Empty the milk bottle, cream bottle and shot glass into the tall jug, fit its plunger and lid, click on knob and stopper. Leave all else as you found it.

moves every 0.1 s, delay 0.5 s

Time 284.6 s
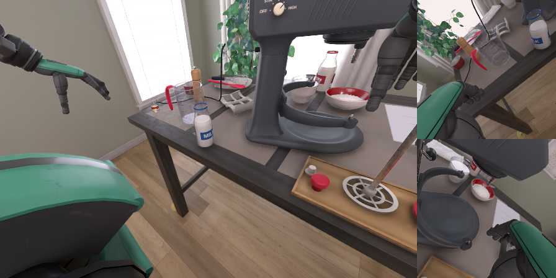C537 R575536322501600500567500574096t515488623i521606624m504606625r487607622l472604602e594519233 L399544365500600500433500426096t515512623i521394624m504394625r487393622l472396602e387524271 E544530

hold
R500497499 L500498499
R499491499e498487496 L499492499e498499501
R499483499e496475494 L499485499e496494502
R499476499501500499500e494468492 L499478499501500499500e495487501
R499474498e493468493 L499475498e496483502
R500475499e493471495 L500474499e497483503
R500479500e494476496 L501478500e497483503
R500481501e495478497 L500481501e497483502
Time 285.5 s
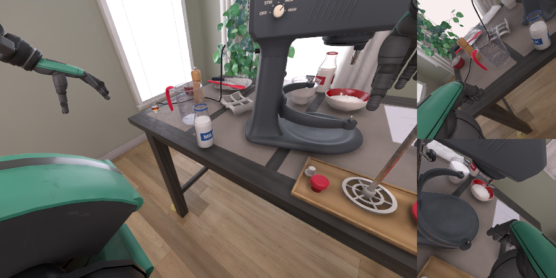C537 R576535323501600500567500574096t515488623i521606624m504606625r487607622l472604602e593517233 L400544365500600500433500426096t515512623i521394624m504394625r487393622l472396602e387526272 E544530

R500482501e495478497 L500482501e497483501
R500481500e495477497 L500480500e497482501
R500482499e496477497 L500481499e497481500
R500481500e496477497 L501480500e497480500
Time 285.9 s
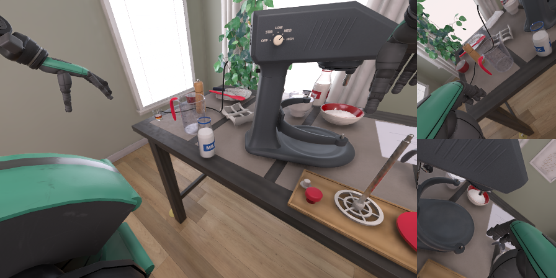C535 R579534326501600500567499574096t515488623i521606624m504606625r487607622l472604602e594516234 L403543369501600500433501426096t515512623i521394624m504394625r487393622l472396602e389530277 E544530

R500478500e495474497 L501478500e498478501
R501480501e495476498 L500480501e498480501
R501482500e496479498 L500481500e498482501
R500483500e497480498 L500482500e498482501
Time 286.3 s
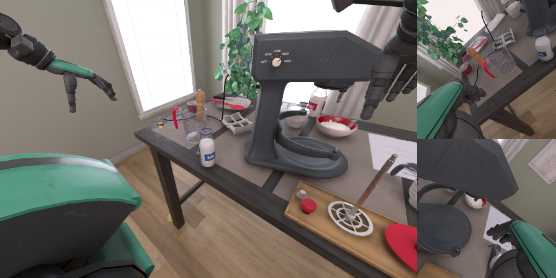C534 R581535328501600500567499574096t515488623i521606624m504606625r487607622l472604602e594514234 L405545371501600500433501426096t515512623i521394624m504394625r487393622l472396602e390531279 E544530

R500483500e497479498 L501482500e498481501
R501485501499500501500e497479499 L501484500499500501500e498481500
R501489501e498481498 L501488500e498482499
hold
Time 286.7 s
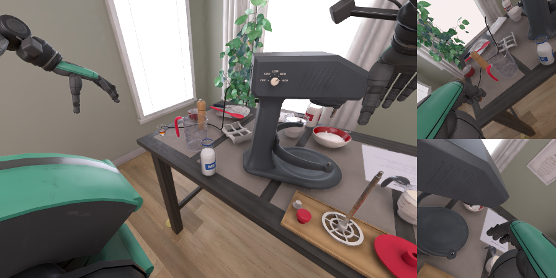C533 R583536330501600500567499574096t515488623i521606624m504606625r487607622l472604602e594514235 L407545373500600500433500426096t515512623i521394624m504394625r487393622l472396602e391532282 E544530

hold
hold
R500498500
hold
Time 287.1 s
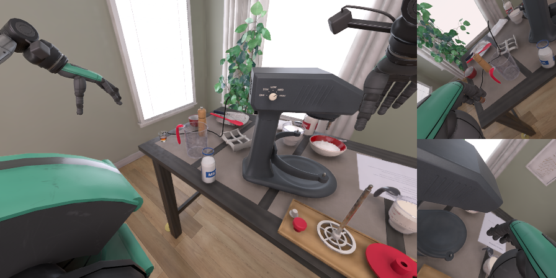C532 R584539332500600499567500574096t515488623i521606624m504606625r487607622l472604602e594514236 L409548375500600499433499426096t515512623i521394624m504394625r487393622l472396602e392533283 E544530

E498501
E481510
L500499500 E453524
E424539
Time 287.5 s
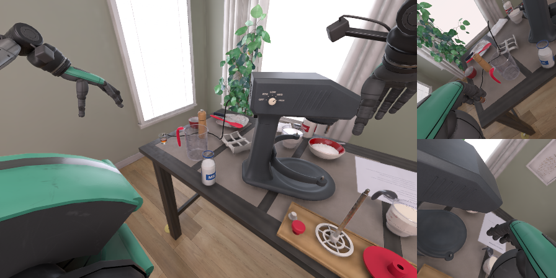C532 R585540332500600499568500574096t515488623i521606624m504606625r487607622l472604602e594514236 L409549375500600499433499426096t515512623i521394624m504394625r487393622l472396602e391533283 E544530

E410546
E419541
E447527
hold
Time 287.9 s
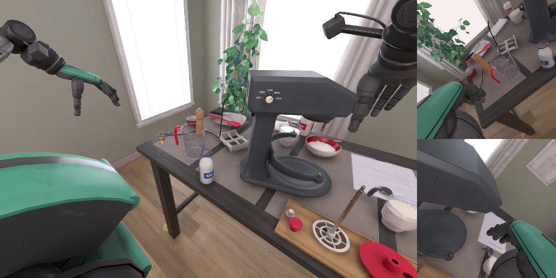C534 R578539337500600499563500578096t515488623i521606624m504606625r487607622l472604602e593513242 L400548369500600499437499422096t515512623i521394624m504394625r487393622l472396602e388532276 E540532

hold
hold
hold
hold
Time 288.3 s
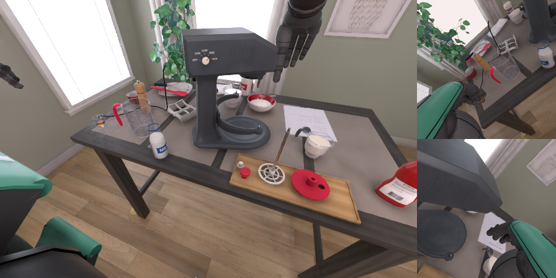C545 R535535358501600500532500595096t515488623i521606624m504606625r487607622l472604602e582509274 L357543327500600499468499405096t515512623i521394624m504394625r487393622l472396602e378528236 E520542

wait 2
L500499501500499500500
L501500504501497500500
L502500509501494500500
L502501513501491501500
L503501517502489501500
L504502520503486501500
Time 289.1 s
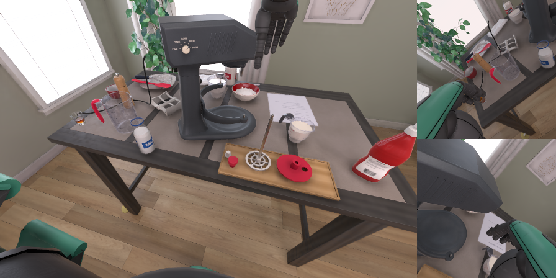C545 R533535359501600500531500595096t515488623i521606624m504606625r487607622l472604602e581509275 L355543325500600499470499405096t515512623i521394624m504394625r487393622l472396602e377527234 E519543

L504503523504484501500
L504504525506482501500
L505505527507481500500e500500502
L506507527509481500500
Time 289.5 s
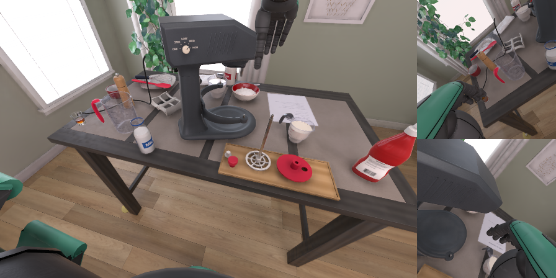C545 R533534359501600500531500595096t515488623i521606624m504606625r487607622l472604602e581509275 L355543329499600500479500402096t515512623i521394624m504394625r487393622l472396602e377527235 E519543

L507508528511482499500
L510508528513483498500
L515509527515485497500
L521509526517488495500e501494498
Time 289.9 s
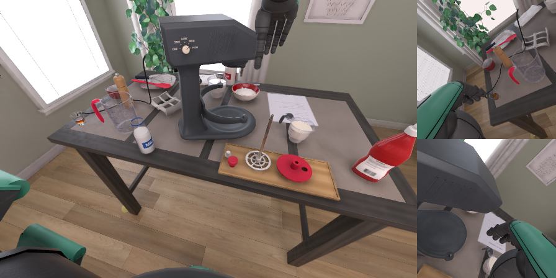C545 R533534359501600500531500595096t515488623i521606624m504606625r487607622l472604602e581509275 L357545339497600506503507400096t515512623i521394624m504394625r487393622l472396602e377526235 E519543

L528508525518492492500e501493498
L536507522519497489500e501494498
L542505518519501487500e501495497
L546502512519505483500e502492495
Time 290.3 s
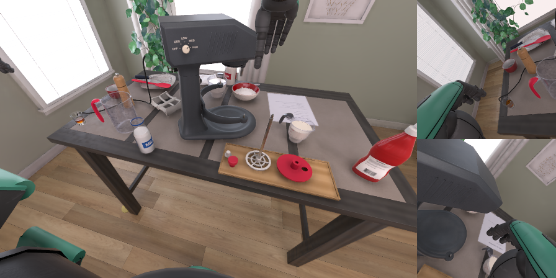C545 R532534359501600500531500595096t515488623i521606624m504606625r487607622l472604602e581509275 L360548351495598521528522406096t515512623i521394624m504394625r487393622l472396602e378525236 E519543

L547499504518509480500e503491492
L547497495516514478500e504490489
L547496486513517477500e505488489
L546496478508520476500e505488488
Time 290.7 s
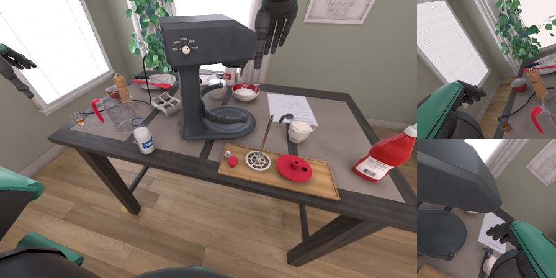C545 R533535359501600500531500595096t515488623i521606624m504606625r487607622l472604602e581509275 L373552363503589546540541418096t515512623i521394624m504394625r487393622l472396602e378523235 E519543

L546500470502522476500
L543502465498523477500e505489489
L540504461494523479500e506488491
L536506458490522480500e506488492
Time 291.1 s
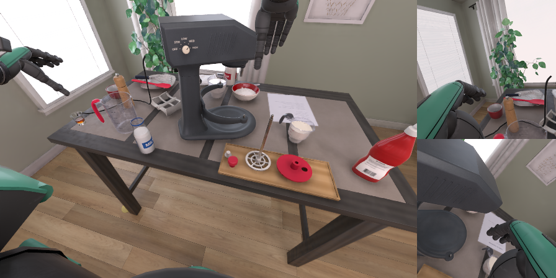C545 R533534359501600500531500595096t515488623i521606624m504606625r487607622l472604602e581509275 L393550364534570563540549423096t515512623i521394624m504394625r487393622l472396602e379518231 E519543

L531507458487520482500e506489493
L527506459486519485500e505490494
L522506462486517487500e504492495
L517505466487515490500e503494496
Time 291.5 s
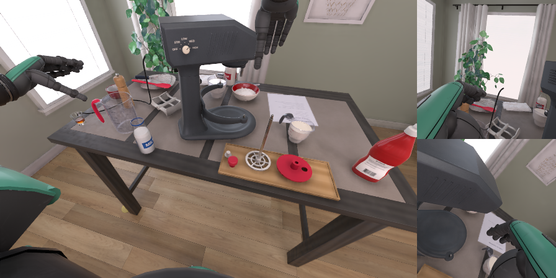C545 R532535359501600500531500595096t515488623i521606624m504606625r487607622l472604602e581509275 L414550351571551548530540413096t515512623i521394624m504394625r487393622l472396602e382514226 E519543

L512504471488512492500e503494497
L509502478490509494500e503495498
L506501485493506496500e502496499
L503501492497504498500
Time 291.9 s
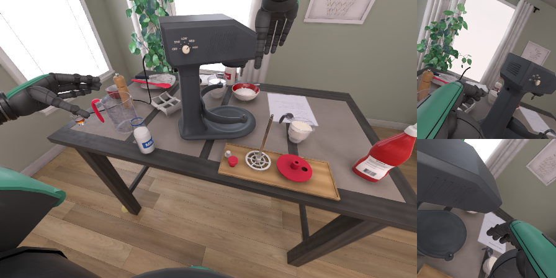C545 R533534359501600500531500595096t515488623i521606624m504606625r487607622l472604602e581509275 L428552333591537517511518402096t515512623i521394624m504394625r487393622l472396602e384510223 E519543

hold
hold
hold
hold
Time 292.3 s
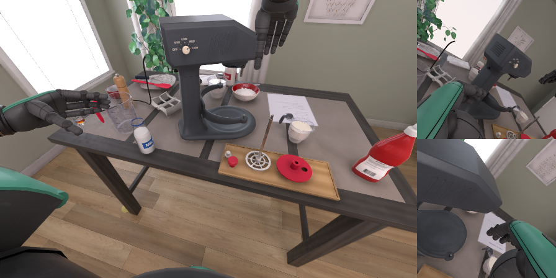C545 R533535359501600500531500595096t515488623i521606624m504606625r487607622l472604602e581509275 L434554321596527498497502400096t515512623i521394624m504394625r487393622l472396602e385508222 E519543

R499504498498501503500 L496506504t500497501i500503501m500503500r500503500l500502501
R496509495495503507500 L491514510t500492501i500508501m500509500r500509500l500506503
R493516492491505512500 L485524517499499499500t500496501i500504501m500501500r500506500l500504502
R490523489488507516500 L480533524t500483503i500508502m500505500r500506500l500505503
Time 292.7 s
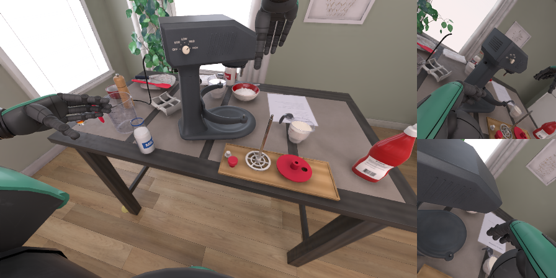C545 R533535359501600500531500595096t515488623i521606624m504606625r487607622l472604602e581509275 L434554320596526495495500400096t515512623i521394624m504394625r487393622l472396602e385508222 E519543

R488530486484509521500 L477539528t500496500i500504500m500504500l500499500
R486533483481510524500 L477541530500499500500i500503499r500503500l501500500e488529536
R484529481479511526500 L479542531500498499500t500503498m500503500l500502501e491531537
R483523479478511525500 L481541531500498499500t500492501i500503501m500504500r500501500
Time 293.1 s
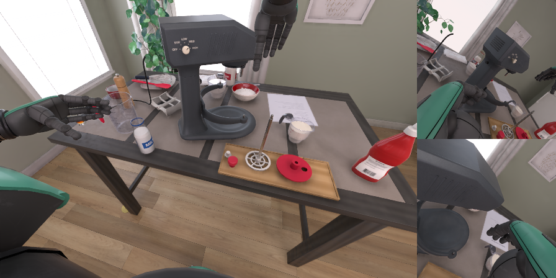C545 R531537357494600495533507594096t515488623i521606624m504606625r487607622l472604602e582511276 L431558322597526495495501400091t515506624i521401626m504400625r488400622l472400604e382511228 E519543

R483519479477510524500 L482542532500497499500t500501500i500501500m500502500l500502501
R483516479477510524500 L484542534500497499500t500502500
R483511480476510524500 L486542536500497499500i500498499m500499500
R484505480475510523500 L489541536500498499500
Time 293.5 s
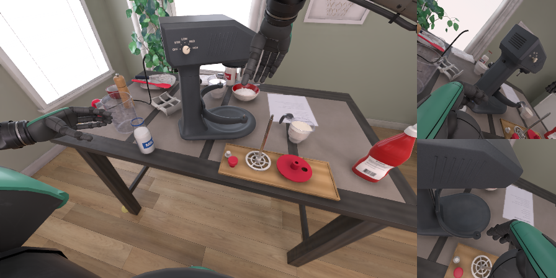C545 R525549350463589475538539584096t515488623i521606624m504606625r487607622l472604602e586522277 L422574333597524496496500400082t515501625i521405626m504403625r488404622l472401605e377522242 E519543

R486500481475509523500 L498539534
R488497482475509523500 L508534529500498499500
R490493483474508523500 L515523519
R491489484474507522500 L517511508
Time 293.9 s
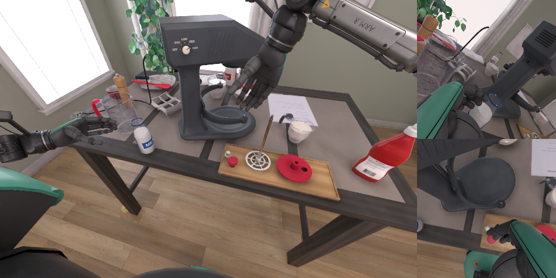C545 R516556340431560458529575559096t515488623i521606624m504606625r487607622l472604602e588533277 L414592347597522498498500400079t515500625i521406625m504406625r488404622l472403606e378534262 E519543

R494485486474507522500 L511503502
R497481488474506522500 L504500499
R501478491474505523500
R505475493474504523500
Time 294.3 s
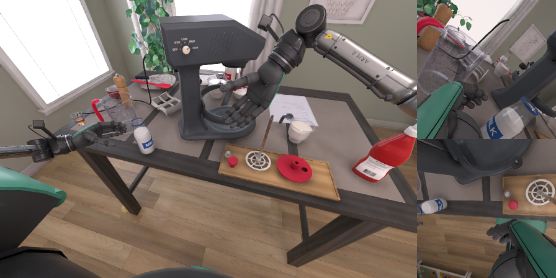C545 R509554331411512455503598520096t515488623i521606624m504606625r487607622l472604602e590545275 L415608361598521500500500400081t515501625i521405625m504405625r488404622l472403606e384544277 E519543

R510474496474504523500
R513472498474503523500e505520488
R517470500474502523500
R521469501475501524500
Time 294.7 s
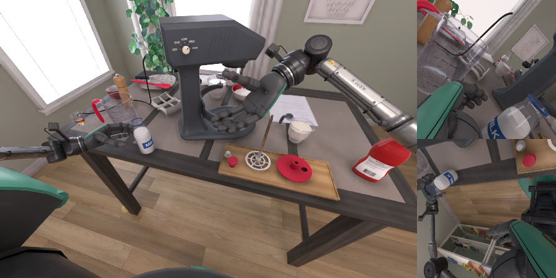C545 R507546328410474465477597487096t515488623i521606624m504606625r487607622l472604602e592556272 L418609361598521501501500400081t515501625i521405625m504405625r488404622l472403606e384544278 E519543

R526468503475500524500
R530468505475499524500
R535469506476498525500
R539471507476497525500
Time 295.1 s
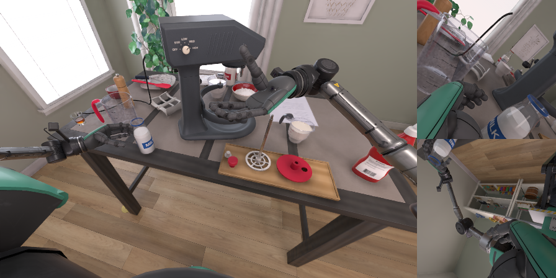C545 R511533327423438488448573456096t515488623i521606624m504606625r487607622l472604602e594564267 L418609361598521501501500400081t515501625i521405625m504405625r488404622l472403606e384544278 E519543

R543472507476496525500
R546474507477496526500
R548477507478495526500
R549480508478494525500e502513483
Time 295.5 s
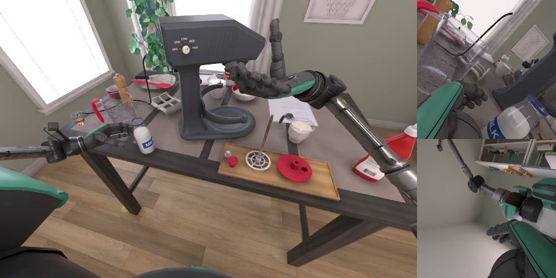C545 R523519330447417516430532436096t515488623i521606624m504606625r487607622l472604602e595573261 L418609361598521501501500400081t515501625i521405625m504405625r488404622l472403606e384544278 E519543

R551482507479493525500e503511483
R553485506479492525500
R554490505479490526500
R554494503479489526500
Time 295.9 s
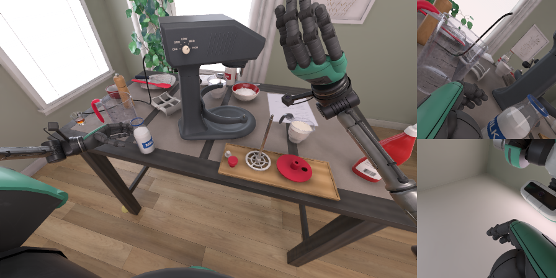C545 R542508335476414544432483429096t515488623i521606624m504606625r487607622l472604602e595580254 L418609361598521501501500400081t515501625i521405625m504405625r488404622l472403606e384544278 E519543

R552498501480488525500
R551501499480487525500
R548505497480486525500
R545509495480485524500
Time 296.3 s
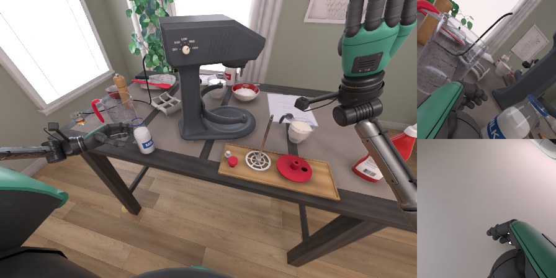C545 R564501339497428569453440435096t515488623i521606624m504606625r487607622l472604602e597584246 L418609361598521501501500400081t515501625i521405625m504405625r488404622l472403606e384544278 E519543

R541513491481484523500
R537517487481484523500
R532521482480483522500
R528525478480481521500
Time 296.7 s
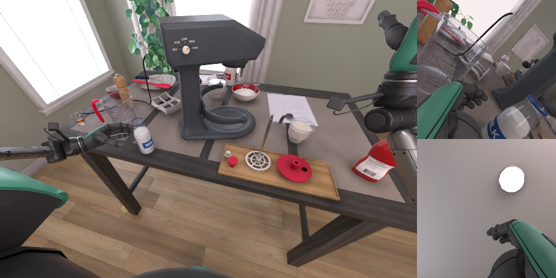C545 R586502341504453588491412454096t515488623i521606624m504606625r487607622l472604602e596590238 L418609361598521501501500400081t515501625i521405625m504405625r488404622l472403606e384544278 E519543

R523530472480481520500
R520533468480481520500
R516533464480482519500
R512533460480483518500e507503465
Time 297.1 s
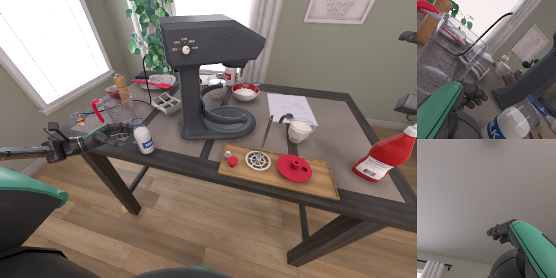C545 R603510337490484598533406488096t515488623i521606624m504606625r487607622l472604602e588597232 L418609361598521501501500400081t515501625i521405625m504405625r488404622l472403606e384544278 E519543

R508532457481485517500
R505530456482486516500
R502529455483487514500
R501527454483487513500
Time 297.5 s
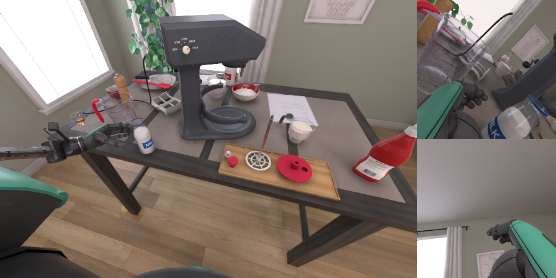C545 R610522326467503594554418521096t515488623i521606624m504606625r487607622l472604602e583602223 L418609361598521501501500400081t515501625i521405625m504405625r488404622l472403606e384544278 E519543

R500526452484488513500
R500524451484489513500
R498522450484491512500
R497519449484491511500
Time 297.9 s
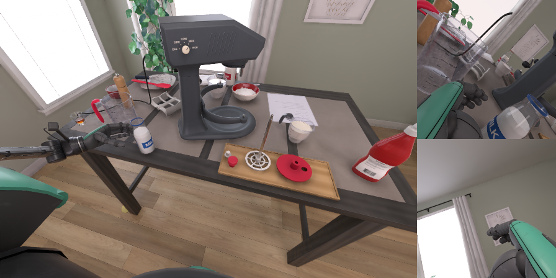C545 R613536308446517582563443553096t515488623i521606624m504606625r487607622l472604602e584602208 L418608361598521501501500400081t515501625i521405625m504405625r488404622l472403606e384544278 E519543

R496516450486492511500
R496512454487493510500
R497509465490495507500
R499506477493497505500
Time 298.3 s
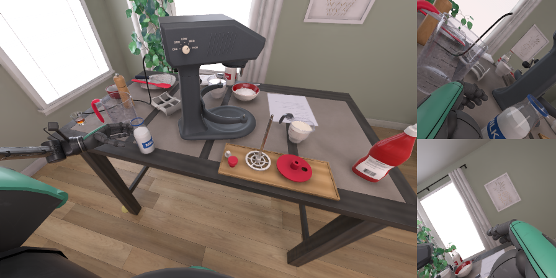C545 R613547287430524568561470573096t515488623i521606624m504606625r487607622l472604602e583600193 L418608361598521501501500400081t515501625i521405625m504405625r488404622l472403606e384544278 E519543

R500503489
hold
R500500500500499500500
hold
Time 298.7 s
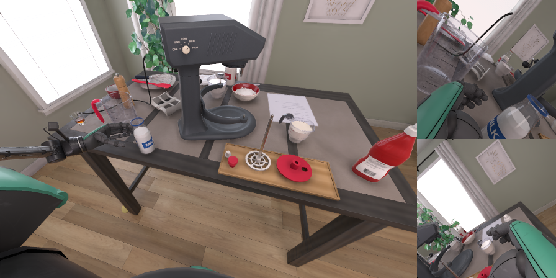C545 R611553267421526556556494583096t515488623i521606624m504606625r487607622l472604602e581597183 L418608361598521501501500400081t515501625i521405625m504405625r488404622l472403606e384544278 E519543

L501500500
L507500500
L513501499
L519501499499501501500
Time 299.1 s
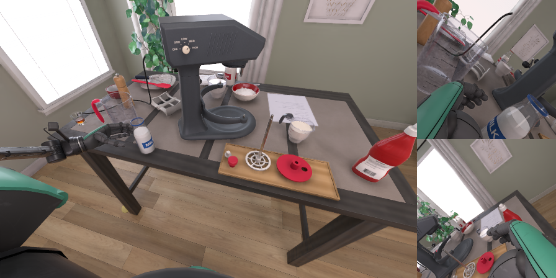C545 R611554262419526553555500584096t515488623i521606624m504606625r487607622l472604602e580597182 L418609361598521501501500400081t515501625i521405625m504405625r488404622l472403606e384544278 E519543

L524502499
L526502499
L524502499
L520502500
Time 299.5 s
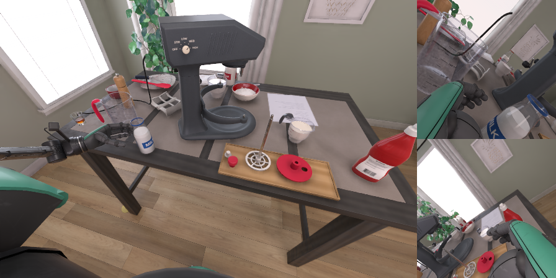C545 R611554262419526553554500584096t515488623i521606624m504606625r487607622l472604602e580597182 L420609361598521501501500400081t515501625i521405625m504405625r488404622l472403606e384544278 E519543

L516501500
L513501500
L510501500
L506501500
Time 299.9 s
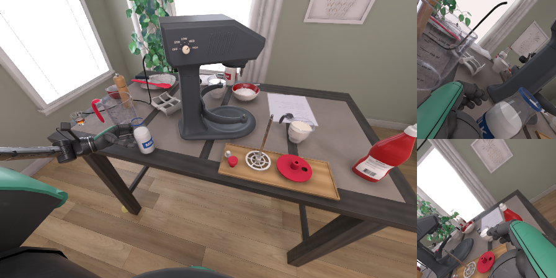C545 R611554262419526553554500584096t515488623i521606624m504606625r487607622l472604602e580597182 L429610361598522500500499400081t515501625i521405625m504405625r488404622l472403606e384544277 E519543

hold
hold
hold
Lt500497499i500506500m500505500r500505500l500504502
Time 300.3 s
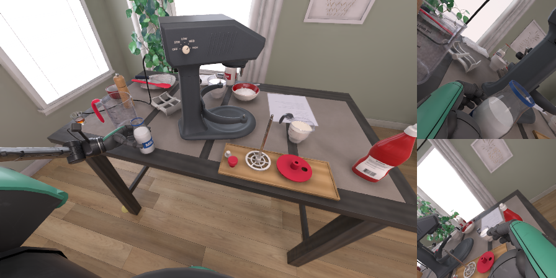C545 R611554262419526553554500584096t515488623i521606624m504606625r487607622l472604602e580597182 L436610361598522500500499400081t515501625i521405625m504405625r488404622l472403606e384544278 E519543

hold
Lt500496500i500506500m500505500r500505500l500504502
Lt500494500i500506500m500505500r500505500l500504501
Lt500494500i500506500m500505500r500505500l500504501
Lt500495500i500506500m500505500r500505500l500504500
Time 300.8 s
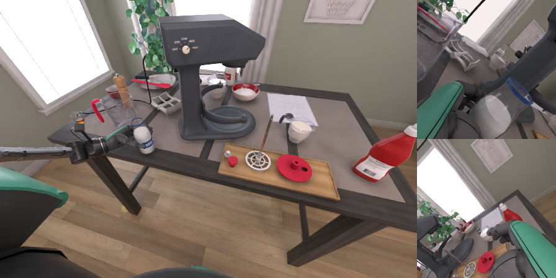C545 R611554262419526553554500584096t515488623i521606624m504606625r487607622l472604602e580597182 L437611361598522500500499400078t515500625i521407625m504406625r488406622l472405607e384544278 E519543

Lt500495500i500506500m500505500r500505500l500501499
Lt500495500i500505500m500505500r500505500l499499499
Lt500495500i500505500m500505500r500505500l499497498
Lt500496500i500505500m500505500r500505500l499497498
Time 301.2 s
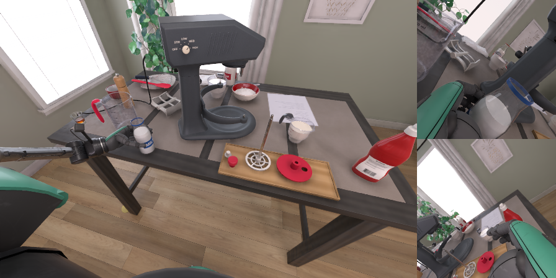C545 R611554262419526553554500584096t515488623i521606624m504606625r487607622l472604602e580597182 L437611361598522500500499400064t515493624i521415625m504413625r488413622l473413610e384544278 E519543

Lt500501500i500501500m500505500r499500500l499497498
Lt500493500i500502500m500501500r500501500l499492498
Lt501477497i500509499m500504499r500502500l499493498
Lt503463492i500517497m500507498r500505499
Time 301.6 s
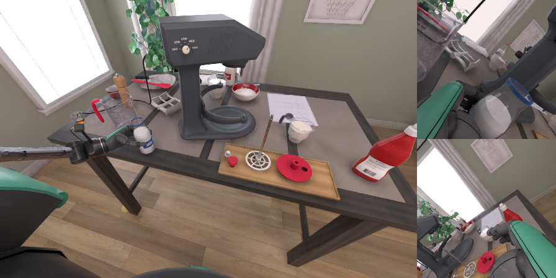C545 R611554262419526553554500584096t515488623i521606624m504606625r487607622l472604602e580597182 L437611361598522500500499400053t515488624i521422625m504419625r488419622l473418611e384544278 E519543

L500496500t503462489i499519495m500510497r500506499l500499500
L500489500t502462489i499522495m500513497l500502500
L498478501r501507499
L495469501501499500500i500522495
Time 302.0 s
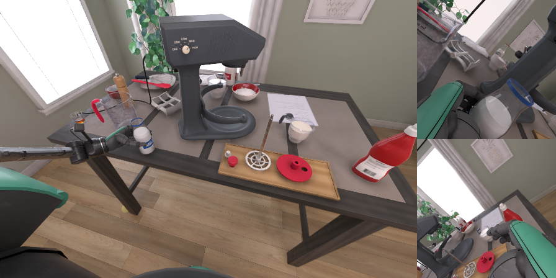C545 R611554262419526553554500584096t515488623i521606624m504606625r487607622l472604602e580597182 L437610361598522500500499400050t516487624i521424625m504421626r487419622l473412610e384544278 E519543

L488461502502498501500l500501500
L480455504502496502500
L472453506503495503500
L468455507503494503500
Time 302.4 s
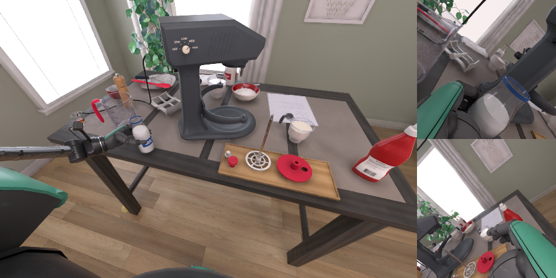C545 R611554262419526553554500584096t515488623i521606624m504606625r487607622l472604602e581597181 L437606361598522500500499400046t516484624i520424625m504422625r487419621l472413609e383542276 E519543

L465458508503494503500t501463489l500501500e494490480
L463460510504493503500e495495482
L462462513504492503500
L463464516504490504500
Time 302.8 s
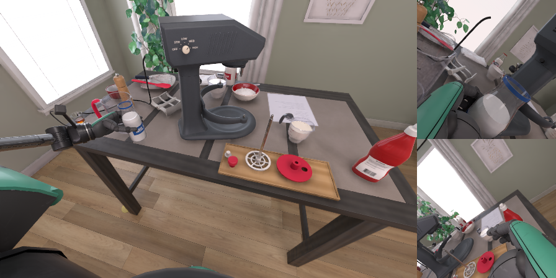C545 R611554262419526553554500584096t515488623i521606624m504606625r487607622l472604602e580597182 L429589363597524506505502400046t516484624i521424625m504422625r487419621l472414609e379535266 E519543

L463466519505489504500m501513497l500501500
L463467522506488505500
L463470525505487505500
L464473527505486505500
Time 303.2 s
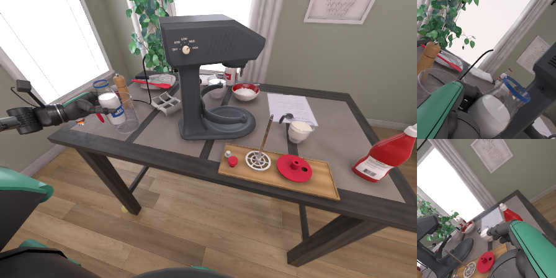C545 R611555262419526553554500584096t515488623i521606624m504606625r487607622l472604602e580597182 L414573368595528517515507401046t516484624i521424625m504422625r487419621l472415609e377532259 E519543

L465476530506485505500
L465480533506484506500
L469490535506485506500
L474505536506486506500
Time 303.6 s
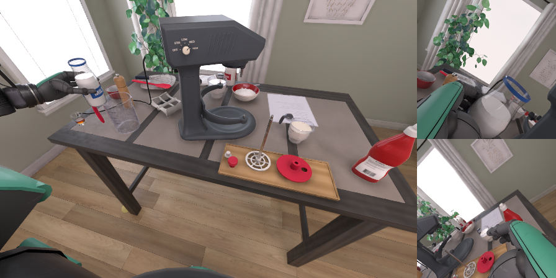C545 R611555262419526553554500584096t515488623i521606624m504606625r487607622l472604602e580597182 L398561377588533534531515406046t516484624i521424625m504422625r487419621l472416609e377531258 E519543

L483523535506489505500
L494539530504492504500
L502546524503494503500
L504546520503494503500t500463489l500501500
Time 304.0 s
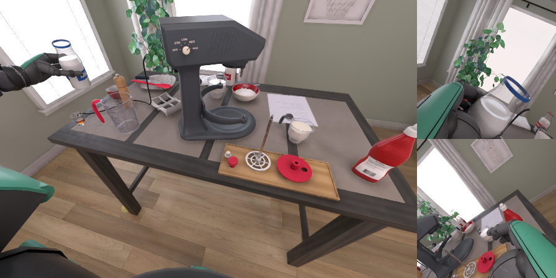C545 R611555262419526553554500584096t515488623i521606624m504606625r487607622l472604602e580597182 L382553391576536554548526416046t516484624i521424625m504422625r487419621l472416609e379532264 E519543

L504539516503494503500
L503528512502495502500
L502516507501497502500
hold
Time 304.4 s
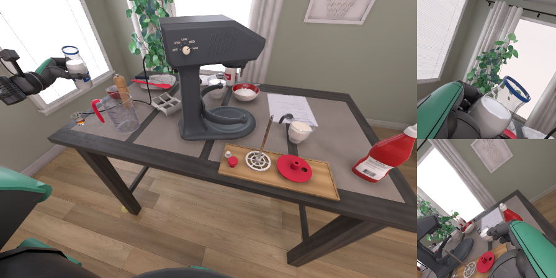C545 R611555262419526553554500584096t515488623i521606624m504606625r487607622l472604602e580597181 L378566404567536565556534424046t516484624i521424625m504422625r487419621l472416609e383538277 E519543

hold
hold
hold
hold
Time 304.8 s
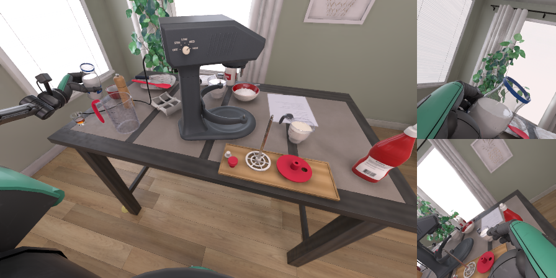C545 R611555262419526553554500584096t515488623i521606624m504606625r487607622l472604602e580597181 L378579409561536570559538429046t515484624i521424625m504422625r487419621l472417609e388544284 E519543

L501498500
hold
hold
hold
L499499497501499503500
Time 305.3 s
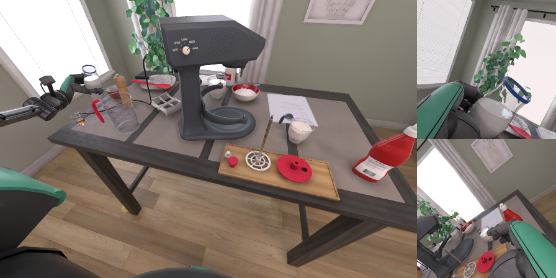C545 R611555262419526553554500584096t515488623i521606624m504606625r487607622l472604602e580597181 L378579409561537570559538429046t515484624i521424625m504422625r487419621l472417609e388545284 E519543

L499499496502499507500
L499499497504500512500
L499498499506500515500
L501499499507500517500
L501499499508500518500
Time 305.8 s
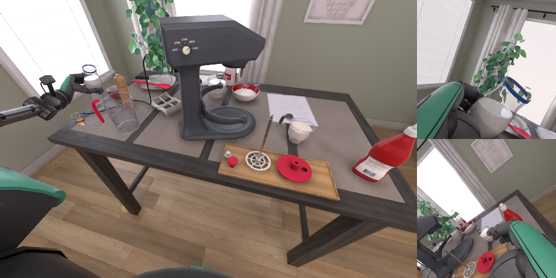C545 R611555262419526553554500584096t515488623i521606624m504606625r487607622l472604602e580597182 L379579410561537571559539429046t515484624i521424625m504422625r487419621l472417609e388544284 E519543

L500500499508500517500
L500500500507500516500
L500499500506500513500t504461488i500522495m500514497r500505500l500501500
L500498500505500511500
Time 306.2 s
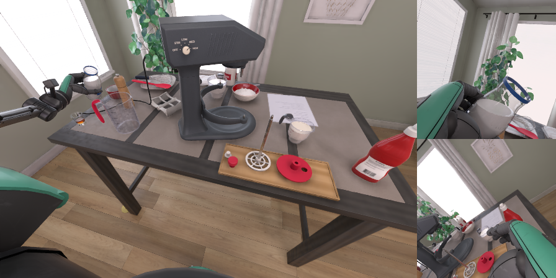C545 R611555262419526553554500584096t515488623i521606624m504606625r487607622l472604602e580597182 L378579409553542573551553432046t515484624i521424625m504422625r487419621l472417609e387545283 E519543

L501498499503500508500
L501498499503500507500
L500498499503500507500
L500499500503500507500
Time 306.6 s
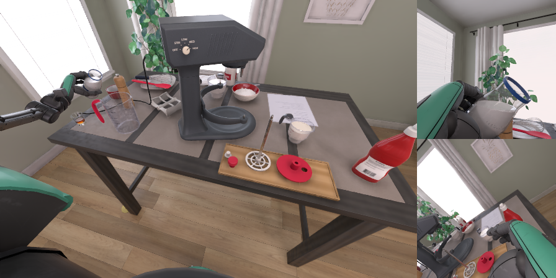C545 R611555262419526553554500584096t515488623i521606624m504606625r487607622l472604602e580597182 L377580409541546578535571439046t515484624i521424625m504422625r487419622l472418609e388546283 E519543

L500499500503501506500
L500499500503501506500
L500498499503500507500
L500497499503500507500
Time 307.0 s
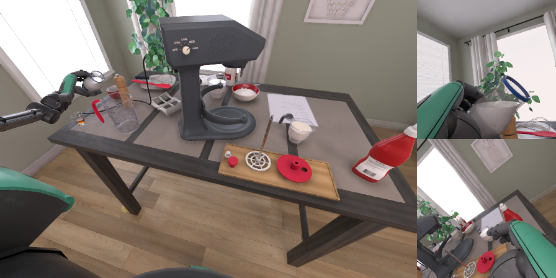C545 R611555262419526553554500584096t515488623i521606624m504606625r487607622l472604602e580597182 L377579409537547580527577442046t517484624i521424625m504422626r487419622l472418609e388546283 E519543

L500497499503500506500
L500498500502500506500
L500499500502500507500
L500498500503500507500
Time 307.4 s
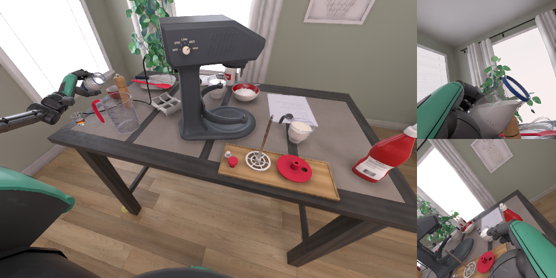C545 R611555262419526553554500584096t515488623i521606624m504606625r487607622l472604602e580597181 L377580409533547582520581445046t517484624i521424625m504422626r487419622l472418609e388547284 E519543

L501498499503500507500
L501498499503500506500
L501498499503500506500
L501498499503500507500
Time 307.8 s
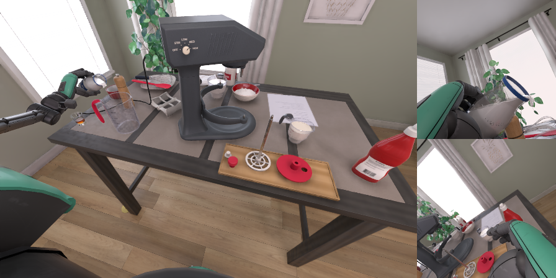C545 R611555262419526553554500584096t515488623i521606624m504606625r487607622l472604602e580597182 L377579409529547583512585448046t517484624i521424625m504422626r487419622l472418609e389547284 E519543

L501498499503500507500
L501498499503500506500
L501499499503500506500
L501499499502500507500
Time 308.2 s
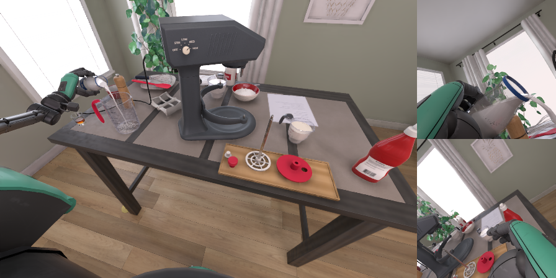C545 R611555262419526553554500584096t515488623i521606624m504606625r487607622l472604602e580597182 L377579409524546585504588452046t517484624i521424625m504422626r487419622l472418609e389548284 E519543

L501499499502500507500
L502498499503500506500
L502498499503500506500
L502499499503500507500
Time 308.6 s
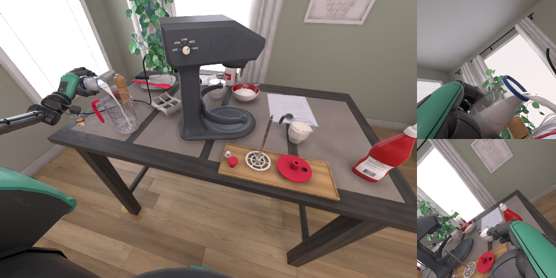C545 R611555262419526553554500584096t515488623i521606624m504606625r487607622l472604602e580597182 L377578409520544587495589456046t517484624i521424625m504422626r487419622l472418609e389548284 E519543

L501499499503500507500
L502499499503500506500
L502499499503500507500
L503499498503500507500
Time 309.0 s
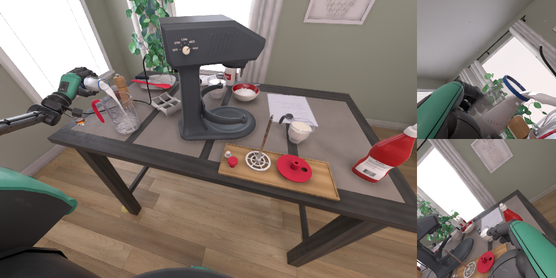C545 R611555262419526553554500584096t515488623i521606624m504606625r487607622l472604602e580597182 L377578409516543589487590459046t517484624i521424625m504422626r487419622l472418609e389548284 E519543

L503498498503500508500
L504496498504500509500
L505494498505500511500
L506492497505500512500
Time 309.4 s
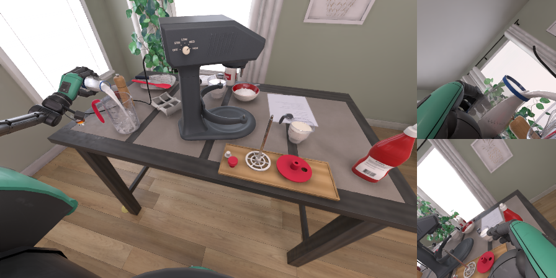C545 R611555262419526553554500584096t515488623i521606624m504606625r487607622l472604602e580597182 L378578409512541591478590462046t517484624i521424625m504422626r487419622l472418609e389548284 E519543

L507491496505500513500
L508491496505501513500
L507493497505501511500
L505495498504500509500
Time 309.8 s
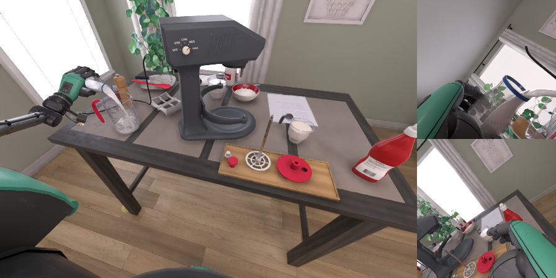C545 R611555262419526553554500584096t515488623i521606624m504606625r487607622l472604602e580597182 L379577408507537593467588467046t517484624i521424625m504422626r487419622l472418609e388548284 E519543

L503498499
hold
hold
hold
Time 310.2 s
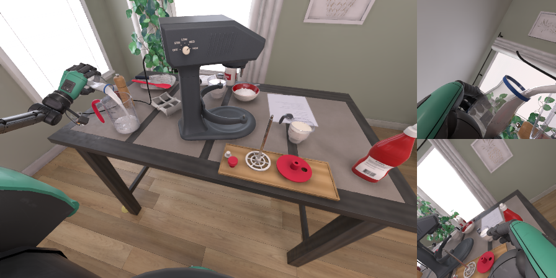C545 R611555262419526553554500584096t515488623i521606624m504606625r487607622l472604602e580597182 L382573407501531595451583473046t517484624i521424625m504422626r487419622l472418609e387546282 E519543

hold
hold
hold
L500500500
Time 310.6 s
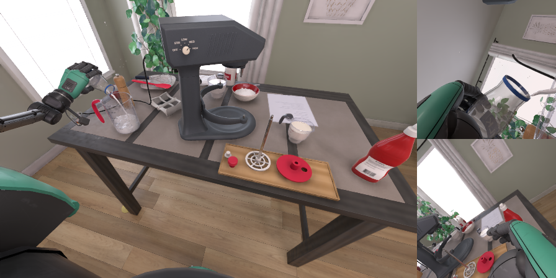C545 R611555262419526553554500584096t515488623i521606624m504606625r487607622l472604602e580597182 L382572407499529596446581475046t517484624i521424625m504422626r487419622l472418609e386545281 E519543

hold
hold
hold
hold
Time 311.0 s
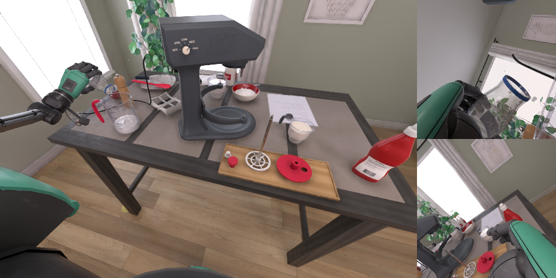C545 R611555262419526553554500584096t515488623i521606624m504606625r487607622l472604602e580597182 L382572407499529596446581475046t517484624i521424625m504422626r487419622l472418609e386545281 E519543

hold
hold
hold
hold
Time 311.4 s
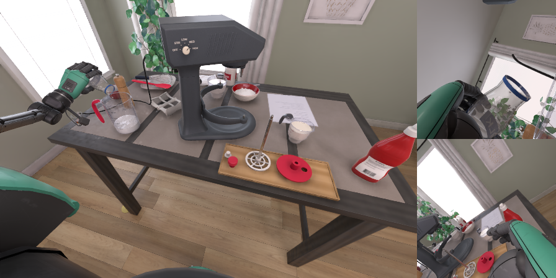C545 R611555262419526553554500584096t515488623i521606624m504606625r487607622l472604602e580597182 L382572407499529596446581475046t517484624i521424625m504422626r487419622l472418609e386545281 E519543

hold
L498502501499500497500
L495504502497500492500
L492508503495500487500
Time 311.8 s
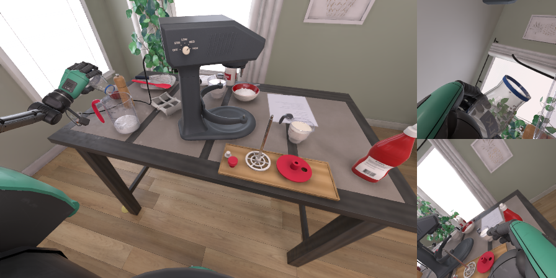C545 R611555262419526553554500584096t515488623i521606624m504606625r487607622l472604602e580597182 L382572407499529596446581475046t517484624i521424625m504422626r487419622l472418609e386545281 E519543

L490509504493500484500
L491510504492500483500
L492508504492500482500
L493504503492500482500
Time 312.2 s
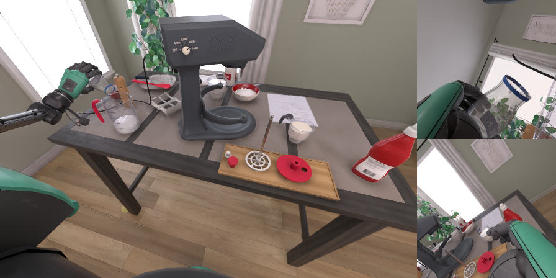C545 R611555262419526553554500584096t515488623i521606624m504606625r487607622l472604602e580597182 L382573407500530595449582474046t517484624i521424625m504422626r487419622l472418609e387546282 E519543

L495501502492500482500
L496500501492499482500
L497501501492499482500
L497501501492500482500
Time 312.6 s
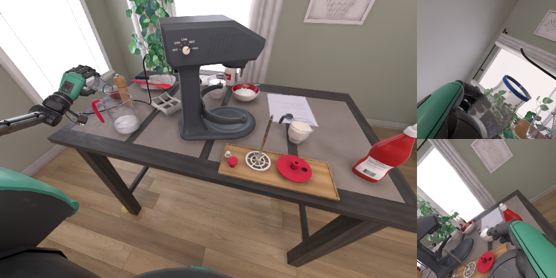C545 R611555262419526553554500584096t515488623i521606624m504606625r487607622l472604602e580597182 L379577408508538592468589466046t517484624i521424625m504422626r487419622l472418609e389549284 E519543

L498501501492500482500
L499501501492500483500
L500502500492500483500
L501501499492500482500
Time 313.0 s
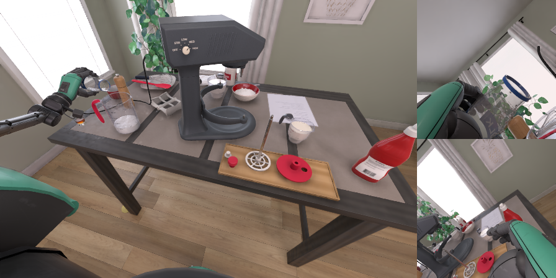C545 R611555262419526553554500584096t515488623i521606624m504606625r487607622l472604602e580597182 L377579409518544588493590456046t517484624i521424625m504422626r487419622l472418609e389548284 E519543

L501501499492499482500
L500501500492499482500
L500501500492500482500
L500500500492500482500
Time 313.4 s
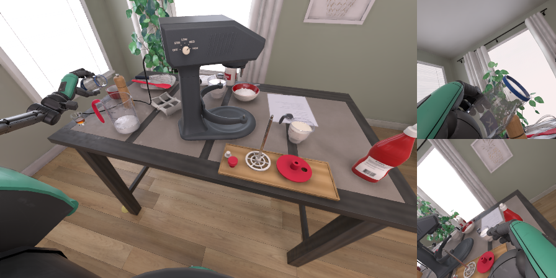C545 R611555262419526553554500584096t515488623i521606624m504606625r487607622l472604602e580597182 L377579409530548583515583447046t517484624i521424625m504422626r487419622l472418609e388548284 E519543

L500498500493500482500
L500498500493500482500
L500499499492500483500
L502496498492500484500
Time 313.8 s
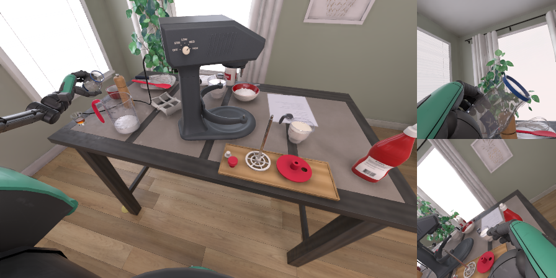C545 R611555262419526553554500584096t515488623i521606624m504606625r487607622l472604602e580597182 L377580409542547578536570438046t517484624i521424625m504422626r487419622l472418609e388547283 E519543

L506489497494500486500
L512473493496501491500
L516458488497503495500
L519454479496506496500
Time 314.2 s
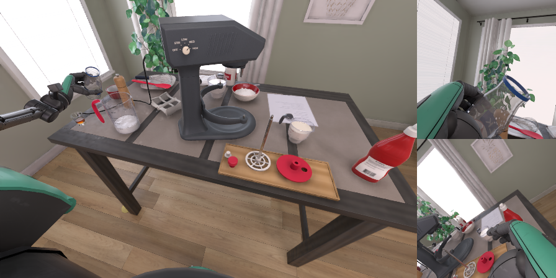C545 R611555262419526553554500584096t515488623i521606624m504606625r487607622l472604602e580597182 L378580409554542573552551432046t517484624i521424625m504422626r487419622l472418609e387545283 E519543

L521461472495509495500
L524478464494511494500
L528494458494512494500e490483467
L531507455494513494500e492488469
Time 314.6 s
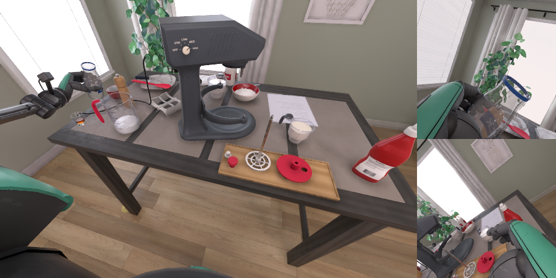C545 R611555262419526553554500584096t515488623i521606624m504606625r487607622l472604602e580597181 L382572407561537570559536428046t517484624i521424625m504422626r487419622l472418609e383539277 E519543

L532513455495513493500e495489474
L533519458495513493500e497490480
L534524461494513494500e498495485
L535527466495514494500
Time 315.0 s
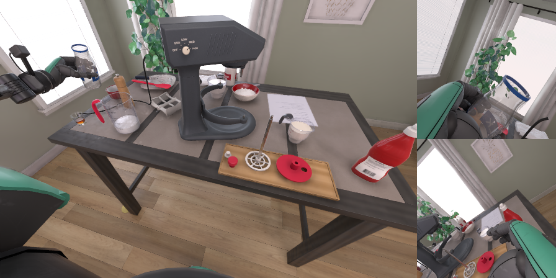C545 R611555262419526553554500584096t515488623i521606624m504606625r487607622l472604602e580597182 L391559394572537559553526419046t517484624i521424625m504422626r487419622l472418609e379530264 E519543

L536534471495515494500
L537539479495515494500
L536542486495515495500
L535545491496514496500
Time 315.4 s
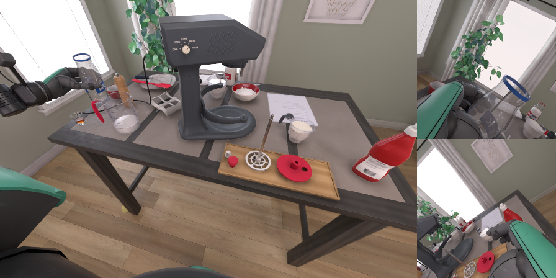C545 R611554262419525553554500584096t515488623i521606624m504606625r487607622l472604602e580596182 L405565376584533543540516410046t517484624i521424625m504422626r487419622l472418609e377527254 E519543

L533546494496513496500
L528543496496511496500
L522539497497509497500
L515534498498506499500
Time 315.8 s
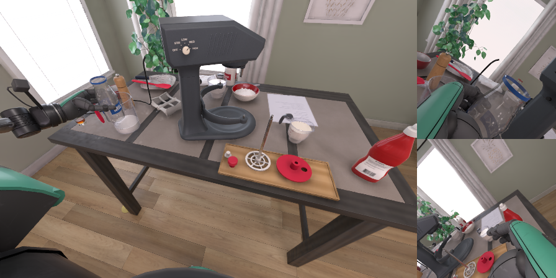C545 R611555262419526553554500584096t515488623i521606624m504606625r487607622l472604602e580597182 L421578365593527523523506403046t517484624i521424625m504422626r487419622l472418609e377530258 E519543

L509529499499504500500
L504524499
L501519500
L500514500
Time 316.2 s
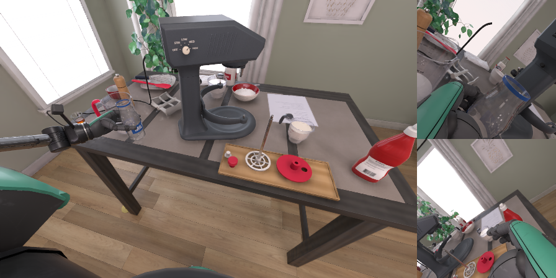C545 R611555262419526553554500584096t515488623i521606624m504606625r487607622l472604602e580597182 L434596362597522505505500400046t517484624i521424625m504422626r487419622l472418609e381538271 E519543

L500510500
L500505500
hold
hold
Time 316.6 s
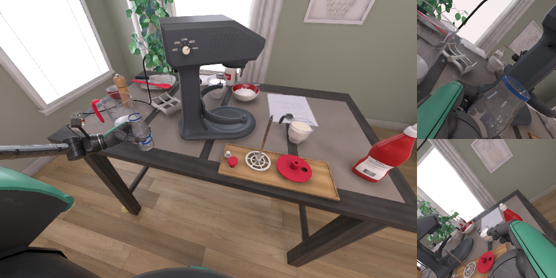C545 R611555262419526553554500584096t515488623i521606624m504606625r487607622l472604602e580597182 L437608361598522500500499400046t517484624i521424625m504422626r487419622l472418609e384544277 E519543

hold
E493500
E472500
E441500
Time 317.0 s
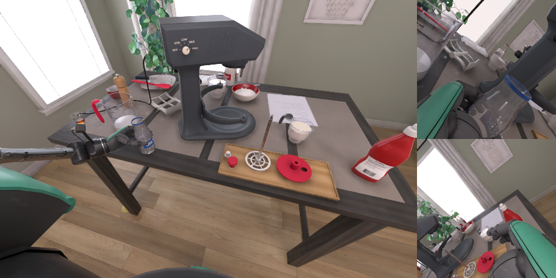C545 R611555262419525553554500584096t515488623i521606624m504606625r487607622l472604602e580597182 L437611362598522500500500400046t518484624i522424625m504422626r487420622l472418609e384545278 E519543

E407500
E378500
E358500
E349500
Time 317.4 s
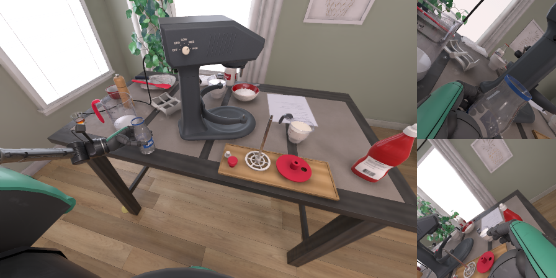C545 R611555264418525552553500585096t515488623i521606624m504606625r487607622l472604602e581597183 L436611361598522501501500400046t518484624i522424625m504422626r487420622l472418609e384545277 E518543

E352500
E368500
E394500
E429500
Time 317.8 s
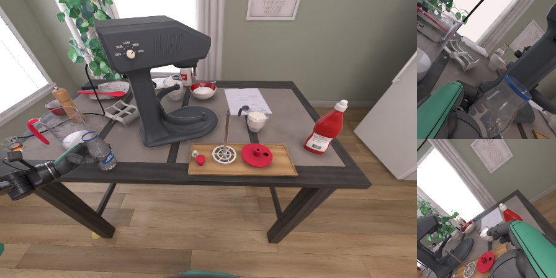C545 R589555301405525518518500598096t515488623i521606624m504606625r487607622l472604602e591597215 L391611327590522537538500408046t518484624i522424625m504422626r487420622l472418609e374545229 E496543

hold
Lt500461488i498523495r501505499l500501500
hold
hold
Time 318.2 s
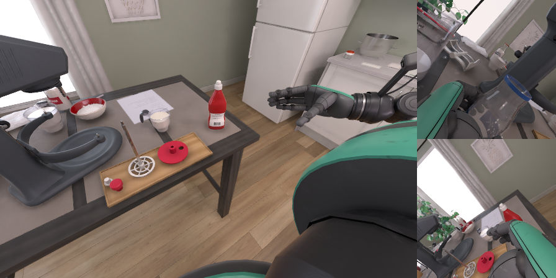C545 R532555338412525461459500591096t515488623i521606624m504606625r487607622l472604602e582597268 L354611246553522582584500446046t518484624i522424625m504422626r487420622l472418609e395545156 E462543

hold
hold
R499500501 Lt499463489i499522495m500513497l500501500
R500503507500501500500t500502501i500499500m500499500r500497500l500498501 L499503499500500499500t499481497i500511499m500506499r500502500
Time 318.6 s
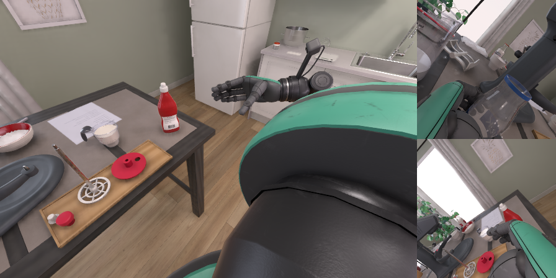C545 R511555342420525445443500582096t515488623i521606624m504606625r487607622l472604602e573597282 L353611219537522590592500462046t518484624i521424625m504422626r488420622l472419609e410545138 E451543

R500507515500502499500t500511503i500495502m500497501 Lt501500500i500500501m500500501r500499500l500499500
R501513526501504499500t500501500i500497501m500499500 Lt500501500i500499500m500499500l500498500
R502518536501505498500t500499500i500499501m500498500 L500502499t500501500i499499500m500499500r500498500l500497500
R503522543500506498500i500501500 Li499499499m500498499r500498500l500497500
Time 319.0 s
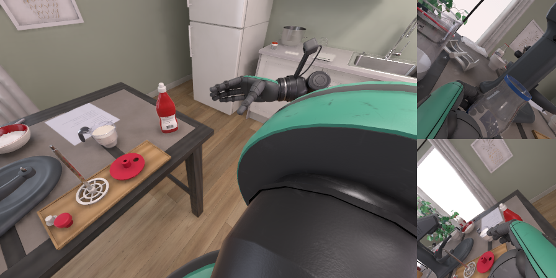C545 R511555342421525445443500582096t515488623i521606624m504606625r487607622l472604602e573597283 L353611218537522590593500462046t518484624i521424625m504422626r488420621l472419609e410545138 E451543

R503523546500507498500 Lt499501500i500497500m500497500r500496500l500497500
R503524547501508498500 Lt497507500i500492500m500492500r500492500l501495500
R502524547501509497500 Lt497513500i500487500m500488500r500487500l500491498
R500525546501510497500 L500499500t498513500i500487500m500488500r500488500l500491497
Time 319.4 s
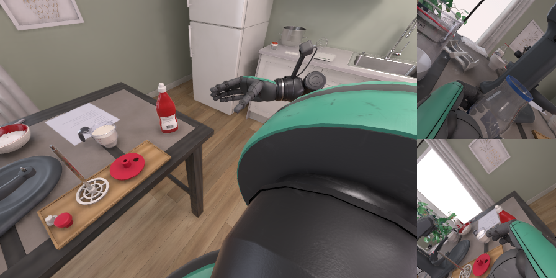C545 R511559350419526448446500584095t515493624i521602625m504604626r488604622l472602603e573596287 L353611218537521590593500462051t519487624i522422626m505421626r488419621l472418609e410545138 E451543

R499525546501511497500 L499498499t499507500r500494500l500493497
R497525546501513497500 L497499493t499502500r499500500l499496498
R495525545501514496500 L494499486m500500499r500502500l499497499
R494525545501514496500 L492499480
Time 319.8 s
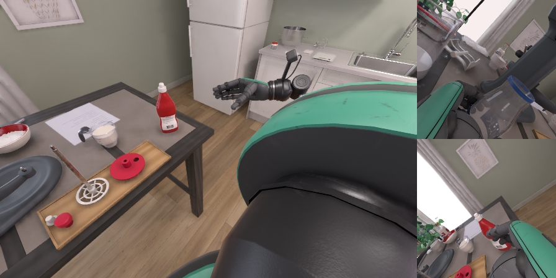C545 R512570372414530457456501590096t515491624i521603625m504603626r488604622l472602603e572594295 L353612218537521590593499462067t517494625i521413626m504412626r488409622l473410609e410545138 E451543

R494525545501513497500 L490497477
R495526545501512497500 L487497471
R496528545501511497500 L486494465
R497527545501510498500 L490486462
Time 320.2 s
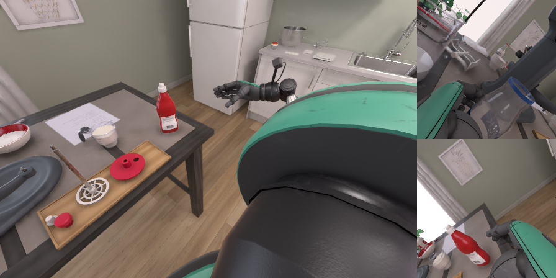C545 R510579389410533470469501595096t515491624i521603625m504603626r488604622l472602603e568593301 L352612216537521590593499462082t515501625i521405626m504405626r487404622l473406608e410545138 E451543

R496527545501509498500 L497476462
R496525542500508498500 L508465469500501500500
R497523538500507498500 L518457476500502500500
R498518530500506499500 L524453483e532469472
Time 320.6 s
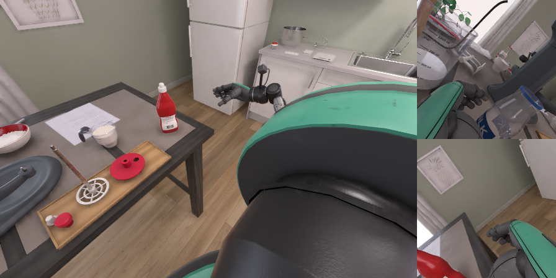C545 R508591411408538488487501599096t515491624i521603625m504603626r488604622l472602603e563591310 L347610204537521590593499462081t515501625i521405626m504405625r488405622l472404607e411545137 E451543

R498512521501504499500 L528453488500501501500
R499506510 L532455493500501501500
L536458497499501501500
R500500500 L539461503499500501500
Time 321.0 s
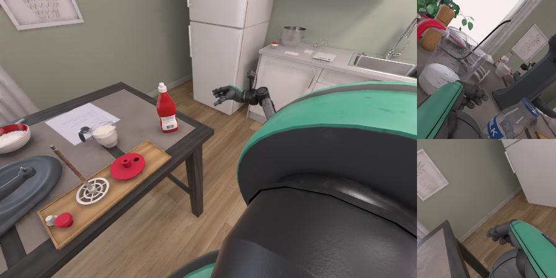C545 R506601428408540497497500600096t515491624i521603625m504603626r488604622l472602603e554585321 L350597191538522590592499462081t515501625i521405626m504405625r488405622l472404607e418536130 E451543

L541463508499499501500
L541465513499500501500e544474493
L540466516e541477497
L537468519499503500500e533480500
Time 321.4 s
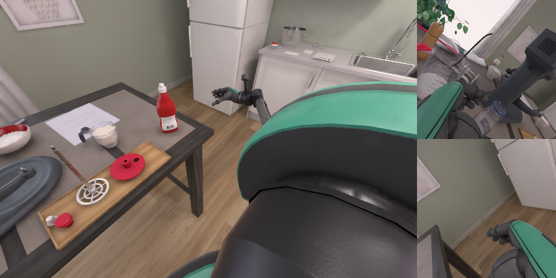C545 R506605434408540501501500600096t515491624i521603625m504603626r488604622l472602603e550582325 L361581187538523590592499461081t515501625i521405626m504405625r488405622l472404607e434523120 E451543

L532471520500504500500
L523479516500504500500
L515487511
L507493505500501500500
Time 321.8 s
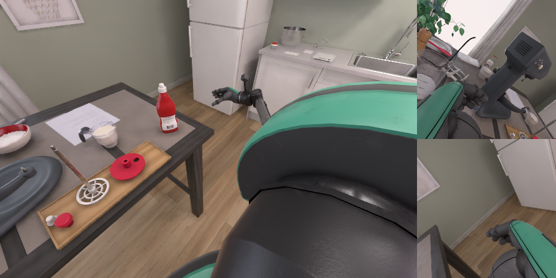C545 R506605434409540501501499600096t515491624i521603625m504603626r488604622l472602603e550582325 L377565191537525590592500462081t515501625i521405626m504405625r488405622l472404607e452512118 E451543

hold
hold
L500500500
hold
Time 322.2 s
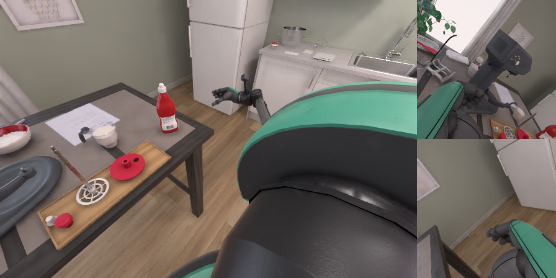C545 R506605434409540501501500600096t515491624i521603625m504603626r488604622l472602603e550582325 L389555199540526588591500458081t515501625i521405626m504405625r488405622l472404607e460506119 E451543

B500499501
B499497502
B499495504
B499492505
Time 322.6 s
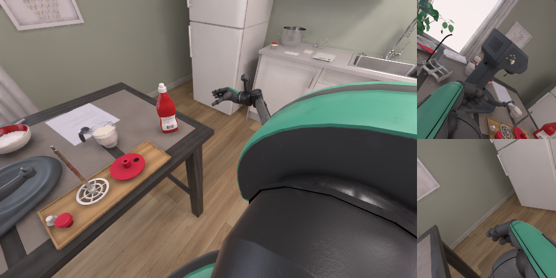C545 R506605434409540501501500600096t515491624i521603625m504603626r488604622l472602603e550582325 L390554200541526588591500458081t515501625i521405626m504405625r488405622l472404607e461506119 E451543

B499490507
B498487509
B497486511
B497483512
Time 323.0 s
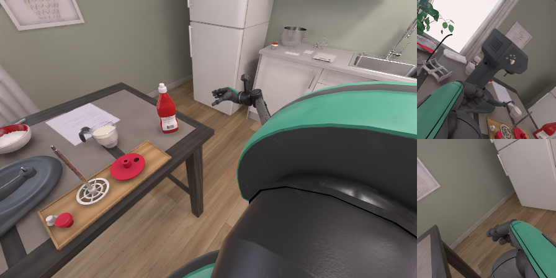C545 R506605434409540501501499600096t515491624i521603625m504603626r488604622l472602603e550582326 L391554200541526588591500458081t515501625i521405626m504405625r488405622l472404607e462506119 E451543

B497481513
B497479515
B496477517
B496475518
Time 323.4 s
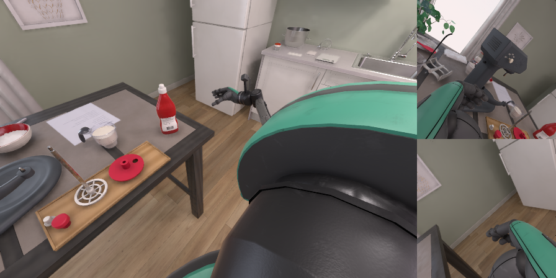C545 R506605434409540501501499600096t515491624i521603625m504603626r488604622l472602603e550582326 L390554200541526588591500458081t515501625i521405626m504405625r488405622l472404607e463506119 E451543

B495473519
B495471521
B495468522
B495467524
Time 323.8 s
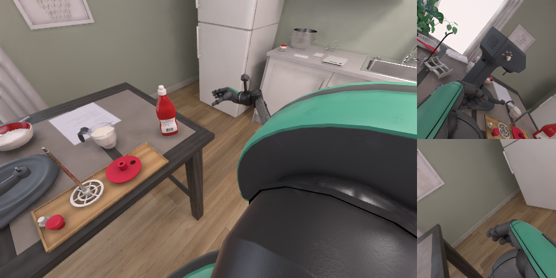C545 R506605434409540501501499600096t515491624i521603625m504603626r488604622l472602603e550582326 L390554200541526588591500458081t515501625i521405626m504405625r488405622l472404607e463506119 E451543

B495465525
B495463526
B494461527
B494460529
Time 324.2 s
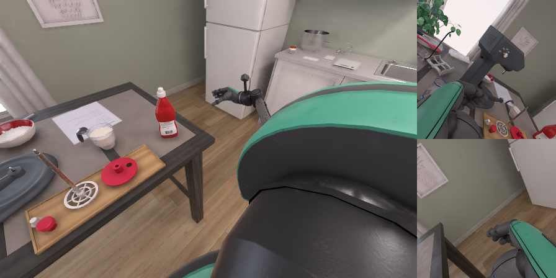C545 R506605434409540501501499600096t515491624i521603625m504603626r488604622l472602603e550582327 L390554200541526588591500458081t515501625i521405626m504405625r488405622l472404607e464506120 E451543

B494458530
B494457531
B493455532
B493454533
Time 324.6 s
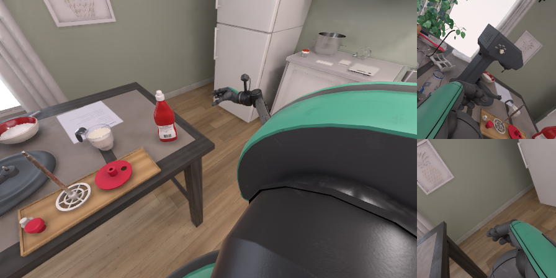C545 R506605434409540501501499600096t515491624i521603625m504603626r488604622l472602603e550582325 L390554200541526588591500458081t515501625i521405626m504405625r488405622l472404607e461506119 E451543

B493452534
B493452535
B493450535
B492449536
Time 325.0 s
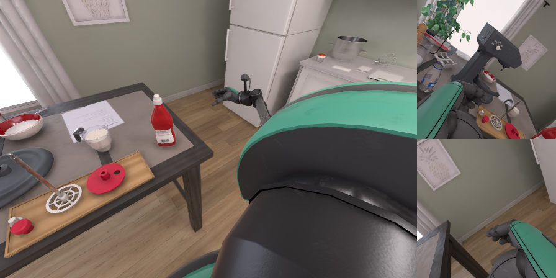C545 R506605434409540501501499600096t515491624i521603625m504603626r488604622l472602603e550582327 L390554200541526588591500458081t515501625i521405626m504405625r488405622l472404607e464506120 E451543

B492448537
B492447538
B493446538
B493445539
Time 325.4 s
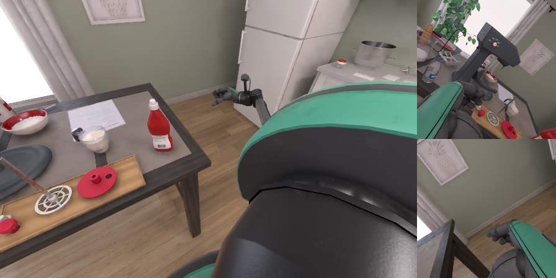C545 R506605434409540501501499600096t515491624i521603625m504603626r488604622l472602603e550582325 L390554200541526588591500458081t515501625i521405626m504405625r488405622l472404607e461506119 E451543

B492445539
B492445540
B492444540
B492444540
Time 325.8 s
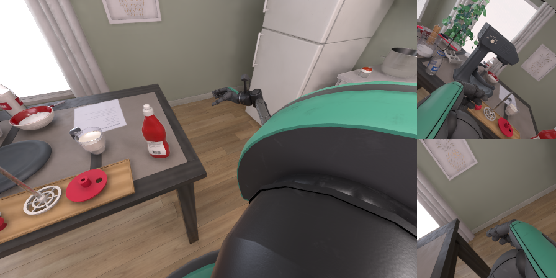C545 R506605434409540501501499600096t515491624i521603625m504603626r488604622l472602603e551582328 L390554200541526588591500458081t515501625i521405626m504405625r488405622l472404607e465506120 E451543

B492443540
B492443541
B492443541
B492443540
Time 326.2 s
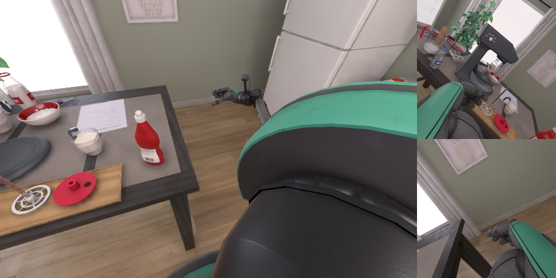C545 R506605434409540501501500600096t515491624i521603625m504603626r488604622l472602603e550582328 L390554200541526588591500458081t515501625i521405626m504405625r488405622l472404607e465506120 E451543

B492443540
B492443541
B492444541
B492444540
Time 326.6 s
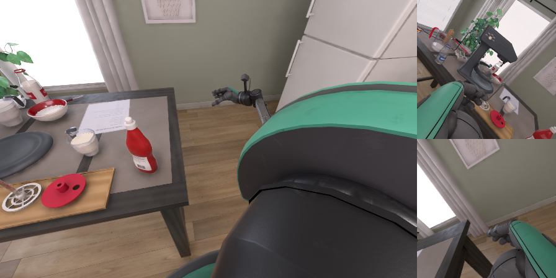C545 R506605434409540501501499600096t515491624i521603625m504603626r488604622l472602603e551582328 L390554200541526588591500458081t515501625i521405626m504405625r488405622l472404607e465506120 E451543

B492445539
B493445539
B493446539
B492446538
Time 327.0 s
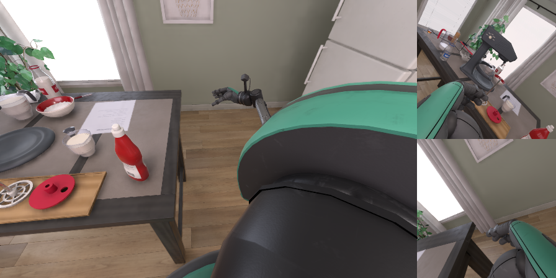C545 R506605434409540501501499600096t515491624i521603625m504603626r488604622l472602603e550582328 L390554200541526588591500458081t515501625i521405626m504405625r488405622l472404607e465506120 E451543

B492447537
B493448537
B493450536
B493451535
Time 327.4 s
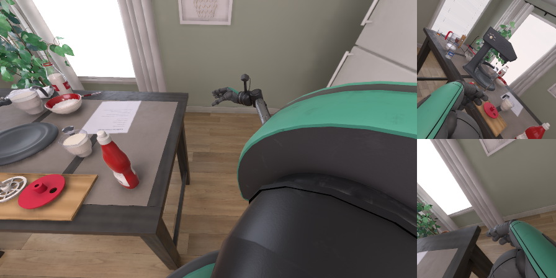C545 R506605434408540501501499600096t515491624i521603625m504603626r488604622l472602603e550582328 L390554200541526588591500458081t515501625i521405626m504405625r488405622l472404607e465506120 E451543

B493452534
B493453534
B493454533
B493455532
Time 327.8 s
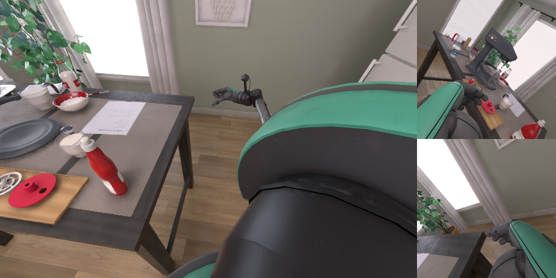C545 R506605434408540501501499600096t515491624i521603625m504603626r488604622l472602603e550582327 L390554200541526588591500458081t515501625i521405626m504405625r488405622l472404607e464506120 E451543

B493457531
B494459529
B494460528
B494462527
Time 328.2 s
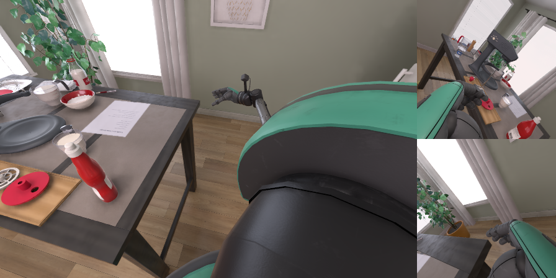C545 R506605434409540501501500600096t515491624i521603625m504603626r488604622l472602603e550582325 L390554200541526588591500458081t515501625i521405626m504405625r488405622l472404607e461506119 E451543

B494464526
B495466525
B495467523
B495469522
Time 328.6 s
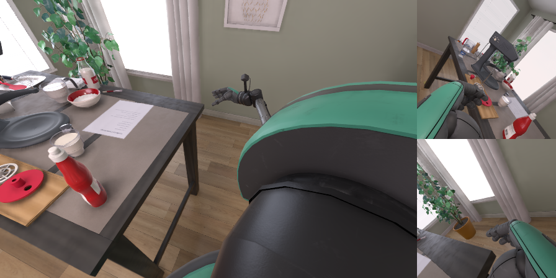C545 R506605434408540501501499600096t515491624i521603625m504603626r488604622l472602603e550582325 L390554200541526588591500458081t515501625i521405626m504405625r488405622l472404607e461506119 E451543

B496471520
B496473519
B496475518
B496478516
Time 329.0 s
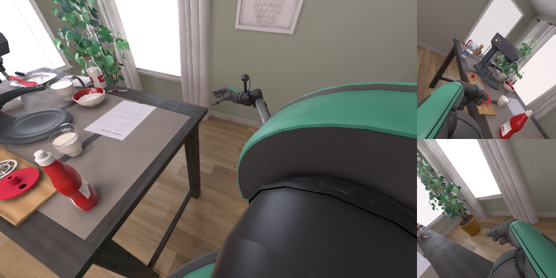C545 R506605434408540501501500600096t515491624i521603625m504603626r488604622l472602603e550582327 L390554200541526588591500458081t515501625i521405626m504405625r488405622l472404607e463506119 E451543

B497480515
B497482513
B497484512
B497486510
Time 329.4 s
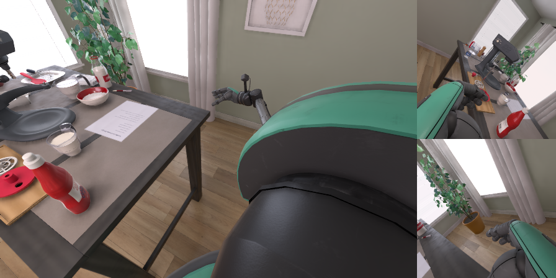C545 R506605434409540501501500600096t515491624i521603625m504603626r488604622l472602603e550582326 L390554200541526588591500458081t515501625i521405626m504405625r488405622l472404607e463506119 E451543

B498488508
B499490506
B499493505
B499496504
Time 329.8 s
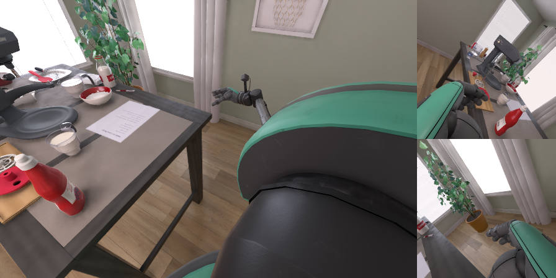C545 R506605434409540501501500600096t515491624i521603625m504603626r488604622l472602603e550582326 L390554200541526588591500458081t515501625i521405626m504405625r488405622l472404607e462506119 E451543

B499498502
hold
B500498501
B500495503
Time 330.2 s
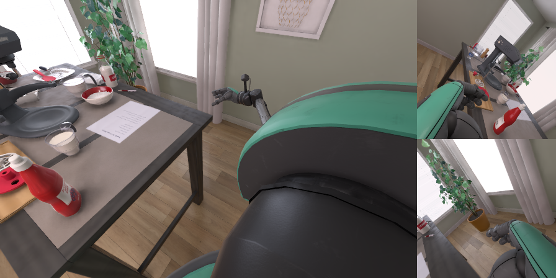C545 R506605434408540501501500600096t515491624i521603625m504603626r488604622l472602603e550582325 L390554200541526588591500458081t515501625i521405626m504405625r488405622l472404607e461506119 E451543

B499492505
B498490507
B498489508
B498486510
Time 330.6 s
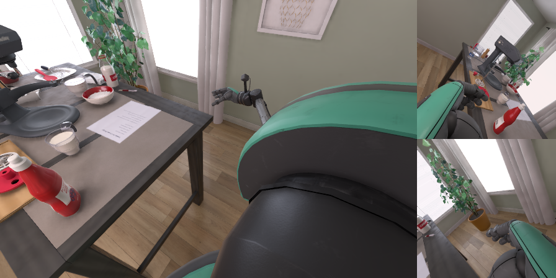C545 R506605434409540501501499600096t515491624i521603625m504603626r488604622l472602603e550582325 L390554200541526588591500458081t515501625i521405626m504405625r488405622l472404607e461506119 E451543

B498484512
B497481513
B497480514
B497477516
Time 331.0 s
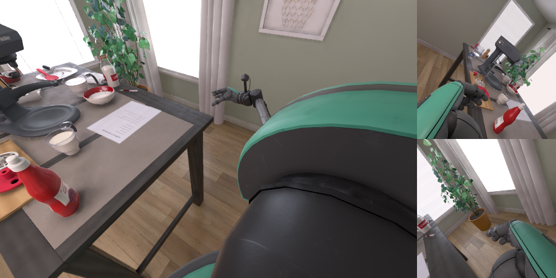C545 R506605434409540501501500600096t515491624i521603625m504603626r488604622l472602603e550582325 L390554200541526588591500458081t515501625i521405626m504405625r488405622l472404607e462506119 E451543

B497475518
B496473520
B496471521
B496469522
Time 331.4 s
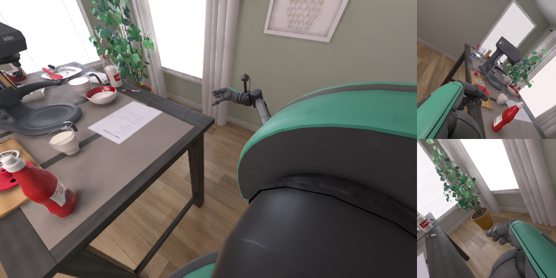C545 R506605434409541501501499600096t515491624i521603625m504603626r488604622l472602603e551582326 L391554200541526588591500458081t515501625i521405626m504405625r488405622l472404607e463506119 E451543

B495466523
B495465525
B495463527
B495461528
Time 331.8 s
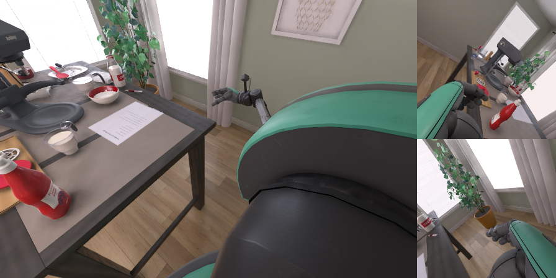C545 R506605434409540501501499600096t515491624i521603625m504603626r488604622l472602603e550582325 L390554200541526588591500458081t515501625i521405626m504405625r488405622l472404607e461506119 E451543

B495459528
B495458529
B494457531
B494455533
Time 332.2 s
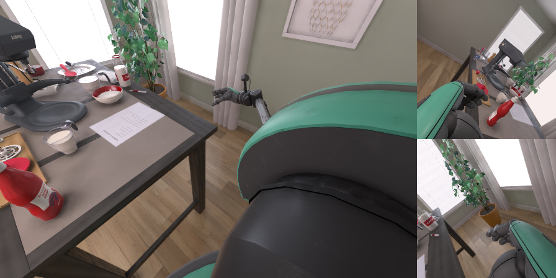C545 R506605434409540501501499600096t515491624i521603625m504603626r488604622l472602603e550582327 L390554200541526588591500458081t515501625i521405626m504405625r488405622l472404607e464506120 E451543

B494453533
B494452534
B494451535
B494450536
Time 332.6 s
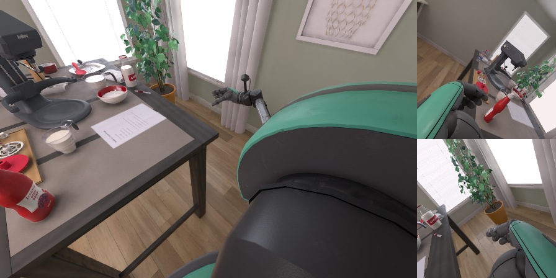C545 R506605434409540501501499600096t515491624i521603625m504603626r488604622l472602603e550582327 L390554200541526588591500458081t515501625i521405626m504405625r488405622l472404607e464506120 E451543

B493448536
B493447537
B493446538
B494446539
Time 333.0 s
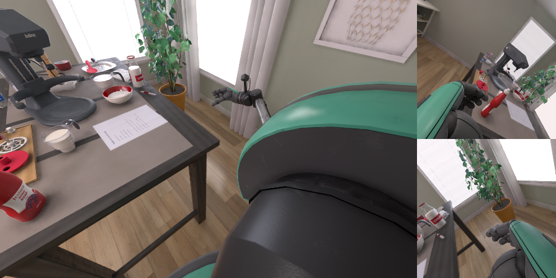C545 R506605434409540501501499600096t515491624i521603625m504603626r488604622l472602603e550582328 L390554200541526588591500458081t515501625i521405626m504405625r488405622l472404607e464506120 E451543

B494445539
B494444539
B493444540
B493444540
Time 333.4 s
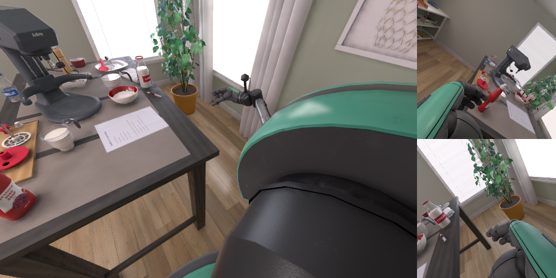C545 R506605434409540501501499600096t515491624i521603625m504603626r488604622l472602603e551582328 L390554200541526588591500458081t515501625i521405626m504405625r488405622l472404607e465506120 E451543

B493443540
B493443540
B493443541
B493443541
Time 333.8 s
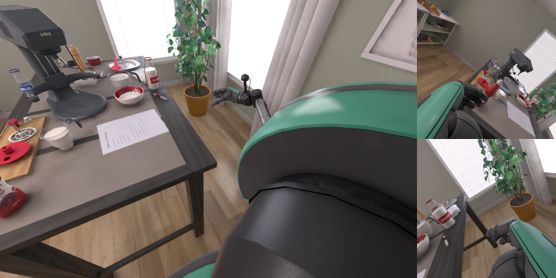C545 R506605434409540501501499600096t515491624i521603625m504603626r488604622l472602603e551582328 L390554200541526588591500458081t515501625i521405626m504405625r488405622l472404607e465506120 E451543

B493442541
B493442541
B493443540
B493444540
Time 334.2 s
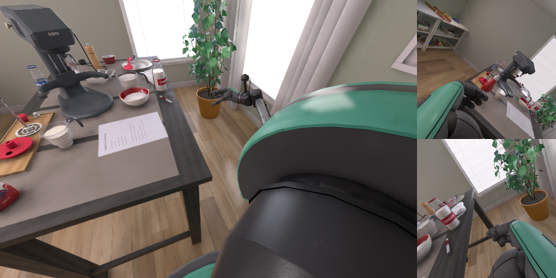C545 R506605434408540501501499600096t515491624i521603625m504603626r488604622l472602603e550582328 L390554200541526588591500458081t515501625i521405626m504405625r488405622l472404607e465506120 E451543

B493444540
B493444540
B493445539
B494446538
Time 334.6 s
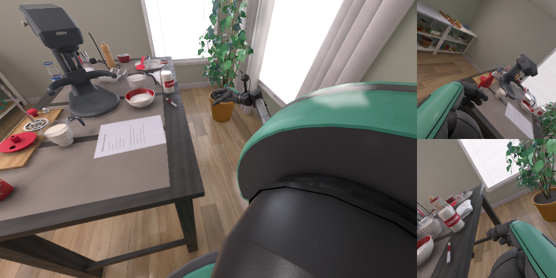C545 R506605434409540501501499600096t515491624i521603625m504603626r488604622l472602603e551582328 L390554200541526588591500458081t515501625i521405626m504405625r488405622l472404607e465506120 E451543

B494446537
B493447537
B493449537
B494450536
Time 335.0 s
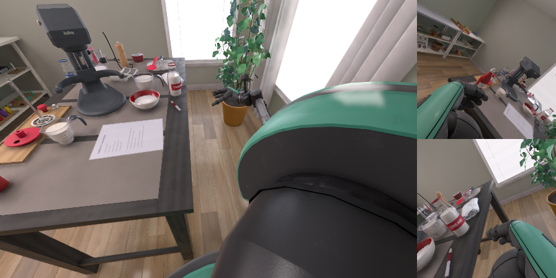C545 R506605434409540501501499600096t515491624i521603625m504603626r488604622l472602603e551582328 L390554200541526588591500458081t515501625i521405626m504405625r488405622l472404607e465506120 E451543

B494451535
B494452534
B494453533
B494454532
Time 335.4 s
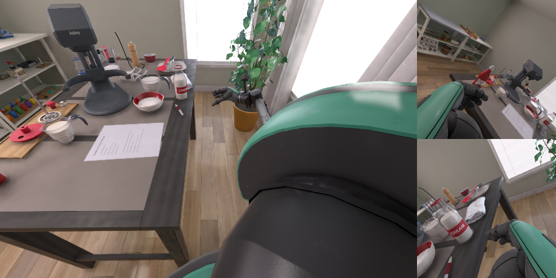C545 R506605434409540501501500600096t515491624i521603625m504603626r488604622l472602603e550582325 L390554200541526588591500458081t515501625i521405626m504405625r488405622l472404607e461506118 E451543

B494456531
B495458530
B495460529
B495461528
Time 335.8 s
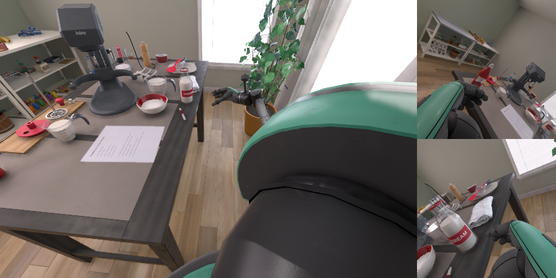C545 R506605434409540501501499600096t515491624i521603625m504603626r488604622l472602603e550582325 L390554200541526588591500458081t515501625i521405626m504405625r488405622l472404607e461506119 E451543

B495463526
B495465525
B495467523
B496469522
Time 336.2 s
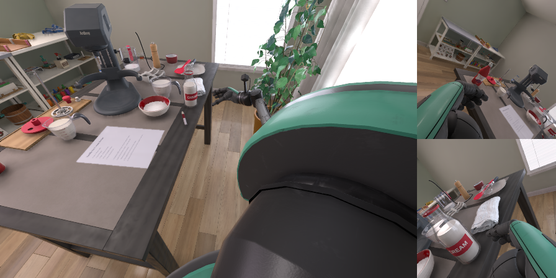C545 R506605434408540501501500600096t515491624i521603625m504603626r488604622l472602603e550582327 L390554200541526588591500458081t515501625i521405626m504405625r488405622l472404607e463506120 E451543

B496471521
B496473520
B496474518
B497477516
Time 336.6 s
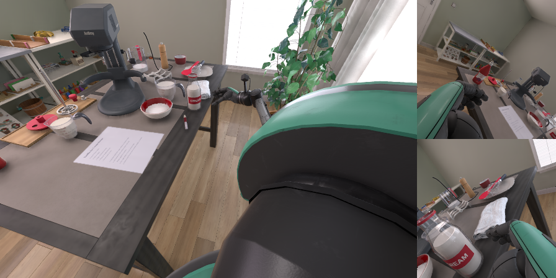C545 R506605434408540501501500600096t515491624i521603625m504603626r488604622l472602603e550582326 L390554200541526588591500458081t515501625i521405626m504405625r488405622l472404607e463506119 E451543

B497479515
B497482513
B498484511
B498486510
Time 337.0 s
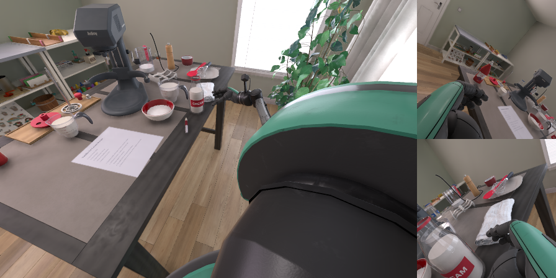C545 R506605434409540501501500600096t515491624i521603625m504603626r488604622l472602603e550582326 L390554200541526588591500458081t515501625i521405626m504405625r488405622l472404607e463506119 E451543

B498488508
B498490507
B499493505
B500495504
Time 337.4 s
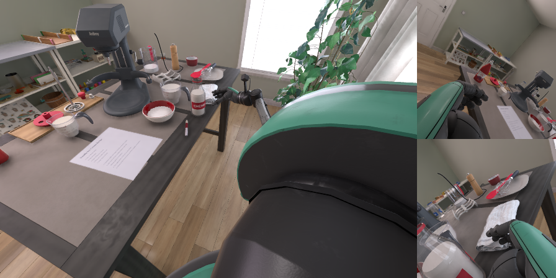C545 R506605434408540501501500600096t515491624i521603625m504603626r488604622l472602603e550582325 L390554200541526588591500458081t515501625i521405626m504405625r488405622l472404607e461506119 E451543

hold
hold
hold
hold
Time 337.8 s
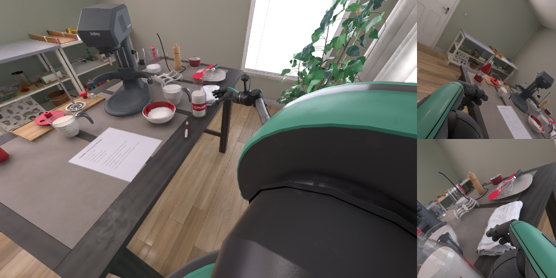C545 R506605434408540501501500600096t515491624i521603625m504603626r488604622l472602603e550582325 L390554200541526588591500458081t515501625i521405626m504405625r488405622l472404607e461506119 E451543

hold
hold
hold
hold
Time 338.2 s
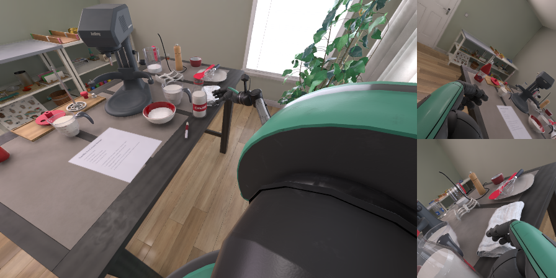C545 R506605434409540501501500600096t515491624i521603625m504603626r488604622l472602603e550582325 L390554200541526588591500458081t515501625i521405626m504405625r488405622l472404607e461506119 E451543

hold
R504499493
R509499486500501500500
R511500482
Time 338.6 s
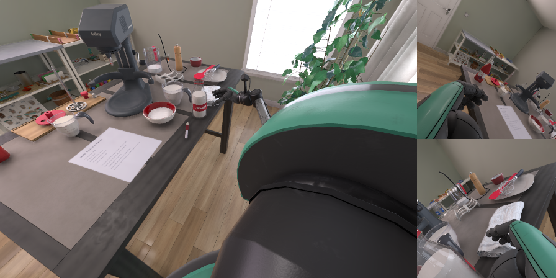C545 R506605434409540501501499600096t515491624i521603625m504603626r488604622l472602603e550582325 L390554200541526588591500458081t515501625i521405626m504405625r488405622l472404607e461506119 E451543

R510500483500501500500
R506500489
hold
hold
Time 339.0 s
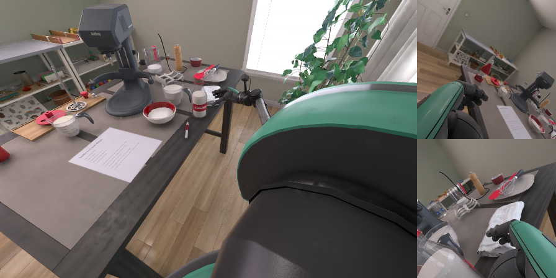C545 R507605432409541501501500600096t515491624i521603625m504603626r488604622l472602603e552585322 L390554200541526588591500458081t515501625i521405626m504405625r488405622l472404607e461506119 E451543

hold
R493499501
R485499500
R478499500500499500500
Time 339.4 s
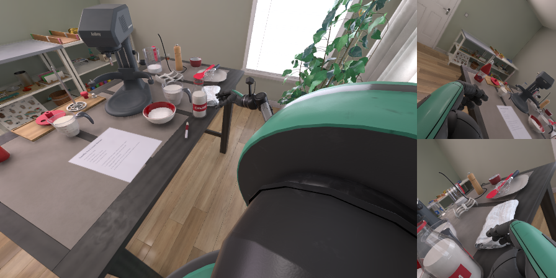C545 R510605427409541502502499600096t515491624i521603625m504603626r488604622l472602603e556589317 L390554200541526588591500458081t515501625i521405626m504405625r488405622l472404607e461506119 E451543

R474500500
R472501501
R472503501500499500500
R474504501
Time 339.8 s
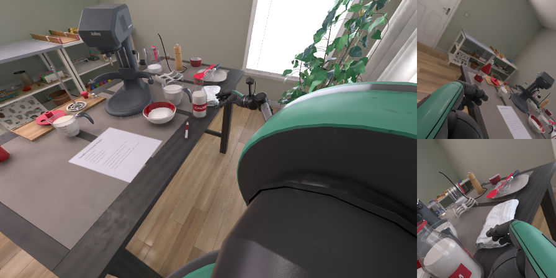C545 R508605427409541502502500600096t515491624i521603625m504603626r488604622l472602603e554589317 L390554200541526588591500458081t515501625i521405626m504405625r488405622l472404607e461506119 E451543

R477504501
R481504500
R484503500
R487502500
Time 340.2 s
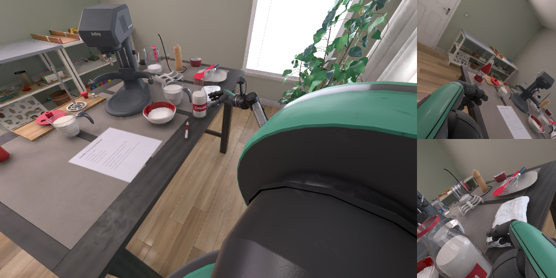C545 R497605427409541501501500600096t515491624i521603625m504603626r488604622l472602603e550589318 L390554200541526588591500458081t515501625i521405626m504405625r488405622l472404607e461506119 E451543

R490501500
R495502500
hold
hold
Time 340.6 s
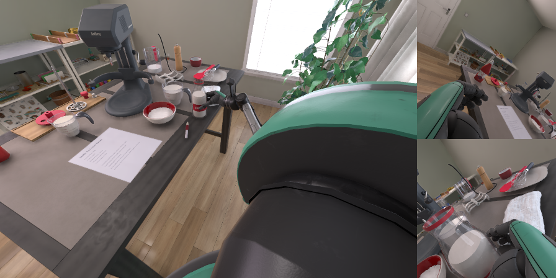C545 R488607427409541501500500600096t515491624i521603625m504603626r488604622l472602603e546590319 L390554200541526588591500458081t515501625i521405626m504405625r488405622l472404607e461506119 E451543

R500499500
hold
hold
Rt500506501i500495501m500496500r500495500l500499501
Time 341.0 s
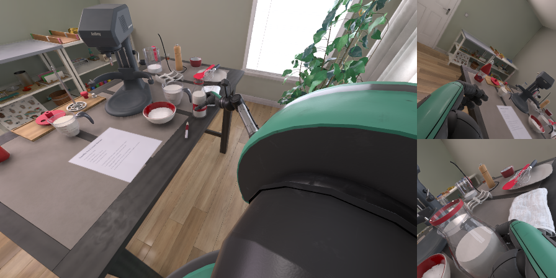C545 R485608427409541501501500600096t515491624i521603625m504603626r488604622l472602603e544590319 L390554200541526588591500458081t515501625i521405626m504405625r488405622l472404607e461506119 E451543

Ri500495501
Rt500505500i500496500m500496500r500495500
Rt500503500i500497500m500496500r500495500l500497502
Rt500503500m500495500r500495500l500496502
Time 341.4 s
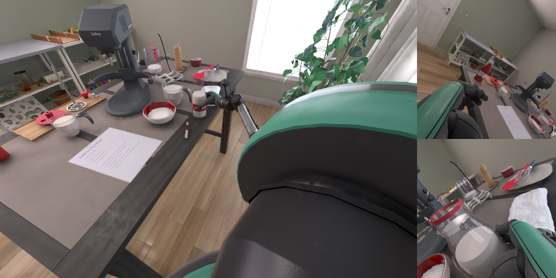C545 R485608427409541501501500600096t515491624i521603625m504603626r488604622l472602603e544590319 L390554200541526588591500458081t515501625i521405626m504405625r488405622l472404607e461506119 E451543

Rt500504500i500497500m500495500r500495500
Rm500495500r500495500l500498501
Rt500503500m500495500r500495500l500498501
Rt500504500i500498500m500495500r500499500l501498501
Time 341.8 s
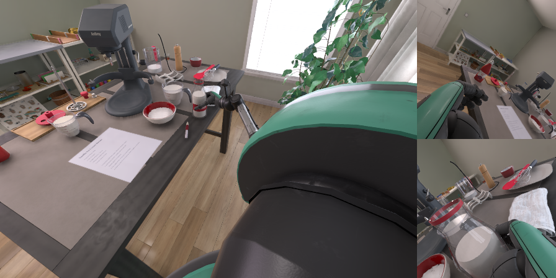C545 R485608427409541501501500600086t515497625i521597626m504599626r488598622l472601604e544590319 L390554200541526588591500458081t515501625i521405626m504405625r488405622l472404607e461506119 E451543

Rm500499500r500501500l501497501
Rt500503500i500498500m500501500r500501500l500496502
Rt500498500i500498500
Rl500495502
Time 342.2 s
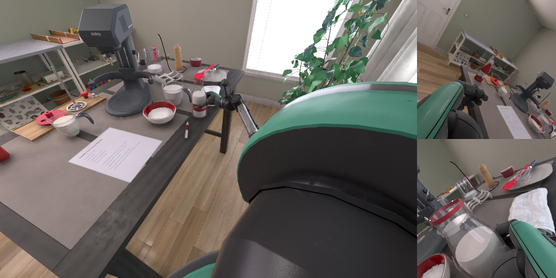C545 R485608427409541501501500600076t515501625i521594626m504592625r488592622l472597606e544590319 L390554200541526588591500458081t515501625i521405626m504405625r488405622l472404607e461506119 E451543

Ri500498500l500492501
Ri500498500
Rt500499500i500498500l500498500
Ri500498500l500502500
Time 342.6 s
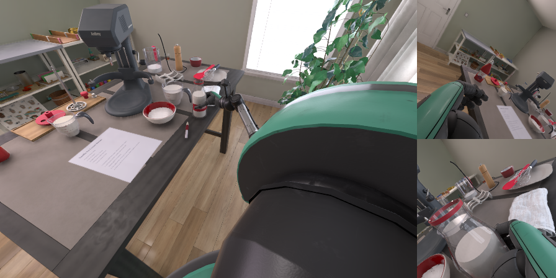C545 R485608427409541501501500600072t515504625i521592626m504592626r488593621l472593608e544590319 L390554200541526588591500458081t515501625i521405626m504405625r488405622l472404607e461506119 E451543

Rt500499500i500497500
hold
Rt500506501i500499500m500498500r500499500
Rt501522500i500491500m500494500r500497500l500499500
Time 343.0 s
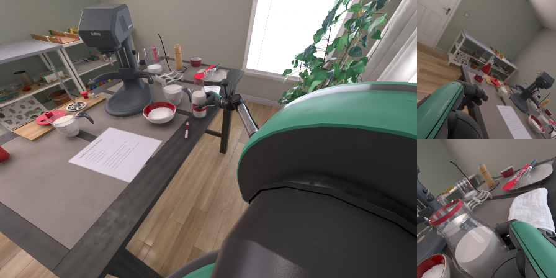C545 R485608427409541501501500600074t515502625i521589626m504592626r488593621l472586609e544590319 L390554200541526588591500458081t515501625i521405626m504405625r488405622l472404607e461506119 E451543

Rt502536496i500483499m500490499r500495500
R500495500t502538494i500480499m500490499r500494500
R500488501t502538493i499478498m500488498r500494500l500497501
R499476499r500493500
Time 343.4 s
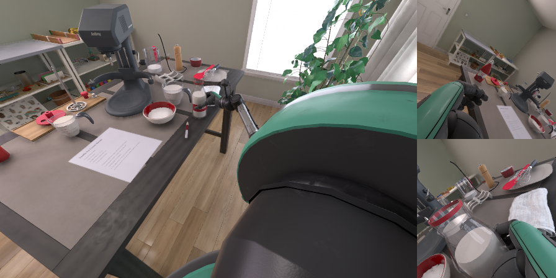C545 R485608427409541501501500600072t515502625i521588626m504592626r488592621l472588609e544590319 L390554200541526588591500458081t515501625i521405626m504405625r488405622l472404607e461506119 E451543

R496466493501500500500l501497501
R491459483l501498500
R483457473502499499500
R476461465503499499500
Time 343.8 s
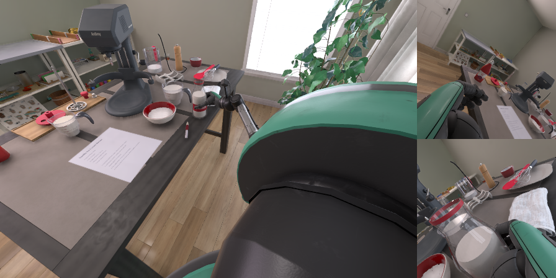C545 R485607427409541501501500600066t515507625i521587626m504590625r487591621l472588609e545590319 L390554200541526588591500458081t515501625i521405626m504405625r488405622l472404607e461506119 E451543

R472467461503499498500
R470470459502498498500
R470471458503497498500
R470472457504497497500
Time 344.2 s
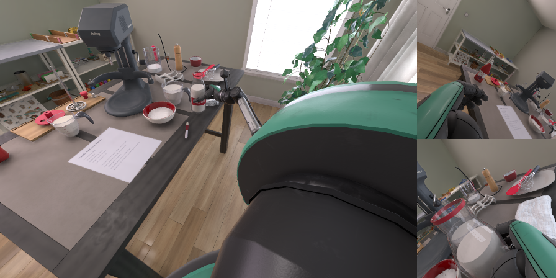C545 R482594422409541501501499600066t515507625i520587625m504589625r487591621l472587609e549591316 L390554200541526588591500458081t515501625i521405626m504405625r488405622l472404607e461506118 E451543

R470472457504497497500
R470472457505496496500
R469472457506495495500
R470472458506494495500
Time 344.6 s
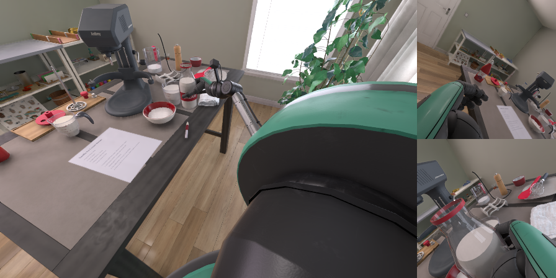C545 R471582406410544501499496600066t515507625i520587625m504589625r487591621l472587609e551595309 L390554200541526588591500458081t515501625i521405626m504405625r488405622l472404607e461506119 E451543

R471473457506494495500
R471474456506495495500
R472475454506495495500
R474476453505495496500
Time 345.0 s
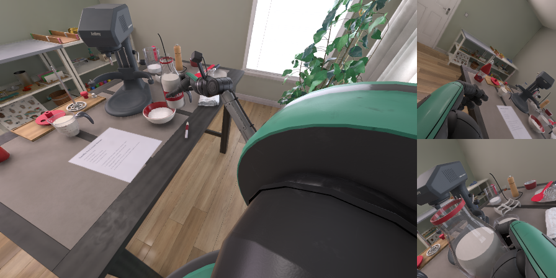C545 R459571388413549500494489599066t515507625i520587625m504589625r487591621l472587609e548597307 L390554200541526588591500458081t515501625i521405626m504405625r488405622l472404607e461506119 E451543

R476478451504496496500
R478480450504497497500e482497507
R479481449504498497500e480497506
R480482448503498498500e475497505
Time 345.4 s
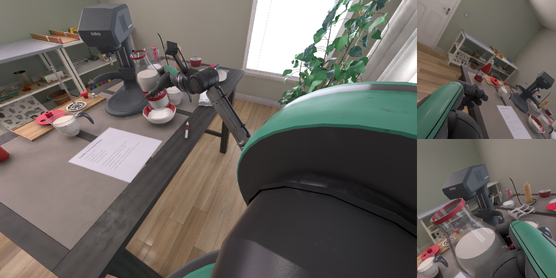C545 R447561369416555499487481597066t515507625i520587625m504589625r487590621l472587609e543597309 L390554200541526588591500458081t515501625i521405626m504405625r488405622l472404607e461506119 E451543

R480481448502498498500e470496504
R481483448502498498500e466494503
R481482447502498498500e462492502
R482484448502498498500t501537493i501479498r501494500e460490501
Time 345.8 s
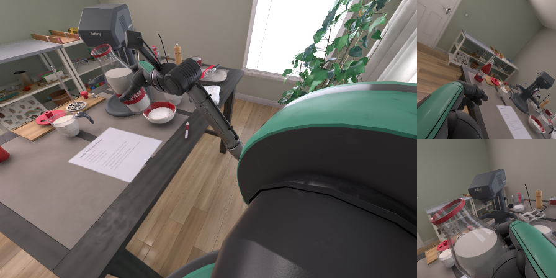C545 R438554349419559499481475595066t515507625i520587625m504589625r487590621l472586609e536596311 L390554200541526588591500458081t515501625i521405626m504405625r488405622l472404607e461506119 E451543

R482484451502498498500
R485486459502498498500
R490489470501498498500
R495493483
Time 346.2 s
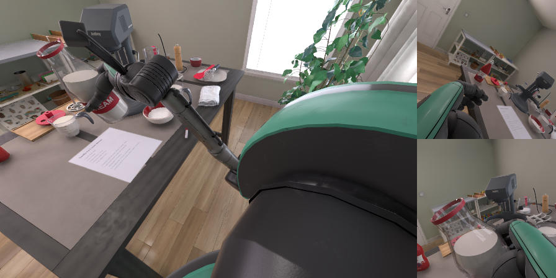C545 R430546325421562500479472594066t515506625i520587625m504589625r487590621l472586609e522594312 L390554200541526588591500458081t515501625i521405626m504405625r488405622l472404607e461506119 E451543

R499497493
hold
R501499500
hold
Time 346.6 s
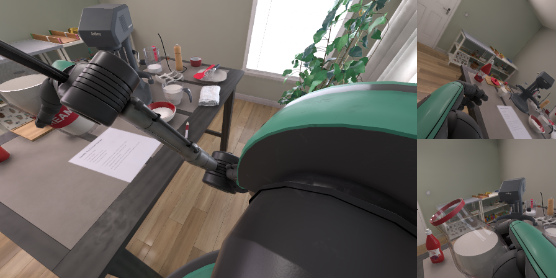C545 R424541308423564501476470592066t515506624i521586625m504589625r487590621l472586609e507590310 L391554200541526588591500458081t515501625i521405626m504405625r488405622l472404607e462506119 E451543

B500501499
B500504497
B501507493
B502512489
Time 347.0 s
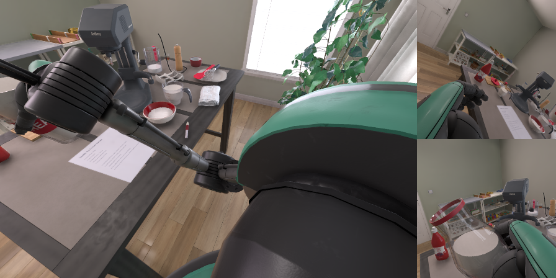C545 R424541306423564500476470592066t515506624i521586625m504589625r487590621l472586609e506589310 L390554200541526588591500458081t515501625i521405626m504405625r488405622l472404607e461506119 E451543

B503516486
B503520482
B503524479
B504528475
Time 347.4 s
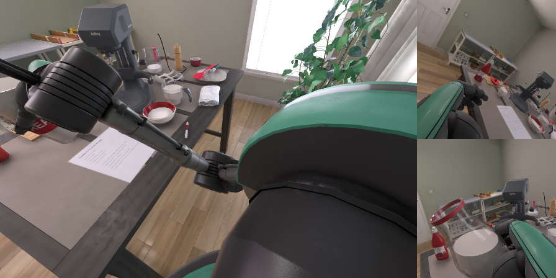C545 R423541306423564500475470592066t515506624i521586625m504589625r487590621l472586609e505589309 L390554200541526588591500458081t515501625i521405626m504405625r488405622l472404607e460506118 E451543

B505531472
B506534468
B506538465
B507541463
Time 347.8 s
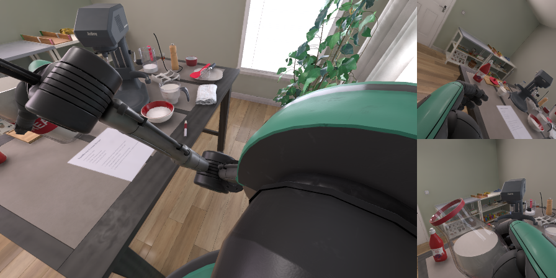C545 R423541306423564500475470592066t515506624i521586625m504589625r487590621l472586609e505589308 L390554200541526588591500458081t515501625i521405626m504405625r488405622l472404607e459506118 E451543

B508544460
B508547457
B509550455
B509552453
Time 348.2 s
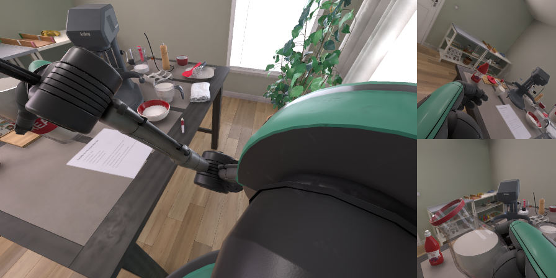C545 R423541306423564500475470592066t515506624i521586625m504589625r487590621l472586609e505589308 L390554200541526588591500458081t515501625i521405626m504405625r488405622l472404607e458506118 E451543

B510554451
B510556449
B511558448
B511559446
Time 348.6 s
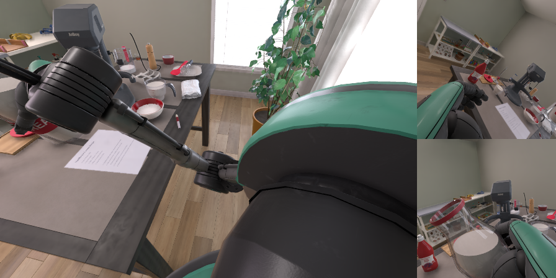C545 R423541306423564500475470592066t515506624i521586625m504589625r487590621l472586609e505589308 L390554200541526588591500458081t515501625i521405626m504405625r488405622l472404607e457506117 E451543

B511560445
B511561444
B511561444
B512561444
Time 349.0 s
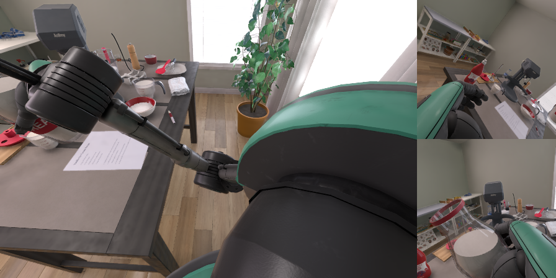C545 R423541306423564500475470592066t515506624i521586625m504589625r487590621l472586609e505589308 L390554200541526588591500458081t515501625i521405626m504405625r488405622l472404607e457506117 E451543

B512562444
Rt503538493i499480498m500489499r501494500 B511562444
B511561444
B511560445
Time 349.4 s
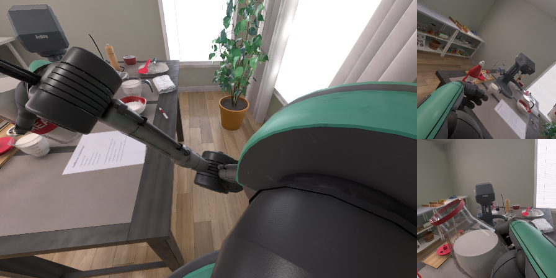C545 R423541306423564500475470592066t515506624i521586625m504589625r487590621l472586609e505589308 L390554200541526588591500458081t515501625i521405626m504405625r488405622l472404607e457506118 E451543

B511559447
B510557448
B510556449
B510554450
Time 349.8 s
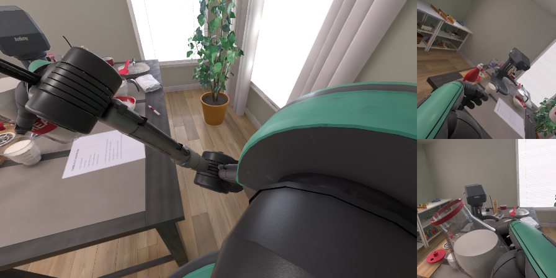C545 R423541306423564500475470592066t515506624i520586625m504589625r487590621l472586609e505589308 L390554200541526588591500458081t515501625i521405626m504405625r488405622l472404607e457506118 E451543

B510552452
B509550455
B508548457
B507545460
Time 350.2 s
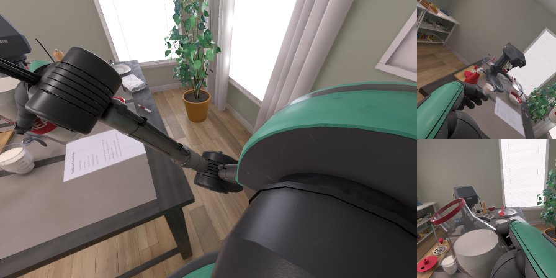C545 R423541306423564500475470592066t515506624i520586625m504589625r487590621l472586609e505589308 L390554200541526588591500458081t515501625i521405626m504405625r488405622l472404607e457506118 E451543

B507541462
Rt501538494l500499500 B506538465
B506535468
B505532471
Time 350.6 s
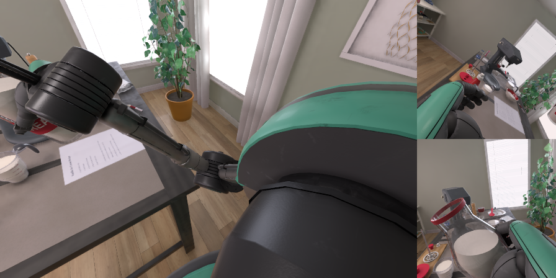C545 R423541306423564500475470592066t515506624i520586625m504589625r487590621l472586609e505589308 L391554200541526588591500458081t515501625i521405626m504405625r488405622l472404607e458506118 E451543

B505528475
B504524478
R502498501 B503520482
B502516485
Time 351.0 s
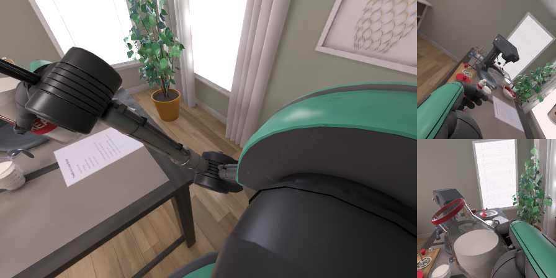C545 R423541306423564500475470592066t515506624i520586625m504589625r487590621l472586609e505589309 L391554200541526588591500458081t515501625i521405626m504405625r488405622l472404607e459506118 E451543

B501512489
B501508492
B501504496
B500502499
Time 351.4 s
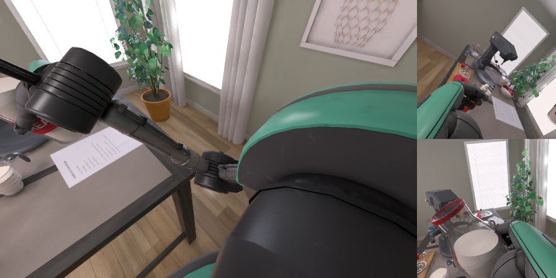C545 R424541306423564500475470592066t515506624i520586625m504589625r487590621l472586609e506589309 L391554200541526588591500458081t515501625i521405626m504405625r488405622l472404607e461506119 E451543

B500503499
B500506497
B500510495
B499513494
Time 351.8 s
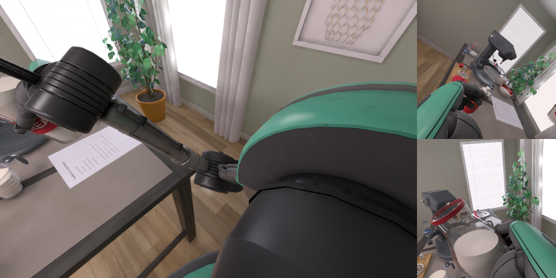C545 R423541306423564500475470592066t515506624i520586625m504588625r487590621l471586609e506589310 L391554200541526588591500458081t515501625i521405626m504405625r488405622l472404607e461506119 E451543

B498516493
B498518492
B499521490
B499523488
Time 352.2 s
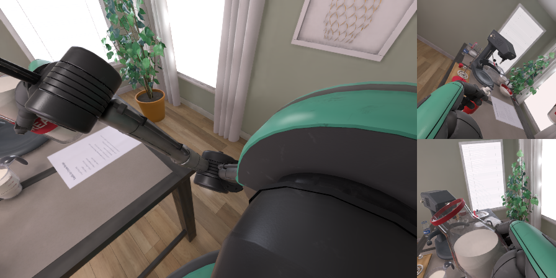C545 R423541306423564500475470592066t515506624i520586625m504589625r487590621l471586609e505589309 L390554200541526588591500458081t515501625i521405626m504405625r488405622l472404607e460506118 E451543

B498526487
B498529486
B498532485
B498534484
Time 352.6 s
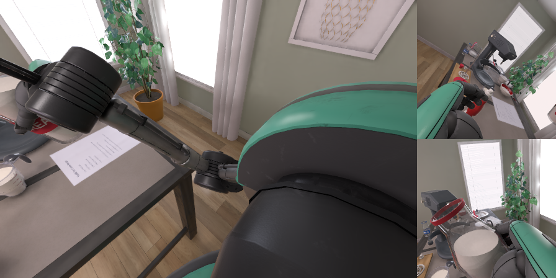C545 R423541306423564500475470592066t515506624i520586625m504588625r487590621l471586609e505589309 L390554200541526588591500458081t515501625i521405626m504405625r488405622l472404607e460506118 E451543

B498537483
B498539481
B498541480
B498543479
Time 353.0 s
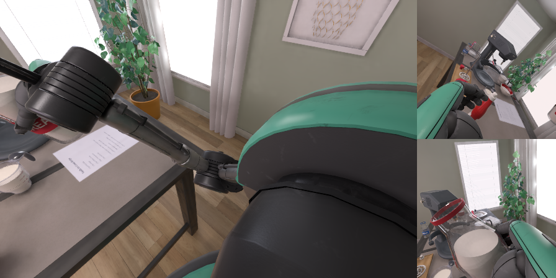C545 R423541306423564500475470592066t515506624i520586625m504589625r487590621l471586609e505589310 L390554200541526588591500458081t515501625i521405626m504405625r488405622l472404607e461506118 E451543

B498545478
B497547477
B497548477
B497550476
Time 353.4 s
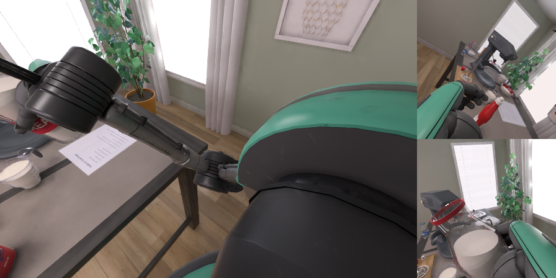C545 R423541306423564500475470592066t515506624i520586625m504589625r487590621l471586609e505589308 L390554200541526588591500458081t515501625i521405626m504405625r488405622l472404607e459506117 E451543

B498551476
B498552475
B498553474
B497554474
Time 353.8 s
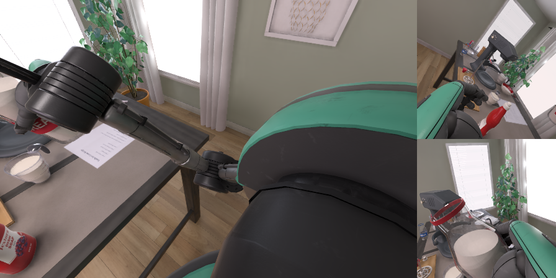C545 R423541306423564500475470592066t515506624i520586625m504589625r487590621l471586609e505589307 L390554200541526588591500458081t515501625i521405626m504405625r488405622l472404607e459506117 E451543

B497555474
B497555473
B497556473
B497556473
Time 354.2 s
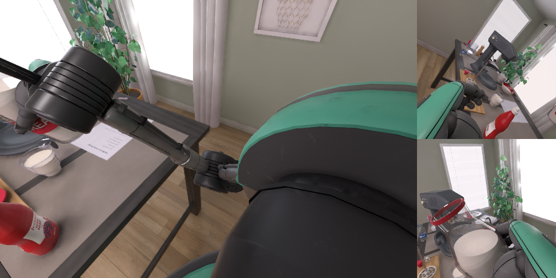C545 R423541306423564500475470592066t515506624i520586625m504588625r487590621l471586609e505589308 L390554200541526588591500458081t515501625i521405626m504405625r488405622l472404607e459506117 E451543

B497556473
B498555473
B498555473
B497555474
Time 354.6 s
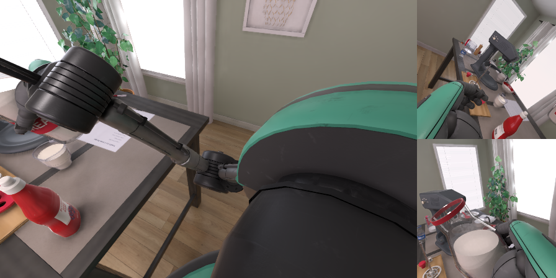C545 R423541306423564500475470592066t515506624i520586625m504588625r487590621l471586609e505589308 L390554200541526588591500458081t515501625i521405626m504405625r488405622l472404607e458506117 E451543

B497555474
Ri501480498m501490499r500494500l502499500 B497554474
B498553474
B497551475
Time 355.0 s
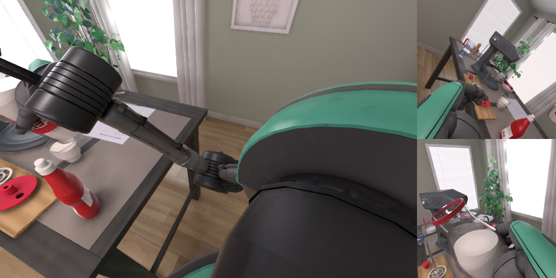C545 R423541306423564500475470592066t515506624i520586625m504588625r487590621l471586609e506589310 L390554200541526588591500458081t515501625i521405626m504405625r488405622l472404607e461506119 E451543

B497550476
B497549477
B498547477
B498545478
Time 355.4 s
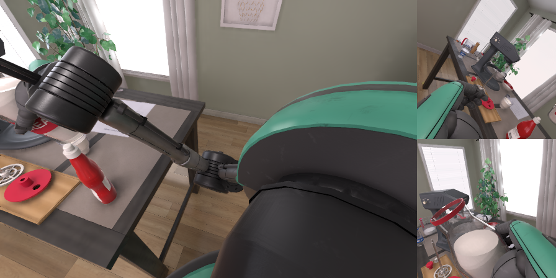C545 R423541306423564500475470592066t515506624i521586625m504589625r487590621l472586609e505589308 L390554200541526588591500458081t515501625i521405626m504405625r488405622l472404607e459506117 E451543

B498544479
B498542480
B498540481
Rl499499500 B497537482
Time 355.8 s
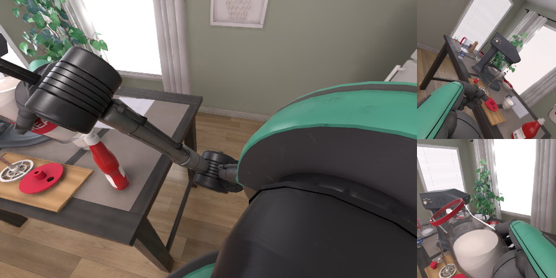C545 R423541306423564500475470592066t515506624i521586625m504589625r487590621l473587609e505589308 L390554200541526588591500458081t515501625i521405626m504405625r488405622l472404607e459506117 E451543

B497535483
B498533484
B499531485
Rl501500500 B499528487
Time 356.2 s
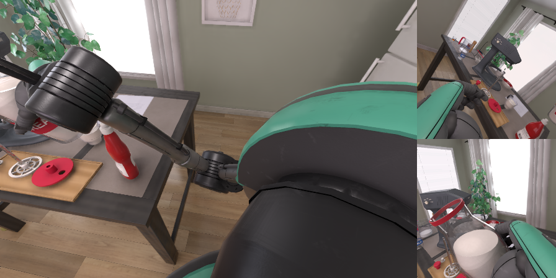C545 R423541306423564500475470592066t515506624i521586625m504589625r487590621l473587609e506589310 L391554200541526588591500458081t515501625i521405626m504405625r488405622l472404607e462506119 E451543

B498525488
B498522489
Rl500498501 B499519490
B499516492
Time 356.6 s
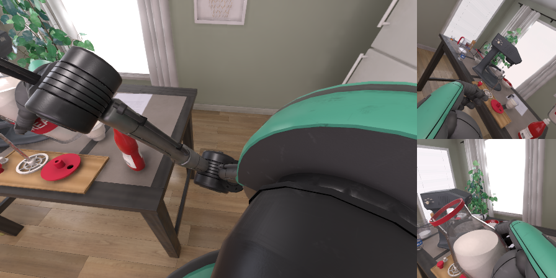C545 R423541306423564500475470592066t515506624i521586625m504589625r487590621l472586609e505589309 L390554200541526588591500458081t515501625i521405626m504405625r488405622l472404607e460506118 E451543

B499513494
B499510495
B500508496
hold
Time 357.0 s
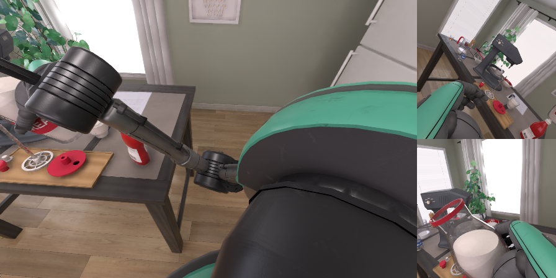C545 R423541306423564500475470592066t515506624i521586625m504589625r487590621l472587609e506589310 L390554200541526588591500458081t515501625i521405626m504405625r488405622l472404607e461506119 E451543

hold
Rt503539493l501498500 B502502500
B505505499
B509508499
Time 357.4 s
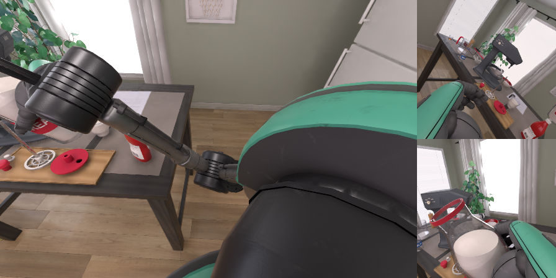C545 R423541306423564500475470592066t515506624i521586625m504589625r487590621l472586609e506589310 L391554200541526588591500458081t515501625i521405626m504405625r488405622l472404607e461506119 E451543

B512510499
B515513498
B519516497
B522519497
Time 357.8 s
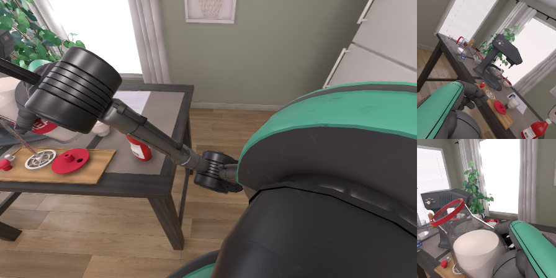C545 R423541306423564500475470592066t515506624i521586625m504589625r487590621l472586609e504589310 L390554200541526588591500458081t515501625i521405626m504405625r488405622l472404607e460506118 E451543

B525521497
B527523497
B531526496
B533529496
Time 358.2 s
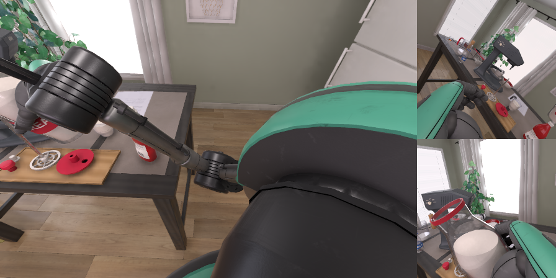C545 R423541306423564500475470592066t515506624i521586625m504589625r487590621l472586609e504589310 L390554200541526588591500458081t515501625i521405626m504405625r488405622l472404607e460506119 E451543

B536531495
B538532495
B541534495
B543536495
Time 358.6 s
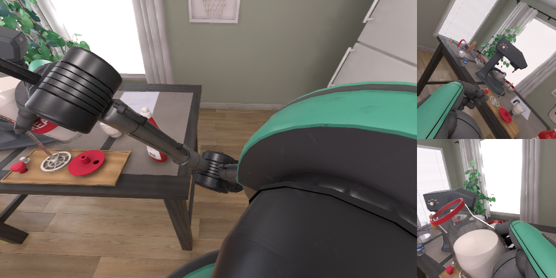C545 R423541306423564500475470592066t515506624i521586625m504589625r487590621l472586609e503589310 L390554200541526588591500458081t515501625i521405626m504405625r488405622l472404607e459506119 E451543

B544538494
B546539494
B547540494
B549541494
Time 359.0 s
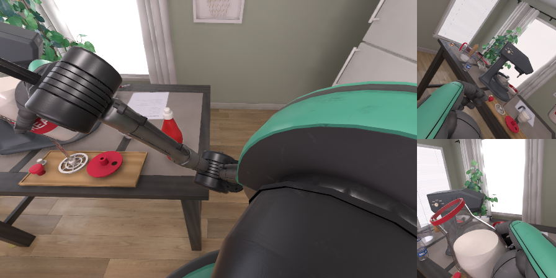C545 R423541306423564500475470592066t515506624i521586625m504589625r487590621l472586609e503589310 L390554200541526588591500458081t515501625i521405626m504405625r488405622l472404607e458506119 E451543

B550542493
B551542493
B551543494
B551543494
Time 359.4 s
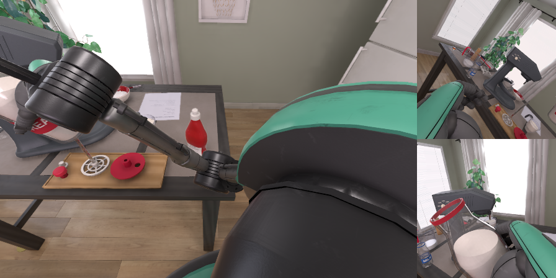C545 R423541306423564500475470592066t515506624i521586625m504589625r487590621l472586609e502589310 L390554200541526588591500458081t515501625i521405626m504405625r488405622l472404607e458506119 E451543

Ri499480498r501494500l500499500 B551544493
B551543493
B551543494
B551542494
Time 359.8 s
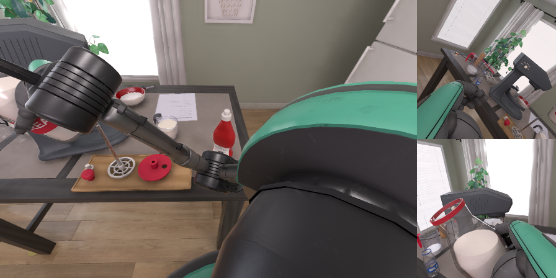C545 R423541306423564500475470592066t515506624i521586625m504589625r487590621l472586609e502589310 L390554200541526588591500458081t515501625i521405626m504405625r488405622l472404607e458506119 E451543

B550542493
Rl501500500 B548541493
B547540494
B546539495
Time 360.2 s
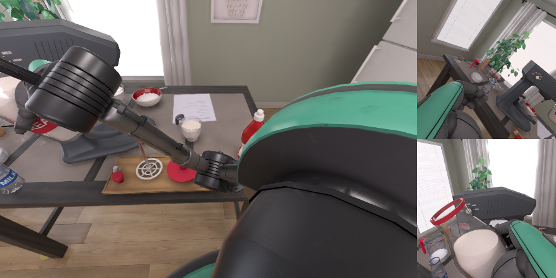C545 R423541306423564500475470592066t515506624i520586625m504589625r487590621l472586609e502589310 L390554200541526588591500458081t515501625i521405626m504405625r488405622l472404607e458506119 E451543

B544537495
B542536495
B540534495
B538532495
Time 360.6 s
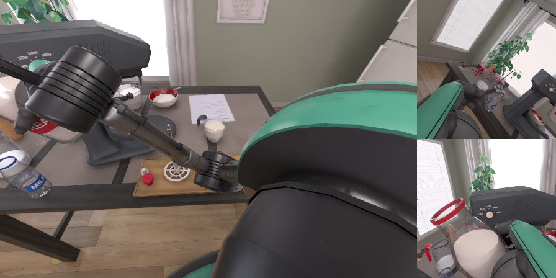C545 R423541306423564500475470592066t515506624i520586625m504589625r487590621l472587609e503589310 L391554200541526588591500458081t515501625i521405626m504405625r488405622l472404607e458506119 E451543

B535530495
B533528495
B530525496
B527523497
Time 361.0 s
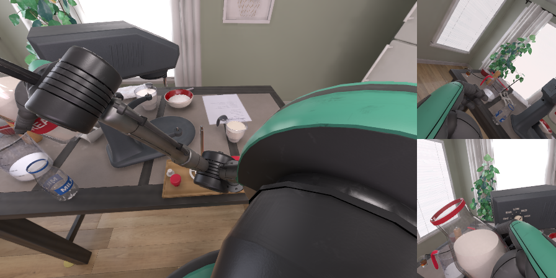C545 R423541306423564500475470592066t515506624i520586625m504589625r487590621l472587609e503589310 L391554200541526588591500458081t515501625i521405626m504405625r488405622l472404607e459506119 E451543

B524521497
B521518497
B518515498
B515513498
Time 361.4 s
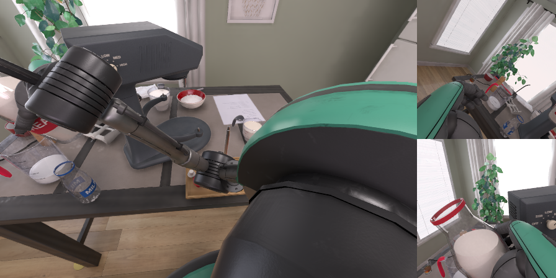C545 R423541306423564500475470592066t515506624i520586625m504589625r487590621l472587609e504589310 L391554200541526588591500458081t515501625i521405626m504405625r488405622l472404607e460506119 E451543

B512510498
B508507499
B504504500
Rt503539494m500490499l499499500
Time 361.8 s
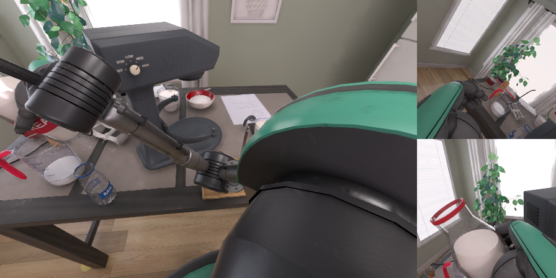C545 R423541306423564500475470592066t515506624i520586625m504589625r487590621l472587609e505589310 L391554200541526588591500458081t515501625i521405626m504405625r488405622l472404607e461506119 E451543

hold
hold
Rl500501500
hold
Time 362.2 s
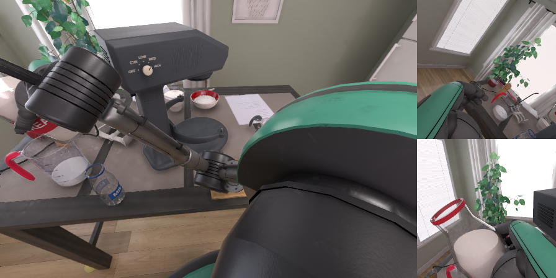C545 R423541306423564500475470592066t515506624i520586625m504589625r487590621l472587609e506589310 L391554200541526588591500458081t515501625i521405626m504405625r488405622l472404607e462506118 E451543

Rl501499501
hold
Rr501495500l501497501
hold
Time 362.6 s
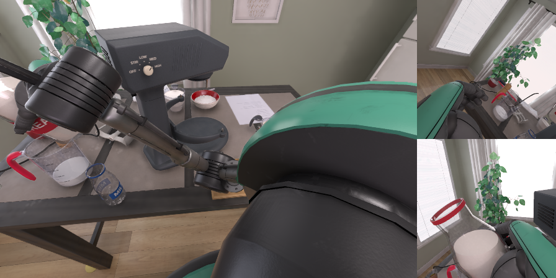C545 R423541306423564500475470592066t515506625i520586625m504589625r487590621l471586609e505589310 L390554200541526588591500458081t515501625i521405626m504405625r488405622l472404607e461506119 E451543

Rl500499500
hold
R499504504500502500500
R497511509500504500500
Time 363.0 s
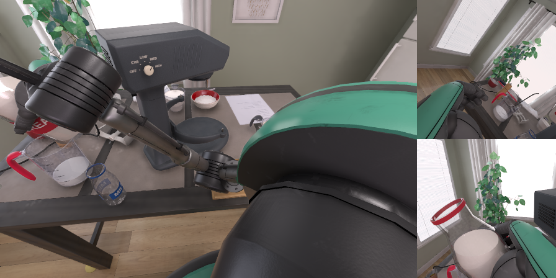C545 R423541306423564500475470592066t515506625i520586625m504589625r487590621l472586609e506589310 L391554200541526588591500458081t515501625i521405626m504405625r488405622l472404607e462506119 E451543

R494521516500508500500
R491529523500511500500
R488536527500514499500
R487539529500517499500e510507496
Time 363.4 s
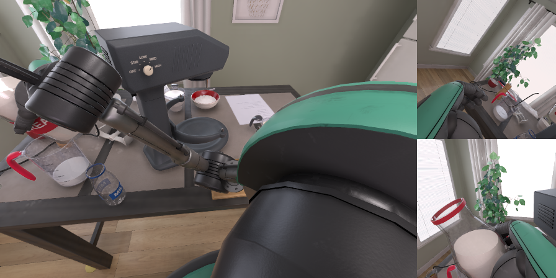C545 R423541306423564500476470592066t515506625i520586625m504589625r488590621l472586609e506589310 L390554200541526588591500458081t515501625i521405626m504405625r488405622l472404607e461506119 E451543

R488538527500519500500t501539494e504505495
R488536526500519500500e498504493
R488536526500519500500e493503491
R487537527500518499500e490501491
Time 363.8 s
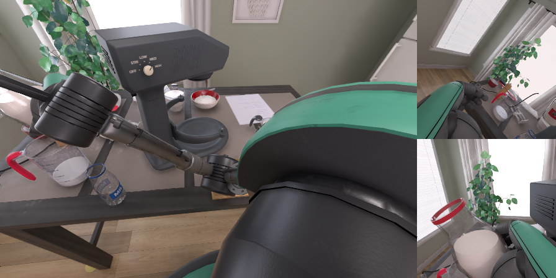C545 R420551314424564510487471595066t515506625i520586625m504589625r488590621l472586609e512593308 L390554200541526588591500458081t515501625i521405626m504405625r488405622l472404607e461506119 E451543

R487537527500516499500e490500492
R488535526500514500500e489499494
R491529521500511500500
R494519515500508500500
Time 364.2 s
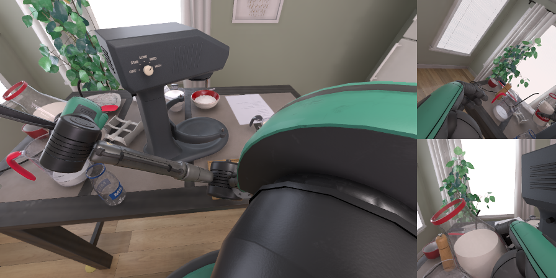C545 R414567326429564529512471595066t515506625i520586625m504589625r488590621l472586609e512595305 L390554200541526588591500458081t515501625i521405626m504405625r488405622l472404607e461506119 E451543

R497508507
hold
hold
hold
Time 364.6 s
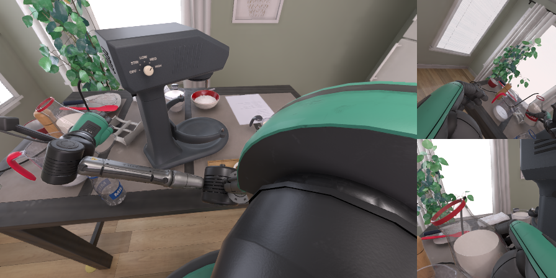C545 R409583338437564544533470590066t515506625i520586625m504589625r488590621l472586609e508595303 L390554200541526588591500458081t515501625i521405626m504405625r488405622l472404607e461506119 E451543

R501498500
hold
hold
R501497500
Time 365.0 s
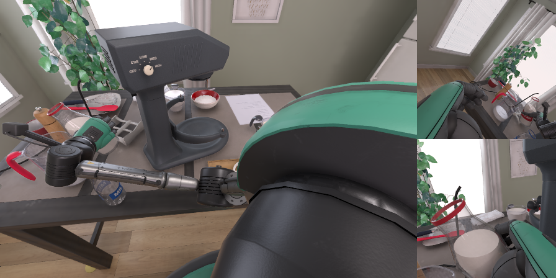C545 R408587341439564548538470588066t515506625i520586625m504589625r488590621l472586609e507595302 L391554200541526588591500458081t515501625i521405626m504405625r488405622l472404607e462506119 E451543

hold
hold
hold
E506500
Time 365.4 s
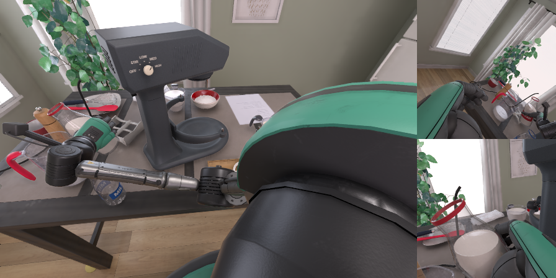C545 R408587341439564548538470588066t515506625i520586625m504589625r488590621l472586609e507595302 L390554200541526588591500458081t515501625i521405626m504405625r488405622l472404607e461506119 E451543

E527500
E559500
E590500
E609500
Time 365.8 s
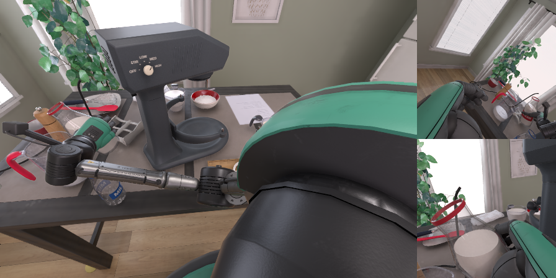C545 R408587341439564548538470588066t515506625i520586625m504589625r488590621l472586609e507595302 L390554200541526588591500458081t515501625i521405626m504405625r488405622l472404607e461506119 E451543

Rt503539494i501480499l499499500 E607500
E585500
hold
hold
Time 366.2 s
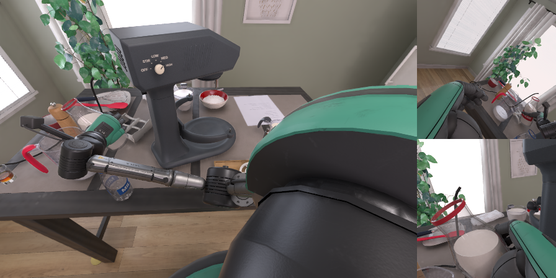C545 R424587353446564555549470582066t515506625i520586625m504589625r488590621l472586609e517595301 L388554215552526581584500446081t515501625i521405626m504405625r488405622l472404607e448506125 E459543

hold
hold
hold
hold
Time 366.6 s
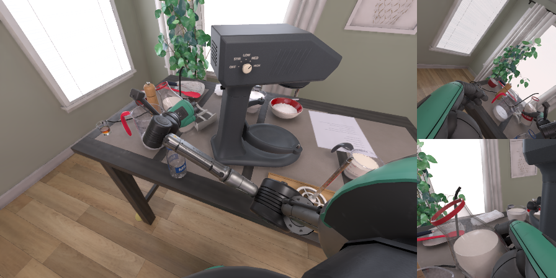C545 R481587374473564572578470555066t515506625i521586626m504589625r488590621l471586609e545595288 L393554262581526553555500417081t515501625i521405626m504405625r488405622l472404607e411505156 E483543

hold
R502502498498500497500
R503504498497500493500
R504502498496500489500
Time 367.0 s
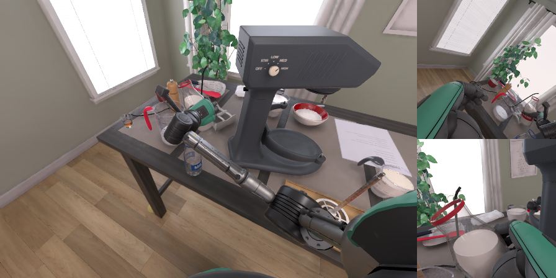C545 R489587374477564573581470551066t515506625i521586626m504589625r488590621l471586609e548594286 L394554267583526549551500414081t515501625i521405626m504405625r488405622l472404607e407505160 E486543

R503497498495500485500
R503494498494500482500
R502492498495499481500
R502492498495499482500
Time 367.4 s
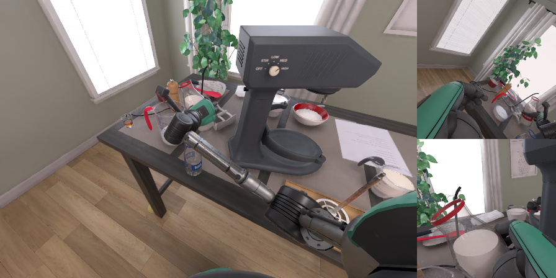C545 R489588374479566572580469552066t515506625i521586626m504589625r488590621l471586609e549594286 L394554267583526549551500414081t515501625i521405626m504405625r488405622l472404607e407505160 E486543

R502492498495500483500
R502493498495500486500e497490510
R501493499496500488500e499491509
R501494499497500489500t501539493r500495500l501500500
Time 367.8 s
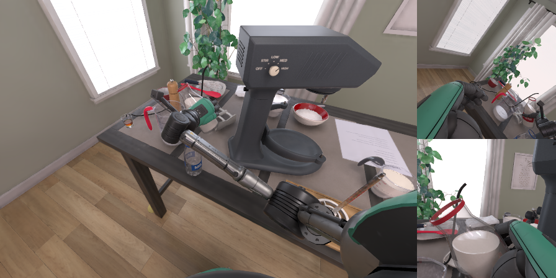C545 R491587374494573568571455554066t515506625i521586626m504589625r488590621l471586609e547592289 L394554267583526549551500414081t515501625i521405626m504405625r488405622l472404607e407505160 E486543

R501496499497500490500t502541491i499478497m500487498r500494500l501497501
R500495499497500491500
R500495499497500492500
R501495499497500492500
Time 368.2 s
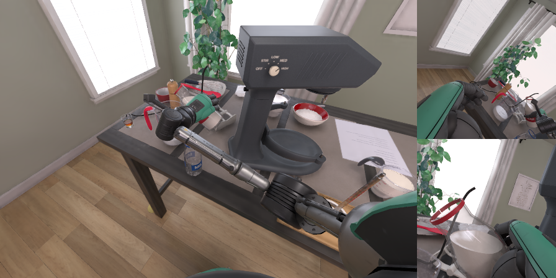C545 R493585373511576563560444557066t516506625i521586626m504589625r488590621l471586609e546588293 L394554267583526549551500414081t515501625i521405626m504405625r488405622l472404607e407506160 E486543

R501495499498499492500t502543491i500477497m500486498l501500500
R501496499498499492500
R501496499497500491500
R500495499497500491500
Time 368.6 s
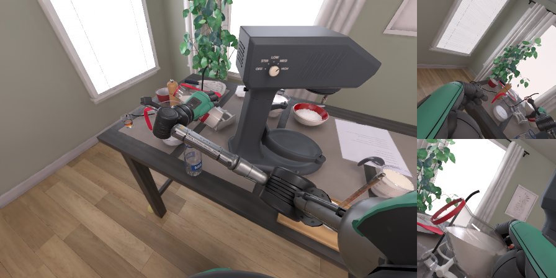C545 R494584373522577560551438560066t516506624i521585625m504588625r487589621l472585610e545586295 L394554267583526549551500414081t515501625i521405626m504405625r488405622l472404607e407506160 E486543

R499494499497500492500
R499495499498500492500
R500496499498500492500
R500497499497500492500
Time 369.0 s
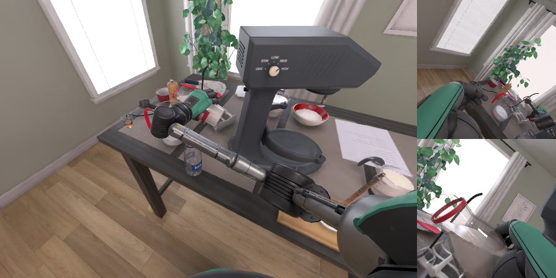C545 R494583373531575558543434562066t517506624i521585625m504588625r487589621l472585610e544585296 L394554267583526549551500414081t515501625i521405626m504405625r488405622l472404607e407506160 E486543

R499496499497500492500
R498495499497500491500
R498494500498500491500
R498493500498500492500
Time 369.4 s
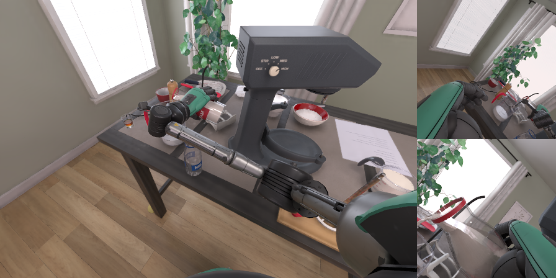C545 R495581373540573556535432564066t517505624i521585625m504587625r487589621l472585610e543583298 L394554267583526549551500414081t515501625i521405626m504405625r488405622l472404607e407506160 E486543

R497493500497499492500
R497493500497499492500
R497494500498500492500
R498495500498500492500
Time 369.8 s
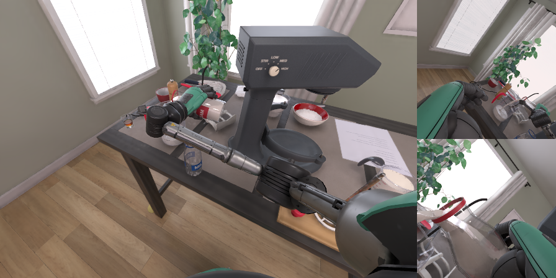C545 R495580373550569553527430566066t517505624i521585625m504587625r487589621l472585610e542581299 L394554267583526549551500414081t515501625i521405626m504405625r488405622l472404607e407506160 E486543

R497495500497500491500
R496493500497500491500
R495492500497500490500
R494491501497500489500
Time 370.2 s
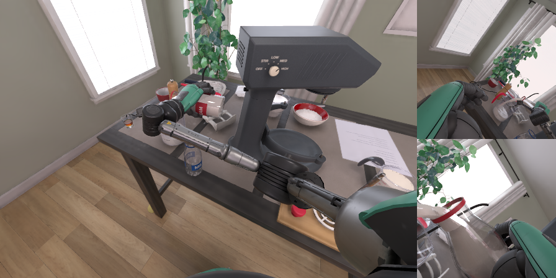C545 R494578373557565551518430569066t517506624i521585625m504587625r487589621l472585610e540579300 L394554267583526549551500414081t515501625i521405626m504405625r488405622l472404607e407506160 E486543

R493490502496500488500e493488506
R491489502496499487500
R490488502496499487500
R490489502496500487500
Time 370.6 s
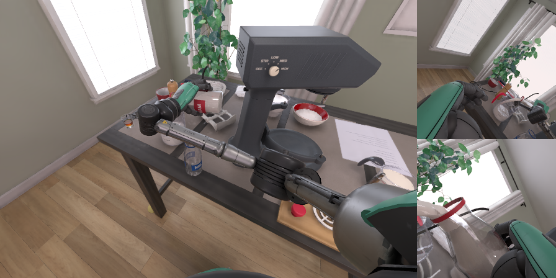C545 R493575373565558548509430571066t517506624i521585625m504587625r487589621l472585610e537577302 L394554267583526549551500414081t515501625i521405626m504405625r488405622l472404607e407506160 E486543

R490490502496500487500
R491491502496499489500
R493493502497499492500
R496496501499500496500
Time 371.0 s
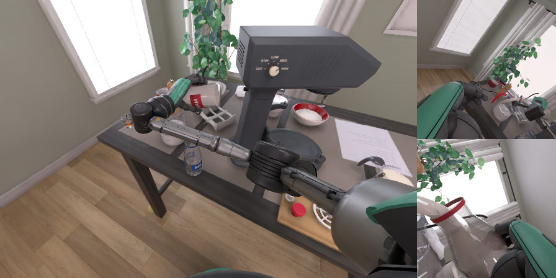C545 R490571374575547546496433574066t517506624i521585625m504588625r487589621l472585610e534572304 L394554267583526549551500414081t515501625i521405626m504405625r488405622l472404607e407506160 E486543

hold
R501500500500500500500
hold
hold
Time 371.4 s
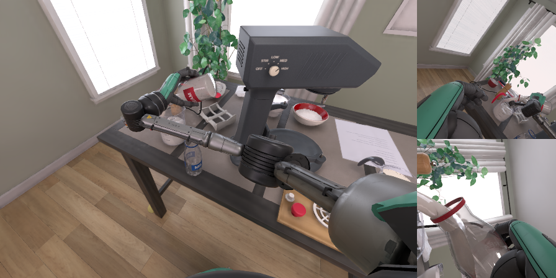C545 R487567375582536544485439578066t517506624i521585625m504588625r487589621l472585610e530568304 L394554267583526549551500414081t515501625i521405626m504405625r488405622l472404607e407506160 E486543

hold
hold
hold
hold
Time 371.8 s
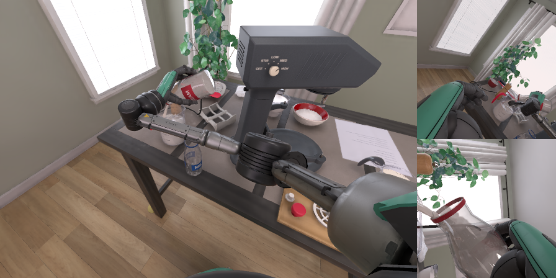C545 R486566375583534544484440578066t517506624i521585625m504588625r487589621l472585610e529568304 L394554267583526549551500414081t515501625i521405626m504405625r488405622l472404607e407506160 E486543

hold
hold
R499500500
hold
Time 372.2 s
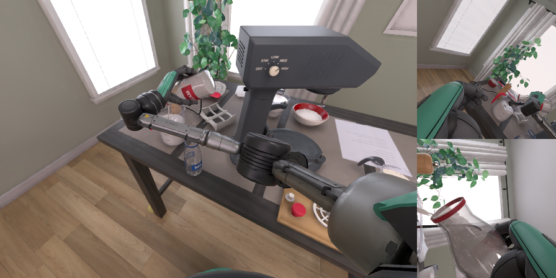C545 R486566375583534544484440578066t517506624i521585625m504588625r487589621l472585610e529568304 L394554267583526549551500414081t515501625i521405626m504405625r488405622l472404607e407506160 E486543

hold
hold
hold
hold
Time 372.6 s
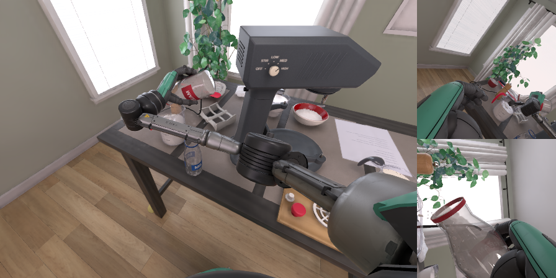C545 R486566375583534544484440578066t517506624i521585625m504588625r487589621l472585610e529568304 L394554267583526549551500414081t515501625i521405626m504405625r488405622l472404607e407506160 E486543

hold
hold
hold
hold
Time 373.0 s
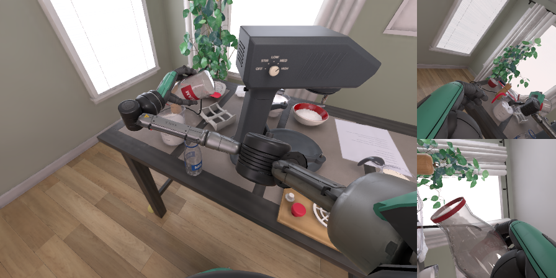C545 R486566375583534544484440578066t517506624i521585625m504588625r487589621l472585610e529568304 L394554267583526549551500414081t515501625i521405626m504405625r488405622l472404607e407506160 E486543

hold
hold
hold
hold
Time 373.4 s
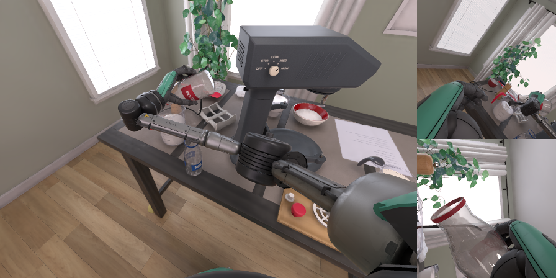C545 R486566375583534544484440578066t517506624i521585625m504588625r487589621l472585610e529568304 L394554267583526549551500414081t515501625i521405626m504405625r488405622l472404607e407506160 E486543

hold
hold
hold
hold
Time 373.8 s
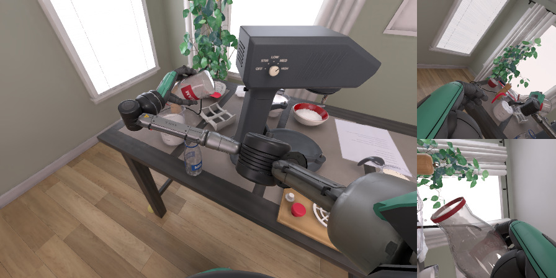C545 R486566375583534544484440578066t517506624i521585625m504588625r487589621l472585610e529568304 L394554267583526549551500414081t515501625i521405626m504405625r488405622l472404607e407506160 E486543

hold
hold
hold
hold
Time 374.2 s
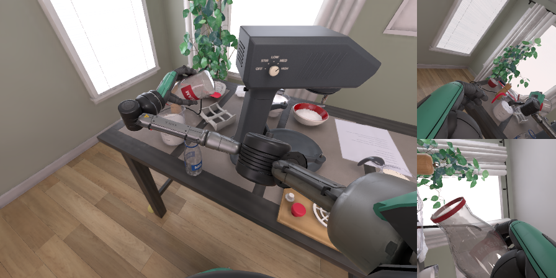C545 R486566375583534544484440578066t517506624i521585625m504588625r487589621l472585610e529568304 L394554267583526549551500414081t515501625i521405626m504405625r488405622l472404607e407506160 E486543

hold
hold
hold
hold
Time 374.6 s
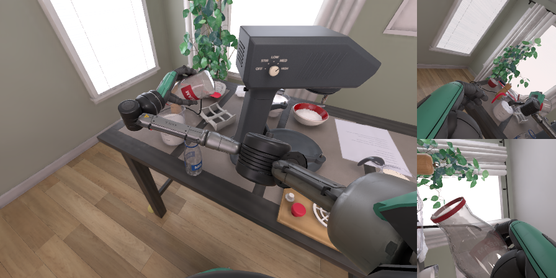C545 R486566375583534544484440578066t517506624i521585625m504588625r487589621l472585610e529568304 L394554267583526549551500414081t515501625i521405626m504405625r488405622l472404607e407506160 E486543

hold
hold
hold
hold
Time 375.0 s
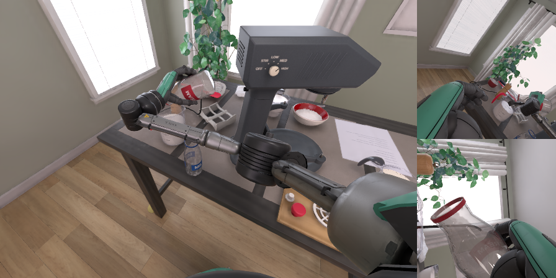C545 R486566375583534544484440578066t517506624i521585625m504588625r487589621l472585610e529568304 L394554267583526549551500414081t515501625i521405626m504405625r488405622l472404607e407506160 E486543

hold
hold
hold
hold
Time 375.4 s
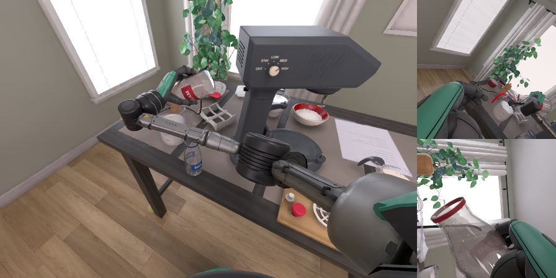C545 R486566375583534544484440578066t517506624i521585625m504588625r487589621l472585610e529568304 L394554267583526549551500414081t515501625i521405626m504405625r488405622l472404607e407506160 E486543

hold
hold
hold
hold
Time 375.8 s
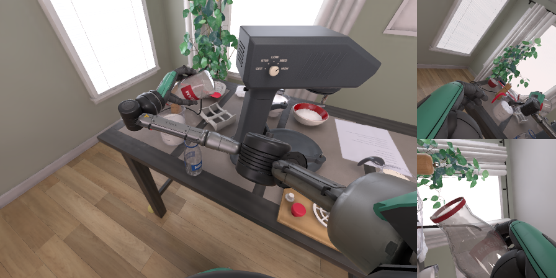C545 R486566375583534544484440578066t517506624i521585625m504588625r487589621l472585610e529568304 L394554267583526549551500414081t515501625i521405626m504405625r488405622l472404607e407506160 E486543

hold
hold
hold
hold
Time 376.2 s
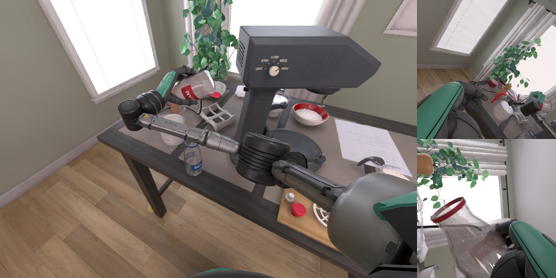C545 R486566375583534544484440578066t517506624i521585625m504588625r487589621l472585610e529568304 L394554267583526549551500414081t515501625i521405626m504405625r488405622l472404607e407506160 E486543

hold
hold
hold
R501500500
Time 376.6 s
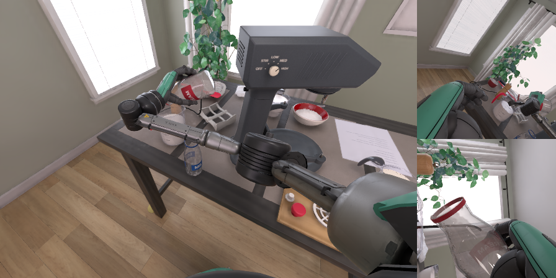C545 R486566375583534544484440578066t517506624i521585625m504588625r487589621l472585610e529568304 L394554267583526549551500414081t515501625i521405626m504405625r488405622l472404607e407506160 E486543

R504502499501500503500
R507505498502500508500
R511509497504500513500
R513512496505501517500
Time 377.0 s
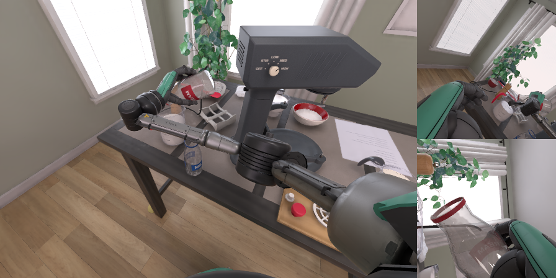C545 R486566375583534544484440578066t517506624i521585625m504588625r487589621l472585610e529568304 L394554267583526549551500414081t515501625i521405626m504405625r488405622l472404607e407506160 E486543

R514515496506501518500
R513515496506501518500
R511513497505500518500
R508511497505500519500
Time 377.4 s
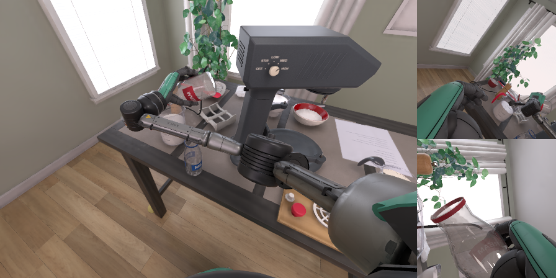C545 R488568375580540545488437577066t517506624i521585625m504588625r487589621l472585610e532570304 L394554267583526549551500414081t515501625i521405626m504405625r488405622l472404607e407506160 E486543

R507510498506501519500
R506510498506501518500e510509495
R505509499506500518500
R504508499505500518500
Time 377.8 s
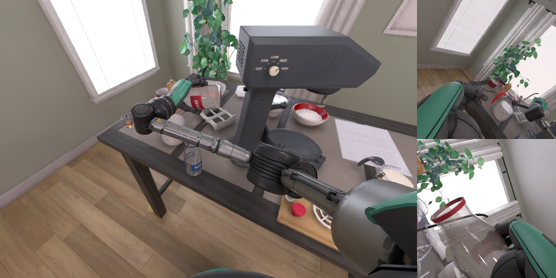C545 R493575373568556548506431572066t517506624i521585625m504588625r487589621l472585610e538577302 L394554267583526549551500414081t515501625i521405626m504405625r488405622l472404607e407506160 E486543

R502507500505500519500
R501506500505501519500
R499506500506501518500
R498505500506500518500
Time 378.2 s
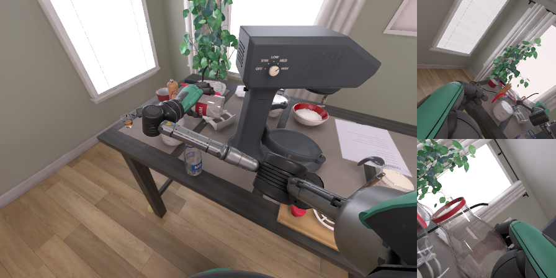C545 R495580373551568553525430567066t517506624i521585625m504588625r487589621l472585610e542581299 L394554267583526549551500414081t515501625i521405626m504405625r488405622l472404607e407506161 E486543

R498505501506500518500
R499506501505500518500
R499506500505500519500
R498505500506500519500
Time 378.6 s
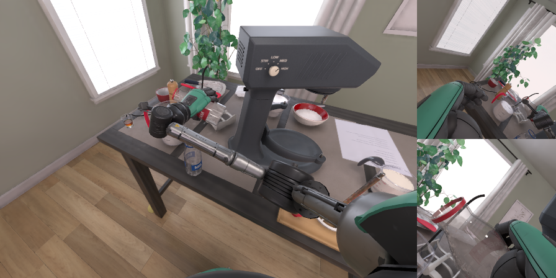C545 R494583373531576558544435562066t517506624i521585625m504588625r487589621l472585610e544585296 L394554267583526549551500414081t515501625i521405626m504405625r488405622l472404607e407506160 E486543

R498506501506501518500e506507492
R498505501506501518500
R498505501506500519500
R496504500505500518500
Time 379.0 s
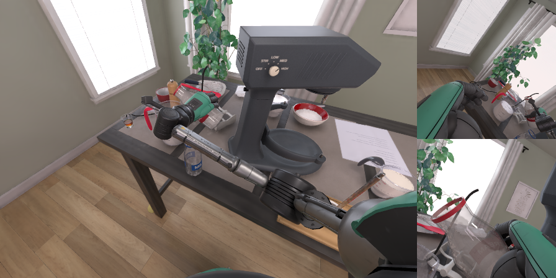C545 R493586373511577563560444558066t517506624i521585625m504588625r487589621l472585610e546590292 L394554267583526549551500414081t515501625i521405626m504405625r488405622l472404607e407506160 E486543

R491495498504500515500
R485484494503499511500
R487470486502499507500
R493458478501498505500e494497504
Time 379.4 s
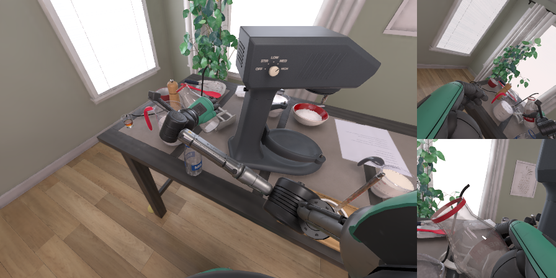C545 R491588374491572569573458553066t517506624i521585625m504588625r487589621l472585610e548593288 L394554267583526549551500414081t515501625i521405626m504405625r488405622l472404607e407506160 E486543

R500450474501498504500e496495506
R504450473501498504500e495494507
R505450472500498504500e492493507
R505451472500498504500e490492509
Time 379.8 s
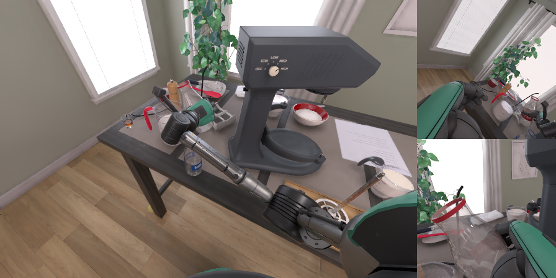C545 R486584372476565572580471552066t517506624i521585625m504588625r487589621l472585610e545594286 L394554267583526549551500414081t515501625i521405626m504405625r488405622l472404607e407506160 E486543

R506451471501497504500e488489510
R506452471501497504500e486487511
R504453470501496506500e478488505
R502458471501495508500e469494495
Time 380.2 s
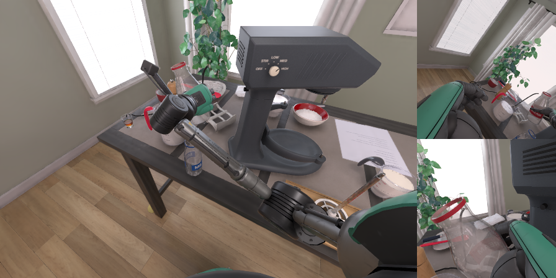C545 R486564361470562572580475554066t517506624i521585625m504588625r487589621l472585610e543592289 L394554267583526549551500414081t515501625i521405626m504405625r488405622l472404607e407506161 E486543

R496477478501492510500e480503489
R490499485502490512500e501510489
R486516491502491514500e521516490
R486524492502492514500e525519486
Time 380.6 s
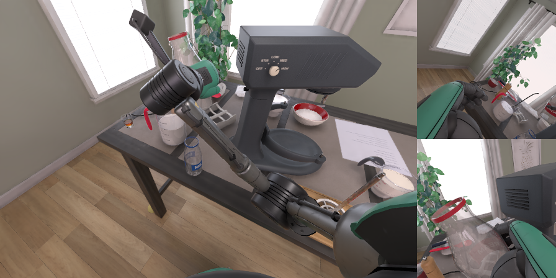C545 R488542348462559571579481558066t517506624i521585625m504588625r487589621l472585610e537587292 L394554267583526549551500414081t515501625i521405626m504405625r488405622l472404607e407506160 E486543

R493515490501494511500e517515486
R499502487501497508500e506508490
R501495490e500502496
Re499501499
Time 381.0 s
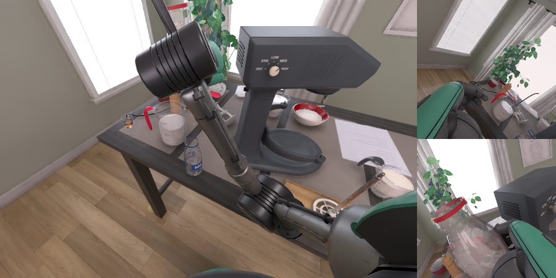C545 R485537341446551567574491566066t517506624i521585625m504588625r487589621l472585610e536590288 L395554267583526549551500414081t515501625i521405626m504405625r488405622l472404607e407506161 E486543

hold
hold
R501500500
hold
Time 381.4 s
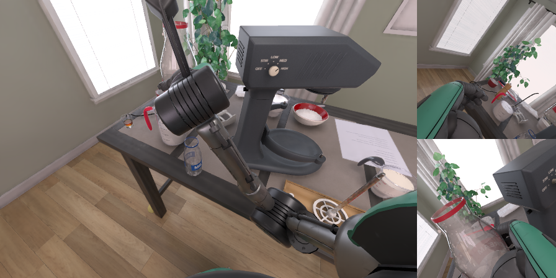C545 R482542336435541564570501571066t517506624i521585625m504588625r487589621l472585610e539595284 L394554267583526549551500414081t515501625i521405626m504405625r488405622l472404607e407506160 E486543

hold
hold
hold
hold
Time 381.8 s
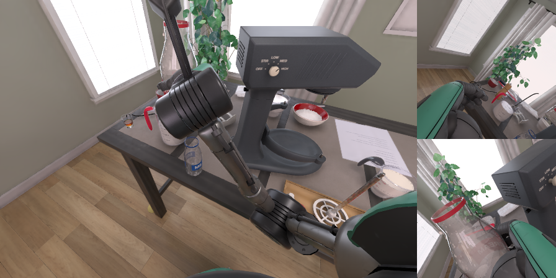C545 R482541336435541564570501571066t517506624i521585625m504588625r487589621l472585610e539595284 L394554267583526549551500414081t515501625i521405626m504405625r488405622l472404607e407506160 E486543

hold
B499499500
B497497500
B494495501
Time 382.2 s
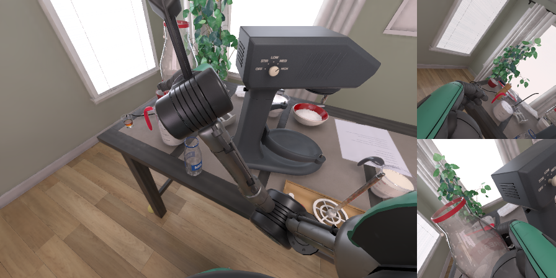C545 R482541335435541564570501571066t517506624i521585625m504588625r487589621l472585610e539595284 L394554267583526549551500414081t515501625i521405626m504405625r488405622l472404607e407506161 E486543

B490492501
B487489501
B485487501
B483485502
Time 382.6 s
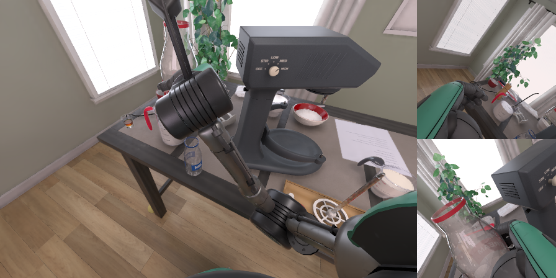C545 R482541335435542564570501571066t517506624i521585625m504588625r487589621l472585610e540595283 L395554267583526549551500414081t515501625i521405626m504405625r488405622l472404607e408506160 E486543

B480483502
B478481502
B475479503
B473476503
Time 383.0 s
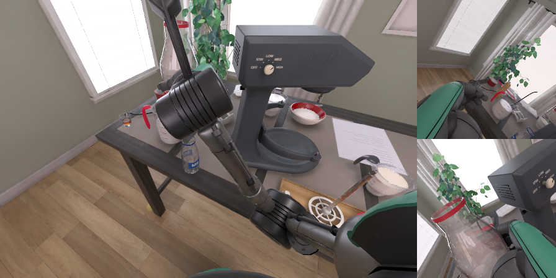C545 R482541335435542564570501571066t517506624i521585625m504588625r487589621l472585610e541595283 L395554267583526549551500414081t515501625i521405626m504405625r488405622l472404607e408506160 E486543

B470474503
B468473503
B466471503
B464469503
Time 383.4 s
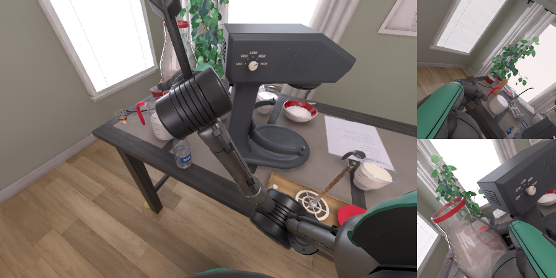C545 R482541335435542564570501571066t517506624i521585625m504588625r487589621l472585610e541595282 L395554267583526549551500414081t515501625i521405626m504405625r488405622l472404607e409506159 E486543

B462467504
B461466504
B460465504
B458464504
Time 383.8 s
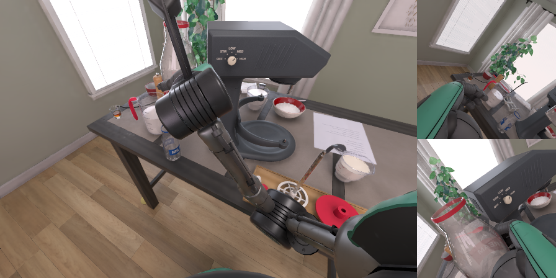C545 R482541335435542564570501571066t517506624i521585625m504588625r487589621l472585610e541595282 L394554267583526549551500414081t515501625i521405626m504405625r488405622l472404607e409506159 E486543

B456463505
B455462505
B455461504
B454460504
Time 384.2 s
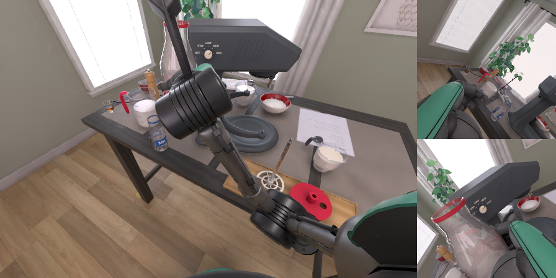C545 R482541335435541564570501571066t517506624i521585625m504588625r487589621l472585610e539595284 L394554267583526549551500414081t515501625i521405626m504405625r488405622l472404607e407506161 E486543

B454460505
B453460505
B453460505
B453459504
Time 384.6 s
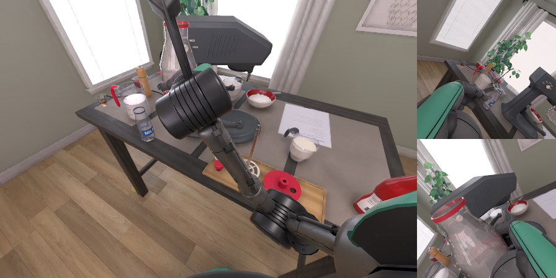C545 R482541335435542564570501571066t517506624i521585625m504588625r487589621l472585610e542595282 L394554267583526549551500414081t515501625i521405626m504405625r488405622l472404607e410506159 E486543

B453459505
B453460505
B454460505
B455461504
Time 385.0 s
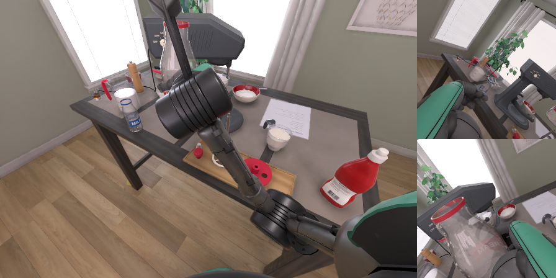C545 R482541335435542564570501571066t517506624i521585625m504588625r487589621l472585610e542595282 L394554267583526549551500414081t515501625i521405626m504405625r488405622l472404607e410506158 E486543

B455461504
B456463504
B457463504
B459465504
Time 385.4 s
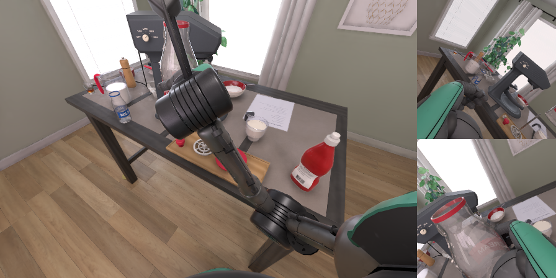C545 R482541335435541564570501571066t517506624i521585625m504588625r487589621l472585610e542595282 L394554267583526549551500414081t515501625i521405626m504405625r488405622l472404607e410506159 E486543

B460465504
B462467504
B463468504
B465471504
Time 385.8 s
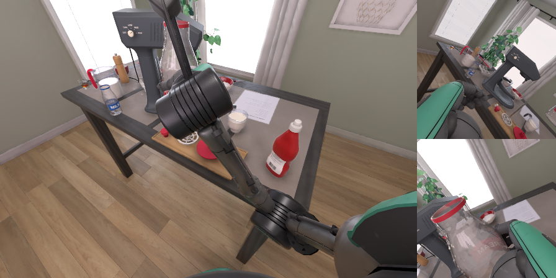C545 R482541335435541564570501571066t517506624i521585625m504588625r487589621l472585610e539595284 L394554267583526549551500414081t515501625i521405626m504405625r488405622l472404607e407506161 E486543

B467472503
B470474503
B472475503
B474478503
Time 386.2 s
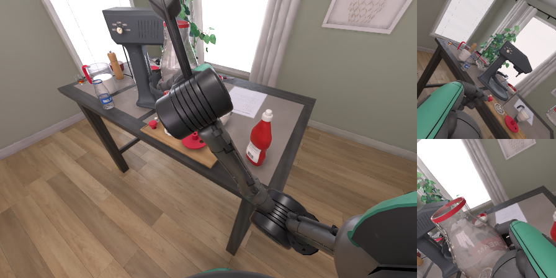C545 R482541335435541564570501571066t517506624i521585625m504588625r487589621l472585610e541595283 L394554267583526549551500414081t515501625i521405626m504405625r488405622l472404607e409506159 E486543

B476480502
B479482502
B482484502
B484486502
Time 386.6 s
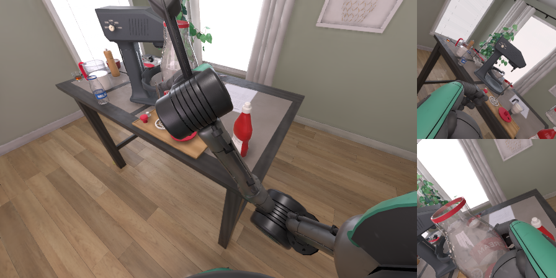C545 R482541335435541564570501571066t517506624i521585625m504588625r487589621l472585610e541595283 L394554267583526549551500414081t515501625i521405626m504405625r488405622l472404607e409506160 E486543

B487489501
B490491501
B493494501
B495496500
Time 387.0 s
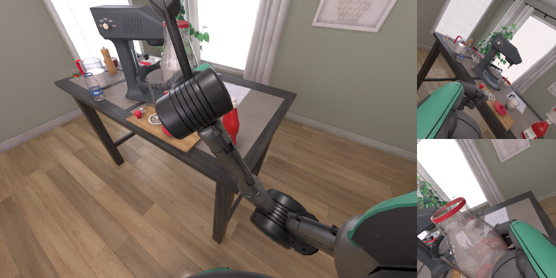C545 R482541335435541564570501571066t517506624i521585625m504588625r487589621l472585610e540595283 L394554267583526549551500414081t515501625i521405626m504405625r488405622l472404607e408506160 E486543

hold
B500497501
B501493504
B501488506
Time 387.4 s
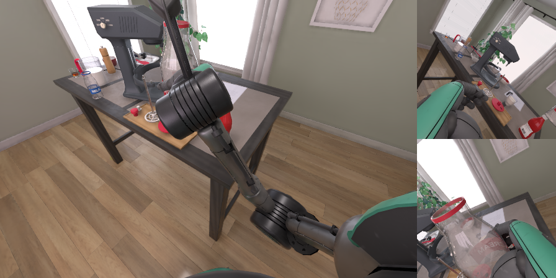C545 R482541335435541564570501571066t517506624i521585625m504588625r487589621l472585610e539595284 L394554267583526549551500414081t515501625i521405626m504405625r488405622l472404607e407506160 E486543

R503500501500500501500 B501484508
R504499500 B502479510
B503474513
B503469515
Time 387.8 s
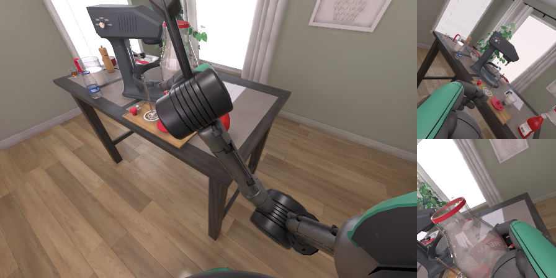C545 R482541335435542564570501571066t517506624i521585625m504588625r487589621l472585610e540595284 L395554267583525549551500414081t515501625i521405626m504405625r488405622l472404607e408506161 E486543

B504465517
B505461519
B505458521
B505454523
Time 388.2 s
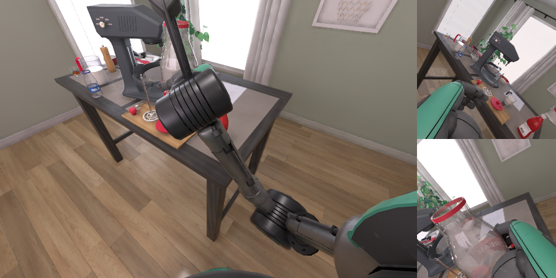C545 R482541335435541564570501571066t517506624i521585625m504588625r487589621l472585610e541595285 L394554267583526549551500414081t515501625i521405626m504405625r488405622l472404607e409506161 E486543

B506450525
B507446527
B507443528
B507441529
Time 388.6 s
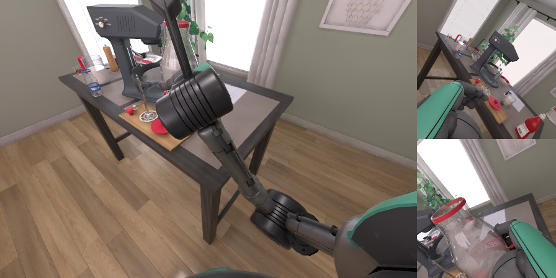C545 R482541335435541564570501571066t517506624i521585625m504588625r487589621l472585610e541595285 L395554267583526549551500414081t515501625i521405626m504405625r488405622l472404607e410506161 E486543

B508438530
B508436532
B509434533
B509433534
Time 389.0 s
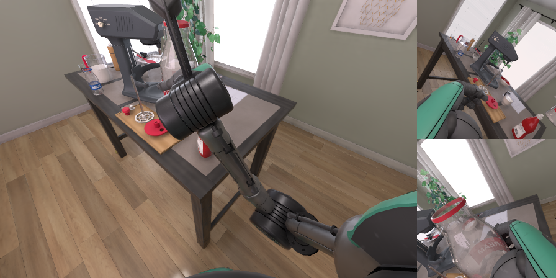C545 R482541335435541564570501571066t517506624i521585625m504588625r487589621l472585610e542595285 L395554267583525549551500414081t515501625i521405626m504405625r488405622l472404607e411506161 E486543

B509431534
B509430534
B509430535
B509430535
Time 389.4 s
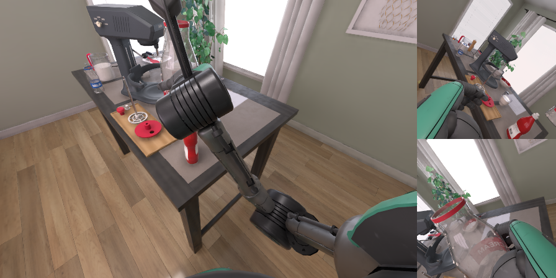C545 R482541335435541564570501571066t517506624i521585625m504588625r487589621l472585610e542595286 L394554267583526549551500414081t515501625i521405626m504405625r488405622l472404607e411506161 E486543

B509429535
B509430534
B509431534
B509432534
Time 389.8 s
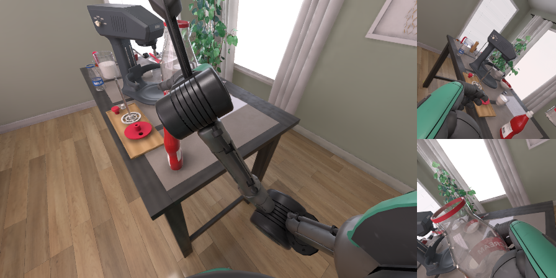C545 R482541335435541564570501571066t517506624i521585625m504588625r487589621l472585610e542595286 L394554267583526549551500414081t515501625i521405626m504405625r488405622l472404607e411506161 E486543

B509433534
B508435532
B508437531
B507440530
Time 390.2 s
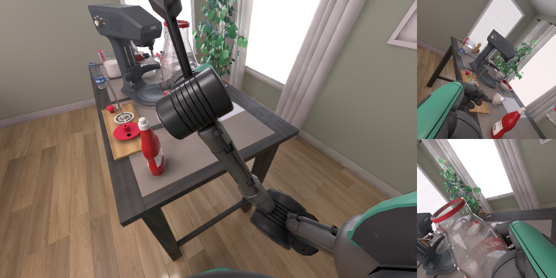C545 R482541335435541564570501571066t517506624i521585625m504588625r487589621l472585610e542595286 L394554267583526549551500414081t515501625i521405626m504405625r488405622l472404607e411506161 E486543

B507442529
B507445527
B507448525
B506452524
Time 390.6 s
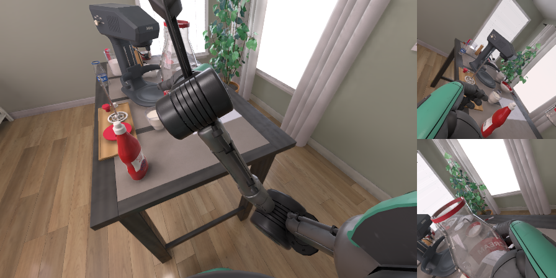C545 R482541335435541564570501571066t517506624i521585625m504588625r487589621l472585610e541595285 L394554267583526549551500414081t515501625i521405626m504405625r488405622l472404607e411506161 E486543

B505456522
B504460520
B504464518
B503468516
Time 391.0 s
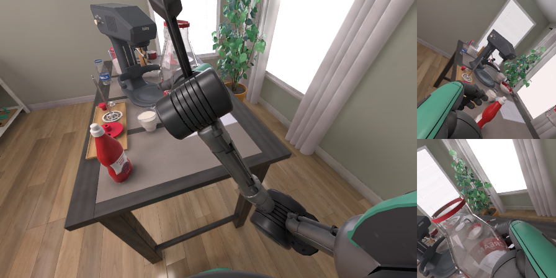C545 R482541335435541564570501571066t517506624i521585625m504588625r487589621l472585610e541595285 L394554267583526549551500414081t515501625i521405626m504405625r488405622l472404607e410506161 E486543

B503472514
B503477511
B502482509
B501487507
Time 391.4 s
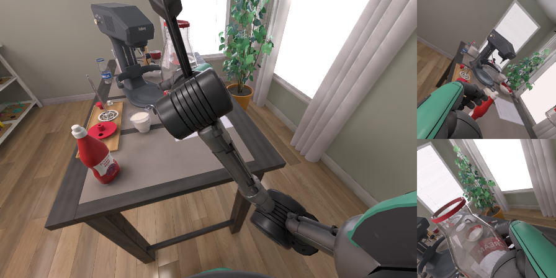C545 R482541335435541564570501571066t517506624i521585625m504588625r487589621l472585610e540595284 L394554267583526549551500414081t515501625i521405626m504405625r488405622l472404607e409506160 E486543

B501491504
hold
B500497502
B499495505
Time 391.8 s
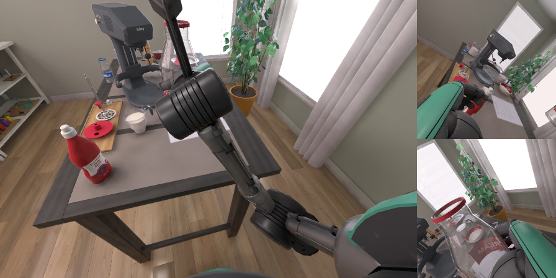C545 R482541335435541564570501571066t517506624i521585625m504588625r487589621l472585610e539595284 L394554267583526549551500414081t515501625i521405626m504405625r488405622l472404607e407506160 E486543

B499491509
B498487512
B498482516
B497477519
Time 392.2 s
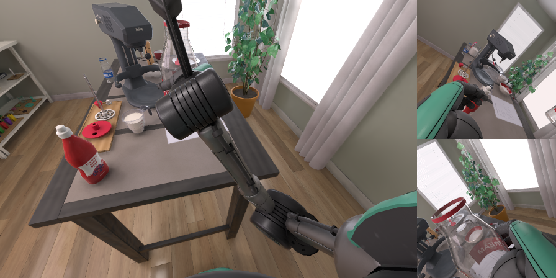C545 R482541335435541564570501571066t517506624i521585625m504588625r487589621l472585610e539595284 L394554267583526549551500414081t515501625i521405626m504405625r488405622l472404607e407506160 E486543

B497474523
B497471526
B497467530
B497463533
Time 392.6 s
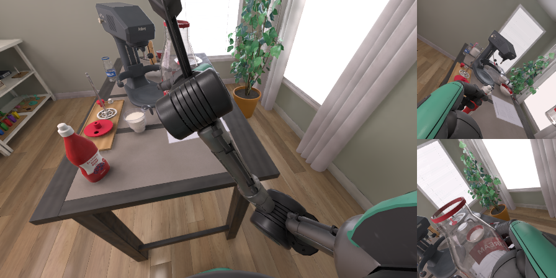C545 R482541335435541564570501571066t517506624i521585625m504588625r487589621l472585610e541595284 L395554267583525549551500414081t515501625i521405626m504405625r488405622l472404607e409506160 E486543

R502500501 B496460536
B496457538
B496454541
B496451544
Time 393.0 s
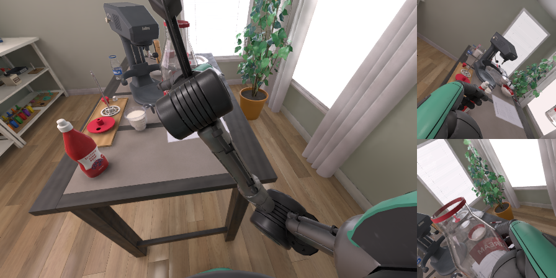C545 R482541335435541564570501571066t517506624i521585625m504588625r487589621l472585610e540595284 L395554267583526549551500414081t515501625i521405626m504405625r488405622l472404607e408506161 E486543

B496449546
B496447548
B496444550
B495442552
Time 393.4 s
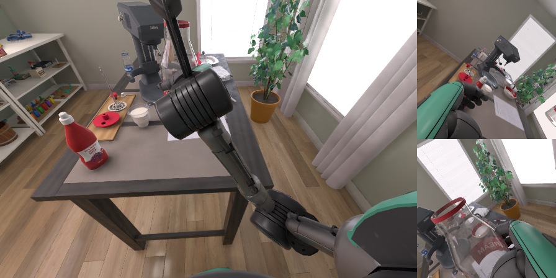C545 R482541335435541564570501571066t517506624i521585625m504588625r487589621l472585610e541595285 L394554267583526549551500414081t515501625i521405626m504405625r488405622l472404607e411506160 E486543

B495441553
B495440554
B495438555
B495438555
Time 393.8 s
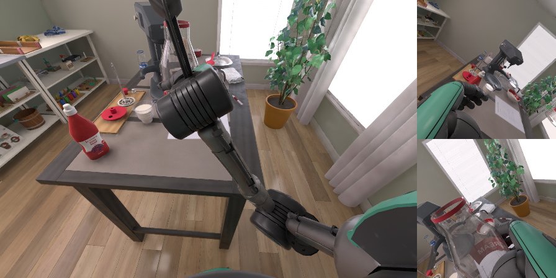C545 R482541336435541564570501571066t517506624i521585625m504588625r487589621l472585610e540595284 L395554267583526549551500414081t515501625i521405626m504405625r488405622l472404607e407506161 E486543

B496438556
B496437556
B495437556
B495438556
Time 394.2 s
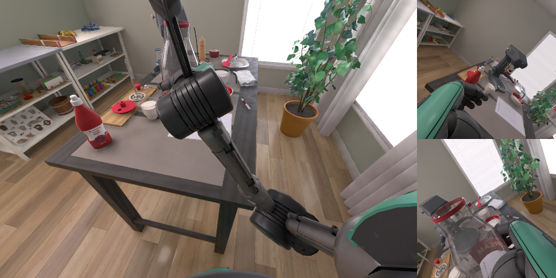C545 R482541336435541564570501571066t517506624i521585625m504588625r487589621l472585610e541595285 L394554267583526549551500414081t515501625i521405626m504405625r488405622l472404607e412506159 E486543

B495439555
B495439554
B495440553
B496442552
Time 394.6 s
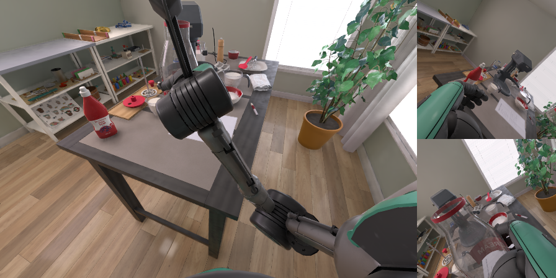C545 R482541335435541564570501571066t517506624i521585625m504588625r487589621l472585610e542595285 L394554267583526549551500414081t515501625i521405626m504405625r488405622l472404607e412506159 E486543

B496444551
B496446549
B495448547
B495451544
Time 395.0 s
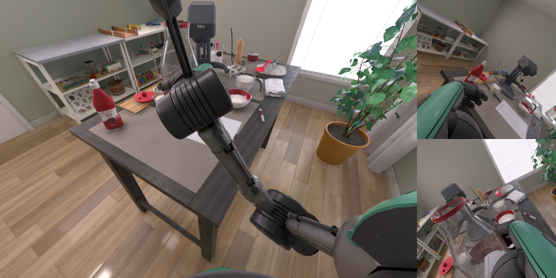C545 R482541336435541564570501571066t517506624i521585625m504588625r487589621l472585610e541595285 L394554267583526549551500414081t515501625i521405626m504405625r488405622l472404607e411506160 E486543

B496453541
B496456539
B496459537
B497463534
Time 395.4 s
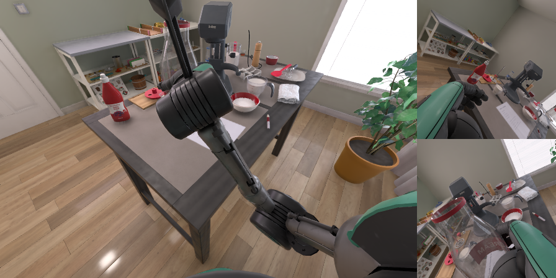C545 R482541335435541564570501571066t517506624i521585625m504588625r487589621l472585610e541595285 L394554267583526549551500414081t515501625i521405626m504405625r488405622l472404607e411506159 E486543

B497466530
B497470527
B497474523
B498478520
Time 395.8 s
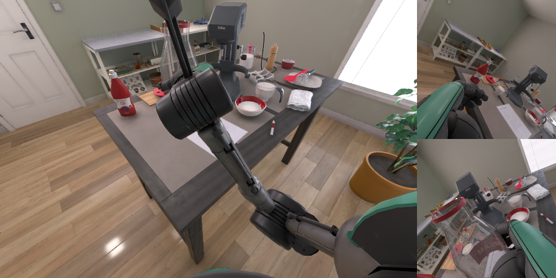C545 R482541335435541564570501571066t517506624i521585625m504588625r487589621l472585610e540595284 L394554267583526549551500414081t515501625i521405626m504405625r488405622l472404607e410506160 E486543

B498481517
B498485513
B498490509
B499494505
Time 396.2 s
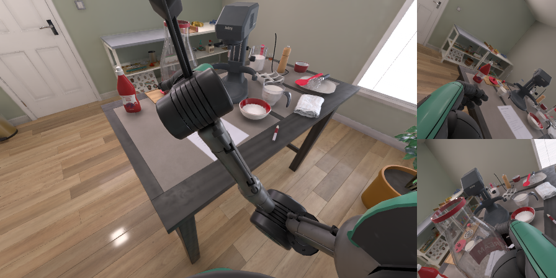C545 R482541335435541564570501571066t517506624i521585625m504588625r487589621l472585610e540595284 L394554267583526549551500414081t515501625i521405626m504405625r488405622l472404607e408506160 E486543

hold
hold
hold
hold
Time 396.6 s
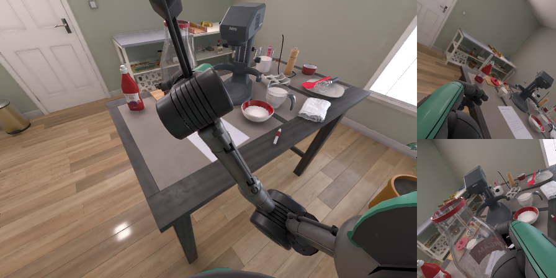C545 R482541335435541564570501571066t517506624i521585625m504588625r487589621l472585610e539595283 L394554267583526549551500414081t515501625i521405626m504405625r488405622l472404607e406506160 E486543

hold
R508501505
R515504511
R526507520500499500500
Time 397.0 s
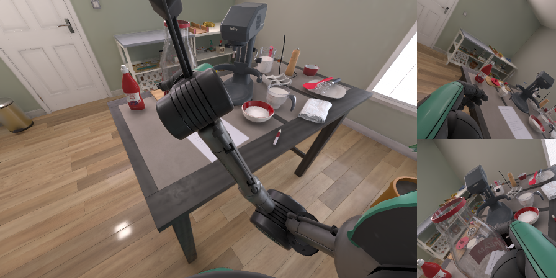C545 R482541335435541564570501571066t517506624i521585625m504588625r487589621l472585610e539595284 L394554267583526549551500414081t515501625i521405626m504405625r488405622l472404607e407506161 E486543

R534509526e538506499
R541511531e548502501
R544511533e540505492
R545512533500499500500e530507485
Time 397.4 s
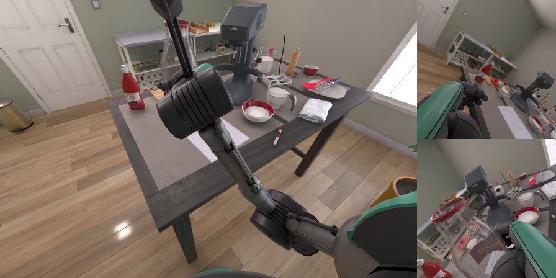C545 R484542337435541564570501571066t517506624i521585625m504588625r487589621l472585610e542596283 L394554267583526549551500414081t515501625i521405626m504405625r488405622l472404607e407506161 E486543

R544512532e527506485
R544513532e528503487
R544513532e527501488
R545515530501499500500
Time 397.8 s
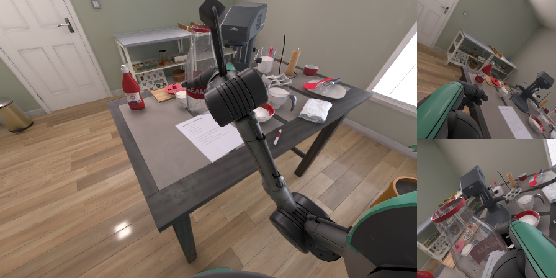C545 R498546348434541563569501572066t517506624i521585625m504588625r487589621l472585610e558598282 L394554267583526549551500414081t515501625i521405626m504405625r488405622l472404607e407506160 E486543

R546517527501498500500
R548519525500498500500
R548520523500498500500
R548521521500497499500e526495486
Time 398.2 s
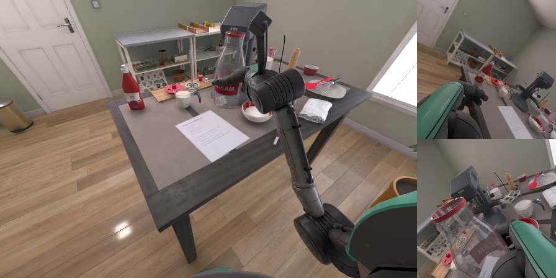C545 R515551362433541562568502573066t517506624i521585625m504588625r487589621l472585610e569599277 L394554267583526549551500414081t515501625i521405626m504405625r488405622l472404607e407506161 E486543

R547523519500496499500e527493487
R548523519500496500500
R548524518500497500500
R548524518500497500500
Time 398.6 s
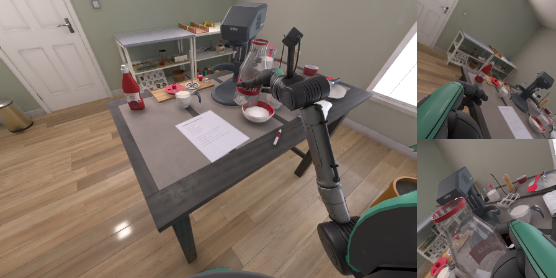C545 R534558374431541559566501575066t517506624i521585625m504588625r487589621l472585610e579599271 L394554267583526549551500414081t515501625i521405626m504405625r488405622l472404607e407506161 E486543

R547525517500497500500
R546526517
R546526517500499500500
R546526517500499500500
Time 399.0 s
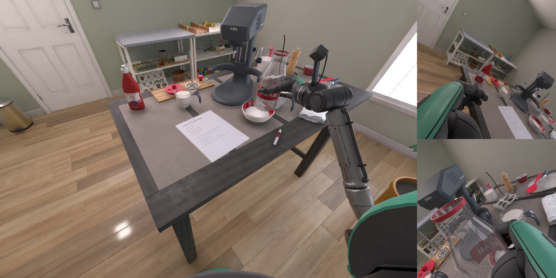C545 R553567383427541555561501579066t517506624i521585625m504588625r487589621l472585610e589595266 L394554267583526549551500414081t515501625i521405626m504405625r488405622l472404607e407506161 E486543

R545527516
R543529515
R541530515500500500500
R535530513
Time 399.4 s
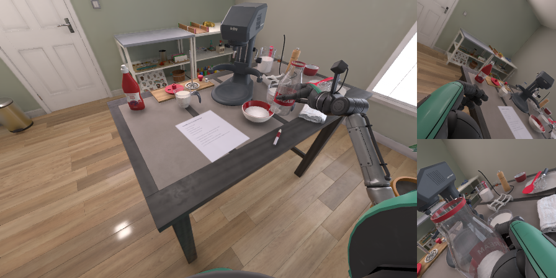C545 R573578391425541552558501582066t517506624i521585625m504588625r487589621l472585610e596591266 L394554267583526549551500414081t515501625i521405626m504405625r488405622l472404607e407506161 E486543

R528529510
R519528507
R512525504500500499500
R505522502
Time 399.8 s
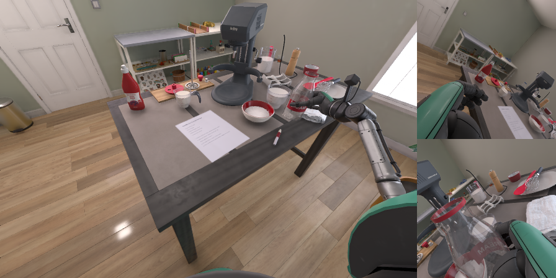C545 R591589398424541551557501582066t517506624i521585625m504588625r487589621l472585610e598587272 L394554267583526549551500414081t515501625i521405626m504405625r488405622l472404607e407506161 E486543

R501518500
R499514500
R500509500
R500505500
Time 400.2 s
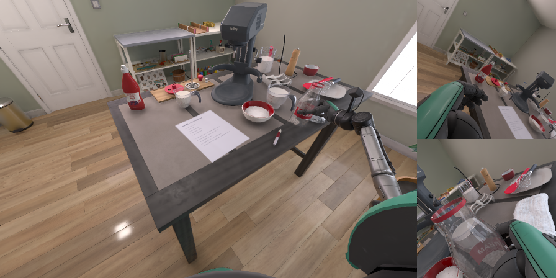C545 R602601402424540551556501583066t517506624i521585625m504588625r487589621l472585610e595585278 L394554267583526549551500414081t515501625i521405626m504405625r488405622l472404607e407506160 E486543

R500505500499500500500
R500504500
hold
hold
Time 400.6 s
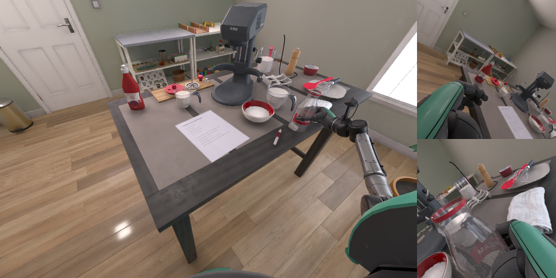C545 R603608403424541551556500583066t518506624i521585625m504587625r488589621l473585610e593586280 L394554267583526549551500414081t515501625i521405626m504405625r488405622l472404607e407506161 E486543

Rt500533495i499482498m500489498r500496500
Rt500511500i500494500m500496500r500499500
Rt500499500i500501500m500501500r500501500l500501500
Rt500499500i500501500m500501500r500501500l500502500
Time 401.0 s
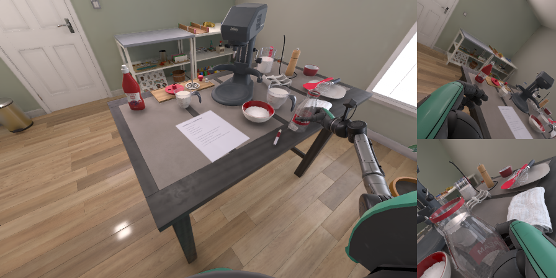C545 R603608403425541551556500583066t518506624i521585625m504588625r488589621l473585610e593586280 L394554267583526549551500414081t515501625i521405626m504405625r488405622l472404607e407506161 E486543

Rt500499500i500502500m500502500r500502500l500501500
Rt499499500i500502500m500503500r500503500
Rt499495500i500505500m500505500r500506500l500504499
Rt497491500i499510500m500510500r500509500l500509497
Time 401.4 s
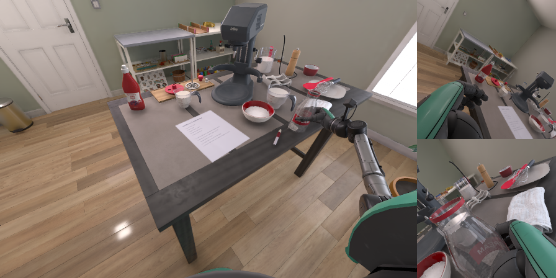C545 R603608403425541551556500583068t518504624i522586625m504588625r488589621l473585610e593586280 L394554267583526549551500414081t515501625i521405626m504405625r488405622l472404607e407506161 E486543

Rt498489499i499514500m500514500r500513500l500512495
Rt498493500m500509500r500509500
Rt499498500m500503500r500503500l499507497
Rr500499500l499505497
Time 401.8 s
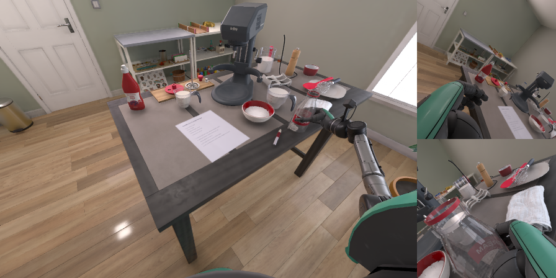C545 R603609403424541551556501583073t518501624i522588625m504591625r488592621l473587610e593586280 L394554267583526549551500414081t515501625i521405626m504405625r488405622l472404607e407506161 E486543

hold
Rr500499500
hold
hold
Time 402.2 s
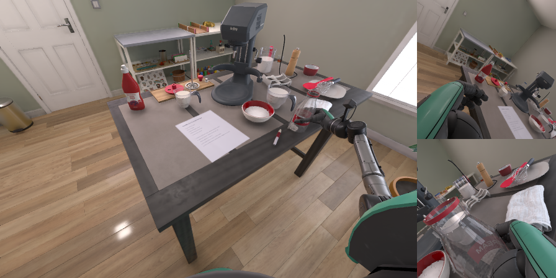C545 R603609403424541551556501583096t515489624i521603625m504604626r488605622l473599605e593586280 L394554267583526549551500414081t515501625i521405626m504405625r488405622l472404607e407506161 E486543

hold
hold
R500499500
hold
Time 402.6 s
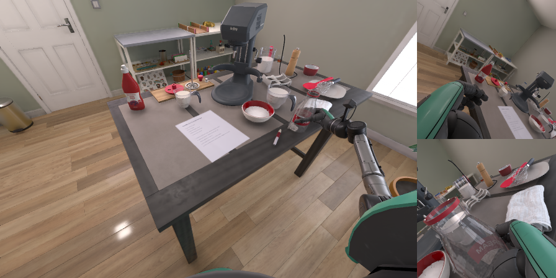C545 R603609403424541551556501583096t515491624i521603625m504604626r488604622l472602603e593586280 L394554267583526549551500414081t515501625i521405626m504405625r488405622l472404607e407506160 E486543

R501499499
R506499496
R512498492
R517496488
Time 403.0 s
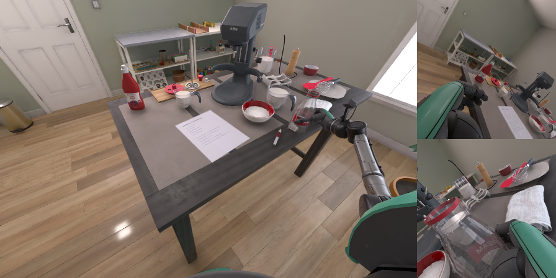C545 R603609403424541551556501583096t515491624i521603625m504604626r488604622l472602603e593586280 L394554267583526549551500414081t515501625i521405626m504405625r488405622l472404607e407506161 E486543

R520494486
R524493483
R527493481
R524494483
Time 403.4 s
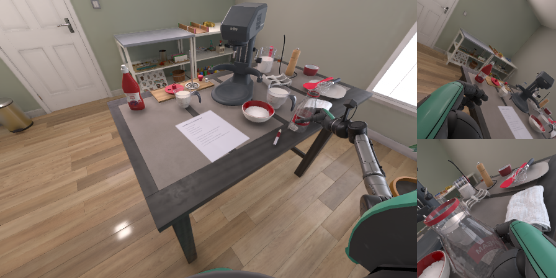C545 R605608402424541551556501583096t515491624i521603625m504604626r488604622l472602603e594586279 L394554267583526549551500414081t515501625i521405626m504405625r488405622l472404607e407506160 E486543

R518495487
R509497493
hold
hold
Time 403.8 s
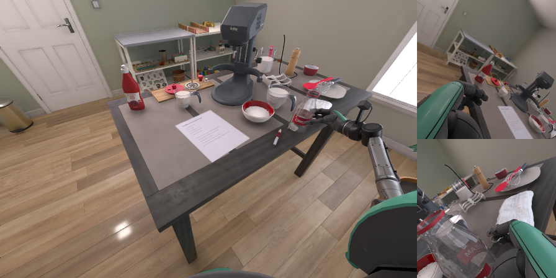C545 R613606396424541551556501583096t515491624i521603625m504604626r488604622l472602603e598585275 L394554267583526549551500414081t515501625i521405626m504405625r488405622l472404607e407506161 E486543

hold
hold
Rl501497502
Ri501500500r500498500
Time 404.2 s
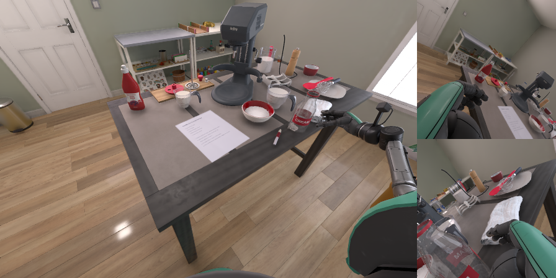C545 R620605391424541551556501583096t515491624i521603625m504604626r488604622l472602603e600584273 L394554267583526549551500414081t515501625i521405626m504405625r488405622l472404607e407506161 E486543

Rt500499500i501501500r500481500l500492504
Rt500498499i502502499m501502499r501450485l503466503
Rt500498499i502502499m502502499r502444460l506443482
Rm502502500r502463448l505452458
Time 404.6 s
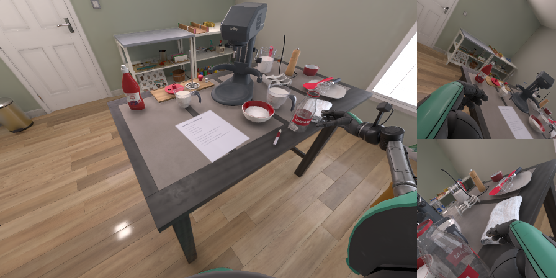C545 R620605391424541551556501583096t515491624i521603625m504604626r488604622l472602603e600584273 L394554267583526549551500414081t515501625i521405626m504405625r488405622l472404607e407506161 E486543

Rt500499500r501488463l502479455
Rr501499485l501497477
Rr500500496
R500499499t500504501i501500500m500497500l500500497
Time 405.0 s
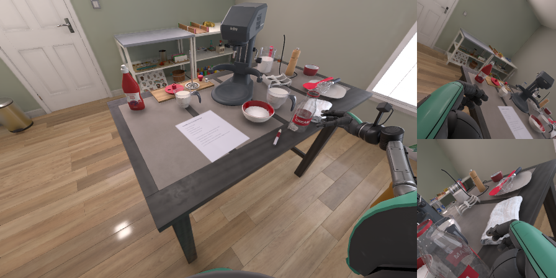C545 R620605391424541551556501583096t515488623i523602625m505605625r488552603l477560605e600584273 L394554267583526549551500414081t515501625i521405626m504405625r488405622l472404607e407506161 E486543

R500495492500499499500t500510501i500494500m500492500l500501497
R499490484499498497500t500512501i500491500m500488500
R499483471499498496500t500512500i500492499m500488500
R498477461499498497500t499505500i500494499m500495500
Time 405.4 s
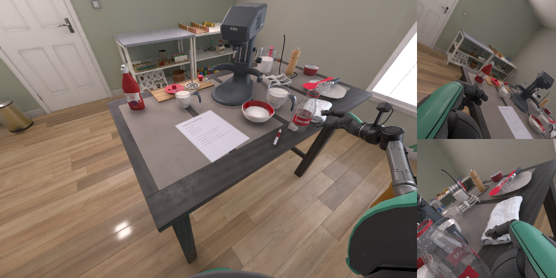C545 R620605391424541551556501583096t515488623i523602626m507606625r490540567l479539563e600584273 L394554267583526549551500414081t515501625i521405626m504405625r488405622l472404607e407506161 E486543

R496474453500499499500t499504500i500497500m500495500
R492473452500501501500t500505500i501500500m500498500
R479477458500500500500t501510500i500498500m500495500r500500498l501500498e498506453
R464481468500497498500t500501500i500500499m500499500r500500499l500500499
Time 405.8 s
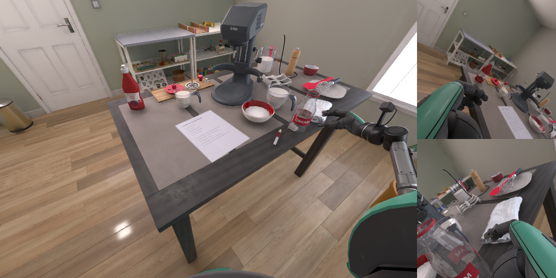C545 R619602387425544549555500584080t516499624i523593626m506596625r490540566l478539560e603585266 L394554267583526549551500414081t515501625i521405626m504405625r488405622l472404607e407506160 E486543

R453485477499495497500t500497500i500499500m500499500r500500501
R447488483498494496500r500500501l500500501
R445491488498493495500
R444493491498492494500
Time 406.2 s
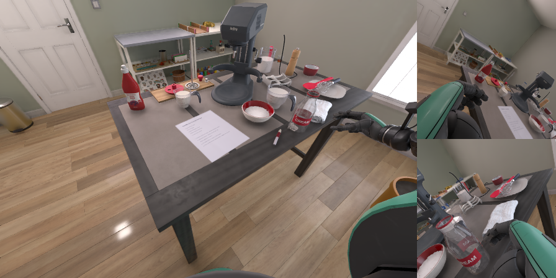C545 R617592368426545550555500583068t515506624i524589626m506590625r490540566l479539560e604588246 L394554267583526549551500414081t515501625i521405626m504405625r488405622l472404607e407506161 E486543

R444493492498492493500
R444494493498492493500
R443494494499492493500e505496503
R443494495499492493500
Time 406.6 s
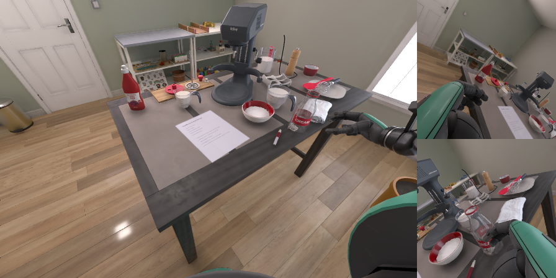C545 R597587358425550544550498587067t515506624i524588625m506588625r490540566l478539559e603590236 L394554267583526549551500414081t515501625i521405626m504405625r488405622l472404607e407506161 E486543

R443495495498492493500
R443494495498493493500
R443494494498493493500
R443493493498492493500
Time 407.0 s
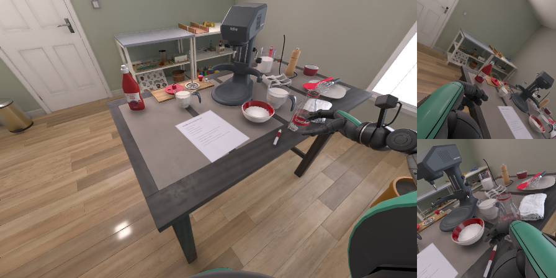C545 R571584353427560534539495592068t515506624i524588626m506588625r490540566l478539560e603589235 L394554267583526549551500414081t515501625i521405626m504405625r488405622l472404607e407506161 E486543

R443492492498492493500
R443492492498492493500
R443491490498492492500
R444490488498493492500
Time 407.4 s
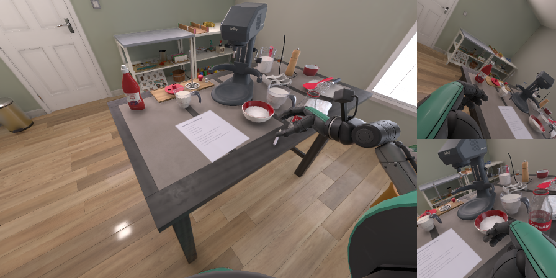C545 R551583350430567526530494595068t515506624i524588626m506588625r490540566l478539560e605588242 L394554267583526549551500414081t515501625i521405626m504405625r488405622l472404607e407506161 E486543

R444489485498493492500
R445488483498493492500
R447485479498493491500
R449482475497494491500
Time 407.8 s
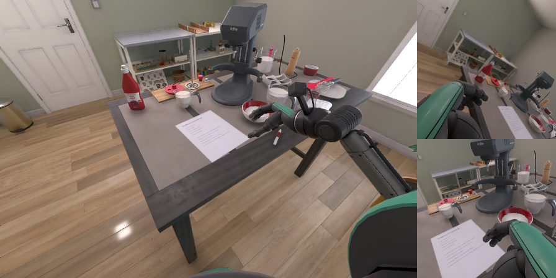C545 R528581346436575517519494598068t515506624i524588626m506588625r490540566l478539560e605585259 L394554267583526549551500414081t515501625i521405626m504405625r488405622l472404607e407506161 E486543

R451481472497495492500
R453480471497495492500
R454480470498495492500
R454479469498494492500e443479535
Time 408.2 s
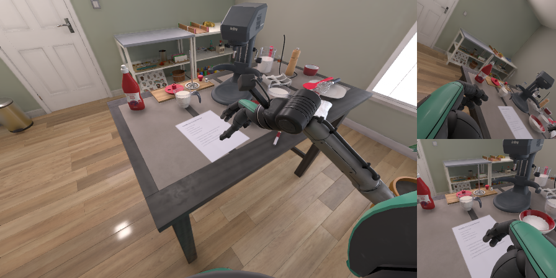C545 R504576337446584509508495600068t515506624i524588626m506588625r490540566l478539560e593585281 L394554267583526549551500414081t515501625i521405626m504405625r488405622l472404607e407506160 E486543

R456480471498495493500e452468533
R460482474498495494500e465455532
R470487480498496496500e478458525
R481491486e486469515
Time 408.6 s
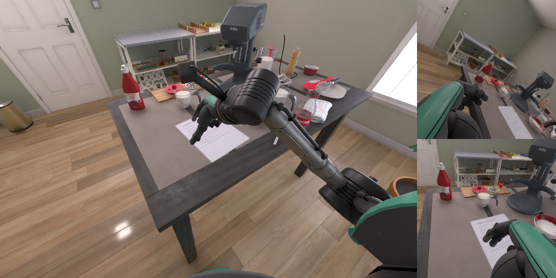C545 R487569327455589504502497600068t515506624i524588626m506588625r490540566l478539560e570582298 L394554267583526549551500414081t515501625i521405626m504405625r488405622l472404607e407506160 E486543

R491495493499499500500e493485507
R497497498e498494502
hold
hold
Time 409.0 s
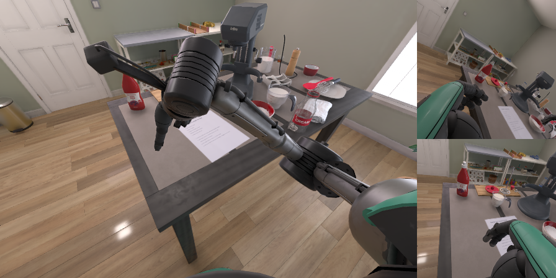C545 R471562315465594500495499600068t515506624i524588626m506588625r490540566l478539560e554567310 L395554267583526549551500414081t515501625i521405626m504405625r488405622l472404607e407506161 E486543

hold
B500503497
B500506494
B500509490
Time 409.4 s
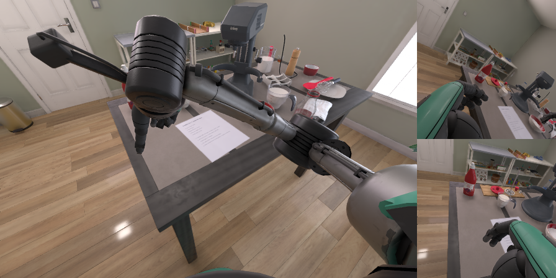C545 R467560312466594498494500600068t515506624i524588626m506588625r490540566l478539560e551562312 L394554267583526549551500414081t515501625i521405626m504405625r488405622l472404607e407505161 E486543

B499512488
B499515484
B499518481
B499521478
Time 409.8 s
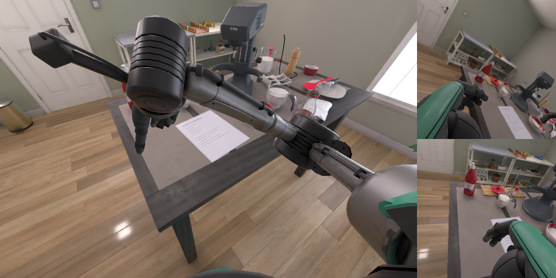C545 R467560312465594498494500600068t515506624i524588626m506588625r490540566l478539560e551563312 L394554267583526549551500414081t515501625i521405626m504405625r488405622l472404607e406506160 E486543

B499524475
B499527472
B499529469
B499532466
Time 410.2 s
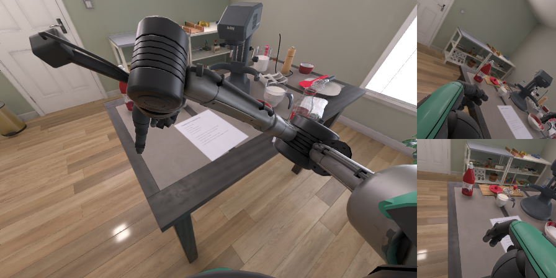C545 R467560312465594498494500600068t515506624i524588626m506588625r490540566l478539560e551563311 L394554267583526549551500414081t515501625i521405626m504405625r488405622l472404607e406506161 E486543

B499534463
B499537461
B499539459
B499542457
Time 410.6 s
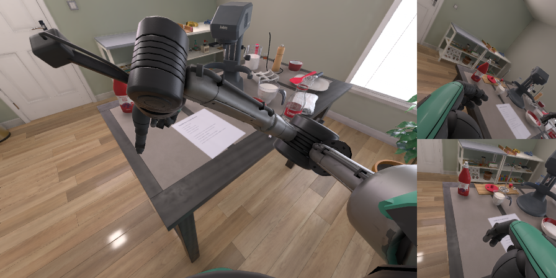C545 R467560312465594498494500600068t515506624i524588626m506588625r490540566l478539560e551563310 L394554267583526549551500414081t515501625i521405626m504405625r488405622l472404607e405506161 E486543

B499544454
B500545452
B500547450
B499549449
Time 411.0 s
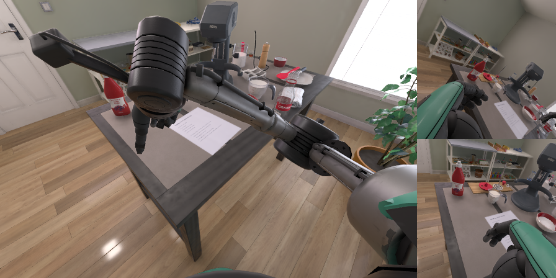C545 R467560312465594498494500600068t515506624i524588626m506588625r490540566l478539560e551563310 L394554267583526549551500414081t515501625i521405626m504405625r488405622l472404607e404506161 E486543

B499550447
B500551445
B500553444
B499554443
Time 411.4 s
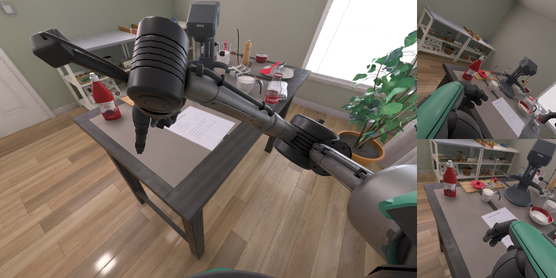C545 R467560312465594498494500600068t515506624i524588626m506588625r490540566l478539560e551563310 L394554267583526549551500414081t515501625i521405626m504405625r488405622l472404607e403506162 E486543

B499554443
B500555442
B500556442
B500556441
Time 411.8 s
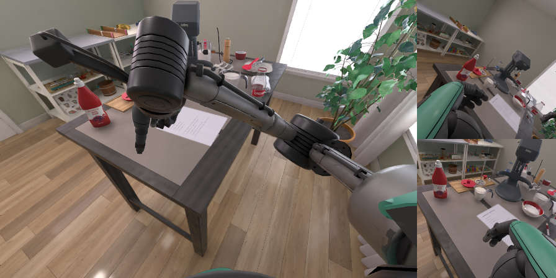C545 R467560312465594498494500600068t515506624i524588626m506588625r490540566l478539560e550563310 L394554267583526549551500414081t515501625i521405626m504405625r488405622l472404607e403506162 E486543

B499556441
B499556441
B499556441
B500555441
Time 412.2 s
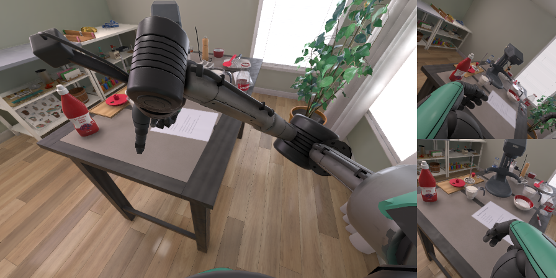C545 R467560312465594498494500600068t515506624i524588626m506588625r490540566l478539560e551563312 L394554267583526549551500414081t515501625i521405626m504405625r488405622l472404607e407506161 E486543

B500554442
B500554443
B500553444
B499552445
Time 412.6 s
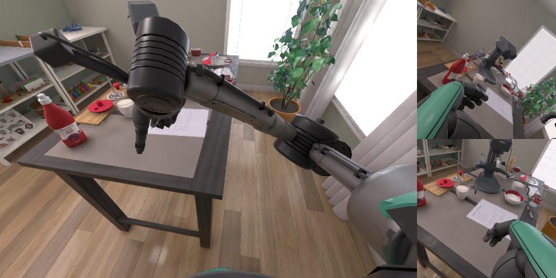C545 R467560312465594498494500600068t515506624i524588626m506588625r490540566l478539560e551563310 L394554267583526549551500414081t515501625i521405626m504405625r488405622l472404607e403506162 E486543

B499551447
B499550448
B500548449
B499546451
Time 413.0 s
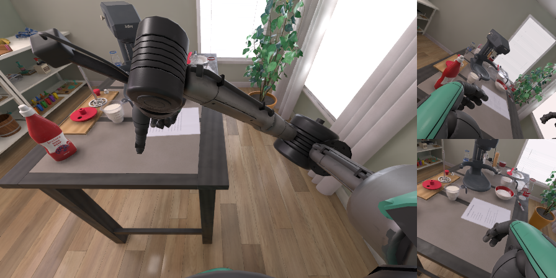C545 R467560312465594498494500600068t515506624i524588626m506588625r490540566l478539560e552563312 L394554267583526549551500414081t515501625i521405626m504405625r488405622l472404607e407506161 E486543

B499544453
B499542456
B499540458
B499538460
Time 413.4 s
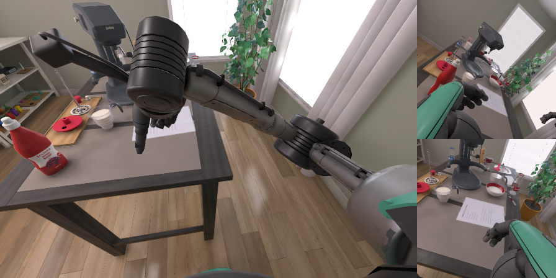C545 R467560312465594498494500600068t515506624i524588626m506588625r490540566l478539560e552563312 L394554267583526549551500414081t515501625i521405626m504405625r488405622l472404607e407506161 E486543

B499535462
B499533465
B499530468
B499528471
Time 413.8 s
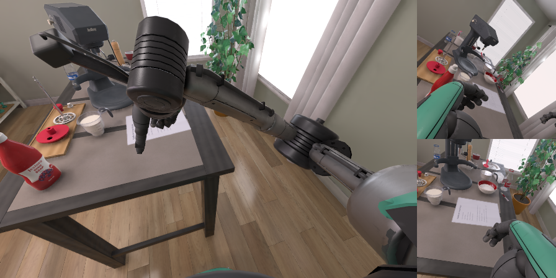C545 R467560312466594498494500600068t515506624i524588626m506588625r490540566l478539560e551563310 L394554267583526549551500414081t515501625i521405626m504405625r488405622l472404607e404506161 E486543

R501500500 B499525474
B499522477
B500519479
B500516482
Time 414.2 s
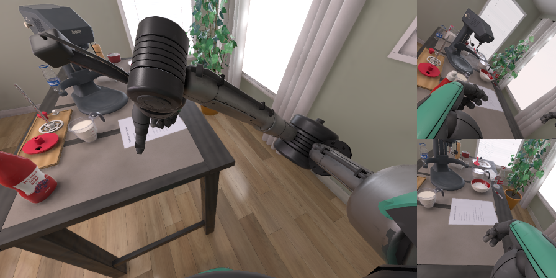C545 R467560312466594498494500600068t515506624i524588626m506588625r490540566l478539560e551563311 L395554267583526549551500414081t515501625i521405626m504405625r488405622l472404607e405506161 E486543

B499513486
B499510490
B499507493
B500504496
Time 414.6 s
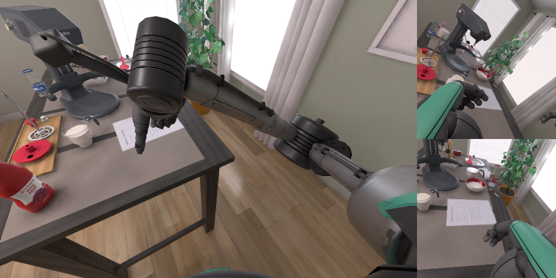C545 R467560312466594498494500600068t515506624i524588626m506588625r490540566l478539560e552563311 L395554267583526549551500414081t515501625i521405626m504405625r488405622l472404607e406506161 E486543

hold
B500502499
B498504497
B497506495
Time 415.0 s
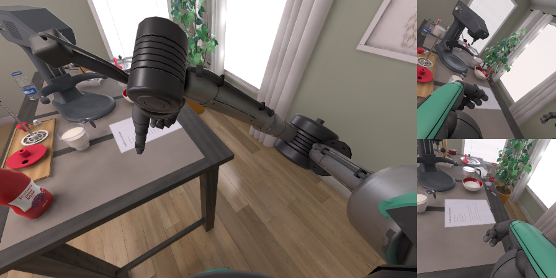C545 R467560312466594498494500600068t515506624i524588626m506588625r490540566l478539560e552563311 L395554267583526549551500414081t515501625i521405626m504405625r488405622l472404607e407506161 E486543

B496508494
B495510493
B494512492
B493514490
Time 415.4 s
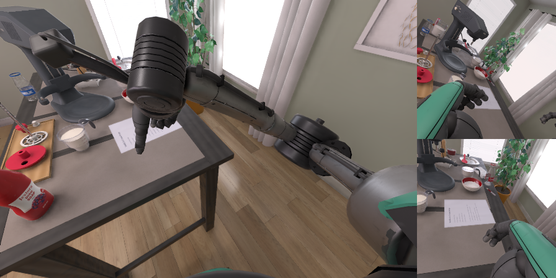C545 R467560312465594498494500600068t515506624i524588626m506588625r490540566l478539560e551563311 L394554267583526549551500414081t515501625i521405626m504405625r488405622l472404607e407506160 E486543

B492516488
B491518487
B490520486
B489522484
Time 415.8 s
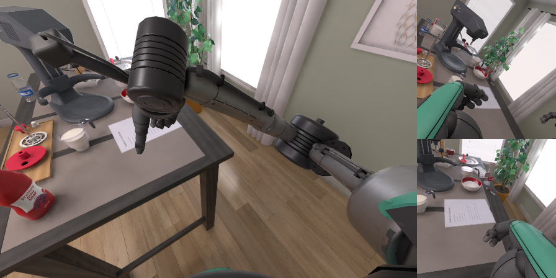C545 R467560312465594498494500600068t515506624i524588626m506588625r490540566l478539560e551563311 L394554267583526549551500414081t515501625i521405626m504405625r488405622l472404607e406506160 E486543

B488524483
B488526482
B487528481
B486529479
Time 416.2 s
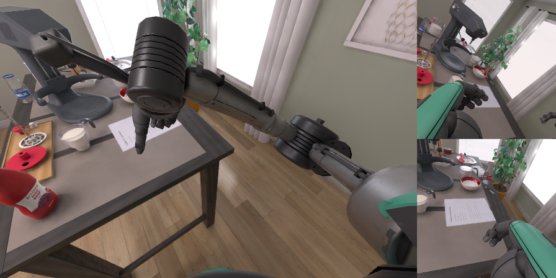C545 R467560312465594498494500600068t515506624i524588626m506588625r490540566l478539560e551563310 L394554267583526549551500414081t515501625i521405626m504405625r488405622l472404607e406506160 E486543

B485530478
B485532477
B484534476
B483535475
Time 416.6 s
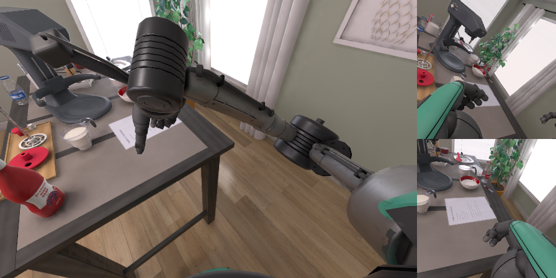C545 R467560312465594498494500600068t515506624i524588626m506588625r490540566l478539560e551563312 L394554267583526549551500414081t515501625i521405626m504405625r488405622l472404607e407506160 E486543

B482536474
B482538473
B482539472
B481540471
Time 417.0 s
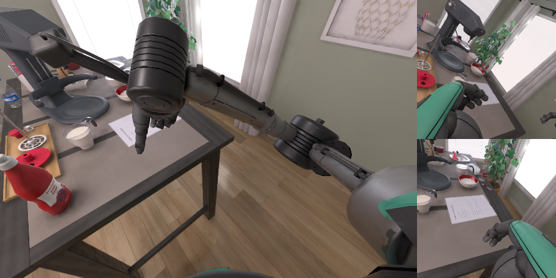C545 R467560312465594498494500600068t515506624i524588626m506588625r490540566l478539560e551563310 L394554267583526549551500414081t515501625i521405626m504405625r488405622l472404607e405506160 E486543

B481541471
B480542470
B480543470
B479544469
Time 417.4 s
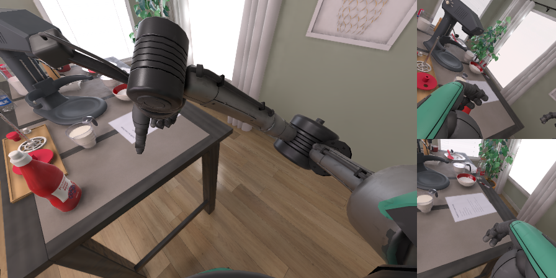C545 R467560312465594498494500600068t515506624i524588626m506588625r490540566l478539560e551563310 L394554267583526549551500414081t515501625i521405626m504405625r488405622l472404607e404506160 E486543

B479544469
B479544468
B479545468
B479546468
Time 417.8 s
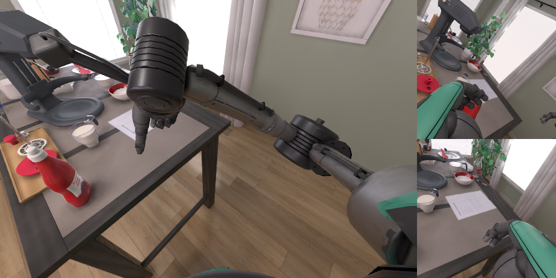C545 R467560312465594498494500600068t515506624i524588626m506588625r490540566l478539560e551563309 L394554267583526549551500414081t515501625i521405626m504405625r488405622l472404607e404506160 E486543

B479546468
B479546467
B478546467
B478545467
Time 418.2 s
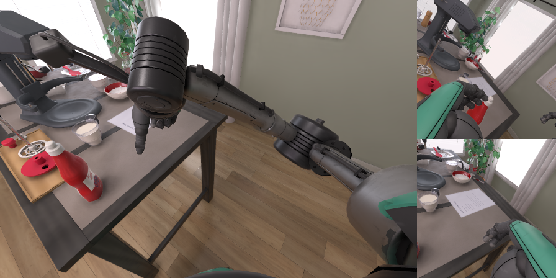C545 R467560312465594498494500600068t515506624i524588626m506588625r490540566l478539560e551563310 L394554267583526549551500414081t515501625i521405626m504405625r488405622l472404607e404506160 E486543

B479545468
B479545468
B479545468
B479544468
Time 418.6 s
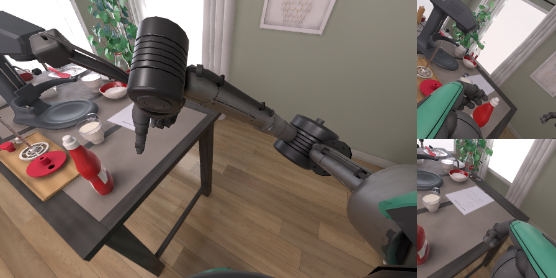C545 R467560312465594498494500600068t515506624i524588626m506588625r490540566l478539560e551563309 L394554267583526549551500414081t515501625i521405626m504405625r488405622l472404607e404506160 E486543

B480544469
B480543470
B480543470
B480542470
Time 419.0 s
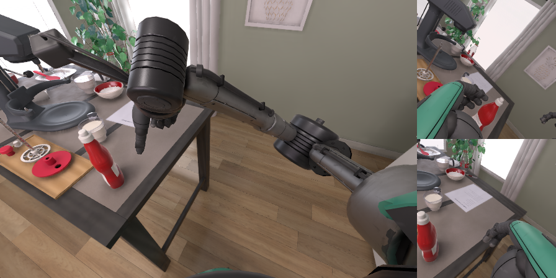C545 R467560312465594498494500600068t515506624i524588626m506588625r490540566l478539560e551563309 L394554267583526549551500414081t515501625i521405626m504405625r488405622l472404607e404506160 E486543

B481541471
B481539472
B482538473
B482537473
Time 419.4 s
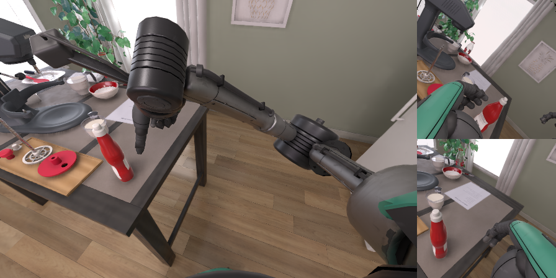C545 R467560312465594498494500600068t515506624i524588626m506588625r490540566l478539560e551563310 L394554267583526549551500414081t515501625i521405626m504405625r488405622l472404607e405506160 E486543

B483536474
B483534475
B484533477
B485532478
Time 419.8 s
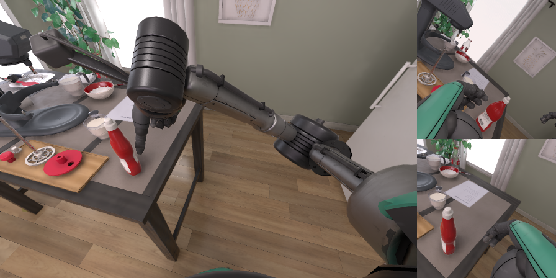C545 R467560312466594498494500600068t515506624i524588626m506588625r490540566l478539560e551563310 L395554267583526549551500414081t515501625i521405626m504405625r488405622l472404607e405506160 E486543

B486530479
B487528480
B487526481
B488525482
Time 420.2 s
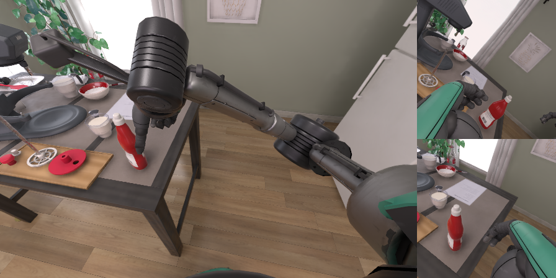C545 R467560312466594498494500600068t515506624i524588626m506588625r490540566l478539560e551563310 L395554267583526549551500414081t515501625i521405626m504405625r488405622l472404607e405506160 E486543

B489523483
B490521485
B490519486
B491517488
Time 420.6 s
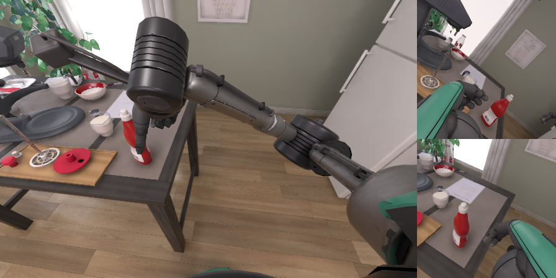C545 R467560312466594498494500600068t515506624i524588626m506588625r490540566l478539560e551563310 L394554267583526549551500414081t515501625i521405626m504405625r488405622l472404607e406506160 E486543

B492515489
B494513491
B495511492
B496509494
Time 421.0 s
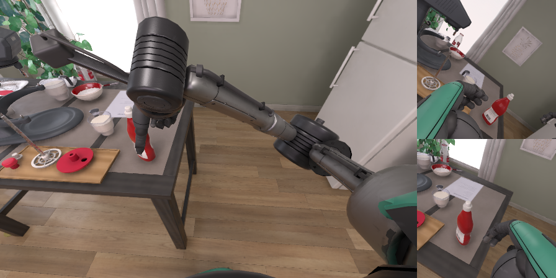C545 R467560312466594498494500600068t515506624i524588626m506588625r490540566l478539560e552563311 L395554267583526549551500414081t515501625i521405626m504405625r488405622l472404607e406506160 E486543

B496507495
B497505496
hold
B500501500
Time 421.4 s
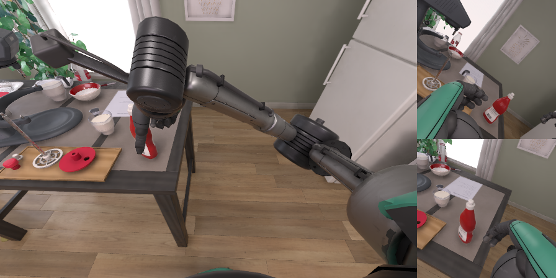C545 R467560312465594498494500600068t515506624i524588626m506588625r490540566l478539560e551563312 L394554267583526549551500414081t515501625i521405626m504405625r488405622l472404607e407506161 E486543

B501503500
B502507500
B503511500
B504514501
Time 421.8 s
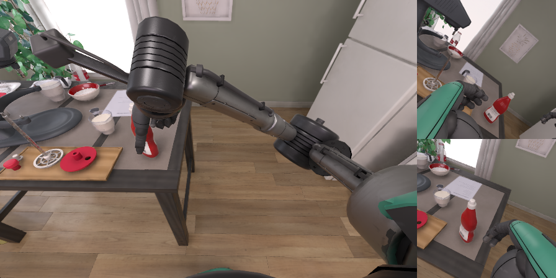C545 R467560312466594498494500600068t515506624i524588626m506588625r490540566l478539560e552563312 L395554267583526549551500414081t515501625i521405626m504405625r488405622l472404607e407506161 E486543

B506518500
B507521500
B508525500
B508528501
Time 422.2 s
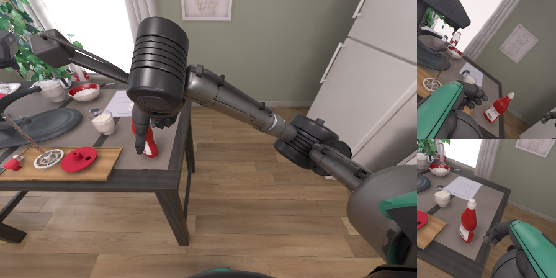C545 R467560312465594498494500600068t515506624i524588626m506588625r490540566l478539560e550563311 L394554267583526549551500414081t515501625i521405626m504405625r488405622l472404607e405506160 E486543

B509531501
B510534501
B512538501
B513542501
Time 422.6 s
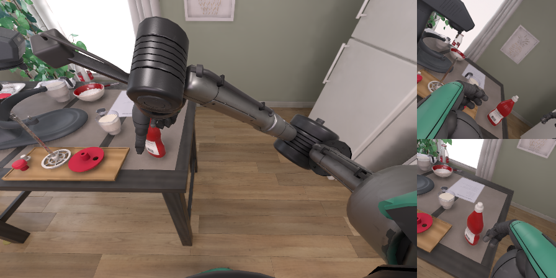C545 R467560312465594498494500600068t515506624i524588626m506588625r490540566l478539560e550563312 L394554267583526549551500414081t515501625i521405626m504405625r488405622l472404607e405506161 E486543

B514545501
B514547501
B515549501
B516552501
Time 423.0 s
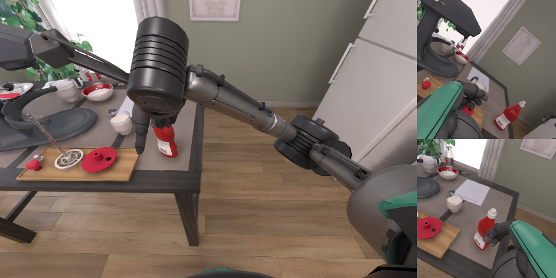C545 R467560312465594498494500600068t515506624i524588626m506588625r490540566l478539560e549563312 L394554267583526549551500414081t515501625i521405626m504405625r488405622l472404607e405506161 E486543

B517555501
B517557502
B518559502
B518561501
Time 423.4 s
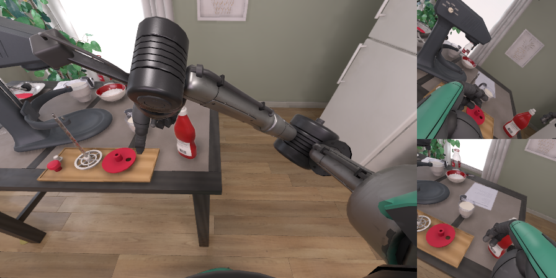C545 R467560312465594498494500600068t515506624i524588626m506588625r490540566l478539560e549563312 L394554267583526549551500414081t515501625i521405626m504405625r488405622l472404607e404506160 E486543

B519563501
B519565501
B520566502
B521567502
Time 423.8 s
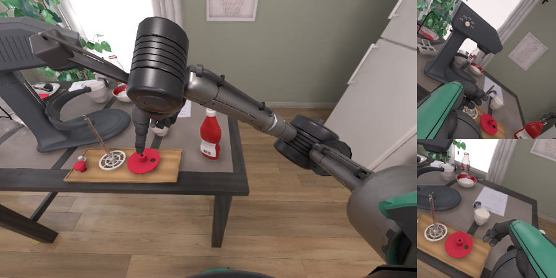C545 R467560312465594498494500600068t515506624i524588626m506588625r490540566l478539560e548563312 L394554267583526549551500414081t515501625i521405626m504405625r488405622l472404607e404506160 E486543

B521568502
B521570501
B521570501
B522570502
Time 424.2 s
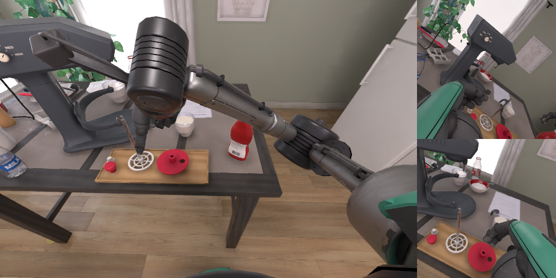C545 R467560312465594498494500600068t515506624i524588626m506588625r490540566l478539560e548563312 L394554267583526549551500414081t515501625i521405626m504405625r488405622l472404607e403506161 E486543

B521570502
B521571502
B521571501
B522570501
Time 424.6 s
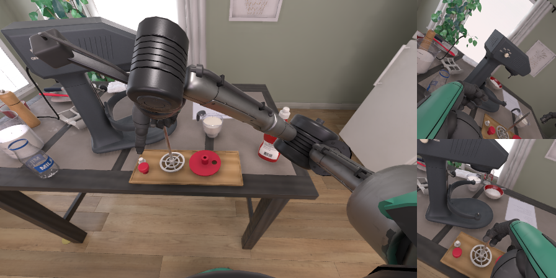C545 R467560312465594498494500600068t515506624i524588626m506588625r490540566l478539560e552563312 L394554267583526549551500414081t515501625i521405626m504405625r488405622l472404607e407506160 E486543

B521570501
B521569502
B520568502
B520567502
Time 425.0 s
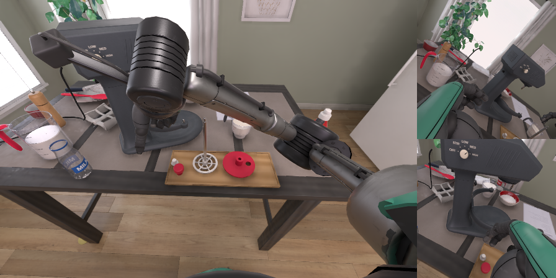C545 R467560312465594498494500600068t515506624i524588626m506588625r490540566l478539560e548563312 L394554267583526549551500414081t515501625i521405626m504405625r488405622l472404607e403506160 E486543

B520566501
B520564501
B519562502
B518560502
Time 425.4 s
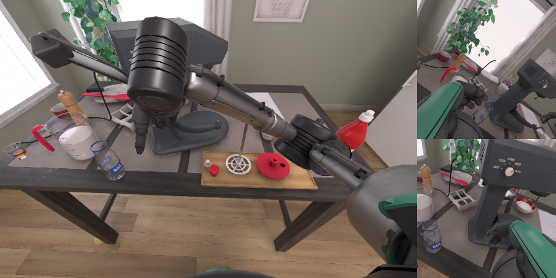C545 R467560312466594498494500600068t515506624i524588626m506588625r490540566l478539560e548563312 L394554267583526549551500414081t515501625i521405626m504405625r488405622l472404607e404506160 E486543

B518559501
B517557501
B517554501
B516551501
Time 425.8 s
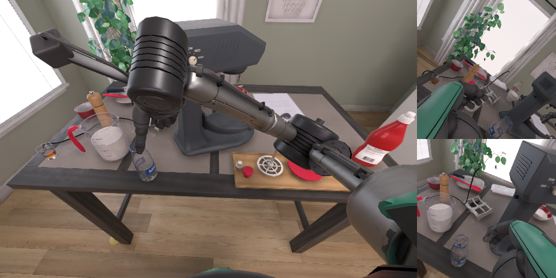C545 R467560312466594498494500600068t515506624i524588626m506588625r490540566l478539560e548563312 L395554267583526549551500414081t515501625i521405626m504405625r488405622l472404607e404506161 E486543

B515549501
B514547501
B513543501
B512540501
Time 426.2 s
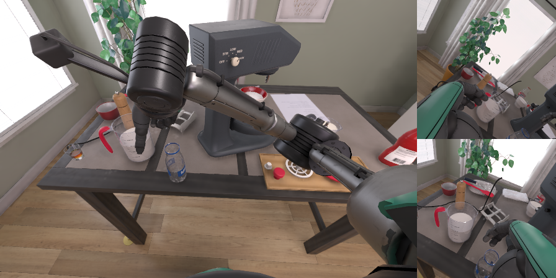C545 R467560312466594498494500600068t515506624i524588626m506588625r490540566l478539560e549563312 L394554267583526549551500414081t515501625i521405626m504405625r488405622l472404607e404506161 E486543

B511537501
B510534501
B509531501
B508527501
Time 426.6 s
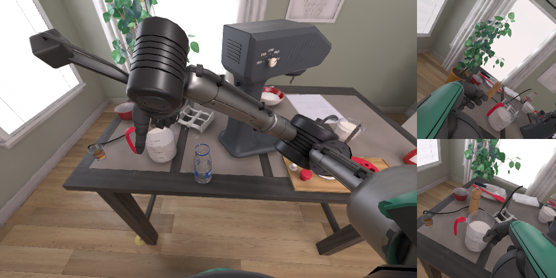C545 R467560312466594498494500600068t515506624i524588626m506588625r490540566l478539560e550563312 L394554267583526549551500414081t515501625i521405626m504405625r488405622l472404607e405506160 E486543

B508524500
B507520500
B505517500
B503513501
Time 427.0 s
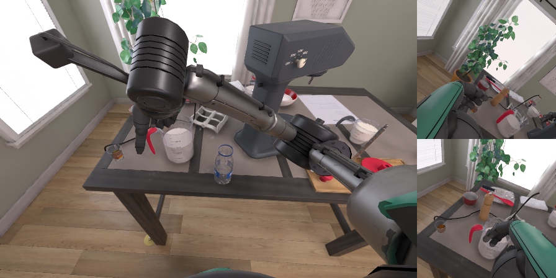C545 R467560312466594498494500600068t515506624i524588626m506588625r490540566l478539560e550563312 L395554267583526549551500414081t515501625i521405626m504405625r488405622l472404607e406506160 E486543

B503509501
B502505500
hold
hold
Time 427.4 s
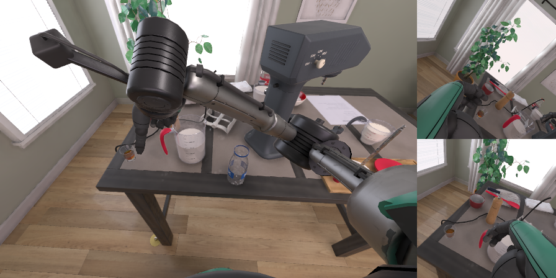C545 R467560312466594498494500600068t515506624i524588626m506588625r490540566l478539560e551563312 L395554267583526549551500414081t515501625i521405626m504405625r488405622l472404607e407506160 E486543

hold
hold
hold
R494503504e501494502
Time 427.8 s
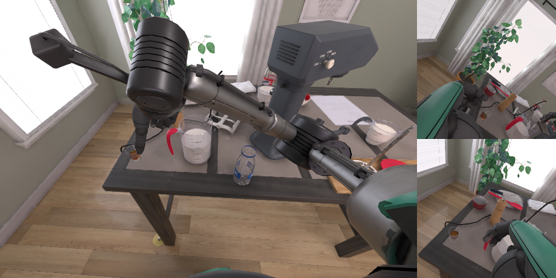C545 R467560312466594498494500600068t515506624i524588626m506588625r490540566l478539560e552563312 L395554267583526549551500414081t515501625i521405626m504405625r488405622l472404607e408506161 E486543

R487506510e502487505
R479510517e500481507
R472514523e493485505
R467518529500501500500e486494501
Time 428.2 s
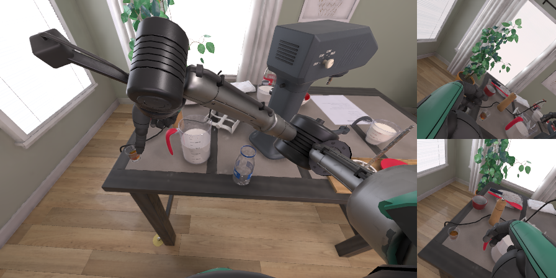C545 R467560312465594498494500600068t515506624i524588626m506588625r490540566l478539560e551563312 L394554267583526549551500414081t515501625i521405626m504405625r488405622l472404607e407506161 E486543

R466521532e482500499
R469524534e484503498
R473528535501502501500e485505497
R476530536
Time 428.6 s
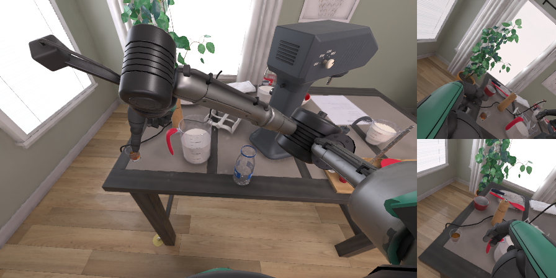C545 R461563317466594498495500600068t515506624i524588626m506588625r490540566l478539560e551557314 L394554267583526549551500414081t515501625i521405626m504405625r488405622l472404607e407506161 E486543

R477532535
R478536532500501500500
R479539527500502500500
R481540520
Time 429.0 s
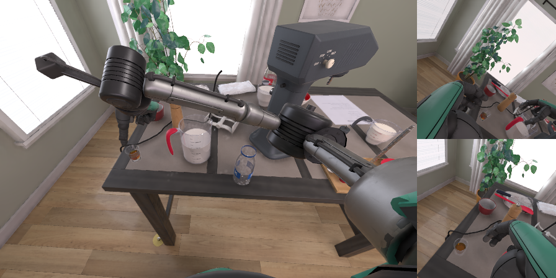C545 R447573330466594498496500600068t515506624i524588626m506588625r490540566l478539560e544557313 L395554267583526549551500414081t515501625i521405626m504405625r488405622l472404607e407505160 E486543

R484539513
R489531507e491507494
R493521503
R497511501
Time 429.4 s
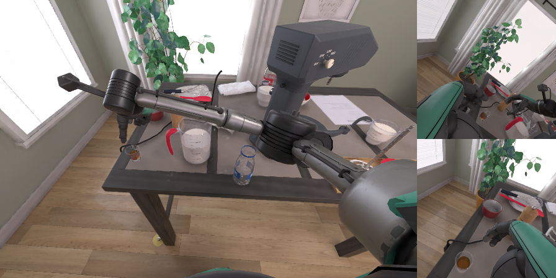C545 R438587344466594499498501600068t515506624i524588626m506588625r490540566l478539560e537560310 L394554267583526549551500414081t515501625i521405626m504405625r488405622l472404607e407506160 E486543

hold
hold
hold
R501506500
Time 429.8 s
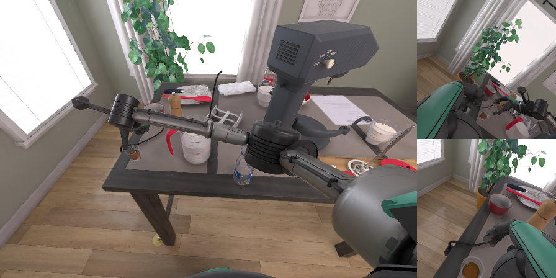C545 R432601349466594499499500600068t515506624i524588626m506588625r490540566l478539560e532563308 L394554267583526549551500414081t515501625i521405626m504405625r488405622l472404607e407505160 E486543

R501514500500500499500
R499521500
R497523500
R496523499
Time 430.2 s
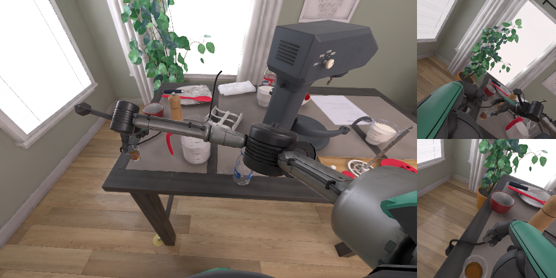C545 R431603349466594500499500600068t515506624i524588626m506588625r490540566l478539560e532564307 L394554267583526549551500414081t515501625i521405626m504405625r488405622l472404607e407506161 E486543

R496519500
R497515500
R497511500
R498506500
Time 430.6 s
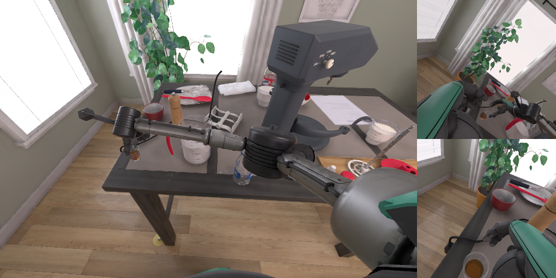C545 R431610349467594499499500600068t515506624i524588626m506588625r490540566l478539560e531567306 L394554267583526549551500414081t515501625i521405626m504405625r488405622l472404607e407506161 E486543

hold
R501500500
hold
Rt500503500i500498500m500497500
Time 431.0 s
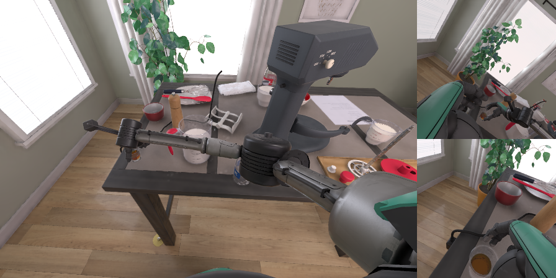C545 R430617350467594499499500600068t515506624i524588626m506588625r490540566l478539560e529569304 L394554267583526549551500414081t515501625i521405626m504405625r488405622l472404607e407506161 E486543

Rt500505500i500496500m500495500
Rt500505500i500496500m500495500
Rt500505500i500496500m500495500
Rt500504500i500495500m500495500
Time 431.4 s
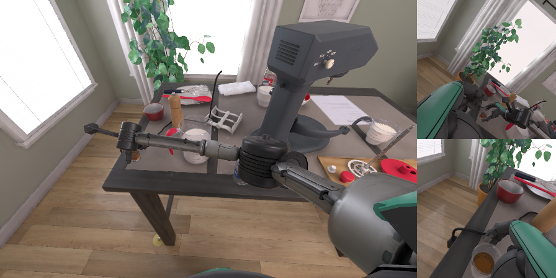C545 R429618349466594500499500600068t515506624i524588626m506588625r490540566l478539560e529569303 L394554267583526549551500414081t515501625i521405626m504405625r488405622l472404607e407506161 E486543

Rt500504500i500495500m500495500
Rt500504500i500495500m500495500
Rt500504500i500495500m500495500
Rt500504500i500495500m500495500
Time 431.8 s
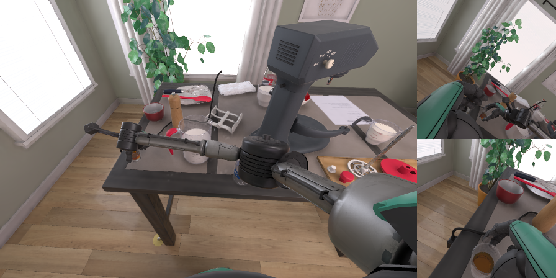C545 R429618349466594500499500600058t515510624i524584626m506583625r490540566l478539560e529569303 L394554267583526549551500414081t515501625i521405626m504405625r488405622l472404607e407506161 E486543

Rt500504500i500495500m500495500
Rt500504500i500494500m500495500
Rt500499500i500494500m500500499
Rt500507499i500497499m500496499
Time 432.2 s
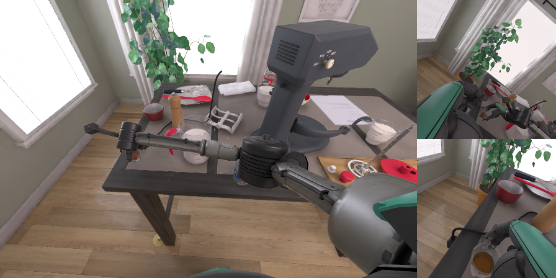C545 R430618349466594500499500600047t515515624i524578626m506577625r490540566l478539560e529569303 L394554267583526549551500414081t515501625i521405626m504405625r488405622l472404607e407506161 E486543

Rt501523495i499491498m500490497r500500498l501500498
Rt502530492i498489497m500487496r500500497
Rt502528493i498488497r500500497l501500497
R500498500t502528492i498486496m499485495r500500497
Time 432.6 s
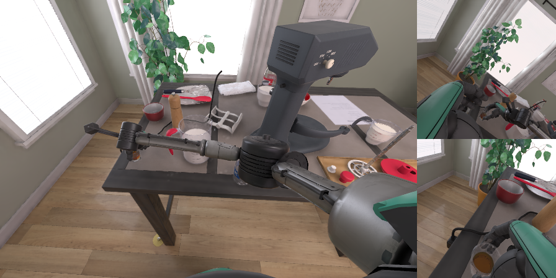C545 R430618349466594500499500600041t515517625i524572626m506573626r490540566l478539560e529569303 L394554267583526549551500414081t515501625i521405626m504405625r488405622l472404607e407506161 E486543

R500492500t502529492i498485496r500500497l501500498
R501483500500499500500r500500497l500500498e502492506
R503472501501499499500e505487509
R507463502501498498500r500501497l500500498
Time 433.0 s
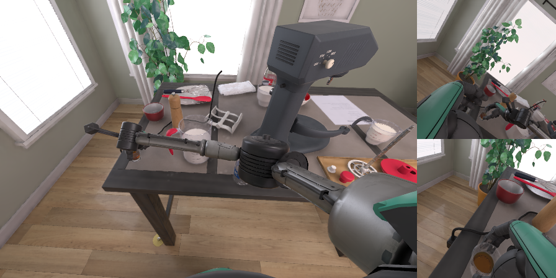C545 R430618349466594500499500600037t515519624i524571625m506572625r490540564l479539557e529569303 L394554267583526549551500414081t515501625i521405626m504405625r488405622l472404607e407506160 E486543

R516457506502495497500t503531491m500484495l500501498
R526456510504492495500t503535489i498483496m500483494r500501498l500501498
R533456511504491493500t503538487i498481495m500481493r500501498l500501498
R535457510504491493500e530479513
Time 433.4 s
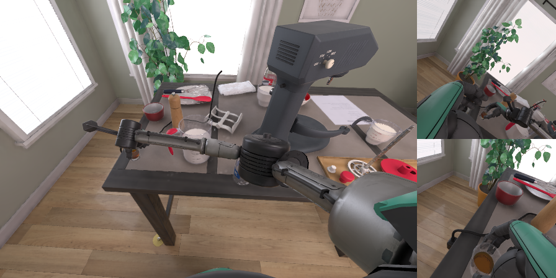C545 R430613350467594500498500600037t515519624i524571625m505572625r490540561l479539555e530566305 L394554267583526549551500414081t515501625i521405626m504405625r488405622l472404607e407506160 E486543

R535456508504492494500r500501499l500501499e530479511
R534455506504493495500r499501499e528479509
R533455505503494495500e526480507
R533455504503494495500e524478506
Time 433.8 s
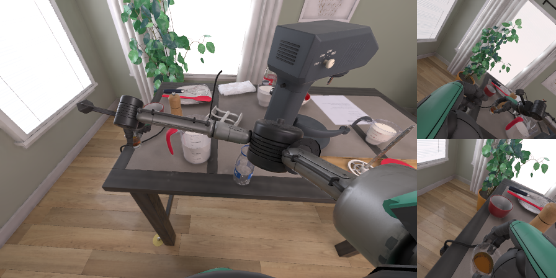C545 R438596352472596501490496599037t515519624i524571625m505571625r490541558l478540553e539560311 L394554267583526549551500414081t515501625i521405626m504405625r488405622l472404607e407505160 E486543

R536458505503494495500
R541465507503494494500
R546481511504494493500
R549498513505493493500
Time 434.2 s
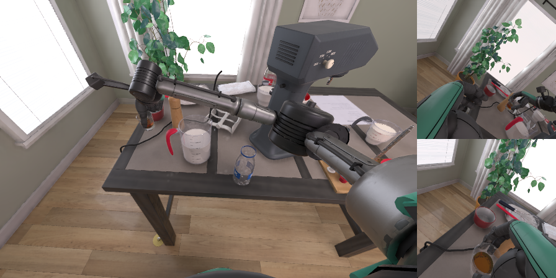C545 R454576356480598505478491597036t515519624i524571625m506571625r490542556l478541551e551552315 L394554267583526549551500414081t515501625i521405626m504405625r488405622l472404607e407506161 E486543

R550513515505493493500
R549520515504494493500e542505487
R546522515503495494500e539503485
R541520513503495495500
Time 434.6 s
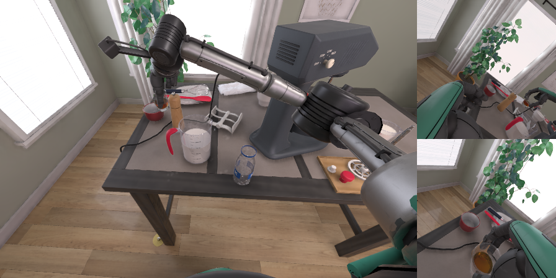C545 R468562359487599508470489595036t515519624i524571625m506571625r490542556l478542551e563545316 L394554267583526549551500414081t515501625i521405626m504405625r488405622l472404607e407505160 E486543

R532515510502497496500
R521511507501498498500
R510505504
hold
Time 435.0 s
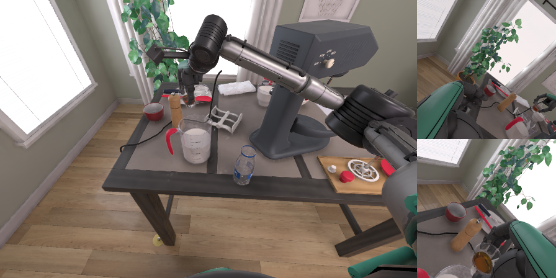C545 R488568365495599513460486591036t515519624i524571625m506571625r490542556l478542551e581547311 L394554267583526549551500414081t515501625i521405626m504405625r488405622l472404607e407505160 E486543

hold
hold
hold
R501500498502500497500
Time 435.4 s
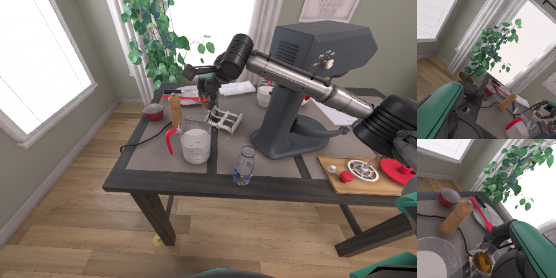C545 R500574369499599515455486588036t515519624i524571625m506571625r490542556l478542551e588549307 L394554267583526549551500414081t515501625i521405626m504405625r488405622l472404607e407506161 E486543

R501501496504501493500
R498502495508501490500
R495501495511500489500
R494501494512500487500
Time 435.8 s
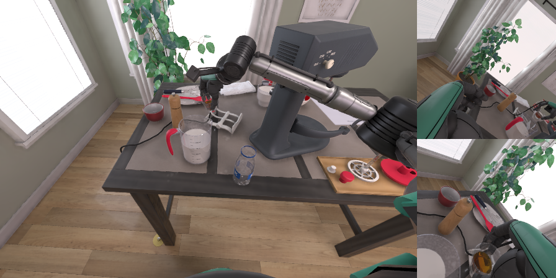C545 R501574370499599515455486588036t515519624i524571625m506571625r490542556l478542551e589549307 L394554267583526549551500414081t515501625i521405626m504405625r488405622l472404607e407506161 E486543

R493502493513500486500
R493503493513500486500
R493503494513500487500
R494504494513500487500
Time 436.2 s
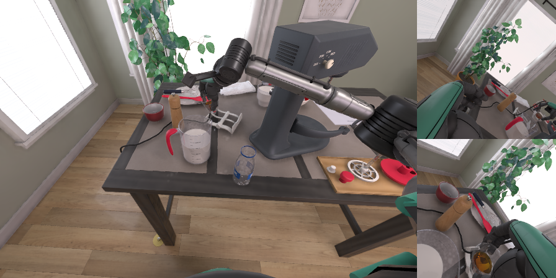C545 R501575368509597524455483587036t515519624i524571625m506571625r490542556l478542551e586549308 L394554267583526549551500414081t515501625i521405626m504405625r488405622l472404607e407506160 E486543

R494505494513500487500
R494505494513500486500e486499506
R495505494512500486500
R495506495512500486500
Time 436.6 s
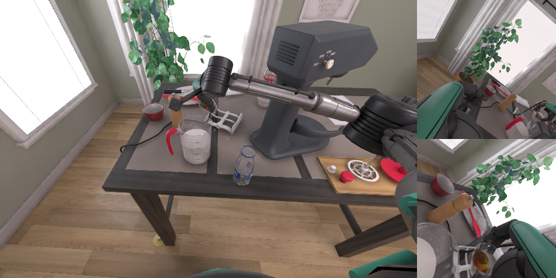C545 R499575367526587541450476583036t515519624i524571625m506571625r490542556l478542551e581549311 L394554267583526549551500414081t515501625i521405626m504405625r488405622l472404607e407506161 E486543

R495507495513500487500
R495507495513500487500
R495506495513499487500
R495504495513499486500
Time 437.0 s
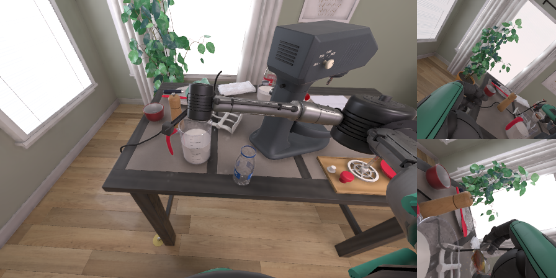C545 R497576365541572556445470578036t515519624i524571625m506571625r490542556l478542551e575549313 L394554267583526549551500414081t515501625i521405626m504405625r488405622l472404607e407506161 E486543

R496503495513500486500
R496501495512500486500e484498503
R495500495512500487500e484497503
R495500496513500487500e484497503
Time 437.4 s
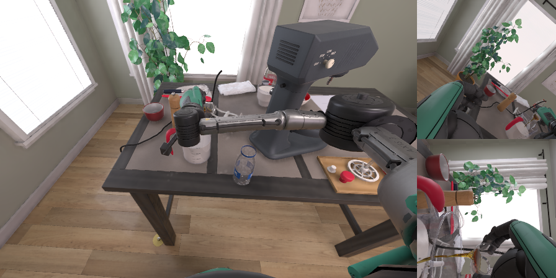C545 R496578363553551568439467572036t515519624i524571625m506571625r490542556l478542551e569551314 L394554267583526549551500414081t515501625i521405626m504405625r488405622l472404607e407505160 E486543

R496501496512500488500
R497500497510500490500
R498500497507500493500
R499500498503500496500
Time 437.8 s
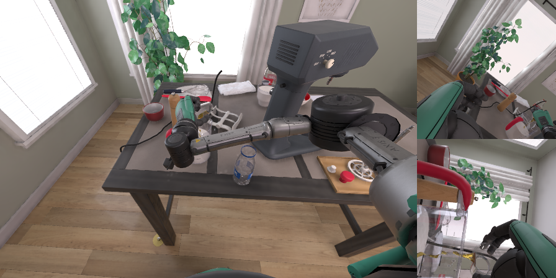C545 R494578361560523576431467564036t515519624i524571625m506571625r490542556l478542551e562550315 L394554267583526549551500414081t515501625i521405626m504405625r488405622l472404607e407506160 E486543

hold
R500500500500500500500
hold
R500500500
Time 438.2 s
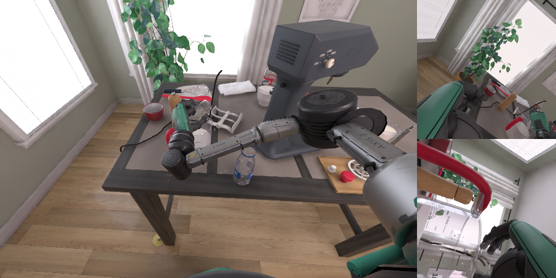C545 R493577360562504578427468560036t515519624i524571625m506571625r490542556l478542551e558550315 L394554267583526549551500414081t515501625i521405626m504405625r488405622l472404607e407505160 E486543

hold
hold
R501499501497500503500
R503499502494500506500
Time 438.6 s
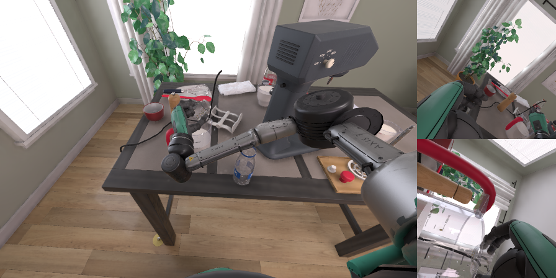C545 R492577360562501578426468559036t515519624i524571625m506571625r490542556l478542551e557550315 L394554267583526549551500414081t515501625i521405626m504405625r488405622l472404607e407505160 E486543

R504499504490500510500
R505499505488500513500
R505499505486500514500
R506499504486500515500
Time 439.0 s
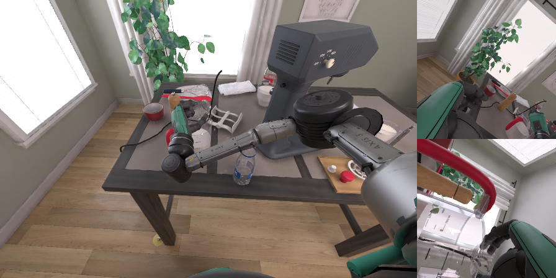C545 R492577360562502578426468559036t515519624i524571625m506571625r490542556l478542551e558550315 L394554267583526549551500414081t515501625i521405626m504405625r488405622l472404607e407505160 E486543

R505497504486500515500e516496498
R505496505486500515500
R505494505486500514500
R506493505486501514500
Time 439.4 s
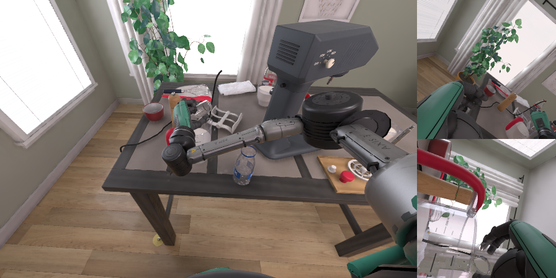C545 R494578362560523576431467564036t515519624i524571625m506571625r490542556l478542551e563551315 L394554267583526549551500414081t515501625i521405626m504405625r488405622l472404607e407505160 E486543

R505491505487500514500t502538487i497481494m500480492r500501500
R506492506487500515500
R506493506486500515500
R507494506486500515500
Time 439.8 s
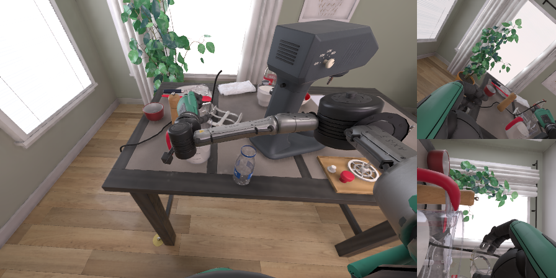C545 R496578363553550569438467571036t515519624i524571625m506571625r490542556l478542551e570550314 L394554267583526549551500414081t515501625i521405626m504405625r488405622l472404607e407505160 E486543

R507494506486500514500
R507495506486500514500e516496494
R507495507486500515500e515495494
R507495507486500515500
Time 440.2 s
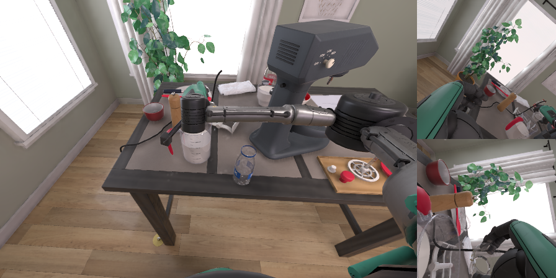C545 R497576365538575554446471579036t515519624i523570625m506571625r490543556l478542551e577549312 L394554267583526549551500414081t515501625i521405626m504405625r488405622l472404607e407505160 E486543

R507497507486500514500
R506497506487500514500
R501495504489501512500
R491493500492502510500
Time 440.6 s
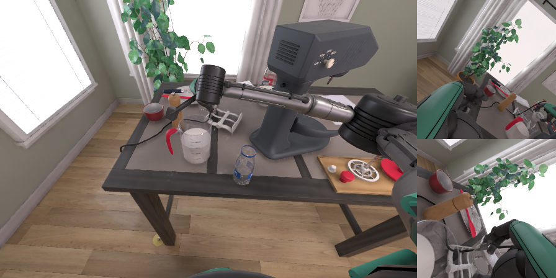C545 R499575367524589539451477584036t515519624i523570625m506571625r490543556l478542551e584548310 L394554267583526549551500414081t515501625i521405626m504405625r488405622l472404607e407505160 E486543

R474491488495503507500
R459491476497504504500
R451490470498504503500e464498515
R449493469498504503500e461497514
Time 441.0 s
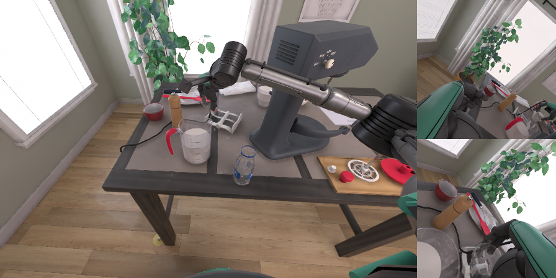C545 R501574369505598520455484588036t515519624i523570625m506571625r490543556l478542551e588548308 L394554267583526549551500414081t515501625i521405626m504405625r488405622l472404607e407506160 E486543

R448496472498504504500
R448501476498504504500
R447506481497505504500
R446511486497505505500
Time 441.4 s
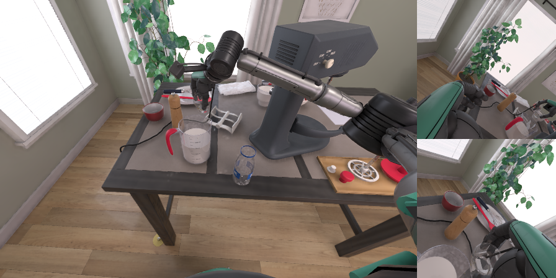C545 R489571362497599513460487591036t515519624i523570625m506571625r490543556l478542551e577549312 L394554267583526549551500414081t515501625i521405626m504405625r488405622l472404607e407506160 E486543

R446518492496505506500e453506499
R448525497496506507500e456508495
R452531501496507508500e460512492
R458537503496509509500e465516489
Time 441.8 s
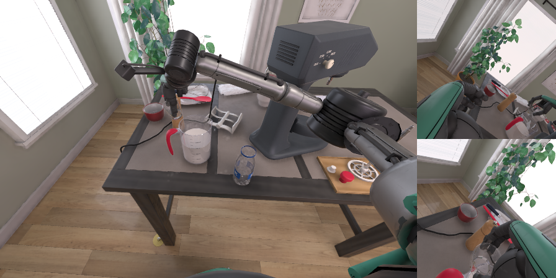C545 R467570351492599510467488593036t515519624i523570625m506571625r490543556l478542551e558549316 L394554267583526549551500414081t515501625i521405626m504405625r488405622l472404607e407506161 E486543

R468546505495511509500e474521487
R478551506494512510500e482524487
R487552506495511510500e490525487
R493549505496509508500e495523488
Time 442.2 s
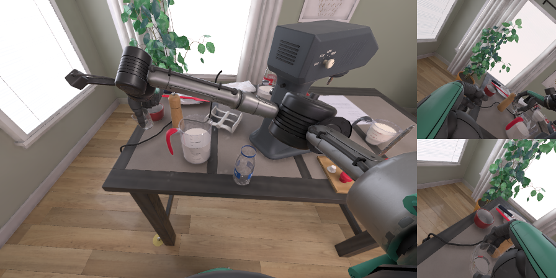C545 R445578347485599506476491597036t515519624i523570625m506571625r490543556l478542551e540553313 L394554267583526549551500414081t515501625i521405626m504405625r488405622l472404607e407505160 E486543

R497541504498506505500e497518490
R500535503499503503500e498514493
R500526501t504538487
R500520500500501501500
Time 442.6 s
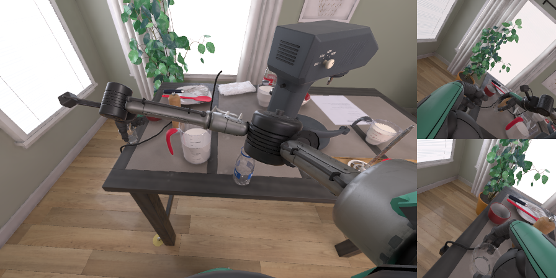C545 R432597349473596501492497600036t515519624i523570625m506571625r490543556l478542551e531562308 L394554267583526549551500414081t515501625i521405626m504405625r488405622l472404607e407505161 E486543

R500515499
R501510500
R501506500
hold
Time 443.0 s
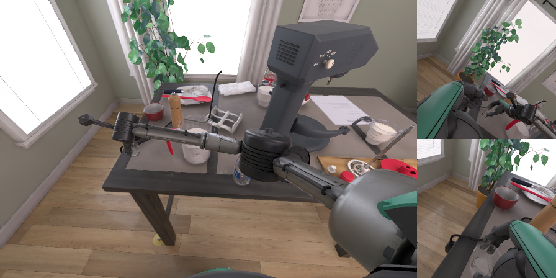C545 R430614350467594500499500600036t515519624i523570625m506571625r490543556l478542551e529568304 L394554267583526549551500414081t515501625i521405626m504405625r488405622l472404607e407506160 E486543

hold
hold
Rt501521496i499491498m500490497
Rt499500500i500500501m500500501
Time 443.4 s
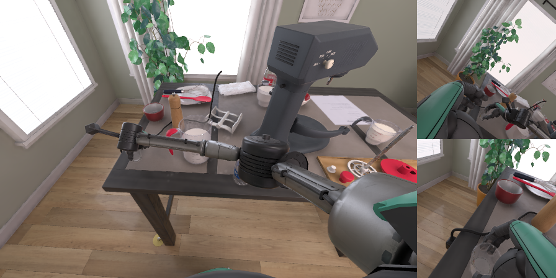C545 R430618350466594501499499600036t516519624i523570625m506571625r490543556l478542551e529569304 L394554267583526549551500414081t515501625i521405626m504405625r488405622l472404607e407506161 E486543

Rt500499500i500501500m500501500
Rt499499500i500501500m500502500
Rt499499500i500502500m500502500
Rt499498500i500503500m500503500
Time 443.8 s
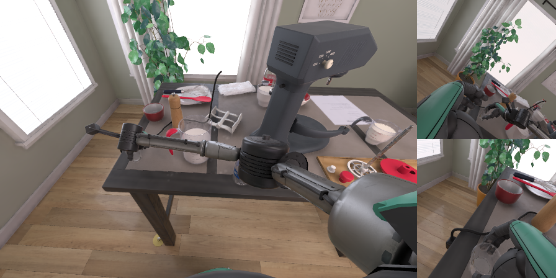C545 R429618350466594501499499600036t516519624i523570625m506571625r490543556l478542551e529569304 L394554267583526549551500414081t515501625i521405626m504405625r488405622l472404607e407506161 E486543

Rt499494500i500508500m500508500r500499502l500499501
Rt499490500i500513500m500513501r500498506l501498505
Rt499491500i500512500m500512501r500500505l500499504
Rm500507500r500500503l500499502
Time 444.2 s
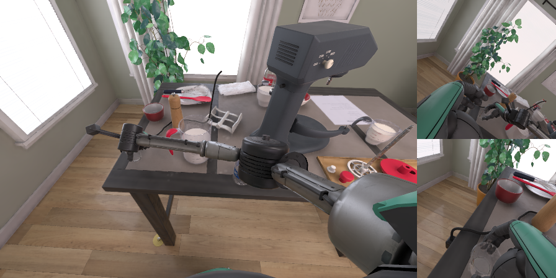C545 R430619350466594500500499600041t516516625i524572626m506573625r490543556l478542551e529570303 L394554267583526549551500414081t515501625i521405626m504405625r488405622l472404607e407506161 E486543

Rr500500502l500500502
Rr500500502
Rr500500502
Rr500500502l501500502
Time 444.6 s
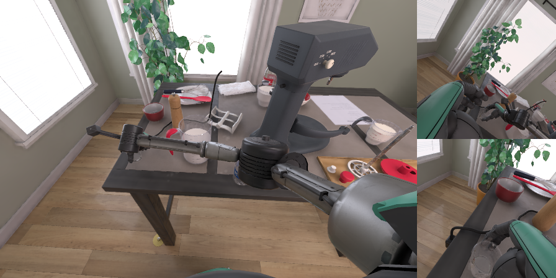C545 R430620350466594500500499600060t515509625i524583626m506584626r490541560l478540554e529570303 L394554267583526549551500414081t515501625i521405626m504405625r488405622l472404607e407506161 E486543

hold
hold
Rr500499501l500500501
hold
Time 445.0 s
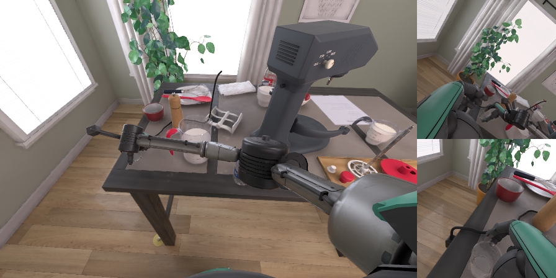C545 R430620350467594500500499600068t515505625i524588626m506588625r490541563l478540557e529570303 L394554267583526549551500414081t515501625i521405626m504405625r488405622l472404607e407506161 E486543

R501496500r500499501
R503489500
R505481501
R506475501
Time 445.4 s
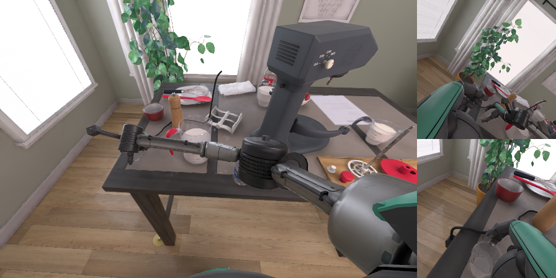C545 R430620350467594500500499600068t515505625i524588626m506588625r490541565l479540559e529570303 L394554267583526549551500414081t515501625i521405626m504405625r488405622l472404607e407506161 E486543

R507468500e509489509
R509462499e511486511
R511455497500498499500e512484511
R513450494500496498500e512483511
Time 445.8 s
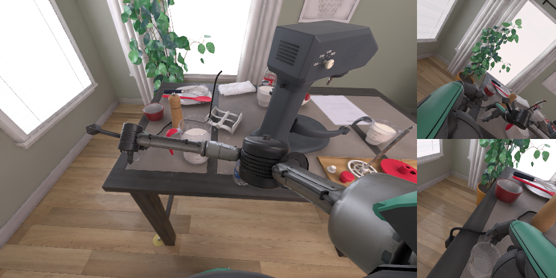C545 R431616350466594500500500600068t515505625i524588626m506588625r490540566l478540559e531569304 L394554267583526549551500414081t515501625i521405626m504405625r488405622l472404607e407506161 E486543

R515449490501494497500e514482511
R518452486501491496500e516482510
R522458484501488494500e519483509
R525468483502485492500e522485508
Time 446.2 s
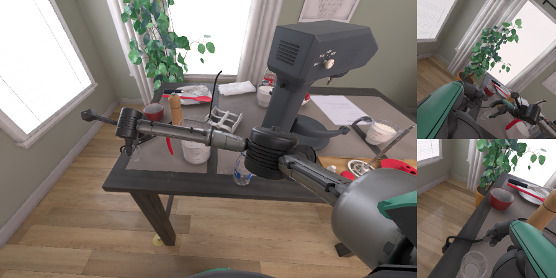C545 R434603350466594500500499600068t515505625i524588626m506588625r490540566l478540559e535564308 L394554267583526549551500414081t515501625i521405626m504405625r488405622l472404607e407506160 E486543

R528477483503484491500
R530482483503483490500
R534482483502484490500
R539482481502486491500
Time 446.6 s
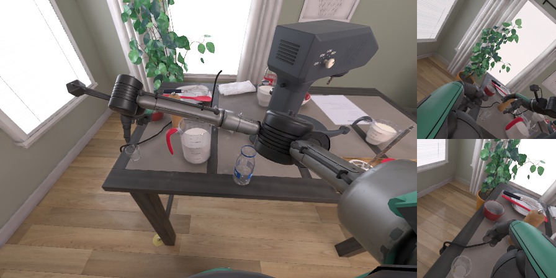C545 R441583345471596499489498599068t515505625i524588626m506588625r490540566l478540559e542556313 L394554267583526549551500414081t515501625i521405626m504405625r488405622l472404607e407505160 E486543

R543480479502490492500
R546479478502493492500
R545480479501494493500e533489497
R542481481501495494500e532488496
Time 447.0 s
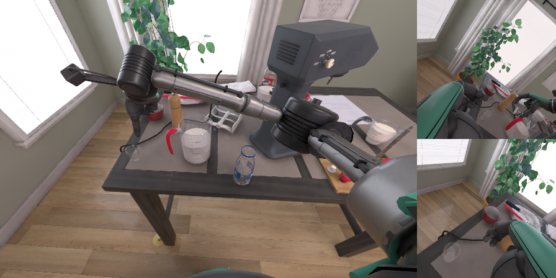C545 R453573338484599498467497594068t515505625i524588626m506588625r490540566l478540559e552552315 L394554267583526549551500414081t515501625i521405626m504405625r488405622l472404607e407505160 E486543

R535484484500496496500
R525489488500497497500
R515494493500498498500
R506497497
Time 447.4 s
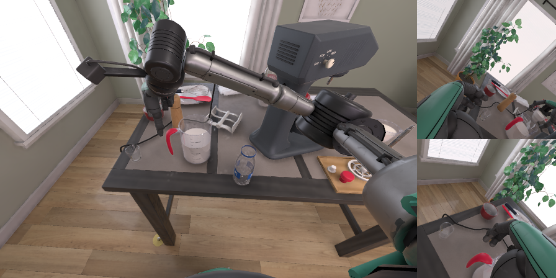C545 R472565330495600500455498589068t515505625i524588626m506588625r490540566l478540559e566548315 L394554267583526549551500414081t515501625i521405626m504405625r488405622l472404607e407505160 E486543

R501500500499499499500
R500500501
hold
hold
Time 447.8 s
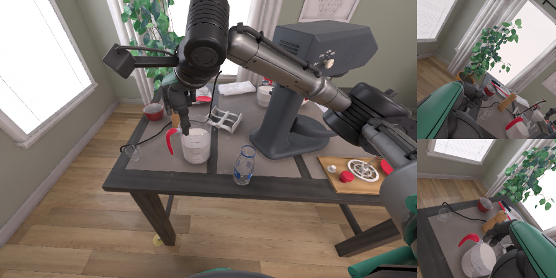C545 R485559324500600501450499586068t515505625i524588626m506588625r490540566l478540559e575546313 L394554267583526549551500414081t515501625i521405626m504405625r488405622l472404607e407506161 E486543

B500500497
B501501487
B502502473
B503503458
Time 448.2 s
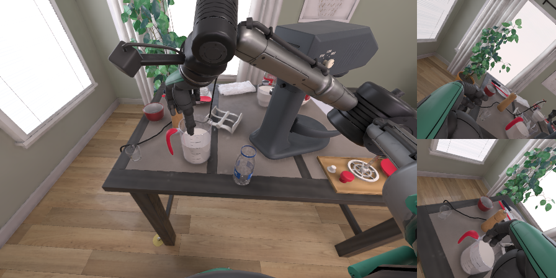C545 R486559324500600500449500586068t515505625i524588626m506588625r490540566l478540559e575546313 L394554267583526549551500414081t515501625i521405626m504405625r488405622l472404607e407506160 E486543

B504504446
B505504436
B506505428
B506505424
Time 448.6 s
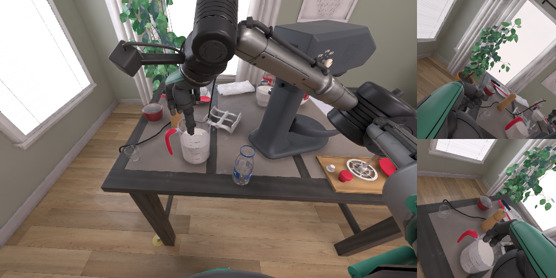C545 R486559324500600500449500586068t515505625i524588626m506588625r490540566l478540559e576546313 L394554267583526549551500414081t515501625i521405626m504405625r488405622l472404607e406506162 E486543

B506505422
B505505424
B505505429
B504504437
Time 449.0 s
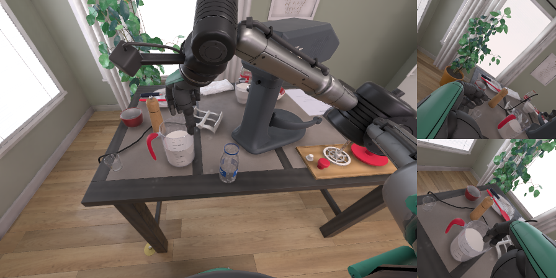C545 R486559324500600500449500586068t515505625i524588626m506588625r490540566l478540559e577546312 L394554267583526549551500414081t515501625i521405626m504405625r488405622l472404607e405506164 E486543

B504503447
B503503459
B502502473
B501501487
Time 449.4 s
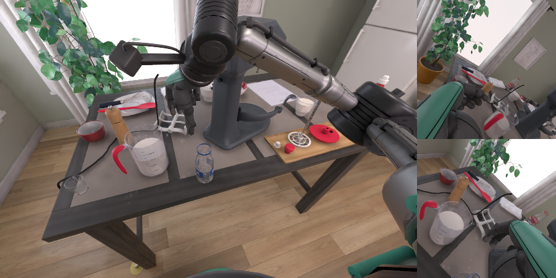C545 R486559324500600500449500586068t515505625i524588626m506588625r490540566l478540559e575546313 L394554267583526549551500414081t515501625i521405626m504405625r488405622l472404607e407506160 E486543

hold
hold
hold
hold
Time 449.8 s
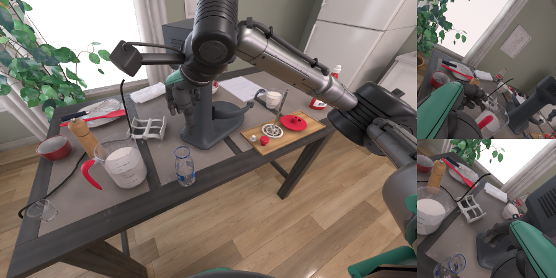C545 R486559324500600500449500586068t515505625i524588626m506588625r490540566l478540559e575546313 L394554267583526549551500414081t515501625i521405626m504405625r488405622l472404607e407506160 E486543

hold
R508499504500499500500t500504500i500496500m500495500
R518497508t500510500i500491500m500489500
R531495514500497500500t500511500i500489500m500488500
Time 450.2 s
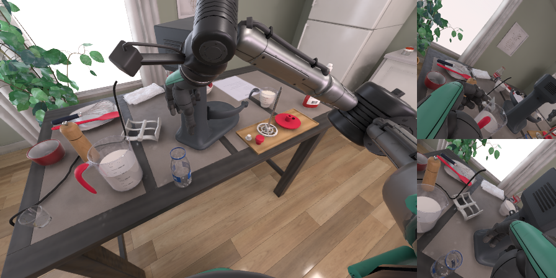C545 R486559324500600500449500586068t515505625i524588626m506588625r490540566l478540559e575546313 L394554267583526549551500414081t515501625i521405626m504405625r488405622l472404607e407506161 E486543

R541494520500496500500t500510500i500489500m500488500
R548493525500494500500t500510500m500495500
R549493528500493500500t500508500i500494500m500495500
R545494534500494500500t500503500i500496500
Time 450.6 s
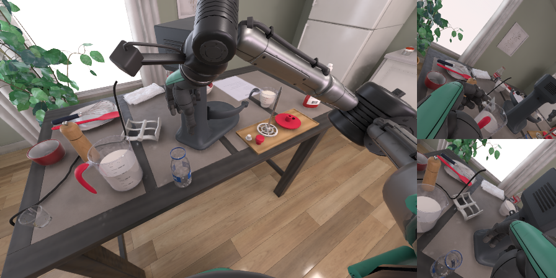C545 R489558326501600500448500585059t515509625i524583626m506583625r490540566l478540559e579546312 L395554267583526549551500414081t515501625i521405626m504405625r488405622l472404607e407506160 E486543

R540496540501495500500t500501499
R535497545501495499500t501508498i500495499m500495499r500500498l501500499
R533498548500495499500t500502500i500499500m500499500r500500501l501500500e505496496
R532499548500496500500r500500501e502496499
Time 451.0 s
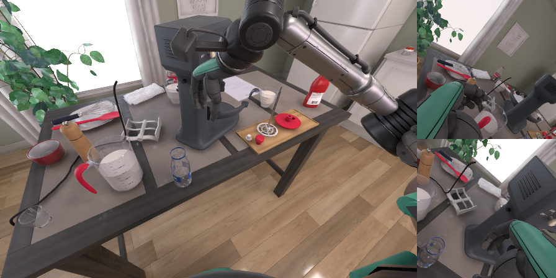C545 R504556334500600500442500582037t515521625i524573626m506573625r490540566l478540559e596546303 L394554267583526549551500414081t515501625i521405626m504405625r488405622l472404607e407506160 E486543

R534500547501496500500i500502500r500500501
R536501544501496500500m500501500
R539500541
R542501538501498500500
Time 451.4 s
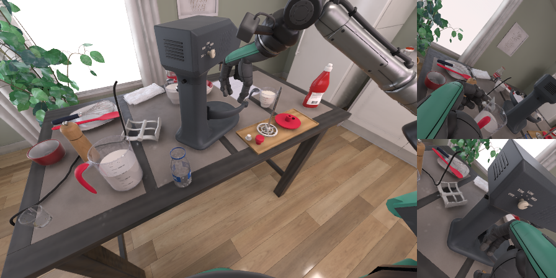C545 R520554351501600500436500577026t515527624i524568625m506568625r490540565l479540559e602545298 L394554267583526549551500414081t515501625i521405626m504405625r488405622l472404607e407506161 E486543

R545501535501498499500
R547503532500498499500
R547506530
R544513527500499500500
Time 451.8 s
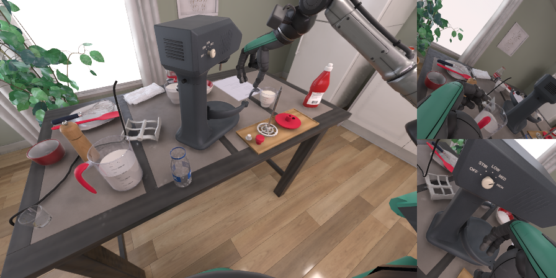C545 R534554370500600500432500573029t515525624i524569625m506569625r490540566l479540559e602544299 L394554267583526549551500414081t515501625i521405626m504405625r488405622l472404607e407505160 E486543

R538518523501499500500
R526520515501499499500
R513518507
R504511502
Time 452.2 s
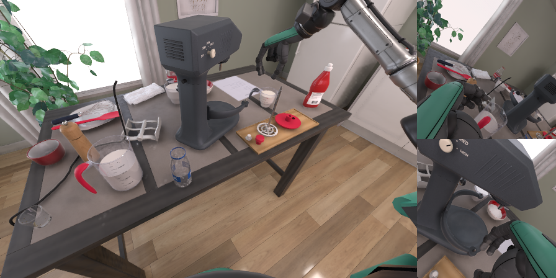C545 R553555385500600499430500571029t515525624i524569625m506569625r490540566l479540559e599543301 L394554267583526549551500414081t515501625i521405626m504405625r488405622l472404607e407505160 E486543

hold
hold
hold
R501507499
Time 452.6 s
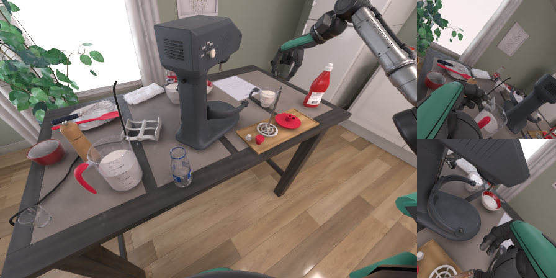C545 R567563393500600500429500570029t515525624i524569625m506569625r490540566l479540559e598544302 L394554267583526549551500414081t515501625i521405626m504405625r488405622l472404607e407505160 E486543

R502514497
R502521497499500500500
R502523498e506505493
R501522499
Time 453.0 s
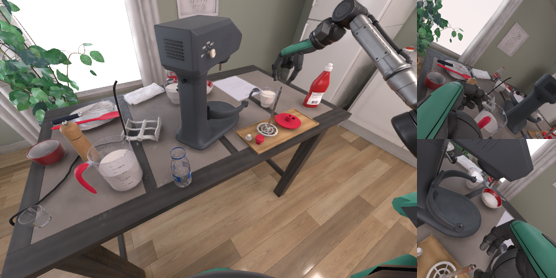C545 R567564394500600500429500570029t515525624i524569625m506569625r490540566l479540559e598544302 L394554267583526549551500414081t515501625i521405626m504405625r488405622l472404607e407505161 E486543

R500519499
R500515500
R500510500
R500505500
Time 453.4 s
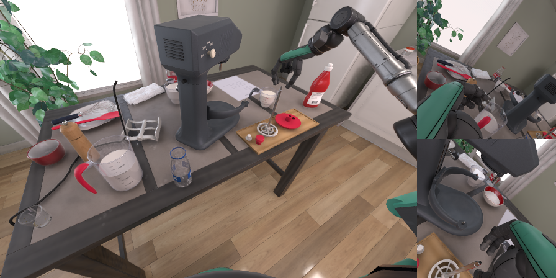C545 R567570393501600500429501570029t515525624i524569625m506569625r490540566l479540559e600547300 L394554267583526549551500414081t515501625i521405626m504405625r488405622l472404607e407505160 E486543

hold
hold
hold
Rt500506500i500495500m500495500
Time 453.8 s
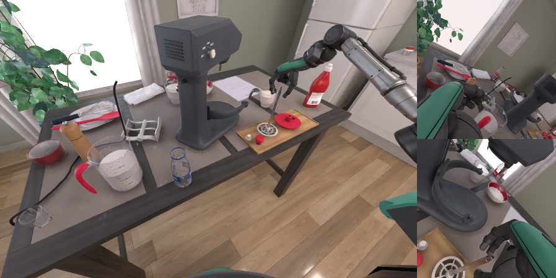C545 R568578393501600499429501570029t515525624i524569625m506569625r490540566l479540559e601549299 L394554267583526549551500414081t515501625i521405626m504405625r488405622l472404607e407506161 E486543

hold
Rt500505500i500495500m500495500
Rt500504500i500495500m500495500
Rt500504500i500495500m500495500
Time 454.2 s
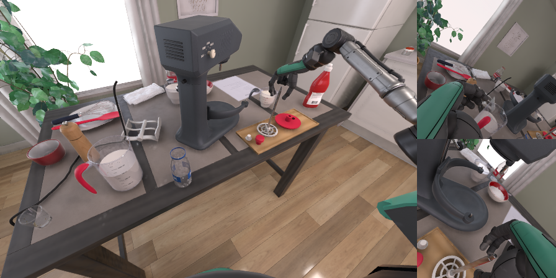C545 R568579393501600499429501570029t515525624i524569625m506569625r490540566l479540559e601549298 L394554267583526549551500414081t515501625i521405626m504405625r488405622l472404607e407506161 E486543

Rt500505500i500495500m500495500
Rt500505500i500495500m500495500
Rt500505500i500495500m500495500
Rt500505500i500495500m500495500
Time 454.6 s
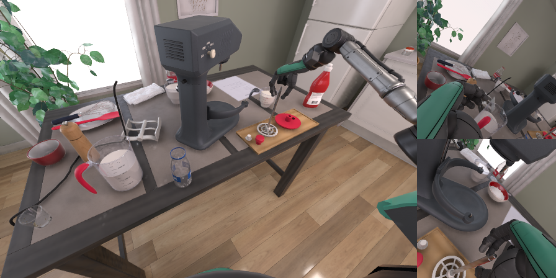C545 R568579393501600499429501570018t515531625i524564625m506564625r490540566l479540559e601549298 L394554267583526549551500414081t515501625i521405626m504405625r488405622l472404607e407506160 E486543

Rt499500500i500494500
Rt500503499i499498499m500498499
Rt501509497i499498498m500497498r500500498l500500499
Rt501512496i499498498m500497498r500500497l500500497
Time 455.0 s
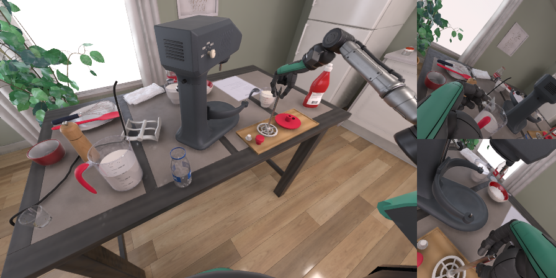C545 R568579393501600499429501570006t515536625i524557626m506557626r490540566l479540559e601549298 L394554267583526549551500414081t515501625i521405626m504405625r488405622l472404607e407506160 E486543

Rr500500497
Ri499495499m499495498r500500497l501500498
R500498500r500500497l501501498
R500496500t500508497r500500497l501501498
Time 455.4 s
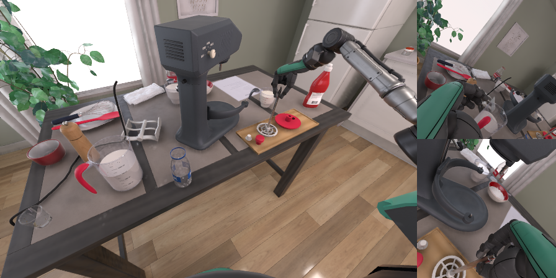C545 R568579393501600499429501570003t515536625i524554626m506555626r490540566l479540559e601549298 L394554267583526549551500414081t515501625i521405626m504405625r488405622l472404607e407506161 E486543

R499494499
R498490497t500509497r500501497l500500498
R497486496500499500500
R494480493r500501497l500500498
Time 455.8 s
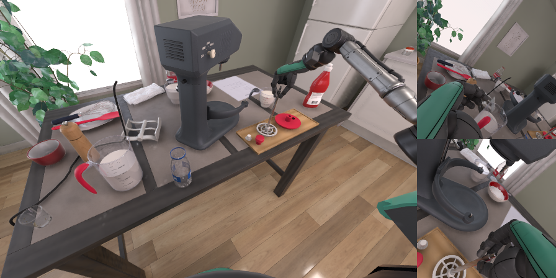C545 R568579393501600499429501570001t515539624i524555626m506555626r490540562l479540556e601549298 L394554267583526549551500414081t515501625i521405626m504405625r488405622l472404607e407506160 E486543

R491475490500498500500
R489470486500497500500
R486466482500496500500r499501499l500501499
R482463478500496500500
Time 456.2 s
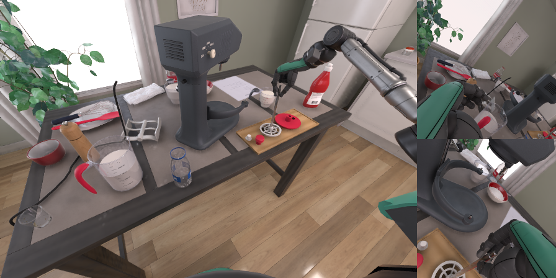C545 R567575392501600499428501570001t515539624i524554626m506554626r490541559l479541553e602548298 L394554267583526549551500414081t515501625i521405626m504405625r488405622l472404607e407506160 E486543

R478462475500495500500
R475462472499494500500r500502499
R472463469499494500500
R469464467500493500500e500490501
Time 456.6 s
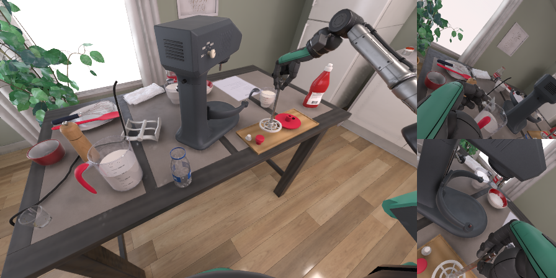C545 R562563386501600500426501567001t515539624i524554626m506554626r490541557l479541552e603545298 L394554267583526549551500414081t515501625i521405626m504405625r488405622l472404607e407506160 E486543

R467467466500493500500
R466469465499494501500
R464472465499494501500
R462474465500494500500
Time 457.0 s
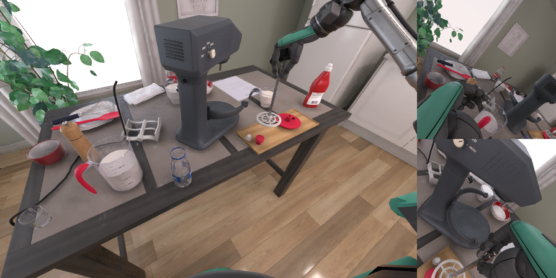C545 R554550376501600500421501562001t515539624i524554626m506555626r490543556l478542551e603542298 L394554267583526549551500414081t515501625i521405626m504405625r488405622l472404607e407506161 E486543

R460476466500494500500
R458478466499494500500
R456481467499494500500
R455484467499495500500e478490515
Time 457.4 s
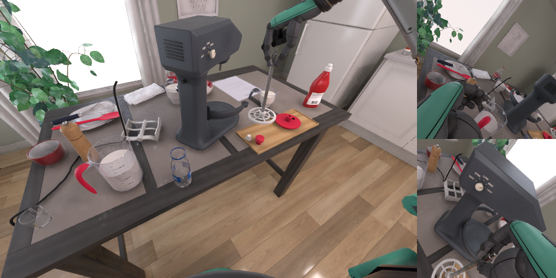C545 R541537362501600500416501555001t515539624i524554626m506555626r490543556l478542551e602539300 L394554267583526549551500414081t515501625i521405626m504405625r488405622l472404607e407506161 E486543

R454485468500495501500e477488514
R453487470500495501500
R451490473500495501500
R449494476499496500500
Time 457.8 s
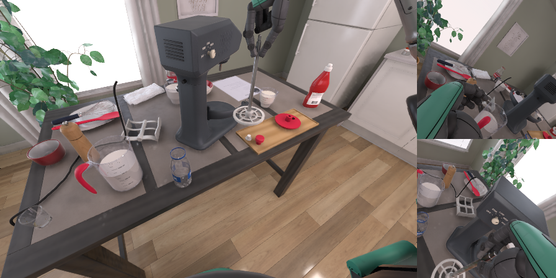C545 R524527347501600500412501547001t515539624i524554626m506555626r490543556l478542551e594536305 L394554267583526549551500414081t515501625i521405626m504405625r488405622l472404607e407506161 E486543

R447495478500496500500
R446498482500496500500
R446501486500495501500
R446504491500495501500
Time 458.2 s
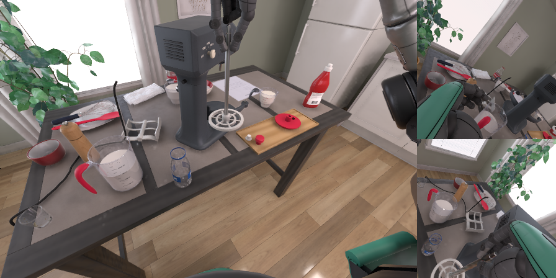C545 R505521334501600500409501541001t515539624i524554626m506555626r490543556l478542551e583531311 L394554267583526549551500414081t515501625i521405626m504405625r488405622l472404607e407506161 E486543

R445507495500496501500
R445510498500496500500
R446512502500496500500
R448514505500497501500e463497497
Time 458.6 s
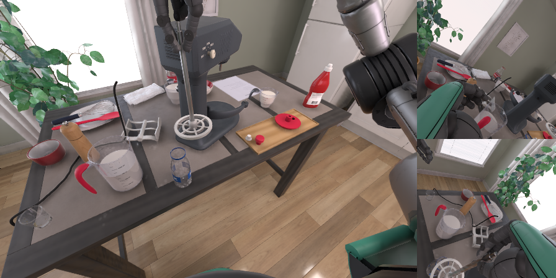C545 R483520325502600500406502535001t515539624i524554626m506555626r490543556l478542551e566527316 L394554267583526549551500414081t515501625i521405626m504405625r488405622l472404607e407506161 E486543

R451516507500497501500e466498495 Le499498500
R456516507501497501500
R461517508501497501500
R467514508
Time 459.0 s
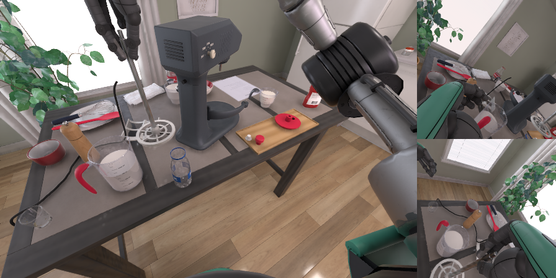C545 R461523323502600500404502529001t515539624i524554626m506555626r490543556l478542551e548525316 L394554267583526549551500414081t515501625i521405626m504405625r488405622l472404607e407506161 E486543

R473512507500499501500
R480510505500499501500
R486508504e491498496
R492505503501499500500e497495497
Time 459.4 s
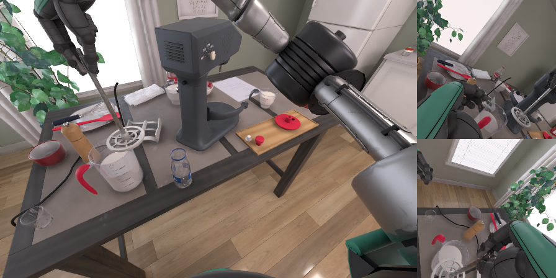C545 R439531326502600500403502524001t515539624i524554626m506555626r490543556l478542551e534525313 L394555268583526549551500414081t515501625i521405626m504405625r488405622l472404607e407506161 E486543

R496503502e499495499 Le501502500
R498501501e501497499
R499497500500500501500
hold
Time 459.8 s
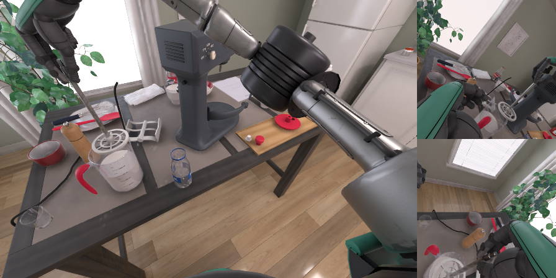C545 R429536328502600500403502523001t515539624i524554626m506555626r490543556l478542551e526525311 L394555267583526549551500414081t515501625i521405626m504405625r488405622l472404607e407506161 E486543

hold
hold
R499501500
R498503500e500497500
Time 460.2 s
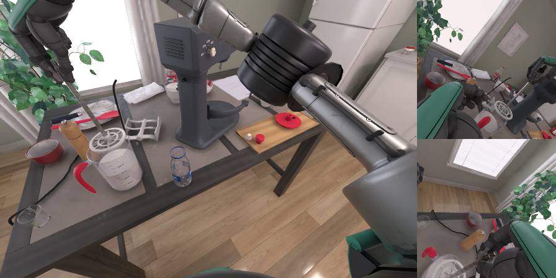C545 R428535328502600501402501522001t515539624i524554626m506555626r490543556l478542551e526522310 L394553267583526549551500414081t515501625i521405626m504405625r488405622l472404607e408505160 E486543

R498505500e503494500
R498506500
R498511500
R497511501
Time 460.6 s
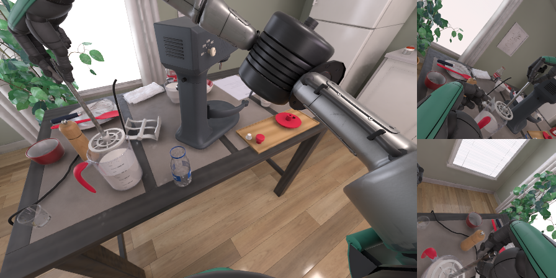C545 R428535328501600500402501522001t515539624i524554626m506555626r490543556l478542551e526521310 L395553267583526549551500414081t515501625i521405626m504405625r488405622l472404607e408505160 E486543

R498513501
R499514500
R500512500
R500509500
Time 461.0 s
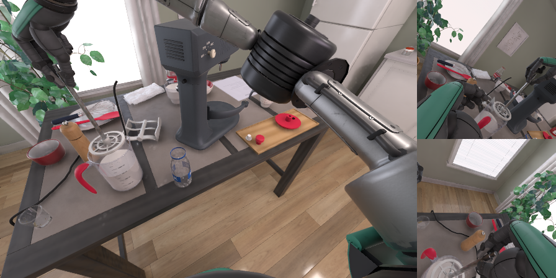C545 R427538328501600500402501522001t515539624i524554626m506555626r490543556l478542551e527521310 L394554267583526549551500414081t515501625i521405626m504405625r488405622l472404607e407505161 E486543

R501506500
R501504500
R500502500
hold
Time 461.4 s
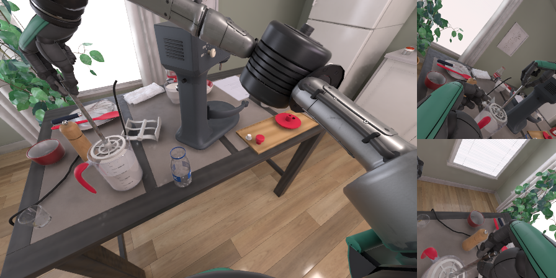C545 R426544328501600500402501522001t515539624i524554626m506555626r490543556l478542551e527524311 L395554267583526549551500414081t515501625i521405626m504405625r488405622l472404607e407505160 E486543

hold
hold
R501506500
R501514500
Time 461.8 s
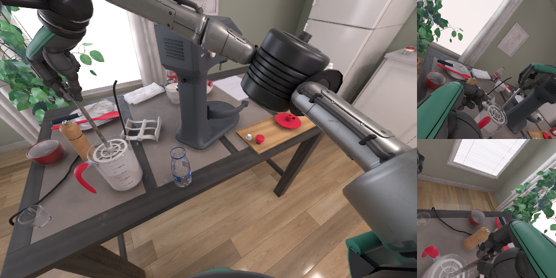C545 R426546328501600500403501522001t515539624i524554626m506555626r490543556l478542551e528526311 L394554267583526549551500414081t515501625i521405626m504405625r488405622l472404607e407505160 E486543

R501520500
R501522500
R501521500e506509502
R502520500e507508502
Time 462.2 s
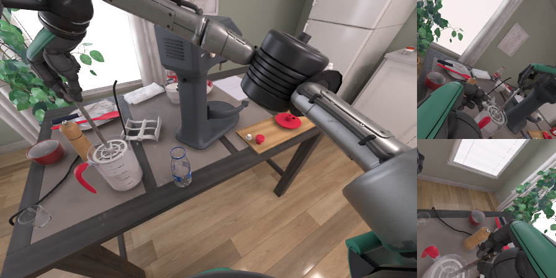C545 R426547328501600500402501522001t515539624i524554626m506555626r490543556l478542551e528526312 L394554267583526549551500414081t515501625i521405626m504405625r488405622l472404607e407505160 E486543

R502519500e507508502
R503522499e506512502
R502520500e505509502
R502519500e505510501
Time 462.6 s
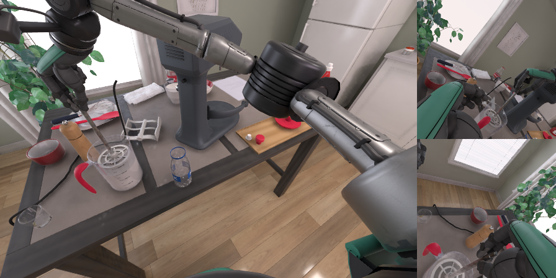C545 R427555328501600500402501522001t515539624i524554626m506555626r490543556l478542551e530531313 L394554267583526549551500414081t515501625i521405626m504405625r488405622l472404607e407505160 E486543

R503521500e506512501
R502518499e505509501
R503520499
R502518500
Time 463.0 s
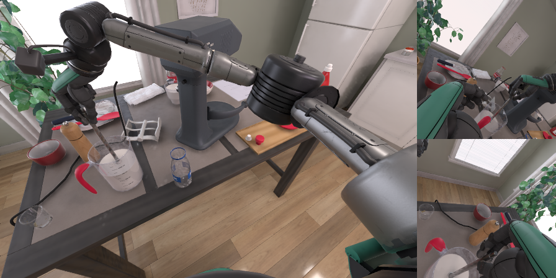C545 R427564328501600500402501522001t515539624i524554626m506555626r490543556l478542551e532535314 L394554267583526549551500414081t515501625i521405626m504405625r488405622l472404607e407506161 E486543

R502515500
R501513500
R501510500
R501507500
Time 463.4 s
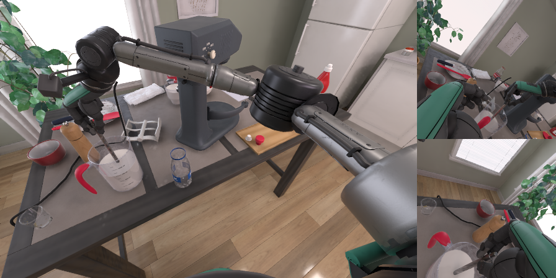C545 R428573328502600500402501522001t515539624i524554626m506555626r490543556l478542551e534539314 L394554267583526549551500414081t515501625i521405626m504405625r488405622l472404607e407506161 E486543

R501504500
hold
hold
R500500500
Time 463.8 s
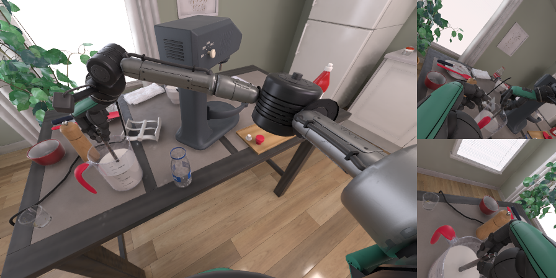C545 R429579328502600500402501522001t515539624i524554626m506555626r490543556l478542551e535542314 L394554267583526549551500414081t515501625i521405626m504405625r488405622l472404607e407505160 E486543

Rt501509497i499496498m500496498
Rt500501499i500503499m501503499r500499502l500499501
Rt500487500i501513500m501514500r500497506l501499503
Rt500478500i500518500m500522500r500498508l501498507
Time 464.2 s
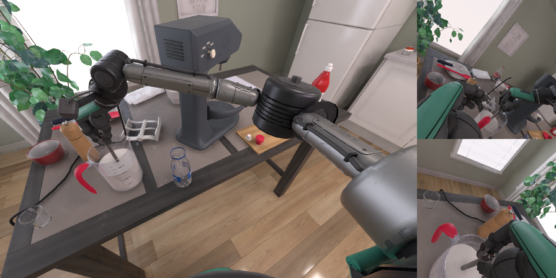C545 R429580328501600500402501522001t515539624i524554626m506554625r490543556l478542551e535543314 L394554267583526549551500414081t515501625i521405626m504405625r488405622l472404607e407505161 E486543

Rt500479500i499520500m500520500r500499507
Rt500488500i499512500m500511500
Rm500503500r500500502l500500502
hold
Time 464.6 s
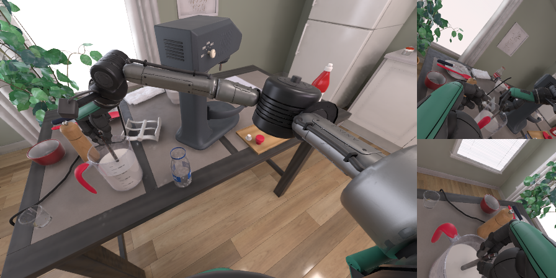C545 R429580328502600500402501522004t515538624i524557625m506557625r490542557l478541552e535543314 L394554267583526549551500414081t515501625i521405626m504405625r488405622l472404607e407506161 E486543

hold
hold
hold
hold
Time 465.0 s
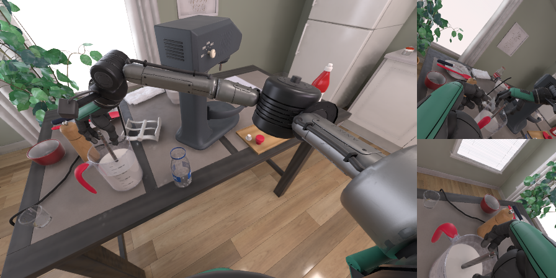C545 R429580328502600500402501522047t515516624i524578625m506578625r490541565l479539558e535543314 L394554267583526549551500414081t515501625i521405626m504405625r488405622l472404607e407506161 E486543

hold
hold
R500498500
R500492500
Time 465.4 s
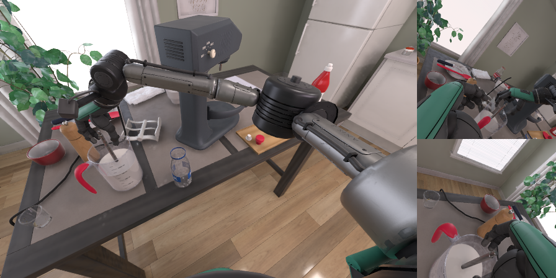C545 R429580328502600500402501522048t515515624i524578625m506578625r490541566l479539559e535543314 L394554267583526549551500414081t515501625i521405626m504405625r488405622l472404607e407505160 E486543

R500484500
R500475500
R503469499
R513466498500502500500
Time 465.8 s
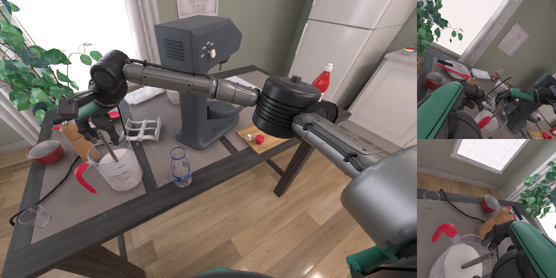C545 R429580328502600500402501522048t515515624i524578625m506578625r490541566l479539559e535542314 L394554267583526549551500414081t515501625i521405626m504405625r488405622l472404607e407505161 E486543

R525470498500505500500e524485505
R541481497500508500500e539490507
R553493496500511500500e552498505
R559503496500512500500e556504502
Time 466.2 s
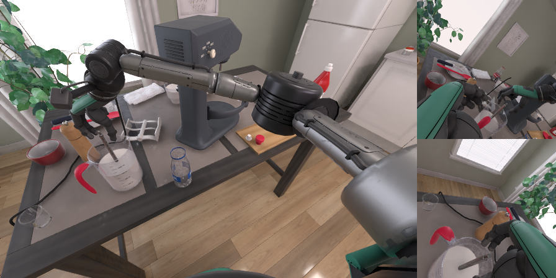C545 R429571328501600500402501522048t515515624i524578625m506578625r490541566l479539559e534539314 L394554267583526549551500414081t515501625i521405626m504405625r488405622l472404607e407505160 E486543

R558504496500511500500e557503497
R558511495499511499500e555506493
R557508496499511499500
R558511499499511499500
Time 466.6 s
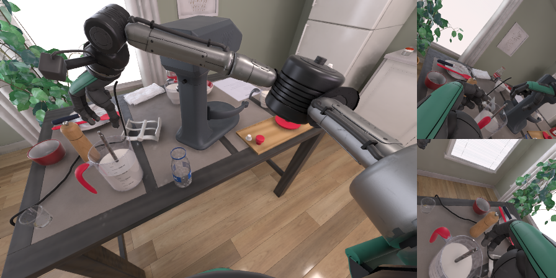C545 R445563327501600501405501532048t515515624i524578625m506578625r490541566l479539559e549535317 L395554267583526549551500414081t515501625i521405626m504405625r488405622l472404607e407506161 E486543

R558511503500511499500
R558512508500512499500
R557512512499511499500
R555511518499511499500
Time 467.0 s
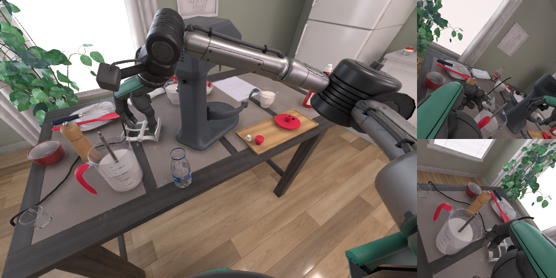C545 R468566326500600501412500547048t515515624i524578625m506578625r490541566l479539559e572537315 L394555268583526549551500414081t515501625i521405626m504405625r488405622l472404607e407506161 E486543

R552511523500510500500
R549511528500510500500
R546510533500509499500e524496476
R542510539500508499500
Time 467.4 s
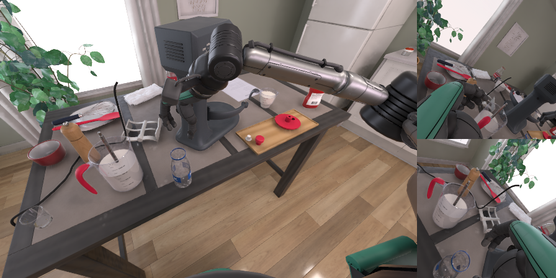C545 R489570328501600501420500560048t515515624i524578625m506578625r490541566l479539559e594540305 L394555268583526549551500414081t515501625i521405626m504405625r488405622l472404607e407506161 E486543

R539509543500508500500
R537510544500508500500
R536510544500508500500
R537510543500509500500
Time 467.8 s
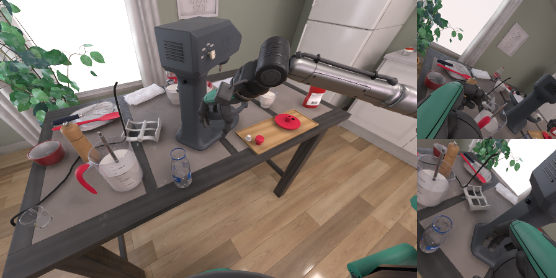C545 R510575338500600500429500571048t515515624i524578625m506578625r490541566l479539559e608540294 L394555268583526549551500414081t515501625i521405626m504405625r488405622l472404607e407506161 E486543

R539510542501510499500
R541511540501511499500
R542512538500511500500
R544512536500512500500
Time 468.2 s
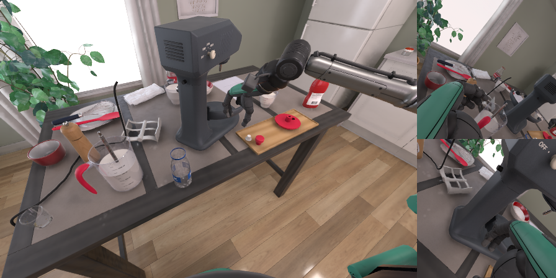C545 R526578356500600500438501578048t515515624i524578625m506578625r490541566l479539559e611540290 L394554267583526549551500414081t515501625i521405626m504405625r488405622l472404607e407506161 E486543

R545512534501513500500e499499502
R546513532501514500500
R547512531501515500500
R548513529501516500500
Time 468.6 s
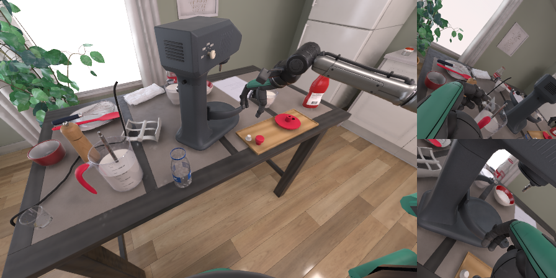C545 R542583373501600499449501586048t515515624i524578625m506578625r490541566l479539559e611541291 L394554267583526549551500414081t515501625i521405626m504405625r488405622l472404607e407506161 E486543

R548515528501516500500
R548518527500516500500
R547519526500515499500
R543523524500514499500
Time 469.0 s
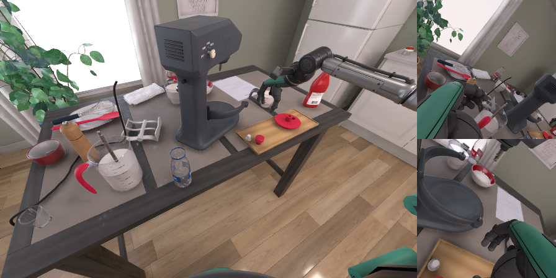C545 R561588387500600499466501594048t515515624i524578625m506578625r490541566l479539559e610541292 L394554267583526549551500414081t515501625i521405626m504405625r488405622l472404607e407505160 E486543

R537526521501513500500
R524525514501509500500
R513520507
R504512502500501499500
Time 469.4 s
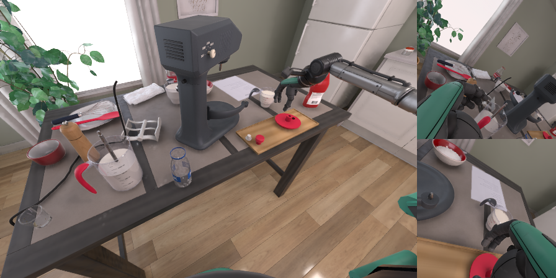C545 R581594399499600499489501599048t515515624i524578625m506578625r490541566l479539559e606544295 L394554267583526549551500414081t515501625i521405626m504405625r488405622l472404607e407505161 E486543

hold
hold
hold
hold
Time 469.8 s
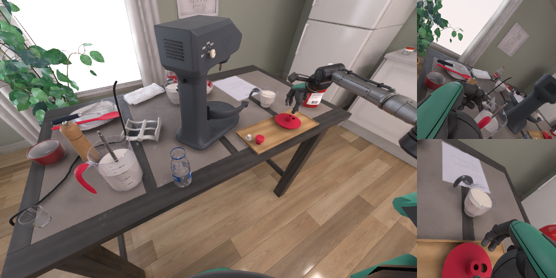C545 R594604407499600500504500600048t515515624i524578625m506578625r490541566l479539559e600547299 L394554267583526549551500414081t515501625i521405626m504405625r488405622l472404607e407505160 E486543

hold
R501506500500501500500
R502512499e499501501
R501518499e498503501
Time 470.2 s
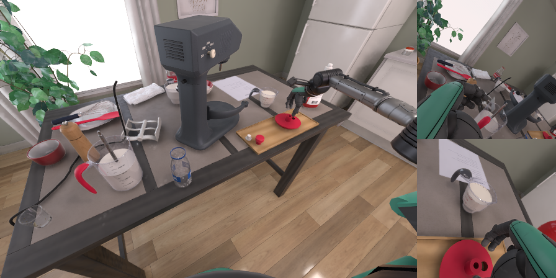C545 R595606407500600500504500600048t515515624i524578625m506578625r490541566l479539559e600548300 L394554267583526549551500414081t515501625i521405626m504405625r488405622l472404607e407506161 E486543

R501519499e497505502
R501518499
R501512500
R500506500
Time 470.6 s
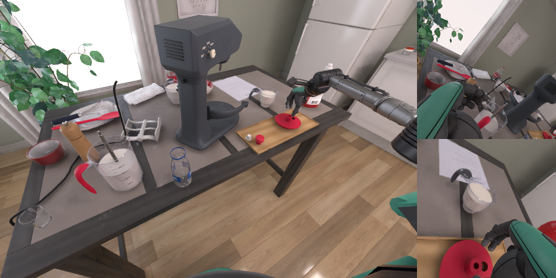C545 R595607407500600500505500600048t515515624i524578625m506578625r490541566l479539559e600548300 L394554267583526549551500414081t515501625i521405626m504405625r488405622l472404607e407506161 E486543

hold
hold
R500500500
Rt500504500i500497500m500497500
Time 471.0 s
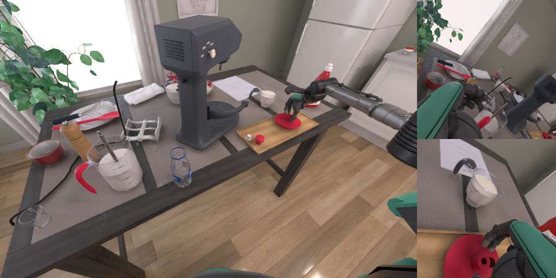C545 R595615407500600500505500600048t515515624i524578625m506578625r490541566l479539559e598550300 L394554267583526549551500414081t515501625i521405626m504405625r488405622l472404607e407506160 E486543

Rt500506500i500495500m500495500
Rt500506500i500495500m500495500
Rt500504500i500495500m500495500
Rt500504500i500495500m500495500
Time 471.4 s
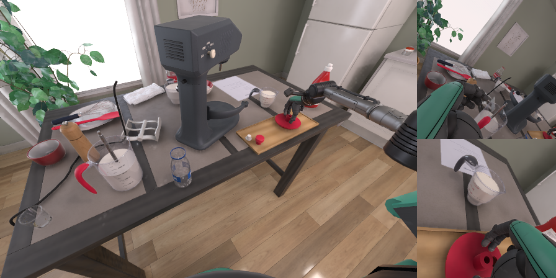C545 R595616407500600500505500600048t515515624i524578625m506578625r490541566l479539559e598550300 L394554267583526549551500414081t515501625i521405626m504405625r488405622l472404607e407506161 E486543

Ri500495500m500495500
Rt500504500i500495500m500495500
Rt500504500i500495500m500495500
Rt500504500i500495500m500495500
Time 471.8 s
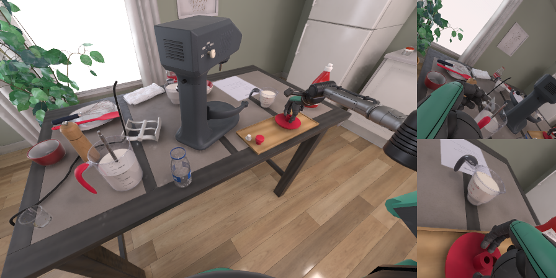C545 R595616407500600500505500600037t515521624i524573625m506573625r490541566l479539559e598550300 L394554267583526549551500414081t515501625i521405626m504405625r488405622l472404607e407506160 E486543

Rt500504500i500495500m500495500
Rt500499500i500495500m500500499
Rt500505499i500498499m500498499
Rt501517495i499494497m500493497r500500498l500500498
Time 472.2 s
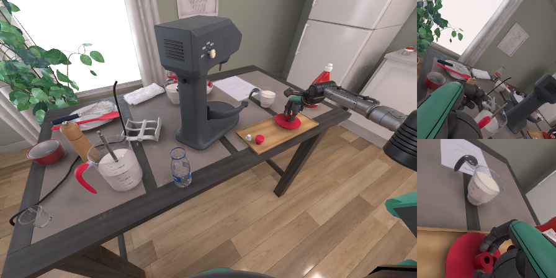C545 R595616407500600500505500600026t515525624i524566625m506567625r490541566l479539559e598550300 L394554267583526549551500414081t515501625i521405626m504405625r488405622l472404607e407506161 E486543

Rt502523493i498492497m500490497r500500497
R500498500t502520494m499490496r500500497l501500497
R500492500i499491497r500500497
R499484499i499491497r500500497l501501498
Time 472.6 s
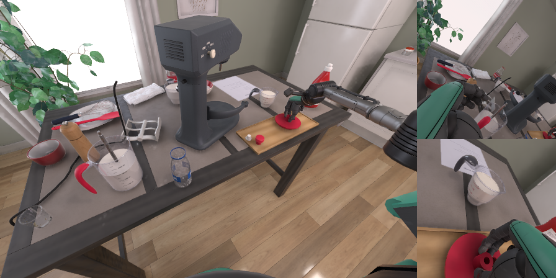C545 R595616407500600500505500600022t515526625i524562626m506564625r490541566l479539559e598550300 L394554267583526549551500414081t515501625i521405626m504405625r488405622l472404607e407506161 E486543

R494475496t501518494r500500497l500501498
R486468492500498500500
R475467484500496500500t501520494i498491497m500489496r500501497l500500498
R465469478500495500500t501522493i498489497m500488495l500501498
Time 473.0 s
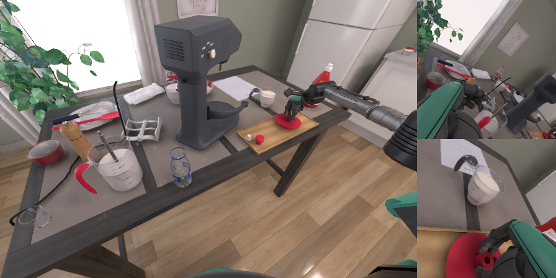C545 R595615407500600500505500600018t516529624i523562625m506563625r490541563l479539556e599550300 L394554267583526549551500414081t515501625i521405626m504405625r488405622l472404607e407506160 E486543

R458473474500495500500t502525491i498488496m500486494r500501497l500501498
R455477472499494500500t502526490l500501498
R454481472499494501500r500501499
R454483472499494501500r499501499e506492494
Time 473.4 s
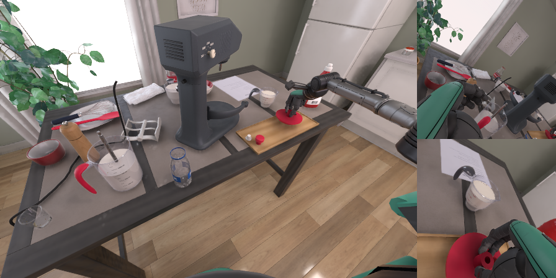C545 R591605404501600500503500600018t516529624i524561625m506563625r490541560l479540554e604546296 L394554267583526549551500414081t515501625i521405626m504405625r488405622l472404607e407506160 E486543

R455484471500494500500
R455484469500494500500
R456483468499493500500
R456482468499493501500
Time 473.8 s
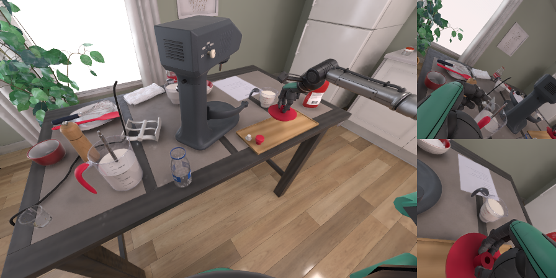C545 R574595393501600500496500600017t516530624i524561625m506563625r490542556l478541551e610543291 L394554267583526549551500414081t515501625i521405626m504405625r488405622l472404607e407506161 E486543

R457482468499494501500
R458482467500494500500
R459480466500493500500
R460480465499493500500
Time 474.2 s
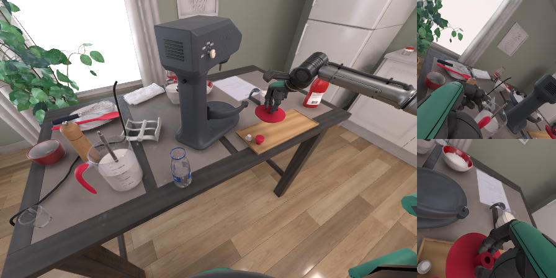C545 R556588381501600501487499599017t516530624i524561625m506563625r490542556l478542551e612540289 L394554267583526549551500414081t515501625i521405626m504405625r488405622l472404607e407506161 E486543

R461481464499494500500e492494510
R462480464499494500500
R462480464500494500500
R461480464500493501500
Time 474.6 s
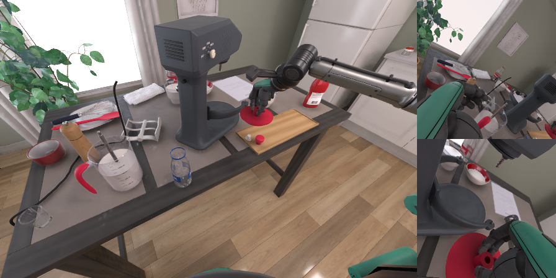C545 R539581367501600501479499598017t516530624i524561625m506563625r490542556l478542551e611540291 L394554267583526549551500414081t515501625i521405626m504405625r488405622l472404607e407506160 E486543

R460481465499493501500
R459481467499494500500
R456482471499494500500e470490525
R453483473500494500500e465490526
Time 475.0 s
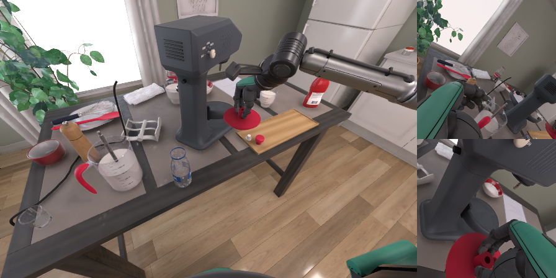C545 R523572352501600500470500595017t516530624i524561625m506563625r490542556l478542551e607538295 L394554267583526549551500414081t515501625i521405626m504405625r488405622l472404607e407506161 E486543

R451484477500494500500
R449486481500494500500
R448488486499494500500t501525490m499485493r500501500
R446491489499494500500
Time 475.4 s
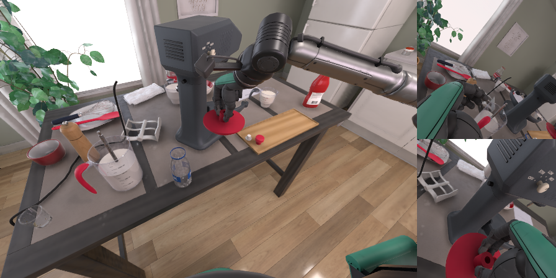C545 R507565337501600501461500592017t516530624i524561625m506563625r490542556l478542551e596536304 L394554267583526549551500414081t515501625i521405626m504405625r488405622l472404607e407506161 E486543

R445492494500495501500e448489512
R445494499500496501500
R445496503500496501500
R444498505500496501500
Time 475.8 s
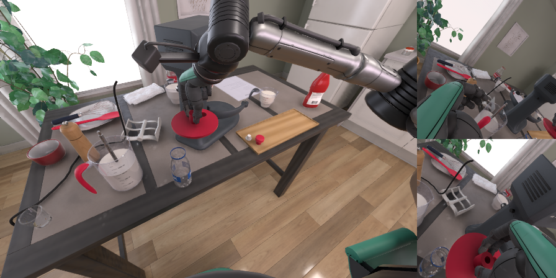C545 R486558328501600501454500589017t516530624i524561625m506563625r490543556l478542551e577532314 L394554267583526549551500414081t515501625i521405626m504405625r488405622l472404607e407506161 E486543

R444500506501496501500
R445501506501496501500
R448504507501496501500
R454508506501497501500t500525491e461498490
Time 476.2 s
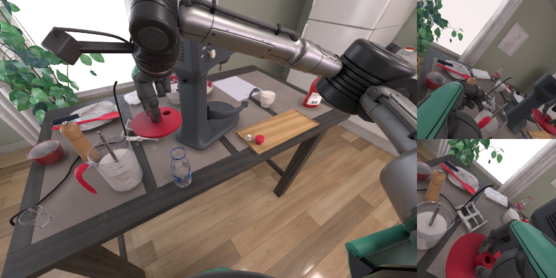C545 R464556326501600500448501585017t516530624i524561625m505563625r490543556l478542551e555529317 L394554267583526549551500414081t515501625i521405626m504405625r488405622l472404607e407506161 E486543

R467512505501498501500
R481512504
R493506503500499501500
hold
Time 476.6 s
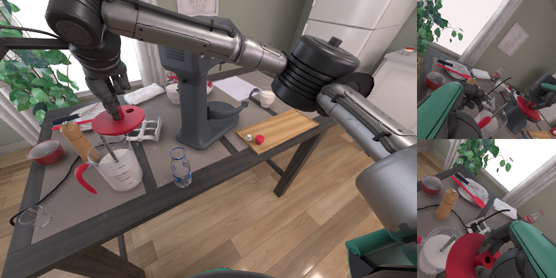C545 R440556328501600500443500582017t516530624i524561625m505563625r490543556l478542551e534528314 L394554267583526549551500414081t515501625i521405626m504405625r488405622l472404607e407506160 E486543

hold
hold
R499504499
R498509497
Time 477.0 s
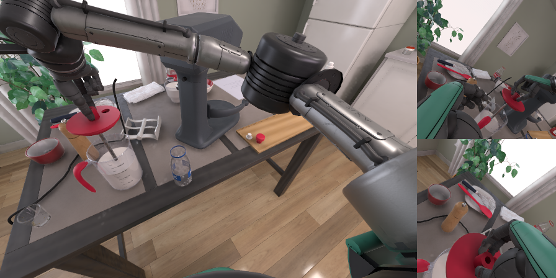C545 R428558329501600501441500580017t515530624i524561625m505563625r490543556l478542551e526527311 L395553267583526549551500414081t515501625i521405626m504405625r488405622l472404607e408505160 E486543

R499512497
R500512499
R500511500
R500509500
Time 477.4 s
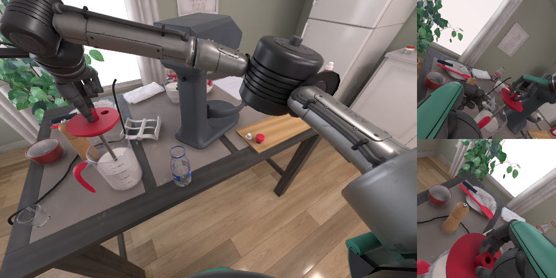C545 R428559329500600501440500580017t515530624i524561625m505563625r490543556l478542551e526527311 L395553267583526549551500414081t515501625i521405626m504405625r488405622l472404607e408505160 E486543

R500508500
R500507500
hold
hold
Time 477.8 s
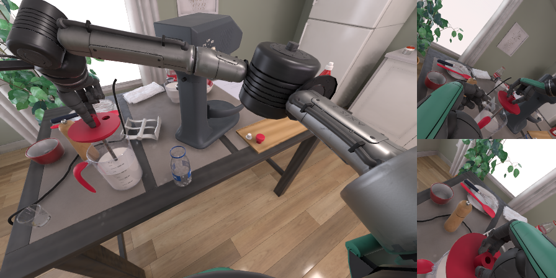C545 R428564328501600501440500580017t515530624i524561625m505563625r490543556l478542551e527530311 L395553267583526549551500414081t515501625i521405626m504405625r488405622l472404607e408505160 E486543

hold
hold
R501506500
R501513500
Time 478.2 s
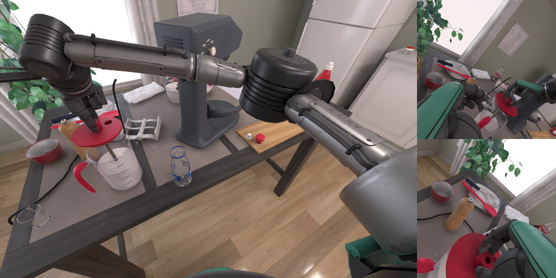C545 R427567328501600501440500580017t515530624i524561625m505563625r490543556l478542551e527531311 L395553267583526549551500414081t515501625i521405626m504405625r488405622l472404607e408505160 E486543

R501517500m500484492
R501518500
R501517500
R501515499
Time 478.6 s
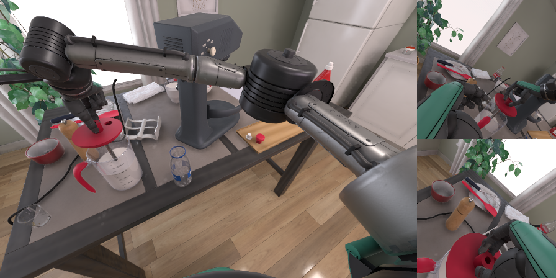C545 R427567328500600501440500580017t515530624i524561625m505563625r490543556l478542551e527532312 L395553267583526549551500414081t515501625i521405626m504405625r488405622l472404607e408505160 E486543

R500513499
R500512500e500502500
R500510500
R500507500
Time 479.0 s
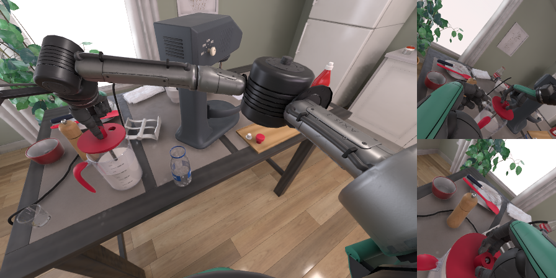C545 R428575328501600501440500580017t515529624i524560625m505563625r490543556l478542551e528536312 L395553267583526549551500414081t515501625i521405626m504405625r488405622l472404607e408505160 E486543

R500506500
R500505500
hold
hold
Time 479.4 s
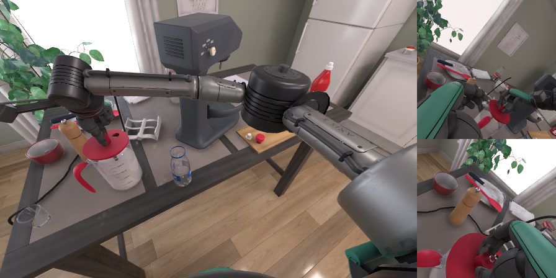C545 R428580328501600501440500580017t515529624i524560625m505563625r490543556l478542551e528537312 L395553267583526549551500414081t515501625i521405626m504405625r488405622l472404607e408505160 E486543

R501501500
R500499500
hold
R500499500
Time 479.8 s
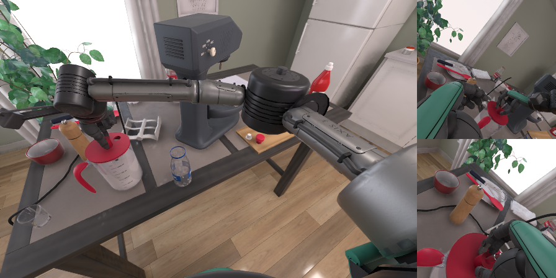C545 R428582328500600501440500580017t515529624i524560625m505563624r490543556l478542551e528538312 L394553267583526549551500414081t515501625i521405626m504405625r488405622l472404607e408505160 E486543

hold
hold
Rt500513496i499494498m501492497
Rt500501500i500499500m500499500
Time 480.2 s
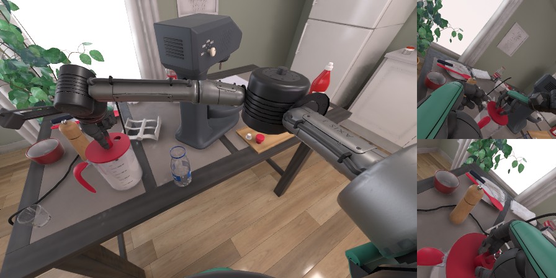C545 R428582328501600501440500580017t515529624i524560625m505563624r490543556l478542551e528538312 L395553267583526549551500414081t515501625i521405626m504405625r488405622l472404607e408505160 E486543

Rt500499500i500501500m500501500
Rt500499500i500502500m499502500
Ri500502500m500502500
Rt500498500i500503500m500502500
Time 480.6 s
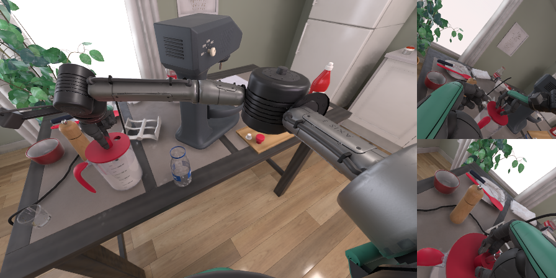C545 R428582328501600501440500580017t515529624i524560625m505563624r490543556l478542551e528538312 L395553267583526549551500414081t515501625i521405626m504405625r488405622l472404607e408505160 E486543

Rt500493500i500510500m500508500r500498503l500499503
Rt500488500i500515500m500514500r500499503
Rt500488500i500515500m501513500r500498506l501497504
Rm501508500r500499505l501499505
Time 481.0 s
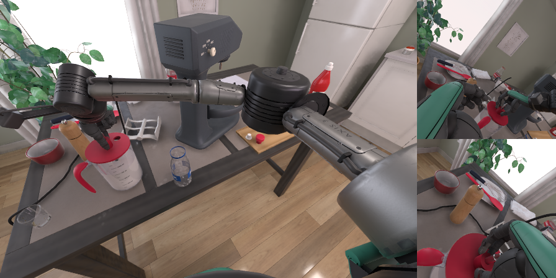C545 R428582328501600501440500580022t515526624i524562625m505565625r490543556l478542551e528538312 L395553267583526549551500414081t515501625i521405626m504405625r488405622l472404607e408505160 E486543

Rr500500504l500500503
Rr500500502l500501503
Rm500501500r500500502l500500502
hold
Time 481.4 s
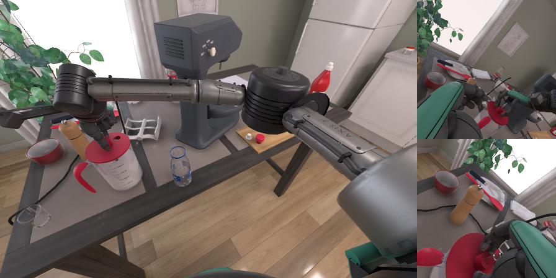C545 R428582328501600501440500580043t515517624i524575625m505576625r490542559l478540554e528538312 L395553267583526549551500414081t515501625i521405626m504405625r488405622l472404607e408505160 E486543

hold
Rr500499501
R500499500
hold
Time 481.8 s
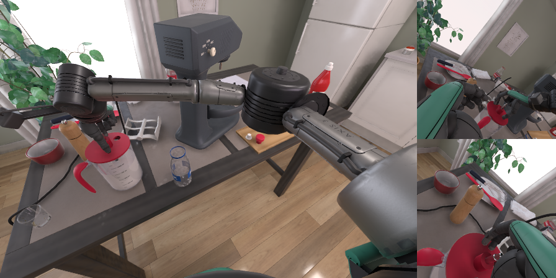C545 R428582328501600501440500580054t515512624i524581625m506581625r490541564l478540558e528538312 L395553267583526549551500414081t515501625i521405626m504405625r488405622l472404607e408505160 E486543

R500495500
R500488500
R501479500
R501472500
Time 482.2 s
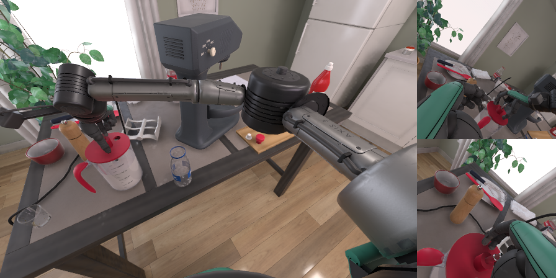C545 R428582328501600501440500580055t515512624i524581625m506582625r490540566l478539559e528538312 L395553267583526549551500414081t515501625i521405626m504405625r488405622l472404607e408505160 E486543

R505466499501501500500
R513463497500502500500e507480502
R527468495500504500500
R544481493500506500500
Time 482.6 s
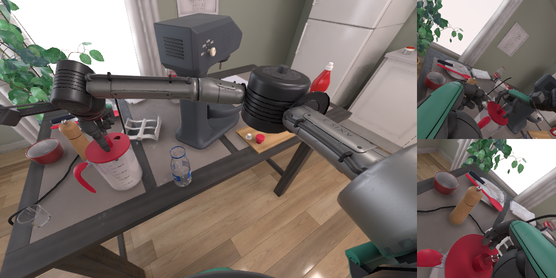C545 R428579328500600501440500580055t515512624i524581625m506582625r490540566l478539559e528536312 L395553267583526549551500414081t515501625i521405626m504405625r488405622l472404607e408505160 E486543

R555495490500507500500
R559502490500507500500
R559507491499508499500e548503504
R558510493499510499500e548503501
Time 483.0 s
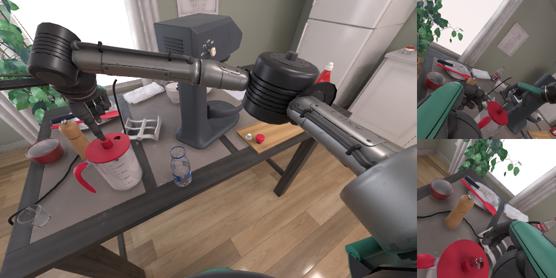C545 R432565327500600501442499581055t515512624i524581625m506582625r490540566l478539559e532530313 L395553267583526549551500414081t515501625i521405626m504405625r488405622l472404607e408505160 E486543

R558512496499512499500e549506498
R558514500499514499500e548509495
R556515506499516499500e545509492
R553518511499518499500e540509490
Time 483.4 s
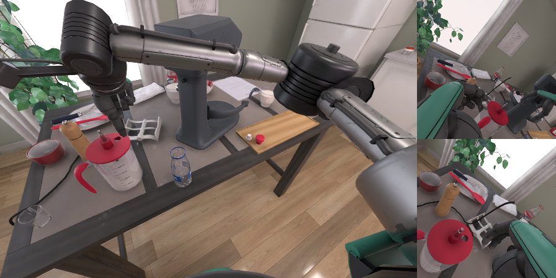C545 R453563324499600502450498586055t515512624i524581625m506582625r490540566l478539559e551531317 L394553267583526549551500414081t515501625i521405626m504405625r488405622l472404607e407505160 E486543

R548520515499520499500e535508489
R543521518500521499500e529508489
R541520522500520500500e527507488
R544522526500519500500e528508486
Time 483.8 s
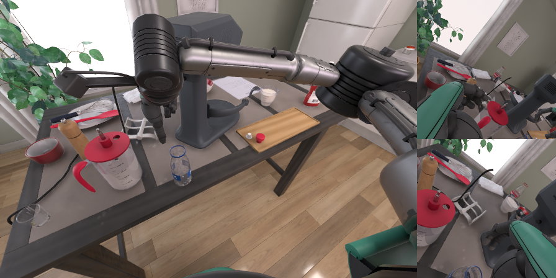C545 R477566323500600501466499594055t515512624i524581625m506582625r490540566l478539559e571533315 L395552267583526549551500414081t515501625i521405626m504405625r488405622l472404607e408505160 E486543

R546521529500518499500e528508485
R547518531500516499500e527504483
R547518533500514500500
R546518533500512500500
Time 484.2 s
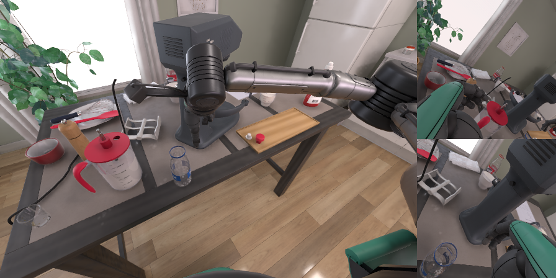C545 R496576330500600501494499600055t515512624i524581625m506582625r490540566l478539559e584537311 L394553267583526549551500414081t515501625i521405626m504405625r488405622l472404607e407505160 E486543

R545516533500511500500
R545515534500510500500
R545516535500509500500
R545518534501509499500
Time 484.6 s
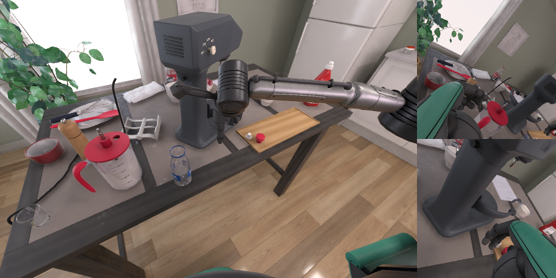C545 R515583342500600500518500598055t515512624i524581625m506582625r490540566l478539559e596539304 L395552267583526549551500414081t515501625i521405626m504405625r488405622l472404607e408505160 E486543

R542522532501508499500e509500491
R538525529501507500500
R529525522500505500500
R517524513500503500500
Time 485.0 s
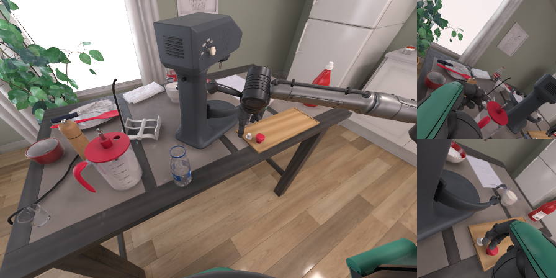C545 R534590356500600500533500594055t515512624i524581625m506582625r490540566l478539559e604541297 L395552267583526549551500414081t515501625i521405626m504405625r488405622l472404607e408505160 E486543

R507517506
R501507502501501500500
hold
R499499499
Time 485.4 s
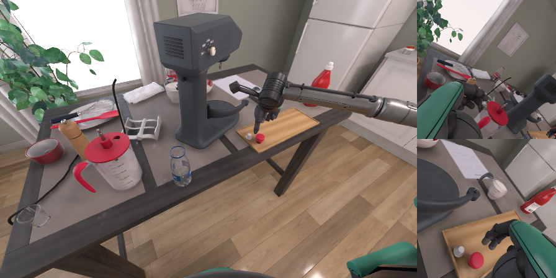C545 R550600369500600500543500590055t515512624i524581625m506582625r490540566l478539559e607542295 L395553267583526549551500414081t515501625i521405626m504405625r488405622l472404607e408505160 E486543

hold
R501504499
R502510499499500499500
R502516499
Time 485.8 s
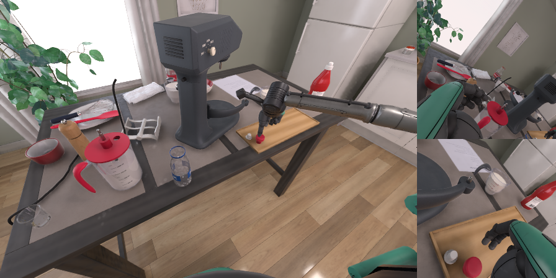C545 R553605372500600500545500589055t515512624i524581625m506582625r490540566l478539559e606543295 L395553267583526549551500414081t515501625i521405626m504405625r488405622l472404607e408505160 E486543

R501520499
R501520499
R500516499
R500510499
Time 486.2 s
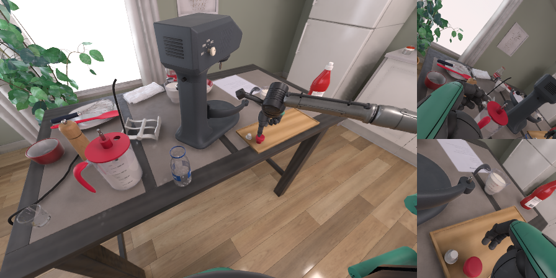C545 R554606372500600500545500589055t515512624i524581625m506582625r490540566l478539559e606544295 L395553267583526549551500414081t515501625i521405626m504405625r488405622l472404607e408505160 E486543

hold
hold
R500500500
hold
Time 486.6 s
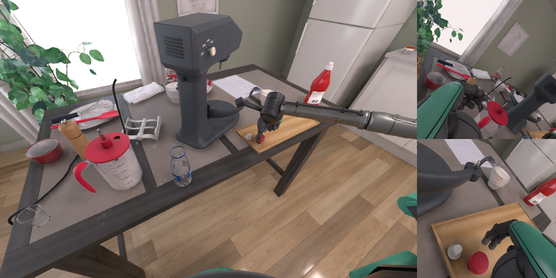C545 R554615371501600500545500589055t515512624i524581625m506582625r490540566l478539559e606546295 L395553267583526549551500414081t515501625i521405626m504405625r488405622l472404607e408505160 E486543

Rt500505500i500495500m500495500
hold
Rt500505500i500495500m500495500
Rt500504500i500495500m500495500
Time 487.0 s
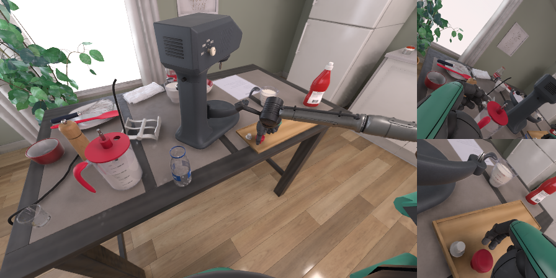C545 R554616371501600500545500589055t515512624i524581625m506582625r490540566l478539559e605547295 L395553267583526549551500414081t515501625i521405626m504405625r488405622l472404607e408505160 E486543

Rt500504500i500495500m500496500
Rt500504500i500496500m500496500
Rt500504500i500496500m500496500
Rt500504500i500496500m500496500
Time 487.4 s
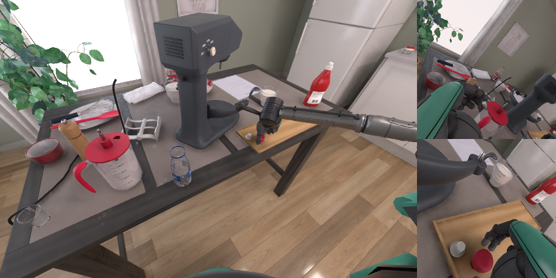C545 R554616371501600500545500589046t515516624i524577625m506577625r490540566l478539559e605547295 L395553267583526549551500414081t515501625i521405626m504405625r488405622l472404607e408505160 E486543

Rt500504500i500496500m500496500
Rt500504500i500496500m500496500
Rt501506499i499498500m500498500l501500500
Rt502520495i499492498m500492497r500501498l501500498
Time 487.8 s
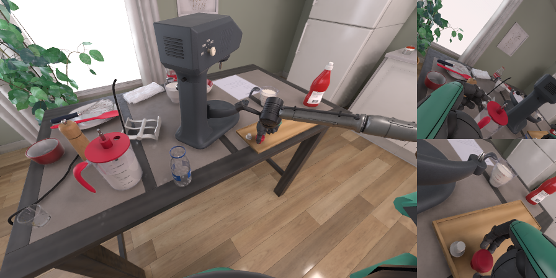C545 R554616371501600500545500589036t515521624i524571625m506572625r490540566l478539559e605547295 L395553267583526549551500414081t515501625i521405626m504405625r488405622l472404607e408505160 E486543

Rt503533488i498485495m500486494r500500497
Rt504536485i498482493m499483492r500500497l501500497
R500496500t504537485i497480493m499481492r500500497
R500488500t504536485r500500497l501500498
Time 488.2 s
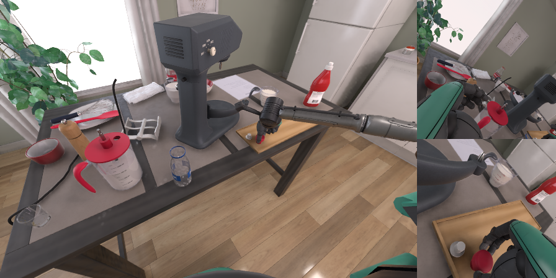C545 R554616371501600500545500589030t515523625i524568625m506568625r490540566l478539559e605547295 L395553267583526549551500414081t515501625i521405626m504405625r488405622l472404607e408505160 E486543

R497479498500499500500r500500497l500500498
R492471494500498500500r500500497l500500498
R483467488500495500500
R473466481500492500500t503536485r500501497l500501498e501489501
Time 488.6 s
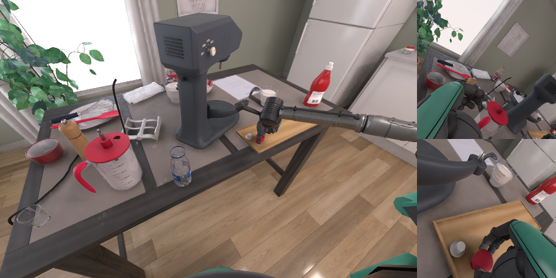C545 R554616371501600500545500589026t515526624i524567625m506568625r490540563l479539556e606547295 L395553267583526549551500414081t515501625i521405626m504405625r488405622l472404607e408505160 E486543

R464469474499489500500e499490503
R460473471499488500500e495493506
R458477470499487500500r500501499l500501499e493495508
R457479471500487500500
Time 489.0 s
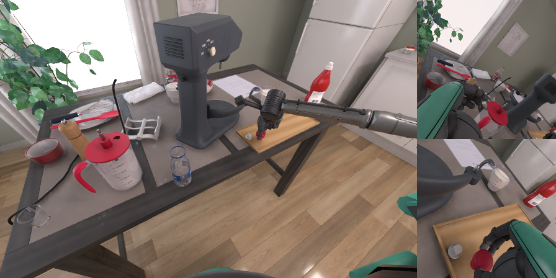C545 R552607369501600500543500590026t515526624i523567625m505568625r490540559l479539554e607544294 L395553267583526549551500414081t515501625i521405626m504405625r488405622l472404607e408505160 E486543

R457481471500486500500
R456481471500485500500r499501499l500501499
R455482472499485500500
R454482472499484500500
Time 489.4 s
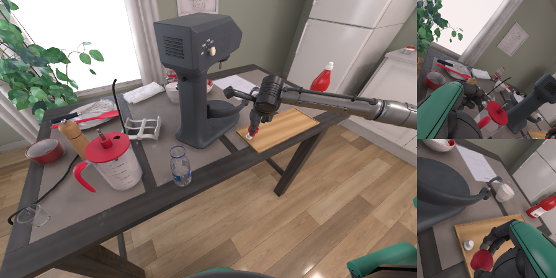C545 R537595359501600500529500596026t515526624i523567625m505568625r490541557l478541552e605541296 L395553267583526549551500414081t515501625i521405626m504405625r488405622l472404607e408505160 E486543

R454481474500483500500e475493518
R454481475500483500500e473491518
R453481476499482501500e471492517
R453482476499482501500
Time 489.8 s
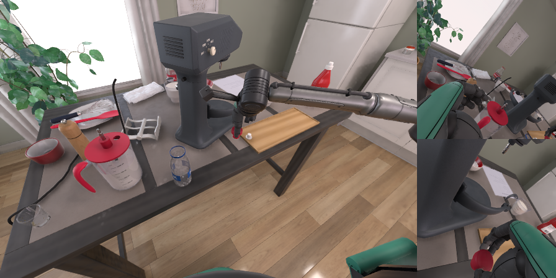C545 R519587346501600500509500600026t515526624i523567625m505568625r490542556l478542551e599540302 L395552267583526549551500414081t515501625i521405626m504405625r488405622l472404607e408505160 E486543

R454483478500481501500
R454483481500481500500
R454482484500481500500
R453482487500481501500e465490509
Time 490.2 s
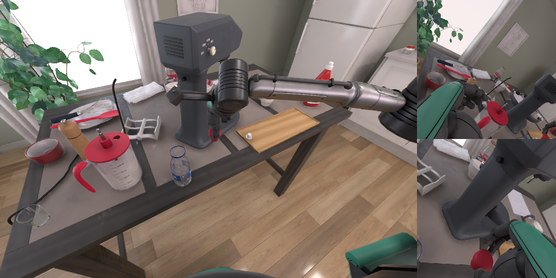C545 R500579335502600500485500599026t515526624i523567625m505568625r490542556l478542551e587537309 L395552267583526549551500414081t515501625i521405626m504405625r488405622l472404607e408505160 E486543

R453484490500481501500
R454483494500481501500
R454484497500481501500
R454483502500481501500
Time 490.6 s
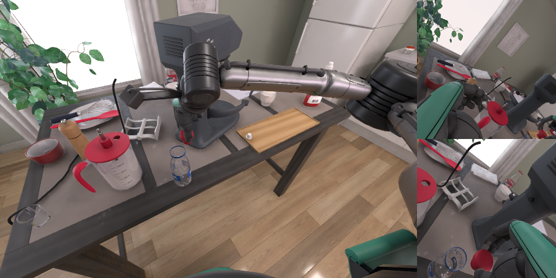C545 R481572326502600500459501591026t515526624i523567625m505568625r490542556l478542551e573535315 L395552267583526549551500414081t515501625i521405626m504405625r488405622l472404607e408505160 E486543

R453485506500481501500
R453485509500481501500
R454488511500481501500
R456492512500482501500t502536485r500501500
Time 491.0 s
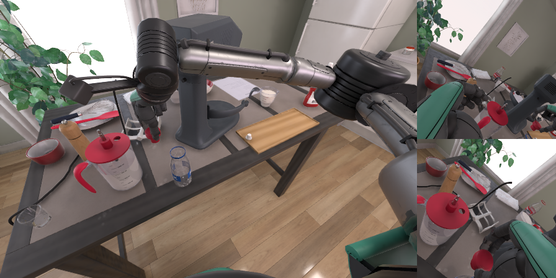C545 R459564322502600500433501574026t515526624i523567625m505568625r490542556l478542551e558532317 L395553267583526549551500414081t515501625i521405626m504405625r488405622l472404607e408505160 E486543

R464499510501485501500
R476507507501491501500
R489509505501496501500
R497506503
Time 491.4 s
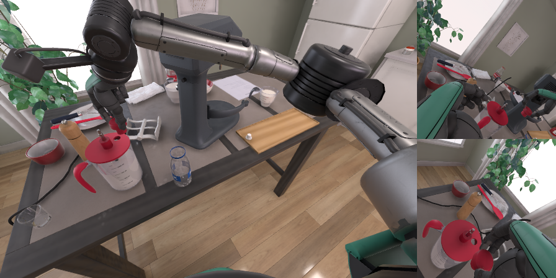C545 R442559324502600500417501556026t515526624i523567625m505568625r490542556l478542551e542531316 L395553267583526549551500414081t515501625i521405626m504405625r488405622l472404607e408505160 E486543

hold
R501500500500500500500
hold
hold
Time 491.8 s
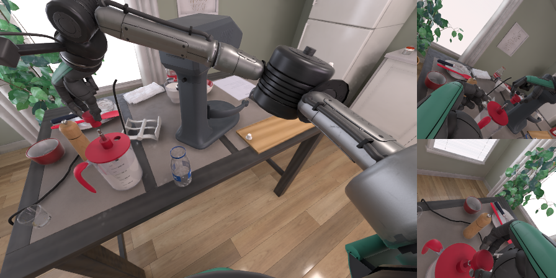C545 R429560327502600500408501540026t514526624i523567625m505568625r490543556l478542551e532532314 L395553267583526549551500414081t515501625i521405626m504405625r488405622l472404607e408505160 E486543

R500502500
R500505500e502500500
R500507500e502501500
R500506500e501502501
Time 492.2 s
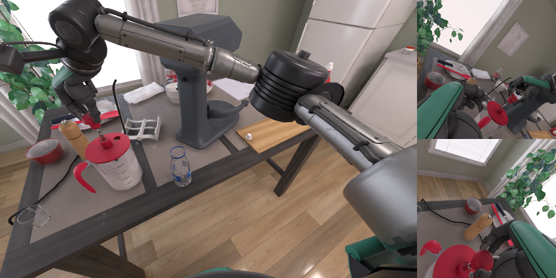C545 R428560328501600501408501539026t514526624i523567625m505568625r490543556l478542551e532532314 L394553267583526549551500414081t515501625i521405626m504405625r488405622l472404607e407505160 E486543

R500507500e501502501
R500506500
R500502500
R501505500
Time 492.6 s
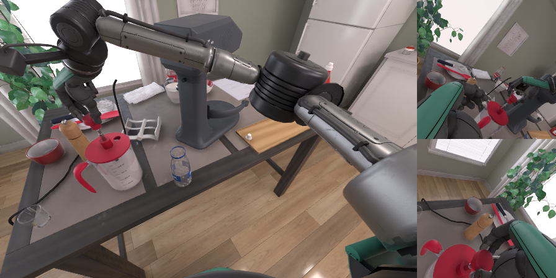C545 R428563328501600501408501539026t514526624i523567625m505568625r490543556l478542551e532533314 L394554267583526549551500414081t515501625i521405626m504405625r488405622l472404607e407505160 E486543

hold
R500501500
R500500500
hold
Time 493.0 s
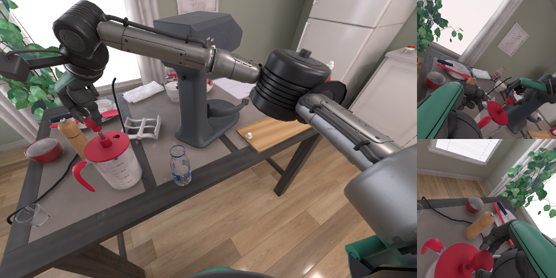C545 R428563328501600501408501539026t514526624i523567625m505568625r490543556l478542551e533532314 L395552267583526549551500414081t515501625i521405626m504405625r488405622l472404607e408505160 E486543

hold
R500502500
R500504500
R500506500t505536485i498481494
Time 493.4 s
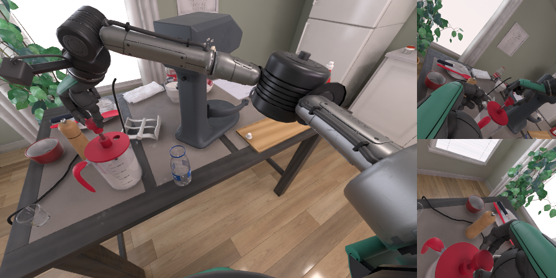C545 R428565328501600501408501539026t514526624i523567625m505568625r490543556l478542551e533533314 L395552267583526549551500414081t515501625i521405626m504405625r488405622l472404607e408505160 E486543

R501508500
R500510500
R500513500
R500515500
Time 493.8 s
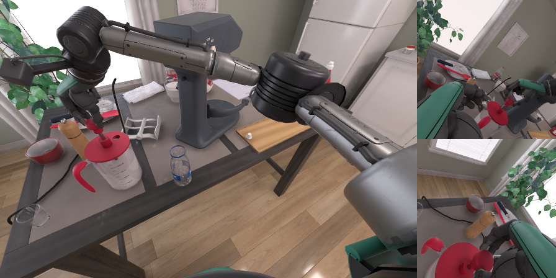C545 R428565328501600501408501539026t514526624i523567625m505568625r490543556l478542551e533533314 L395552267583526549551500414081t515501625i521405626m504405625r488405622l472404607e408505160 E486543

R500517500
R500519500
R500520501
R500520501
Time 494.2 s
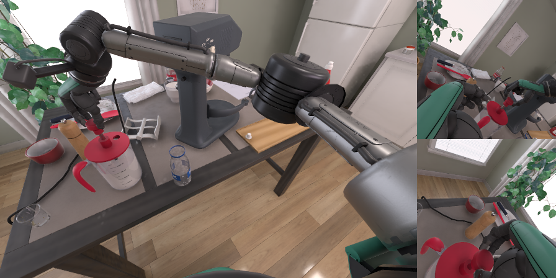C545 R428566328500600501408500539026t514526624i524567625m505568625r490543556l478542551e533534314 L394552267583526549551500414081t515501625i521405626m504405625r488405622l472404607e408505161 E486543

hold
hold
R500515501
R500510501
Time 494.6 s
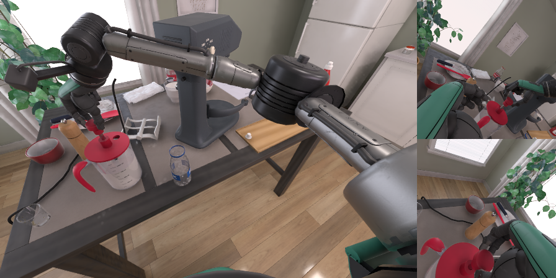C545 R428566328499600502408499539026t514526624i524567625m505567624r490543556l478542551e533534315 L394552267583526549551500414081t515501625i521405626m504405625r488405622l472404607e407505161 E486543

R500505501
R500499500
R500496500
R500493500
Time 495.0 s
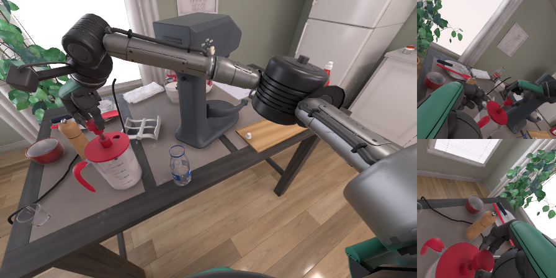C545 R428566328499600502408499539026t514526624i524567625m505567624r490543556l478542551e533534315 L394552267583526549551500414081t515501625i521405626m504405625r488405622l472404607e407505161 E486543

R501491499
R501492499
R501495500
hold
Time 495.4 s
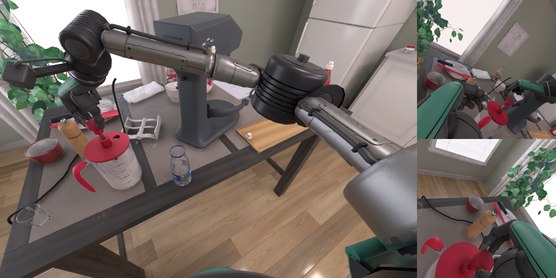C545 R428565328501600501408501539026t514526624i524567625m506567625r490543556l478542551e533534314 L395552267583526549551500414081t515501625i521405626m504405625r488405622l472404607e408505160 E486543

hold
R500500500
hold
R500502500
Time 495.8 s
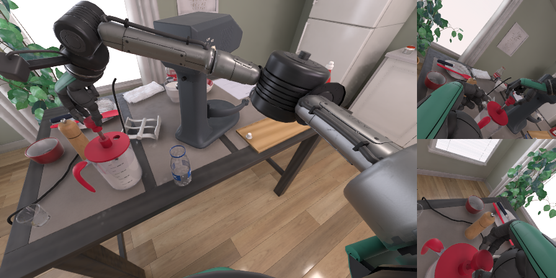C545 R428562328501600501408501539026t514526624i524567625m506567625r490543556l478542551e533532314 L395552267583526549551500414081t515501625i521405626m504405625r488405622l472404607e408505160 E486543

R500504500
R500506500
R500506500
R500506500
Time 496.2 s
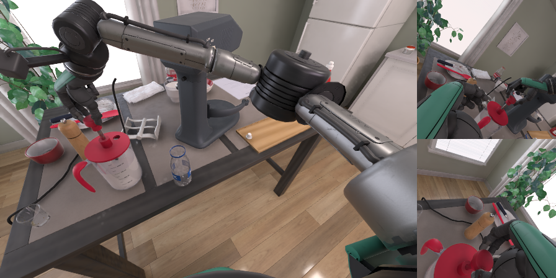C545 R428562328501600501408501539026t514526624i524567625m506567625r490543556l478542551e533532314 L395552267583526549551500414081t515501625i521405626m504405625r488405622l472404607e408505160 E486543

R500505500
hold
hold
hold
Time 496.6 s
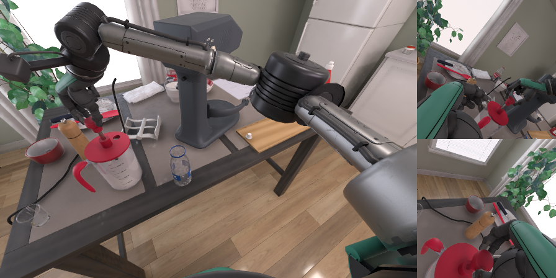C545 R428564328501600501408501539026t514526624i524567625m506567625r490543556l478542551e533534314 L395552267583526549551500414081t515501625i521405626m504405625r488405622l472404607e408505160 E486543

Rt503528490i498486496m500486495
Rt501510498i499495499m500495499
Rt500499500i500501500m500501500
Rt500499500i500501500m500501500
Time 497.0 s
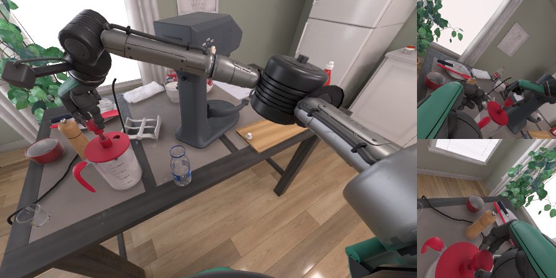C545 R428566328501600501408501539026t514526624i524567625m506567625r490543556l478542551e533534314 L395552267583526549551500414081t515501625i521405626m504405625r488405622l472404607e408505160 E486543

Rt500499500i500502500m500502500
Rt500499500i500502500m500502500
Rt500494500i500506500m500506500r500499501l500499501
Rt501488500i500511500m500511500r500499502l501497503
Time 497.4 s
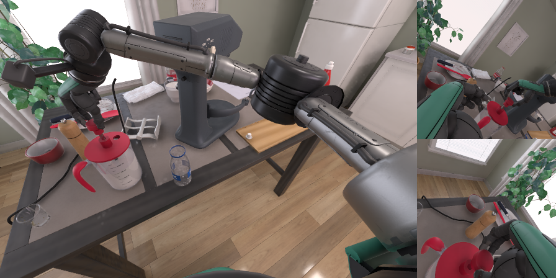C545 R428566328501600501408501539028t514524624i524567625m506568625r490543556l478542551e533534314 L395552267583526549551500414081t515501625i521405626m504405625r488405622l472404607e408505160 E486543

Rt501491500i500508500m500508500r500498506l501497504
Rt501496500r500499504l501499505
Rt501500500m501500500l500500503
Rt500501500r500498503l500500502
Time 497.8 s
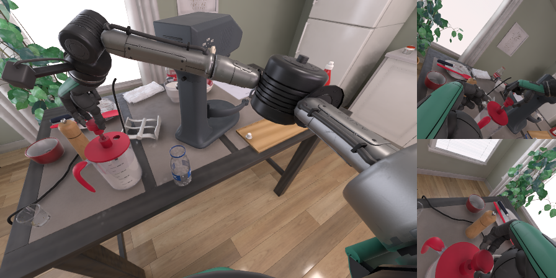C545 R428566328501600501408501539033t514522624i524570625m506571625r490543556l478542551e533534314 L395552267583526549551500414081t515501625i521405626m504405625r488405622l472404607e408505160 E486543

Rt500501500r500498503l500500502
Rr500499503
Rl501500502
Rr500501501
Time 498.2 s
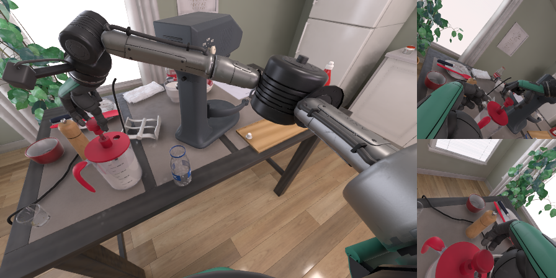C545 R428566328501600501408501539051t515513624i524579625m506580625r490541561l478539556e533534314 L395552267583526549551500414081t515501625i521405626m504405625r488405622l472404607e408505160 E486543

Rr500501501
R501499500r500501501
R501498500
R500492500
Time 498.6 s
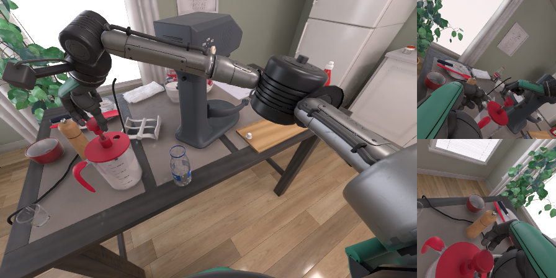C545 R428566328501600501408501539051t515514624i524579625m507580625r490539564l478539558e533534314 L395552267583526549551500414081t515501625i521405626m504405625r488405622l472404607e408505160 E486543

R501484499
R508474496500502500500e505486501
R518470492500504501500e515483503
R534479486499508501500
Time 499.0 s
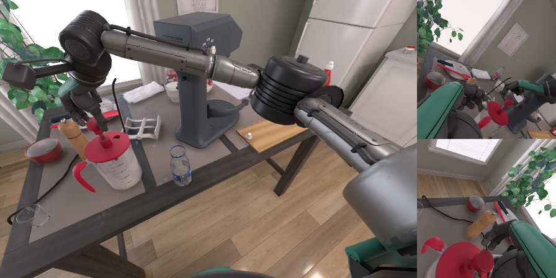C545 R428566328501600501408501539050t515514624i524579625m507580625r490540566l479539559e533534314 L395552267583526549551500414081t515501625i521405626m504405625r488405622l472404607e408505160 E486543

R547492480499511501500
R554506477499513501500
R554510478499514501500
R554514483499515501500
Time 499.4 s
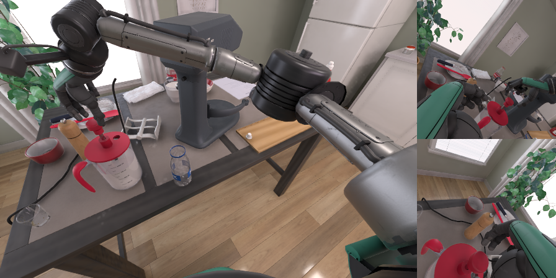C545 R431558327501600501409500541050t515514624i524579625m507580625r490540566l479539559e536529314 L395552267583526549551500414081t515501625i521405626m504405625r488405622l472404607e408504160 E486543

R553517489499517501500e547504495
R550519496498518501500
R547519503498519501500
R543520510498520501500
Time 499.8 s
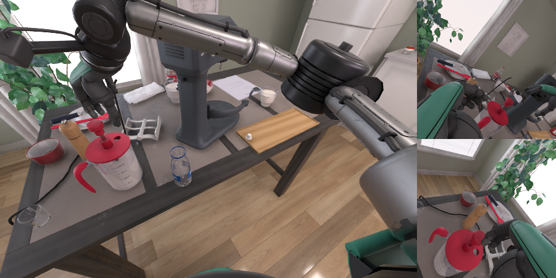C545 R449556319498600500416498555050t515514624i524579625m507579625r490540566l479539559e554531317 L394553267583526549551500414081t515501625i521405626m504405625r488405622l472404607e408505160 E486543

R539520515499520501500
R535520519499520501500
R532520522499520501500
R532520526499520502500
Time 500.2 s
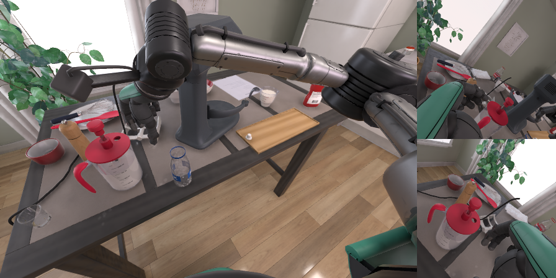C545 R470563316495600500432497573050t515514624i524579625m507579625r490540566l479539559e573534315 L394553267583526549551500414081t515501625i521405626m504405625r488405622l472404607e408505160 E486543

R533520528499520502500e524505487
R536520531499520501500
R537519533499519501500
R539519535499519501500
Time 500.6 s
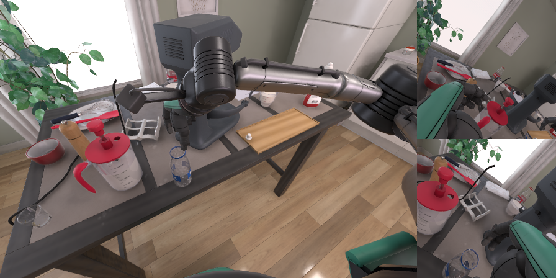C545 R486571322493600500456497590050t515514624i524579625m507579625r490540566l479539559e585538310 L394553267583526549551500414081t515501625i521405626m504405625r488405622l472404607e407505160 E486543

R539520537499519501500
R540519538500518501500
R540519538500517501500
R540518538500516501500e510500491
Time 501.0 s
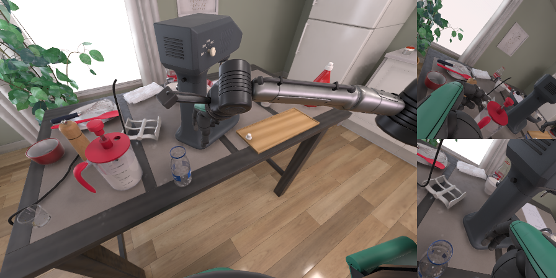C545 R500579335490600501483498599050t515514624i524579625m507579625r490540566l479539559e595541305 L395553267583526549551500414081t515501625i521405626m504405625r488405622l472404607e408505160 E486543

R539518538500515501500
R539519539500515501500
R538522537500514501500
R535526534500513501500
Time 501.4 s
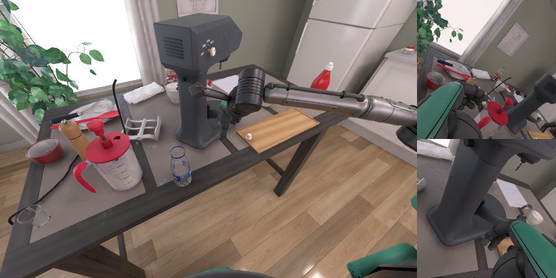C545 R516587350489599502510499600050t515514624i524579625m507579625r490540566l479539559e602543299 L395553267583526549551500414081t515501625i521405626m504405625r488405622l472404607e408505160 E486543

R529528529500511501500
R519526520500508500500
R510520510
R503511503
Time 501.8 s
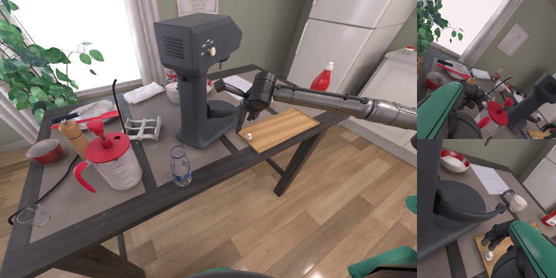C545 R532595366488599504531500595050t515514624i524579625m507579625r490540566l479539559e604544297 L395553267583526549551500414081t515501625i521405626m504405625r488405622l472404607e408505160 E486543

R500504500501501500500
hold
hold
R500499500
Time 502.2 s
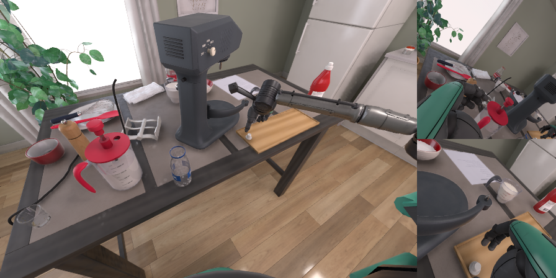C545 R543607377488599505544501590050t515514624i524579625m507579625r490540566l479539559e602547298 L395553267583526549551500414081t515501625i521405626m504405625r488405622l472404607e408505160 E486543

hold
R501502500t500505500i500495500m500495500
R502508499499500500500
R503515498t500505500i500495500m500495500e499501501
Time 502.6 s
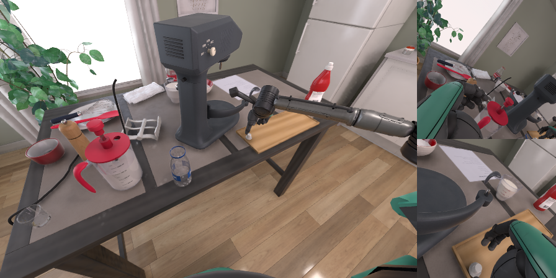C545 R543608378488599506545500589050t515514624i524579625m507579625r490540566l479539559e602548298 L395553267583526549551500414081t515501625i521405626m504405625r488405622l472404607e408505160 E486543

R503520498t500504500i500497500m500497500
R502519499500500499500t500506499i499496499m500497499r500500499
R501515500t500501500i500499500m500499500r500500501
R500509500t500504500i500498500m500498500r500501500
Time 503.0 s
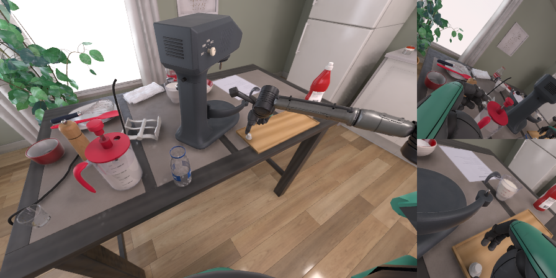C545 R543609377488599506545500589045t515516624i524576625m507577625r490540566l479539559e602548298 L395553267583526549551500414081t515501625i521405626m504405625r488405622l472404607e408505160 E486543

Rt501510498i499495499m500495499r500500498l500500498
Rt500499500i500501500m500501500r500499500l500500501
Rm500502501r500500501l500500501
hold
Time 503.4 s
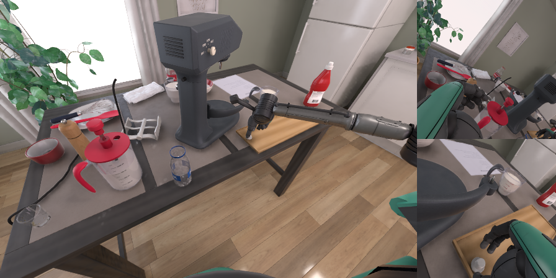C545 R544616377488599505545500589034t515522624i524571625m507572625r490540566l479539559e602549298 L395552267583526549551500414081t515501625i521405626m504405625r488405622l472404607e408505160 E486543

Rt500503500i500496500m500496500
Rt500504500i500496500m500495500
Rt500504500i500496500m500495500
Rt500503500i500496500m500495500
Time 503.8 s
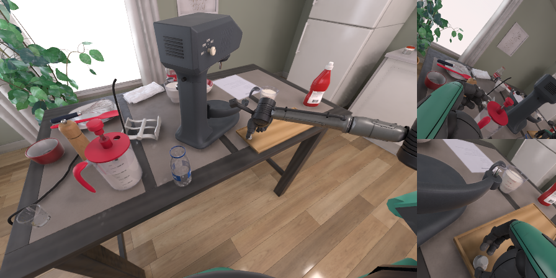C545 R544618377489599505545500589030t515525623i523570625m507571625r490540565l479539559e602550298 L395553267583526549551500414081t515501625i521405626m504405625r488405622l472404607e408505160 E486543

R500500500t500503500i500496500m500495500
Rt500503500i500496500m500495500
Rt500503500i500496500m500495500
Rt500503500i500496500m500495500
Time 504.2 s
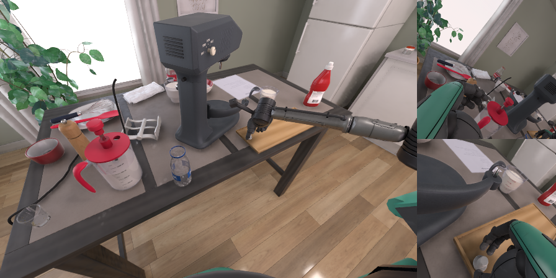C545 R544618377489599505545500589027t515526624i524568625m507568625r490540566l479539560e602550298 L395553267583526549551500414081t515501625i521405626m504405625r488405622l472404607e408505160 E486543

Rt500503500i500496500m500495500
Rt500503500i500496500m500494500
Rt500499500i500495500m500499499
Ri500495500
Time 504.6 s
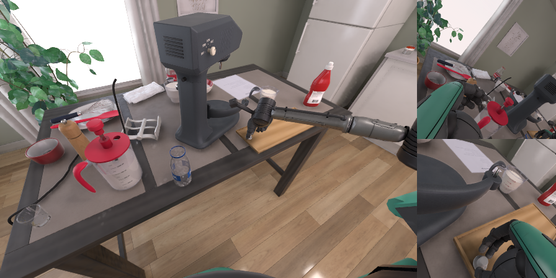C545 R544618377489599505545500589019t515529624i524563625m507562625r490540566l479539560e602550298 L395553267583526549551500414081t515501625i521405626m504405625r488405622l472404607e408505160 E486543

Ri500495500
Ri500495500
Rt500504499i499499499m500499499
Rt500510498i499498498m499497499r500500498l500500498
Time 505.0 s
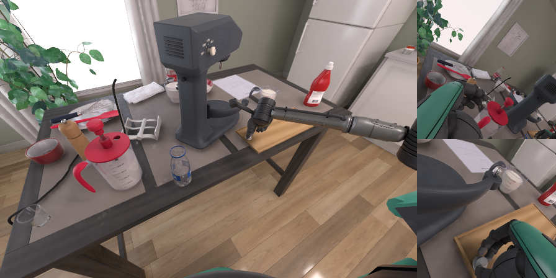C545 R544618377489599505545500589012t516530624i524558625m507557626r490540566l479539560e602550298 L395553267583526549551500414081t515501625i521405626m504405625r488405622l472404607e408505160 E486543

Rt500508498r500500497l501500497
Rt501507498m500497499r500500497
R500495500t501508498i499496499m500496498r500500497l501501497
R500488500m500495498r500500497
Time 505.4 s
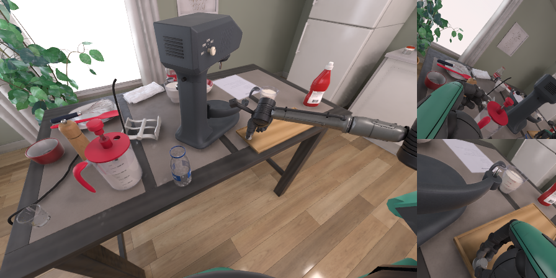C545 R544618377489599505545500589011t515529624i524553626m507557625r490540566l479539560e602550298 L395553267583526549551500414081t515501625i521405626m504405625r488405622l472404607e408505160 E486543

R498478497500499500500i499495498r500500497l500500498
R494470492500498500500t500508498r500500497l500500498
R487464483500496500500t500509498l500500498
R479462474500493500500i499496499r500501497l500501498
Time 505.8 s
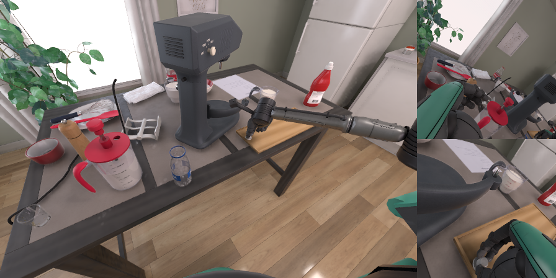C545 R544617377489599505545500589009t515532624i524555625m506557625r490540563l479540556e602550298 L395553267583526549551500414081t515501625i521405626m504405625r488405622l472404607e408505160 E486543

R473465466499491500500t501511497m500495498l500501498e507487496
R471467463500490500500t501512496i498494498m500494497
R469471462500489500500t501513496m499493497r499501499l500501499
R467473461499489500500m499493497
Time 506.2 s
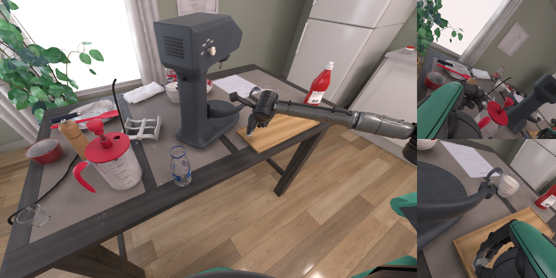C545 R542608375488599506543500590009t515531624i524554625m506556625r490540559l479540554e604547296 L395553267583526549551500414081t515501625i521405626m504405625r488405622l472404607e408505160 E486543

R465475462499488500500r500501499
R463476463499487500500r500502499
R460476465499485500500
R458477468499484500500e481493517
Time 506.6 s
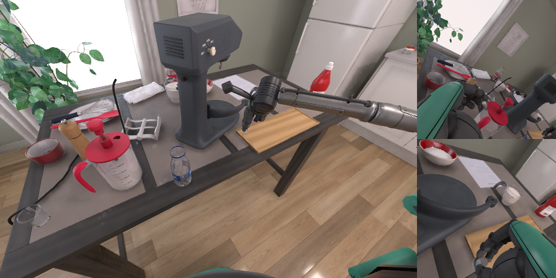C545 R532594361488599504531500595008t515532624i524554625m507557625r490541557l478541552e606542296 L395553267583526549551500414081t515501625i521405626m504405625r488405622l472404607e408505160 E486543

R455478472500483500500e478492519
R453480476500481500500e474493520
R452482481499480500500
R453484486499480500500t500508498i499495498m500495498
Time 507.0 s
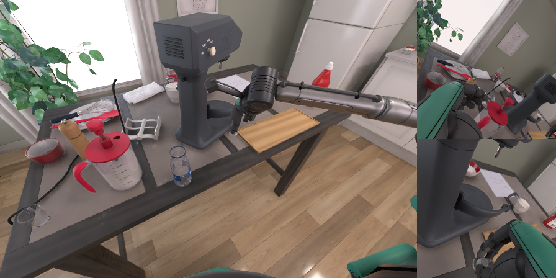C545 R517583345487599502514500599008t516532624i523554625m506556625r490543556l478542551e602541299 L395553267583526549551500414081t515501625i521405626m504405625r488405622l472404607e408505160 E486543

R453485490500481501500
R453488492500481501500t500509498
R451491495500480501500t500511497m500494497e464497514
R450493498500480501500t500513496i499495498e463496512
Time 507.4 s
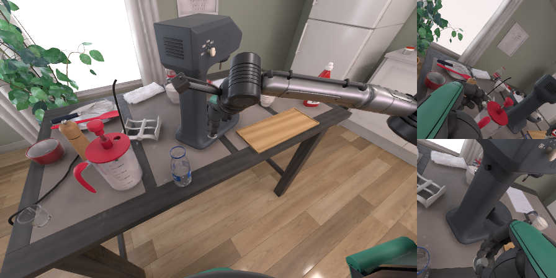C545 R499575333488599498488500599008t516532624i523554625m506556625r490543556l478542551e591539308 L395553267583526549551500414081t515501625i521405626m504405625r488405622l472404607e408505160 E486543

R448496502500481501500i499494498e461498510
R447497506500481501500
R446503509500481501500m499493497
R445507513500481501500
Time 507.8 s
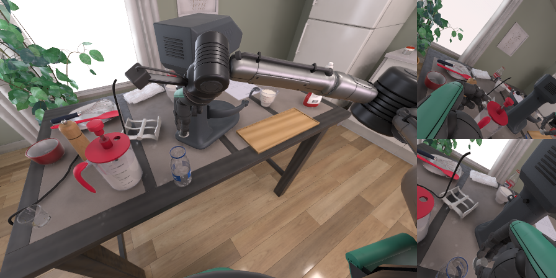C545 R479569329489599494461501592008t515532624i523554625m506556625r490543556l478542551e576537314 L395553267583526549551500414081t515501625i521405626m504405625r488405622l472404607e408505160 E486543

R447511515500482501500
R451515515501484501500
R462517512501488501500
R477518507500493501500
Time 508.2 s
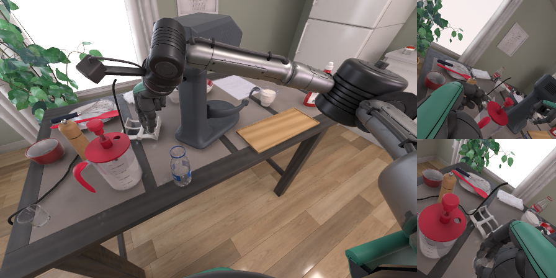C545 R457568329491599491437502578008t515532624i524554625m506556625r490543556l478542551e559537317 L395553267583526549551500414081t515501625i521405626m504405625r488405622l472404607e408505160 E486543

R490514504500497501500
R498508502t500510497i499495498m500494497
Rt500508498i499497499m500495498
hold
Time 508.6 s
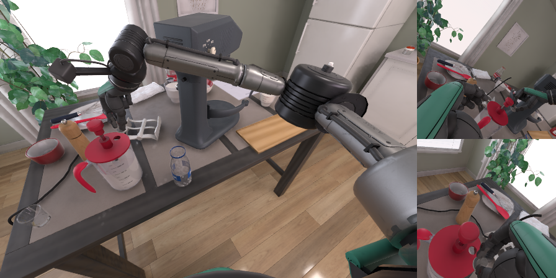C545 R436572334494599489420502559008t515532624i524554625m506556625r490543556l478542551e540540315 L395553267583526549551500414081t515501625i521405626m504405625r488405622l472404607e408505160 E486543

hold
hold
R499502501
R499504502
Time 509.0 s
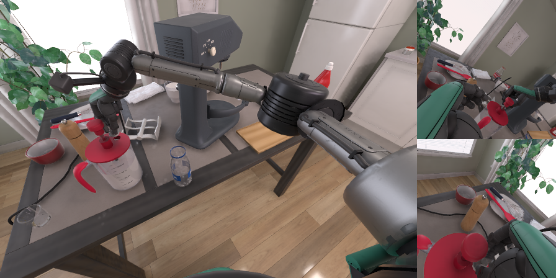C545 R432577336494599488417501556008t515532624i524553625m506556625r490543556l478542551e538542315 L395553267583526549551500414081t515501625i521405626m504405625r488405622l472404607e408505160 E486543

R499506502
R499506502
R500506501
R500506500
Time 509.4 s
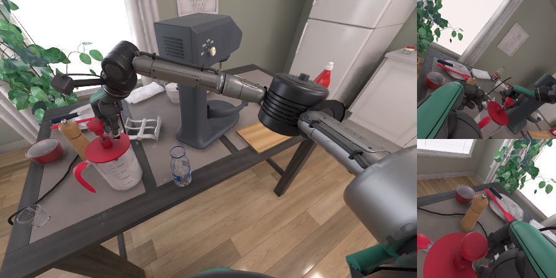C545 R432577336493599488417501556008t515532624i524554625m506556625r490543556l478542551e538542315 L395553267583526549551500414081t515501625i521405626m504405625r488405622l472404607e408505160 E486543

R500505499
R500504500e502499500
R500503500
hold
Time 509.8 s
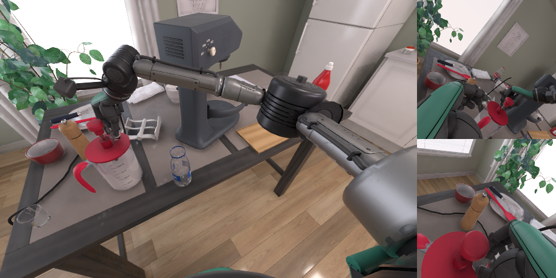C545 R431580337494599488417501556008t515532624i524554625m506556625r490543556l478542551e537543315 L395553267583526549551500414081t515501625i521405626m504405625r488405622l472404607e408505160 E486543

Rt500510497i499495498m500494497
Rt500512497
Rt500513496i498494498m500493497
R500503500
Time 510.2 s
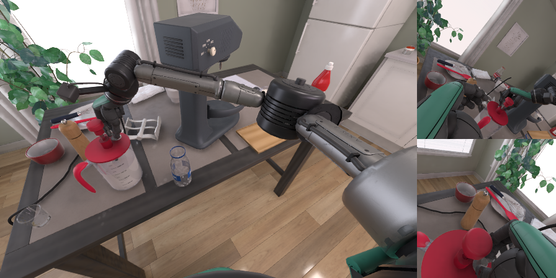C545 R431582337493599488417501556008t515532624i524554625m506556625r490543556l478542551e538543315 L395553267583526549551500414081t515501625i521405626m504405625r488405622l472404607e408505160 E486543

R500505500
R501507500
R501509500
R500511500
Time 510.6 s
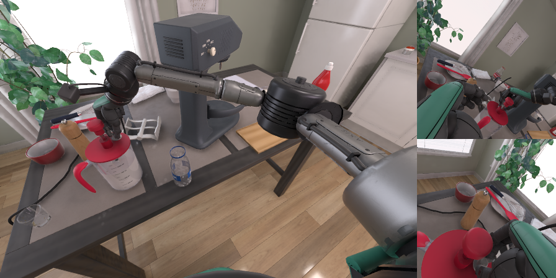C545 R431582337493599488417501556008t515532624i524553625m506556624r490543556l478542551e538543315 L395553267583526549551500414081t515501625i521405626m504405625r488405622l472404607e408505160 E486543

R500513500500500499500
R501514500
R501516500t501514496m500495498
R501518501
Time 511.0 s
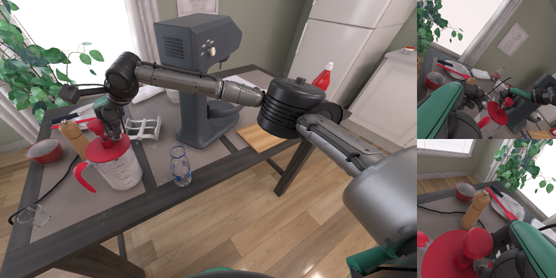C545 R431582337493599489417500556008t515532624i523553625m506556624r490543556l478542551e538544315 L394553267583526549551500414081t515501625i521405626m504405625r488405622l472404607e408505161 E486543

R501519501
hold
hold
R500513501
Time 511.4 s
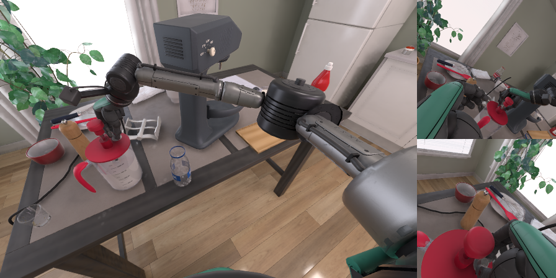C545 R430583337492599489417499556007t515532624i523553625m506556624r490543556l478542551e537544315 L394553267583526549551500414081t515501625i521405626m504405625r488405622l472404607e407505161 E486543

R500507501
R500503501
R501500501
R501498500
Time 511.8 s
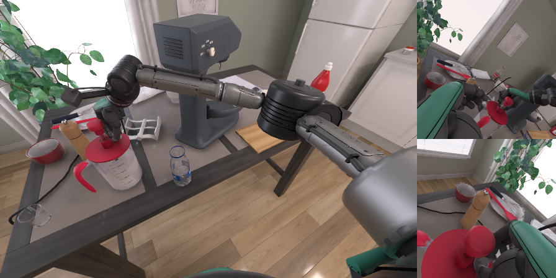C545 R430583337492599489417499556007t515532624i523553625m507556624r490543556l478542551e537545315 L394553267583526549551500414081t515501625i521405626m504405625r488405622l472404607e407505161 E486543

R501497500
R500497500t501511497i499495498m499495498
Rt501509498i499496498m499496499
hold
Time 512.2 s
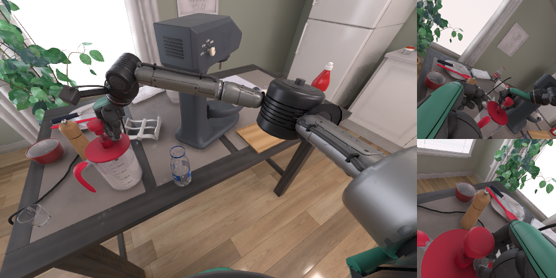C545 R431582337493599489417501556008t515532624i523553625m507556624r490543556l478542551e538544315 L395553267583526549551500414081t515501625i521405626m504405625r488405622l472404607e408505160 E486543

R500499500
Rm500496498
hold
R500501500
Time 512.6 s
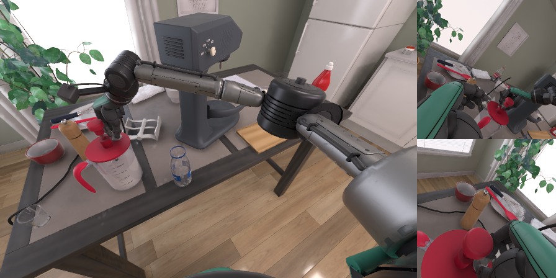C545 R431581337494599489417501556008t515532624i523554625m506556625r490543556l478542551e538544315 L395553267583526549551500414081t515501625i521405626m504405625r488405622l472404607e408505160 E486543

R500503500
R500505500
R500505500
hold
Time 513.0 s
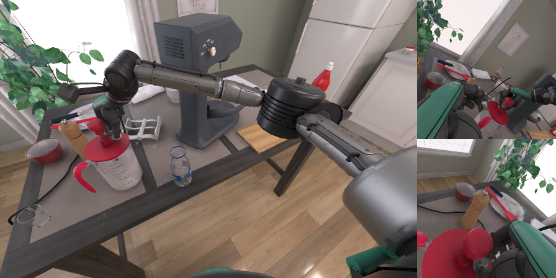C545 R431581337494599489417501556008t516532624i523554625m506556625r490543556l478542551e538544315 L395553267583526549551500414081t515501625i521405626m504405625r488405622l472404607e408505160 E486543

R501502500t500511496i499495498m500495498
Rt500513496i499494498m500494498
hold
hold
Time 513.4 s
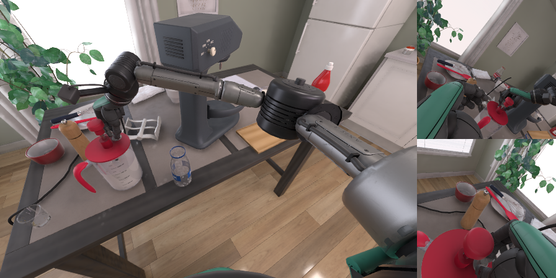C545 R431582337493599489417501556008t516532624i523554625m506556624r490543556l478542551e537544315 L395553267583526549551500414081t515501625i521405626m504405625r488405622l472404607e408505160 E486543

hold
Rt500506499i499497499m500497499
Rt500499500i499500500m500499500
Rt500499500i500501500m500501500
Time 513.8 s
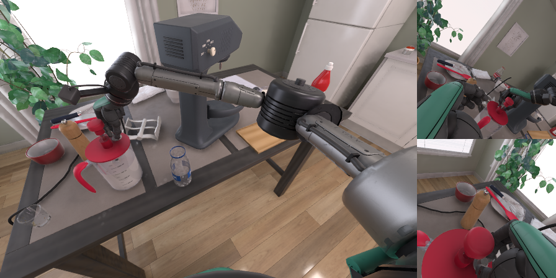C545 R431582337493599489417501556008t515532624i523554625m506556624r490543556l478542551e538544315 L395553267583526549551500414081t515501625i521405626m504405625r488405622l472404607e408505160 E486543

R500502500t500499500i500502500m500502500
Rt500498500i500503500m500503500
Rt500497500i500504500m500504500
Rt500491500i500513500m500512501r500500503l500500502
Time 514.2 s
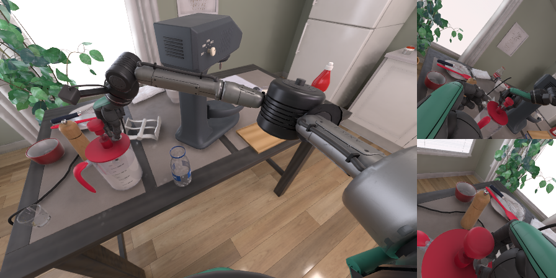C545 R431582337493599489417501556009t515532624i523554625m507556625r490543556l478542551e538544315 L395553267583526549551500414081t515501625i521405626m504405625r488405622l472404607e408505160 E486543

Rt500494500r500498506l501498505
Rt500498500r500499503l500499503
Rm500502500r500498505l501498505
Rr500499504
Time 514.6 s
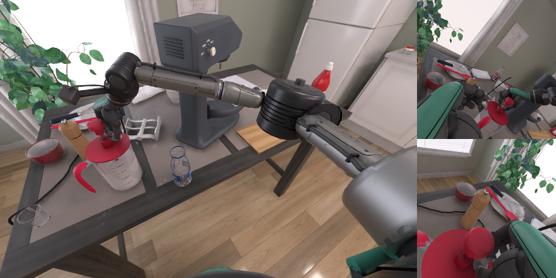C545 R431583337494599489417501556015t515528624i523558625m506560625r490543556l478542551e538544315 L395553267583526549551500414081t515501625i521405626m504405625r488405622l472404607e408505160 E486543

Rr500499504
Rl500500502
Rr500500502
R500499500
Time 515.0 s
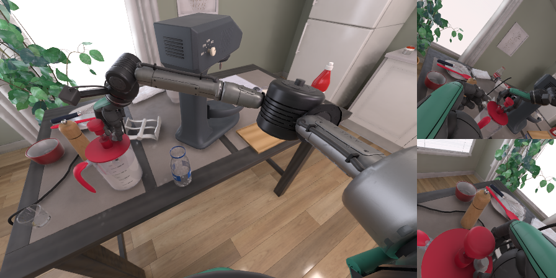C545 R431583336494599489417501556031t515523624i523569625m506570625r490542560l478540555e538544314 L395553267583526549551500414081t515501625i521405626m504405625r488405622l472404607e408505160 E486543

hold
R501494500
R501488500
R501478499e501488501
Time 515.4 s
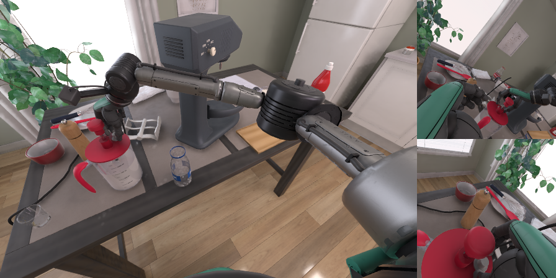C545 R431583336494599489417501556031t515524624i523569625m506570625r490541565l479539559e538544314 L395553267583526549551500414081t515501625i521405626m504405625r488405622l472404607e408505160 E486543

R502469496e499482502
R506462489
R512460480
R516459474
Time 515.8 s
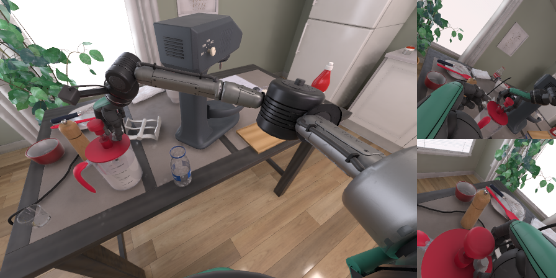C545 R431581337494599489417501556031t515524624i523569625m506570625r490541566l479539560e538543315 L395553267583526549551500414081t515501625i521405626m504405625r488405622l472404607e408505160 E486543

R517462472
R515468476
R511477483
R506487490
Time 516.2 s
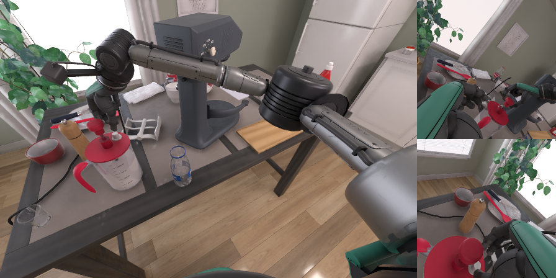C545 R434566332493599489417501556031t515524624i523569625m506570625r490541566l479539560e540536315 L395553267583526549551500414081t515501625i521405626m504405625r488405622l472404607e408505160 E486543

R502494496
hold
R500500500
hold
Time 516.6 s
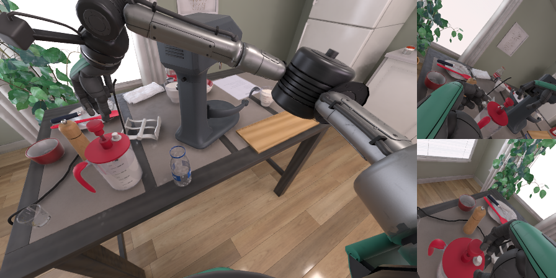C545 R439553323493599489417500556031t515524624i523569625m506570625r490541566l479539560e544531316 L394553267583526549551500414081t515501625i521405626m504405625r488405622l472404607e408505160 E486543

hold
hold
hold
hold
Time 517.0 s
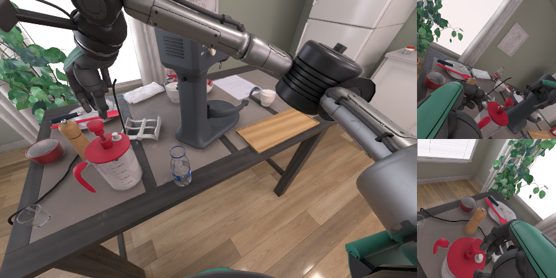C545 R440551322494599489417501556031t515524624i523569625m506570625r490541566l479539560e545530316 L395553267583526549551500414081t515501625i521405626m504405625r488405622l472404607e408505160 E486543

hold
hold
hold
hold
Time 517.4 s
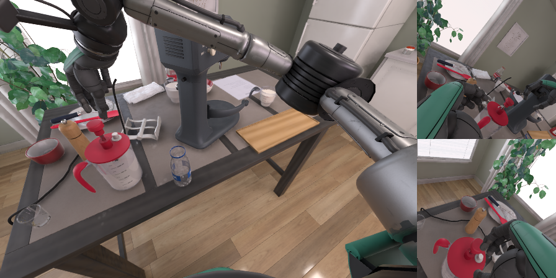C545 R440551322494599489417501556031t515524624i523569625m506570625r490541566l479539560e544530316 L395553267583526549551500414081t515501625i521405626m504405625r488405622l472404607e408505160 E486543

hold
hold
hold
hold
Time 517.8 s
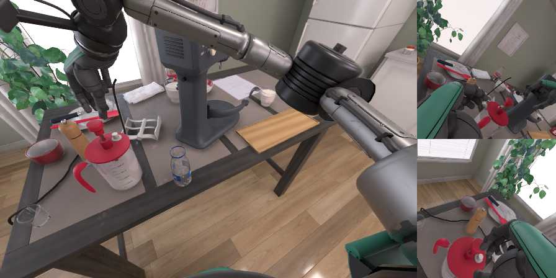C545 R440551322494599489417501556031t515524624i523569625m506570625r490541566l479539560e545530316 L395553267583526549551500414081t515501625i521405626m504405625r488405622l472404607e408505160 E486543

hold
hold
hold
hold
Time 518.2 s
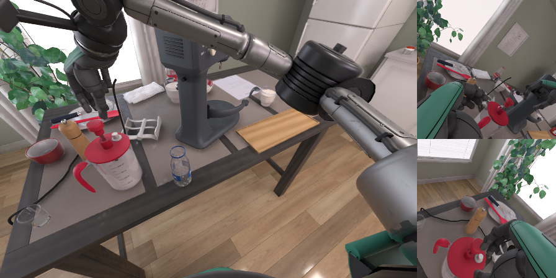C545 R440551322494599489417501556031t515524624i523569625m506570625r490541566l479539560e545530316 L395553267583526549551500414081t515501625i521405626m504405625r488405622l472404607e408505160 E486543

done
